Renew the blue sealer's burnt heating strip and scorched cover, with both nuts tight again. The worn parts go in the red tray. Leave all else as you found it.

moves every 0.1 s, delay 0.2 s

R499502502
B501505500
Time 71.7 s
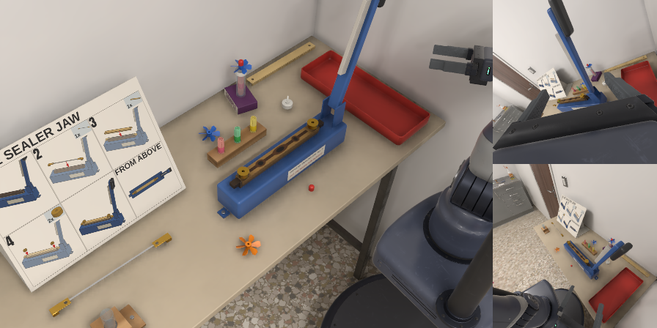C550 R600714513406510531533538586110e621649451

B504517500
B507532500
B510545500
B511553500
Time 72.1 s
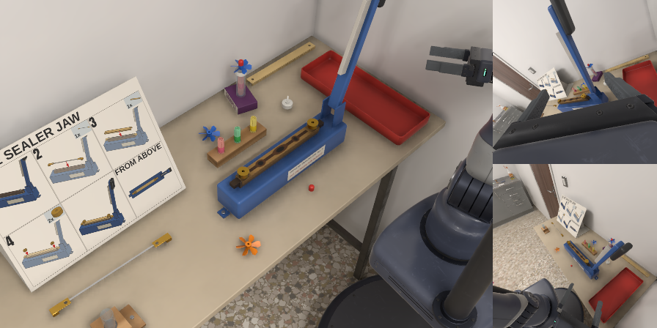C550 R595714511406510531533538586110e615649448

B511552500
B509545500
B507533500
B504516499
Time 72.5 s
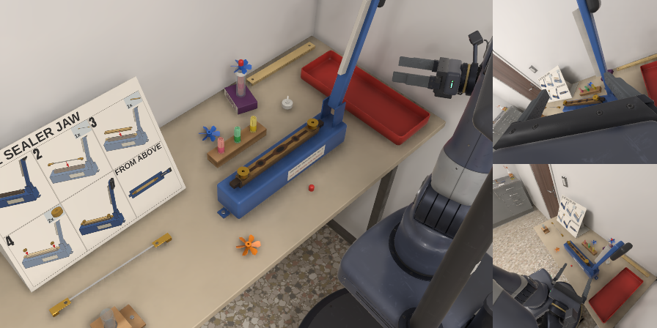C550 R574714501406510531533538586110e595649438

hold
hold
hold
R498501502
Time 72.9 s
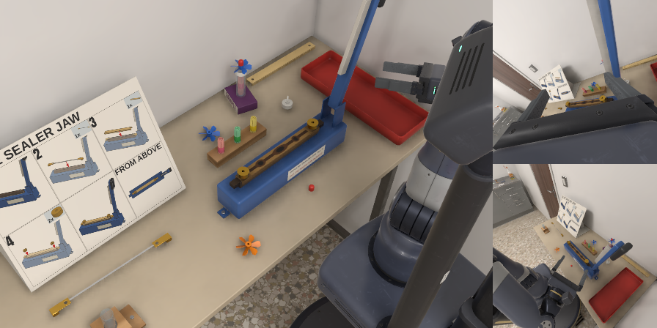C550 R571714499406510531533538586110e593650437

hold
hold
R490508500501500492460
R478514496501500483460
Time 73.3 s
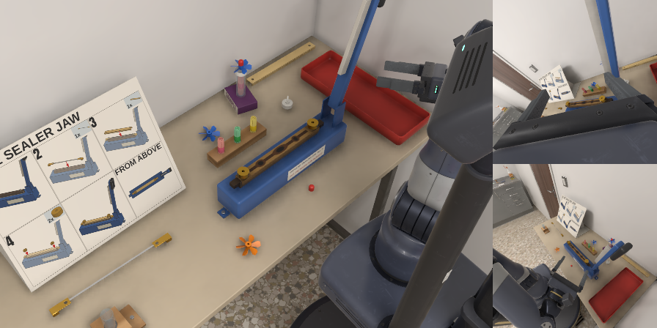C550 R570715499406511532533538586110e593650437

R465521492502499474460
R459526490503498468460
R461526489504496469460
R465523489504494474465
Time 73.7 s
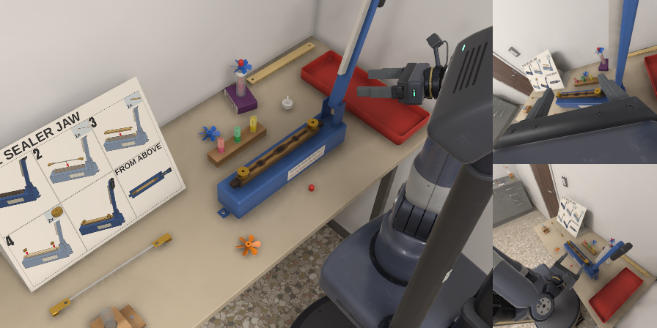C550 R554723495417546531543518589075e583650419

R468521491504494477500
R467520489504492478500
R465521488504489479500
R463521488504487480500
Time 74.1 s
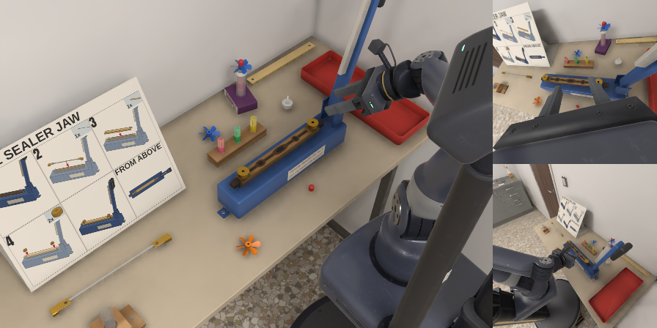C550 R541731490431567527537501593045e591653405

R458523486504484480500
R454526483503481479500
R453528481501478477500
R454528481499477474500
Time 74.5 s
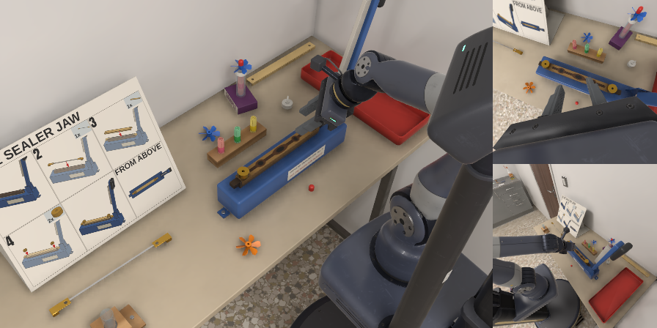C550 R521742481453587516509486599045e597650419

R457527481498478472500
R461526482496479472500
R471520486495484477500
R481514491496489483500
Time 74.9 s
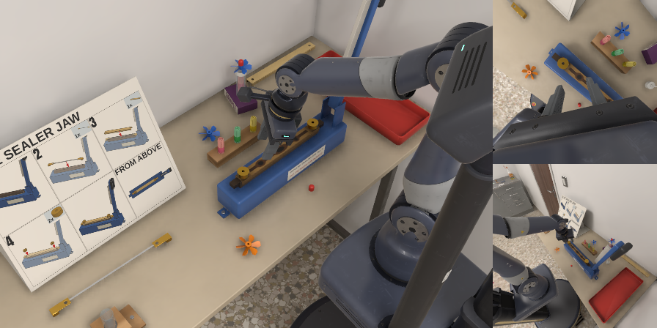C550 R505752474484599504476492597045e575650438

R491507496498494491500
hold
hold
hold
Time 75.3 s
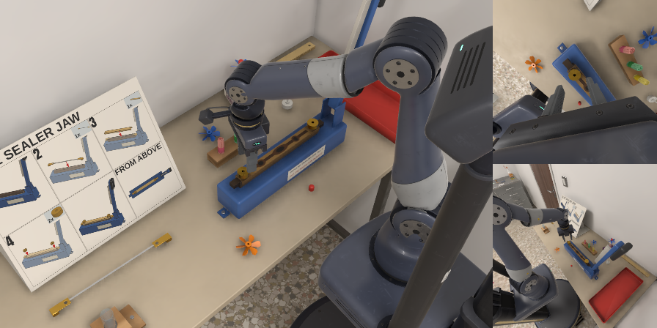C550 R499755470500600501465500594045e563653443

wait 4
R500502502
R500503503
hold
hold
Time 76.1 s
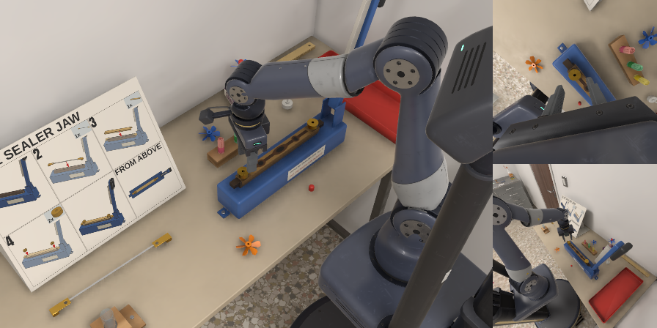C550 R499755471500600500466500594045e563653443

R500501502
hold
R500502502
R498507501
R496513501
R495518500499501500500
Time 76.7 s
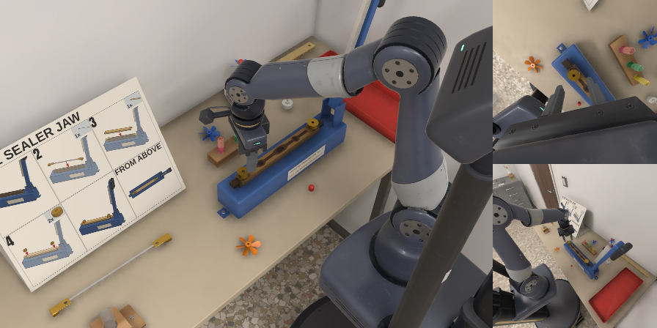C550 R499756471500600500466500594045e563654443

R495520500
R497519501
R499516501
R501510501
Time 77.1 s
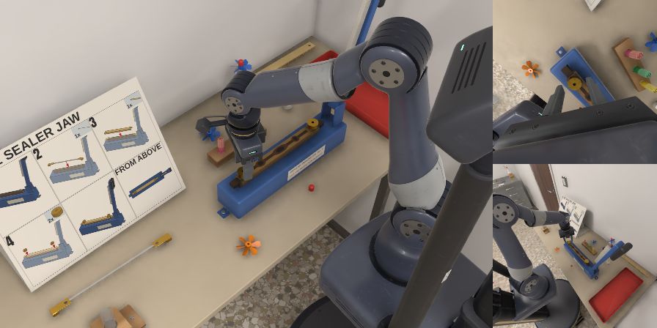C550 R497764471500600500467500594045e557656446

hold
R500501502
R500501502500500501472
R500501502
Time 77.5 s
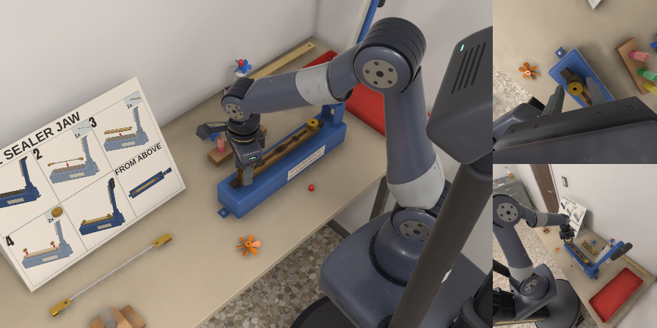C550 R497766470500600500467500594045e556656446

R500501502
hold
hold
hold
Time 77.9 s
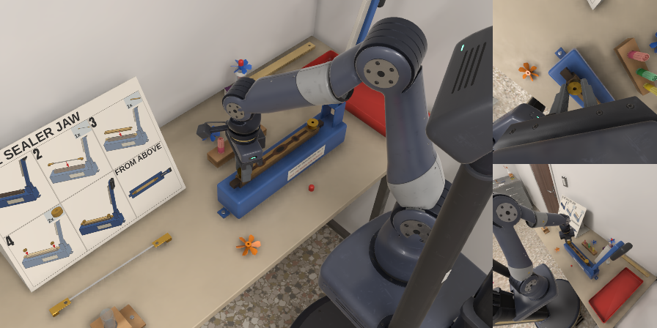C550 R497766470499600500466500594025e557656446

R500501502500499500500
R500501502500482500500
R500501502500460500500
R500501502500448500500
R500501502500447500500
R500501502500447500500
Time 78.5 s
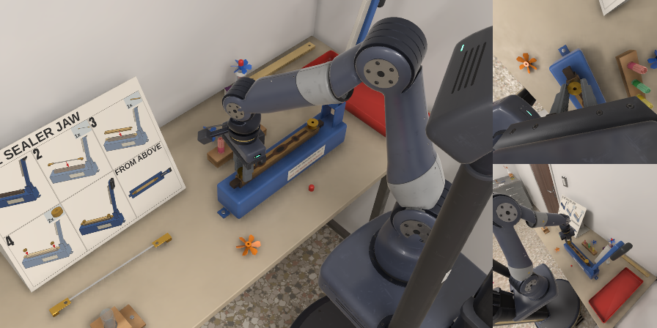C550 R497766470499600500433500575025e557656446

R500501502500446500500
R500501502500446500500
R500501502499446500500
R500501502499446500500
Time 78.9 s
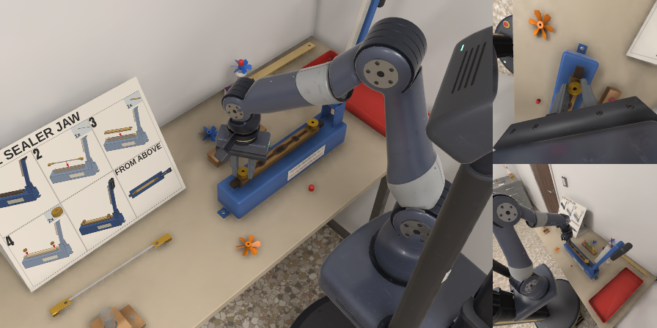C550 R497766470500600500400500504025e557656446

R500501502499445500500
R500501502499446500500
R500501502499446500500
R500501502499446500500
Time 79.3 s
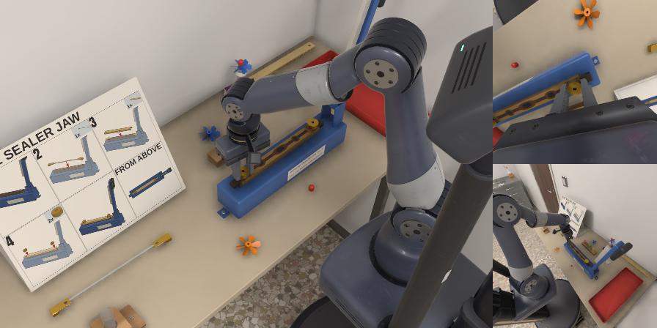C550 R497766470500600500429500430025e557656446

R500501502499446500500
R500501502499446500500
R500501502499446500500
R500501502499445500500
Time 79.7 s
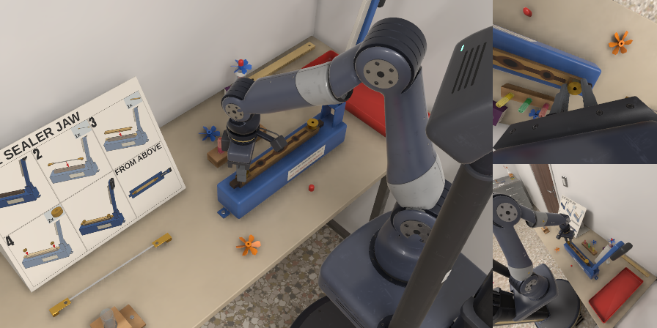C550 R497766470500600501501501400025e557656446

R500501502499445500500
R500501502499446500500
R500501502499447500500
R500501502499446500500
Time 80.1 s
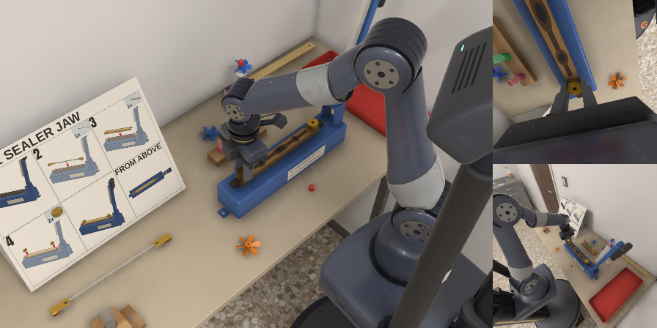C550 R497766470499600501574501433025e557656446

R500501502499446500500
R500501502499446500500
R500501502499446500500
R500501502499446500500
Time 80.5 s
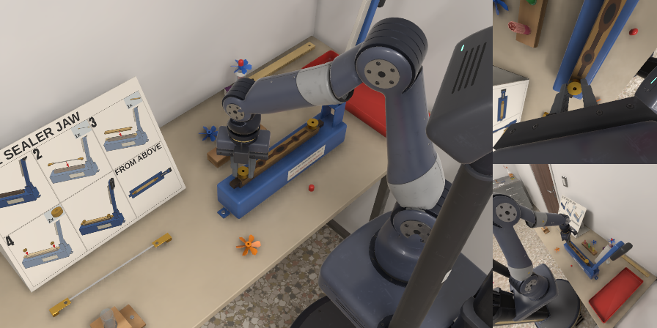C550 R497766470499600501600501506025e557656446

R500501502499448500500
R500501502499463500500
hold
R500501502500497500500
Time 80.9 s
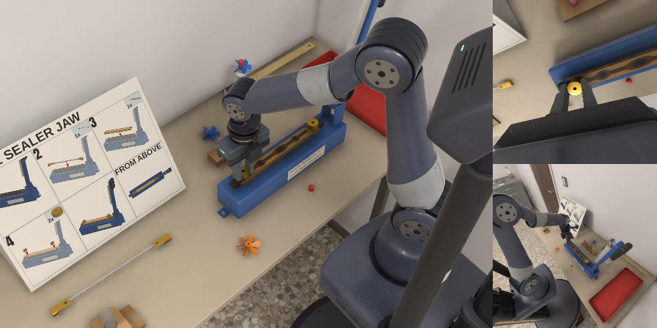C550 R497766470499600500567500574025e557656446

hold
R500501502500500500510
hold
hold
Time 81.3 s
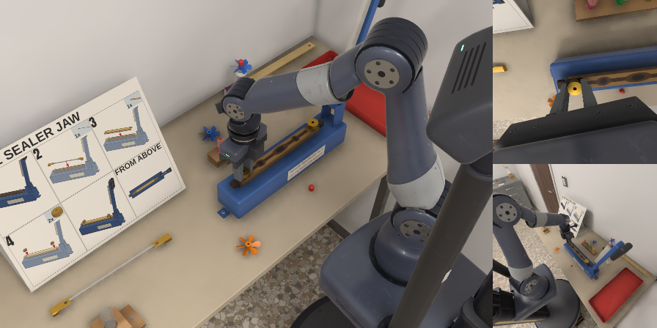C550 R497766470499600500562500578025e557656446

hold
R500502502499502500500
R500502502499519500500
R500501502500541499500
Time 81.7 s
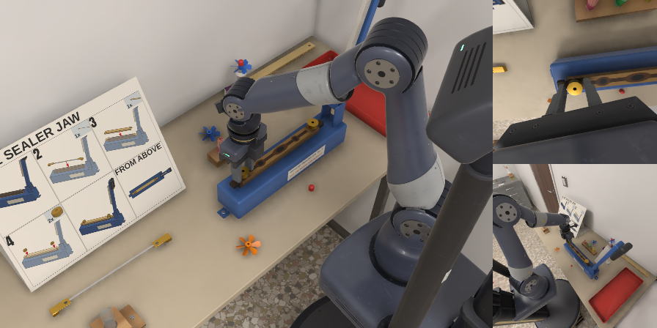C550 R497766470499600500562500578035e557656446

R500501501500553499500
R500501501500556500500
R500502502500556500500
R500502502500555500500
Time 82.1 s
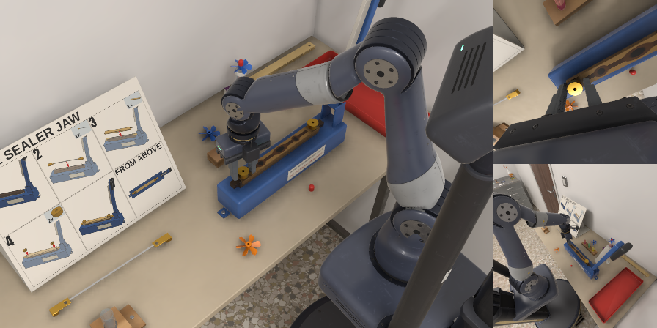C550 R497766470500600500596501528035e557656446

R500501502500556499500
R501501501500556499500
R500501502500556500500
R500501502500556500500
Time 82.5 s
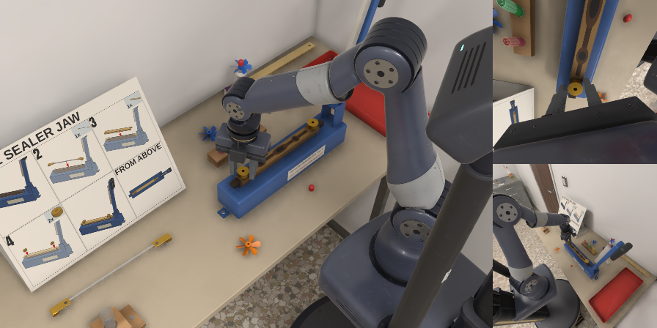C550 R497766471500600500585500448035e557656446

R500502502500555499500
R500502501500556499500
R500501501500555500500
R500501502500555500500
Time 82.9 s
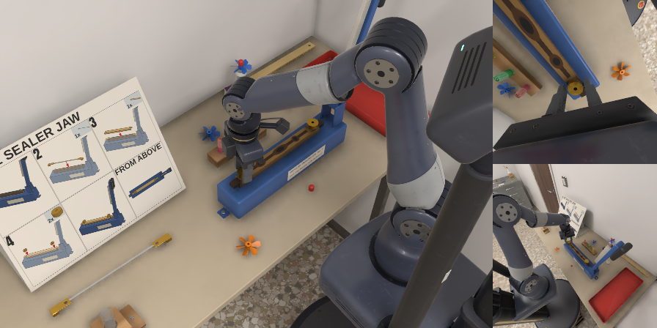C550 R497766471500600500519500402035e556656446

R500501502500555500500
R500502502500556500500
R500501501500556500500
R500501501500556499500
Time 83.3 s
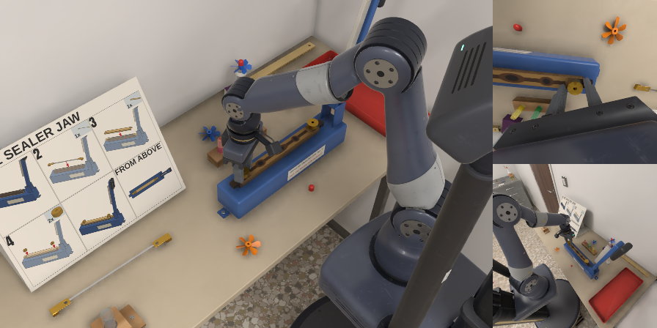C550 R497766471499600500440500420035e557656446

R500501502500555499500
R500502502500556500500
R501502502500556500500
R501501502500556500500
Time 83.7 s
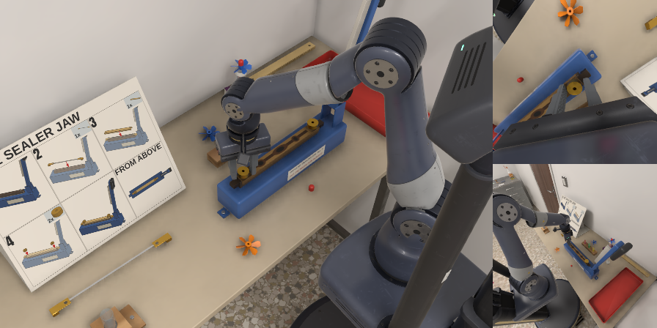C550 R497766471500600500400500491035e557656446

R500501502500555500500
R500501501500556500500
R500502501500556500500
R500502502500554499500
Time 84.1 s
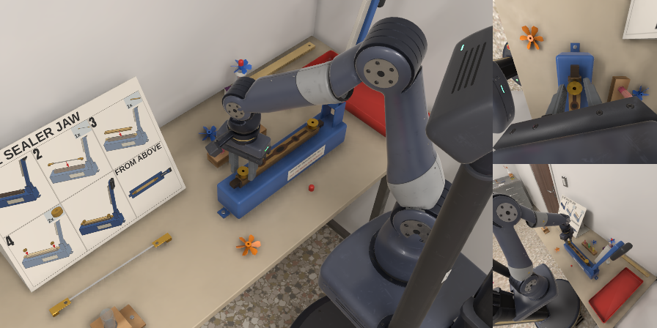C550 R497766471499600500434500575035e557656446

R500501502500540499500
R500501502500522500500
R500501501500508500500
R500501501500502500500
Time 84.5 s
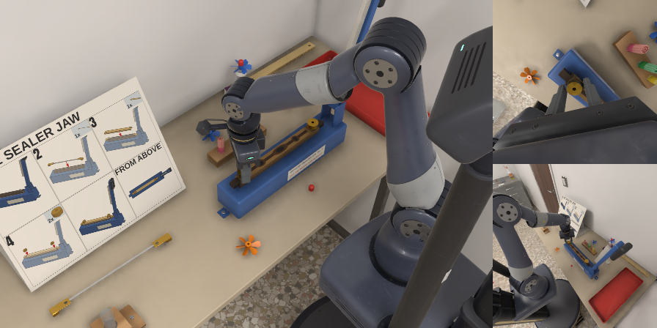C550 R497766471499600500487500599035e557656446

hold
R500502502500500500485
hold
hold
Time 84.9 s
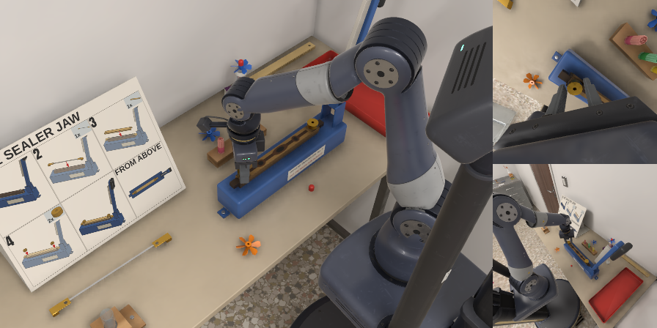C550 R497766470499600500489500599035e557656446

hold
R500501502500498500500
R500501502500482500492
R500501502500462500500
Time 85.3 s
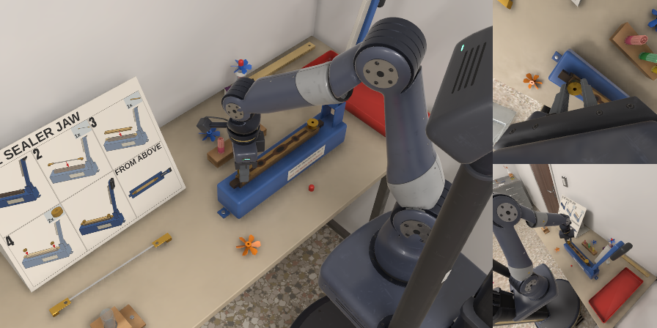C550 R497766470500600500488500599026e557656446

R500501502500450500500
R500501502500448500500
R500501502499448501500
R500501502499447501500
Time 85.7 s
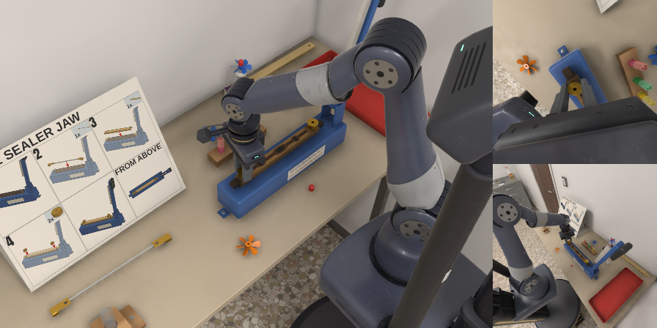C550 R497766470500600500430500571025e556656446

R500501502499448500500
R500501502500448500500
R500501502500448500500
R500501502499447500500
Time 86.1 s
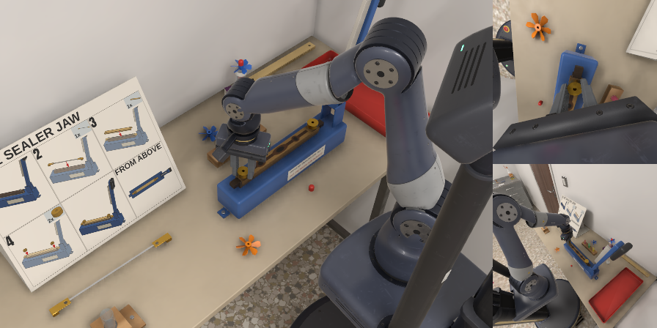C550 R497766470499600500400499501025e557656446

R500501502499447500500
R500501502499448500500
R500501502500448500500
R500501502499447500500
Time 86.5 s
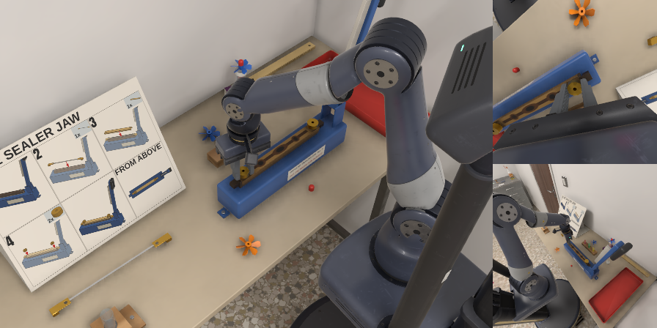C550 R497766470500600500429500430025e557656446

R500501502499447500500
R500501502499448500500
R500501502499448501500
R500501502499447501500
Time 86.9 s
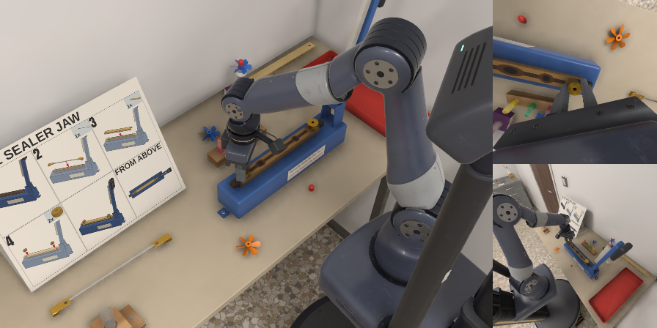C550 R497766470500600500499500400025e557656446

R500501502499447500500
R500501502499447500500
R500501502499448500500
R500501502499448500500
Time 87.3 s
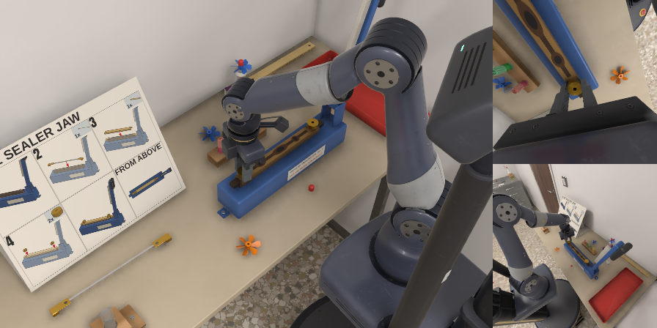C550 R497766470499600500563501422025e557656446

R500501502499448500500
R500501502499447500500
R500501502499447500500
R500501502499447500500
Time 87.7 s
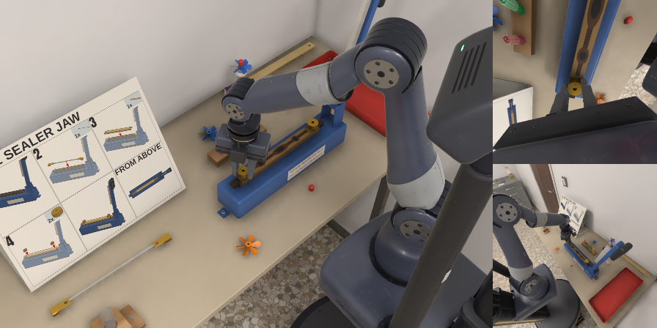C550 R497766470499600500599501489025e557656446

R500501502500448500500
R500501502500449500500
R500501502499465500500
R500501502499486500500
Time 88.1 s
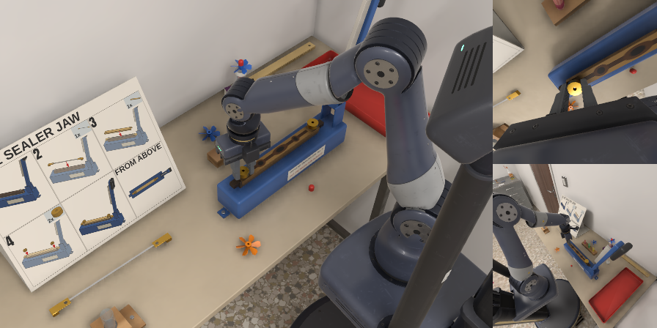C550 R497766470500600500572500569025e557656446

R500501502500497500500
hold
hold
R500501502500500500510
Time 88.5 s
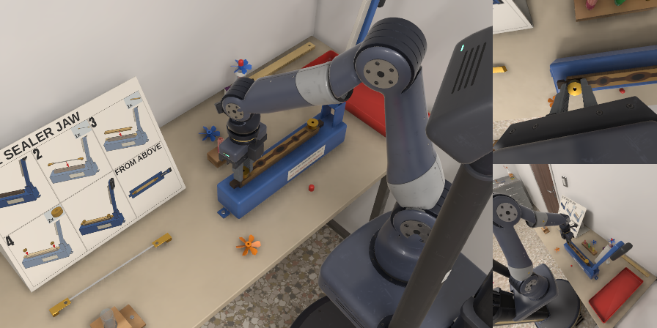C550 R497766470500600500562500578025e557656446

hold
hold
hold
R500501502500502500500
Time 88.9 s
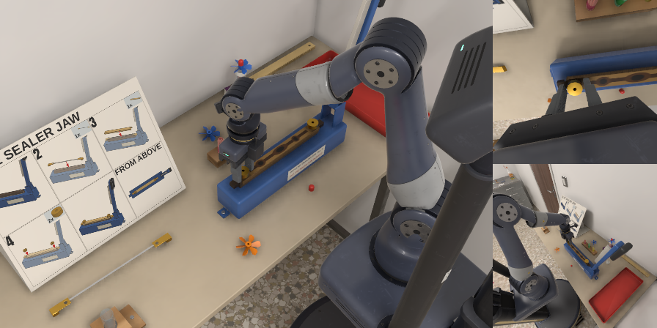C550 R497766471500600500562500578035e557656446

R500501502500519500500
R500501502500541500500
R500501501500553500500
R500502501500555500500
R500502502500556500500
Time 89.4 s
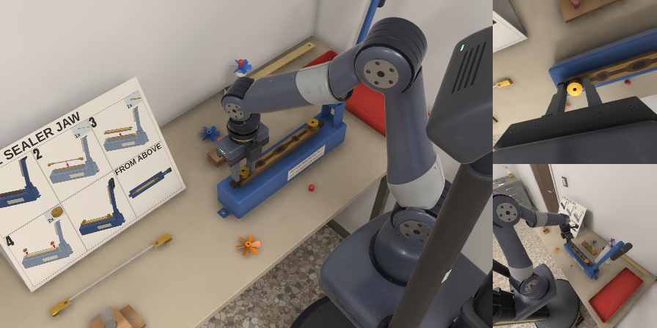C550 R497766471500600500592500538035e557656446

R500501502500556500500
R500501502500556500500
R501501501500556500500
R501502501500556499500
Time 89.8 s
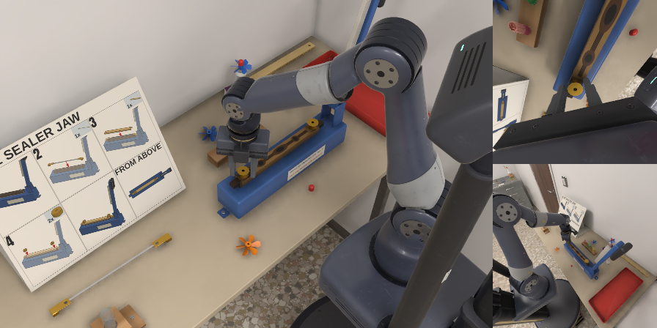C550 R497766471499600500590501457035e557656446

R500501502500556499500
R500501502500555500500
R500501502500555500500
R500502502500556500500
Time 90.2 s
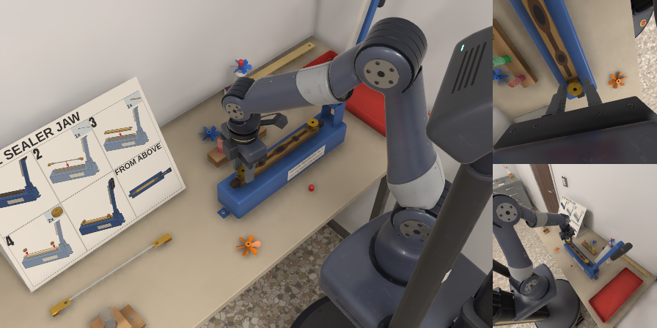C550 R497766471500600500539500408035e557656446

R500502502500556500500
R500501501500555500500
R500501501500556500500
R500501502500556500500
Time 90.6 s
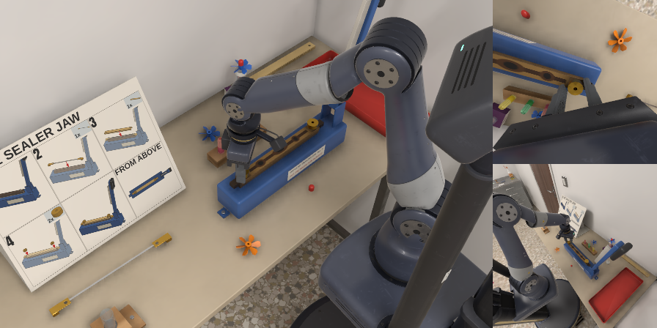C550 R497766471499600500458500409035e557656446

R500501502500555500500
R500501502500555500500
R500502501500556500500
R500502501500556500500
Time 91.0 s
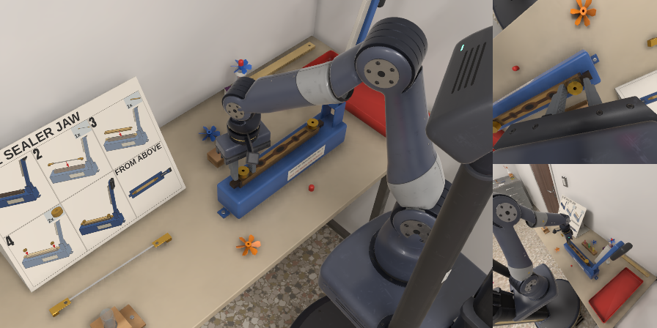C550 R497766471499600500402499481035e557656446

R500501502500555500500
R500501502500556500500
R500501502500556500500
R500501501500555500500
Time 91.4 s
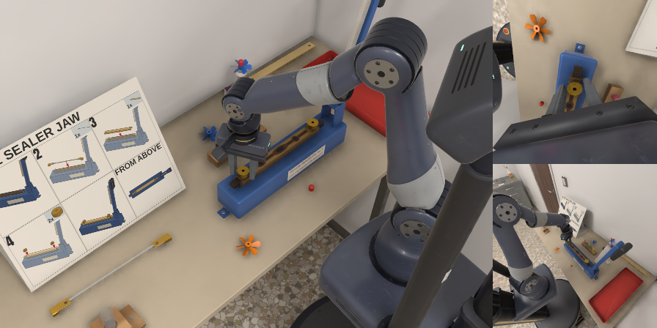C550 R497766471499600500420499560035e557656446

R500501501500555500500
R500502502500540500500
R500502502500521500500
R500501502500509500500
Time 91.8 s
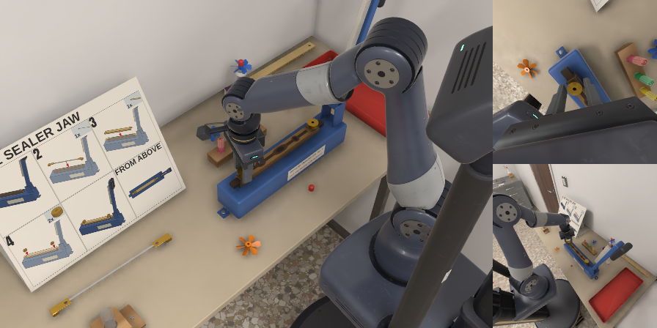C550 R497766471499600500481500598035e557656446

hold
hold
R500502501499500500485
hold
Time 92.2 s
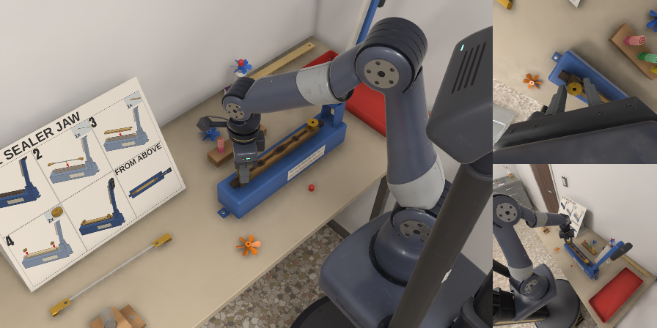C550 R497766471499600500489499599035e557656446

R501501502
hold
R500501502500498500500
R500501502500482500492
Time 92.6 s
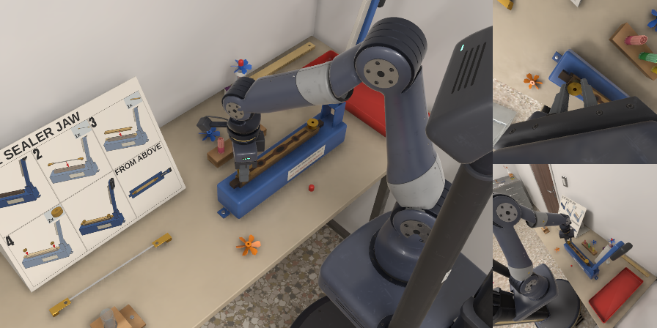C550 R497766470499600500489500599026e557656446

R500501502500461500500
R500501502500450500500
R500501502500448500500
R500501502500448500500
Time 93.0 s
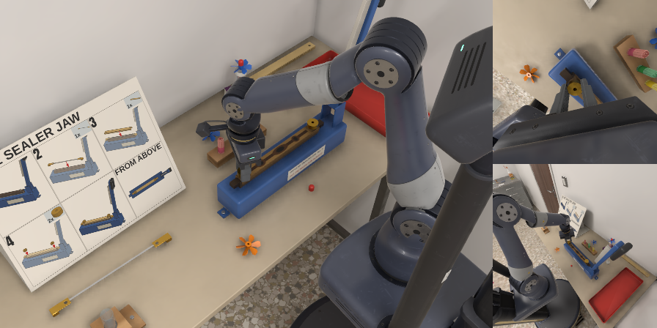C550 R497766470500600500444500583025e557656446

R500501503500448500500
R500501503500448500500
R500501503499448500500
R500501503499447500500
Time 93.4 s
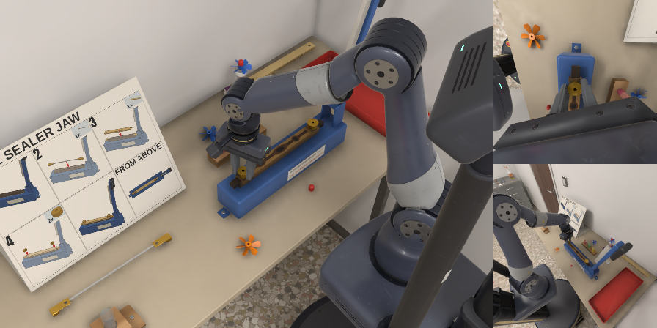C550 R497766470500600500405500530025e557656446

R500501503499447500500
R500501503500448501500
R500501503500448501500
R500501502499448500500
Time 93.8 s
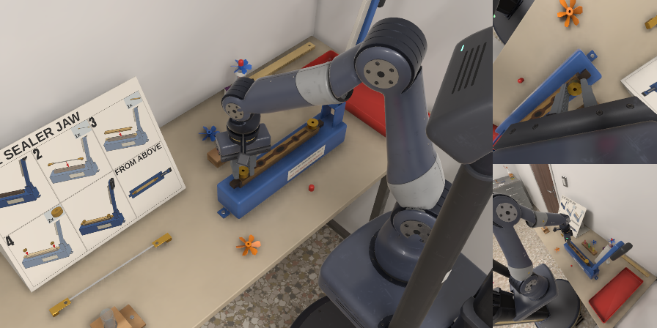C550 R497766470500600500412500453025e557656446

R500501502499448500500
R500501502499448500500
R500501502499448501500
R500501502499448501500
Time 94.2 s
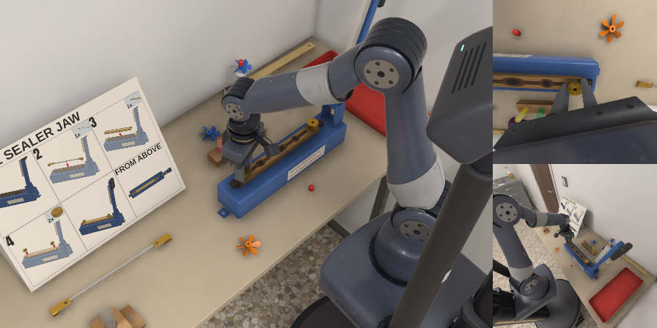C550 R497766470500600500470500404025e557656446

R500501502499448500500
R500501502499447500500
R500501502499447500500
R500501502499448500500
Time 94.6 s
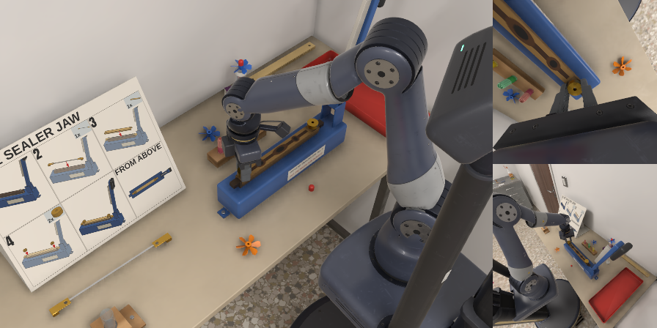C550 R497766470499600500546501411025e557656446

R500501502499448500500
R500501502499447500500
R500501502499447500500
R500501502499447500500
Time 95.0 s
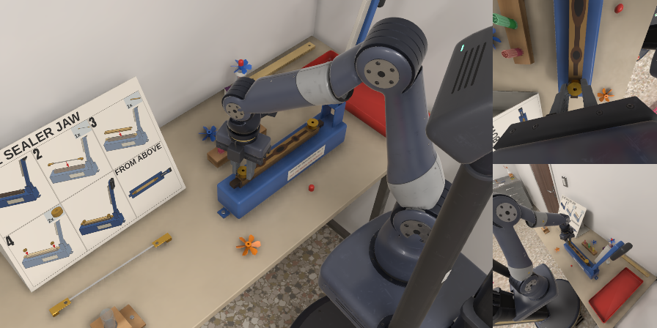C550 R497766470499600500595501470025e557656446

R500501502499447500500
R500501502499448500500
R500501502499450500500
R500501502500466500500
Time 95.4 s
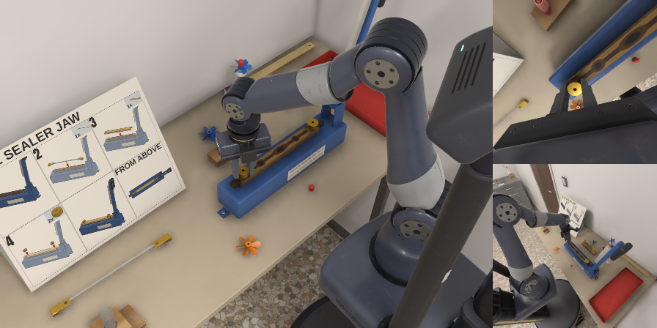C550 R497766470499600500588500547025e557656446

R500501502500486500500
hold
hold
R500501502500500500510
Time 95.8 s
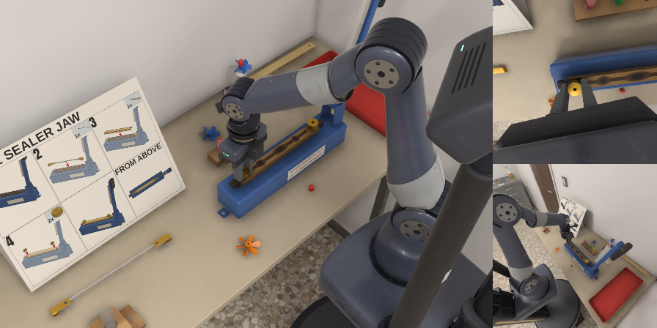C550 R497766470500600500563500578025e557656446

hold
hold
hold
R500501502500501500500
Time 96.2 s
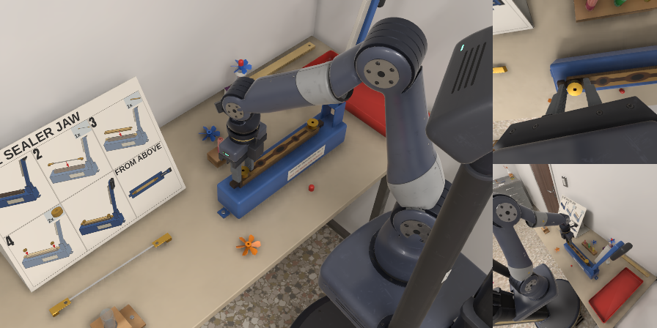C550 R497765471500600500563500578035e557656446

R500501502500517500500
R500501501500538500500
R501501501500549500500
R501502501500551500500
R500502502500552500500
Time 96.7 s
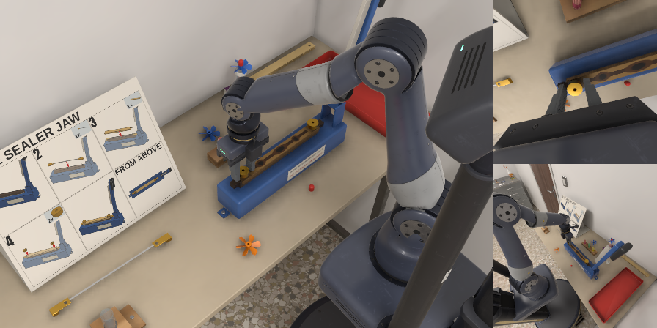C550 R497765470499600501591500542035e557656446

R500502502500552500500
R500501502500551500500
R500501502500552500500
R500501502500551500500
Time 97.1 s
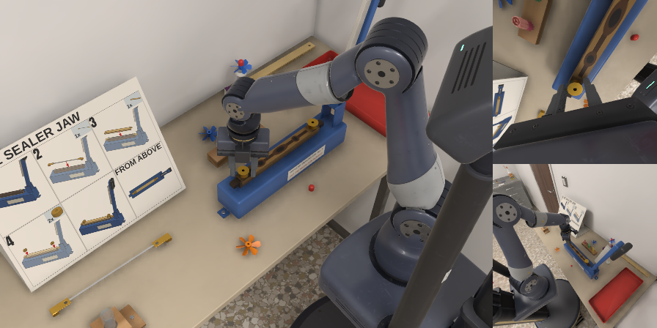C550 R497766471499600501597501475035e557656446

R500501501500551500500
R500501501500551500500
R500502502499552500500
R500502502499552500500
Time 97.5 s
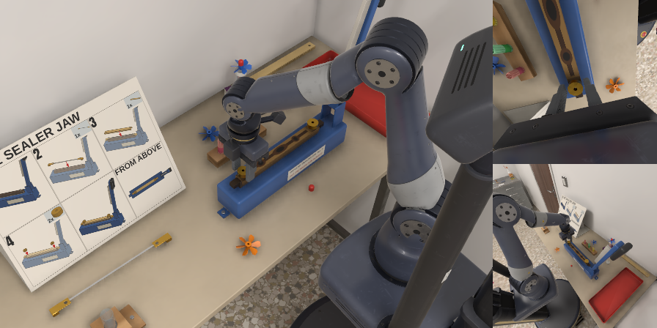C550 R497765470499600501544501410035e557656446

R500501502500552499500
R500501501500552499500
R500501501500551500500
R500501502500552500500
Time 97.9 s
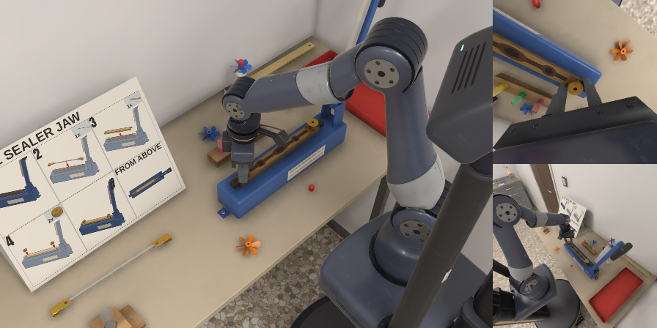C550 R497765471500600500469500405035e557656446

R500501502500552500500
R500502502500552500500
R500501501500551500500
R500501501500552500500
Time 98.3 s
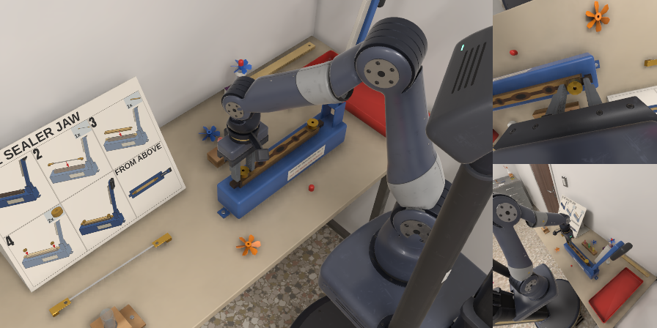C550 R497765471499600500411499454035e557656446

R500501502500551500500
R501502502500551500500
R501502502500550500500
R500501502500538500500
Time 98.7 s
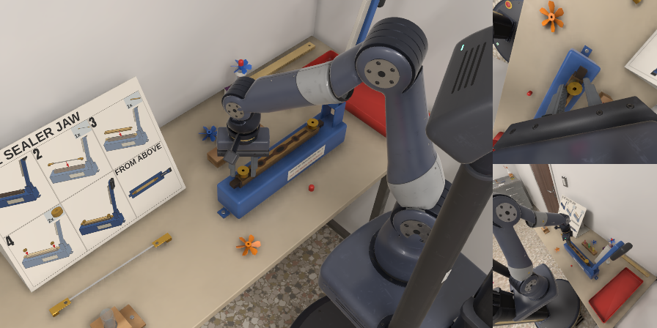C550 R497765471499600500404499529035e557656446

R500501502500521500500
R500501501500508500500
hold
hold
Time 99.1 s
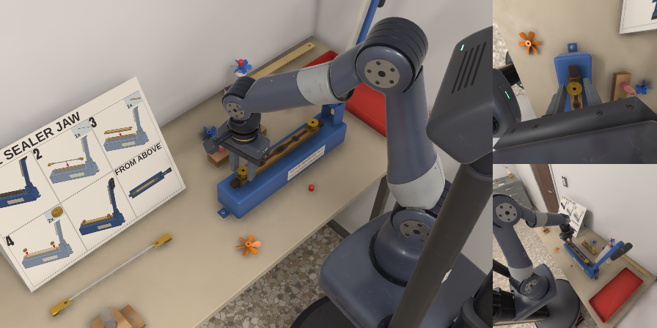C550 R497765471499600500422499562035e557656446

R500502502500500500485
hold
hold
hold
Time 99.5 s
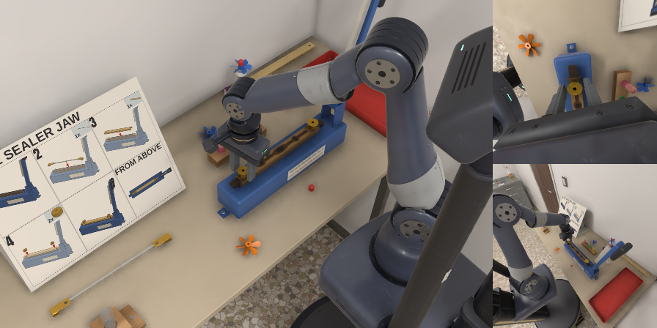C550 R497766470499600500422499563026e557656446

R500501502499498500500
R500501502499482500492
R500501502500462500500
R500501502500451500500
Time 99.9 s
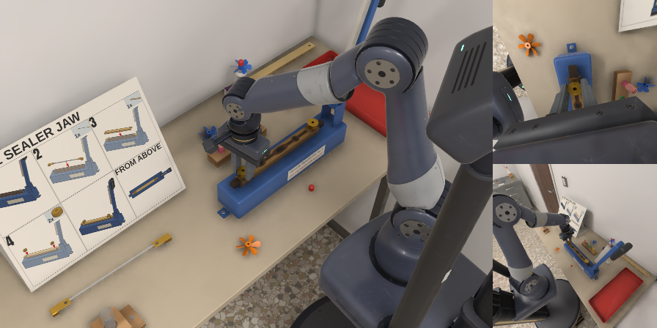C550 R497766470499600500420499559025e557656446

R500501502500448500500
R500501502500447500500
R500501502500447500500
R500501502500448500500
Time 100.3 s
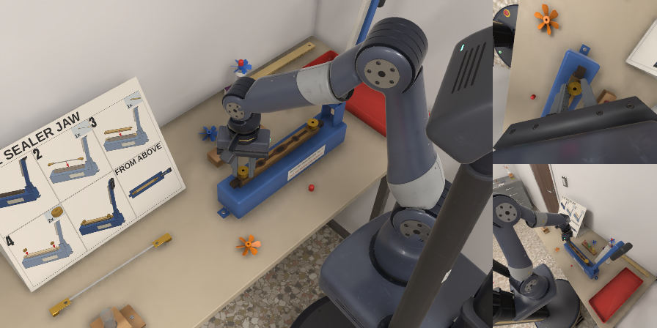C550 R497765470499600500402499481025e557656446

R500501502499448500500
R500501502499447500500
R500501502500447500500
R500501502500447500500
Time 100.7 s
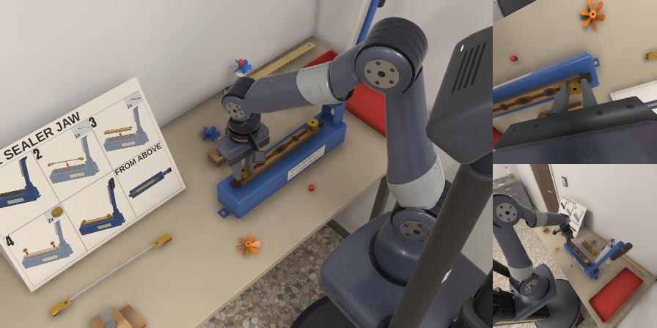C550 R497765470499600500436500423025e557656446

R501501502499448500500
R501501502499447500500
R501501502499447500500
R501501502499447500500
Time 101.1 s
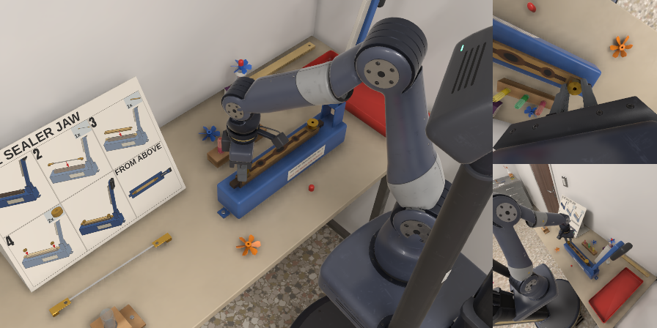C550 R497765470499600500508500400025e557656446

R501501502499447500500
R500501502499448500500
R500501503499448500500
R500501503499448500500
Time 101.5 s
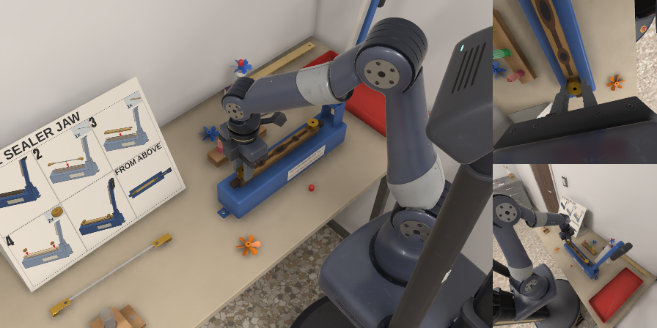C550 R497765470499600500577501436025e557656446

R500501503500448500500
R500501503500447500500
R500501503500447500500
R500501503500447500500
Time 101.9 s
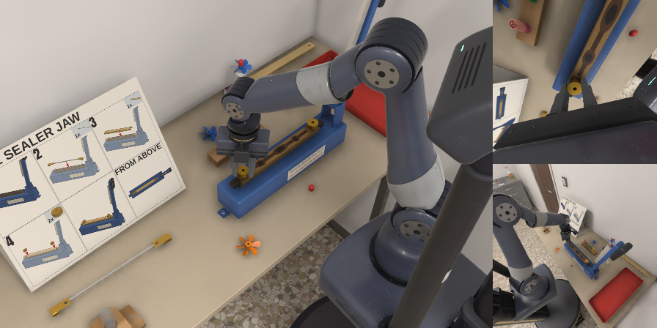C550 R497765470500600500598500519025e557656446

R500501503500449500500
R500501503499466500500
R500501503499485500500
hold
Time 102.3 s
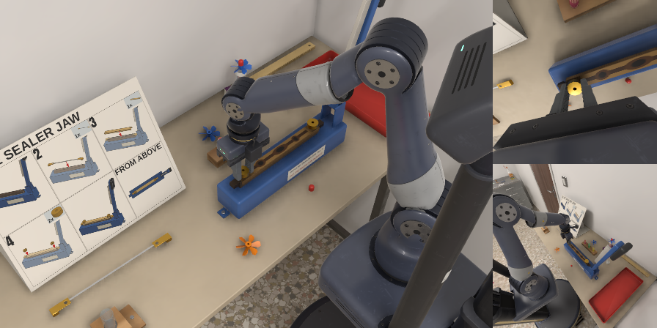C550 R497765470500600500565500576025e557656446

hold
R500501502500500500500
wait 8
R500501502500500500510
hold
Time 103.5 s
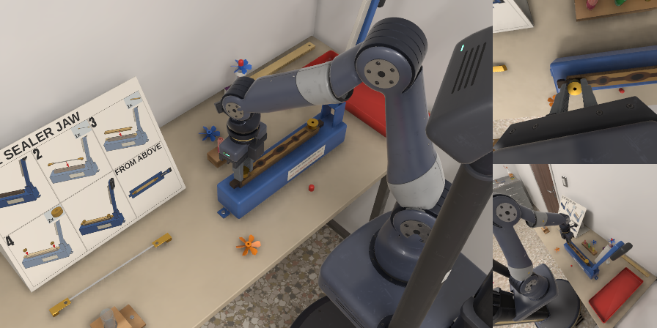C550 R497765470500600500562500579025e557656446

hold
hold
R500501501500510500500
R500501502500531500500
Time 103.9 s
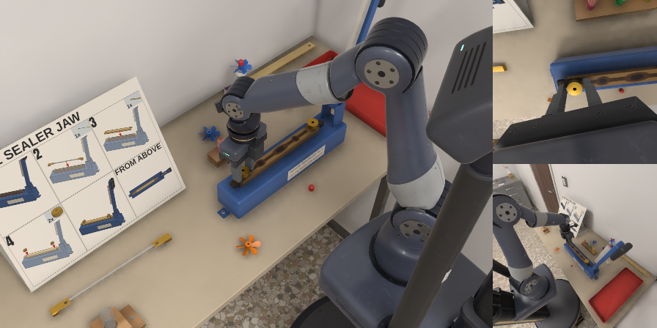C550 R497765470500600500562500579035e557656446

R500501502500546500500
R500502502500551500500
R500502501500552500500
R500501502500552500500
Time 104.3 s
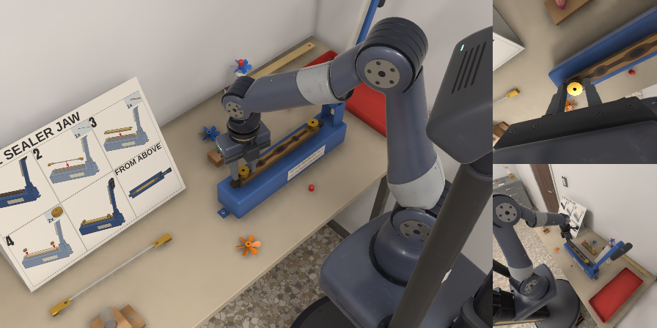C550 R497765470499600500595501531035e557656446

R500501502500551500500
R500501502500552499500
R500502501500551499500
R500502501500551500500
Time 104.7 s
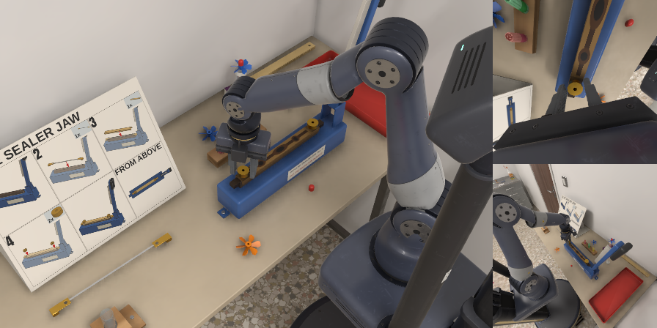C550 R497765471499600500589500455035e557656446

R500501502500552500500
R500501502500551500500
R500501502500552500500
R500501501500552500500
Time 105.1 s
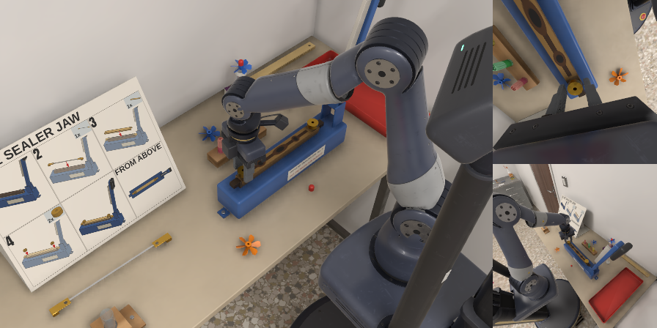C550 R497765470499600500524500403035e557656446

R500501502500551499500
R500502502500551499500
R500502502500552500500
R500501501500552500500
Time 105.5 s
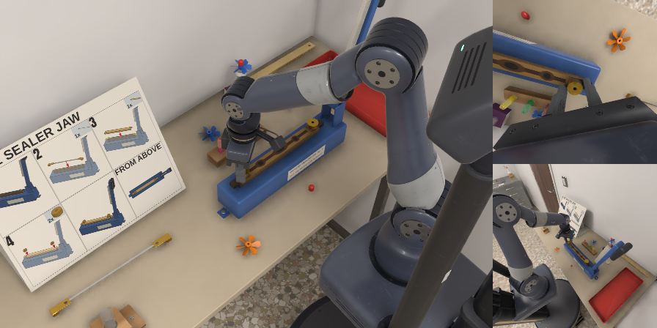C550 R497765471500600500458500409035e557656446

R500501501500551500500
R500501502500551500500
R500501502500552500500
R500501502500552500500
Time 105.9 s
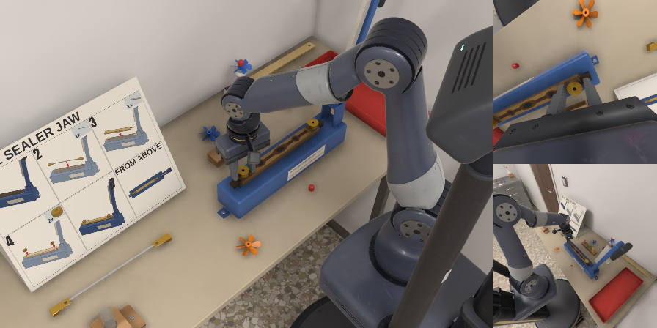C550 R497765470500600500406500465035e557656446

R500502501500551500500
R500502501500551500500
R500501502500544500500
R500501502500527500500
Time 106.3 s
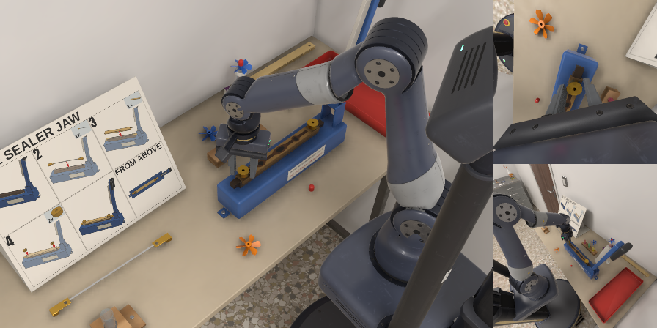C550 R497765470499600500408499540035e557656446

R500501502500512500500
R500501501500504500500
hold
hold
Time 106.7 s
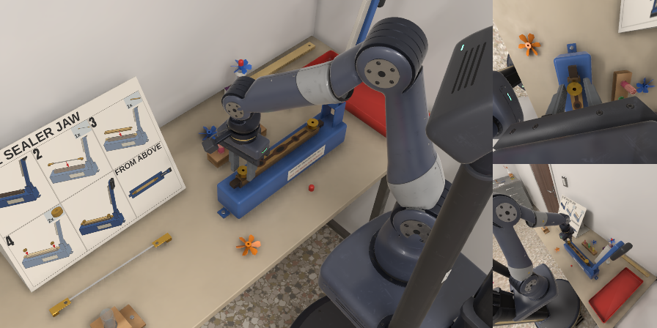C550 R497765470499600500422499563035e557656446

R500502502500500500485
hold
hold
R500501502
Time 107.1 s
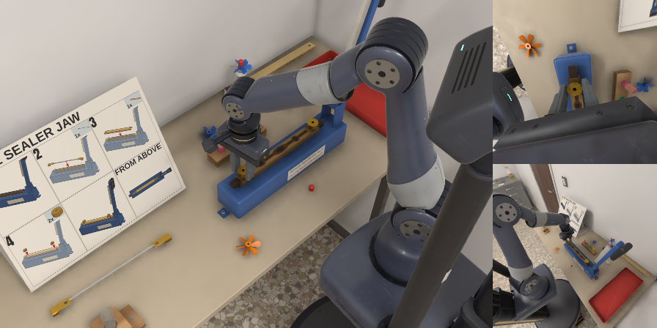C550 R497765470499600500422499563026e557656446

R500501502500490500500
R500501502500469500492
R500501502499453500500
R500501502499449500500
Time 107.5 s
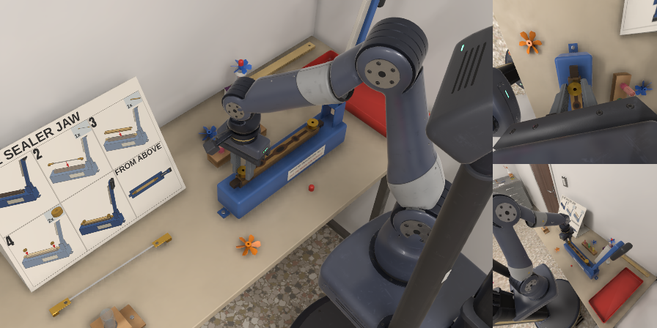C550 R497765470499600500407499536025e557656446

R500500502500448500500
R500500502500447500500
R500500502499448500500
R500500502499448500500
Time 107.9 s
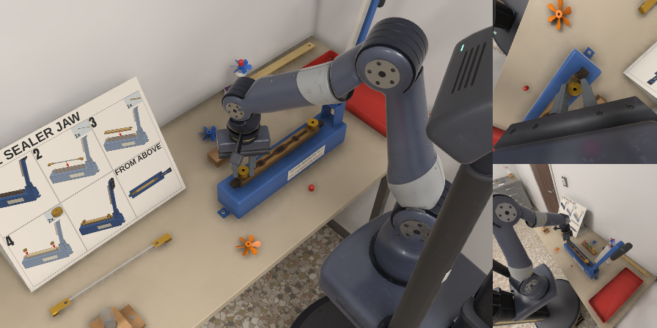C550 R497765470499600500405500470025e557656445

R499500502500448500500
R499500502500447500500
R499500502499447500500
R499500502499447500500
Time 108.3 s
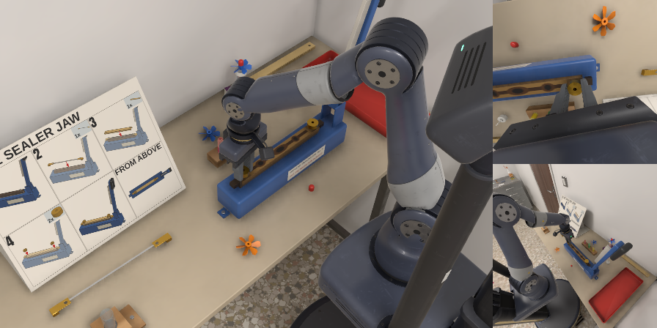C550 R497765470500600500454500411025e557656446

R499500502499447500500
R499500502499447501500
R499499502499448501500
R499499502499448500500
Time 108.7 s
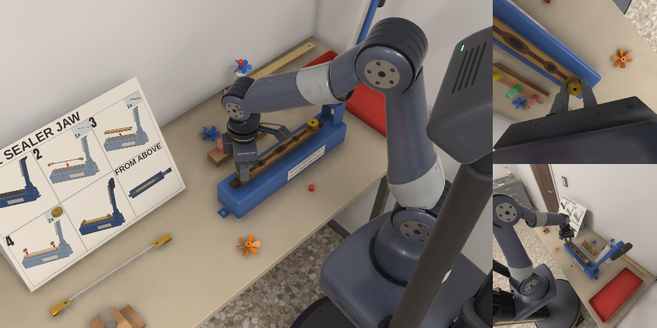C550 R497765470500600500540500408025e557656446

R499499502499447500500
R499499502499448500500
R499499502499448500500
R500499502499448500500
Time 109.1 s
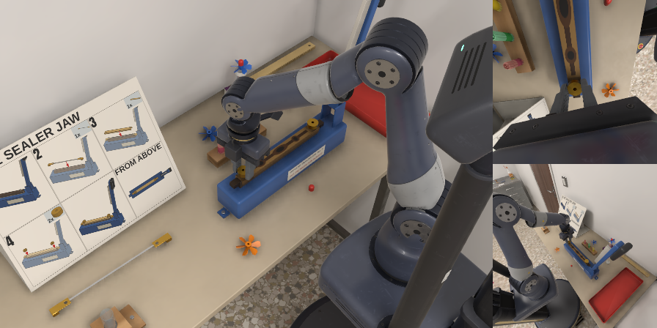C550 R497765470500600501589500454025e557656446

R500499502499447500500
R500499502499447500500
R500499502499448500500
R500498502499448500500
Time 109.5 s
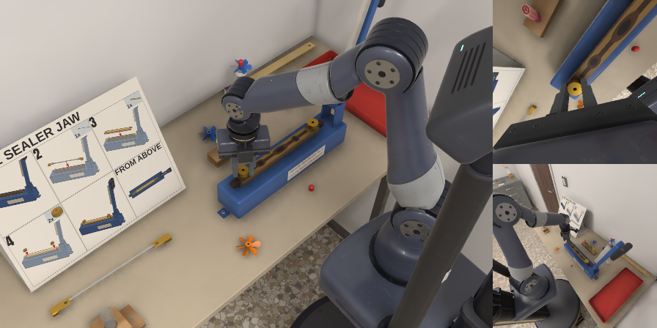C550 R497765471500600501592500540025e557656446

R500500501499458500500
R500502501500478500500
hold
hold
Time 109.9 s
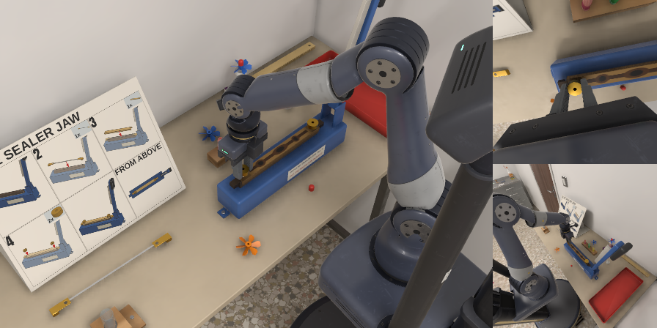C550 R497764470500600500563500578025e557656445

hold
R501491501499501500500
R501483501499505500500
R505484497499519499500
R510491493498533497500
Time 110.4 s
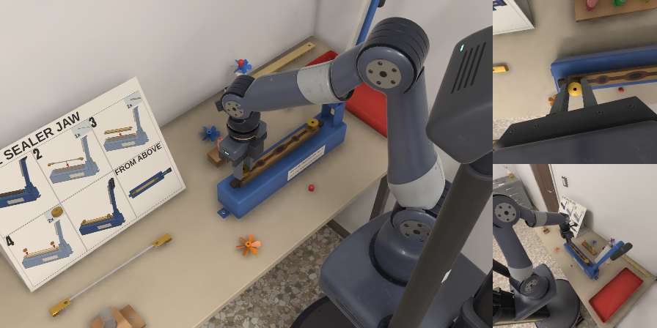C550 R497762470499600500563500577025e560655444

R514494490497543496500
R515494489497549495500
R515497488498551495500
R514501489499551494500
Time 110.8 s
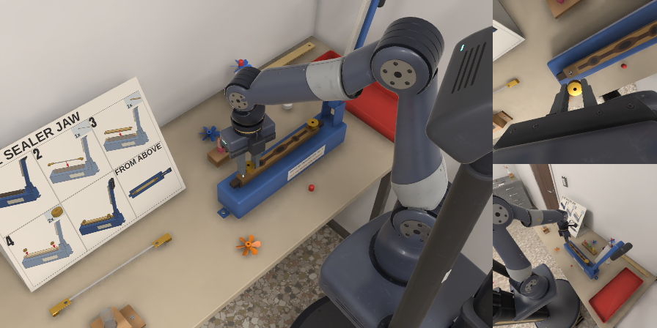C550 R503757466503600495597499526025e564653442

R513507490500552495500
R512513492502551495500
R511519493503551496500
R511526493504551497500
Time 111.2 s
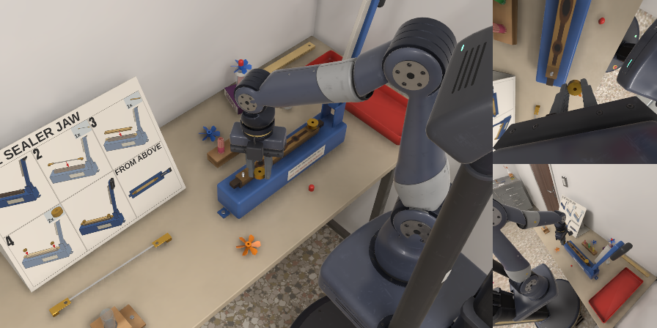C550 R508758461505600492591493460025e567652440

R510532494505551498500
R509536496505551499500
R509538496505550500500
R509536497505546501500
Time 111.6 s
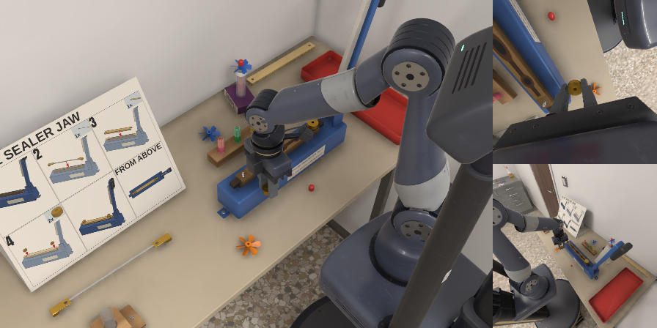C550 R512770458503600495537494407025e564653441

R507530498503536502500
R504524499502524501500
R502520500501512500500
R501517501
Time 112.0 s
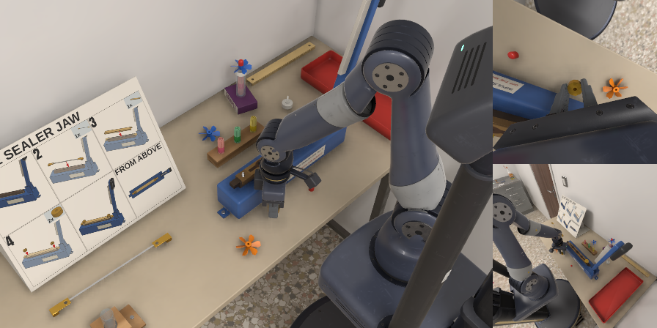C550 R515784456500600499478499402025e556656443

R500510502
R500504502500500501517
hold
hold
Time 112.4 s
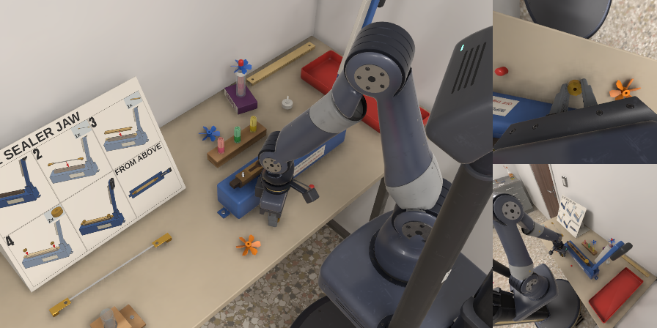C550 R515789456499600500472500404026e552658445

hold
hold
hold
R500491502
R501480504500503500500
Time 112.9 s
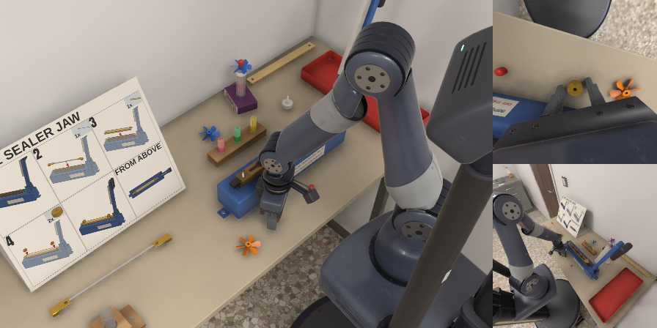C550 R515789456499600500472500404042e553657445

R504469512501514500503
R508463522502527499500
R512460530503539500500
R514460534503546500500
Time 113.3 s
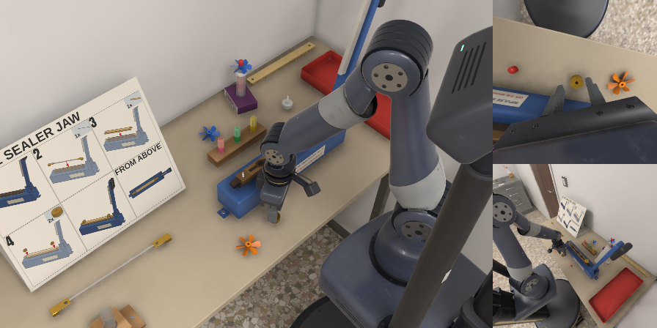C550 R517779459499600501458501409045e565653441

R514464535503549501500
R513471535503550501500
R513480533502550502500
R513488530501549502500
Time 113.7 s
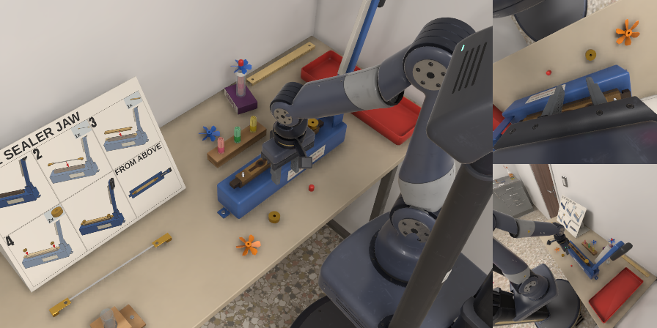C550 R523762472500600506410502457045e577650438

R513496528500549502500
R512501527499549502500
R511502527499550502500
R511502526499550502500
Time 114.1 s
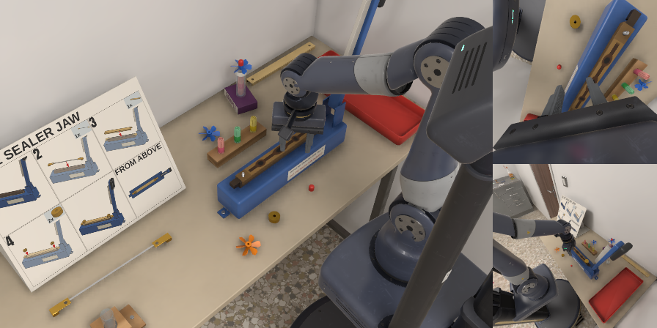C550 R528757485500600506404499529045e578650440

R512502526499549502500
R512503526499549501500
R511503527499549501500
R511503527499550501500
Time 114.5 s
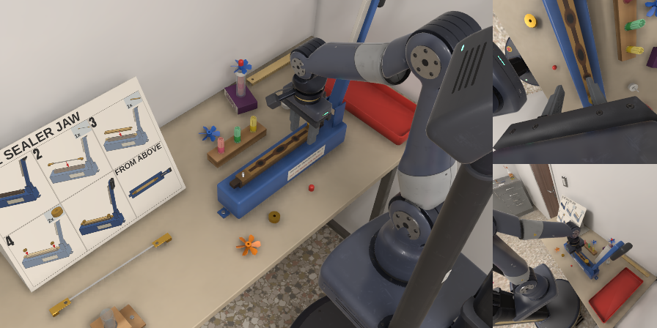C550 R533757496500600503450498586045e576651446

R511502524499546500500
R510502522499541500500
R507502517500530500500
R505502511500520499500
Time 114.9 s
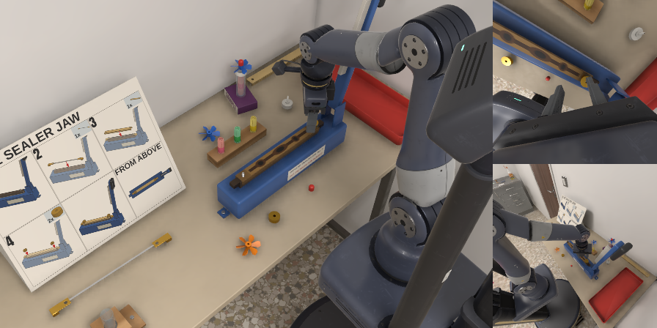C550 R538758506500600500518500598045e575653452

R502501506500510499500
R501501504500503500500
hold
hold
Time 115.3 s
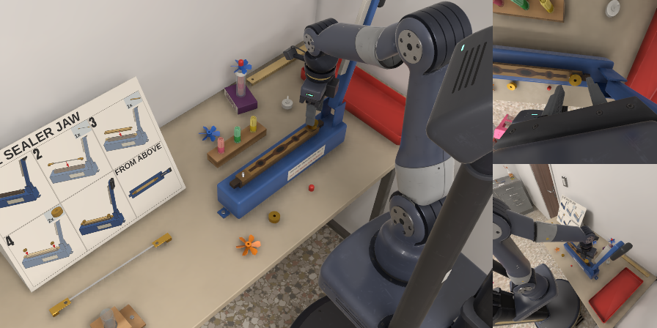C550 R539758510500600500543500590045e574653454

hold
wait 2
R500511501500501500500
R499520501
R499522502
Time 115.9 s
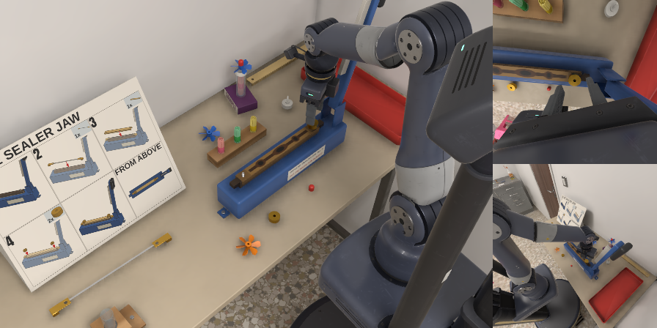C550 R540758510500600501543500590045e574653455

R500518502
R500512501
R500505501
hold
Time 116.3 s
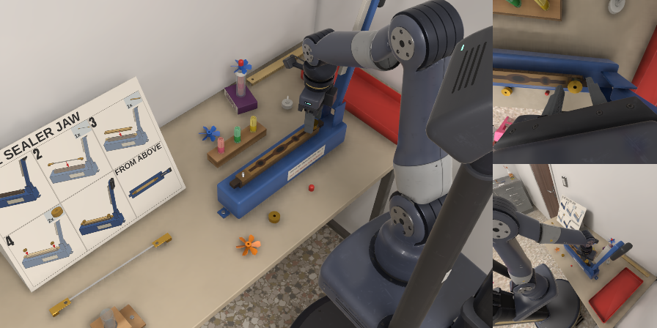C550 R539766510500600500544500590045e572655458

R500501502500501500472
hold
R500501502500500500500
hold
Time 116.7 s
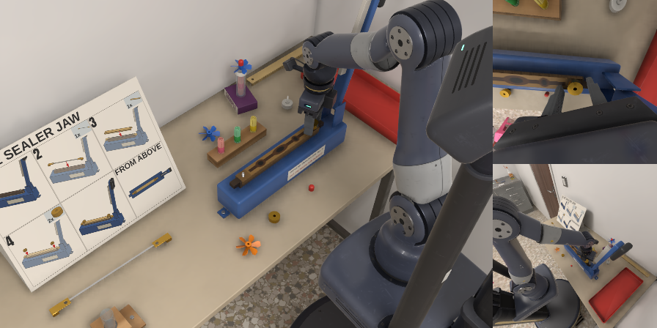C550 R539766510500600501544500590036e572655458

hold
hold
R500501501500496500500
R500501501500477500500
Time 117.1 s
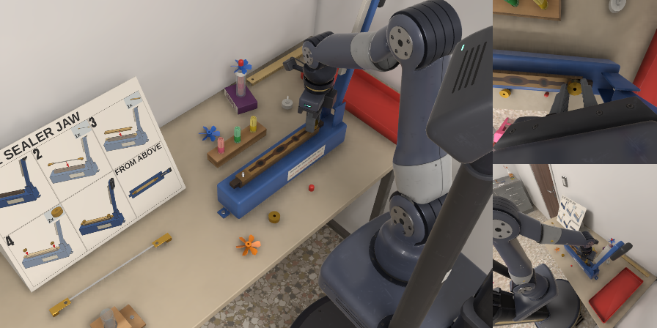C550 R539766510500600501544499590025e572655458

R500501501499457500500
R500501501499448500500
R500501501499446500500
R500501501499446500500
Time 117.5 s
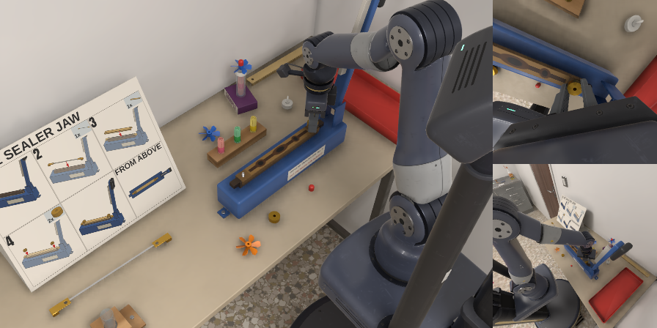C550 R539766510500600501483499598025e572655458

R500501501499446500500
R500501501499446500500
R500501501499446500500
R500501501499445500500
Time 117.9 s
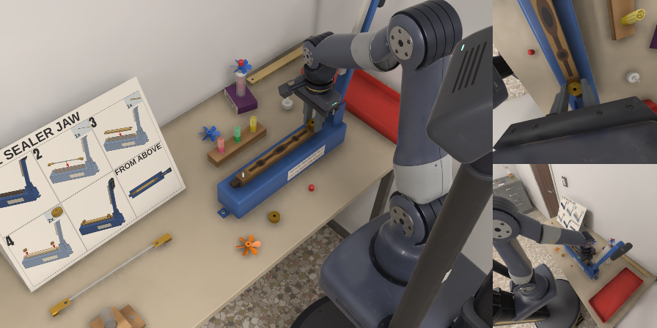C550 R539766510500600501423499563025e572655458

R500501501499445500500
R500501501499446500500
R500501501499446500500
R500501501499445499500
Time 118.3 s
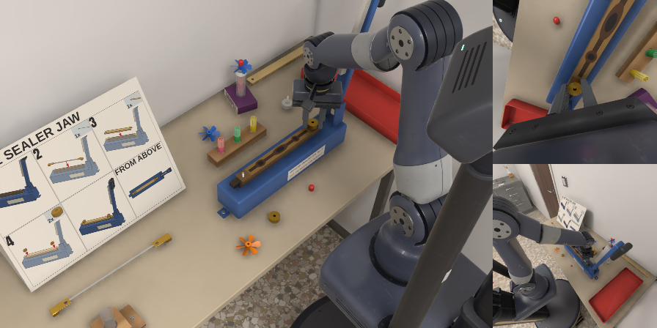C550 R539766510499600501401499488025e572655458

R500501501499445499500
R500501501499446499500
R500501501499446500500
R500501501499446500500
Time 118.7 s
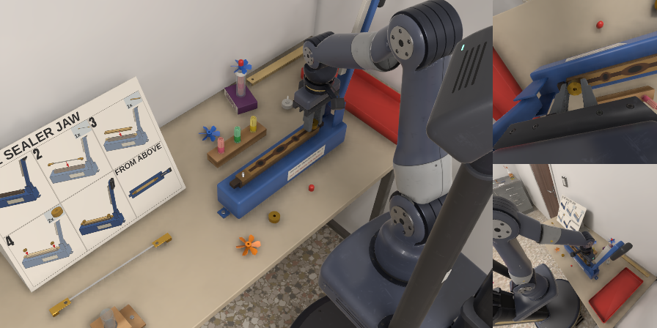C550 R539766510499600501441501419025e572655458

R500501501499445500490
R500501501499445500500
R500501501499450500500
R500501501499468500500
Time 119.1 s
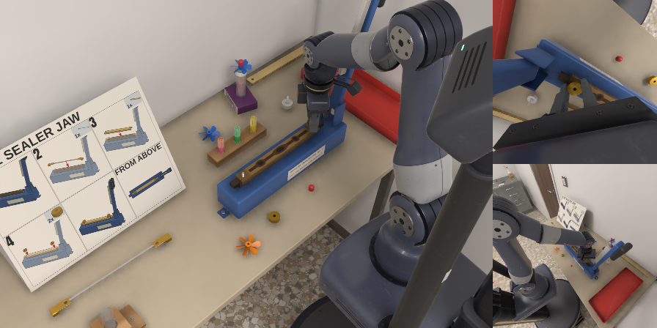C550 R539766510499600501518501402025e572655458

R500501501499488500500
hold
hold
hold
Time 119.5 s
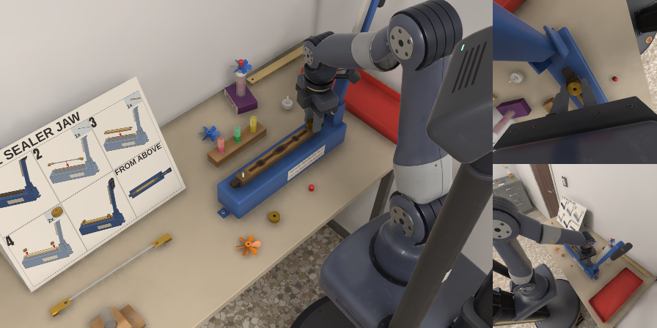C550 R539766510499600501546501411025e572655458

hold
R500501501499501500510
hold
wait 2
R500502502500511500500
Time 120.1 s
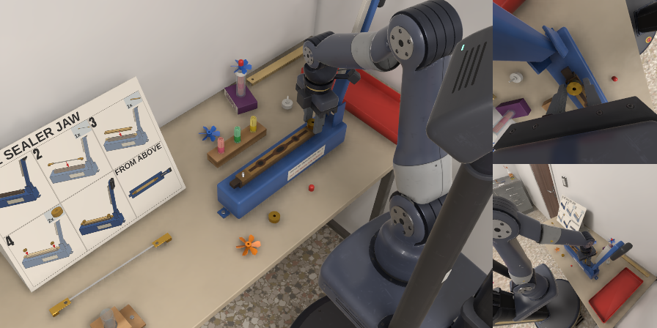C550 R539766510499600500545501411035e572655458

R500502502500532499500
R500501502500546499500
R500501502500551500500
R500501502500551500500
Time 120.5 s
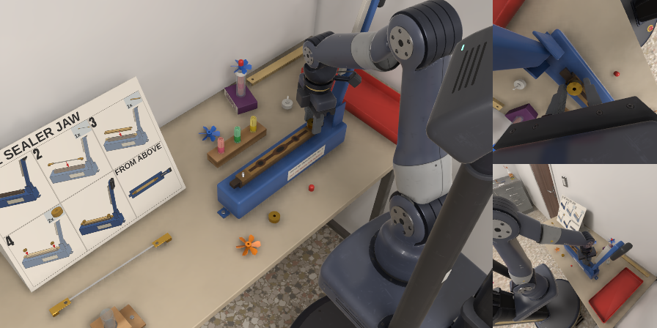C550 R539766510500600501506501400035e572655458

R500502502500551500500
R500502502500551500500
R500501501500551500500
R500501501500552500500
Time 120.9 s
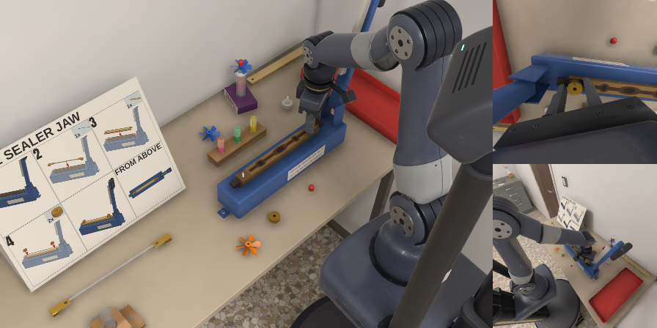C550 R539766510500600501435500424035e572655458

R500501502500552500500
R500502502500551500500
R500502502500551500500
R500501502500552500500
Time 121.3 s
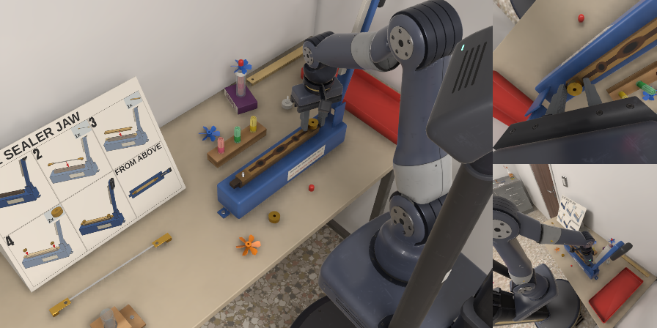C550 R539766510500600501400500491035e572655458

R500501502500551500500
R500501501500551500500
R500502501500552500500
R500502502500551500500
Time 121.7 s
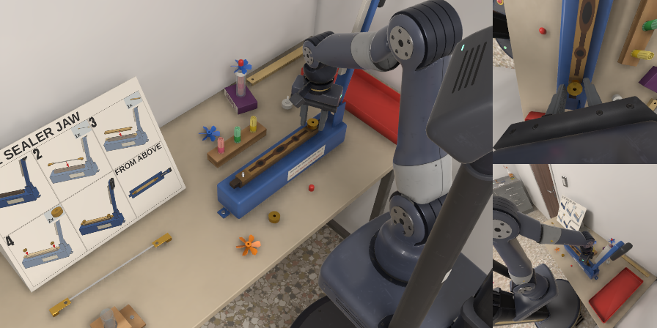C550 R539766510500600501417499555035e572655458

R500501502500551500500
R500501502500552500500
R500501502500551500500
R500502502500541500500
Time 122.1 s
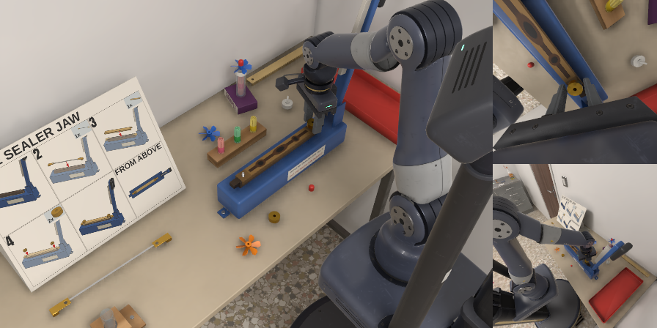C550 R539766510500600501479499598035e572655458

R500501501500525500500
R500501501499512500500
hold
R500502502
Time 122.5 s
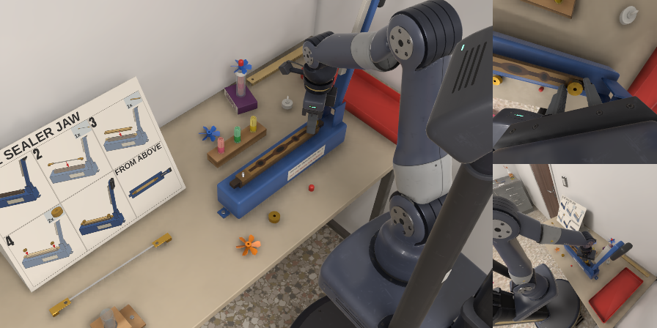C550 R539766510499600501531500595035e572655458

hold
R500502502500500500485
hold
hold
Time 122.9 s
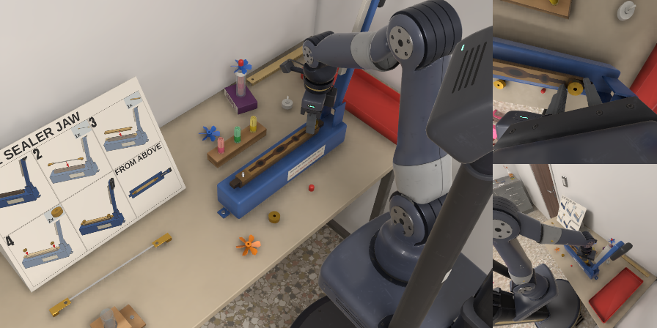C550 R539766510499600500531500595034e572655458

R500501501
R500501501500488500500
R500501501500467500492
R500501501500453500500
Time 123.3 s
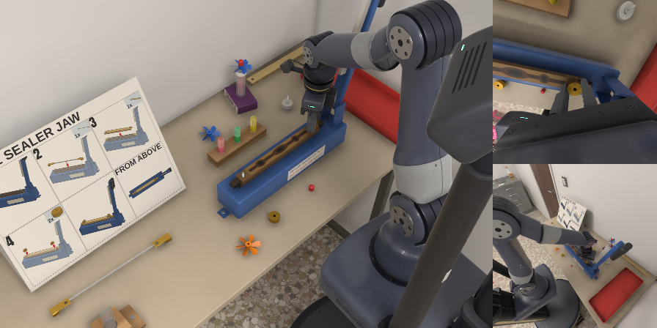C550 R539766510500600501525500597026e572655458

R500501501500448500500
R500501501500447500500
R500501501500448500500
R500501502499447500500
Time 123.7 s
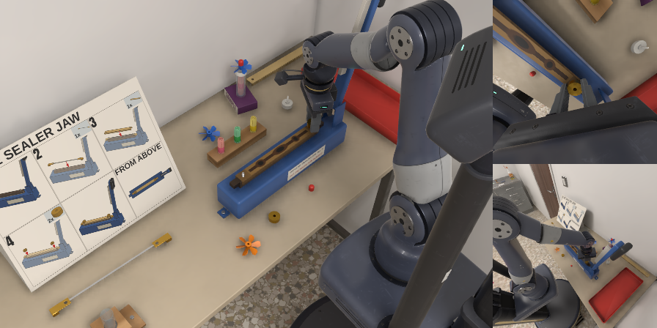C550 R539766510500600501453499588025e572655458

R500501502499447500500
R500501502499448500500
R500501502499448500500
R500501502499448500500
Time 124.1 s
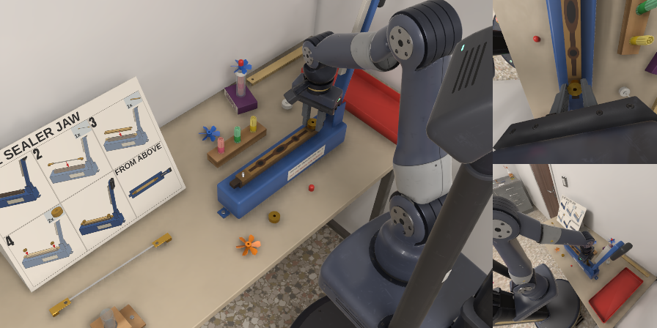C550 R539766510500600501408499538025e572655458

R500501502499447500500
R500501502499447500500
R500501502499447500500
R499501502500448500500
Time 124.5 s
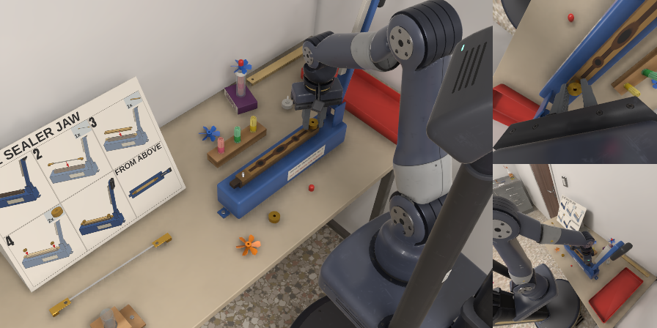C550 R539766510500600501408500462025e572655458

R499501502500447500500
R499501502499448500500
R499501502499447501500
R499501501499447501500
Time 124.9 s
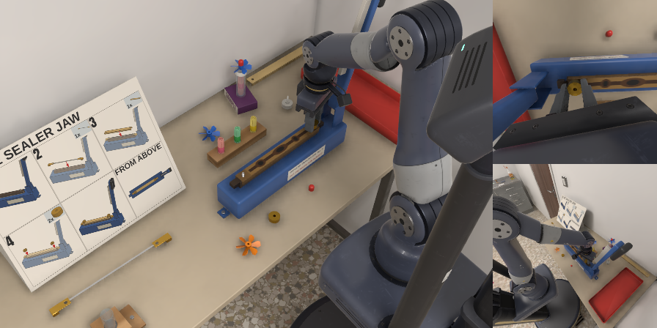C550 R540766510500600501471501404025e572655458

R499501501499448501500
R499501501499459501500
R499501501499480500500
hold
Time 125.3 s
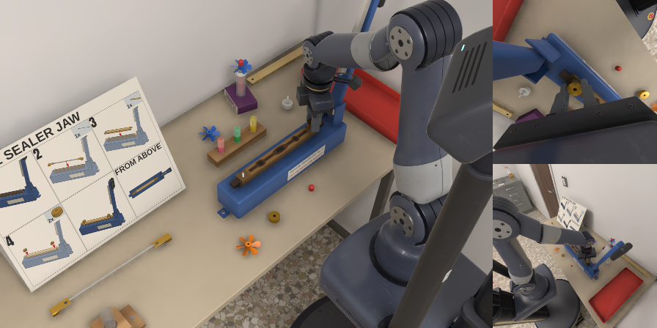C550 R539766510500600501541501409025e572655458

hold
R500502502500500500500
hold
hold
hold
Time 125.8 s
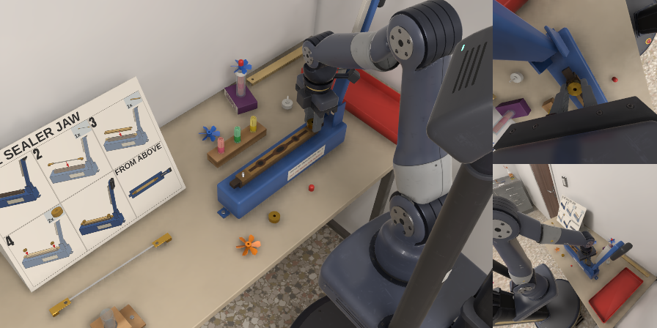C550 R539766510500600501546501411025e572655458

R500502502500500500500
hold
hold
hold
R500502502500500500510
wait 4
R500501501499514500500
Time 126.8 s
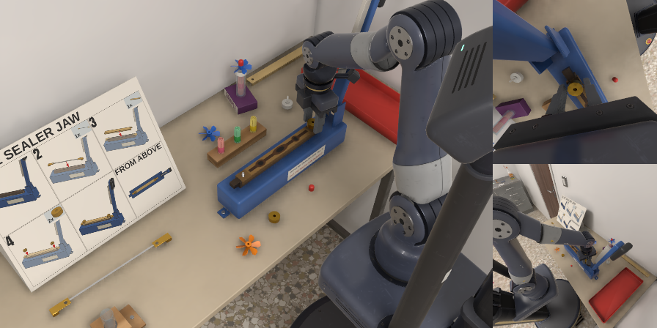C550 R539766510500600501546501411035e572655458

R500500501499535500500
R499501501500548500500
R500501502501551500500
R500501502500552500500
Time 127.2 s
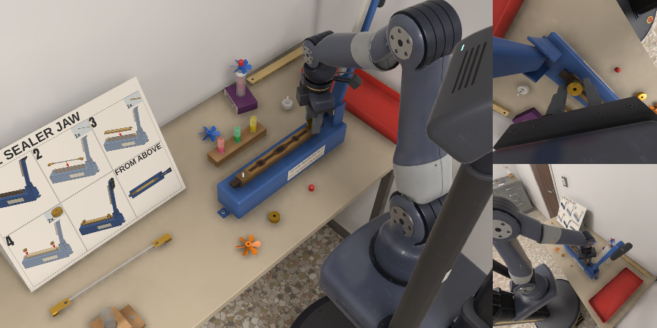C550 R539766510500600501495501400035e572655458

R500501502500552500500
R500502501500551500500
R500502501500551500500
R500501502500551500500
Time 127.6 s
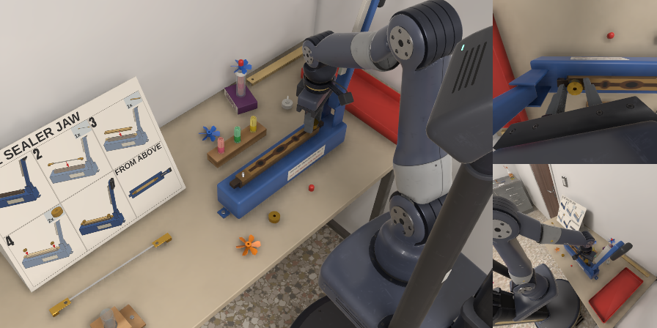C550 R539766510500600501427500432035e572655458

R500501502500551500500
R500501502500551500500
R500502502500552500500
R500502502500552500500
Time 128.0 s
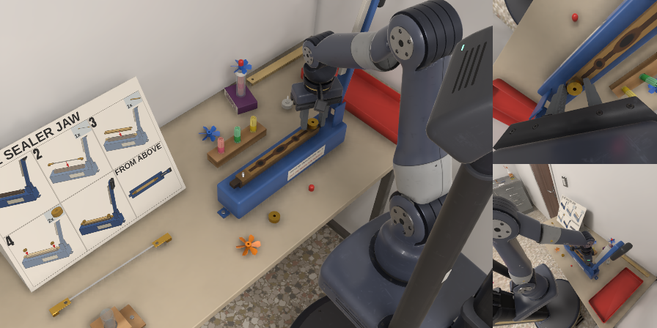C550 R539766510500600501400500492035e572655458

R500501501500551500500
R500501501500551500500
R500502502500551500500
R500502502500552500500
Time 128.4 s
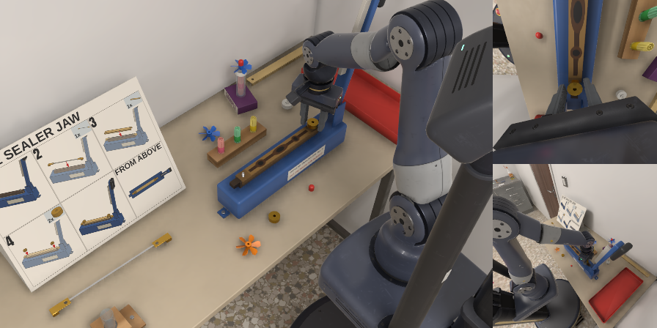C550 R539766510500600501423499564035e572655458

R500501502500552500500
R500501501500552500500
R500501502500551500500
R500501502500540500500
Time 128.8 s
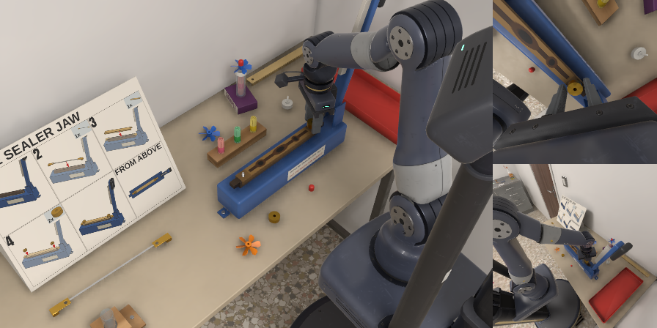C550 R539766510500600501500499600035e572655458

R500502502500523500500
R500502501500510500500
hold
R500501502
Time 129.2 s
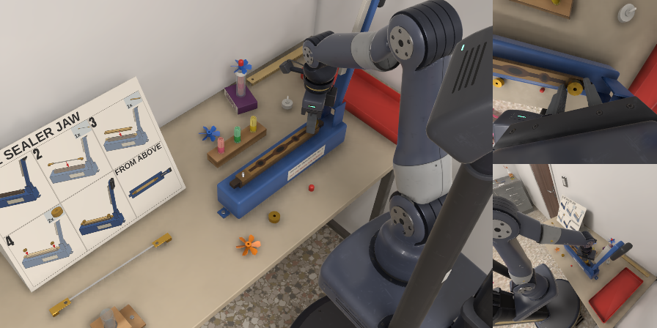C550 R539766510500600501531499595035e572655458

R500501502500500500485
hold
hold
hold
hold
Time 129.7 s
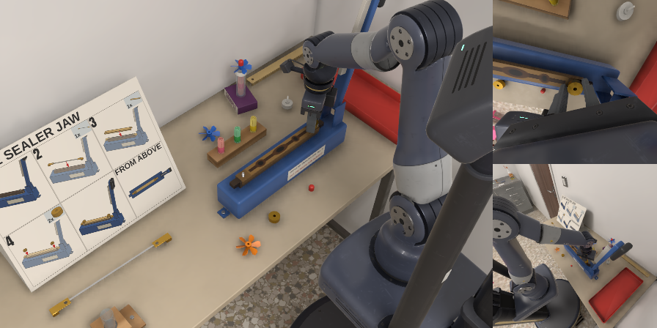C550 R539766510500600501531499595026e572655458

R500502501499486500492
R500501501499465500500
R500501501499452500500
R500502501499449500500
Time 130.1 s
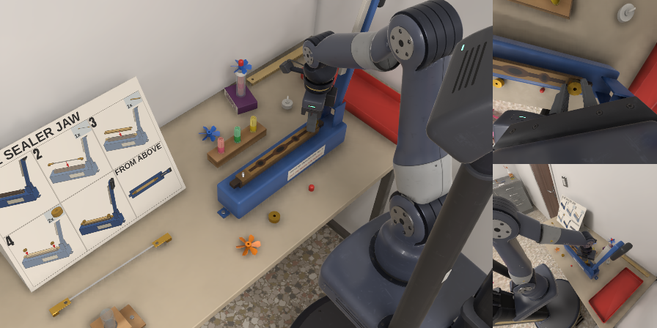C550 R539766510500600501507499600025e572655458

R500502501499448500500
R500501501499447500500
R500501501499447500500
R500501502499447500500
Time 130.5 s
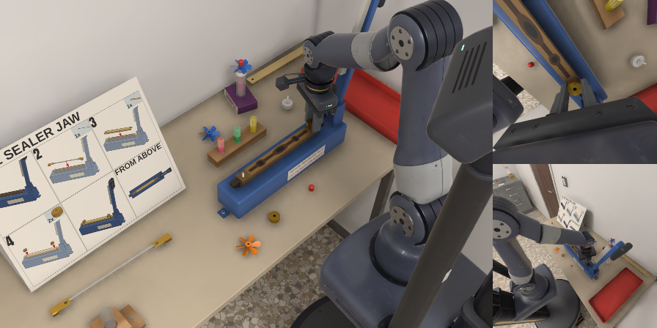C550 R539766510499600501443499582025e572655458

R500501502499448500500
R500501502499448500500
R500501502499447500500
R500501502500447500500
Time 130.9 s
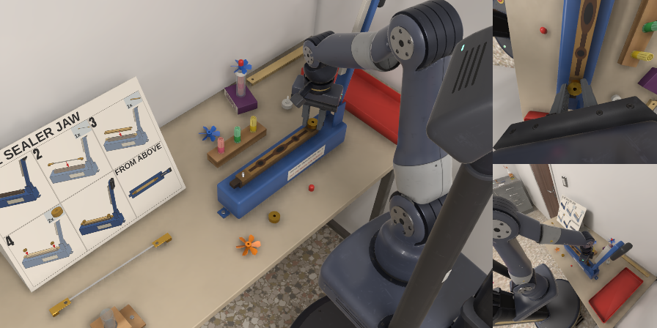C550 R539766510499600501402499518025e572655458

R500501502500448500500
R500502502500448500500
R500502502500447500500
R500502502500448500500
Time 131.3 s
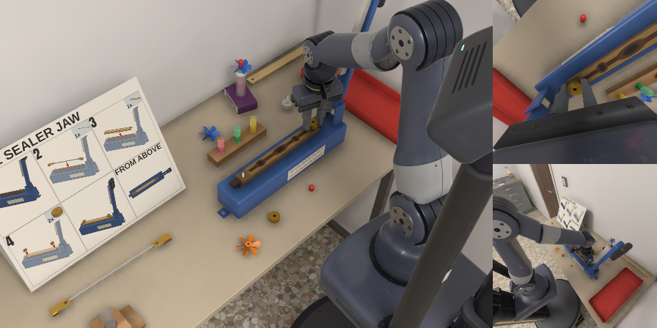C550 R539766510499600501418500443025e572655458

R500501501500448500500
R500501501500447500500
R500501501499447500500
R500502501499448500500
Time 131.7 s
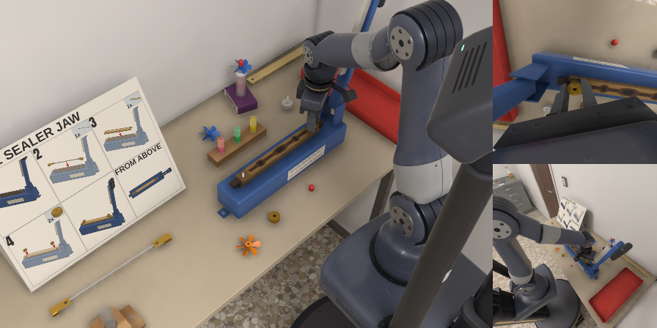C550 R539766510500600501492501400025e572655458

R500502501499461500500
R500502501499482500500
hold
hold
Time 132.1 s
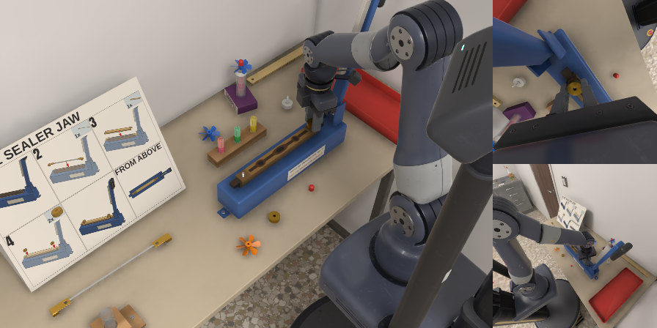C550 R539766510500600501544501410025e572655458

R500502501500500500510
hold
hold
hold
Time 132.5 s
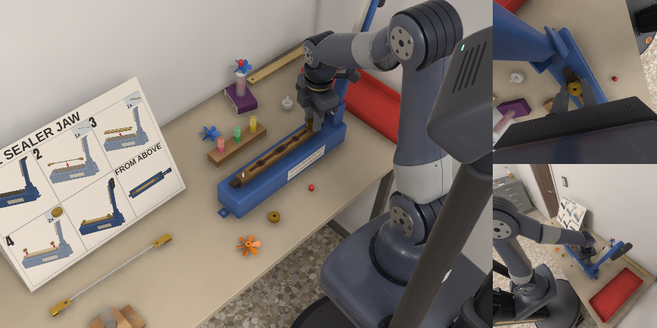C550 R539766510500600501546501411033e572655458

R500501502499505500500
R500501502499524500500
R500501502500542500500
R500501502500550500500
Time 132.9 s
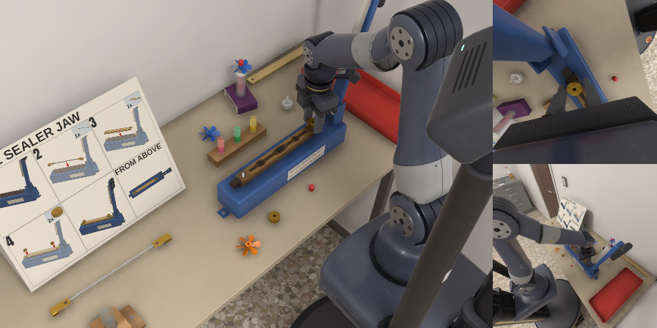C550 R539766510500600500532500405035e572655458

R500501502500551500500
R500502502500552499500
R500502502500552499500
R500501502500551500500
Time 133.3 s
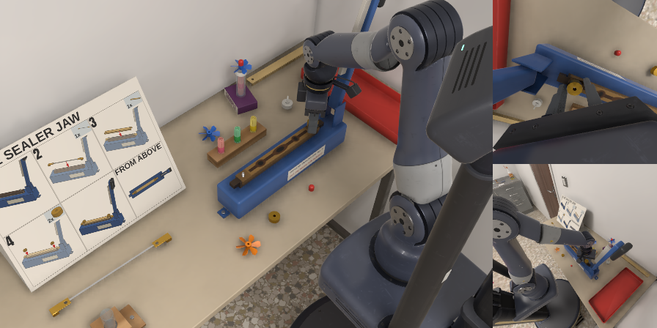C550 R539766510499600501467501406035e572655458

R500501501500552500500
R500501501500551500500
R500502502500552500500
R500502502500552500500
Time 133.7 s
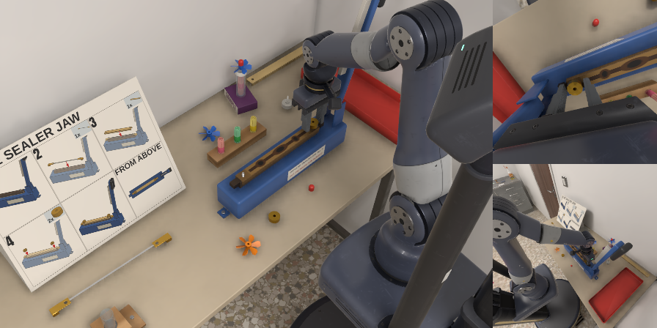C550 R539766510500600501407500464035e572655458

R500501502500551500500
R500501502500551500500
R500501502500551500500
R500502501500551500500
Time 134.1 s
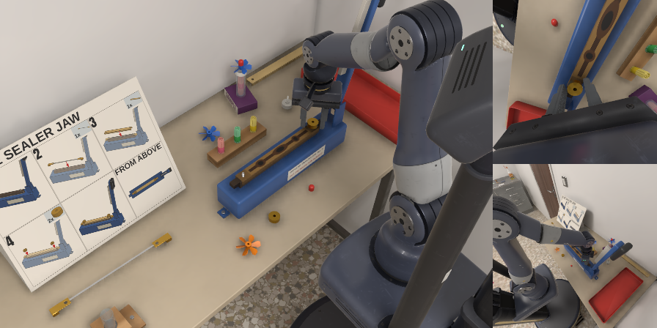C550 R539766510500600501405500531035e572655458

R500501501500552500500
R500501502500552500500
R500501502500551500500
R500502502500551499500
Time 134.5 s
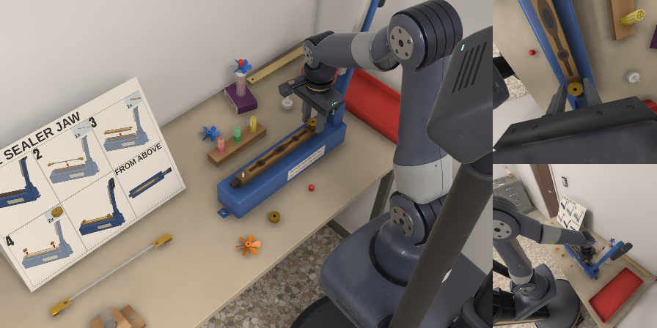C550 R539766510499600501453499588035e572655458

R500502502500548499500
R500502502500532500500
R500501501500516500500
R500501501500506500500
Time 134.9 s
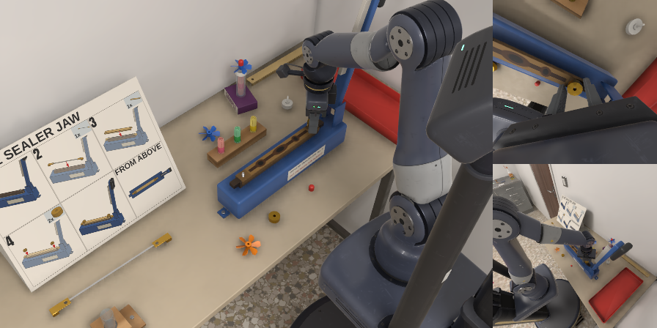C550 R539766510500600501522499597035e572655458

hold
hold
R500501502500500500485
hold
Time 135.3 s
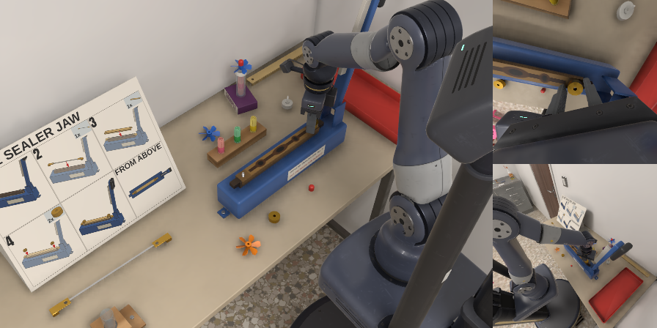C550 R539766510500600501531499595035e572655458

hold
hold
R500502501500495500500
R500502501499476500492
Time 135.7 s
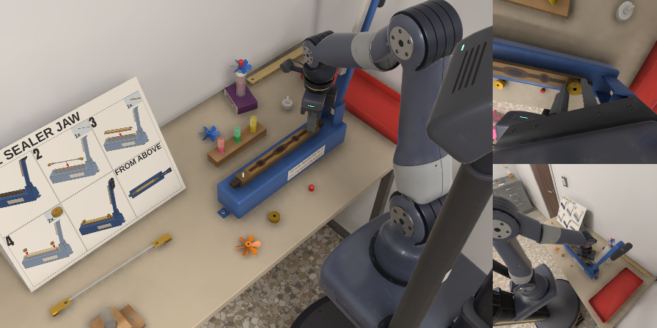C550 R539766510500600501531499595026e572655458

R500501501499457500500
R500501501499448500500
R500502501499448500500
R500502501499448500500
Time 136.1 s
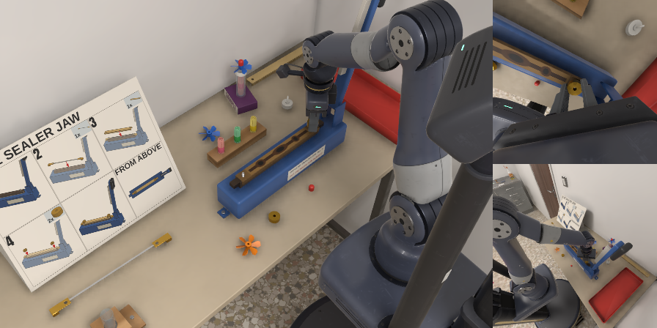C550 R539766510500600501478499598025e572655458

R500501501499448500500
R500501501499448500500
R500501501499448500500
R500501501499447500500
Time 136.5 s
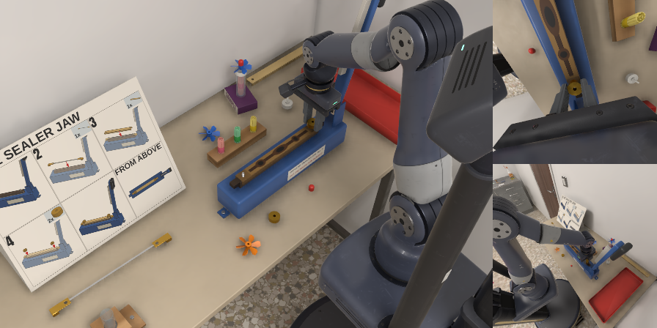C550 R539766510500600501422499562025e572655458

R500502501499448500500
R500501501499448500500
R500501501499447500500
R500502501499447500500
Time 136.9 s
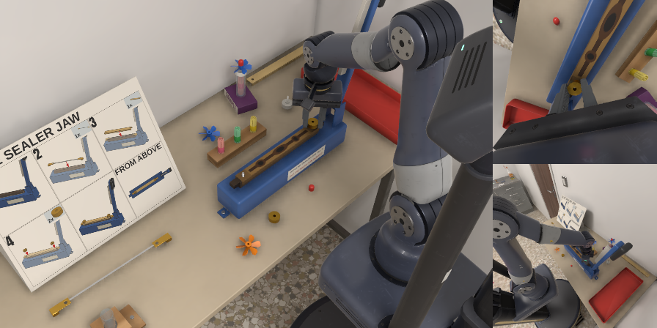C550 R539766510499600501401499489025e572655458

R500502501499448499500
R500502501499448499500
R500501501499448500500
R500501501499447500500
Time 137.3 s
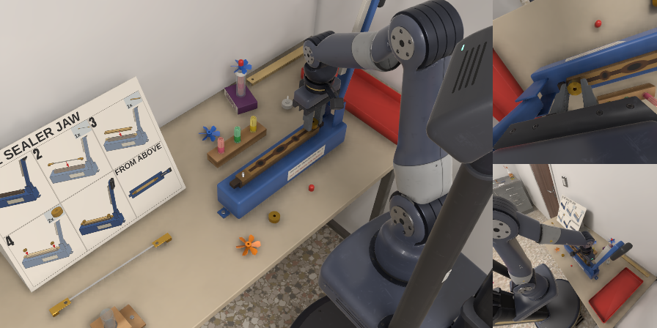C550 R539766510500600501438501422025e572655458

R500501501499447500500
R500501501499448500500
R500502501499453500500
R500502501499471500500
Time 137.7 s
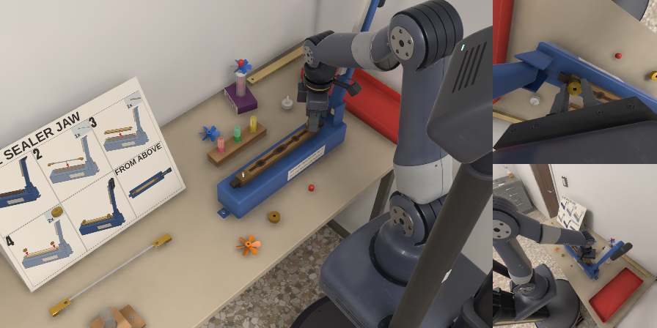C550 R539766510499600501511501401025e572655458

hold
hold
R500502501500500500510
hold
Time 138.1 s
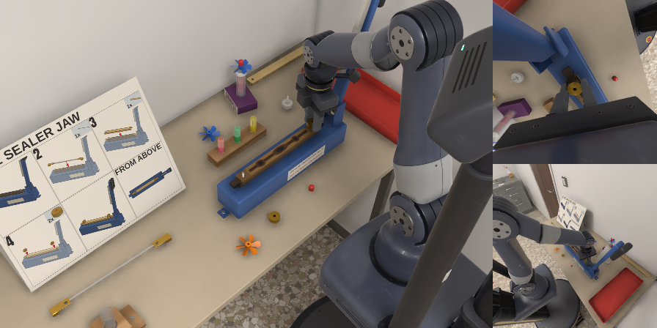C550 R539766510499600501545501411025e572655458

hold
hold
R500501502
R500501502499513500500
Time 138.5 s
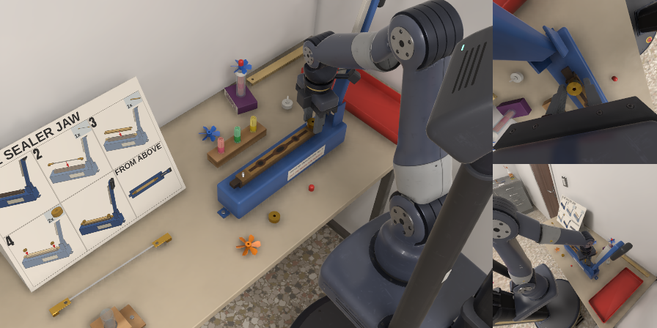C550 R539766510499600501545501411035e572655458

R500501502499534500500
R500501502500548499500
R500501502500552499500
R500502502500551500500
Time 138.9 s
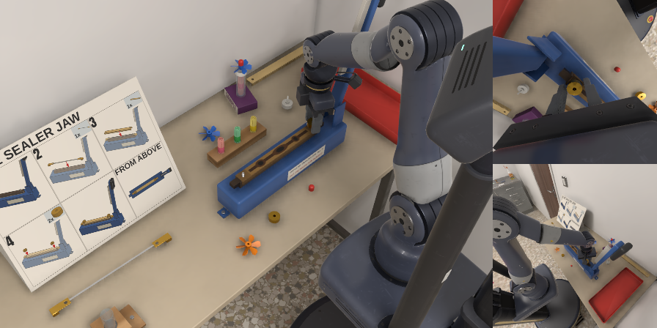C550 R539766510500600501504501400035e572655458

R500502502500551500500
R500501502500551500500
R500501502500552500500
R500501501500552500500
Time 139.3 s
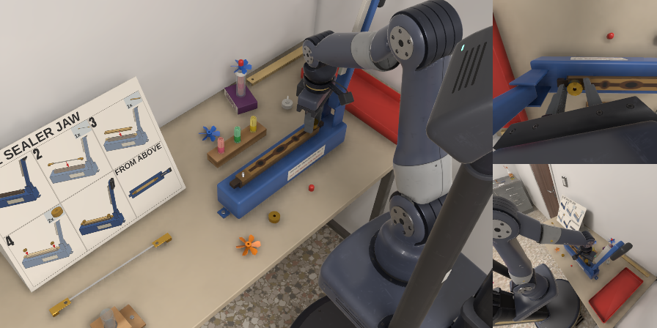C550 R539766510500600501434500425035e572655458

R500502501500552500500
R500501502500552500500
R500501502500551500500
R500501502500551500500
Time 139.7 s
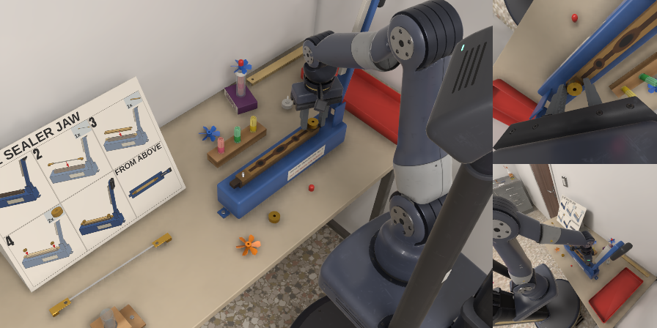C550 R539766510499600501400499503035e572655458

R500502501500551500500
R500502502500551500500
R500501502500552500500
R500501502500552500500
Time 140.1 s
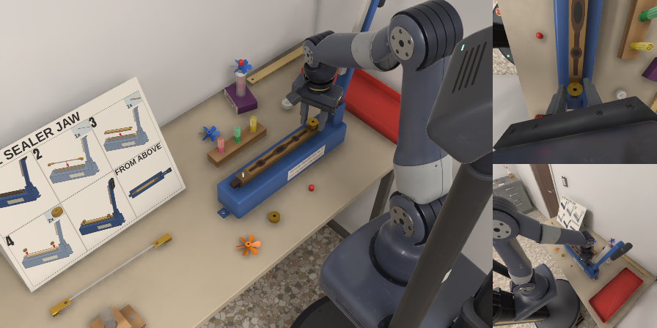C550 R539766510499600501423499564035e572655458

R500501501500552500500
R500502501500551500500
R500502502500551500500
R500502502499541500500
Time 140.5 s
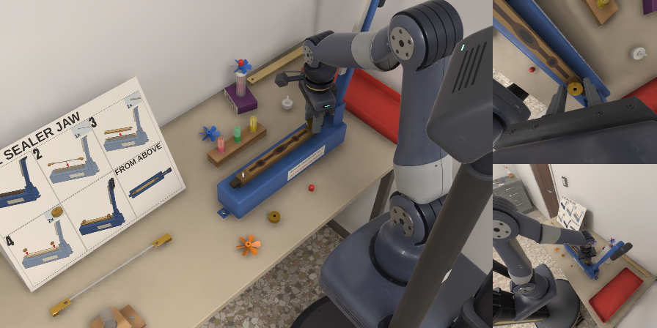C550 R539766510499600501490499599035e572655458

R500501502499524500500
R500501502500510500500
hold
hold
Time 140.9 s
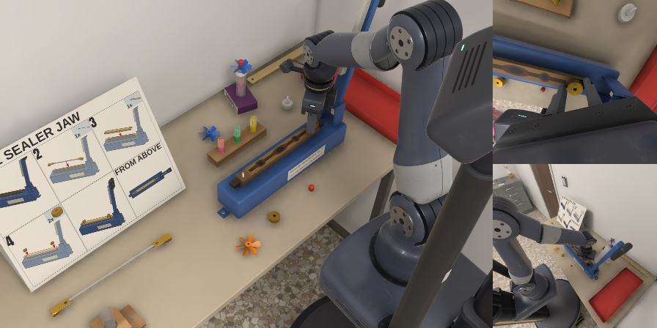C550 R539766510499600501531500595035e572655458

R500501502500500500485
hold
hold
R500502501
hold
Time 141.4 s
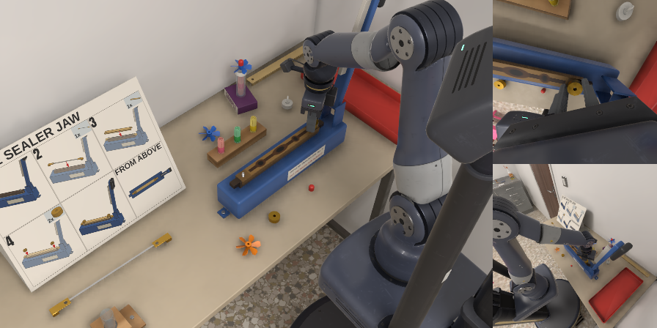C550 R539766510499600501532500595026e572655458

R500502501500486500492
R500502501500465500500
R500502501499451500500
R500502501499448500500
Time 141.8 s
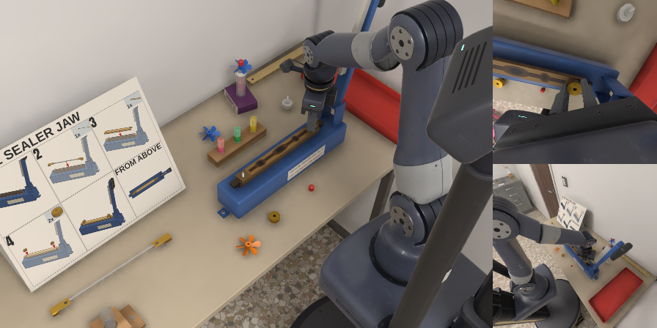C550 R539766510499600501517499599025e572655458

R500502502500448500500
R500502502500448500500
R500502502499448500500
R500502502499448500500
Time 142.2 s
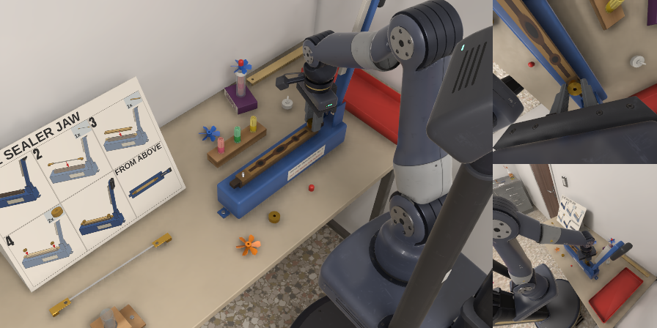C550 R539765510500600501443499582025e572655458

R500502502500448500500
R500502502500447500500
R500502502499448500500
R500502502499448500500
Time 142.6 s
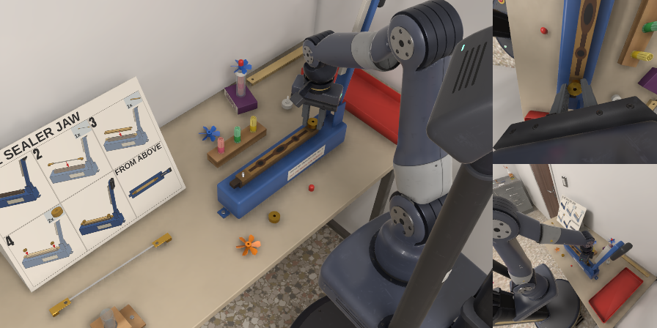C550 R539765510500600501402500518025e572655458

R500502502500447500500
R500502502500447500500
R500502502499448500500
R499502502499448500500
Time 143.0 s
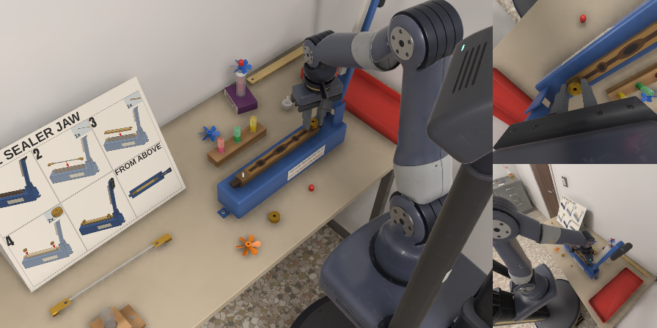C550 R539765510500600501424500435025e572655458

R499502502500447500500
R499502502500448500500
R499502502499447500500
R499502501499447501500
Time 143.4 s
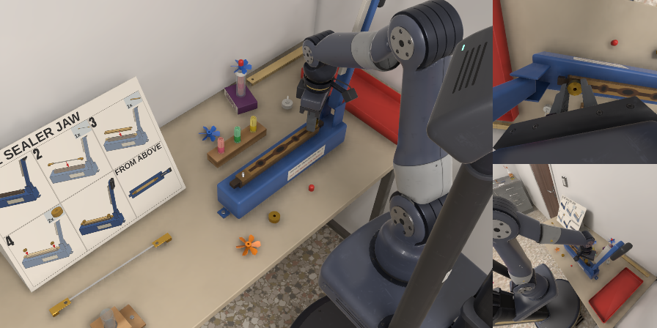C550 R540765510500600501491501400025e572655458

R499502501499462500500
R499502501499482500500
hold
hold
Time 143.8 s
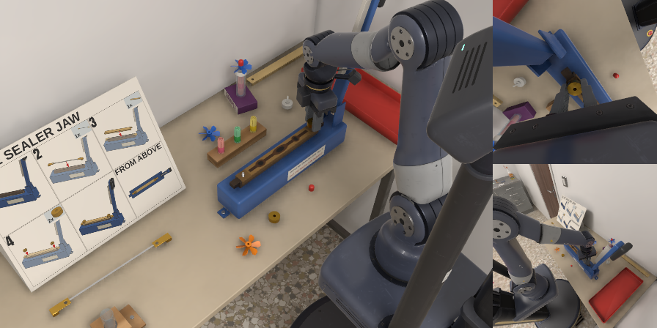C550 R540765510500600501544501410025e572655458

R500502502500500500500
hold
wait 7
R500502502500500500510
hold
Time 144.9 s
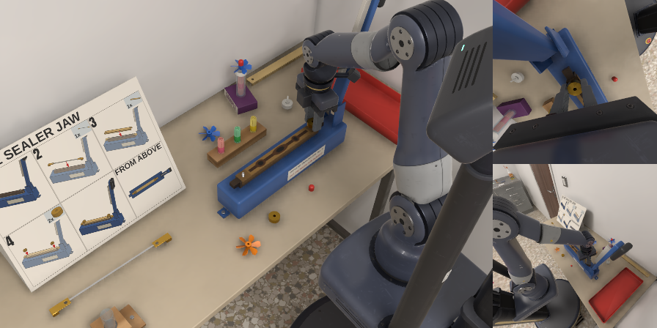C550 R540765510500600501546501411025e572655458

hold
hold
R500501501499507500500
R500501501499526500500
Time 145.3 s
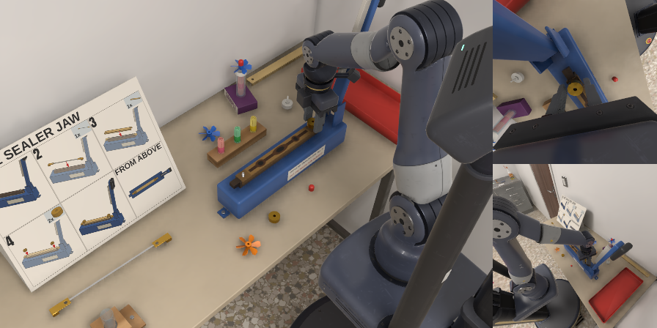C550 R539766510500600501546501411035e572655458

R500501501500543500500
R499501502500550500500
R499502502500551500500
R500502502500552500500
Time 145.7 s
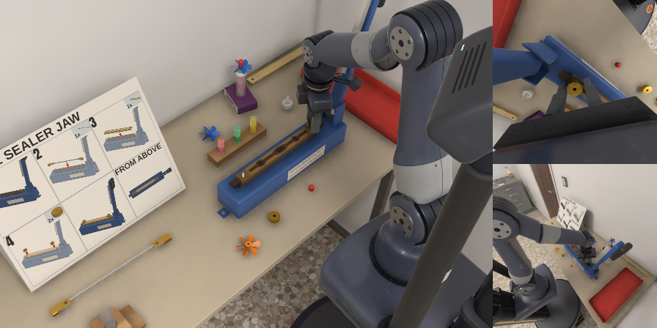C550 R539765510500600500484500401035e572655458

R501501501500551500500
R500501502500551500500
R500502502500551500500
R500502502500552500500
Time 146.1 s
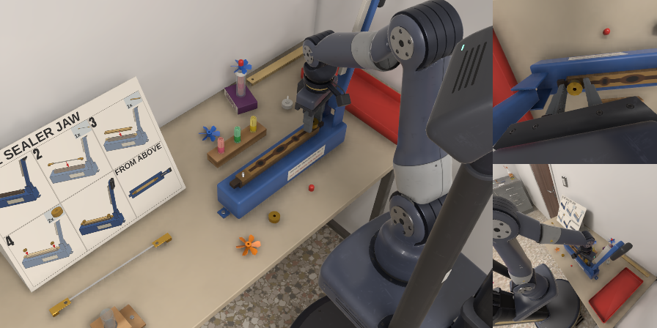C550 R539765510500600501426500433035e572655458

R500501501500551500500
R500501501500551500500
R500501502500551499500
R500502502500551500500
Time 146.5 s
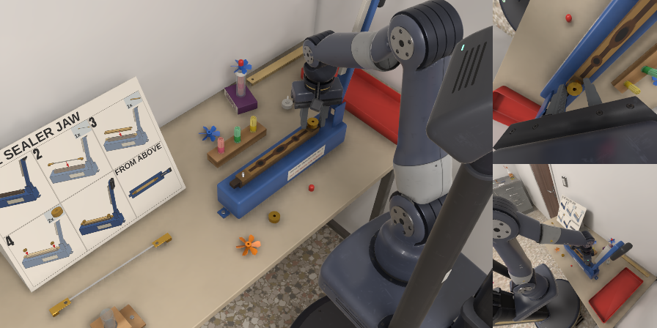C550 R539765510499600501400499503035e572655458

R500502502500551500500
R500501502500551500500
R500501502500546500500
R500501501500530500500
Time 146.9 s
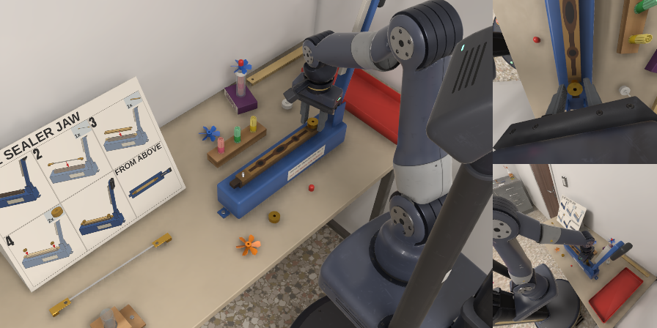C550 R539765510500600501431499572035e572655458

R500501501500515500500
R500502502500505500500
R500502502
hold
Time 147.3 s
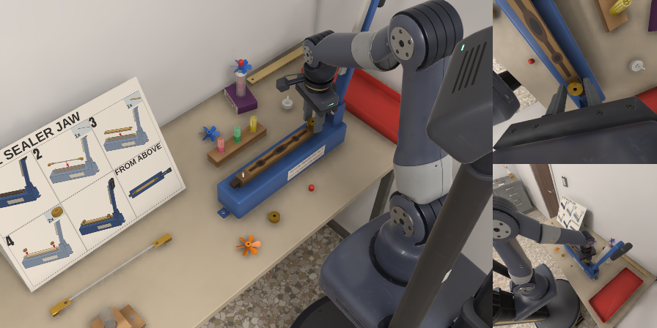C550 R539765510500600501455499589035e572655458

R500501501499500500485
hold
R500501502500500500500
hold
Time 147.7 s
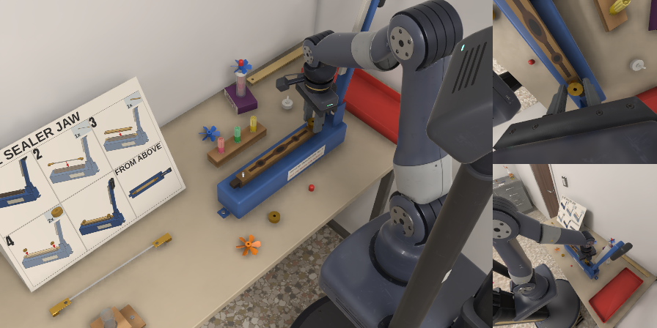C550 R539765510500600500455500589026e572655458

R500501502500493500500
R500501502500474500492
R500501502500456500500
R500501502500449500500
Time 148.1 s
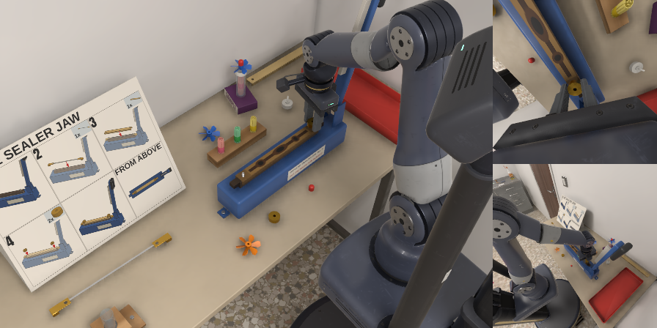C550 R539765510500600500440499580025e572655458

R500501502500448500500
R500501502500448500500
R500501502499448500500
R500501502499447500500
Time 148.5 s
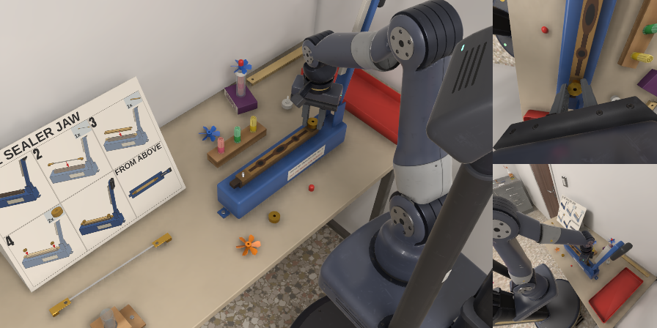C550 R539765510500600501400500506025e572655458

R500501502499447501500
R500501502499448501500
R499501502500448500500
R499501502500448500500
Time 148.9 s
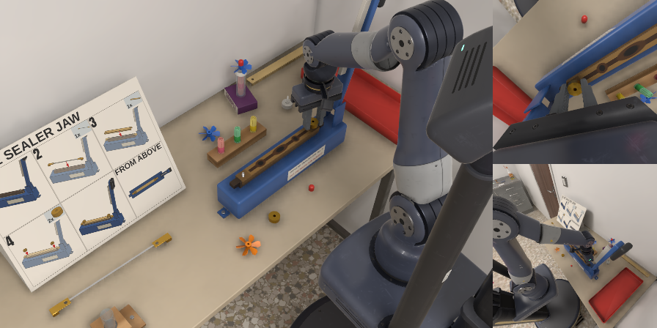C550 R540765510500600501425500434025e572655458

R499501502499447501500
R499501502499448501500
R499501502499447500500
R499501502499447500500
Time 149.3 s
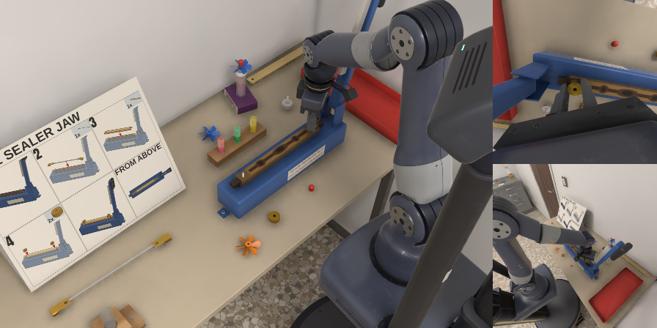C550 R540765510500600501484501401025e572655458

R499501501499454501500
R499501501499474501500
hold
hold
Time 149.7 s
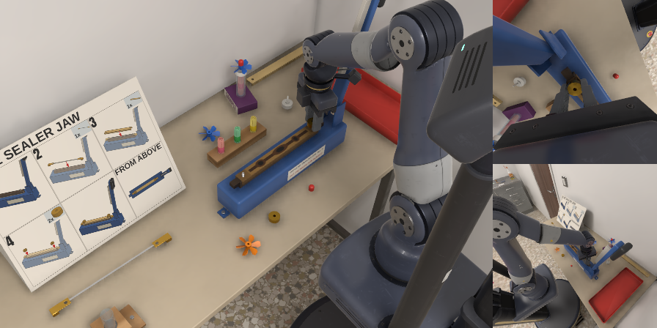C550 R540765510500600501545501411025e572655458

R499502501499500500510
hold
hold
R500501501500501501500
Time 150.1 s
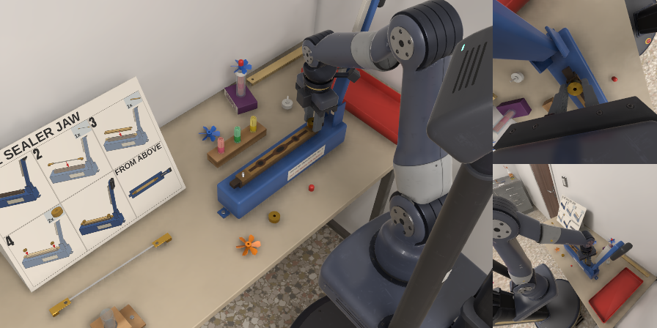C550 R539765510500600501546500411035e572655458

hold
R501501502500516500500
R501502502500536500500
R500502502500548500500
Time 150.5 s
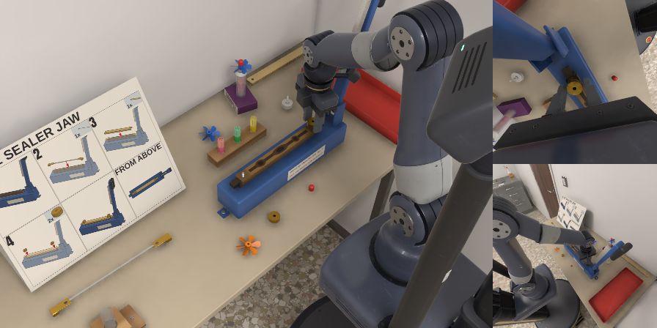C550 R539765510500600501537501407035e572655458

R500501502499551500500
R500501502499551500500
R500501501500551499500
R500502501500551499500
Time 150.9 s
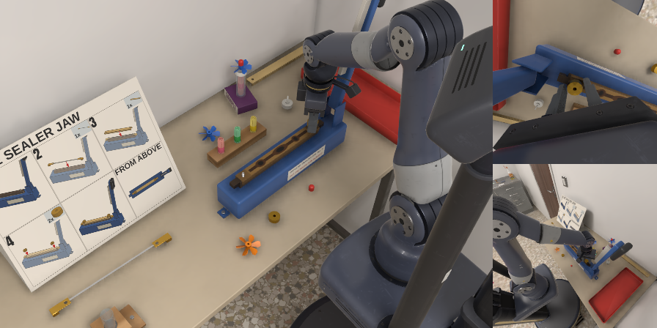C550 R539765510499600500465500406035e572655458

R500502502500551500500
R500501502500551500500
R500501502500551500500
R500501502500551500500
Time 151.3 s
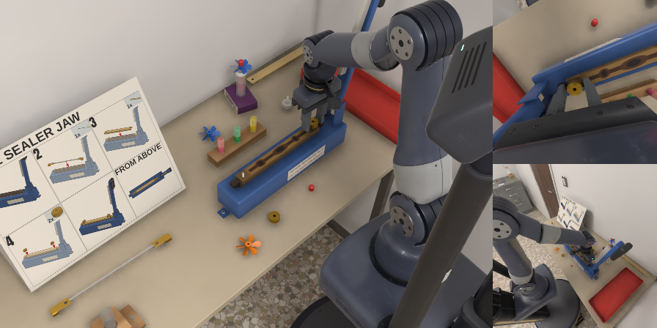C550 R539765510500600500410500457035e572655458

R500502501500551500500
R500501501500551500500
R500501502500551500500
R500501502500551500500
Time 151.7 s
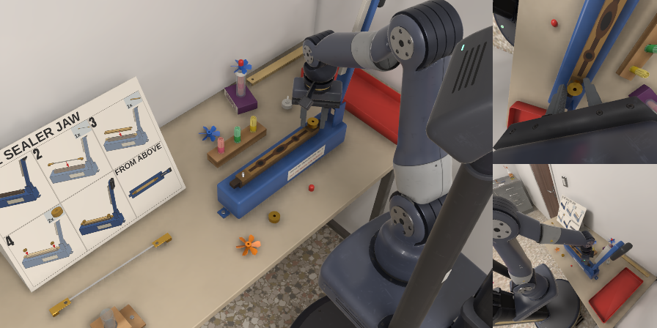C550 R539765510500600501405499532035e572655458

R500502502500551500500
R500502502500539500500
R500502502500521499500
R500501501500509500500
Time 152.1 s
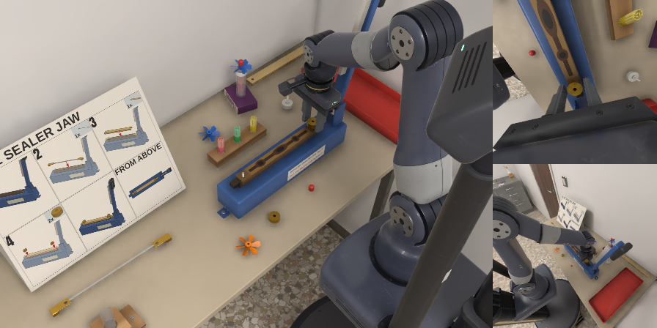C550 R539765510499600501448499585035e572655458

hold
hold
R500502502500500500485
hold
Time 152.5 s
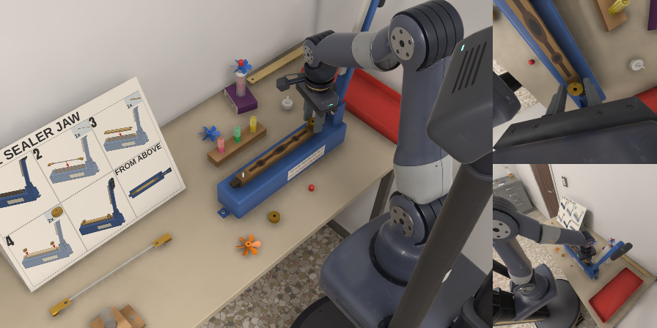C550 R539765510499600501455499589035e572655458

hold
hold
R500501502499499499500
R500501502499484500492
R500501502500463500500
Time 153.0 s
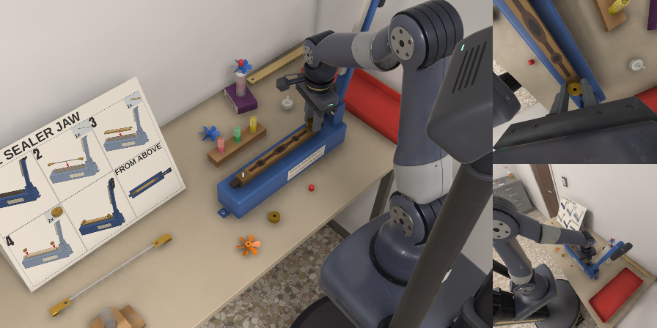C550 R539765510500600501455499589026e572655458

R500501502500451500500
R500501502500448500500
R500500502500448500500
R500500502499448500500
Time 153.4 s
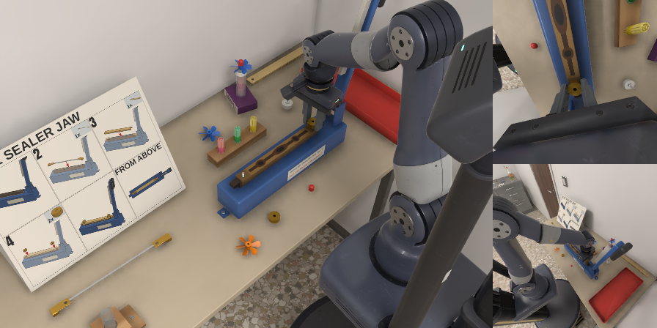C550 R539765510500600501415499552025e572655458

R500500502499448500500
R500500502499447500500
R500500502500447500500
R500500502499448500500
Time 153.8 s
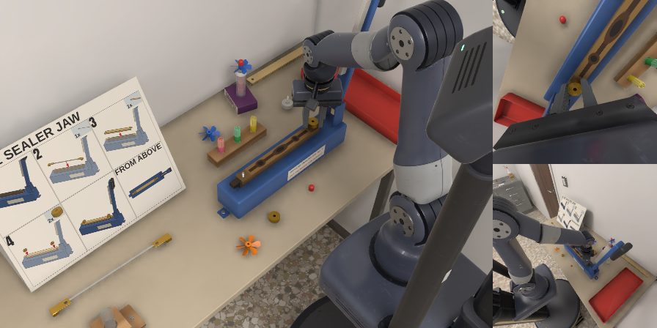C550 R539765510500600501406500467025e572655458

R499499502499448500500
R499499502500447501500
R499499502500447501500
R499499502499447500500
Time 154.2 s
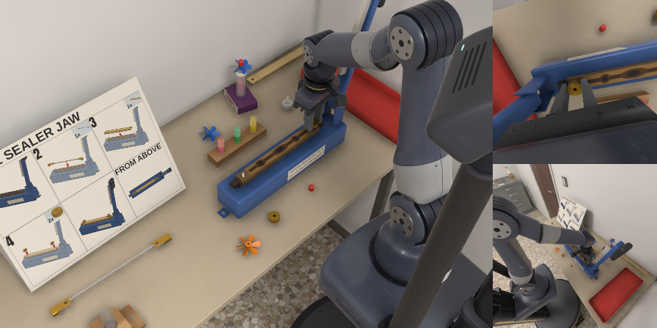C550 R540765510500600501447501415025e572655458

R500500502499448500500
R500501501500448500500
R500501501500464501500
R500502501500484500500
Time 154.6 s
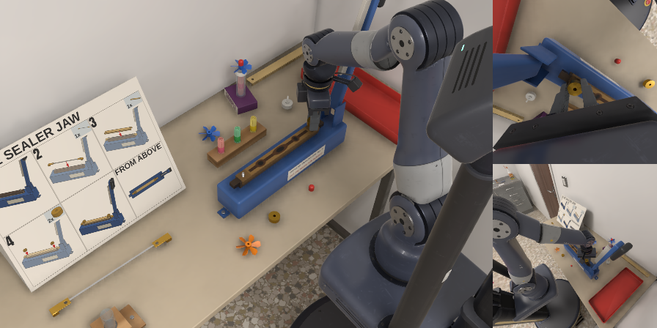C550 R539764510500600500523500403025e572655457

hold
hold
R500492501499501500500
R501483500499504500500
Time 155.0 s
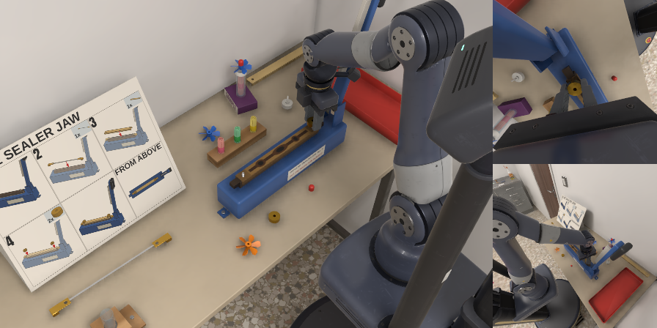C550 R539765510500600501545501411025e572655457

R506482493499518499500
R511487486499533498500
R514499481500543498500
R515511478500547498500
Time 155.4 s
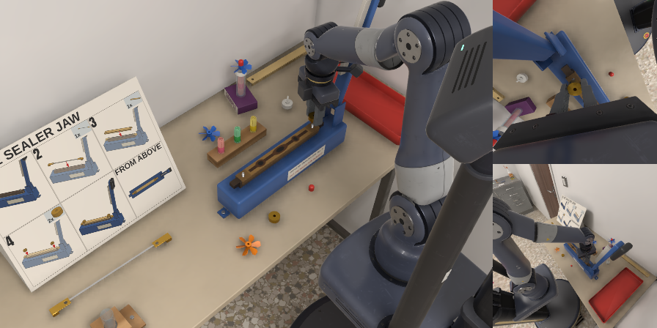C550 R542758506501600500521500402025e576652451

R514528478500546499500
R513542478501543500500
R512549480501540501500
R510547482501535501500
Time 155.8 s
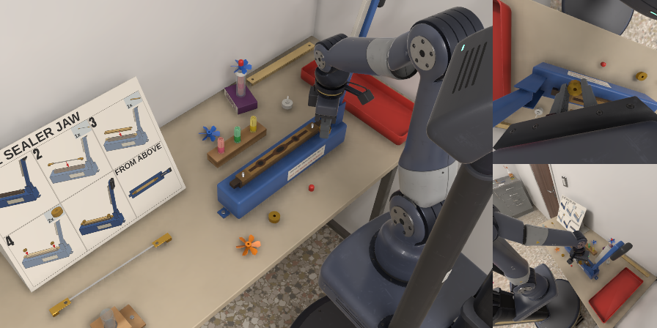C550 R547766497502600499461500408025e577652449

R508539487501527501500
R505529492501518501500
R503522497500509500500
R501518500
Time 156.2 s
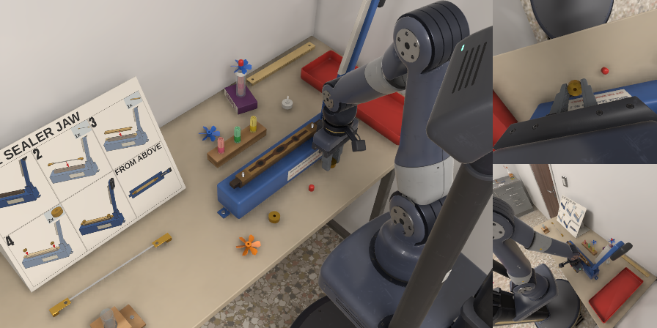C550 R551785490500600501423500437025e572655458

R500511501500500500500
R500504501500500500517
hold
hold
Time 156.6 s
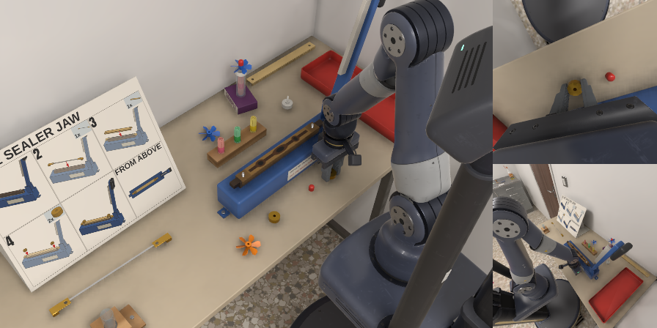C550 R551790489500600501421500439028e570657462

hold
hold
hold
R500490502
R498477502501503501500
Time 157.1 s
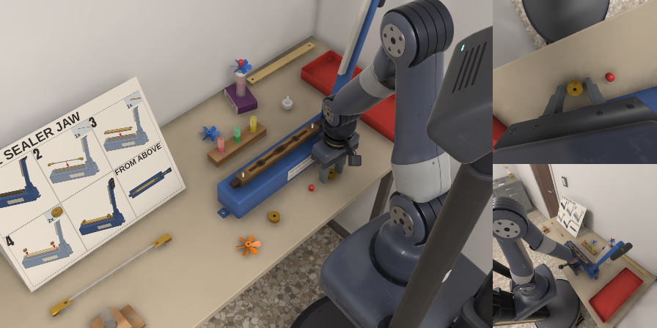C550 R551790489500600500421500439042e570657462

R489463500507513502497
R479456499512524503500
R474455498514530504500
R473458498515532505500
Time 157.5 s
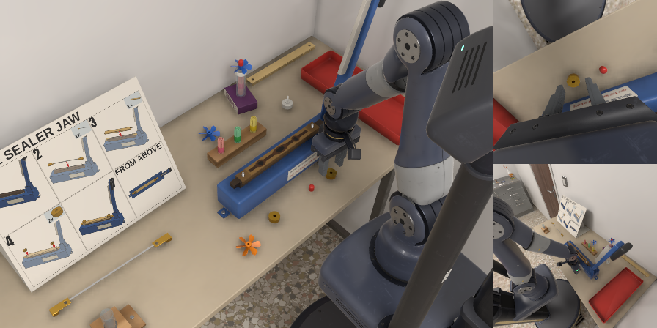C550 R548777489499600508413503450039e578651445

R472465499515533504500
R472475500513532502500
R471482501512532500500
R469487501514534498500
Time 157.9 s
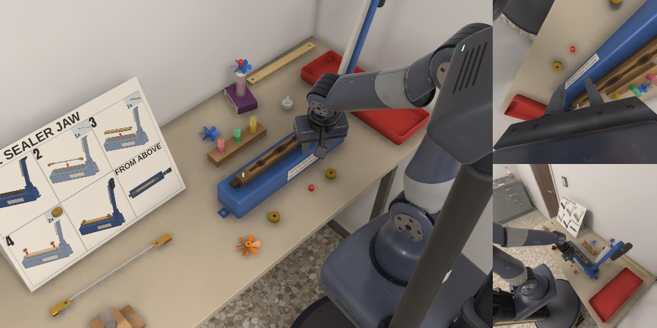C550 R536760487502595530400503496039e583649434

R465491502516538496500
R466500503519538493500
R473512503520535490500
R483521504517526490500
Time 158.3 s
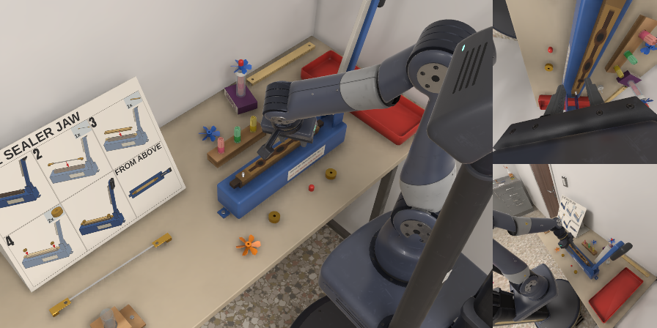C550 R522754487525587543412502547039e564653440

R493525505510514494500
R501525506505506497500
R504524505
R503518504
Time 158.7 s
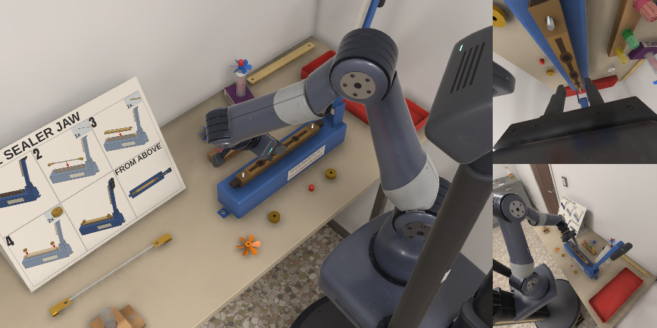C550 R516762488549573548432498573039e543662445

R502509503
R501503502499500501476
hold
hold
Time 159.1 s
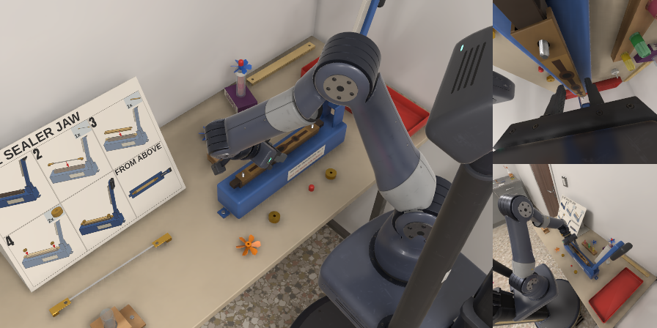C550 R517767489550572548432498574038e541664446

hold
hold
hold
hold
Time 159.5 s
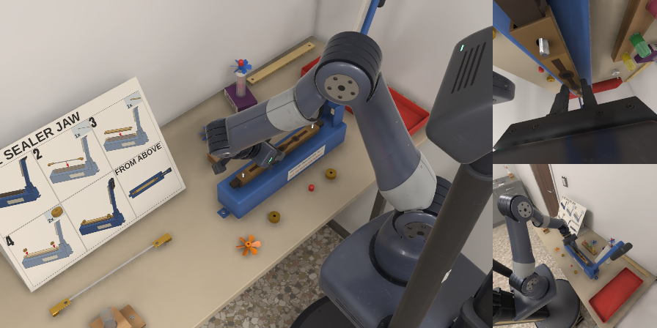C550 R517767489550572548432498574025e541664446

hold
R500491502
R501481502
R507475502
R515472502500500499500
R531470503
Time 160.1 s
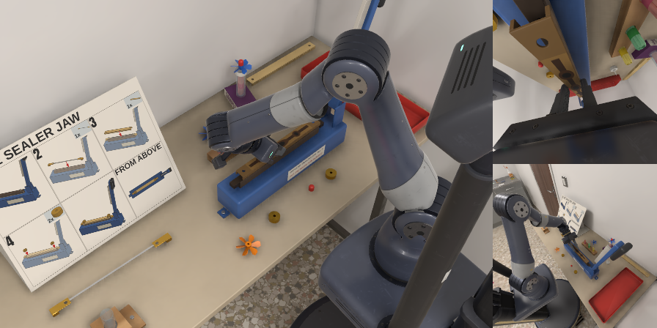C550 R518760489549573548432498574025e546660445

R545470504500499499500
R552472507499497499500
R554475511497494499500
R554481519495489501500
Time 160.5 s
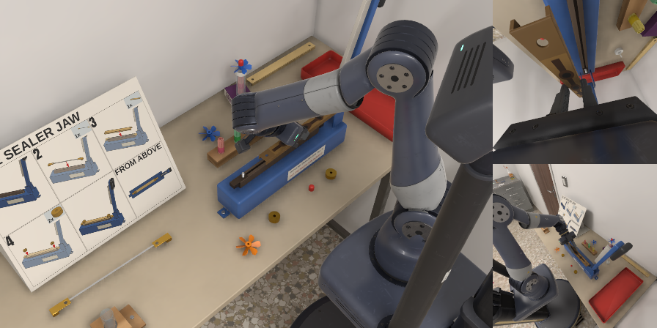C550 R535747490549572549430499572025e566652440

R551489527493484502500
R546498534492478503500
R539506538492474504500
R532509537494474504500
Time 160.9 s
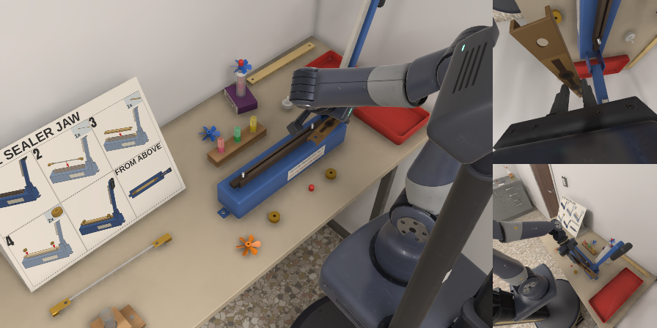C550 R558741500535578551416502554025e590649429

R526509534496476504500
R523509532498477504500
R519509531499479503500
R515510529500482502500
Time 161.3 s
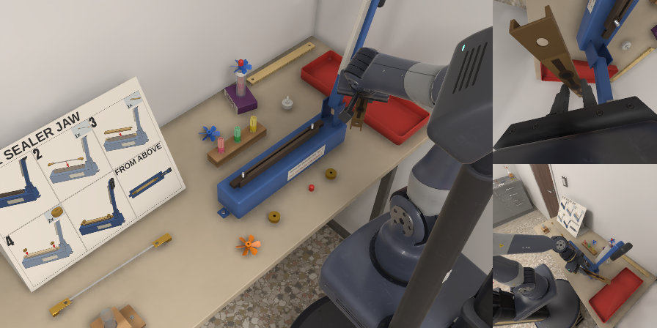C550 R570744514511583555402500520025e591649423

R512510527501484502500
R512510526501485502500
R511511526501485502500
R510513529502485501500
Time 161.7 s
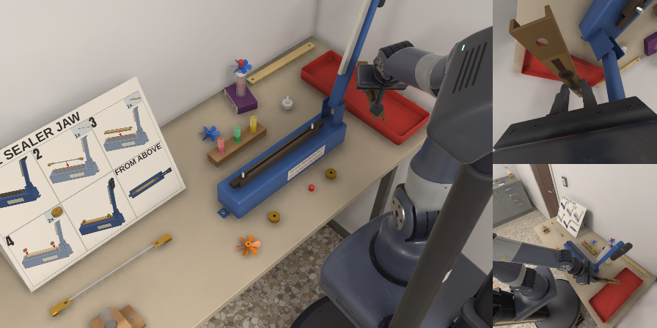C550 R575748525494583556400497495025e588649432

R509516530503484501500
R507517531503484501500
R504520534504483502500
R501525539505482502500
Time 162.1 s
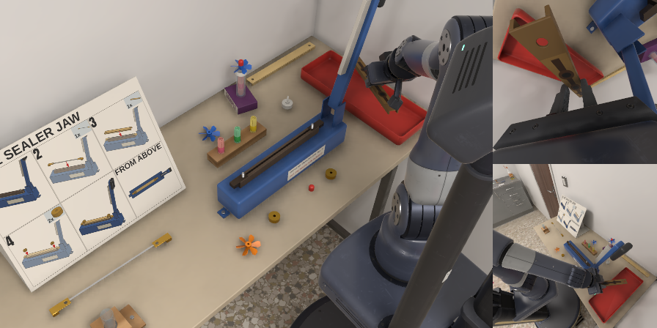C550 R579754538480581555404495472025e589651449

R498528543506481501500
R496531546507480501500
R496533543507482502500
R497534536507486502500
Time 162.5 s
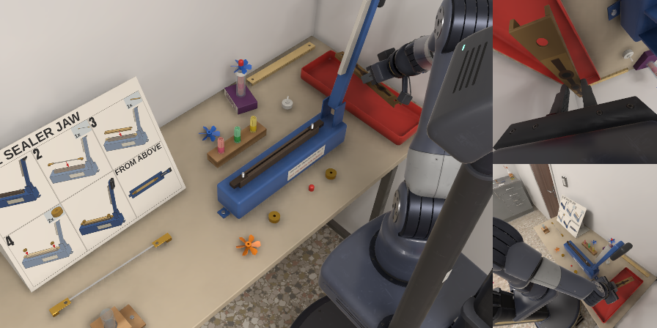C550 R578765555462576553416497446025e594660473

R498534524505491501500
R499535511
R500531503
R500523501500499500500
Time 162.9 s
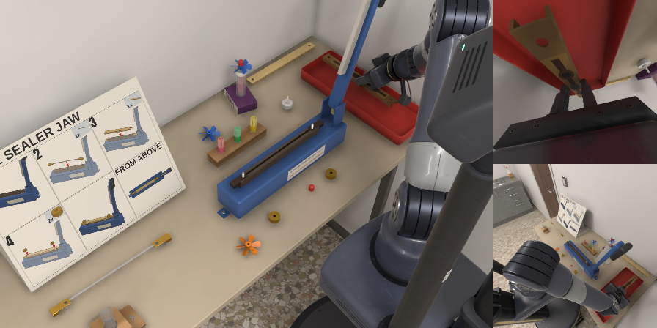C550 R577781566453571553425499434025e597672490

R500514501
R500506502500500500510
hold
hold
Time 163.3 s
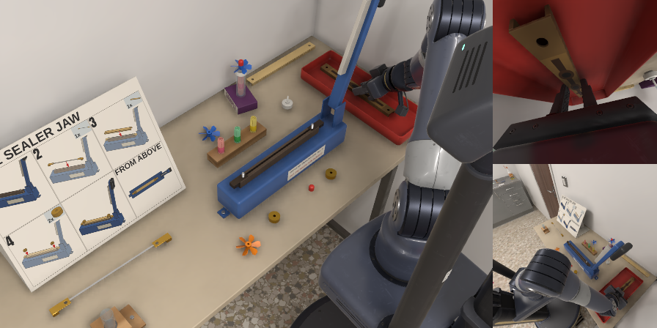C550 R577786566453571553425500434032e598676494

hold
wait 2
R500490502
R500478501499500500495
R500469495499501499500
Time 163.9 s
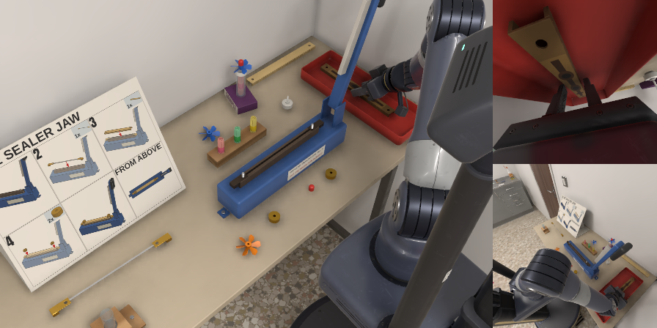C550 R577784566453571553425500434035e598675493

R500465487497501497500
R499464472495502494500
R498468458493504492500
R497469451492506491500
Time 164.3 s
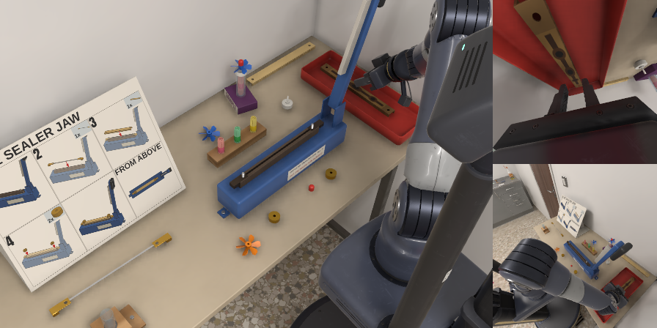C550 R577771561456574551424500435030e595663479

R496470450491506490500
R494471450491506490500
R490473451492508492500
R483475451493510494500
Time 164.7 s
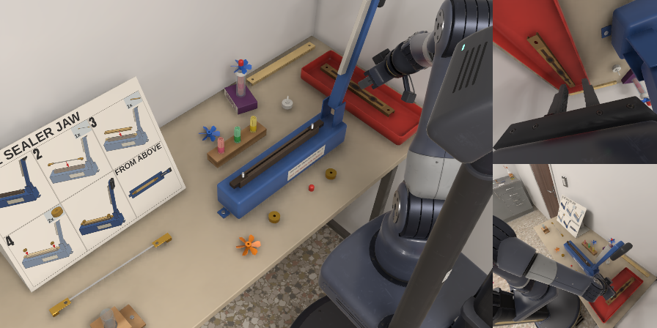C550 R575757539471584545419504441030e589652452

R477479454493512496500
R469483456494515498500
R462487459495517500500
R456491464496518503500
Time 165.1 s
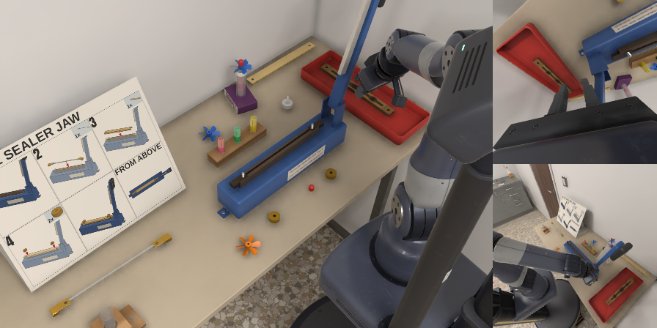C550 R567747517485590540411506455030e589649427

R452494468497518505500
R450497470498519506500
R449498472499519507500
R447498472499519507500
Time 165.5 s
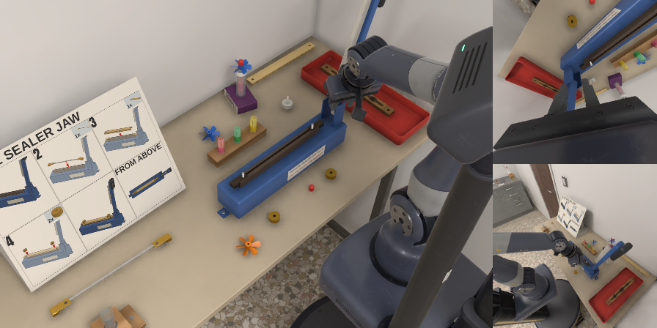C550 R548743501492592540402500480030e594650422

R447499472499520507500
R448502472500521505500
R449506471501522503500
R452512472503523499500
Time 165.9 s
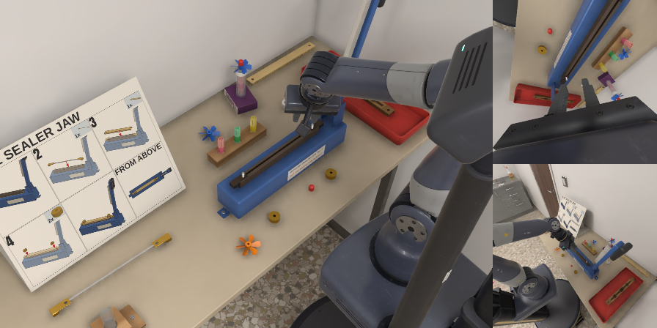C550 R526741488495591541401490510030e589649430

R456518474504525495500
R461525476507526490500
R464529477509526487500
R467530478511525486500
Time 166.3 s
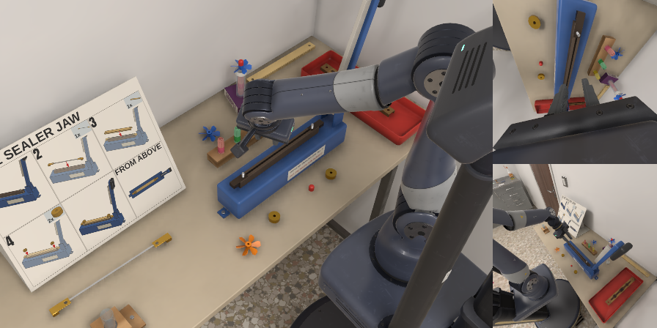C550 R505748474519587545413494548030e563653436

R473530481512522487500
R484528489509514492500
R495526498505507496500
R502523503
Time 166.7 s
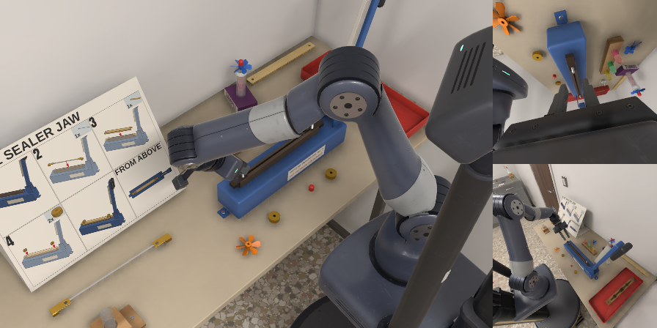C550 R493760466548574547431498573030e532668436

R503521505
R502513504
R501506502499500500478
hold
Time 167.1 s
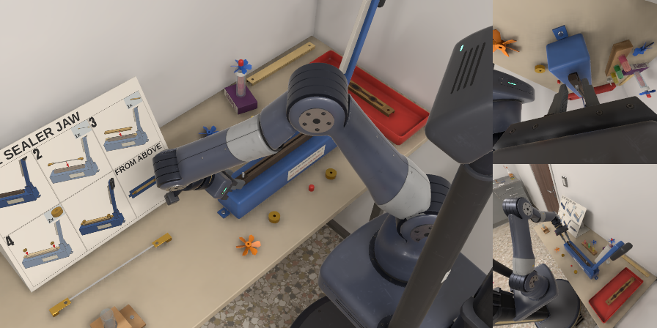C550 R493768467551572548433498574030e528672436

R500501502
hold
hold
hold
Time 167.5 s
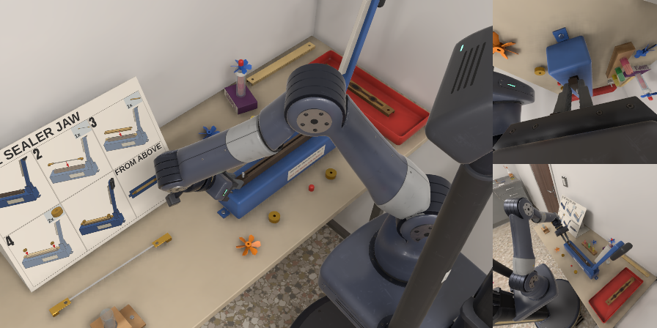C550 R493768467551572547433499574016e528672437

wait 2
R500491501
R501481501
R505474501501500500500
R511471501502501499500
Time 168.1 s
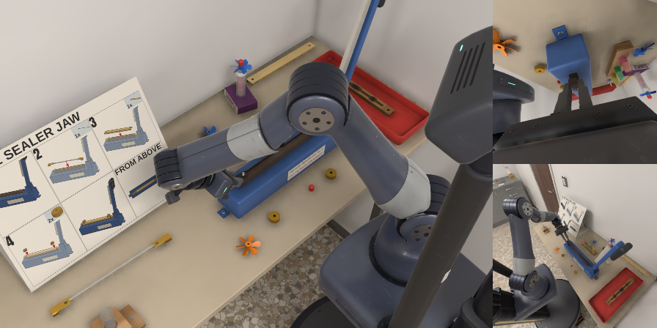C550 R494762467550573547433498574015e530670436

R524466498505502496500
R538464497507502495500
R547466500506500496500
R551472507503498497500
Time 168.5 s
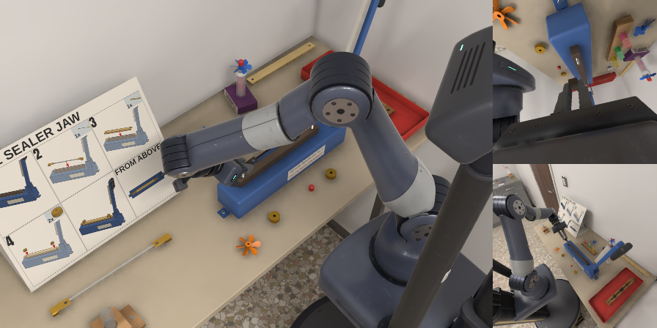C550 R504749465554567551434496575015e541662434

R553482516499494499500
R552493524494490502500
R551499529491486503500
R550502532491485504500
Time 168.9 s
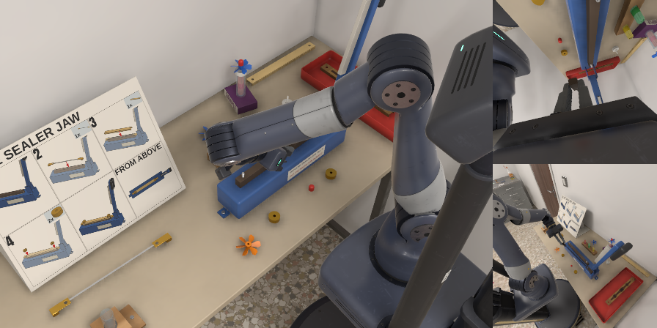C550 R526741471549568555427497569015e565652434

R549503532491484504500
R549503531492484504500
R548504531493484504500
R546505531494483504500
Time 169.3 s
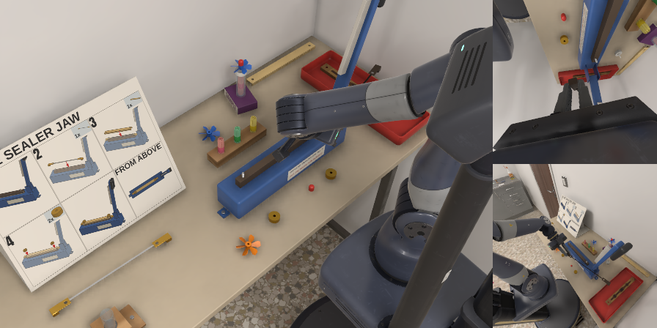C550 R551741485529579555412499547015e594649428

R540507529495483503500
R535509527496484502500
R531510526497484502500
R526511523498485502500
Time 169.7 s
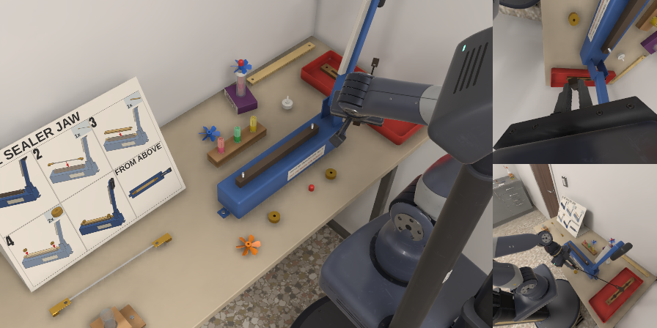C550 R566743495513583554404498526015e603652412

R522511520499486502500
R520512519499487501500
R519511519500487501500
R518512520501487501500
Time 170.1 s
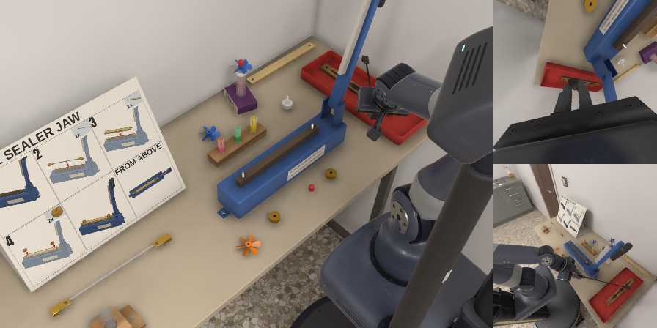C550 R576749504498585553400496503015e593652410

R517513519502487501500
R516514518502487501500
R515514517502487501500
R515515518502486501500
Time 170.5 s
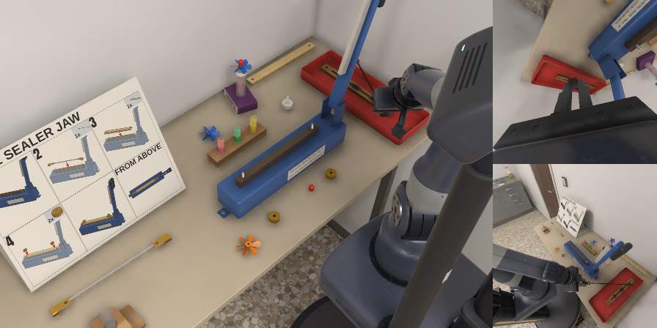C550 R582753511487583554401494485015e587650421

R515517519503486501500
R514518520504486501500
R514519520505485501500
R518523524507481501500
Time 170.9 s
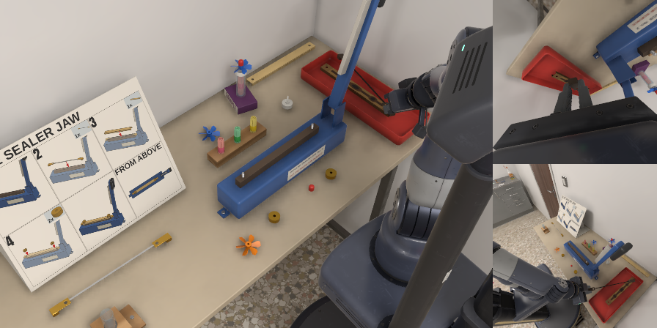C550 R588760519474581553407493465015e590650439

R521527528509478501500
R520530526509480501500
R516533521508485501500
R509534513506491501500
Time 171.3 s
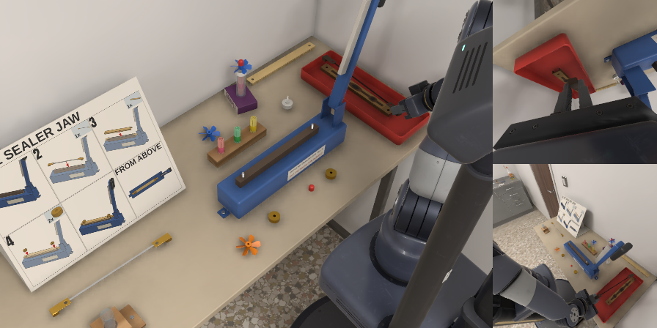C550 R596770529457574551422497438015e604657464

R504534506
R501527502
R500520501
R500512501
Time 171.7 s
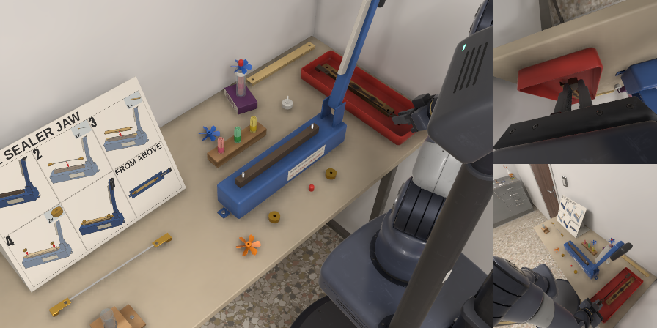C550 R598783532452571552427500432015e613666478

R501505501499500500510
R501502501499500500509
hold
hold
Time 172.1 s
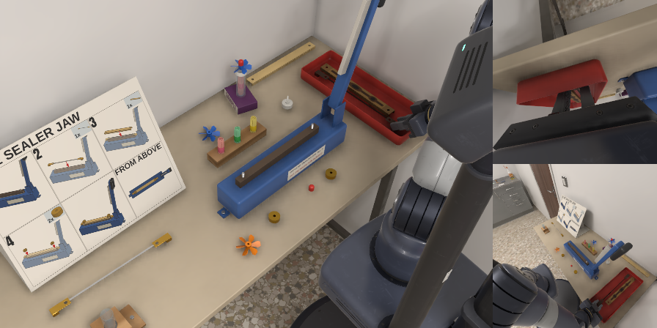C550 R599786532452571551427500432024e614668480

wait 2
R501490502
R500478501500500500506
R495469498499502500500
R488464494496505502500
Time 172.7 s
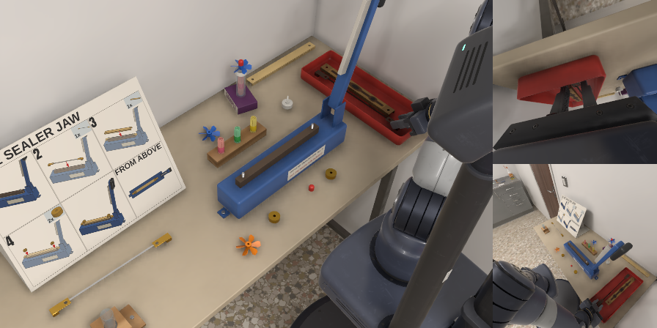C550 R598781532452571551427500432028e611665476

R476465485493509504500
R464469477490512505500
R456477471488512507500
R453484468487511509500
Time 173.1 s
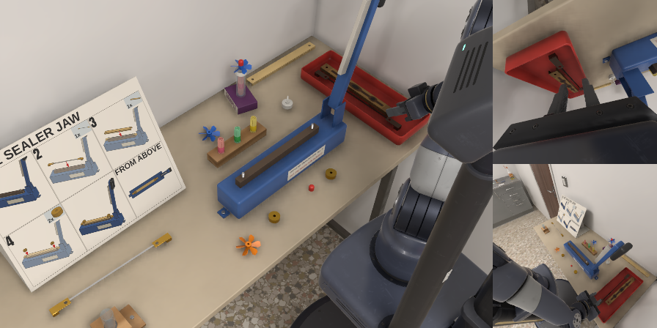C550 R588766525455574550419490442030e598654457

R452490466487510510500
R452495466486509511500
R451497465485508512500
R450497465485508511500
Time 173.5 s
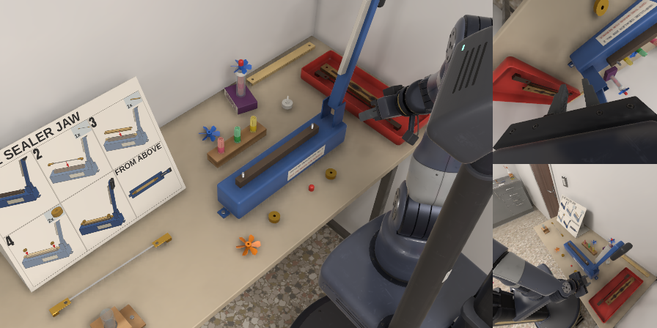C550 R567761510452576543414469459030e589650439

R450496464485508511500
R450496464485508510500
R450497465485508510500
R450497466484508510500
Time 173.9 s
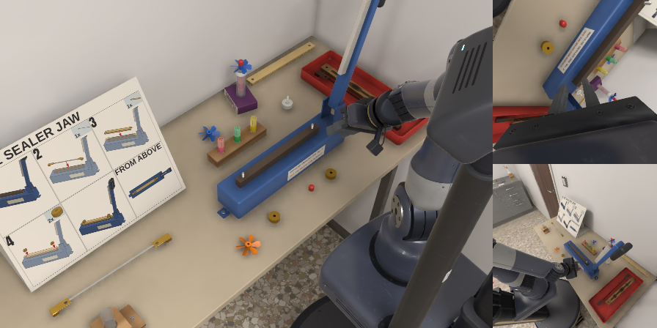C550 R546758493445577532417449479030e589649427

R450498466483508509500
R449500466482508508500
R448503468481508507500
R447505469480507506500
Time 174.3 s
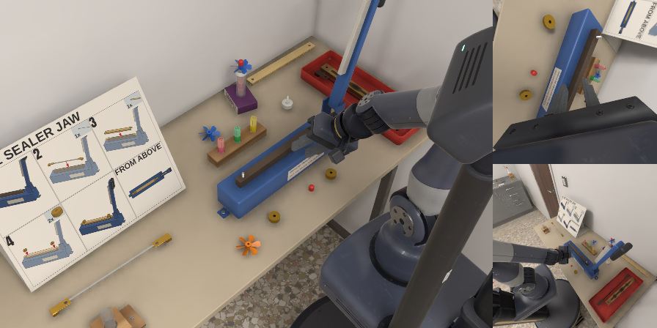C550 R524757477439576521423437504030e592649425

R446508469479507505500
R446510470478508503500
R448512472477508501500
R449514474476507500500
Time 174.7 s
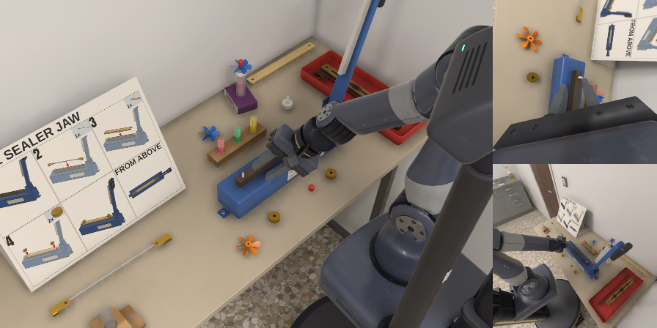C550 R501760463436576505429438532030e582649435

R450517477476507499500
R450520478476507497500
R451521479476506496500
R451523481475506495500
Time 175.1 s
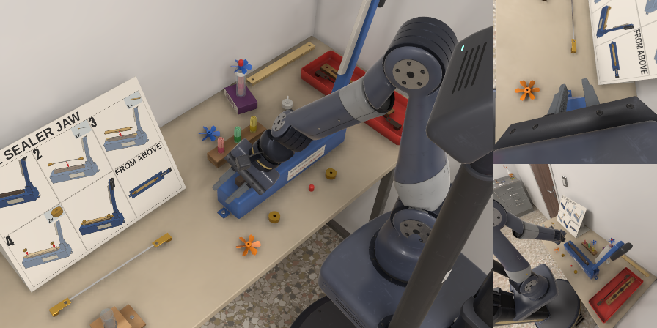C550 R477767450438577482432459561030e561654443

R453524483475506493500
R455525485476505492500
R464521489481504494500
R475516493486502495500
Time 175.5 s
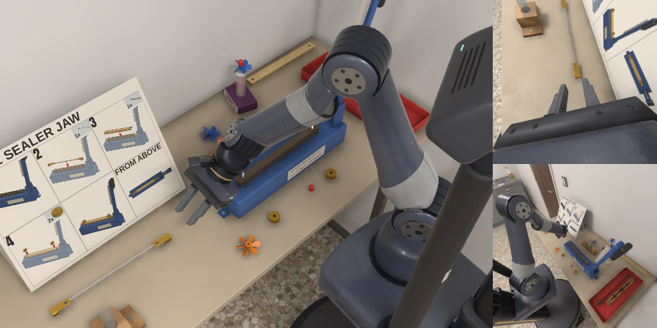C550 R458776443444573461435491575030e539666450

R487509497492501498500
R495504501
hold
R500502502500500500500
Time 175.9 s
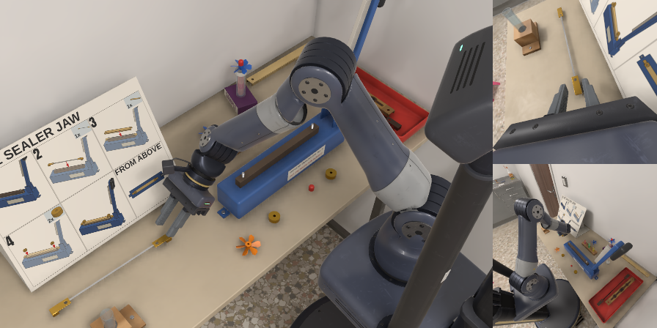C550 R453779441446571455436500577030e532672452

hold
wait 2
R499510501
R499518500
R499520500
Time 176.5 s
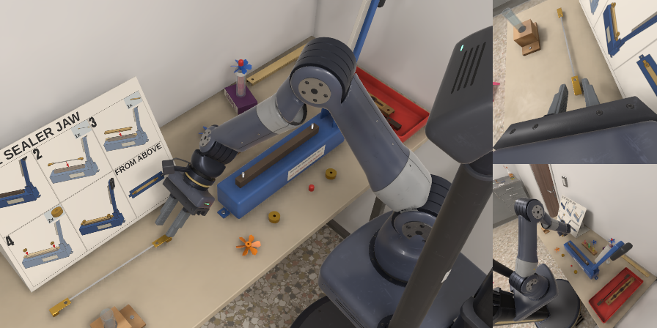C550 R453782441446571455436500577030e531672453

R500517501
R500511502
hold
hold
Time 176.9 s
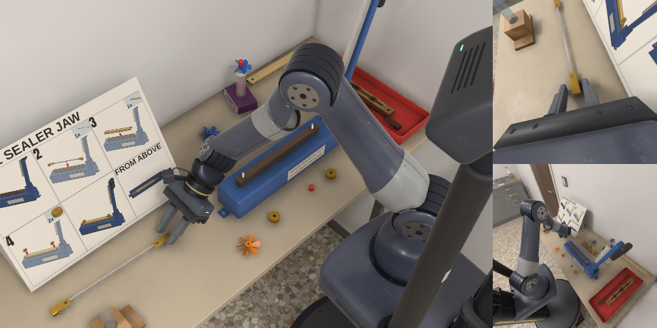C550 R452787440446571455436500577030e527676454

R501501501500500500477
hold
hold
hold
hold
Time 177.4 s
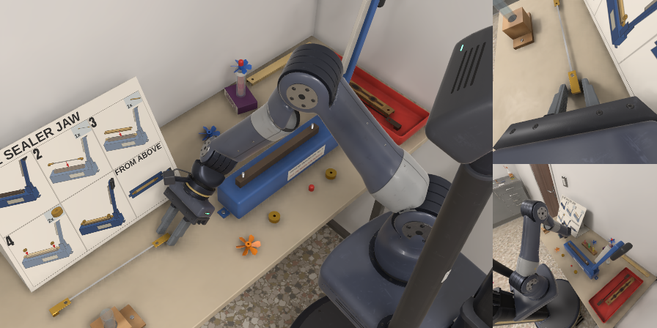C550 R453787440446571455436500577030e527676454

hold
hold
hold
hold
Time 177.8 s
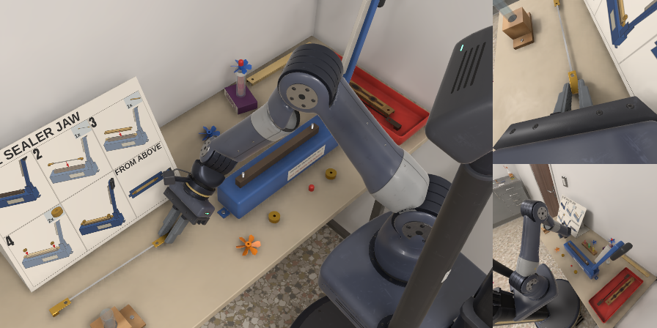C550 R453787440446571455436500577015e527676454

hold
R500491502
R501479502499499500500
R507466505498492500500
R515459508496483500500
R522453511494475500500
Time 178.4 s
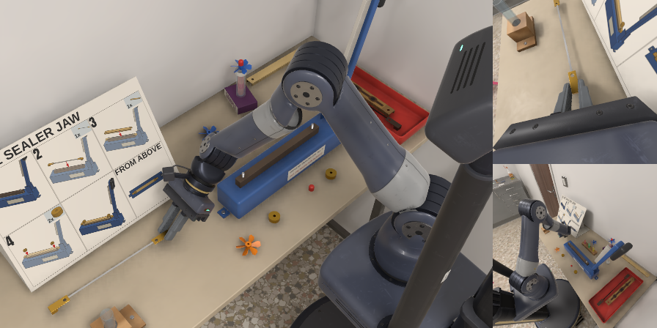C550 R453781440447571453434500575015e532672453

R526451513494470501500
R527456515498468504500
R525467514504467506500
R521480512511468506500
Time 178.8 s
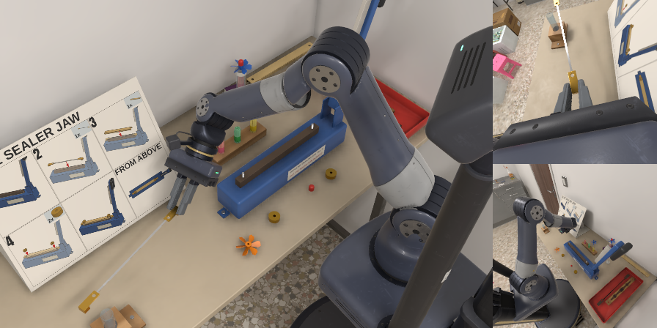C550 R463760445469568433411503545015e539668458

R517489511515468507500
R515495509516468506500
R514496509515468505500
R515496510513468503500
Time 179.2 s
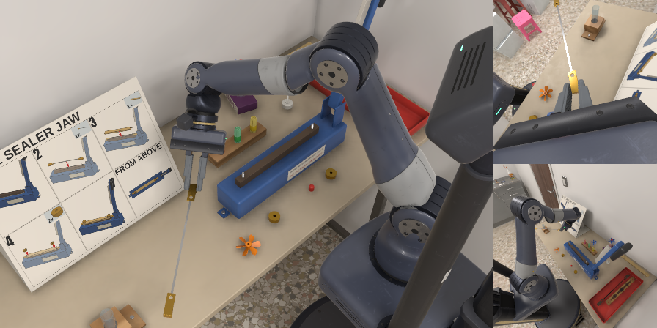C550 R473752450496580440401489492015e541666455

R515495511511467501500
R514495511509466499500
R514495510507465498500
R514495510504466496500
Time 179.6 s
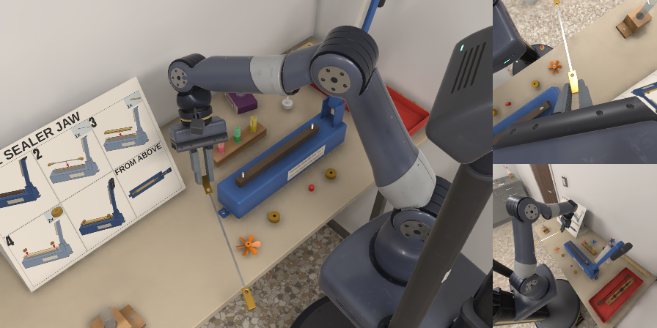C550 R479750453517589457414491449015e539666451

R515494511503466494500
R514496511501466493500
R513498511500465493500
R511502511500465493500
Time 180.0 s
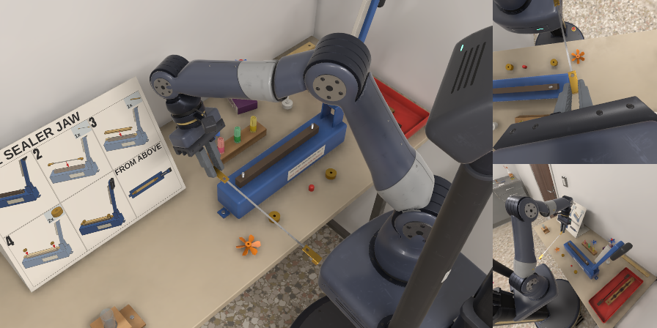C550 R486747458542589481456501410015e536667448

R511505510500465494500
R510510510500465494500
R508513510501466494500
R506517510502466494500
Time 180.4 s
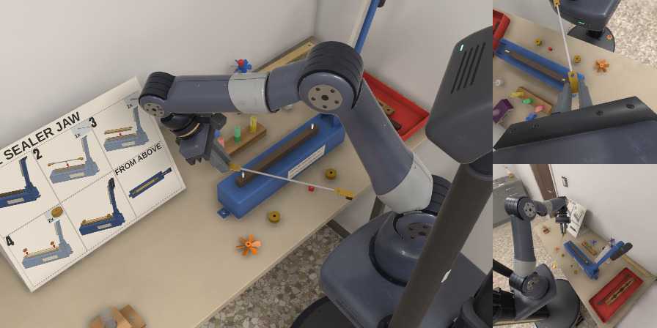C550 R490748462553585504501504400015e534668444

R506518510502466493500
R505518509503469492500
R504518508503474492500
R503519505502484494500
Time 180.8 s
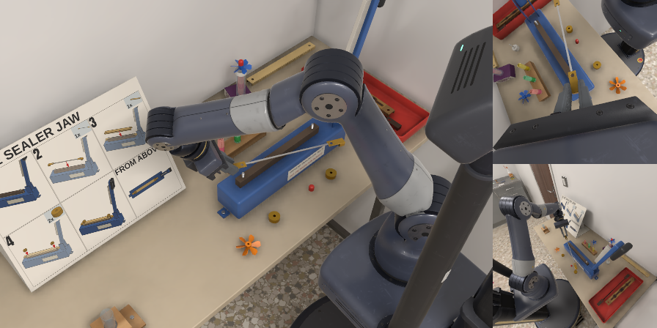C550 R492754465552579534551504414015e534667438

R501518503500494497500
R500512502500499499500
hold
R501501501500500500500
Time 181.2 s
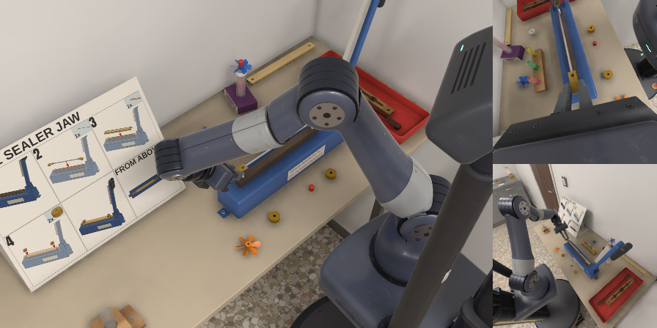C550 R493762467549574546567502426015e531669436

hold
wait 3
R500502502
R500504502
R500505502
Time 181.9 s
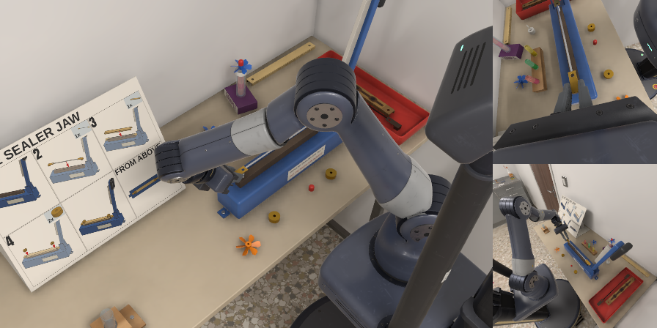C550 R493762467549574547567502426015e531669436

R501504501
R501503501
R500504501
hold
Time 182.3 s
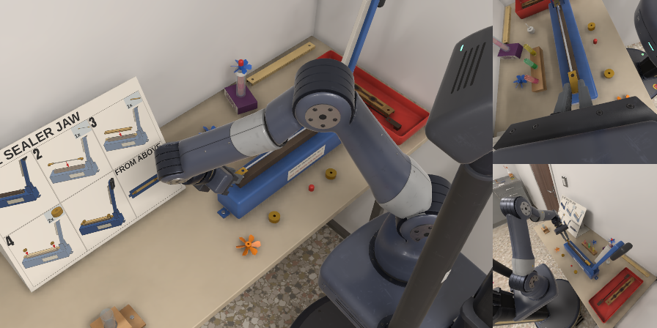C550 R493763467549574547567502426015e531669436

R500503502
R500503502
R500504502
R500505501
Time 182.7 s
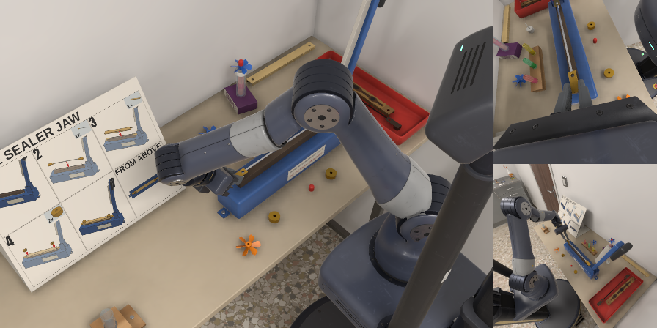C550 R493764467549574547567502426015e530670436

R500505501501500499500
R500506502
R500506502501500499500
R501505501
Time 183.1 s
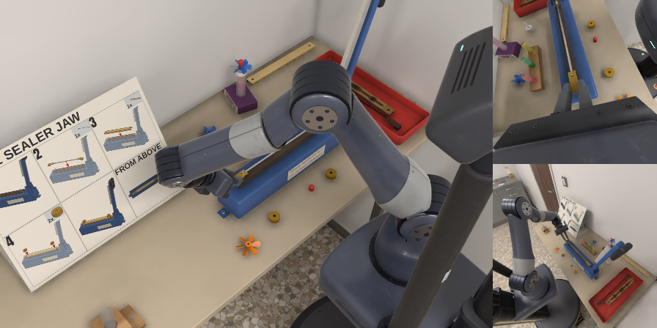C550 R493766467549573547567502426015e529671436

R500503501
hold
hold
hold
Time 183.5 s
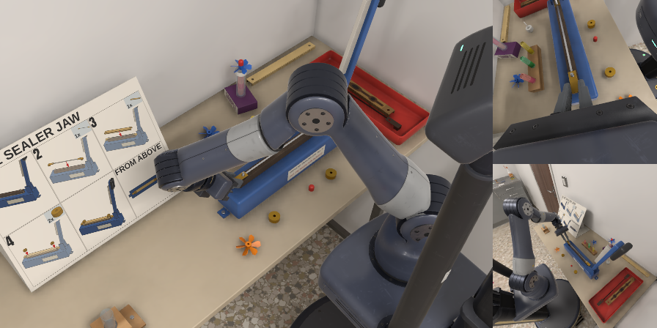C550 R493767467550572548567502426015e528672436

R500504502
R500506502
R500505501500500499500
R500503501500500500513
hold
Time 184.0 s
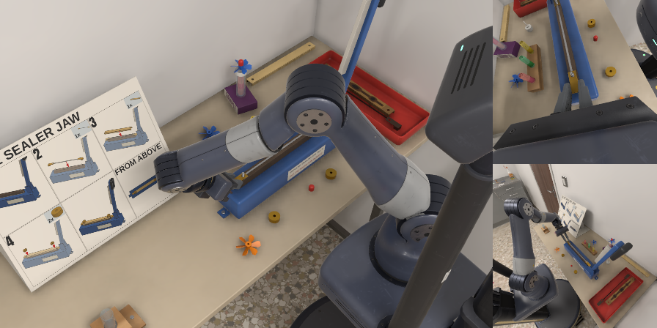C550 R493768467551572548567502426015e527672436

hold
hold
hold
hold
R498490500
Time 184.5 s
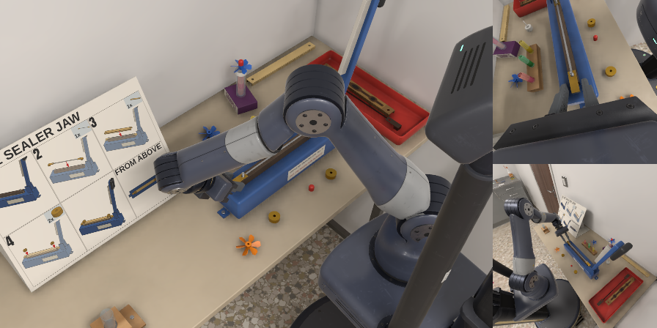C550 R493769467550572548567502426028e527672436

R496477500499499502540
R497468512497498511540
R499465528495496521540
R502468541493495526540
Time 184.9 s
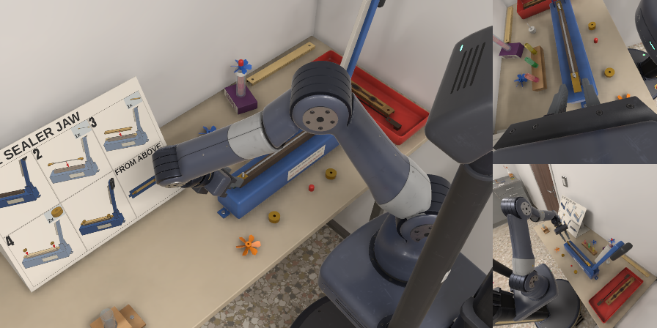C550 R492760468544576547568506427040e534667437

R505474549493495527540
R510486555495497521538
R515496558496498515500
R517503559497499511500
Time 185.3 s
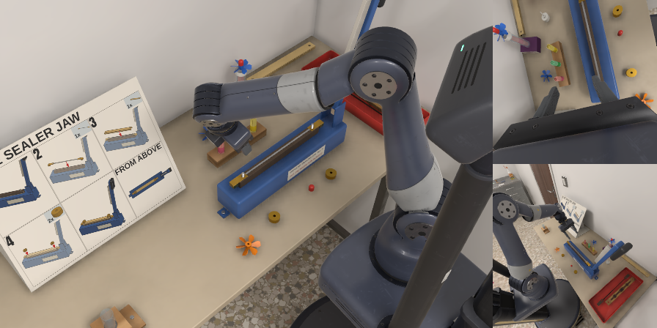C550 R495748488510590542567524430076e557655442

R518504559497499510500
R519505559497499510500
R519506559497500509500
R518506558497500509500
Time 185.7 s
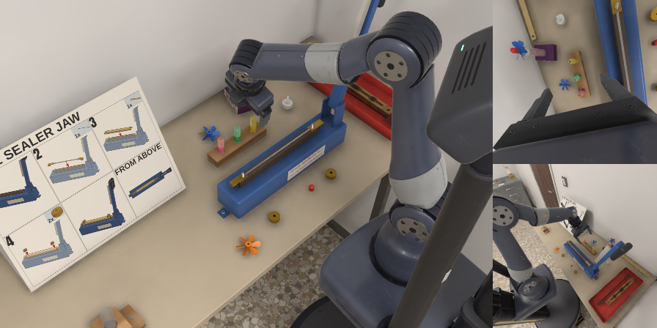C550 R503749516493593537564532430096e563655450

R518506559497500509500
R519505560497500509500
R518507558497499508500
R516513557496499505500
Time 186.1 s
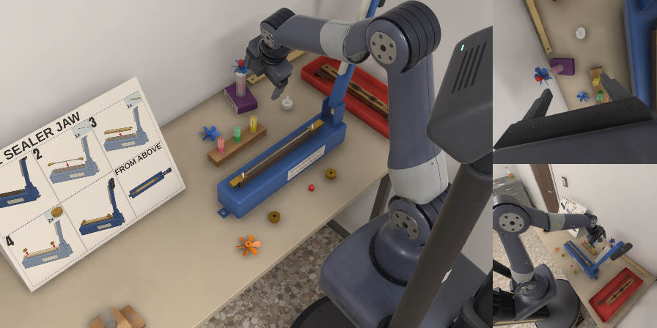C550 R510750538482593533560537429096e564658463

R514521555495500501500
R510532550493500496500
R505540542492500490500
R501548532491499485500
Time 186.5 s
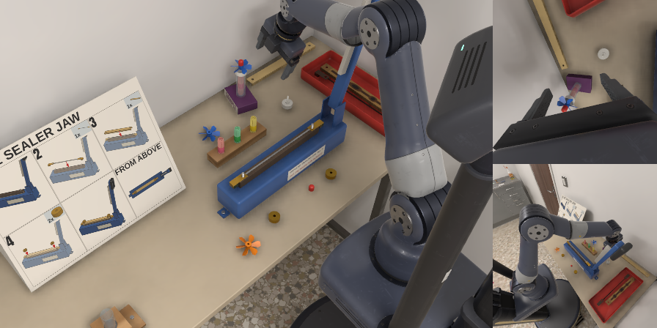C550 R516760563482596523561529426096e562670482

R498550523490499482500
R496542514492499484500
R495531508495500488500
R498515505498500494500
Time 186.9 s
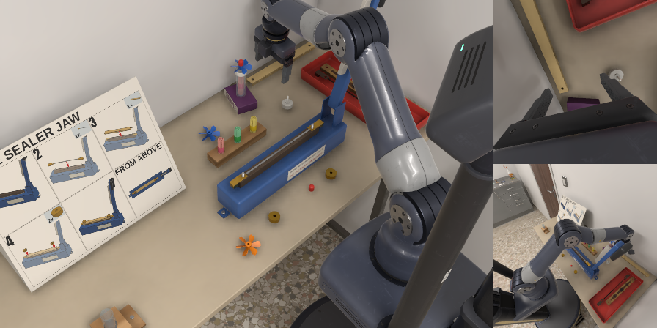C550 R515777571503599511565506425096e551692499

R499506503
hold
hold
hold
hold
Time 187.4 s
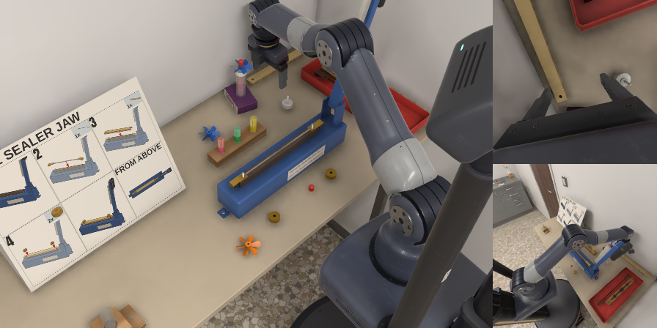C550 R515781571508599509566502424096e549697501

hold
hold
hold
R499502503
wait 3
R499503503
R498505504
R498506505
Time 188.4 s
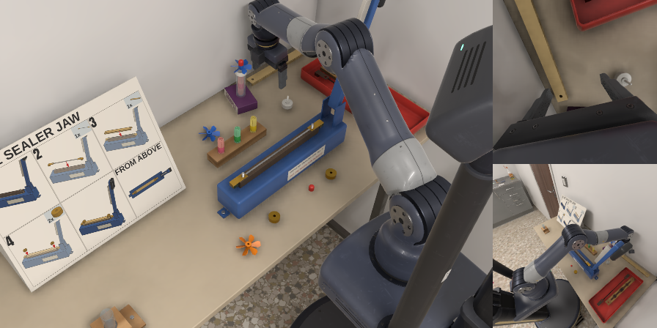C550 R515781572508599509566502424096e549697501

R498506505
R498506505
R498506504
R497506504
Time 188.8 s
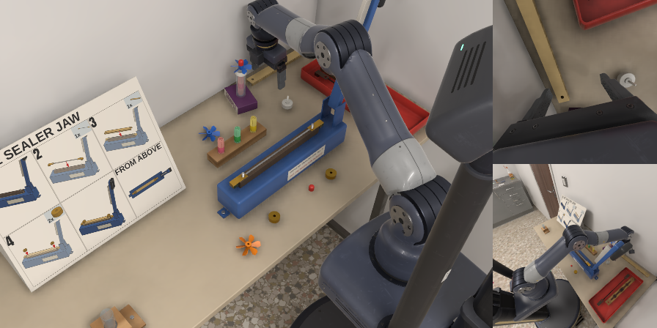C550 R514783573508599509566502424096e548699502

R497507504
R498507504
R499507504
R500507503
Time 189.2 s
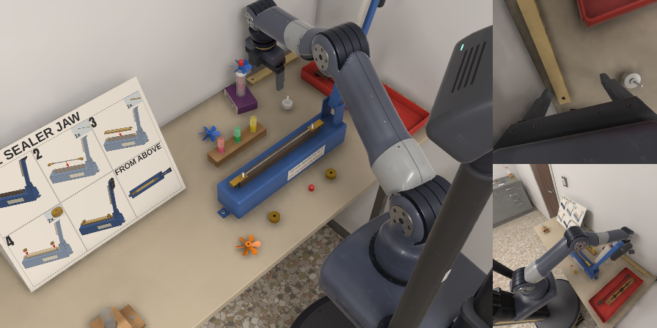C550 R513785573508599509566502424096e548701503

R500507503
R500507502
R499507502
R499506502
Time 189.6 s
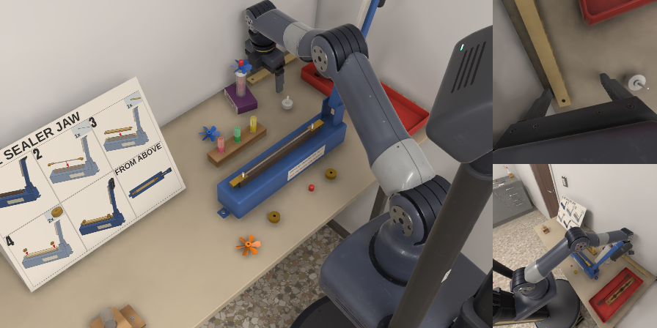C550 R513787574508599509566502424096e547703503

hold
R500502503499500499460
R500502503499500499460
R499502502500498500460
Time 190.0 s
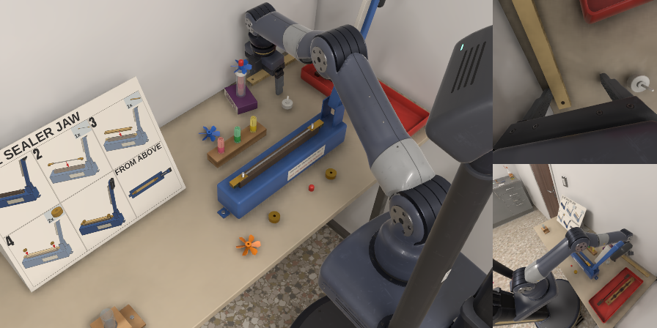C550 R513788574508599509566502424096e547704503

R499502502500495500460
R499501503500494500460
R499502503500493500460
R499502503500493500460
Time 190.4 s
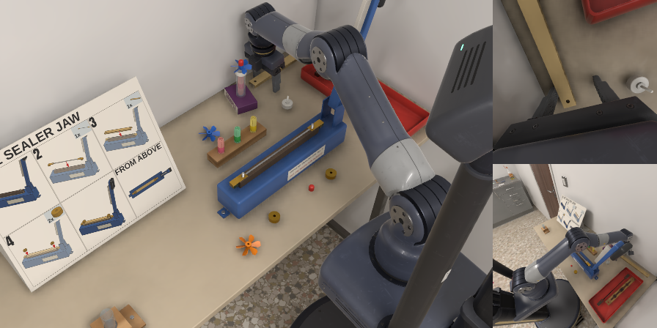C550 R513788574509599509570501428056e547703503

R500502503500493500468
R500501502500495500500
hold
hold
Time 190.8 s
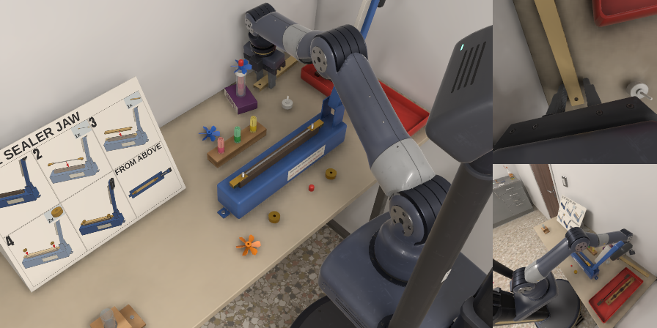C550 R513788574508599510576501435026e547702503

R499502503
hold
hold
hold
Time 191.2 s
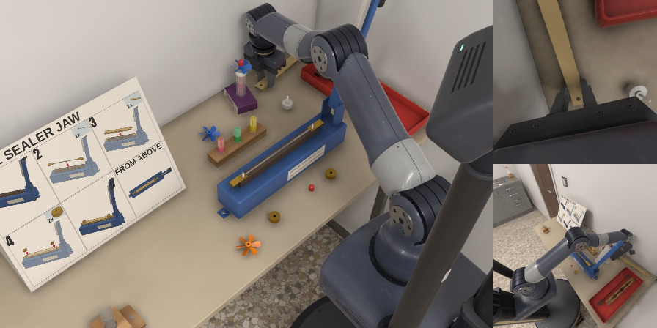C550 R513788574508599511577501436025e547703503

hold
R500490502
R502478501499500501500
R509467494498500503500
R516463485496500505500
R516462471496500505500
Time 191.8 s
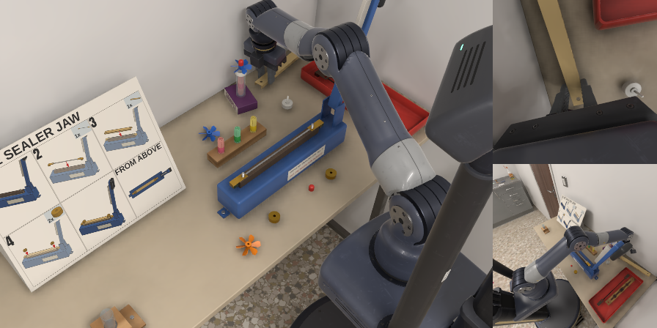C550 R515780572505599509577502436025e550696501

R512466459496500504500
R501475450498500501500
R492483445500501498500
R487487442501502497500
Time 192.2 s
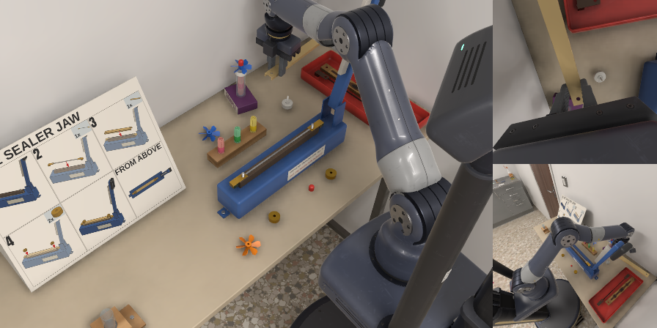C550 R520766558499600506576504436025e557677488

R487487442500502497500
R488487443500502497500
R487487443501502497500
R487487443501502497500
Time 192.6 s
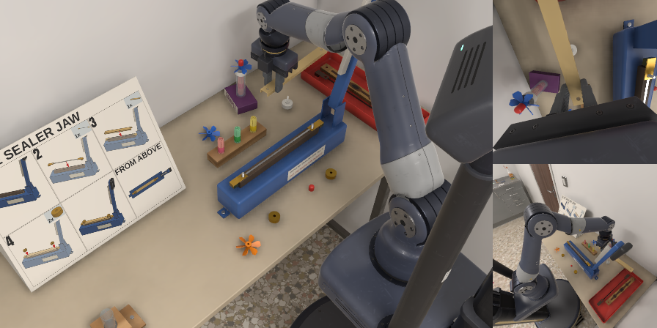C550 R514759530504600507575502433025e558664470

R487487443501502497500
R487487443501502497500
R487489443501502498500
R487498445500503499500
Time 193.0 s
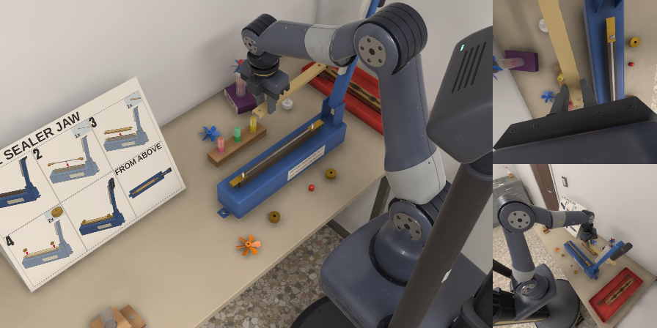C550 R510754507508599510573501431025e560657454

R486509447499503500500
R487520455498503502500
R489526464498504502500
R493525479498503502500
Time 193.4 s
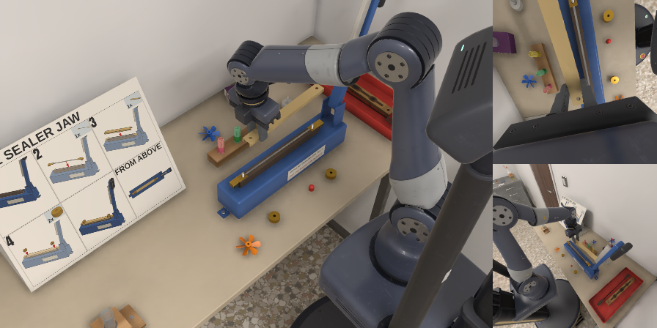C550 R504754483509599510570501429025e561654445

R496522492
R499513499
hold
hold
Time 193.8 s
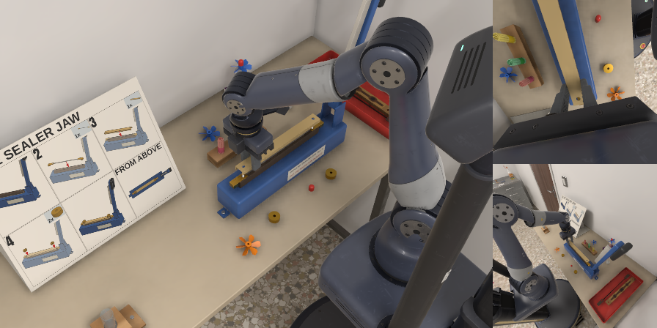C550 R502763475507599508568501426025e558656445

hold
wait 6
R501501501
hold
hold
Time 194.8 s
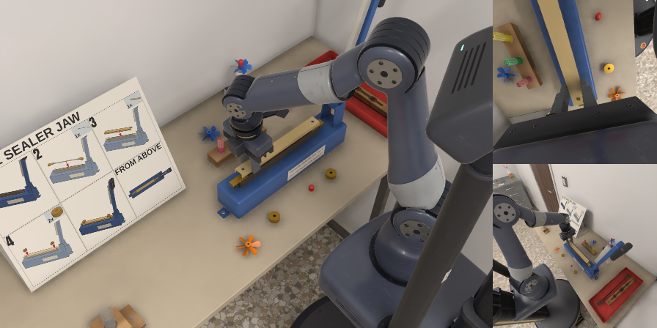C550 R502764475507599508568501426025e558655445

hold
R500502502
R500504501
R501505501
R501505501
R500504502
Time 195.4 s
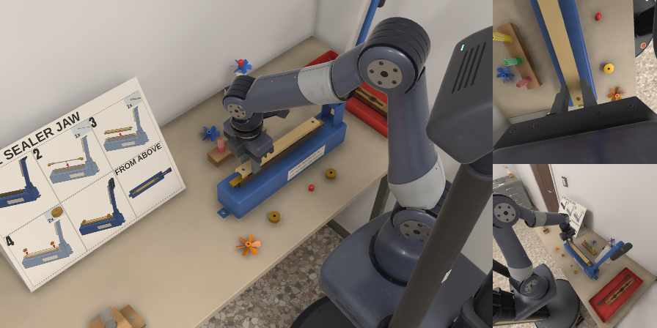C550 R502765474507599508568501426025e558656445

R500504502
R500503502
R500503502
R500503502
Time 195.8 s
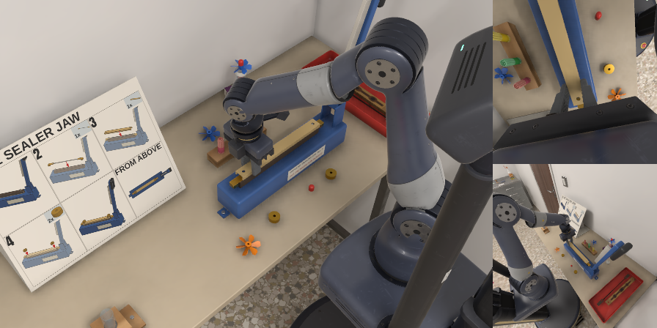C550 R502766474507599508568501426025e557656446

R500504501
R500504501500500499500
R500504502
R500505502501500499500
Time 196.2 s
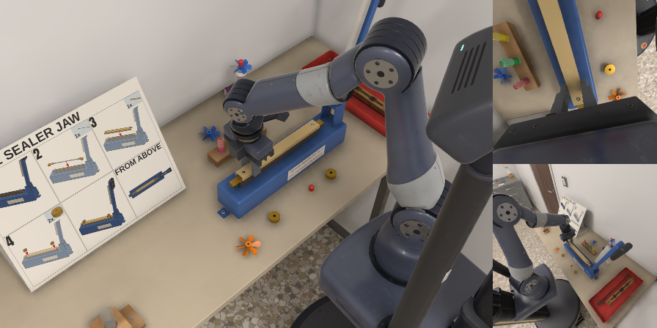C550 R502767474507599508568501426025e556656446

R501505502
hold
R500502501
hold
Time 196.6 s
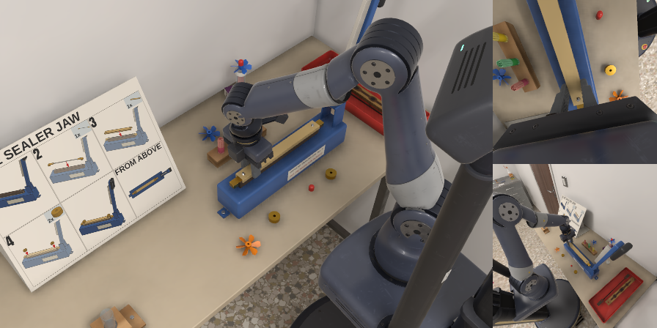C550 R502768475508599509568501426025e555657446

R500501501500500499500
R500501502
hold
hold
R500504501
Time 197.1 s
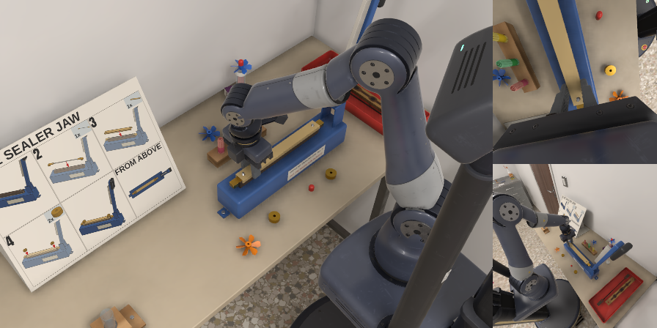C550 R502768475509599509568501426025e555657446

R500506501
hold
R500502502500500500513
hold
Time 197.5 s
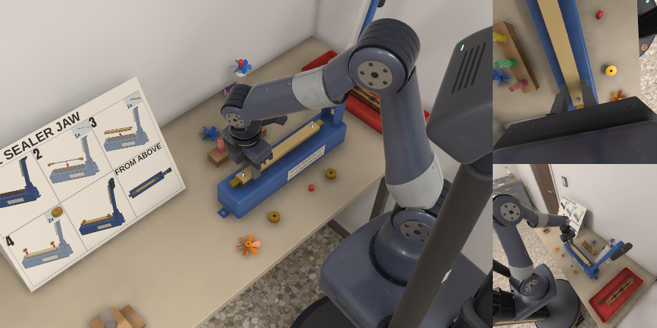C550 R502769474509599509568501426025e554657446

hold
hold
hold
hold
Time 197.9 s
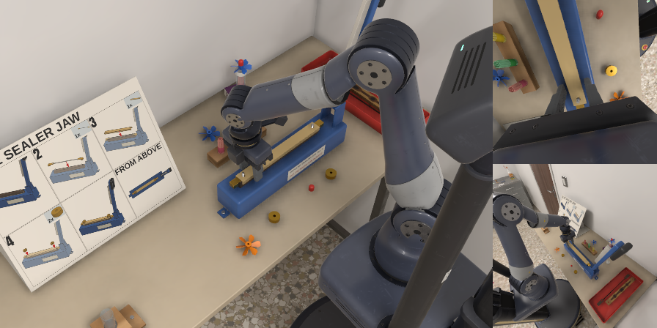C550 R502769475509599509568501426038e554657446

R500491501
R500481500499498500506
R505476494498489500500
R510477488496477500500
R515484481494465500500
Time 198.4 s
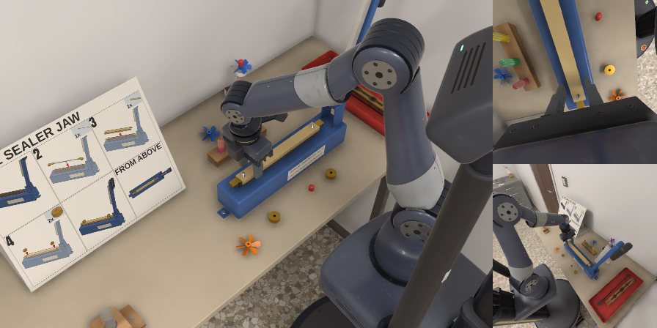C550 R502762473508599509573500431044e559655444

R518495477493456500500
R519515477493453501500
R517532480494453502500
R514542484496458502500
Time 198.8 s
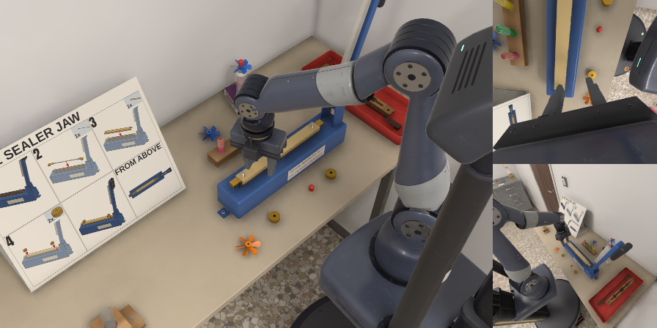C550 R510760463504600504599497485044e569652439

R512544487497463502500
R509536491498472502500
R507526494499481501500
R504513498500491501500
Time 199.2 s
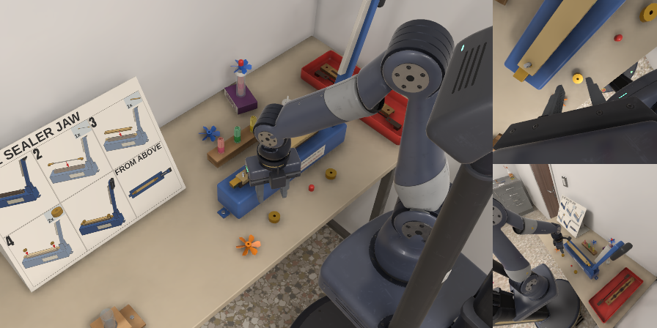C550 R514776457500600501594499535044e562653441

R501505501500497501500
hold
hold
hold
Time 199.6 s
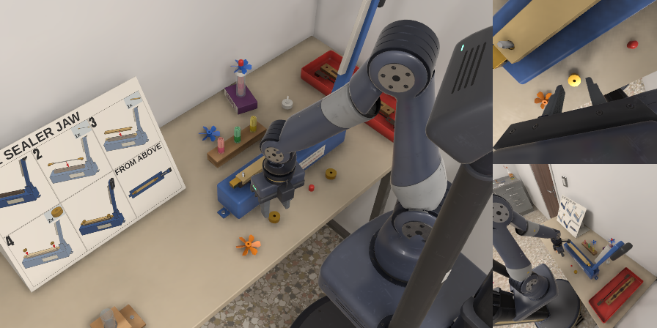C550 R516781456499600501588501547044e561654442

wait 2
R500510501
R499520501
R499522501
R500518501
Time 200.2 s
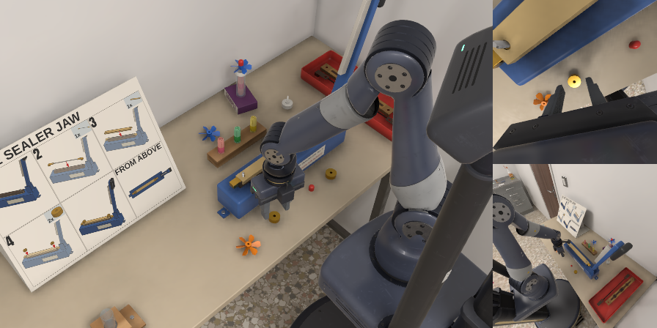C550 R515785456499600501588501547044e557655443

R500511502499500500500
R500505502
hold
R500501502500500500476
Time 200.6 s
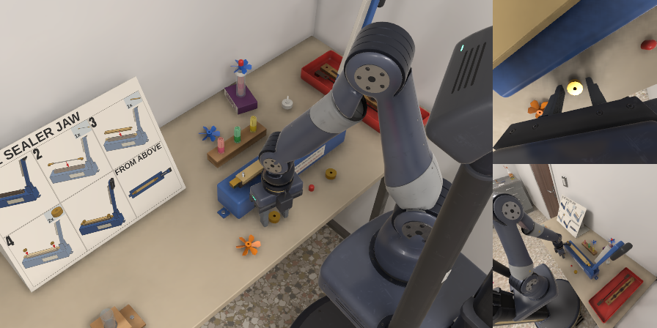C550 R515789456499600500588501547044e552658445

R500501502
hold
hold
hold
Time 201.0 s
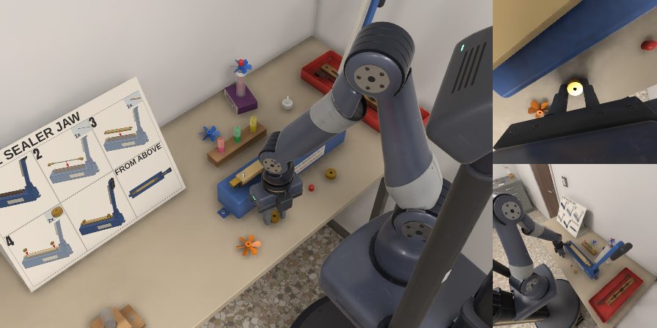C550 R515789456499600500588501547026e552658445

hold
R500501502500500500492
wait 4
R500490502
R498477503500498500500
R491463509499493499500
R484453514498488499500
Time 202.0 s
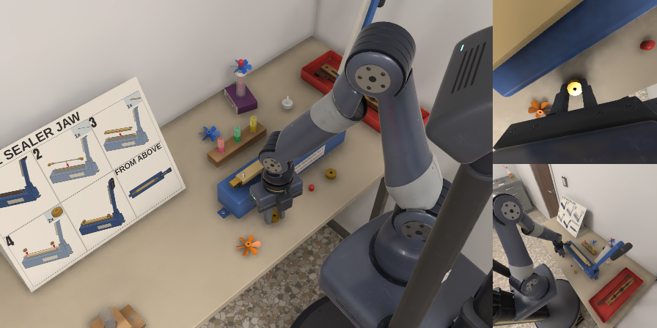C550 R515786456499600500588501547025e557655443

R480447517498485499500
R478450519499484499500
R472467525500482500500
R467486530501482501500
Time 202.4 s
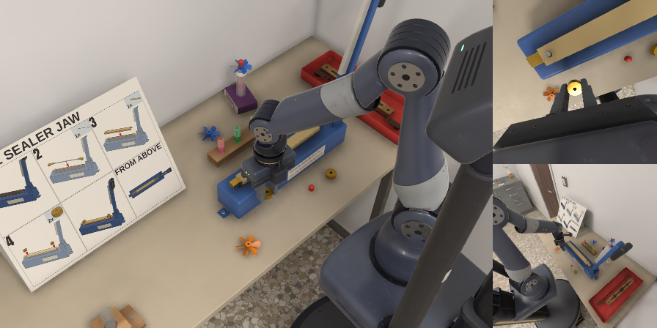C550 R508765461500600499578501562025e567652440

R476505522501488501500
R489515511501494501500
R497512505
hold
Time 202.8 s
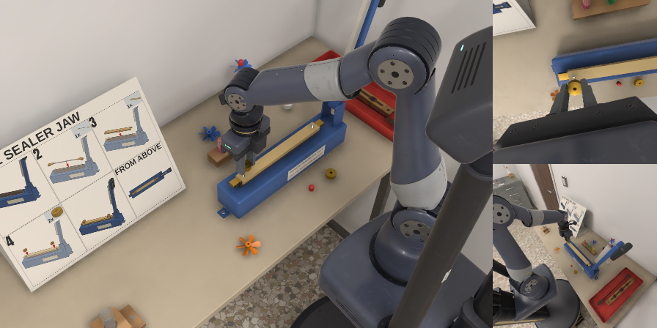C550 R497761470499600500563500578025e559655444

hold
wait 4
R501503501
R501505501
R500506501
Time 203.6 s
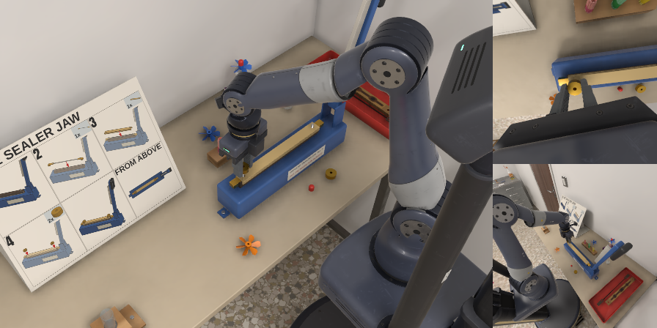C550 R497762471499600501563500578025e559655445

R500507501
R500507501
R500507502
R500506502
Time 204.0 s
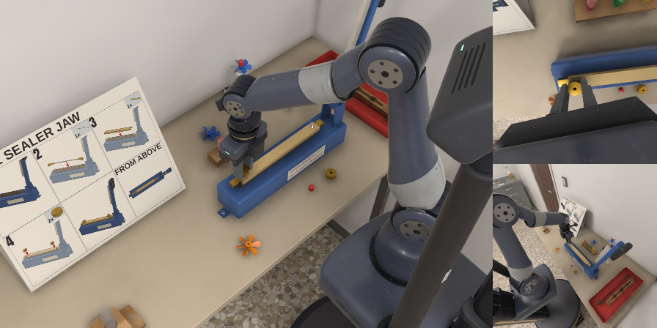C550 R497765470499600501563500578025e558656445

R500501502
hold
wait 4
R500501501499523500500
R500502501499547500500
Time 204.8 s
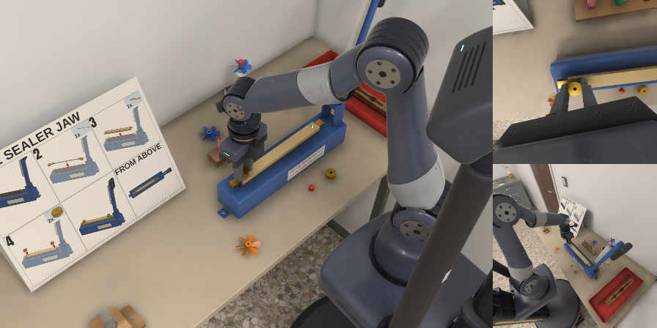C550 R497765470499600501563500578025e557656445

R500502501499555500500
R500502502499556500500
R500502502500556500500
R500502502500556500500
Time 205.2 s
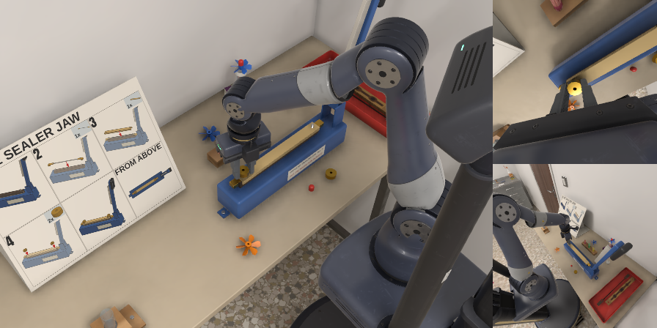C550 R497765470499600500599501514025e557656446

R500502502500555500500
R501502502500556500500
R501502502500556500500
R501502502500556499500
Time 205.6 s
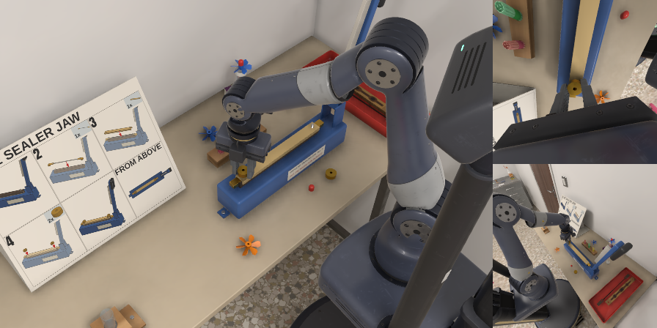C550 R497765470499600500583501444025e557656446

R501502501500555499500
R501502501500556500500
R501502501500556500500
R501502501500556499500
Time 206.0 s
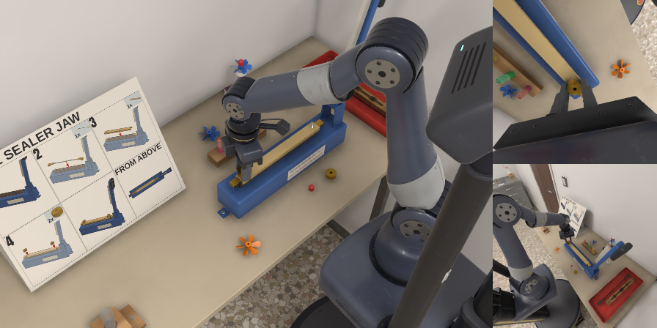C550 R497765470499600500504500400025e557656445

R501502501499556499500
R501502501500556500500
R501502501500555499500
R501502501499556499500
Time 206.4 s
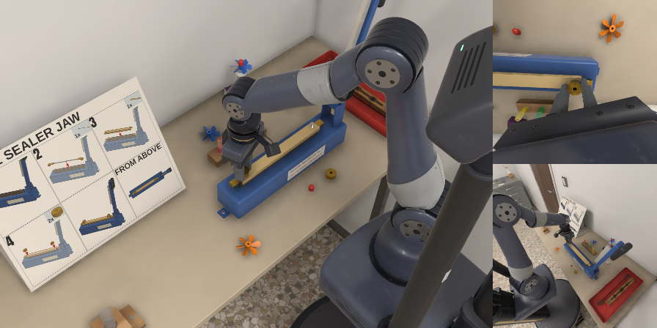C550 R497765470499600501428500430025e557656445

R501502501499556500500
R501502501500556499500
R501502501499557499500
R500502501499556500500
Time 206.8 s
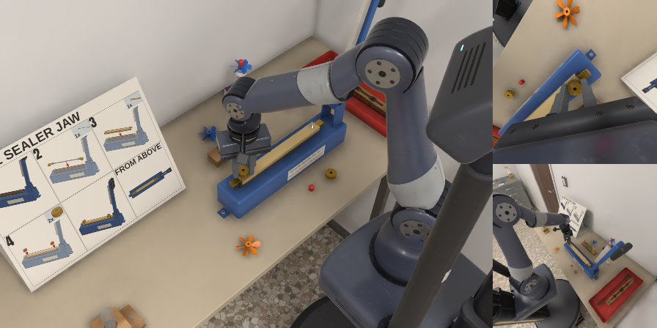C550 R497765470499600501400499506025e557656445

R500502501500555499500
R500502501500556499500
R500502501500557500500
R500502501500556500500
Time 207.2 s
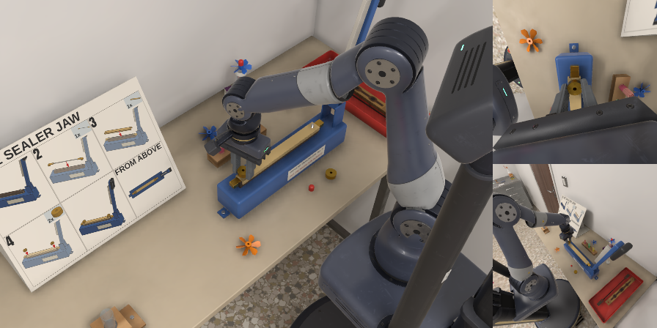C550 R497765470499600500430499572025e557656446

R500502501500556500500
R500502501500552500500
R500502501500533500500
hold
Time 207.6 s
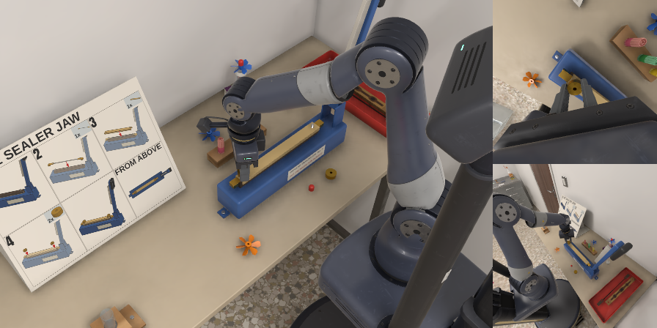C550 R497765470499600500506500600025e557656446

hold
hold
R500502501500500500510
hold
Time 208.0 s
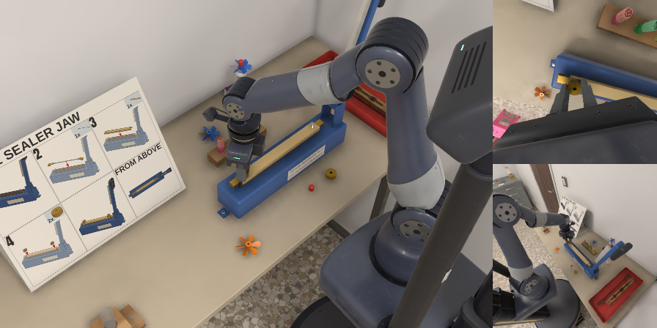C550 R497765470499600500526500597025e557656446

hold
hold
R500501502500487500500
R500501502499465500500
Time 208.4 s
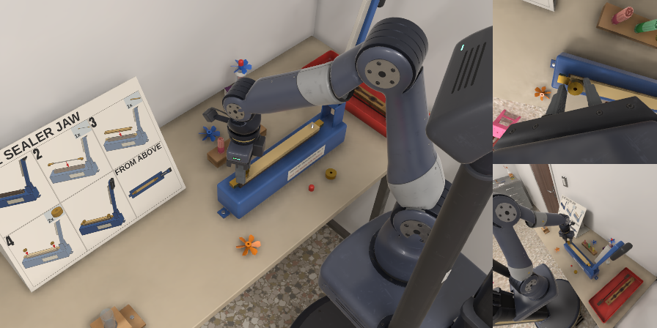C550 R497766470499600500526500597035e557656445

R500501502499450500500
R500501502500445500500
R500501502500444500500
R500501502500444500500
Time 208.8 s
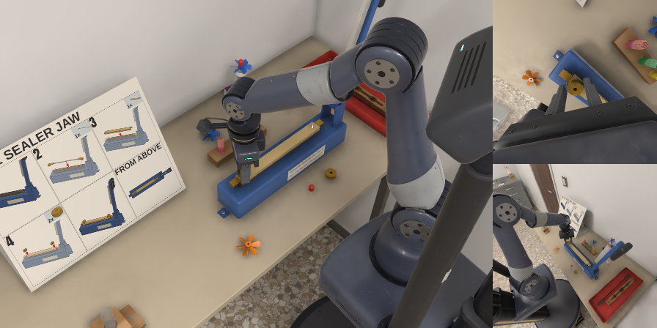C550 R497765470499600500453499588035e557656446

R500502502499444500500
R500501501499444500500
R500501502500445500500
R500501502500444501500
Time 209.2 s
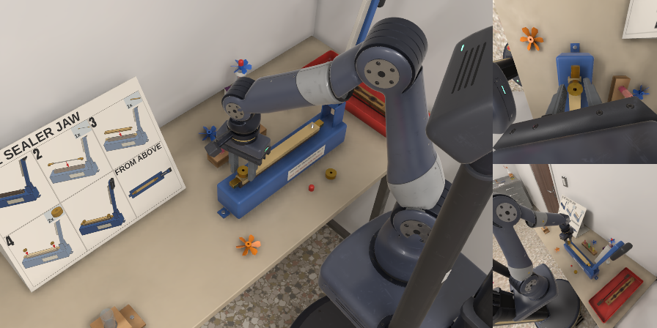C550 R497766470500600500406500534035e557656446

R500502502499444500500
R501501502499444500500
R500501502500445500500
R500501501500445500500
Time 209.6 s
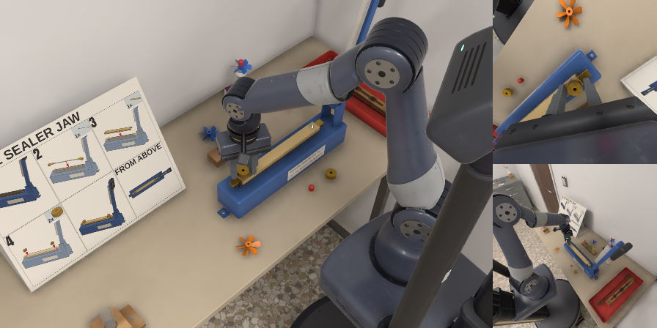C550 R497765470499600500412499453035e557656446

R500502501500444500500
R500501502499444500500
R500501502499444500500
R500501502500444500500
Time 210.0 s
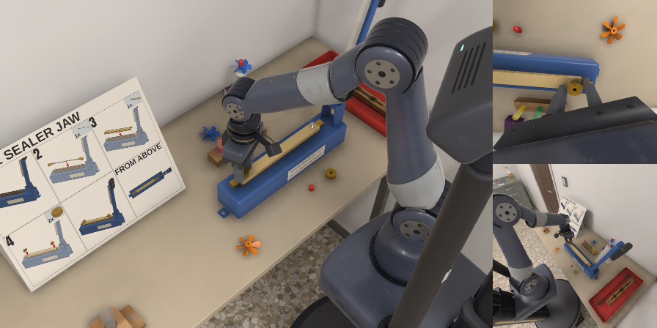C550 R497765470499600500486500401035e557656446

R500501501500445500500
R500501501500444500500
R500502502500444500500
R500502502499444500500
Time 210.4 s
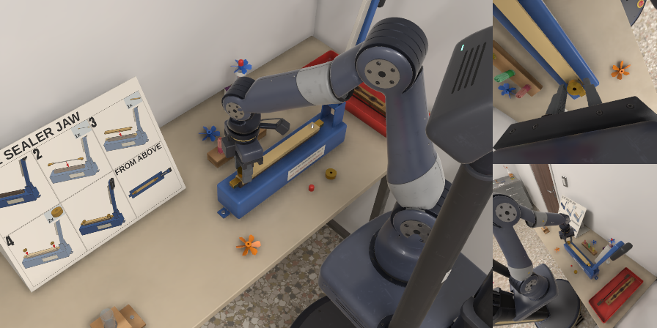C550 R497765470499600500564501423035e557656446

R500501502499444500500
R500501502500444501500
R501501502500444501500
R501501501500445500500
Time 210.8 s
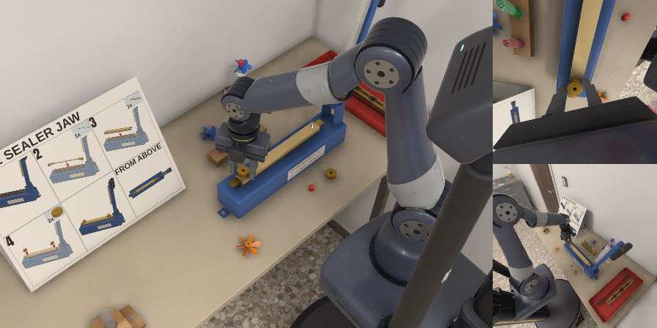C550 R497765470499600500600501496035e557656446

R500501501500455500500
R500501502500473500500
R500502502500488500500
hold
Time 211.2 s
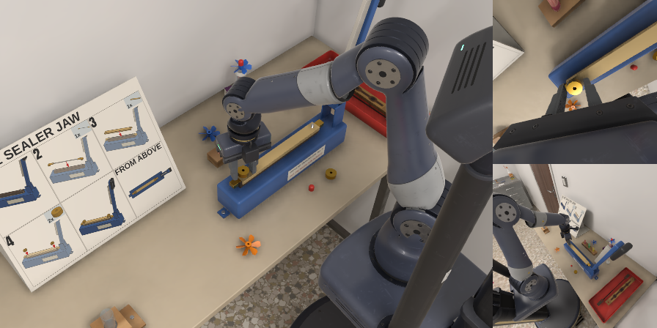C550 R497765470499600501587500549035e557656445

hold
hold
R500501502499500500485
hold
hold
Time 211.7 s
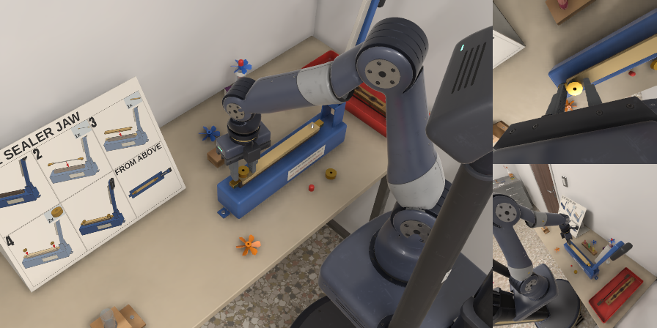C550 R497765470499600500586501551034e557656446

hold
hold
R500501501500501500492
R500501501500512500500
R500501501500532500500
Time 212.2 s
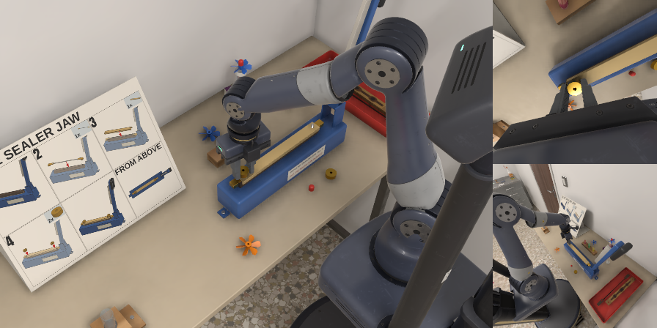C550 R497765470499600500586501550025e557656446

R500501502500547500500
R500501502500552499500
R500501502500552499500
R500501502500553500500
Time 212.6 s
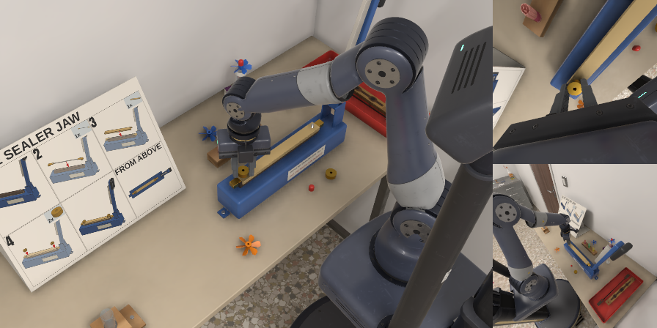C550 R497765470499600500598501482025e557656446

R500501501500552499500
R500501501500553499500
R500501501500552500500
R501501501500553500500
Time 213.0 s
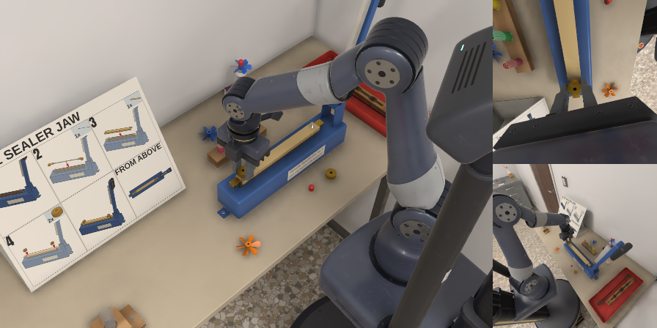C550 R497765470499600500565501424025e557656446

R501501501500553499500
R501501501500553499500
R501501501500553500500
R501501501500553500500
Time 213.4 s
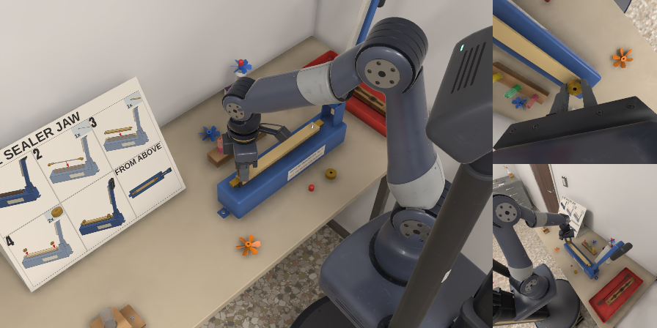C550 R497765470499600500492500400025e557656446

R501501501500552499500
R500501501500552500500
R500501501500553500500
R500501501500552500500
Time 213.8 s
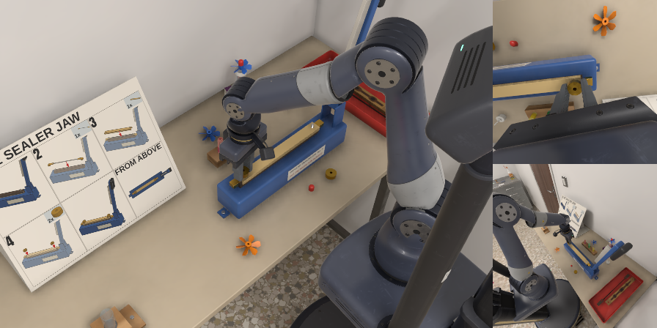C550 R497765470499600500418499443025e557656446

R500501501500552500500
R500501501500553500500
R500501501500552500500
R500501501500553500500
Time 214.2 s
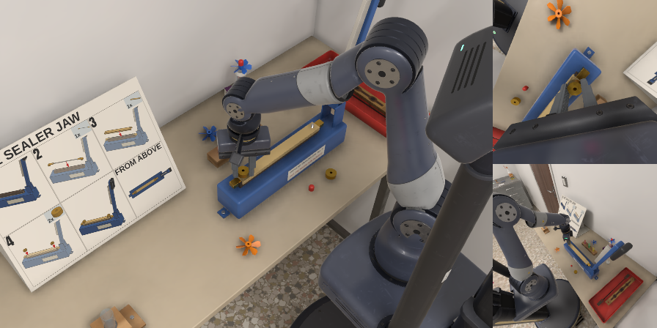C550 R497766470499600501400499508025e557656446

R500501501500553500500
R500501501500552500500
R500501501500553500500
R500501501500553500500
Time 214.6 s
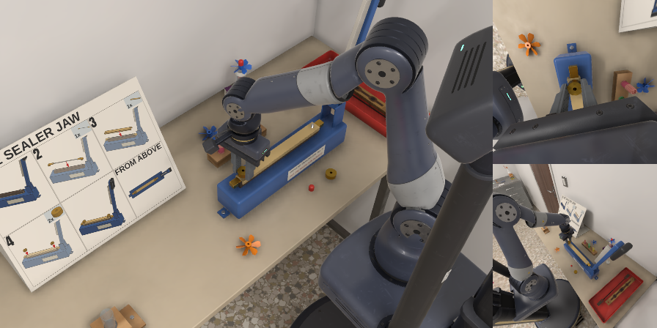C550 R497766470499600501443499582025e557656446

R500501501500552500500
R500501501500553500500
R500501501500541500500
R500501501500519500500
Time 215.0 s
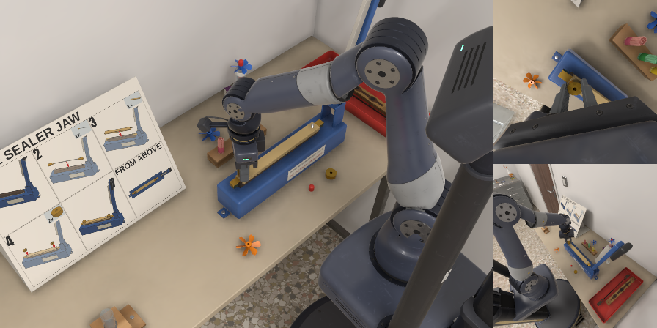C550 R497766470499600500508500600025e557656446

hold
R500501501500501500500
hold
hold
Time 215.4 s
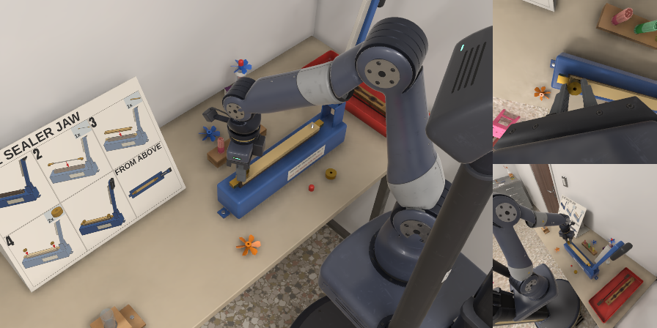C550 R497766470499600500526500597025e557656446

R500501501500499500510
hold
hold
hold
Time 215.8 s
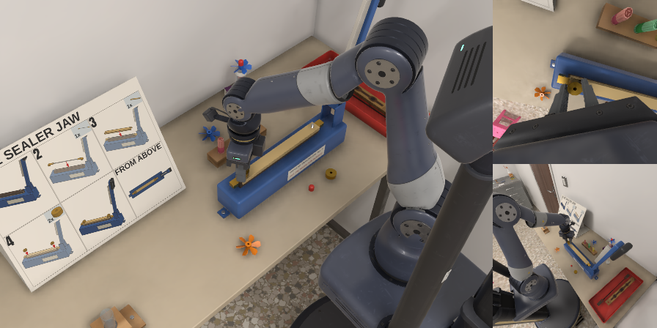C550 R497766470499600500526500597035e557656445

R500502502499487500500
R500502502499465500500
R500501502500450500500
R500501502500445500500
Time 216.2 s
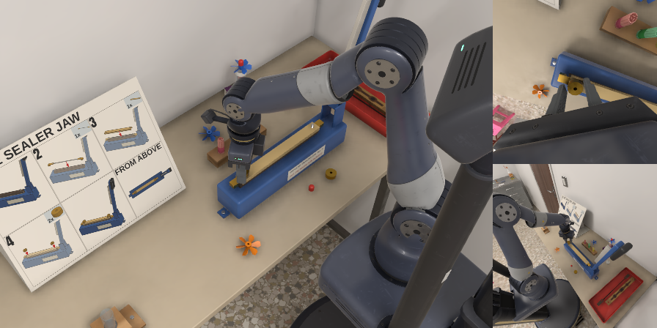C550 R497766470499600500502500600035e557656446

R501501502500444500500
R501501502500444500500
R500501502499445500500
R500502501499444500500
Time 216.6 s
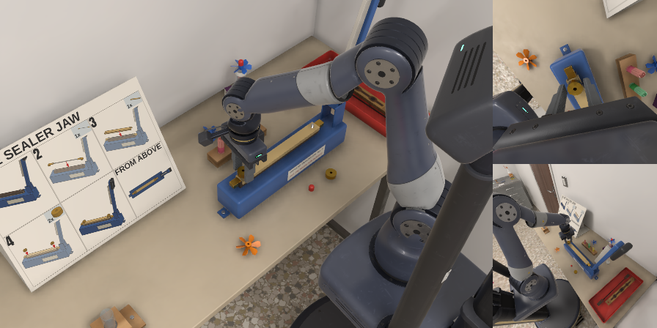C550 R497765470499600501421499561035e557656445

R500502502500444500500
R500501502500444500500
R500501502499445500500
R500501501499445500500
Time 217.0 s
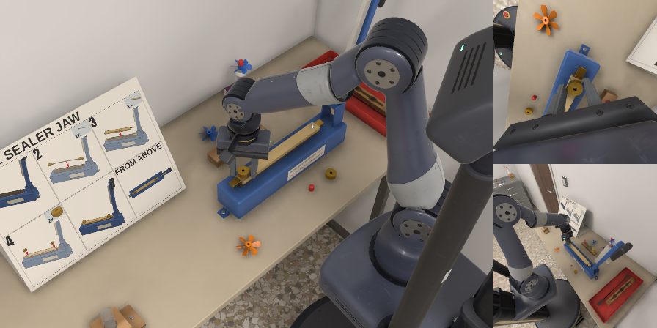C550 R497766470499600501400499493035e557656446

R500501501500444500500
R500501502500444500500
R500502502499444500500
R500502502499445500500
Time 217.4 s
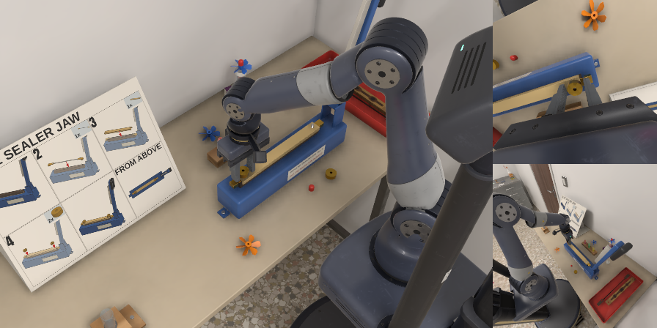C550 R497765470499600501439500421035e557656446

R500501502500444500500
R500501502500444500500
R500501501500444500500
R500501501499444500500
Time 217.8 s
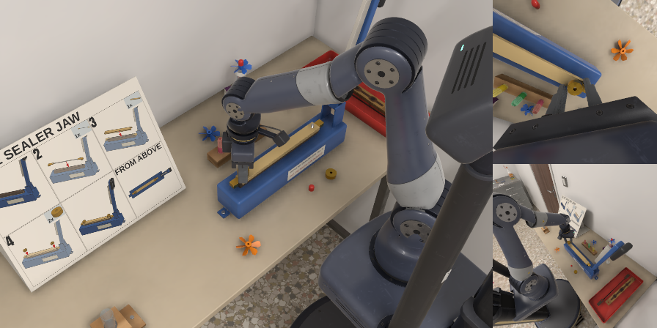C550 R497766470500600500517500402035e557656446

R500501501499444500500
R500502502500445500500
R500502502500444501500
R500501502499444500500
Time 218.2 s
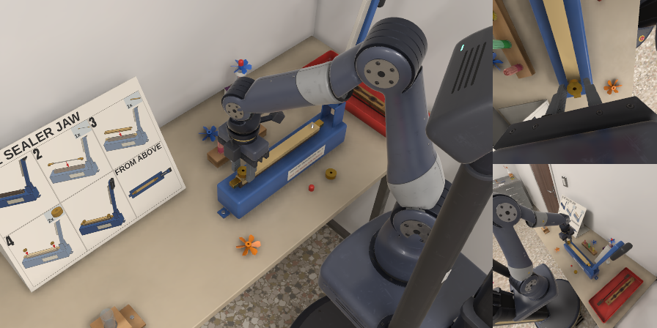C550 R497766470500600500584500446035e557656446

R501501502500445500500
R500501502500444500500
R500501501500454500500
R500502501499473500500
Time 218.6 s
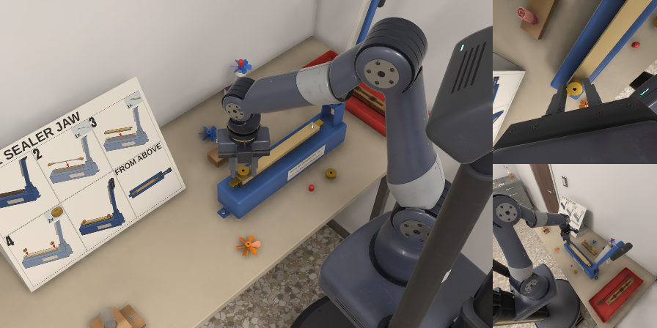C550 R497765470500600500594500535035e557656446

R500501502499488500500
R500501502
hold
R500502502500501500485
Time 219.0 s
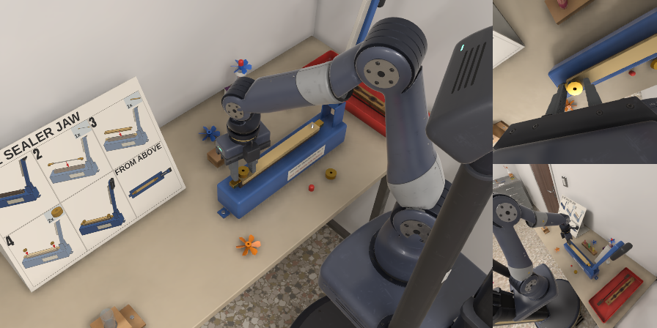C550 R497766470500600500586500551035e557656446

R500501502
hold
hold
R500501502500503500500
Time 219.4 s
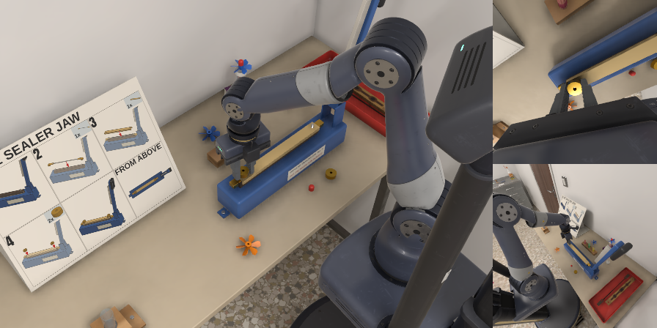C550 R497766470500600500587500550026e557656446

R500501502500521500492
R500501502500541500500
R500501502500551500500
R500501502500552500500
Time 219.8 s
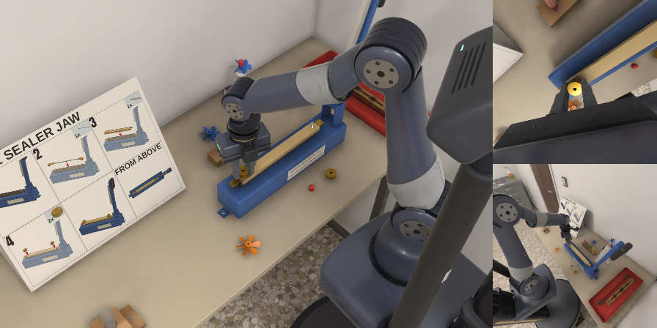C550 R497766470499600500598501521025e557656446

R500501502501552500500
R500501502501553500500
R500501501500552500500
R500501501500552500500
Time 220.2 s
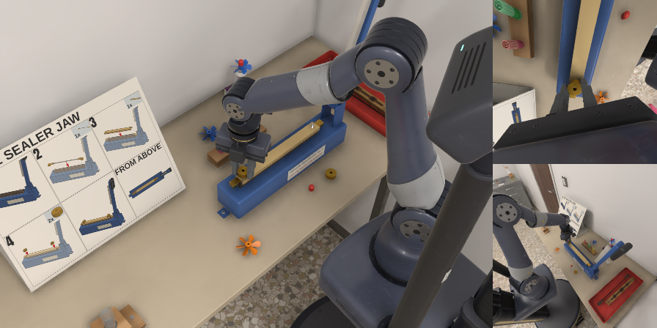C550 R497766470499600500584501446025e557656446

R501501501500553499500
R501501502500553499500
R501501502500552499500
R501501501500552499500
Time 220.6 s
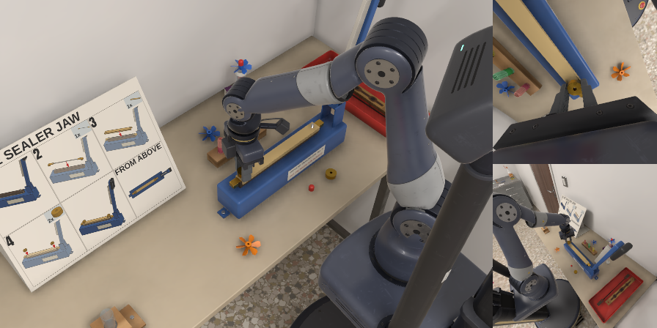C550 R497766470499600500512500401025e557656446

R501501501500553499500
R501501501500553499500
R501501501500553500500
R501501501500552499500
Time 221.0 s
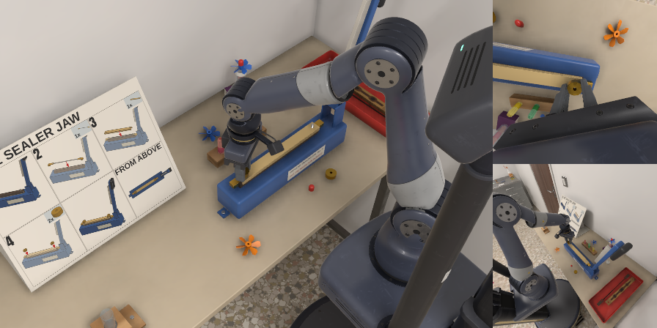C550 R497766470499600500438500422025e557656446

R501501501500552499500
R500501501500553500500
R500501501500553500500
R500501501500552499500
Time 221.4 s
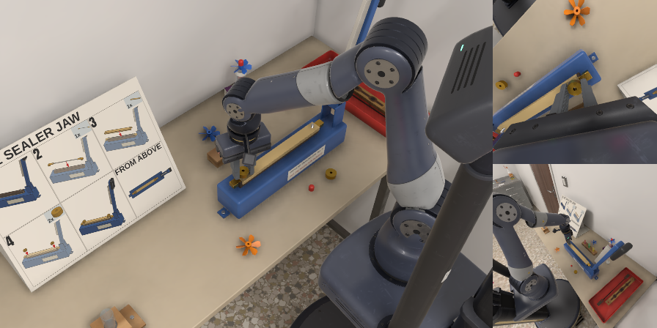C550 R497766470499600500401499489025e557656446

R500501501500552500500
R500501501500553500500
R500501501500552500500
R500501501500553500500
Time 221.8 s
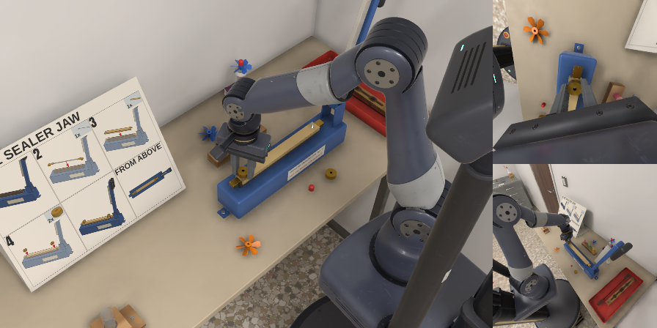C550 R497766470499600500416499554025e557656446

R500501501500552500500
R500501501500553500500
R500501501500552500500
R500501501500549500500
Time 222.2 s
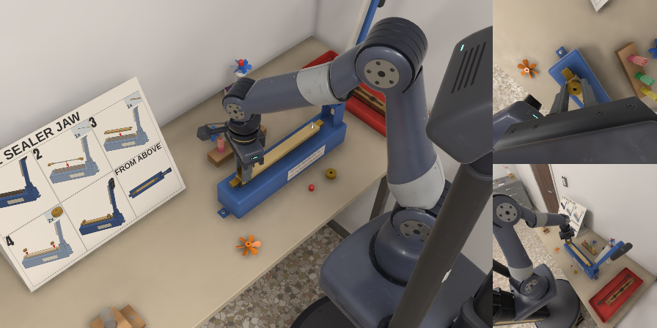C550 R497766470499600500479499598025e557656446

R500501501500531500500
R500501501500511500500
hold
hold
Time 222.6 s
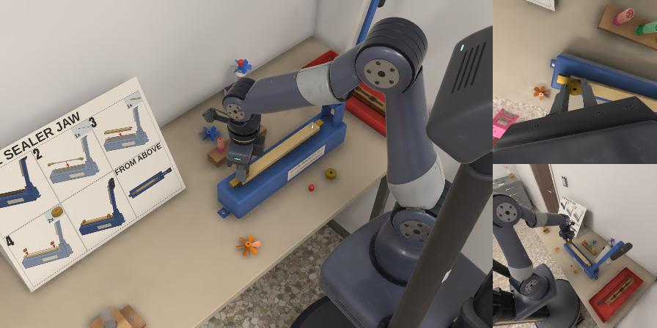C550 R497766470499600500526500597025e557656446

R500501501500499500510
hold
hold
hold
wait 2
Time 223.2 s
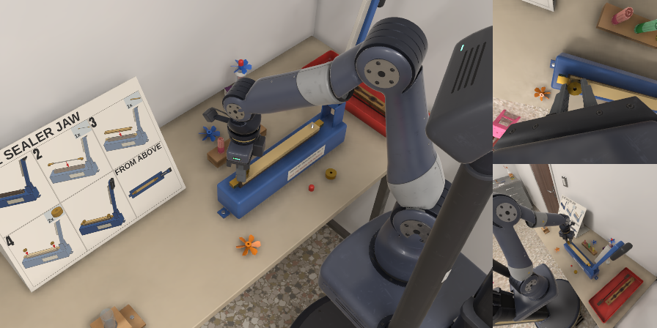C550 R497766470499600500526500597035e557656446

R500501502499496500500
R500501502499479500500
R500502502500460500500
R500502502500450500500
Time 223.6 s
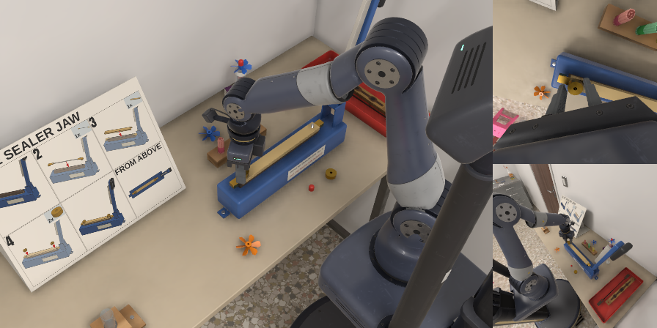C550 R497766470499600500513500599035e557656446

R500501502500448500500
R500501502500448500500
R500501501500449500500
R500501501499448500500
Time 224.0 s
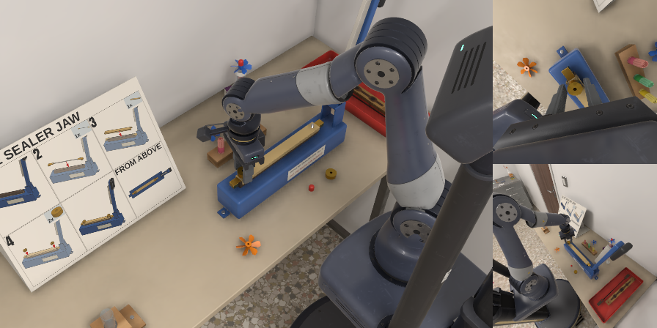C550 R497766470499600500441499581035e557656446

R500501502499448500500
R501502502500448500500
R500502502500448500500
R500501502499449500500
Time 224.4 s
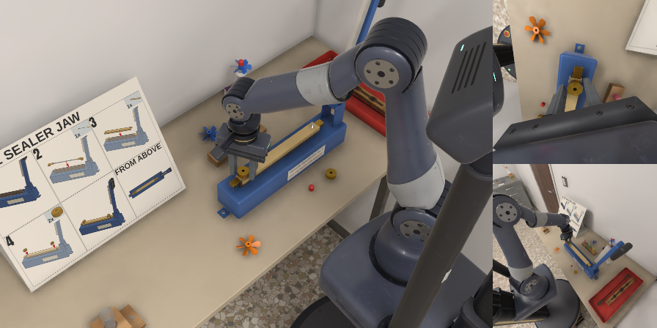C550 R497766470499600500401499516035e557656446

R500501502499448500500
R500501502500449500500
R500501501500449500500
R500501501499449500500
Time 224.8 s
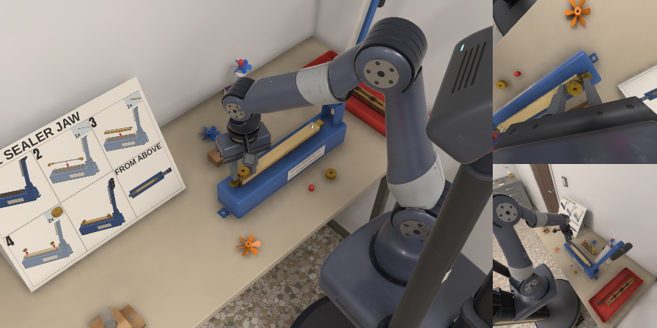C550 R497766470499600500418500442035e557656446

R500501502499448500500
R500502502500448500500
R500502502500448500500
R500501502500449500500
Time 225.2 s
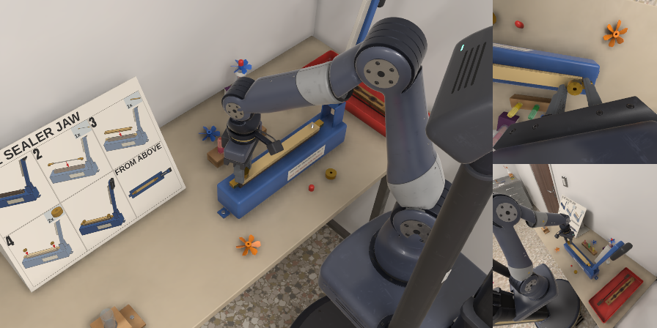C550 R497766470500600500491500400035e557656446

R500501502499448500500
R501501501499449500500
R500501501500449500500
R500501502500448501500
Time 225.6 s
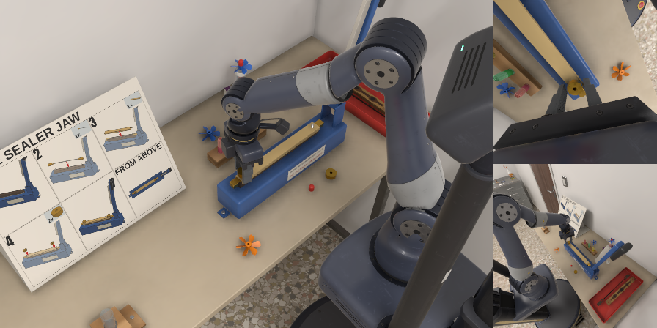C550 R497766470500600500555500417035e557656446

R500502502499451501500
R500502502500467500500
R500501501500483500500
R500501501500493500500
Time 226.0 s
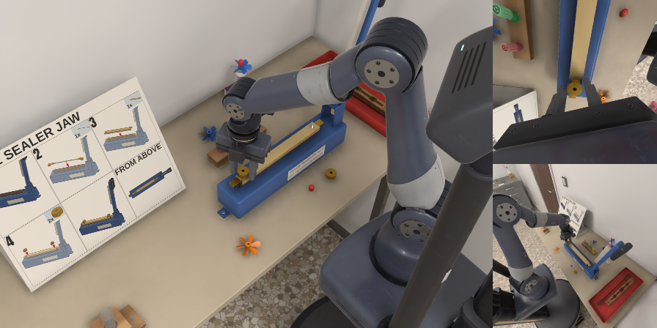C550 R497766470499600500595501469035e557656446

hold
hold
R500501502500500500485
hold
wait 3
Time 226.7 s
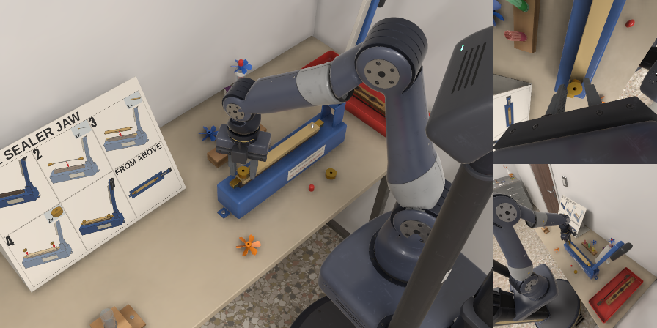C550 R497766470499600501597501475035e557656446

hold
hold
hold
R500502502499504500500
R500502502500522500492
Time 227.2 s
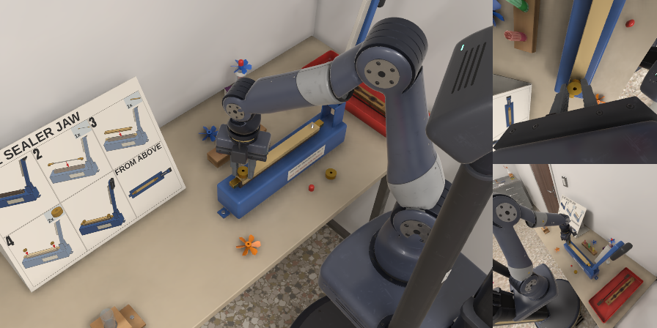C550 R497766470499600501597501475026e557656446

R500502502500542500500
R501502502500550500500
R501502502500552500500
R501502502500553499500
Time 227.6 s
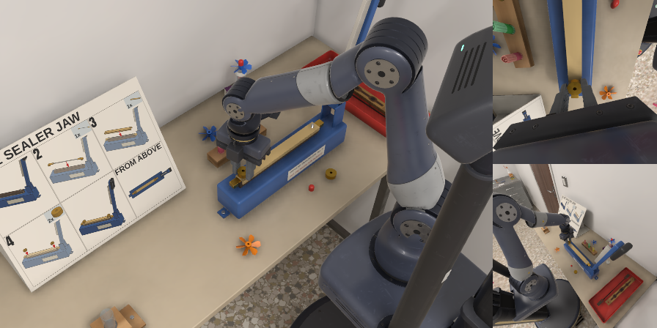C550 R497766470499600500572501431025e557656446

R501502502500553499500
R501502501500552499500
R501502501500552499500
R501502501500553500500
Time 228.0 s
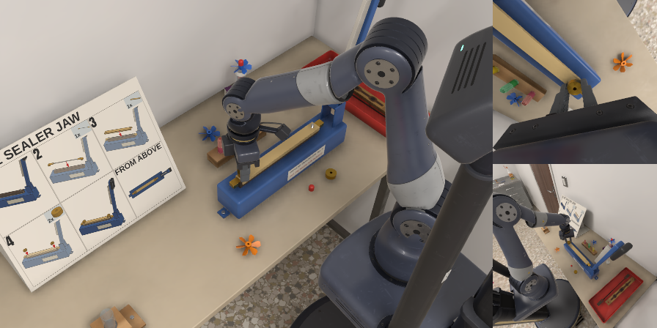C550 R497766470499600500502500400025e557656446

R501502501500552500500
R501502501500552499500
R501502501500553499500
R501502501500553500500
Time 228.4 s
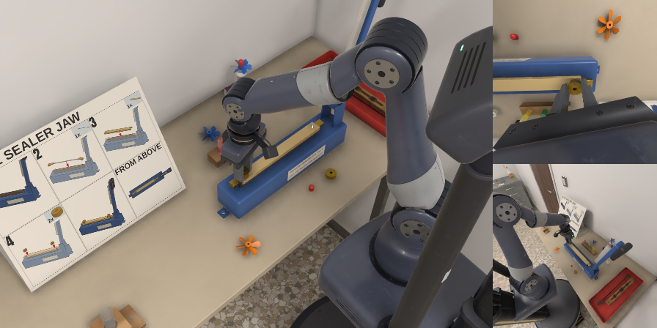C550 R497766470499600500424500436025e557656446

R501502501500552500500
R501502501500552499500
R500502501500552499500
R500502501500552500500
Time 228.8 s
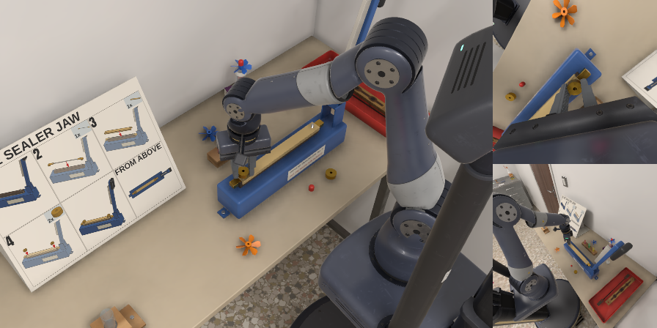C550 R497766470499600501400499499025e557656446

R500502501500552500500
R500502501499552500500
R500502501500552500500
R500502501500553500500
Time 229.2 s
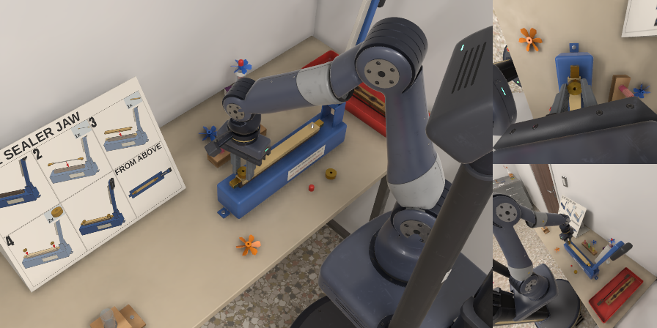C550 R497766470499600500428499569025e557656446

R500502501500553500500
R500502501500552500500
R500502501500548500500
R500502501500531500500
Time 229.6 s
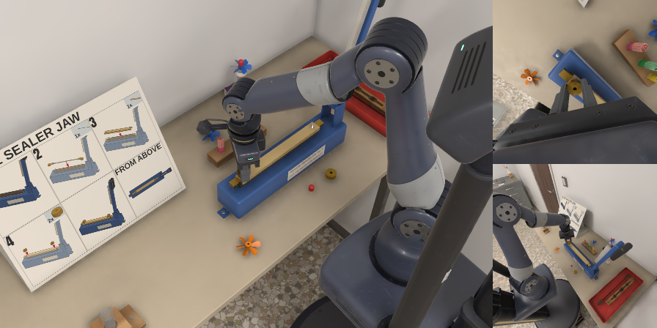C550 R497766470499600500498500600025e557656446

hold
hold
hold
R500502501500500500510
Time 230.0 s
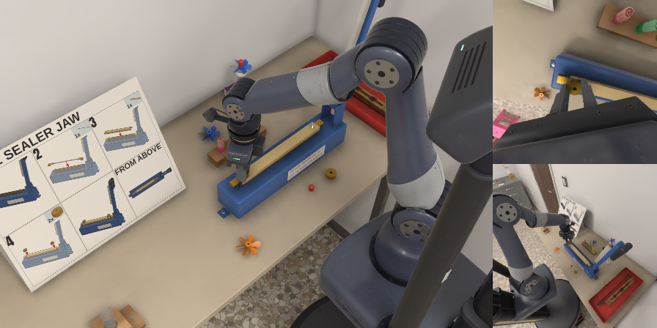C550 R497766470499600500526500597025e557656446

hold
hold
R500501502
R500501502499488500500
R500501502499467500500
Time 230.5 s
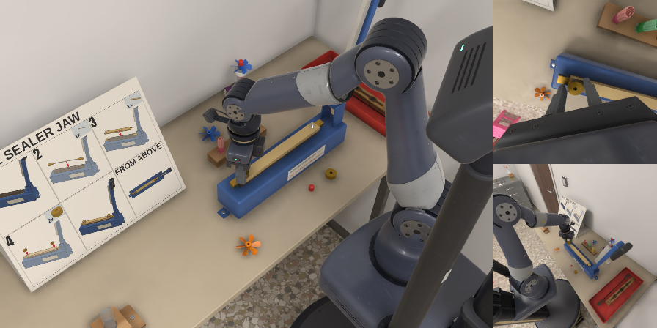C550 R497766470499600501526500597035e557656446

R500501502500453500500
R500501502500449500500
R500501502500449500500
R500501502500448500500
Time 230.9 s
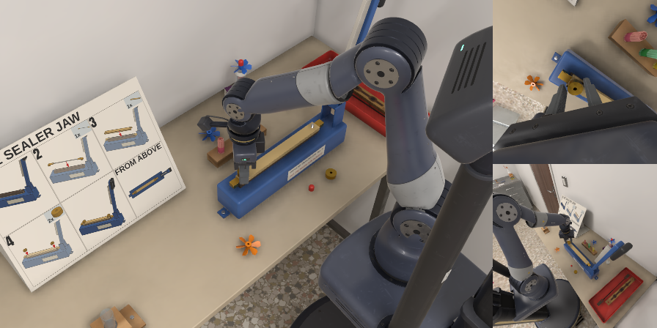C550 R497766470499600500466500594035e557656446

R500501502499449500500
R500502502499449500500
R500502502500449500500
R500501501500448500500
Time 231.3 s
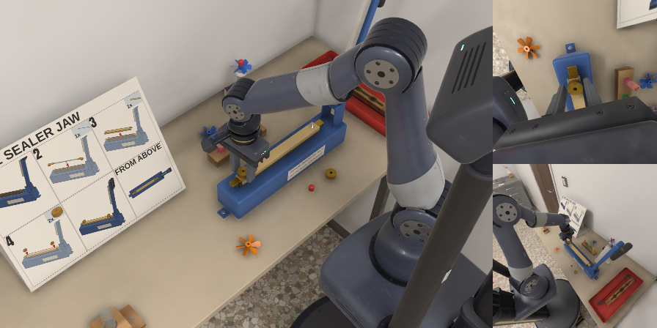C550 R497766470500600500415500552035e557656446

R500501501499448500500
R500501502499448500500
R500502502499448500500
R500501502500448500500
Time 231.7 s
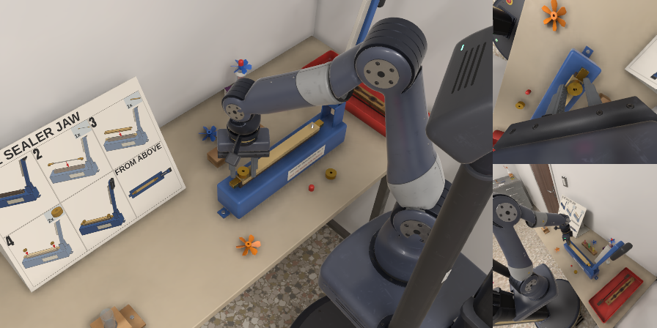C550 R497766470499600500402500478035e557656446

R500501502500449500500
R501501501500449500500
R500502501499448500500
R500502502499448500500
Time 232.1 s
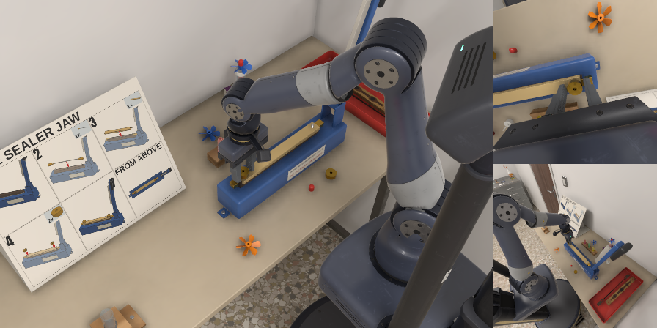C550 R497766470499600500445500416035e557656446

R500501502500449500500
R500501502500448500500
R500501501499449500500
R500502502499449500500
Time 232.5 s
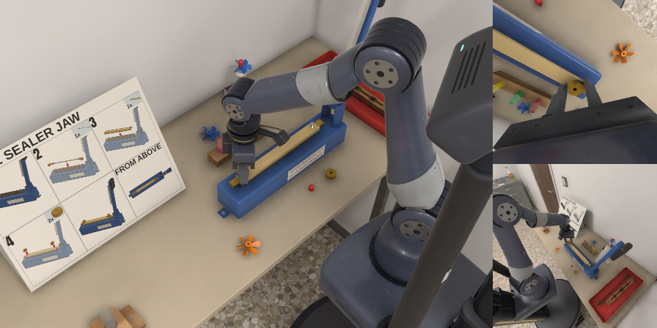C550 R497766470499600501520501402035e557656446

R500501502500448501500
R500501502500448501500
R501501501500458500500
R501502501500475500500
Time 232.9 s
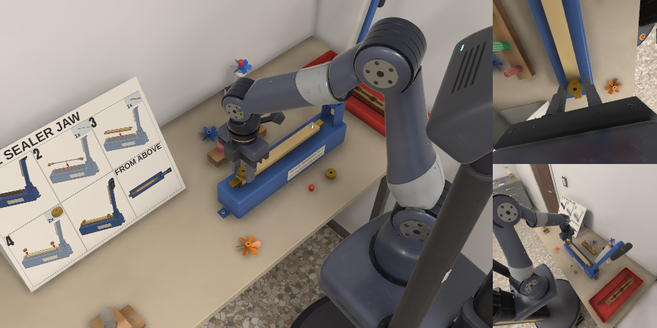C550 R497766470499600500583501444035e557656446

R500502502500489500500
R500501502
hold
hold
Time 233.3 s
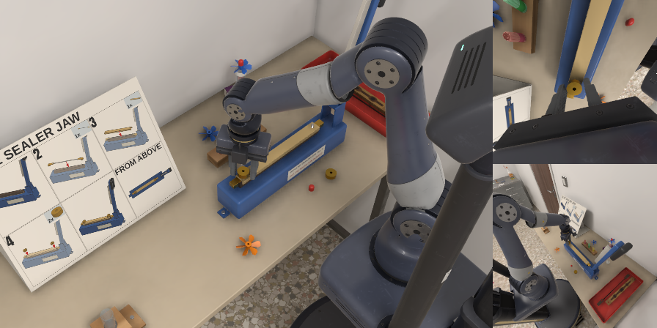C550 R497766470499600500597501474035e557656446

R500501502500500500480
hold
hold
hold
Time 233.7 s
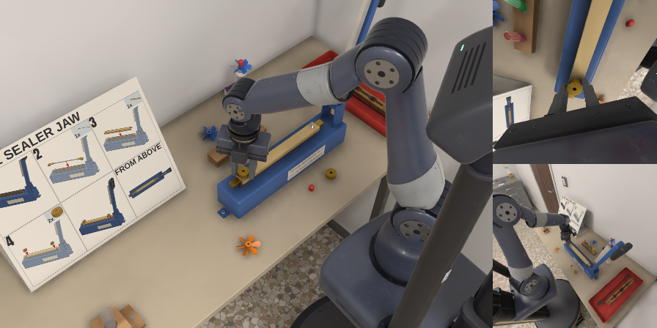C550 R497766470499600501597501474026e557656446

R500502501499511500500
R500502501499532500500
R500502501500547499500
R500502501500550499500
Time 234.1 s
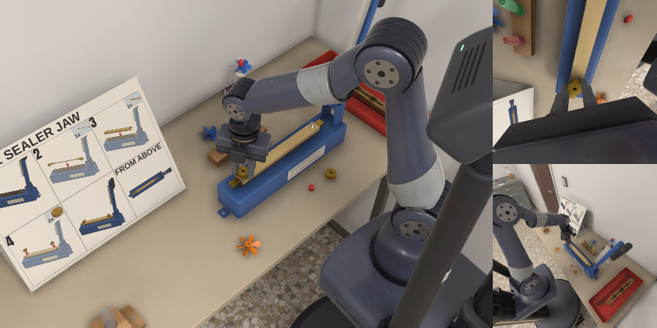C550 R497766470499600500589501454025e557656446

R500502501500551500500
R500502501500551500500
R500502501500551500500
R500502501500551500500
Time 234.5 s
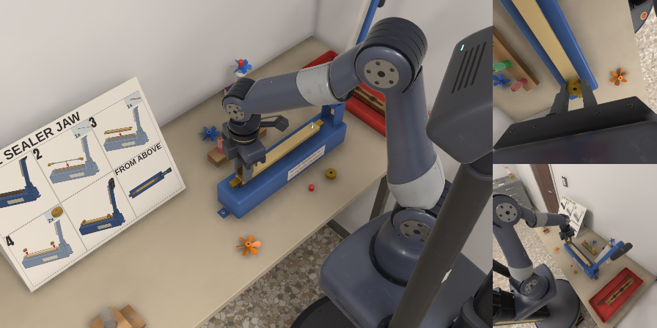C550 R497766470499600500524501403025e557656446

R500502501500551500500
R500502501500552500500
R500502501500551500500
R500502501500551500500
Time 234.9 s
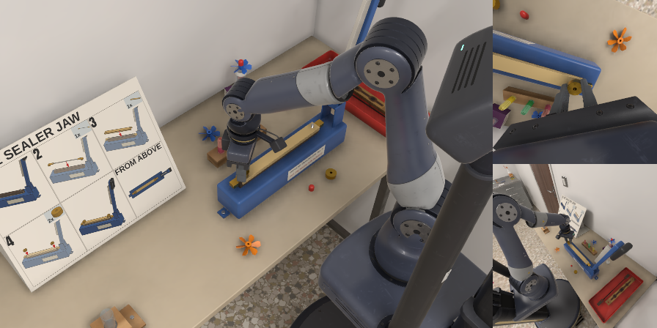C550 R497766470499600500450500414025e557656446

R500502501500552500500
R500502501500551500500
R500502501500551500500
R500502501500551500500
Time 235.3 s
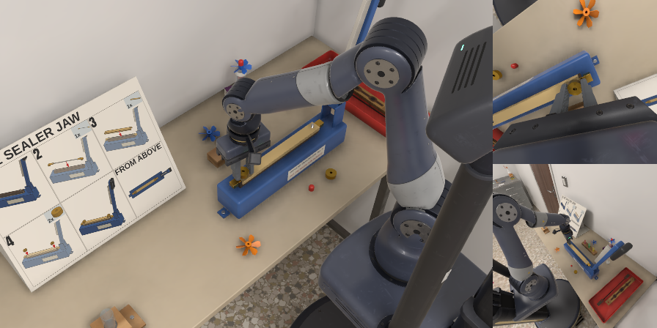C550 R497766470499600500404499473025e557656446

R500502501500552500500
R500502501500552499500
R500502501500552499500
R500502501500551500500
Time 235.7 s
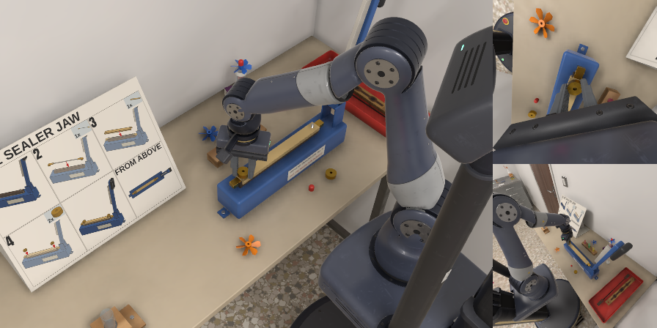C550 R497766470499600500408499539025e557656446

R500502501500546500500
R500502501500538500500
R500502501500533500500
R500502501500531500500
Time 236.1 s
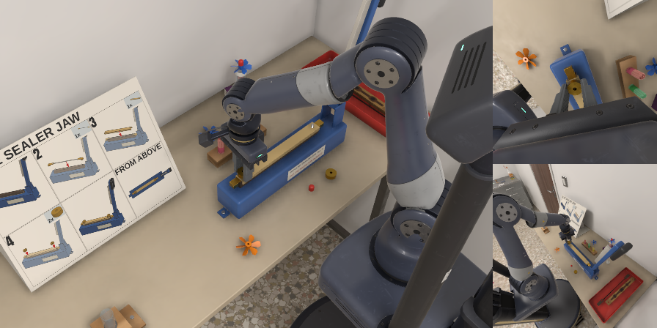C550 R497766470499600501457499590025e557656446

R501502501499524500500
R501502501499513500500
hold
hold
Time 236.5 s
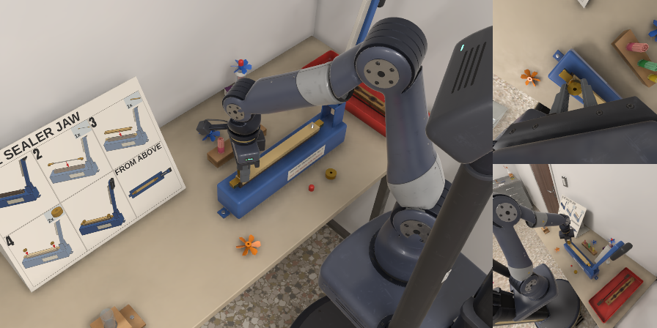C550 R497766470499600500482499598025e557656446

R501502501500502499517
hold
hold
R500501502
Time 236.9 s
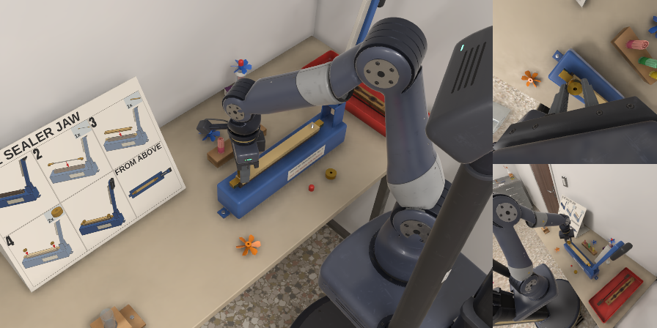C550 R497766470500600501484499599041e557656446

R500499502
R500490502
R502480502499497501500
R512474503499485501500
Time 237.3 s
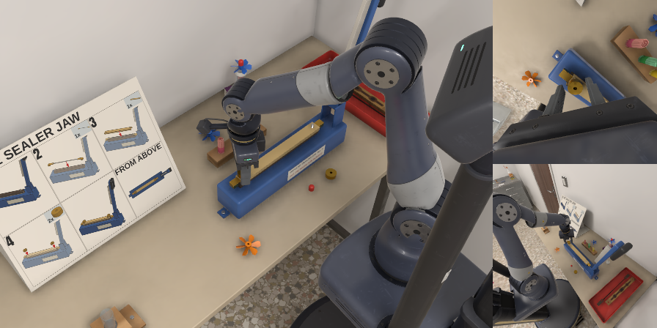C550 R497763470499600500483499599042e558656445

R524472504498472501503
R535477505498460501500
R542486508498453501500
R544503512499451501500
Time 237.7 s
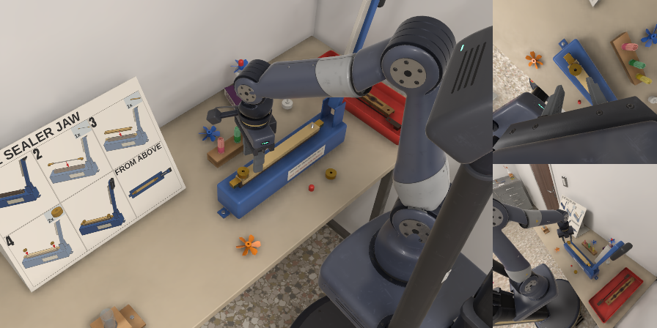C550 R507753471498600498448500585045e570651441

R544518516500452501500
R542529519501454500500
R541534520501456500500
R539535520501457500500
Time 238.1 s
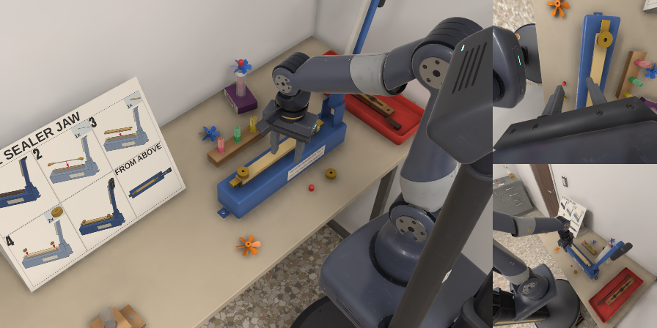C550 R528760478498600498403499523045e578650439

R540536520501457500500
R539535519502459500500
R536533518502461500500
R528526514501469499500
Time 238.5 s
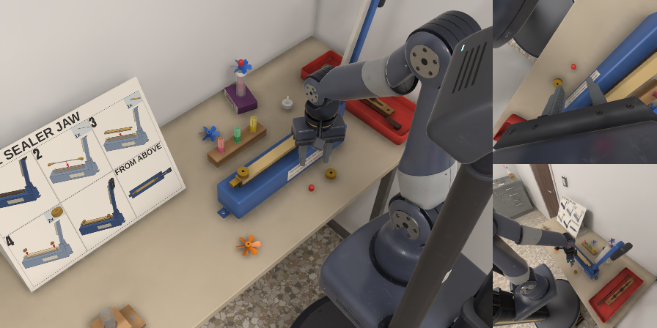C550 R545775486499600499407499462045e576651447

R519518511501479499500
R509509507501489500500
R504504503
hold
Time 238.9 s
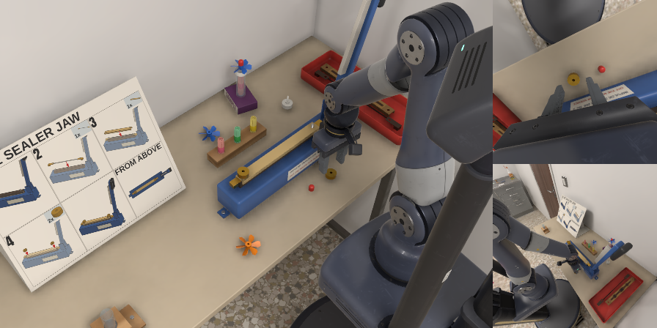C550 R552781489499600500421500439045e575653453

hold
hold
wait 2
R499511502
R499520502500499500500
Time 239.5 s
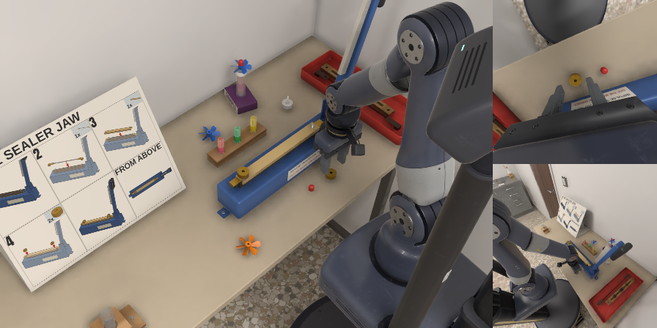C550 R552781489499600501421500439045e575653453

R499523501
R500519501
R500512502
hold
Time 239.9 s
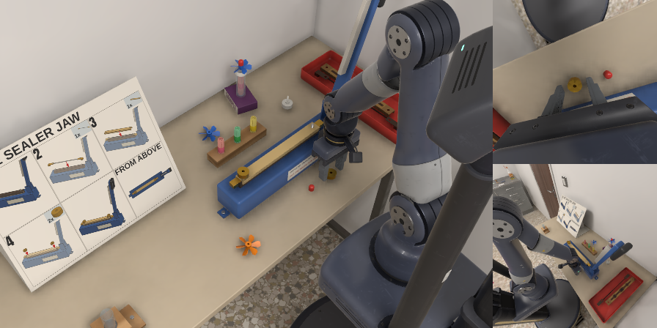C550 R551789489500600501421500438045e570656461

hold
R501501501500500500475
hold
hold
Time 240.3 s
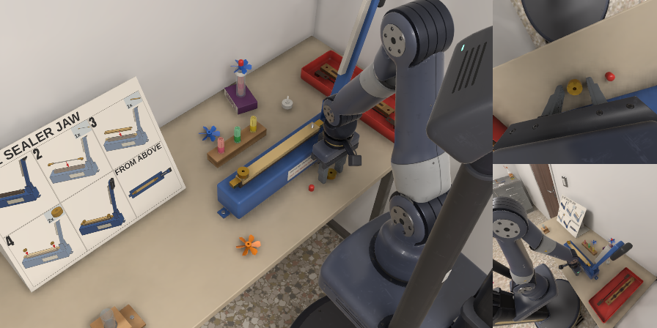C550 R551790490499600501421500438045e570657462

R500501502
hold
hold
hold
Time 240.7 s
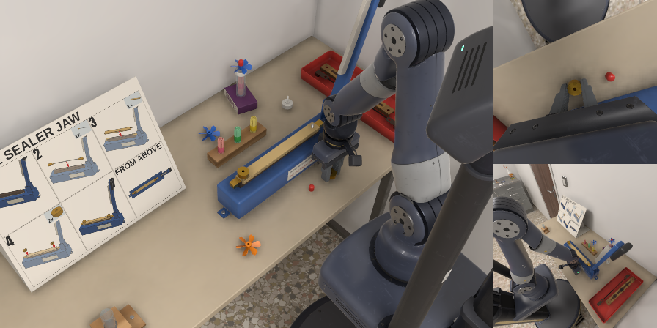C550 R551790490499600501421500438025e570657462

R500502502500500500492
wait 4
R500490502499498500500
R499477504499494500500
R495464512500482500500
R491454520500468499500
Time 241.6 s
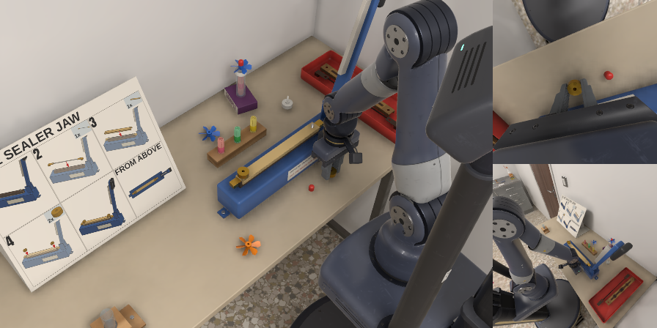C550 R551785490499600501424500435025e573655457

R488449524499461499500
R487450525499458500500
R486459526499454500500
R485473527499451500500
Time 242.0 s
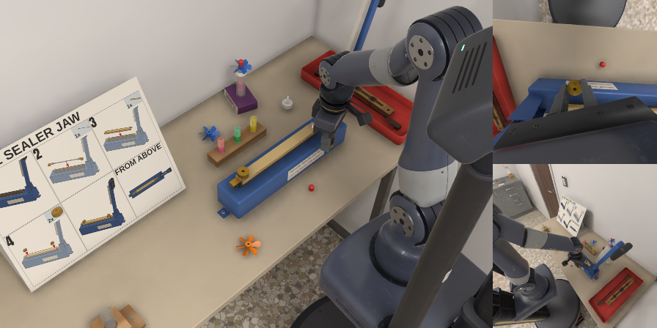C550 R546763498500600501468501405025e578651447

R485493526500452500500
R486510523500458501500
R491519515500474501500
R496519508500488500500
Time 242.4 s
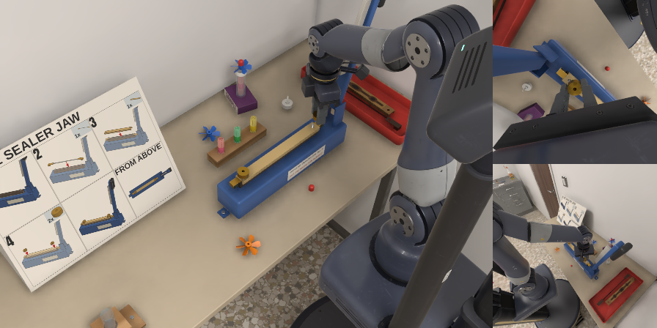C550 R540758509500600500540500409025e575653453

R499512503
hold
hold
hold
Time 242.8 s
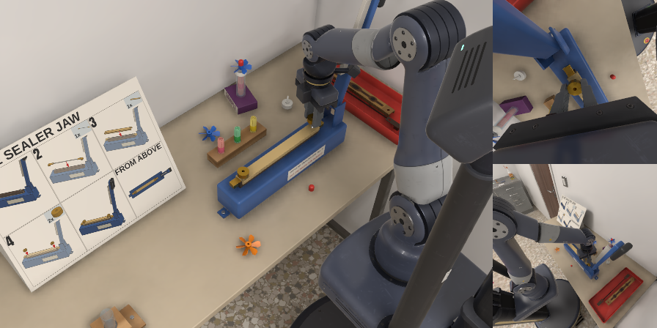C550 R539762510500600501546500411025e573654456

hold
R500502502
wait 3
R501502501
R501504501
R501506501
R501507502
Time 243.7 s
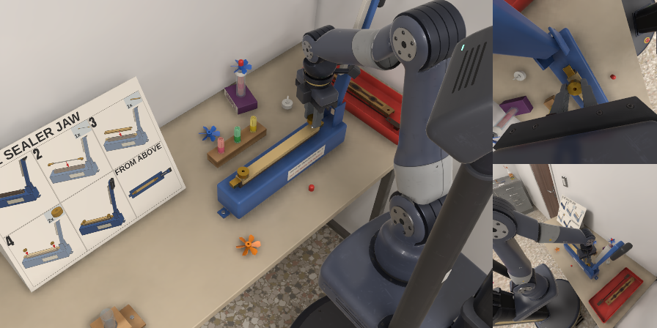C550 R539763510500600501545501411025e573654457

R500507502
R500507502
R500505502
R500501502
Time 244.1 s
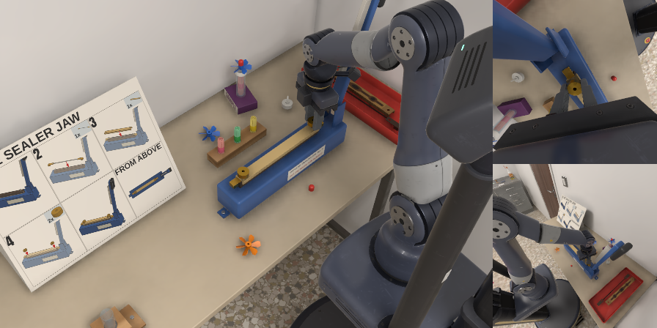C550 R539765510500600501545500411025e572655458

hold
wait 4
R500502502500522500500
R500502502501545501500
R500502502501554501500
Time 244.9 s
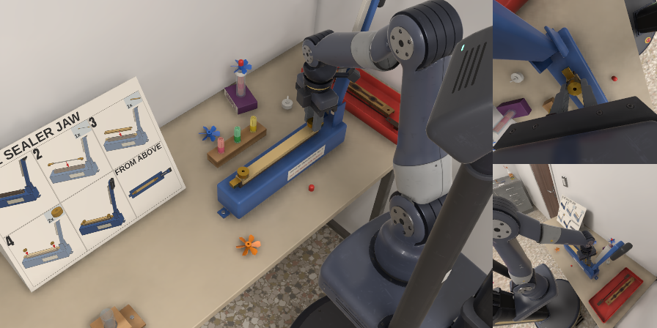C550 R539765510500600501542501409025e572655458

R500502502500554500500
R500502502500554500500
R500502502500555500500
R500502502500555500500
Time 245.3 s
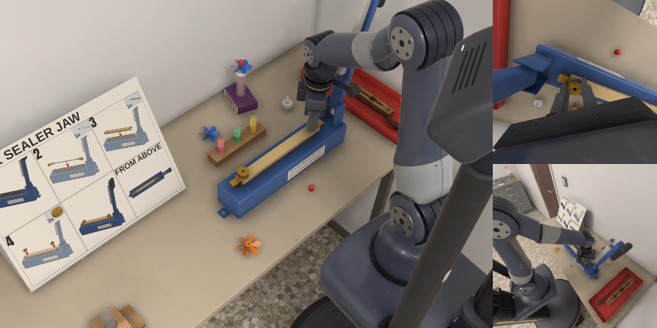C550 R539765510499600501456501410025e572655458

R500502502500555500500
R500502502500554500500
R500502502500554500500
R500502502500554500500
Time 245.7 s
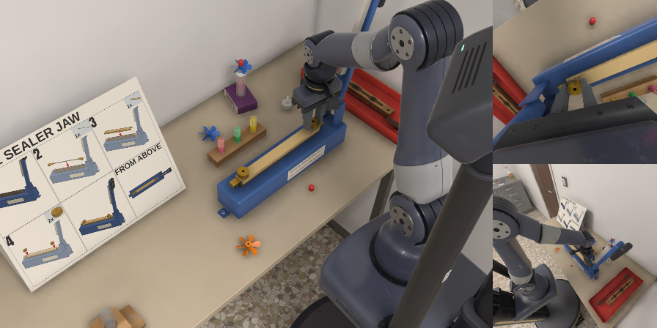C550 R539765510499600501404500471025e572655458

R500502502500554500500
R500502501500555500500
R500502501500554500500
R500502502500553500500
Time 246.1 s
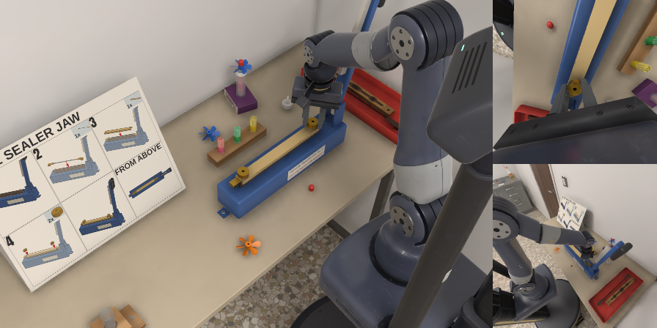C550 R539765510499600501413499550025e572655458

R500502502500554500500
R500502502500555500500
R500502502500555500500
R500502502500554500500
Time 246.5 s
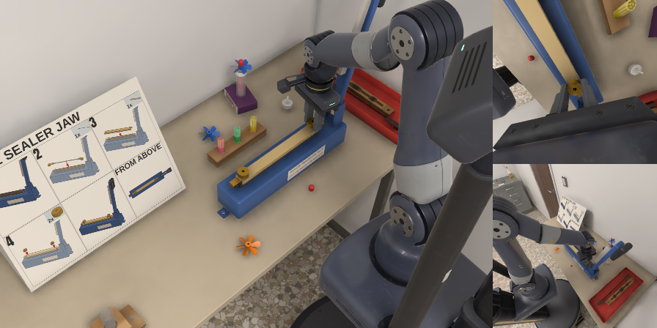C550 R539765510499600501477499597025e572655458

R500502502500554500500
R500502502500554500500
R500502502500551500500
R500502502500532500500
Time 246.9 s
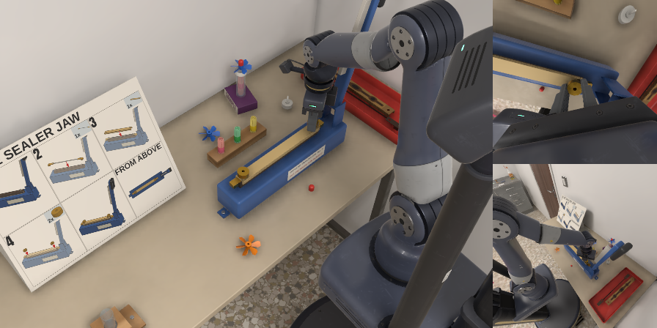C550 R539765510499600501545499589025e572655458

hold
hold
R500502502500500500500
hold
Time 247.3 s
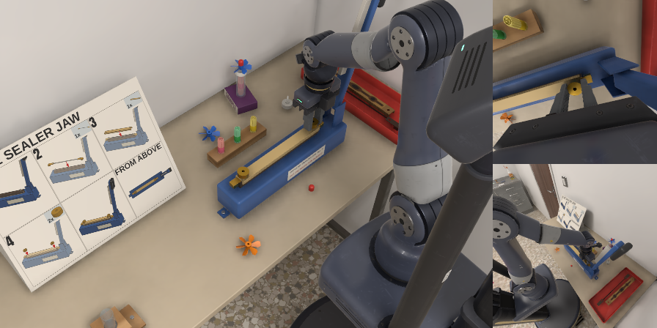C550 R539765510499600501576500565025e572655458

R500502502500500500510
hold
hold
R500502501
R500502501500496500500
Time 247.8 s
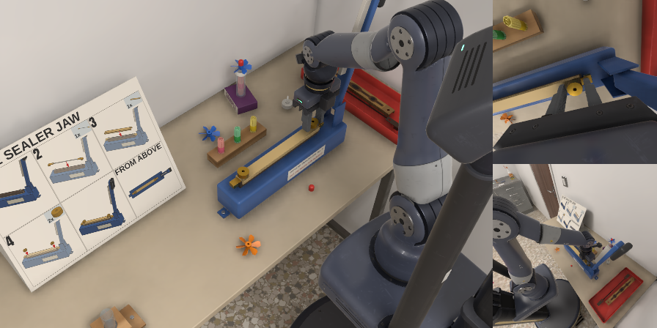C550 R539766510499600501576500565035e572655458

R500501502500479500500
R500501502500460500500
R500501502500450500500
R500501501500448500500
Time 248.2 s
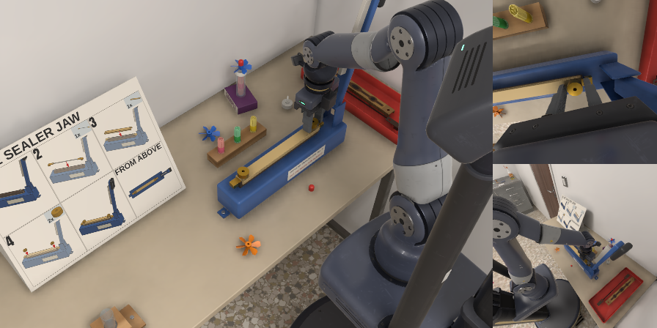C550 R539766510499600501544499590035e572655458

R500502502500448500500
R500502502499449500500
R500501502499449500500
R500501502500449500500
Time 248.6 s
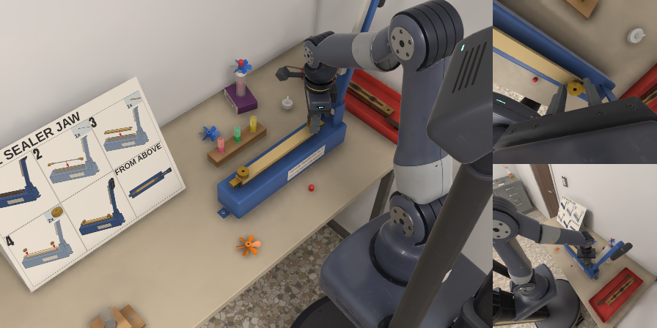C550 R539766510499600501477499597035e572655458

R500501502500449500500
R500502501500449500500
R500502501500448500500
R500501502500448500500
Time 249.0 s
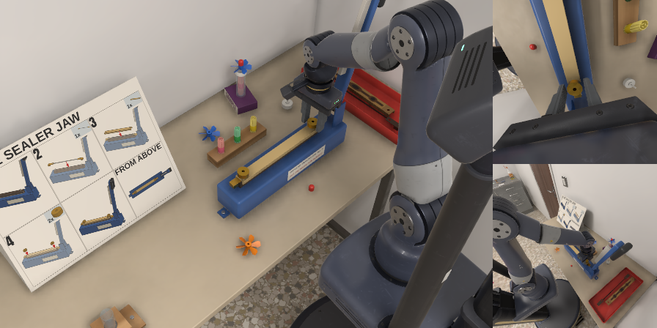C550 R539766510499600501416499555035e572655458

R500501502500449500500
R500501502500449500500
R500501501500448500500
R500501502500448500500
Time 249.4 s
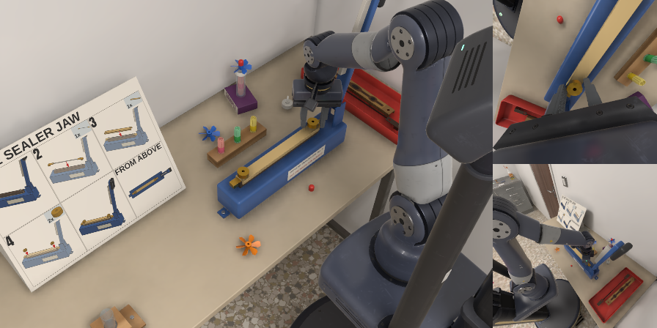C550 R539766510499600501402499481035e572655458

R500502502500448499500
R500502502500449499500
R500501501500449500500
R501501501500452500500
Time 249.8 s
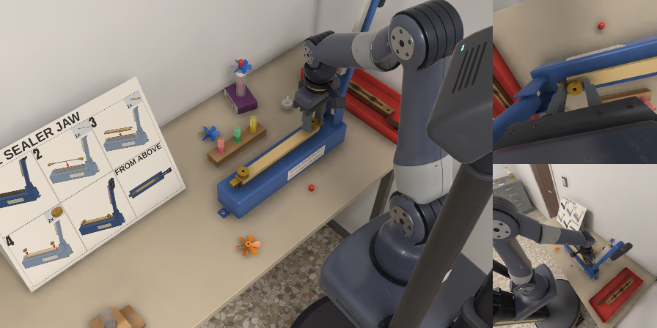C550 R539766510499600501443501418035e572655458

R501501502500466500500
R500502502500482500500
hold
hold
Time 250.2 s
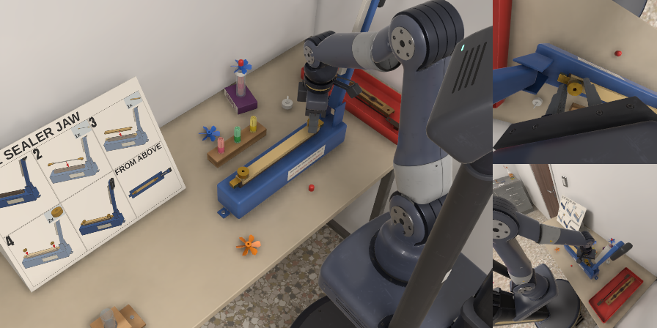C550 R539765510499600501492501400035e572655458

R500501502499500500500
R500501502499500500485
hold
hold
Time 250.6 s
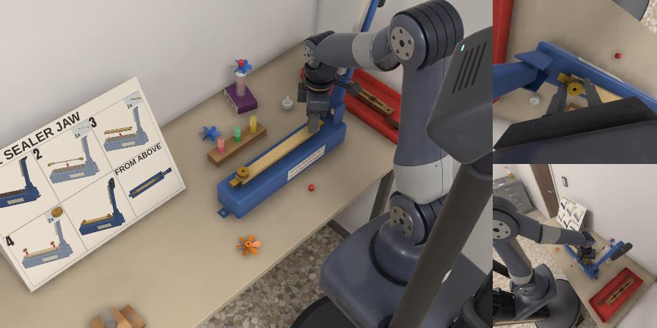C550 R539766510499600501493501400031e572655458

hold
hold
R500501502500500500492
R500501502500511500500
R500501502500532500500
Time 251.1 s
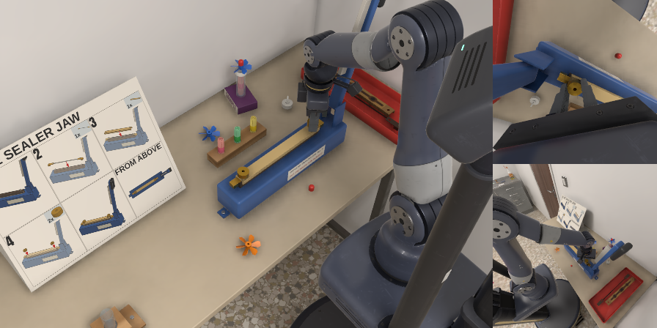C550 R539766510499600501493501400025e572655458

R500502502500548500500
R500501502500552500500
R500501502500552500500
R500502502500553500500
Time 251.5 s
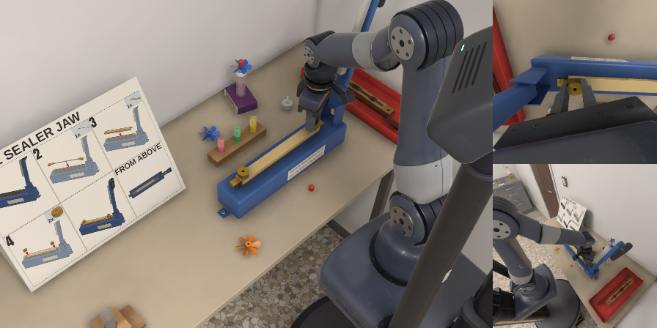C550 R539766510499600501437500422025e572655458

R500501502500552500500
R500501502500552500500
R500501502500553500500
R500501502500552500500
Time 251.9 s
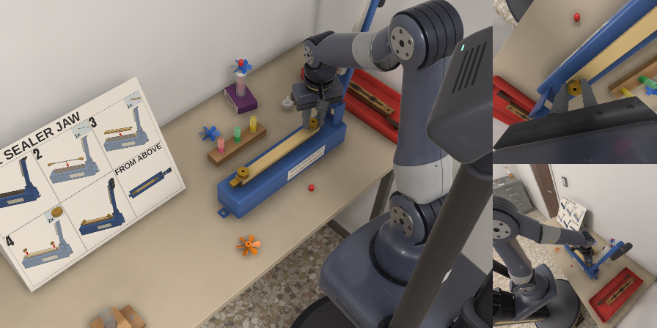C550 R539766510499600501401499490025e572655458

R500501502500552500500
R500502502500552500500
R500502502500553500500
R500501502500552500500
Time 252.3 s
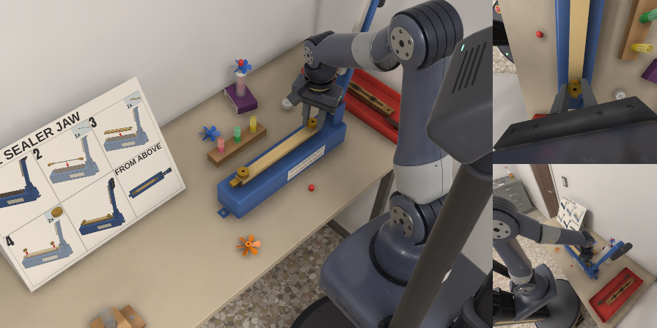C550 R539766510500600501429499570025e572655458

R500501502500552500500
R500501502500553501500
R500502502500552501500
R500502502500552500500
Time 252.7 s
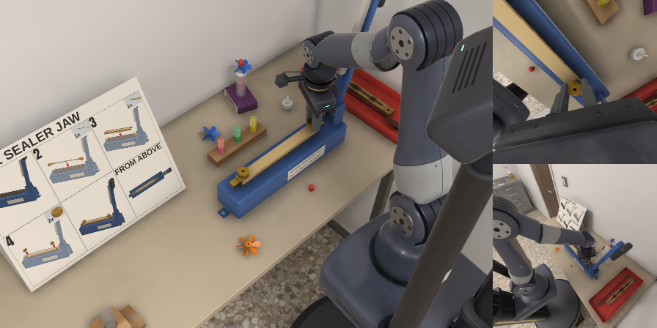C550 R539766510499600501490499599025e572655458

R500502502500552500500
R500501502500553500500
R500501502500541500500
R500501502500520500500
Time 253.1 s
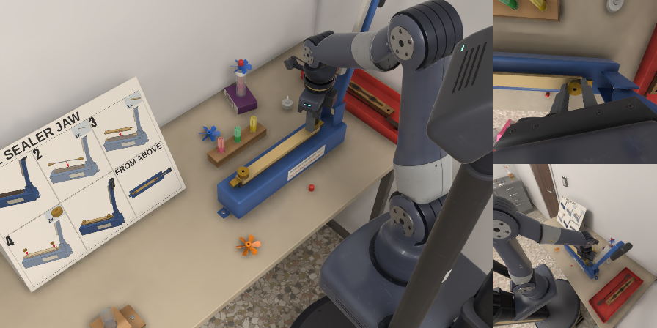C550 R539766510500600501563499578025e572655458

hold
hold
R500501502500500500510
hold
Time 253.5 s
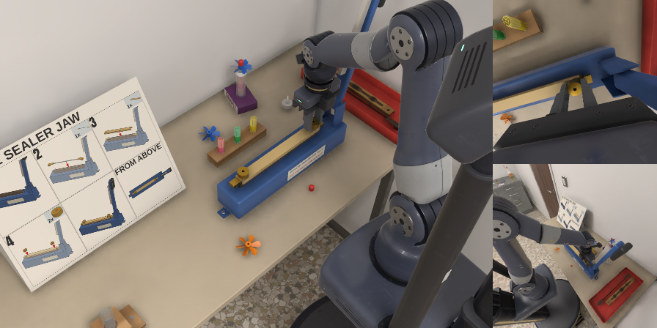C550 R539766510500600501576500565025e572655458

hold
R500502501
R500502501500496500500
R500502501500478500500
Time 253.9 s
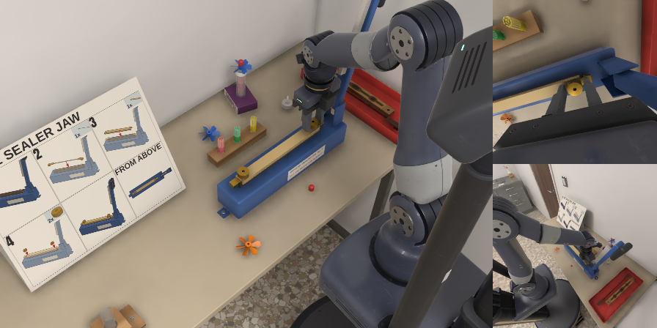C550 R539766510500600501576500565035e572655458

R500501502500459500500
R500501502499450500500
R500501502499449500500
R500502502500449500500
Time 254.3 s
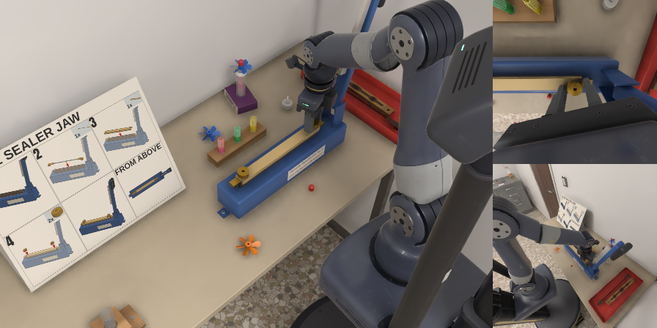C550 R539766510500600501525499597035e572655458

R500502501500449500500
R500501501500449500500
R500501502500449500500
R500502502500449500500
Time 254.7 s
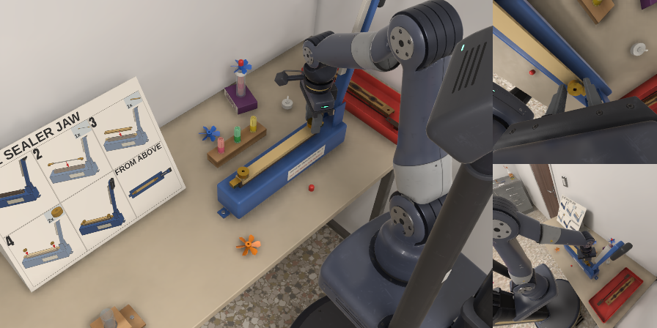C550 R539766510499600501459499591035e572655458

R500502502499449500500
R500501501499448500500
R500501502500449500500
R501501502500449500500
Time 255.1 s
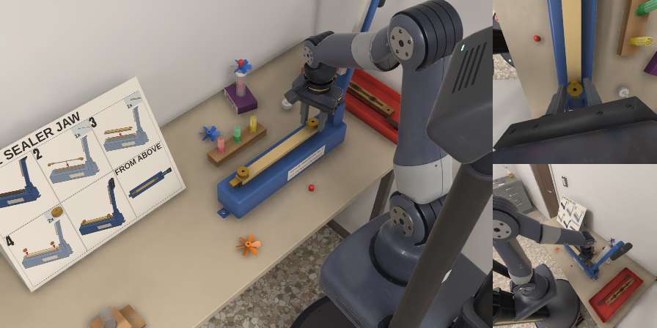C550 R539766510499600501407499537035e572655458

R501502502500449500500
R500502502500448500500
R500501501500449500500
R500501501500448500500
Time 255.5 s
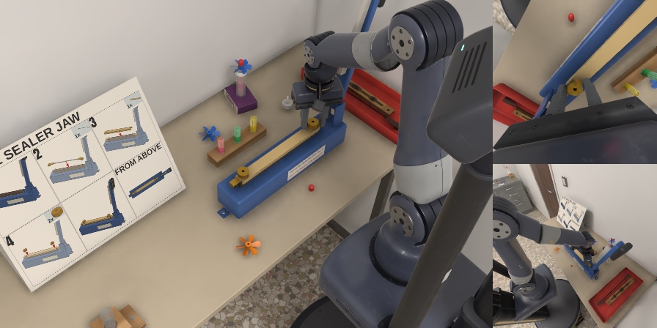C550 R539766510499600501407500462035e572655458

R500501502500449500500
R500502502500448500500
R500502502500451500500
R500501502500466499500
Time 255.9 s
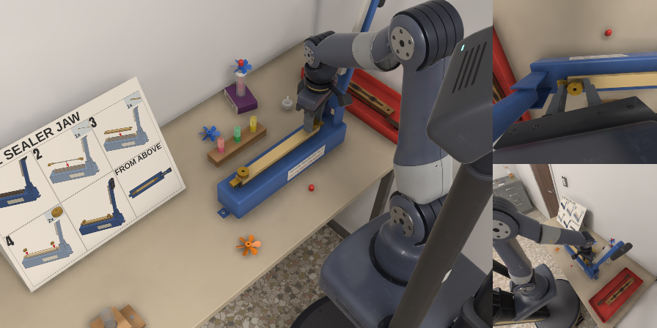C550 R539766510499600501460501408035e572655458

R500501502500483499500
R500502501500493500500
hold
R500501502
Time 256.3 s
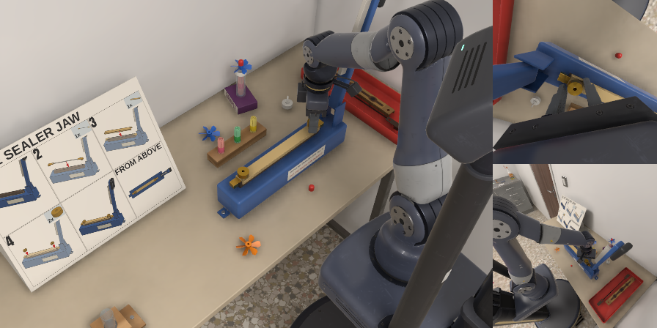C550 R539766510499600501493501400035e572655458

R500501502500501500485
hold
hold
hold
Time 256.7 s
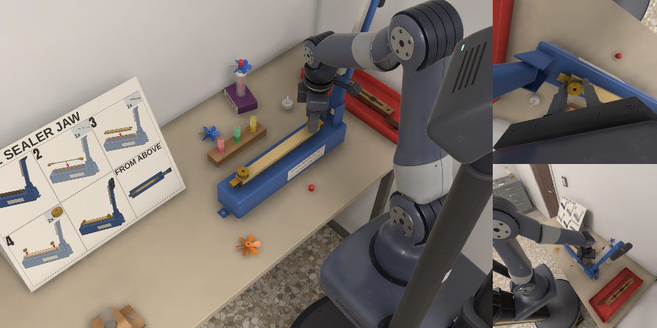C550 R539766510499600501493501400026e572655458

R500501502499503500500
R500501502499521500492
R500501502500541500500
R500501502500551500500
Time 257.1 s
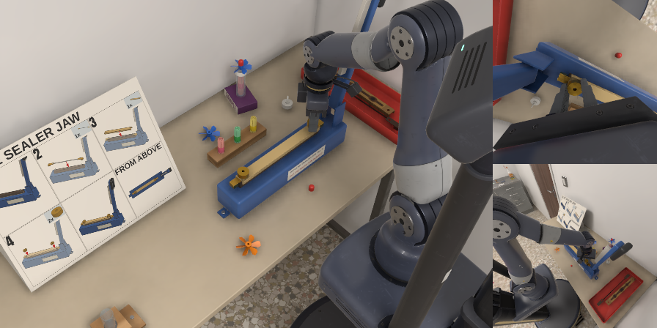C550 R539766510499600501480501402025e572655458

R500501502500552500500
R500501502500553500500
R500501502500552500500
R500501502500552500500
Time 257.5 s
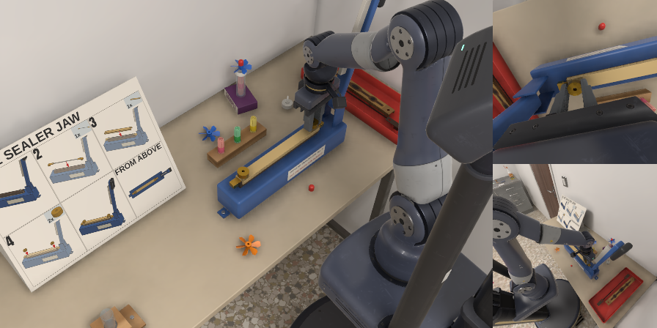C550 R539766510499600501412500452025e572655458

R500501502500552500500
R500501502500552500500
R500501502500552500500
R500501502500553500500
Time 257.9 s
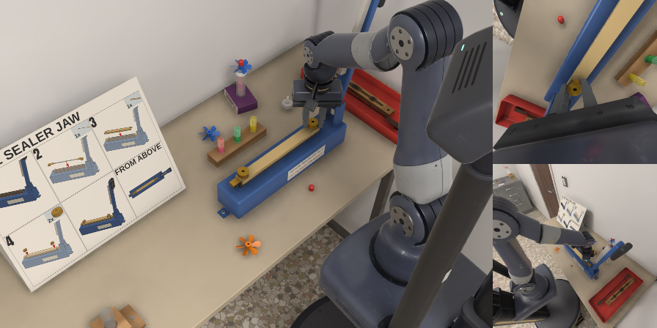C550 R539766510500600501402499519025e572655458

R500501502500553500500
R500501502500552500500
R500501502500552500500
R500501502500553500500
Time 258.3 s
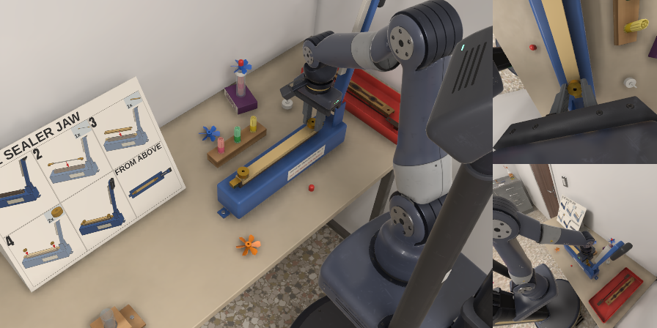C550 R539766510500600501444499583025e572655458

R500501502500552500500
R500501502500552500500
R500501502500552500500
R500501502500553500500
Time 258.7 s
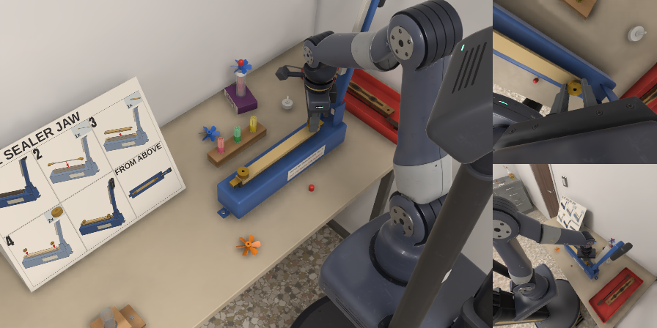C550 R539766510499600501518499598025e572655458

R500501502500549500500
R500501502500531500500
hold
hold
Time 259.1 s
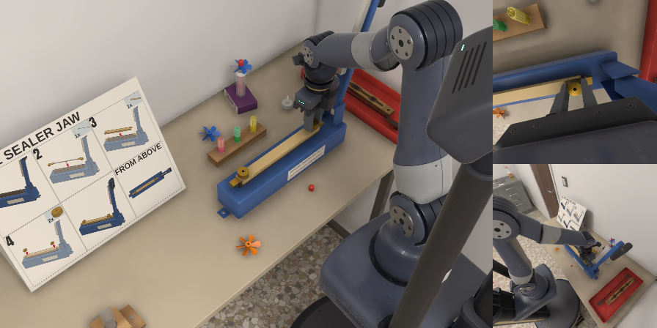C550 R539766510499600501575500566025e572655458

R500501502500500500500
hold
R500501502500500500510
hold
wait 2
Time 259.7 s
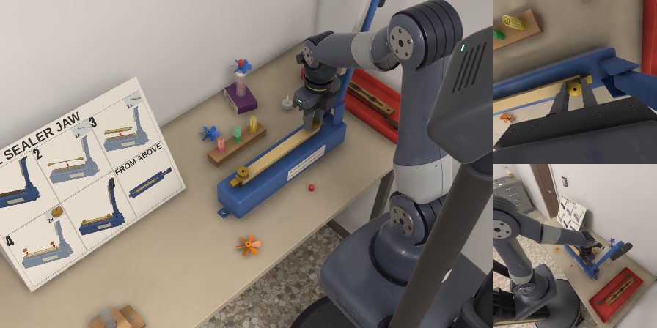C550 R539766510499600501576500566032e572655458

R500502501500496500500
R500502501500479500500
R500501501500460500500
R500501502500451500500
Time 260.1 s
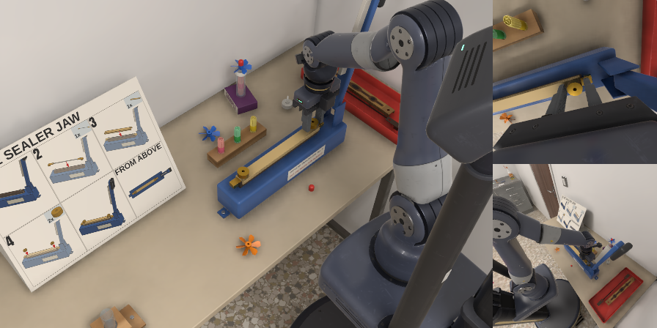C550 R539766510499600501571500570035e572655458

R500502502500448500500
R500502502500448500500
R500501501500449500500
R500501501499449500500
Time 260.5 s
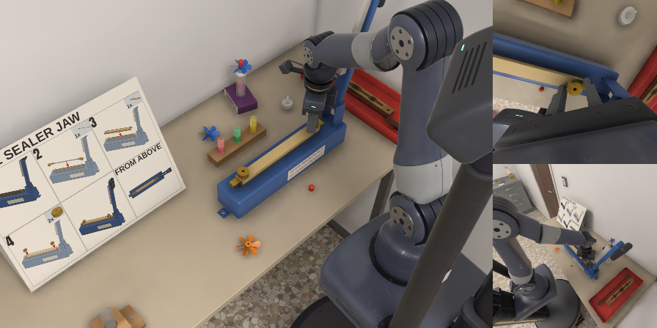C550 R539766510499600501506499600035e572655458

R500502502499449500500
R500502502500448500500
R501501502500448500500
R501501502500449500500
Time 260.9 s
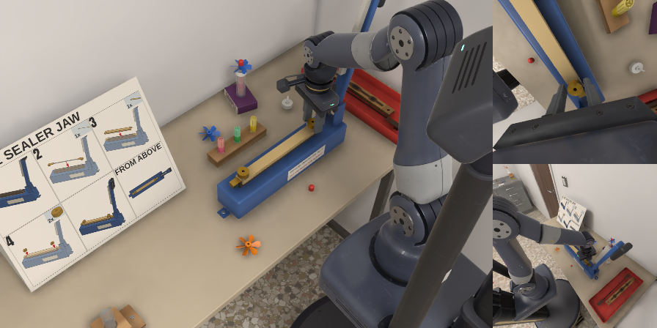C550 R539766510499600501435499576035e572655458

R500501502500449500500
R500501501500449500500
R500502501500448500500
R500502502500448500500
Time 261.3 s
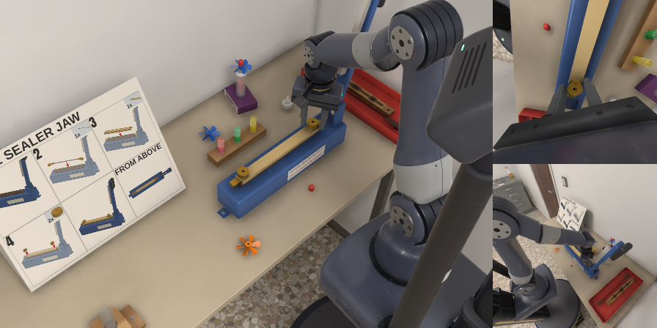C550 R539766510499600501400499500035e572655458

R500502502500448500500
R500501502500449500500
R500501502500449499500
R500501502500449499500
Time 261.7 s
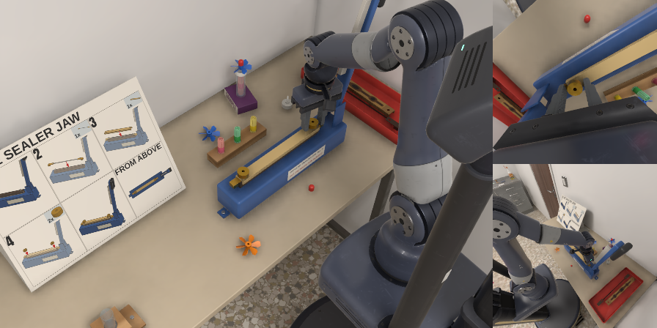C550 R539766510499600501422500437035e572655458

R500502501500451500500
R500502501500466500500
R500501502500482500500
R500501502500493500500
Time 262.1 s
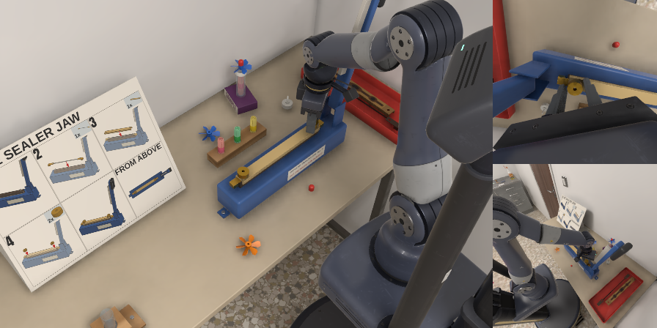C550 R539766510499600501483501401035e572655458

hold
hold
R500501502499500500485
hold
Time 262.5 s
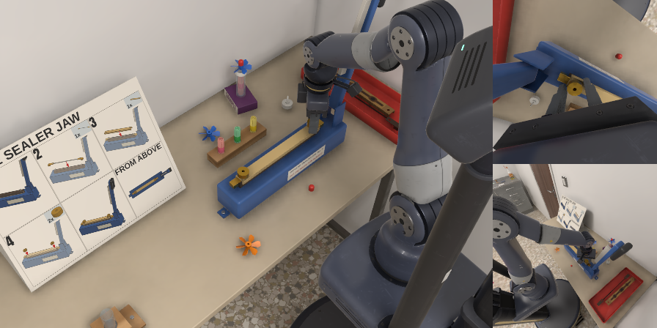C550 R539766510499600501493501400035e572655458

hold
hold
R500502502500504500500
R500502502500522500492
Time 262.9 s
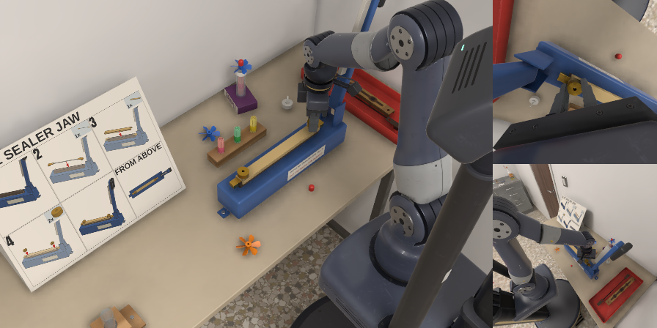C550 R539766510499600501493501400026e572655458

R500502502500542500500
R500502502500551500500
R500502502500552500500
R500502502500553500500
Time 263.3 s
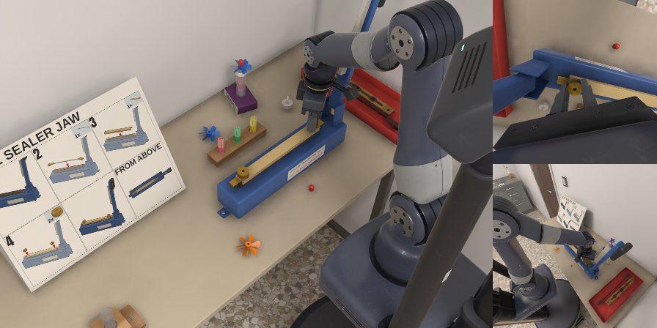C550 R539766510499600501453500412025e572655458

R500502502500553500500
R500502502500552500500
R500502502500552500500
R500502502500552500500
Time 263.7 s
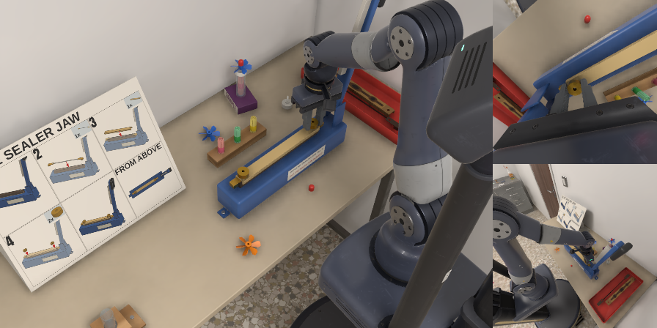C550 R539766510499600501404499471025e572655458

R500502502500553500500
R500502502500552500500
R500502502500553500500
R500502502500553500500
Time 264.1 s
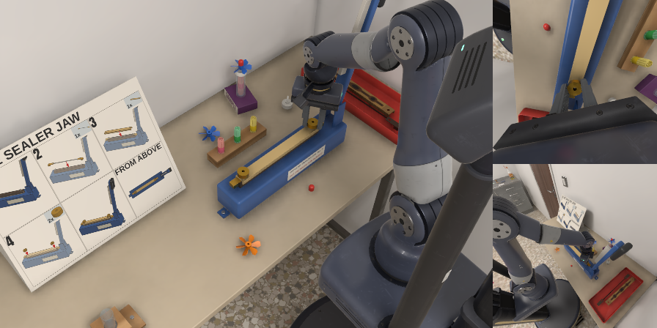C550 R539766510499600501411499546025e572655458

R500502502500553500500
R500502502500552500500
R500502502500552500500
R500502502500552500500
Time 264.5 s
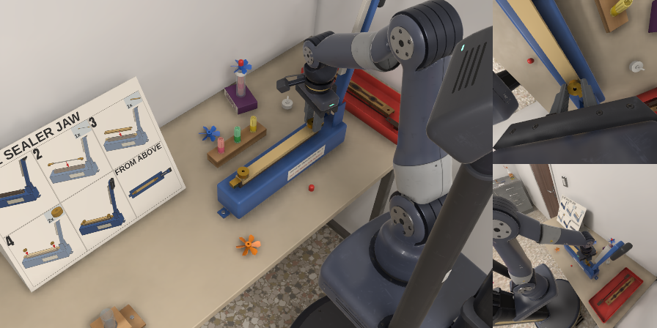C550 R539766510499600501471499596025e572655458

R500502502500553500500
R500502502500552500500
R500502502500549500500
R500502502500530500500
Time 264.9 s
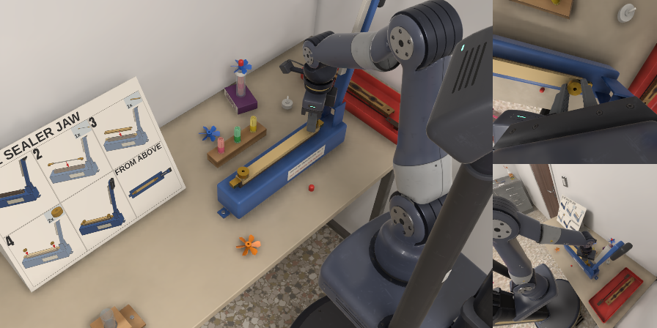C550 R539766510500600501547499588025e572655458

R500502502500511500500
hold
hold
R500502502500499500510
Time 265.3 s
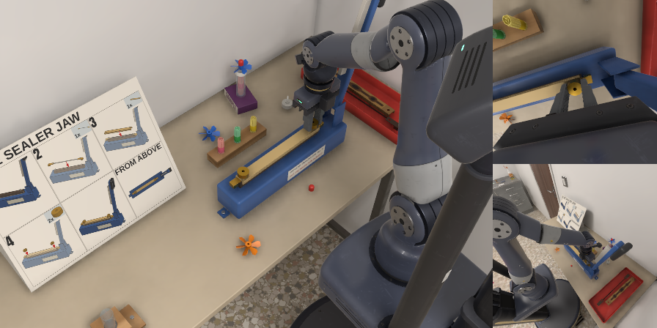C550 R539766510500600501576500565025e572655458

hold
hold
hold
R500501501500497500500
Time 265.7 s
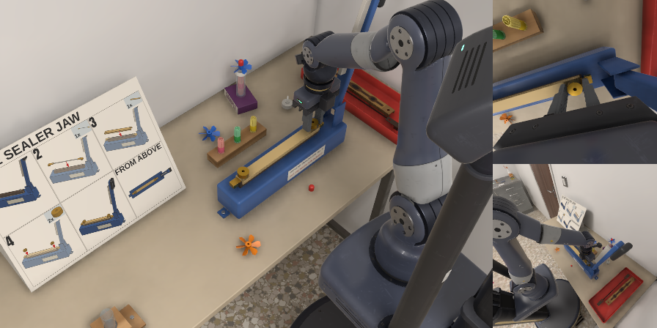C550 R539766510500600501575500566035e572655458

R500501501500479500500
R500501502500460500500
R500501502500450500500
R500502502499449500500
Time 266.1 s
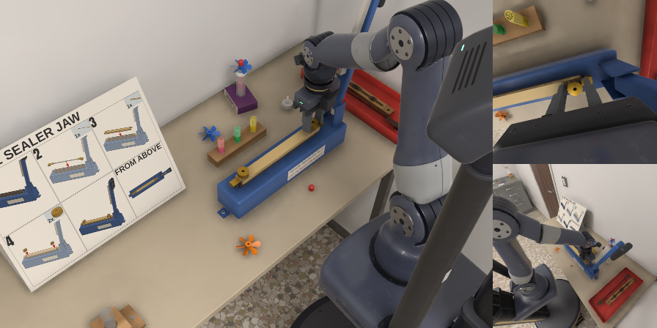C550 R539766510500600501560499580035e572655458

R500502501499449500500
R500501502500448500500
R500501502500449500500
R500502501500449500500
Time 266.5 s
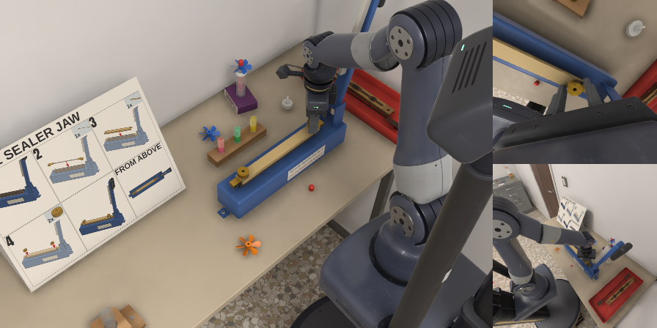C550 R539766510500600501487499599035e572655458

R500502501500448500500
R500501502500449500500
R500501502499449500500
R500501502499448500500
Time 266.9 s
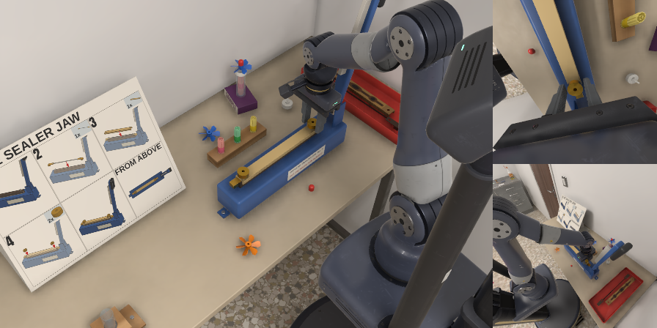C550 R539766510499600502416498554035e572655458

R500502502500449500500
R501502502500449500500
R501501501500448500500
R500501501500449500500
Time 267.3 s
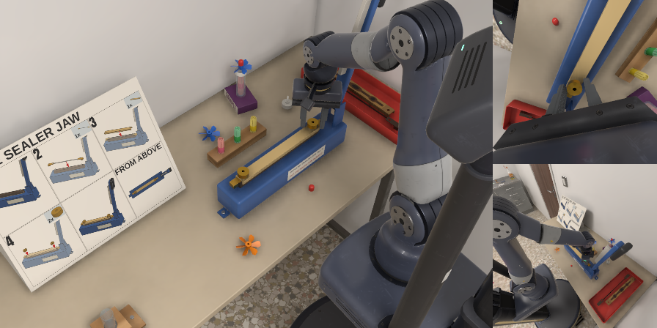C550 R539766510499600501401499490035e572655458

R500501502500449500500
R500502502500448500500
R500502502500449500500
R500502502500452499500
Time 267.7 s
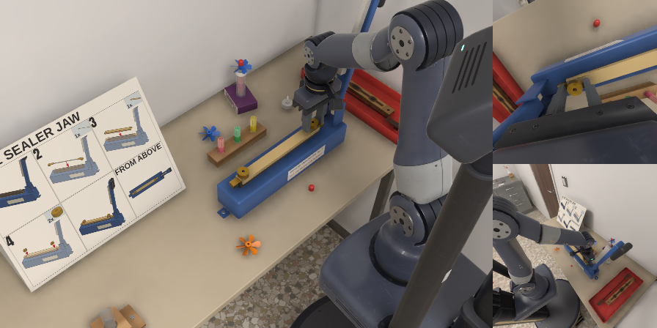C550 R539766510499600501443500418035e572655458

R500501502500466499500
R500501501500482500500
hold
R500501502500498500500
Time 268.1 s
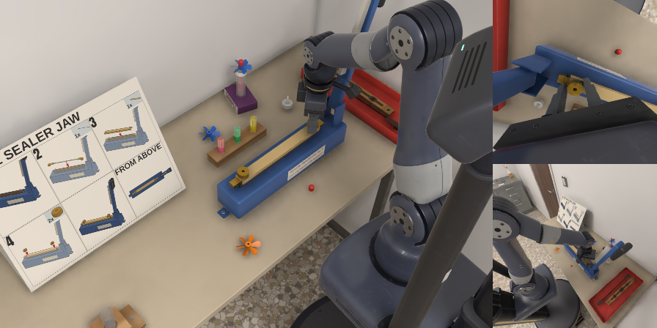C550 R539766510499600501492501400035e572655458

hold
R500502502500500500485
hold
hold
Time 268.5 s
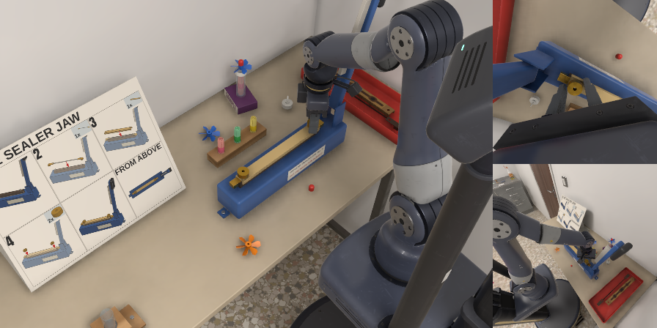C550 R539766510499600501494501400035e572655458

hold
hold
R500501502500500500492
R500501502500512500500
R500501502500533500500
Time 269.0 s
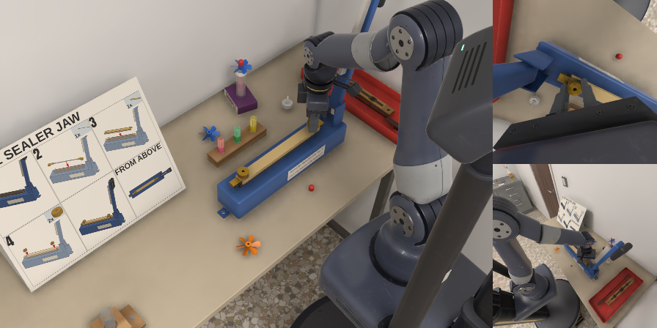C550 R539766510499600501493501400025e572655458

R500501502500547500500
R500501502500552500500
R500501502500552500500
R500501502500552500500
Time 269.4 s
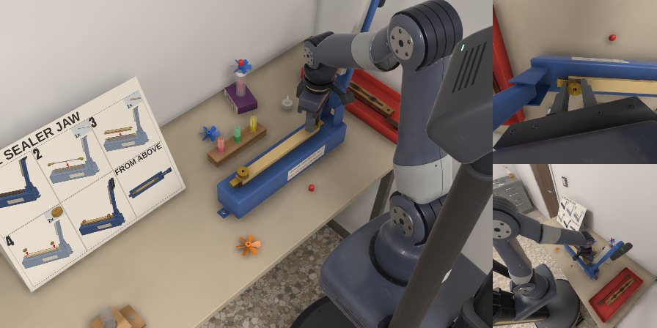C550 R539766510500600501437501422025e572655458

R500501502500553501500
R500501502500553501500
R500501502500552500500
R500501502500552500500
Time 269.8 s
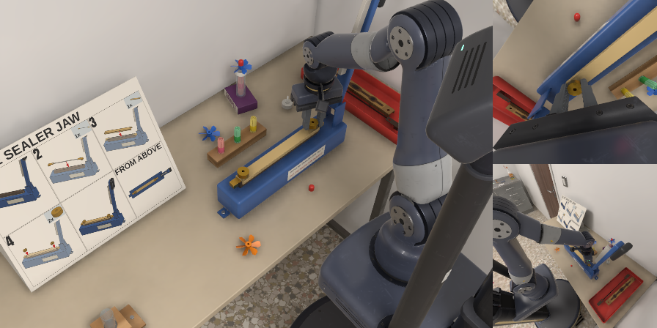C550 R539766510500600501400500490025e572655458

R500501502500552501500
R500501502500552501500
R500501502500552500500
R500501502500553500500
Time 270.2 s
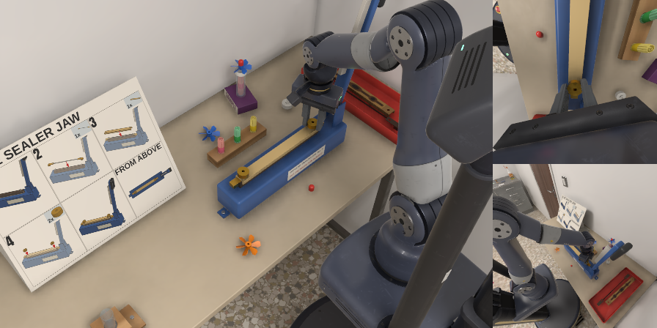C550 R539766510500600501422499563025e572655458

R500501502500553500500
R500501502500552500500
R500501502500552500500
R500501502500552500500
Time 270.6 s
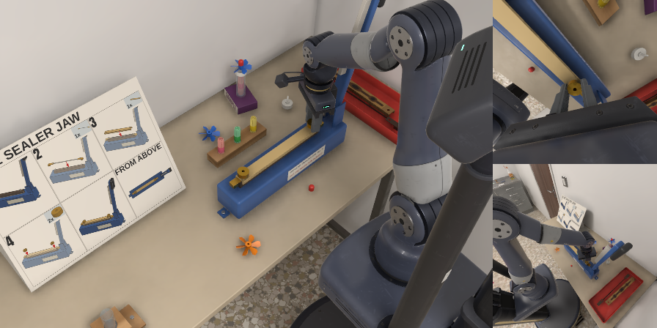C550 R539766510500600501499499600025e572655458

R500501502500552500500
R500501502500553500500
R500501502500541500500
R500501502500520500500
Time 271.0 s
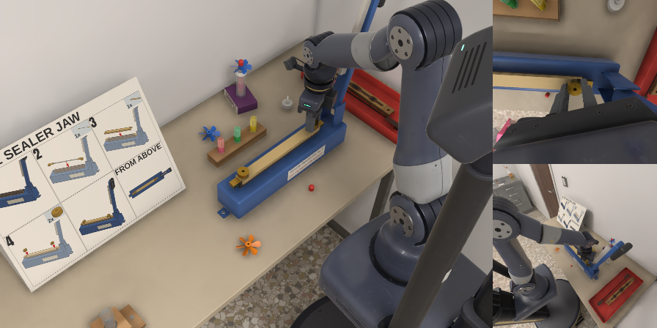C550 R539766510499600501569500572025e572655458

hold
hold
R500501502500500500510
hold
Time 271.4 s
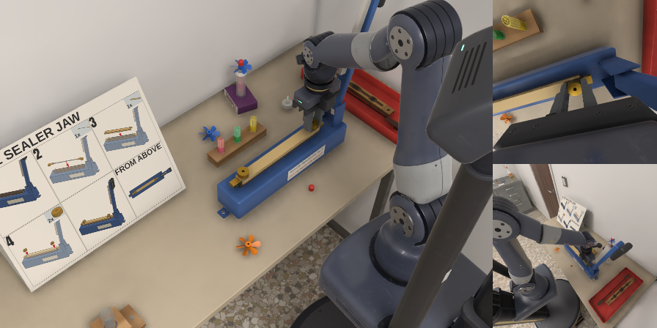C550 R539766510499600501576500565025e572655458

hold
hold
R500502501500496500500
R500502501500478500500
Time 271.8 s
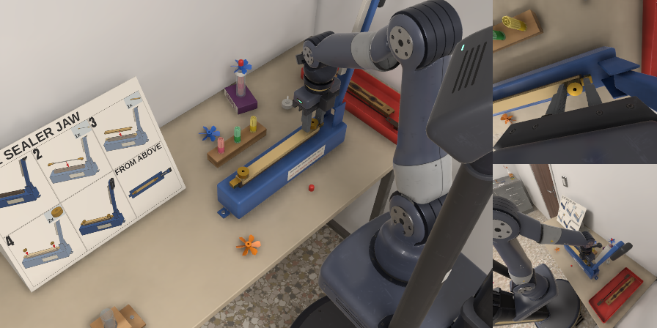C550 R539766510499600501575500566035e572655458

R500501501500459500500
R500501502500451500500
R500502502500449500500
R500502502500448500500
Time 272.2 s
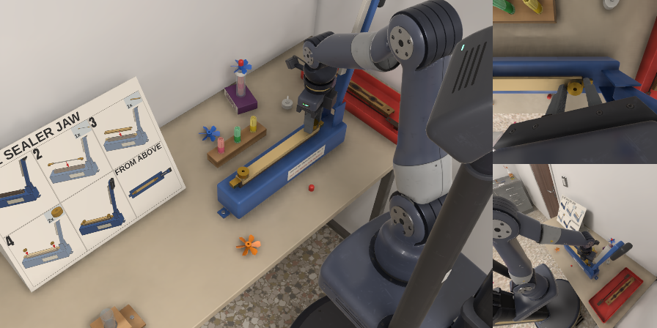C550 R539766510499600501535499594035e572655458

R500501501500449500500
R500501501500449500500
R500501502499449500500
R500502502499448500500
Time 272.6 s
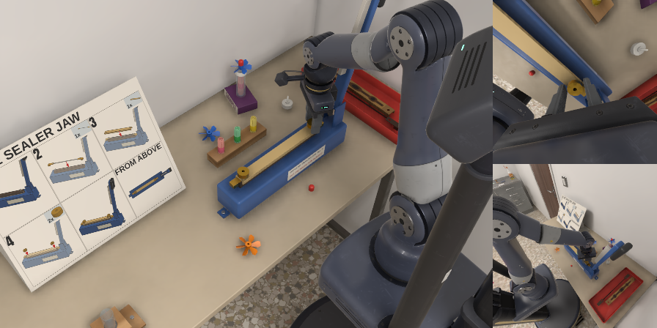C550 R539766510499600502460498592035e572655458

R500502502500448500500
R501501501500449500500
R501501502500449500500
R500501502500450500500
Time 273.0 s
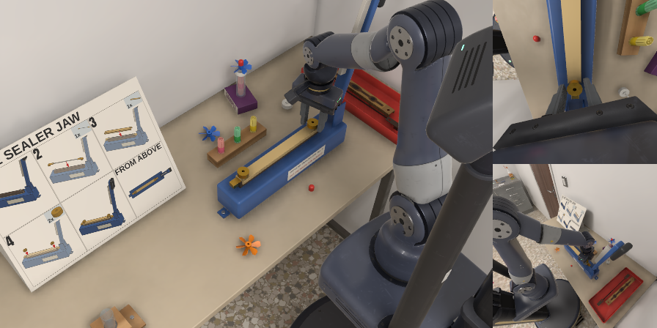C550 R539766510499600501407499537035e572655458

R500502502500450500500
R500502502500449500500
R500502501500451500500
R500501501500466500500
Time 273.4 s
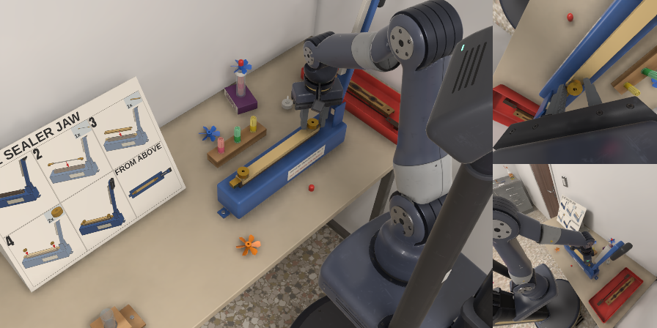C550 R539766510499600501407499463035e572655458

R500501502500483500500
R500501502500493500500
hold
hold
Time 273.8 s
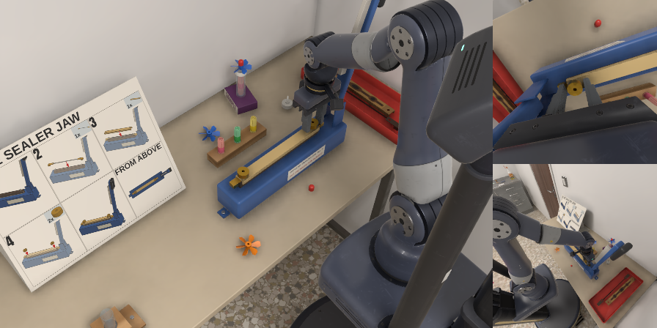C550 R539766510499600501425500434035e572655458

R500502502500501500485
hold
hold
hold
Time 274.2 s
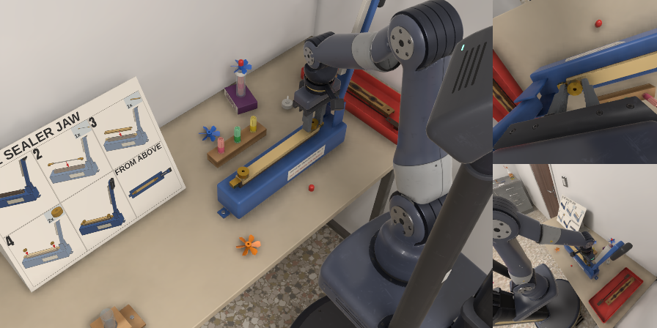C550 R539766510499600501424500435026e572655458

R500501501499503499500
R500501501499521500492
R500501501500541500500
R500501501500551500500
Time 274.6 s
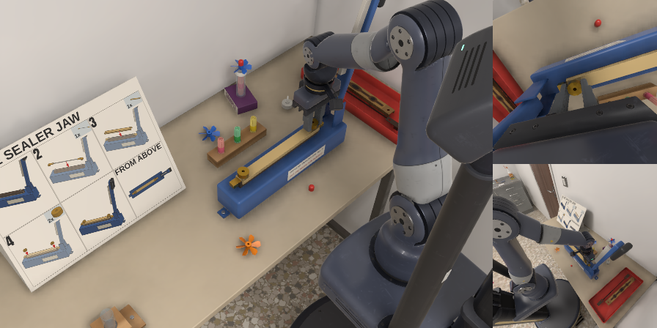C550 R539766510499600501416500445025e572655458

R500501501500553500500
R500501501500553500500
R500501501500553500500
R500501501500553500500
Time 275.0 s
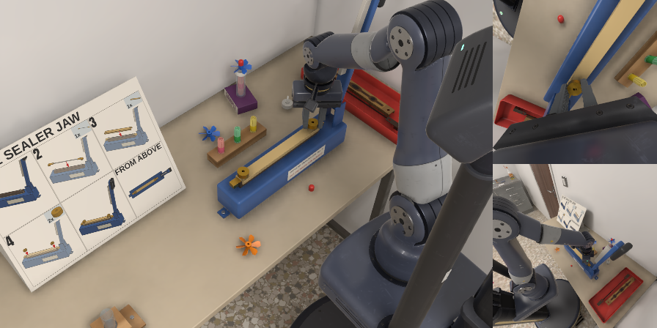C550 R539766510499600501402499519025e572655458

R500501501500553500500
R500501501500553500500
R500501501500553500500
R500501501500553500500
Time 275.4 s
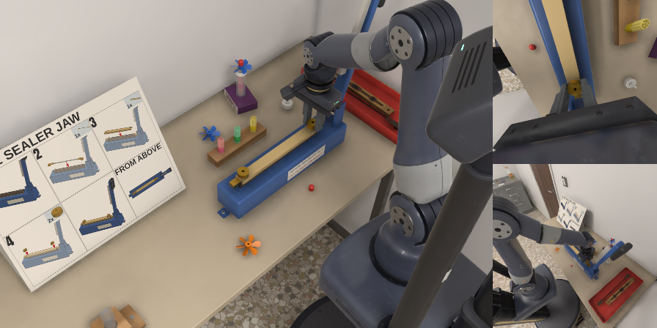C550 R539766510500600501452499588025e572655458

R500501502500552500500
R500501502500553500500
R500501502500553500500
R500501502500553500500
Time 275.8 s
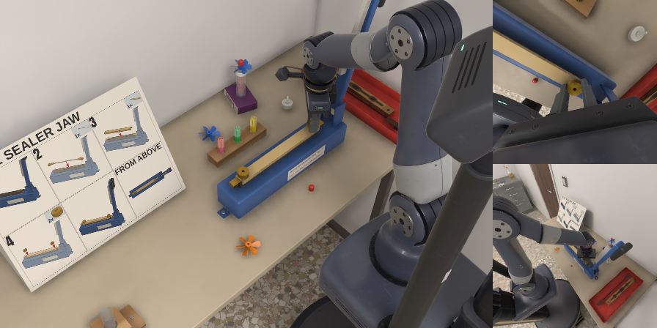C550 R539766510500600501528499596025e572655458

R500501502500549500500
R500501502500530500500
R500501502500511500500
hold
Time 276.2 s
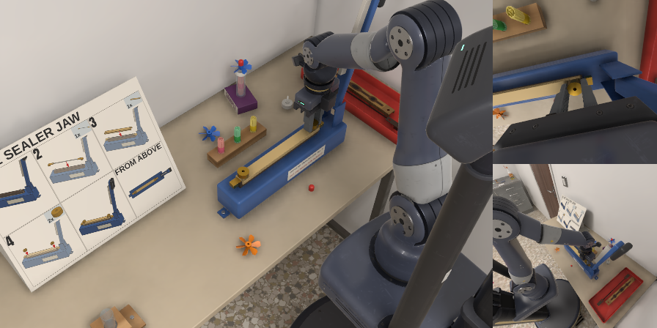C550 R539766510500600501574500567025e572655458

hold
R500501502500500500510
hold
hold
hold
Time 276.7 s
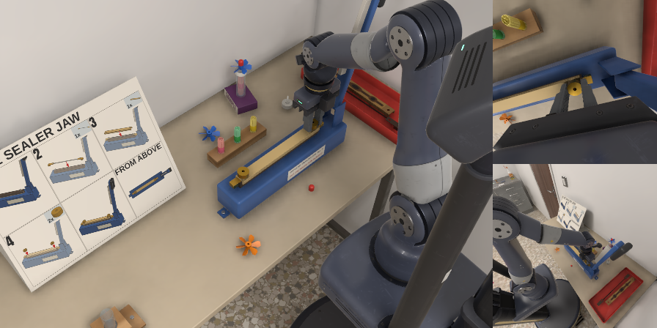C550 R539766510500600501576500565035e572655458

R500502501500488500500
R500502501500468500500
R500501502500454500500
R500501502500449500500
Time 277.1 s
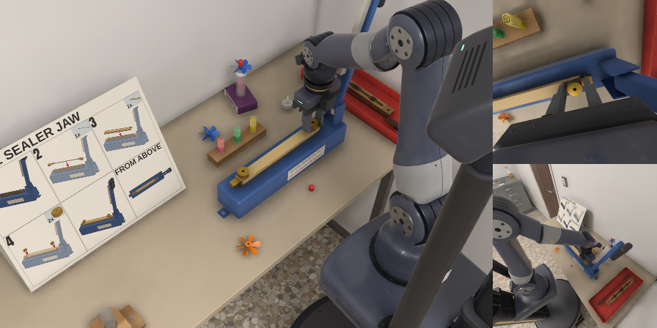C550 R539766510500600501566499575035e572655458

R500501502500449500500
R500502501499449500500
R500502501499448500500
R500501502500449500500
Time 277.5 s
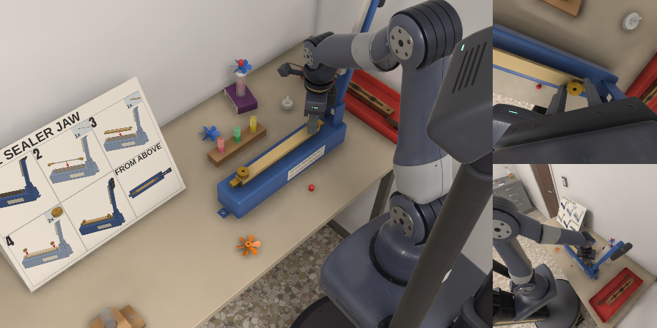C550 R539766510499600501497499600035e572655458

R500501502500449500500
R500501502500449500500
R500502502500449500500
R500502501500449500500
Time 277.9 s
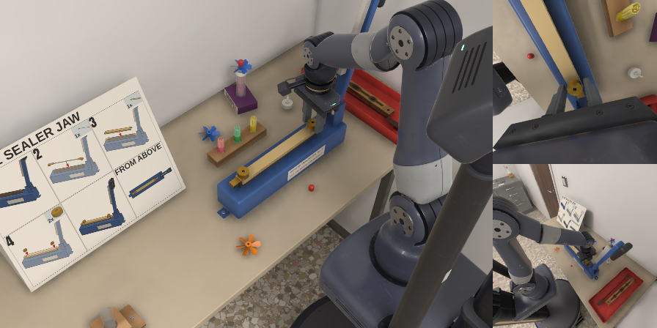C550 R539766510499600501429499570035e572655458

R500501501499449500500
R500501502499448500500
R500502502500449500500
R500502502500449500500
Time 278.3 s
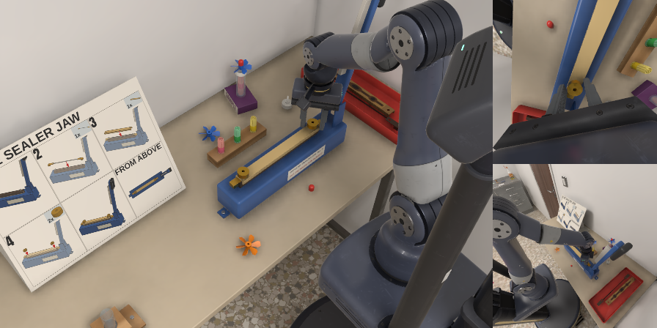C550 R539766510499600501400499501035e572655458

R500501502500458500500
R501501502500475500500
R501501501500489500500
hold
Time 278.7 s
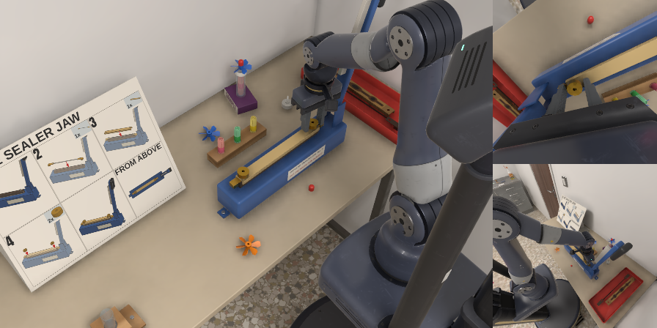C550 R539766510499600501422500437035e572655458

hold
R500502502500500500480
hold
hold
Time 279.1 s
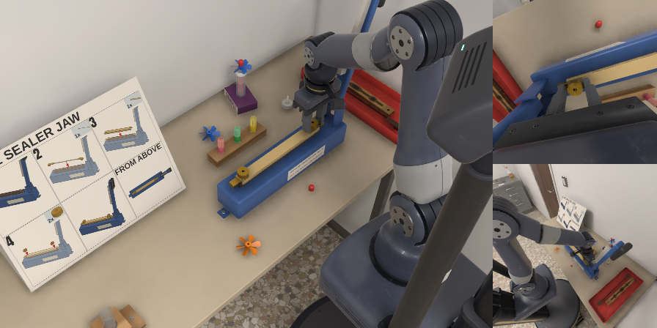C550 R540766510499600501424500434035e572655458

R500501502
R500501502500504500500
R500501502500523500500
R500501502500544500500
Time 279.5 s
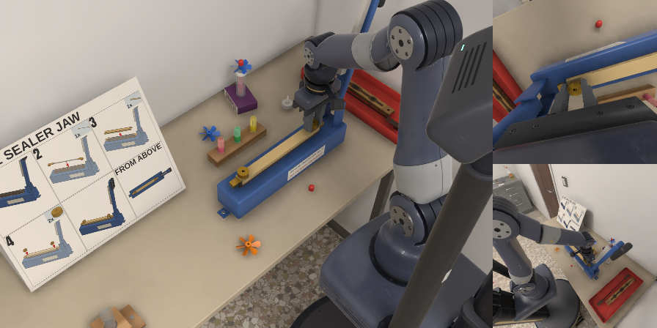C550 R539766510499600501424500435025e572655458

R500501502500554500500
R500501502499556500500
R500501502499556500500
R500501502500556500500
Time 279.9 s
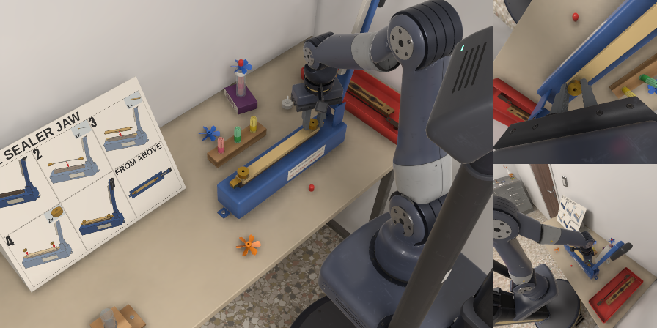C550 R539766510499600501400499504025e572655458

R500501502500556500500
R500501502500556500500
R500501502500555500500
R500501502500554500500
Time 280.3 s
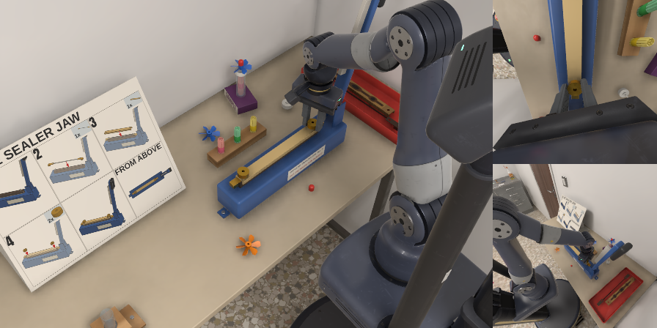C550 R539766510499600501428499570025e572655458

R500501502500546500500
R500501502500537500500
R500501502500532500500
R500501502500529500500
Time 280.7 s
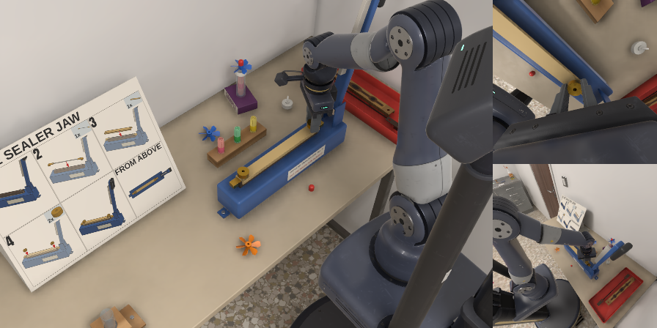C550 R539766510499600501493499600025e572655458

R500501502500519500500
hold
hold
hold
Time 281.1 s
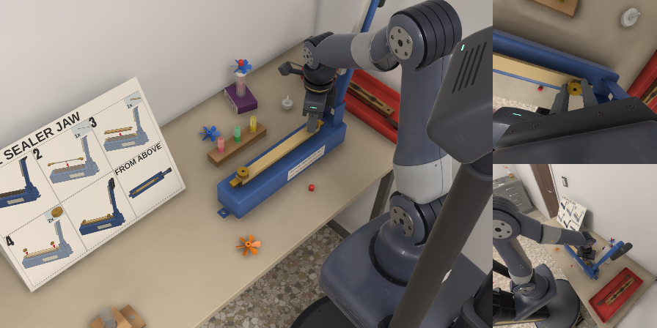C550 R539766510500600501524499597025e572655458

R500501501500502500517
hold
hold
hold
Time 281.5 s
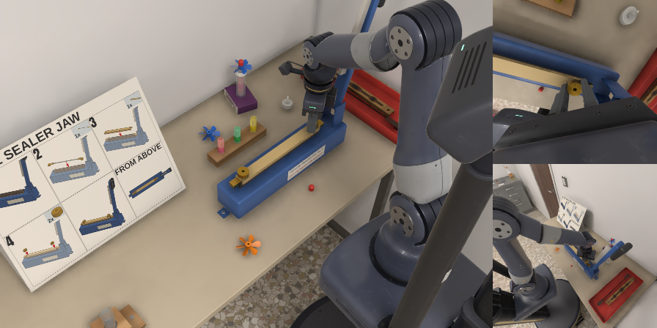C550 R539766510499600501525499597035e572655458

hold
hold
R500495502
R500484502
R496472495505496504528
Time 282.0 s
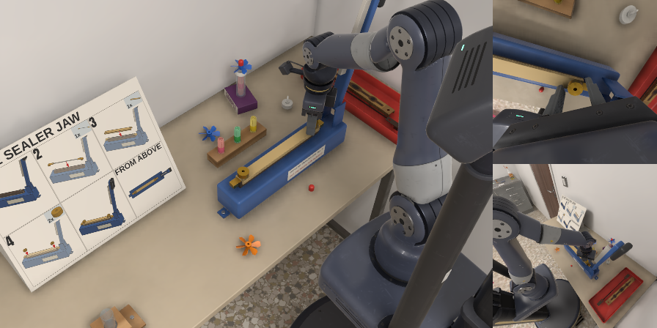C550 R539766510500600501526499597042e572655458

R488463484515488511500
R480462471520481515500
R476469462519476515500
R474476457518473514500
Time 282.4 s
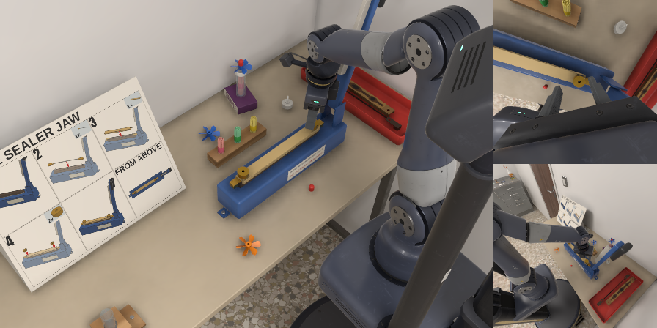C550 R535751502485597518512483598067e583650437

R474481454518471512500
R477485459516474509500
R483489470512481506500
R490493483507488504500
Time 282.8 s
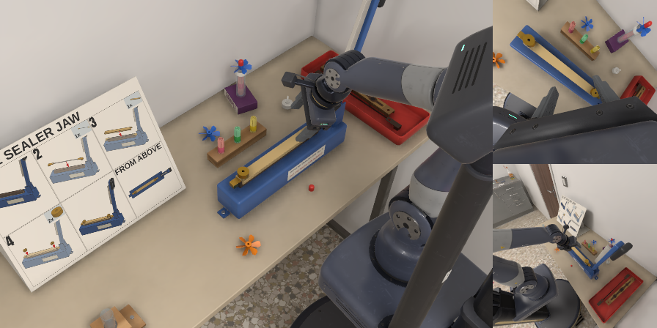C550 R524741482459585532479457588070e601651418

R496498494503494502500
hold
hold
hold
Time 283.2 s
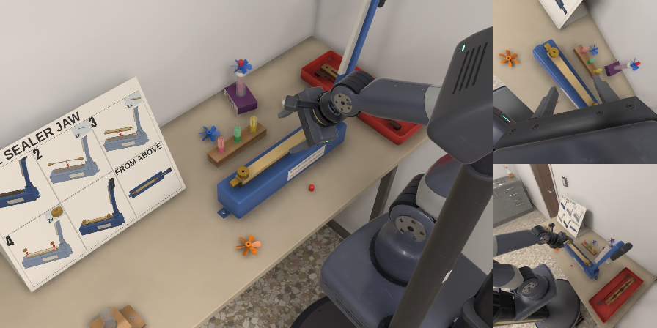C550 R521739477452581534471449581070e607652415

hold
hold
hold
hold
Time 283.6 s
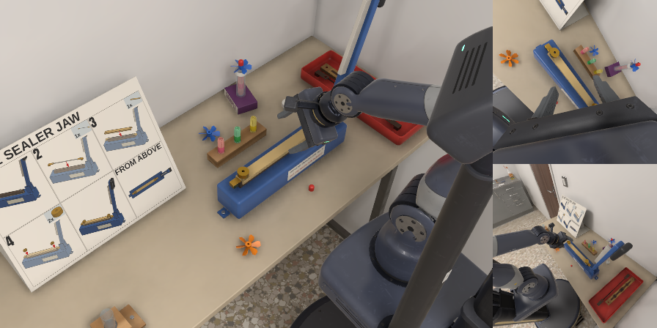C550 R521739477452581533471450581070e607652415

hold
hold
hold
hold
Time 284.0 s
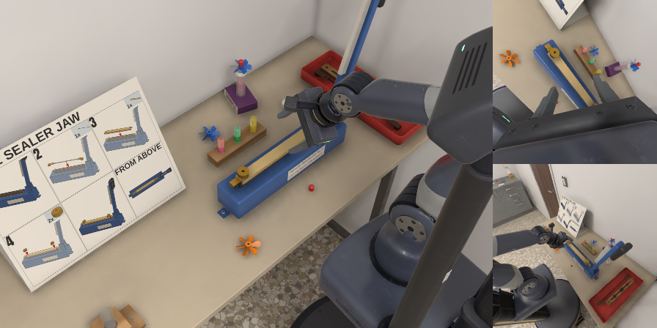C550 R521739477452581533471450581070e607652415

hold
hold
hold
hold
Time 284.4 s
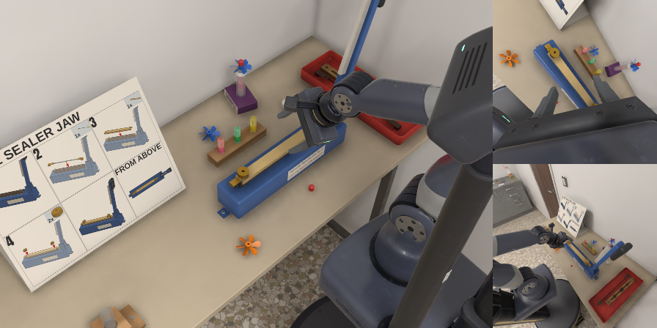C550 R521739477452581533471450581070e607652415

done
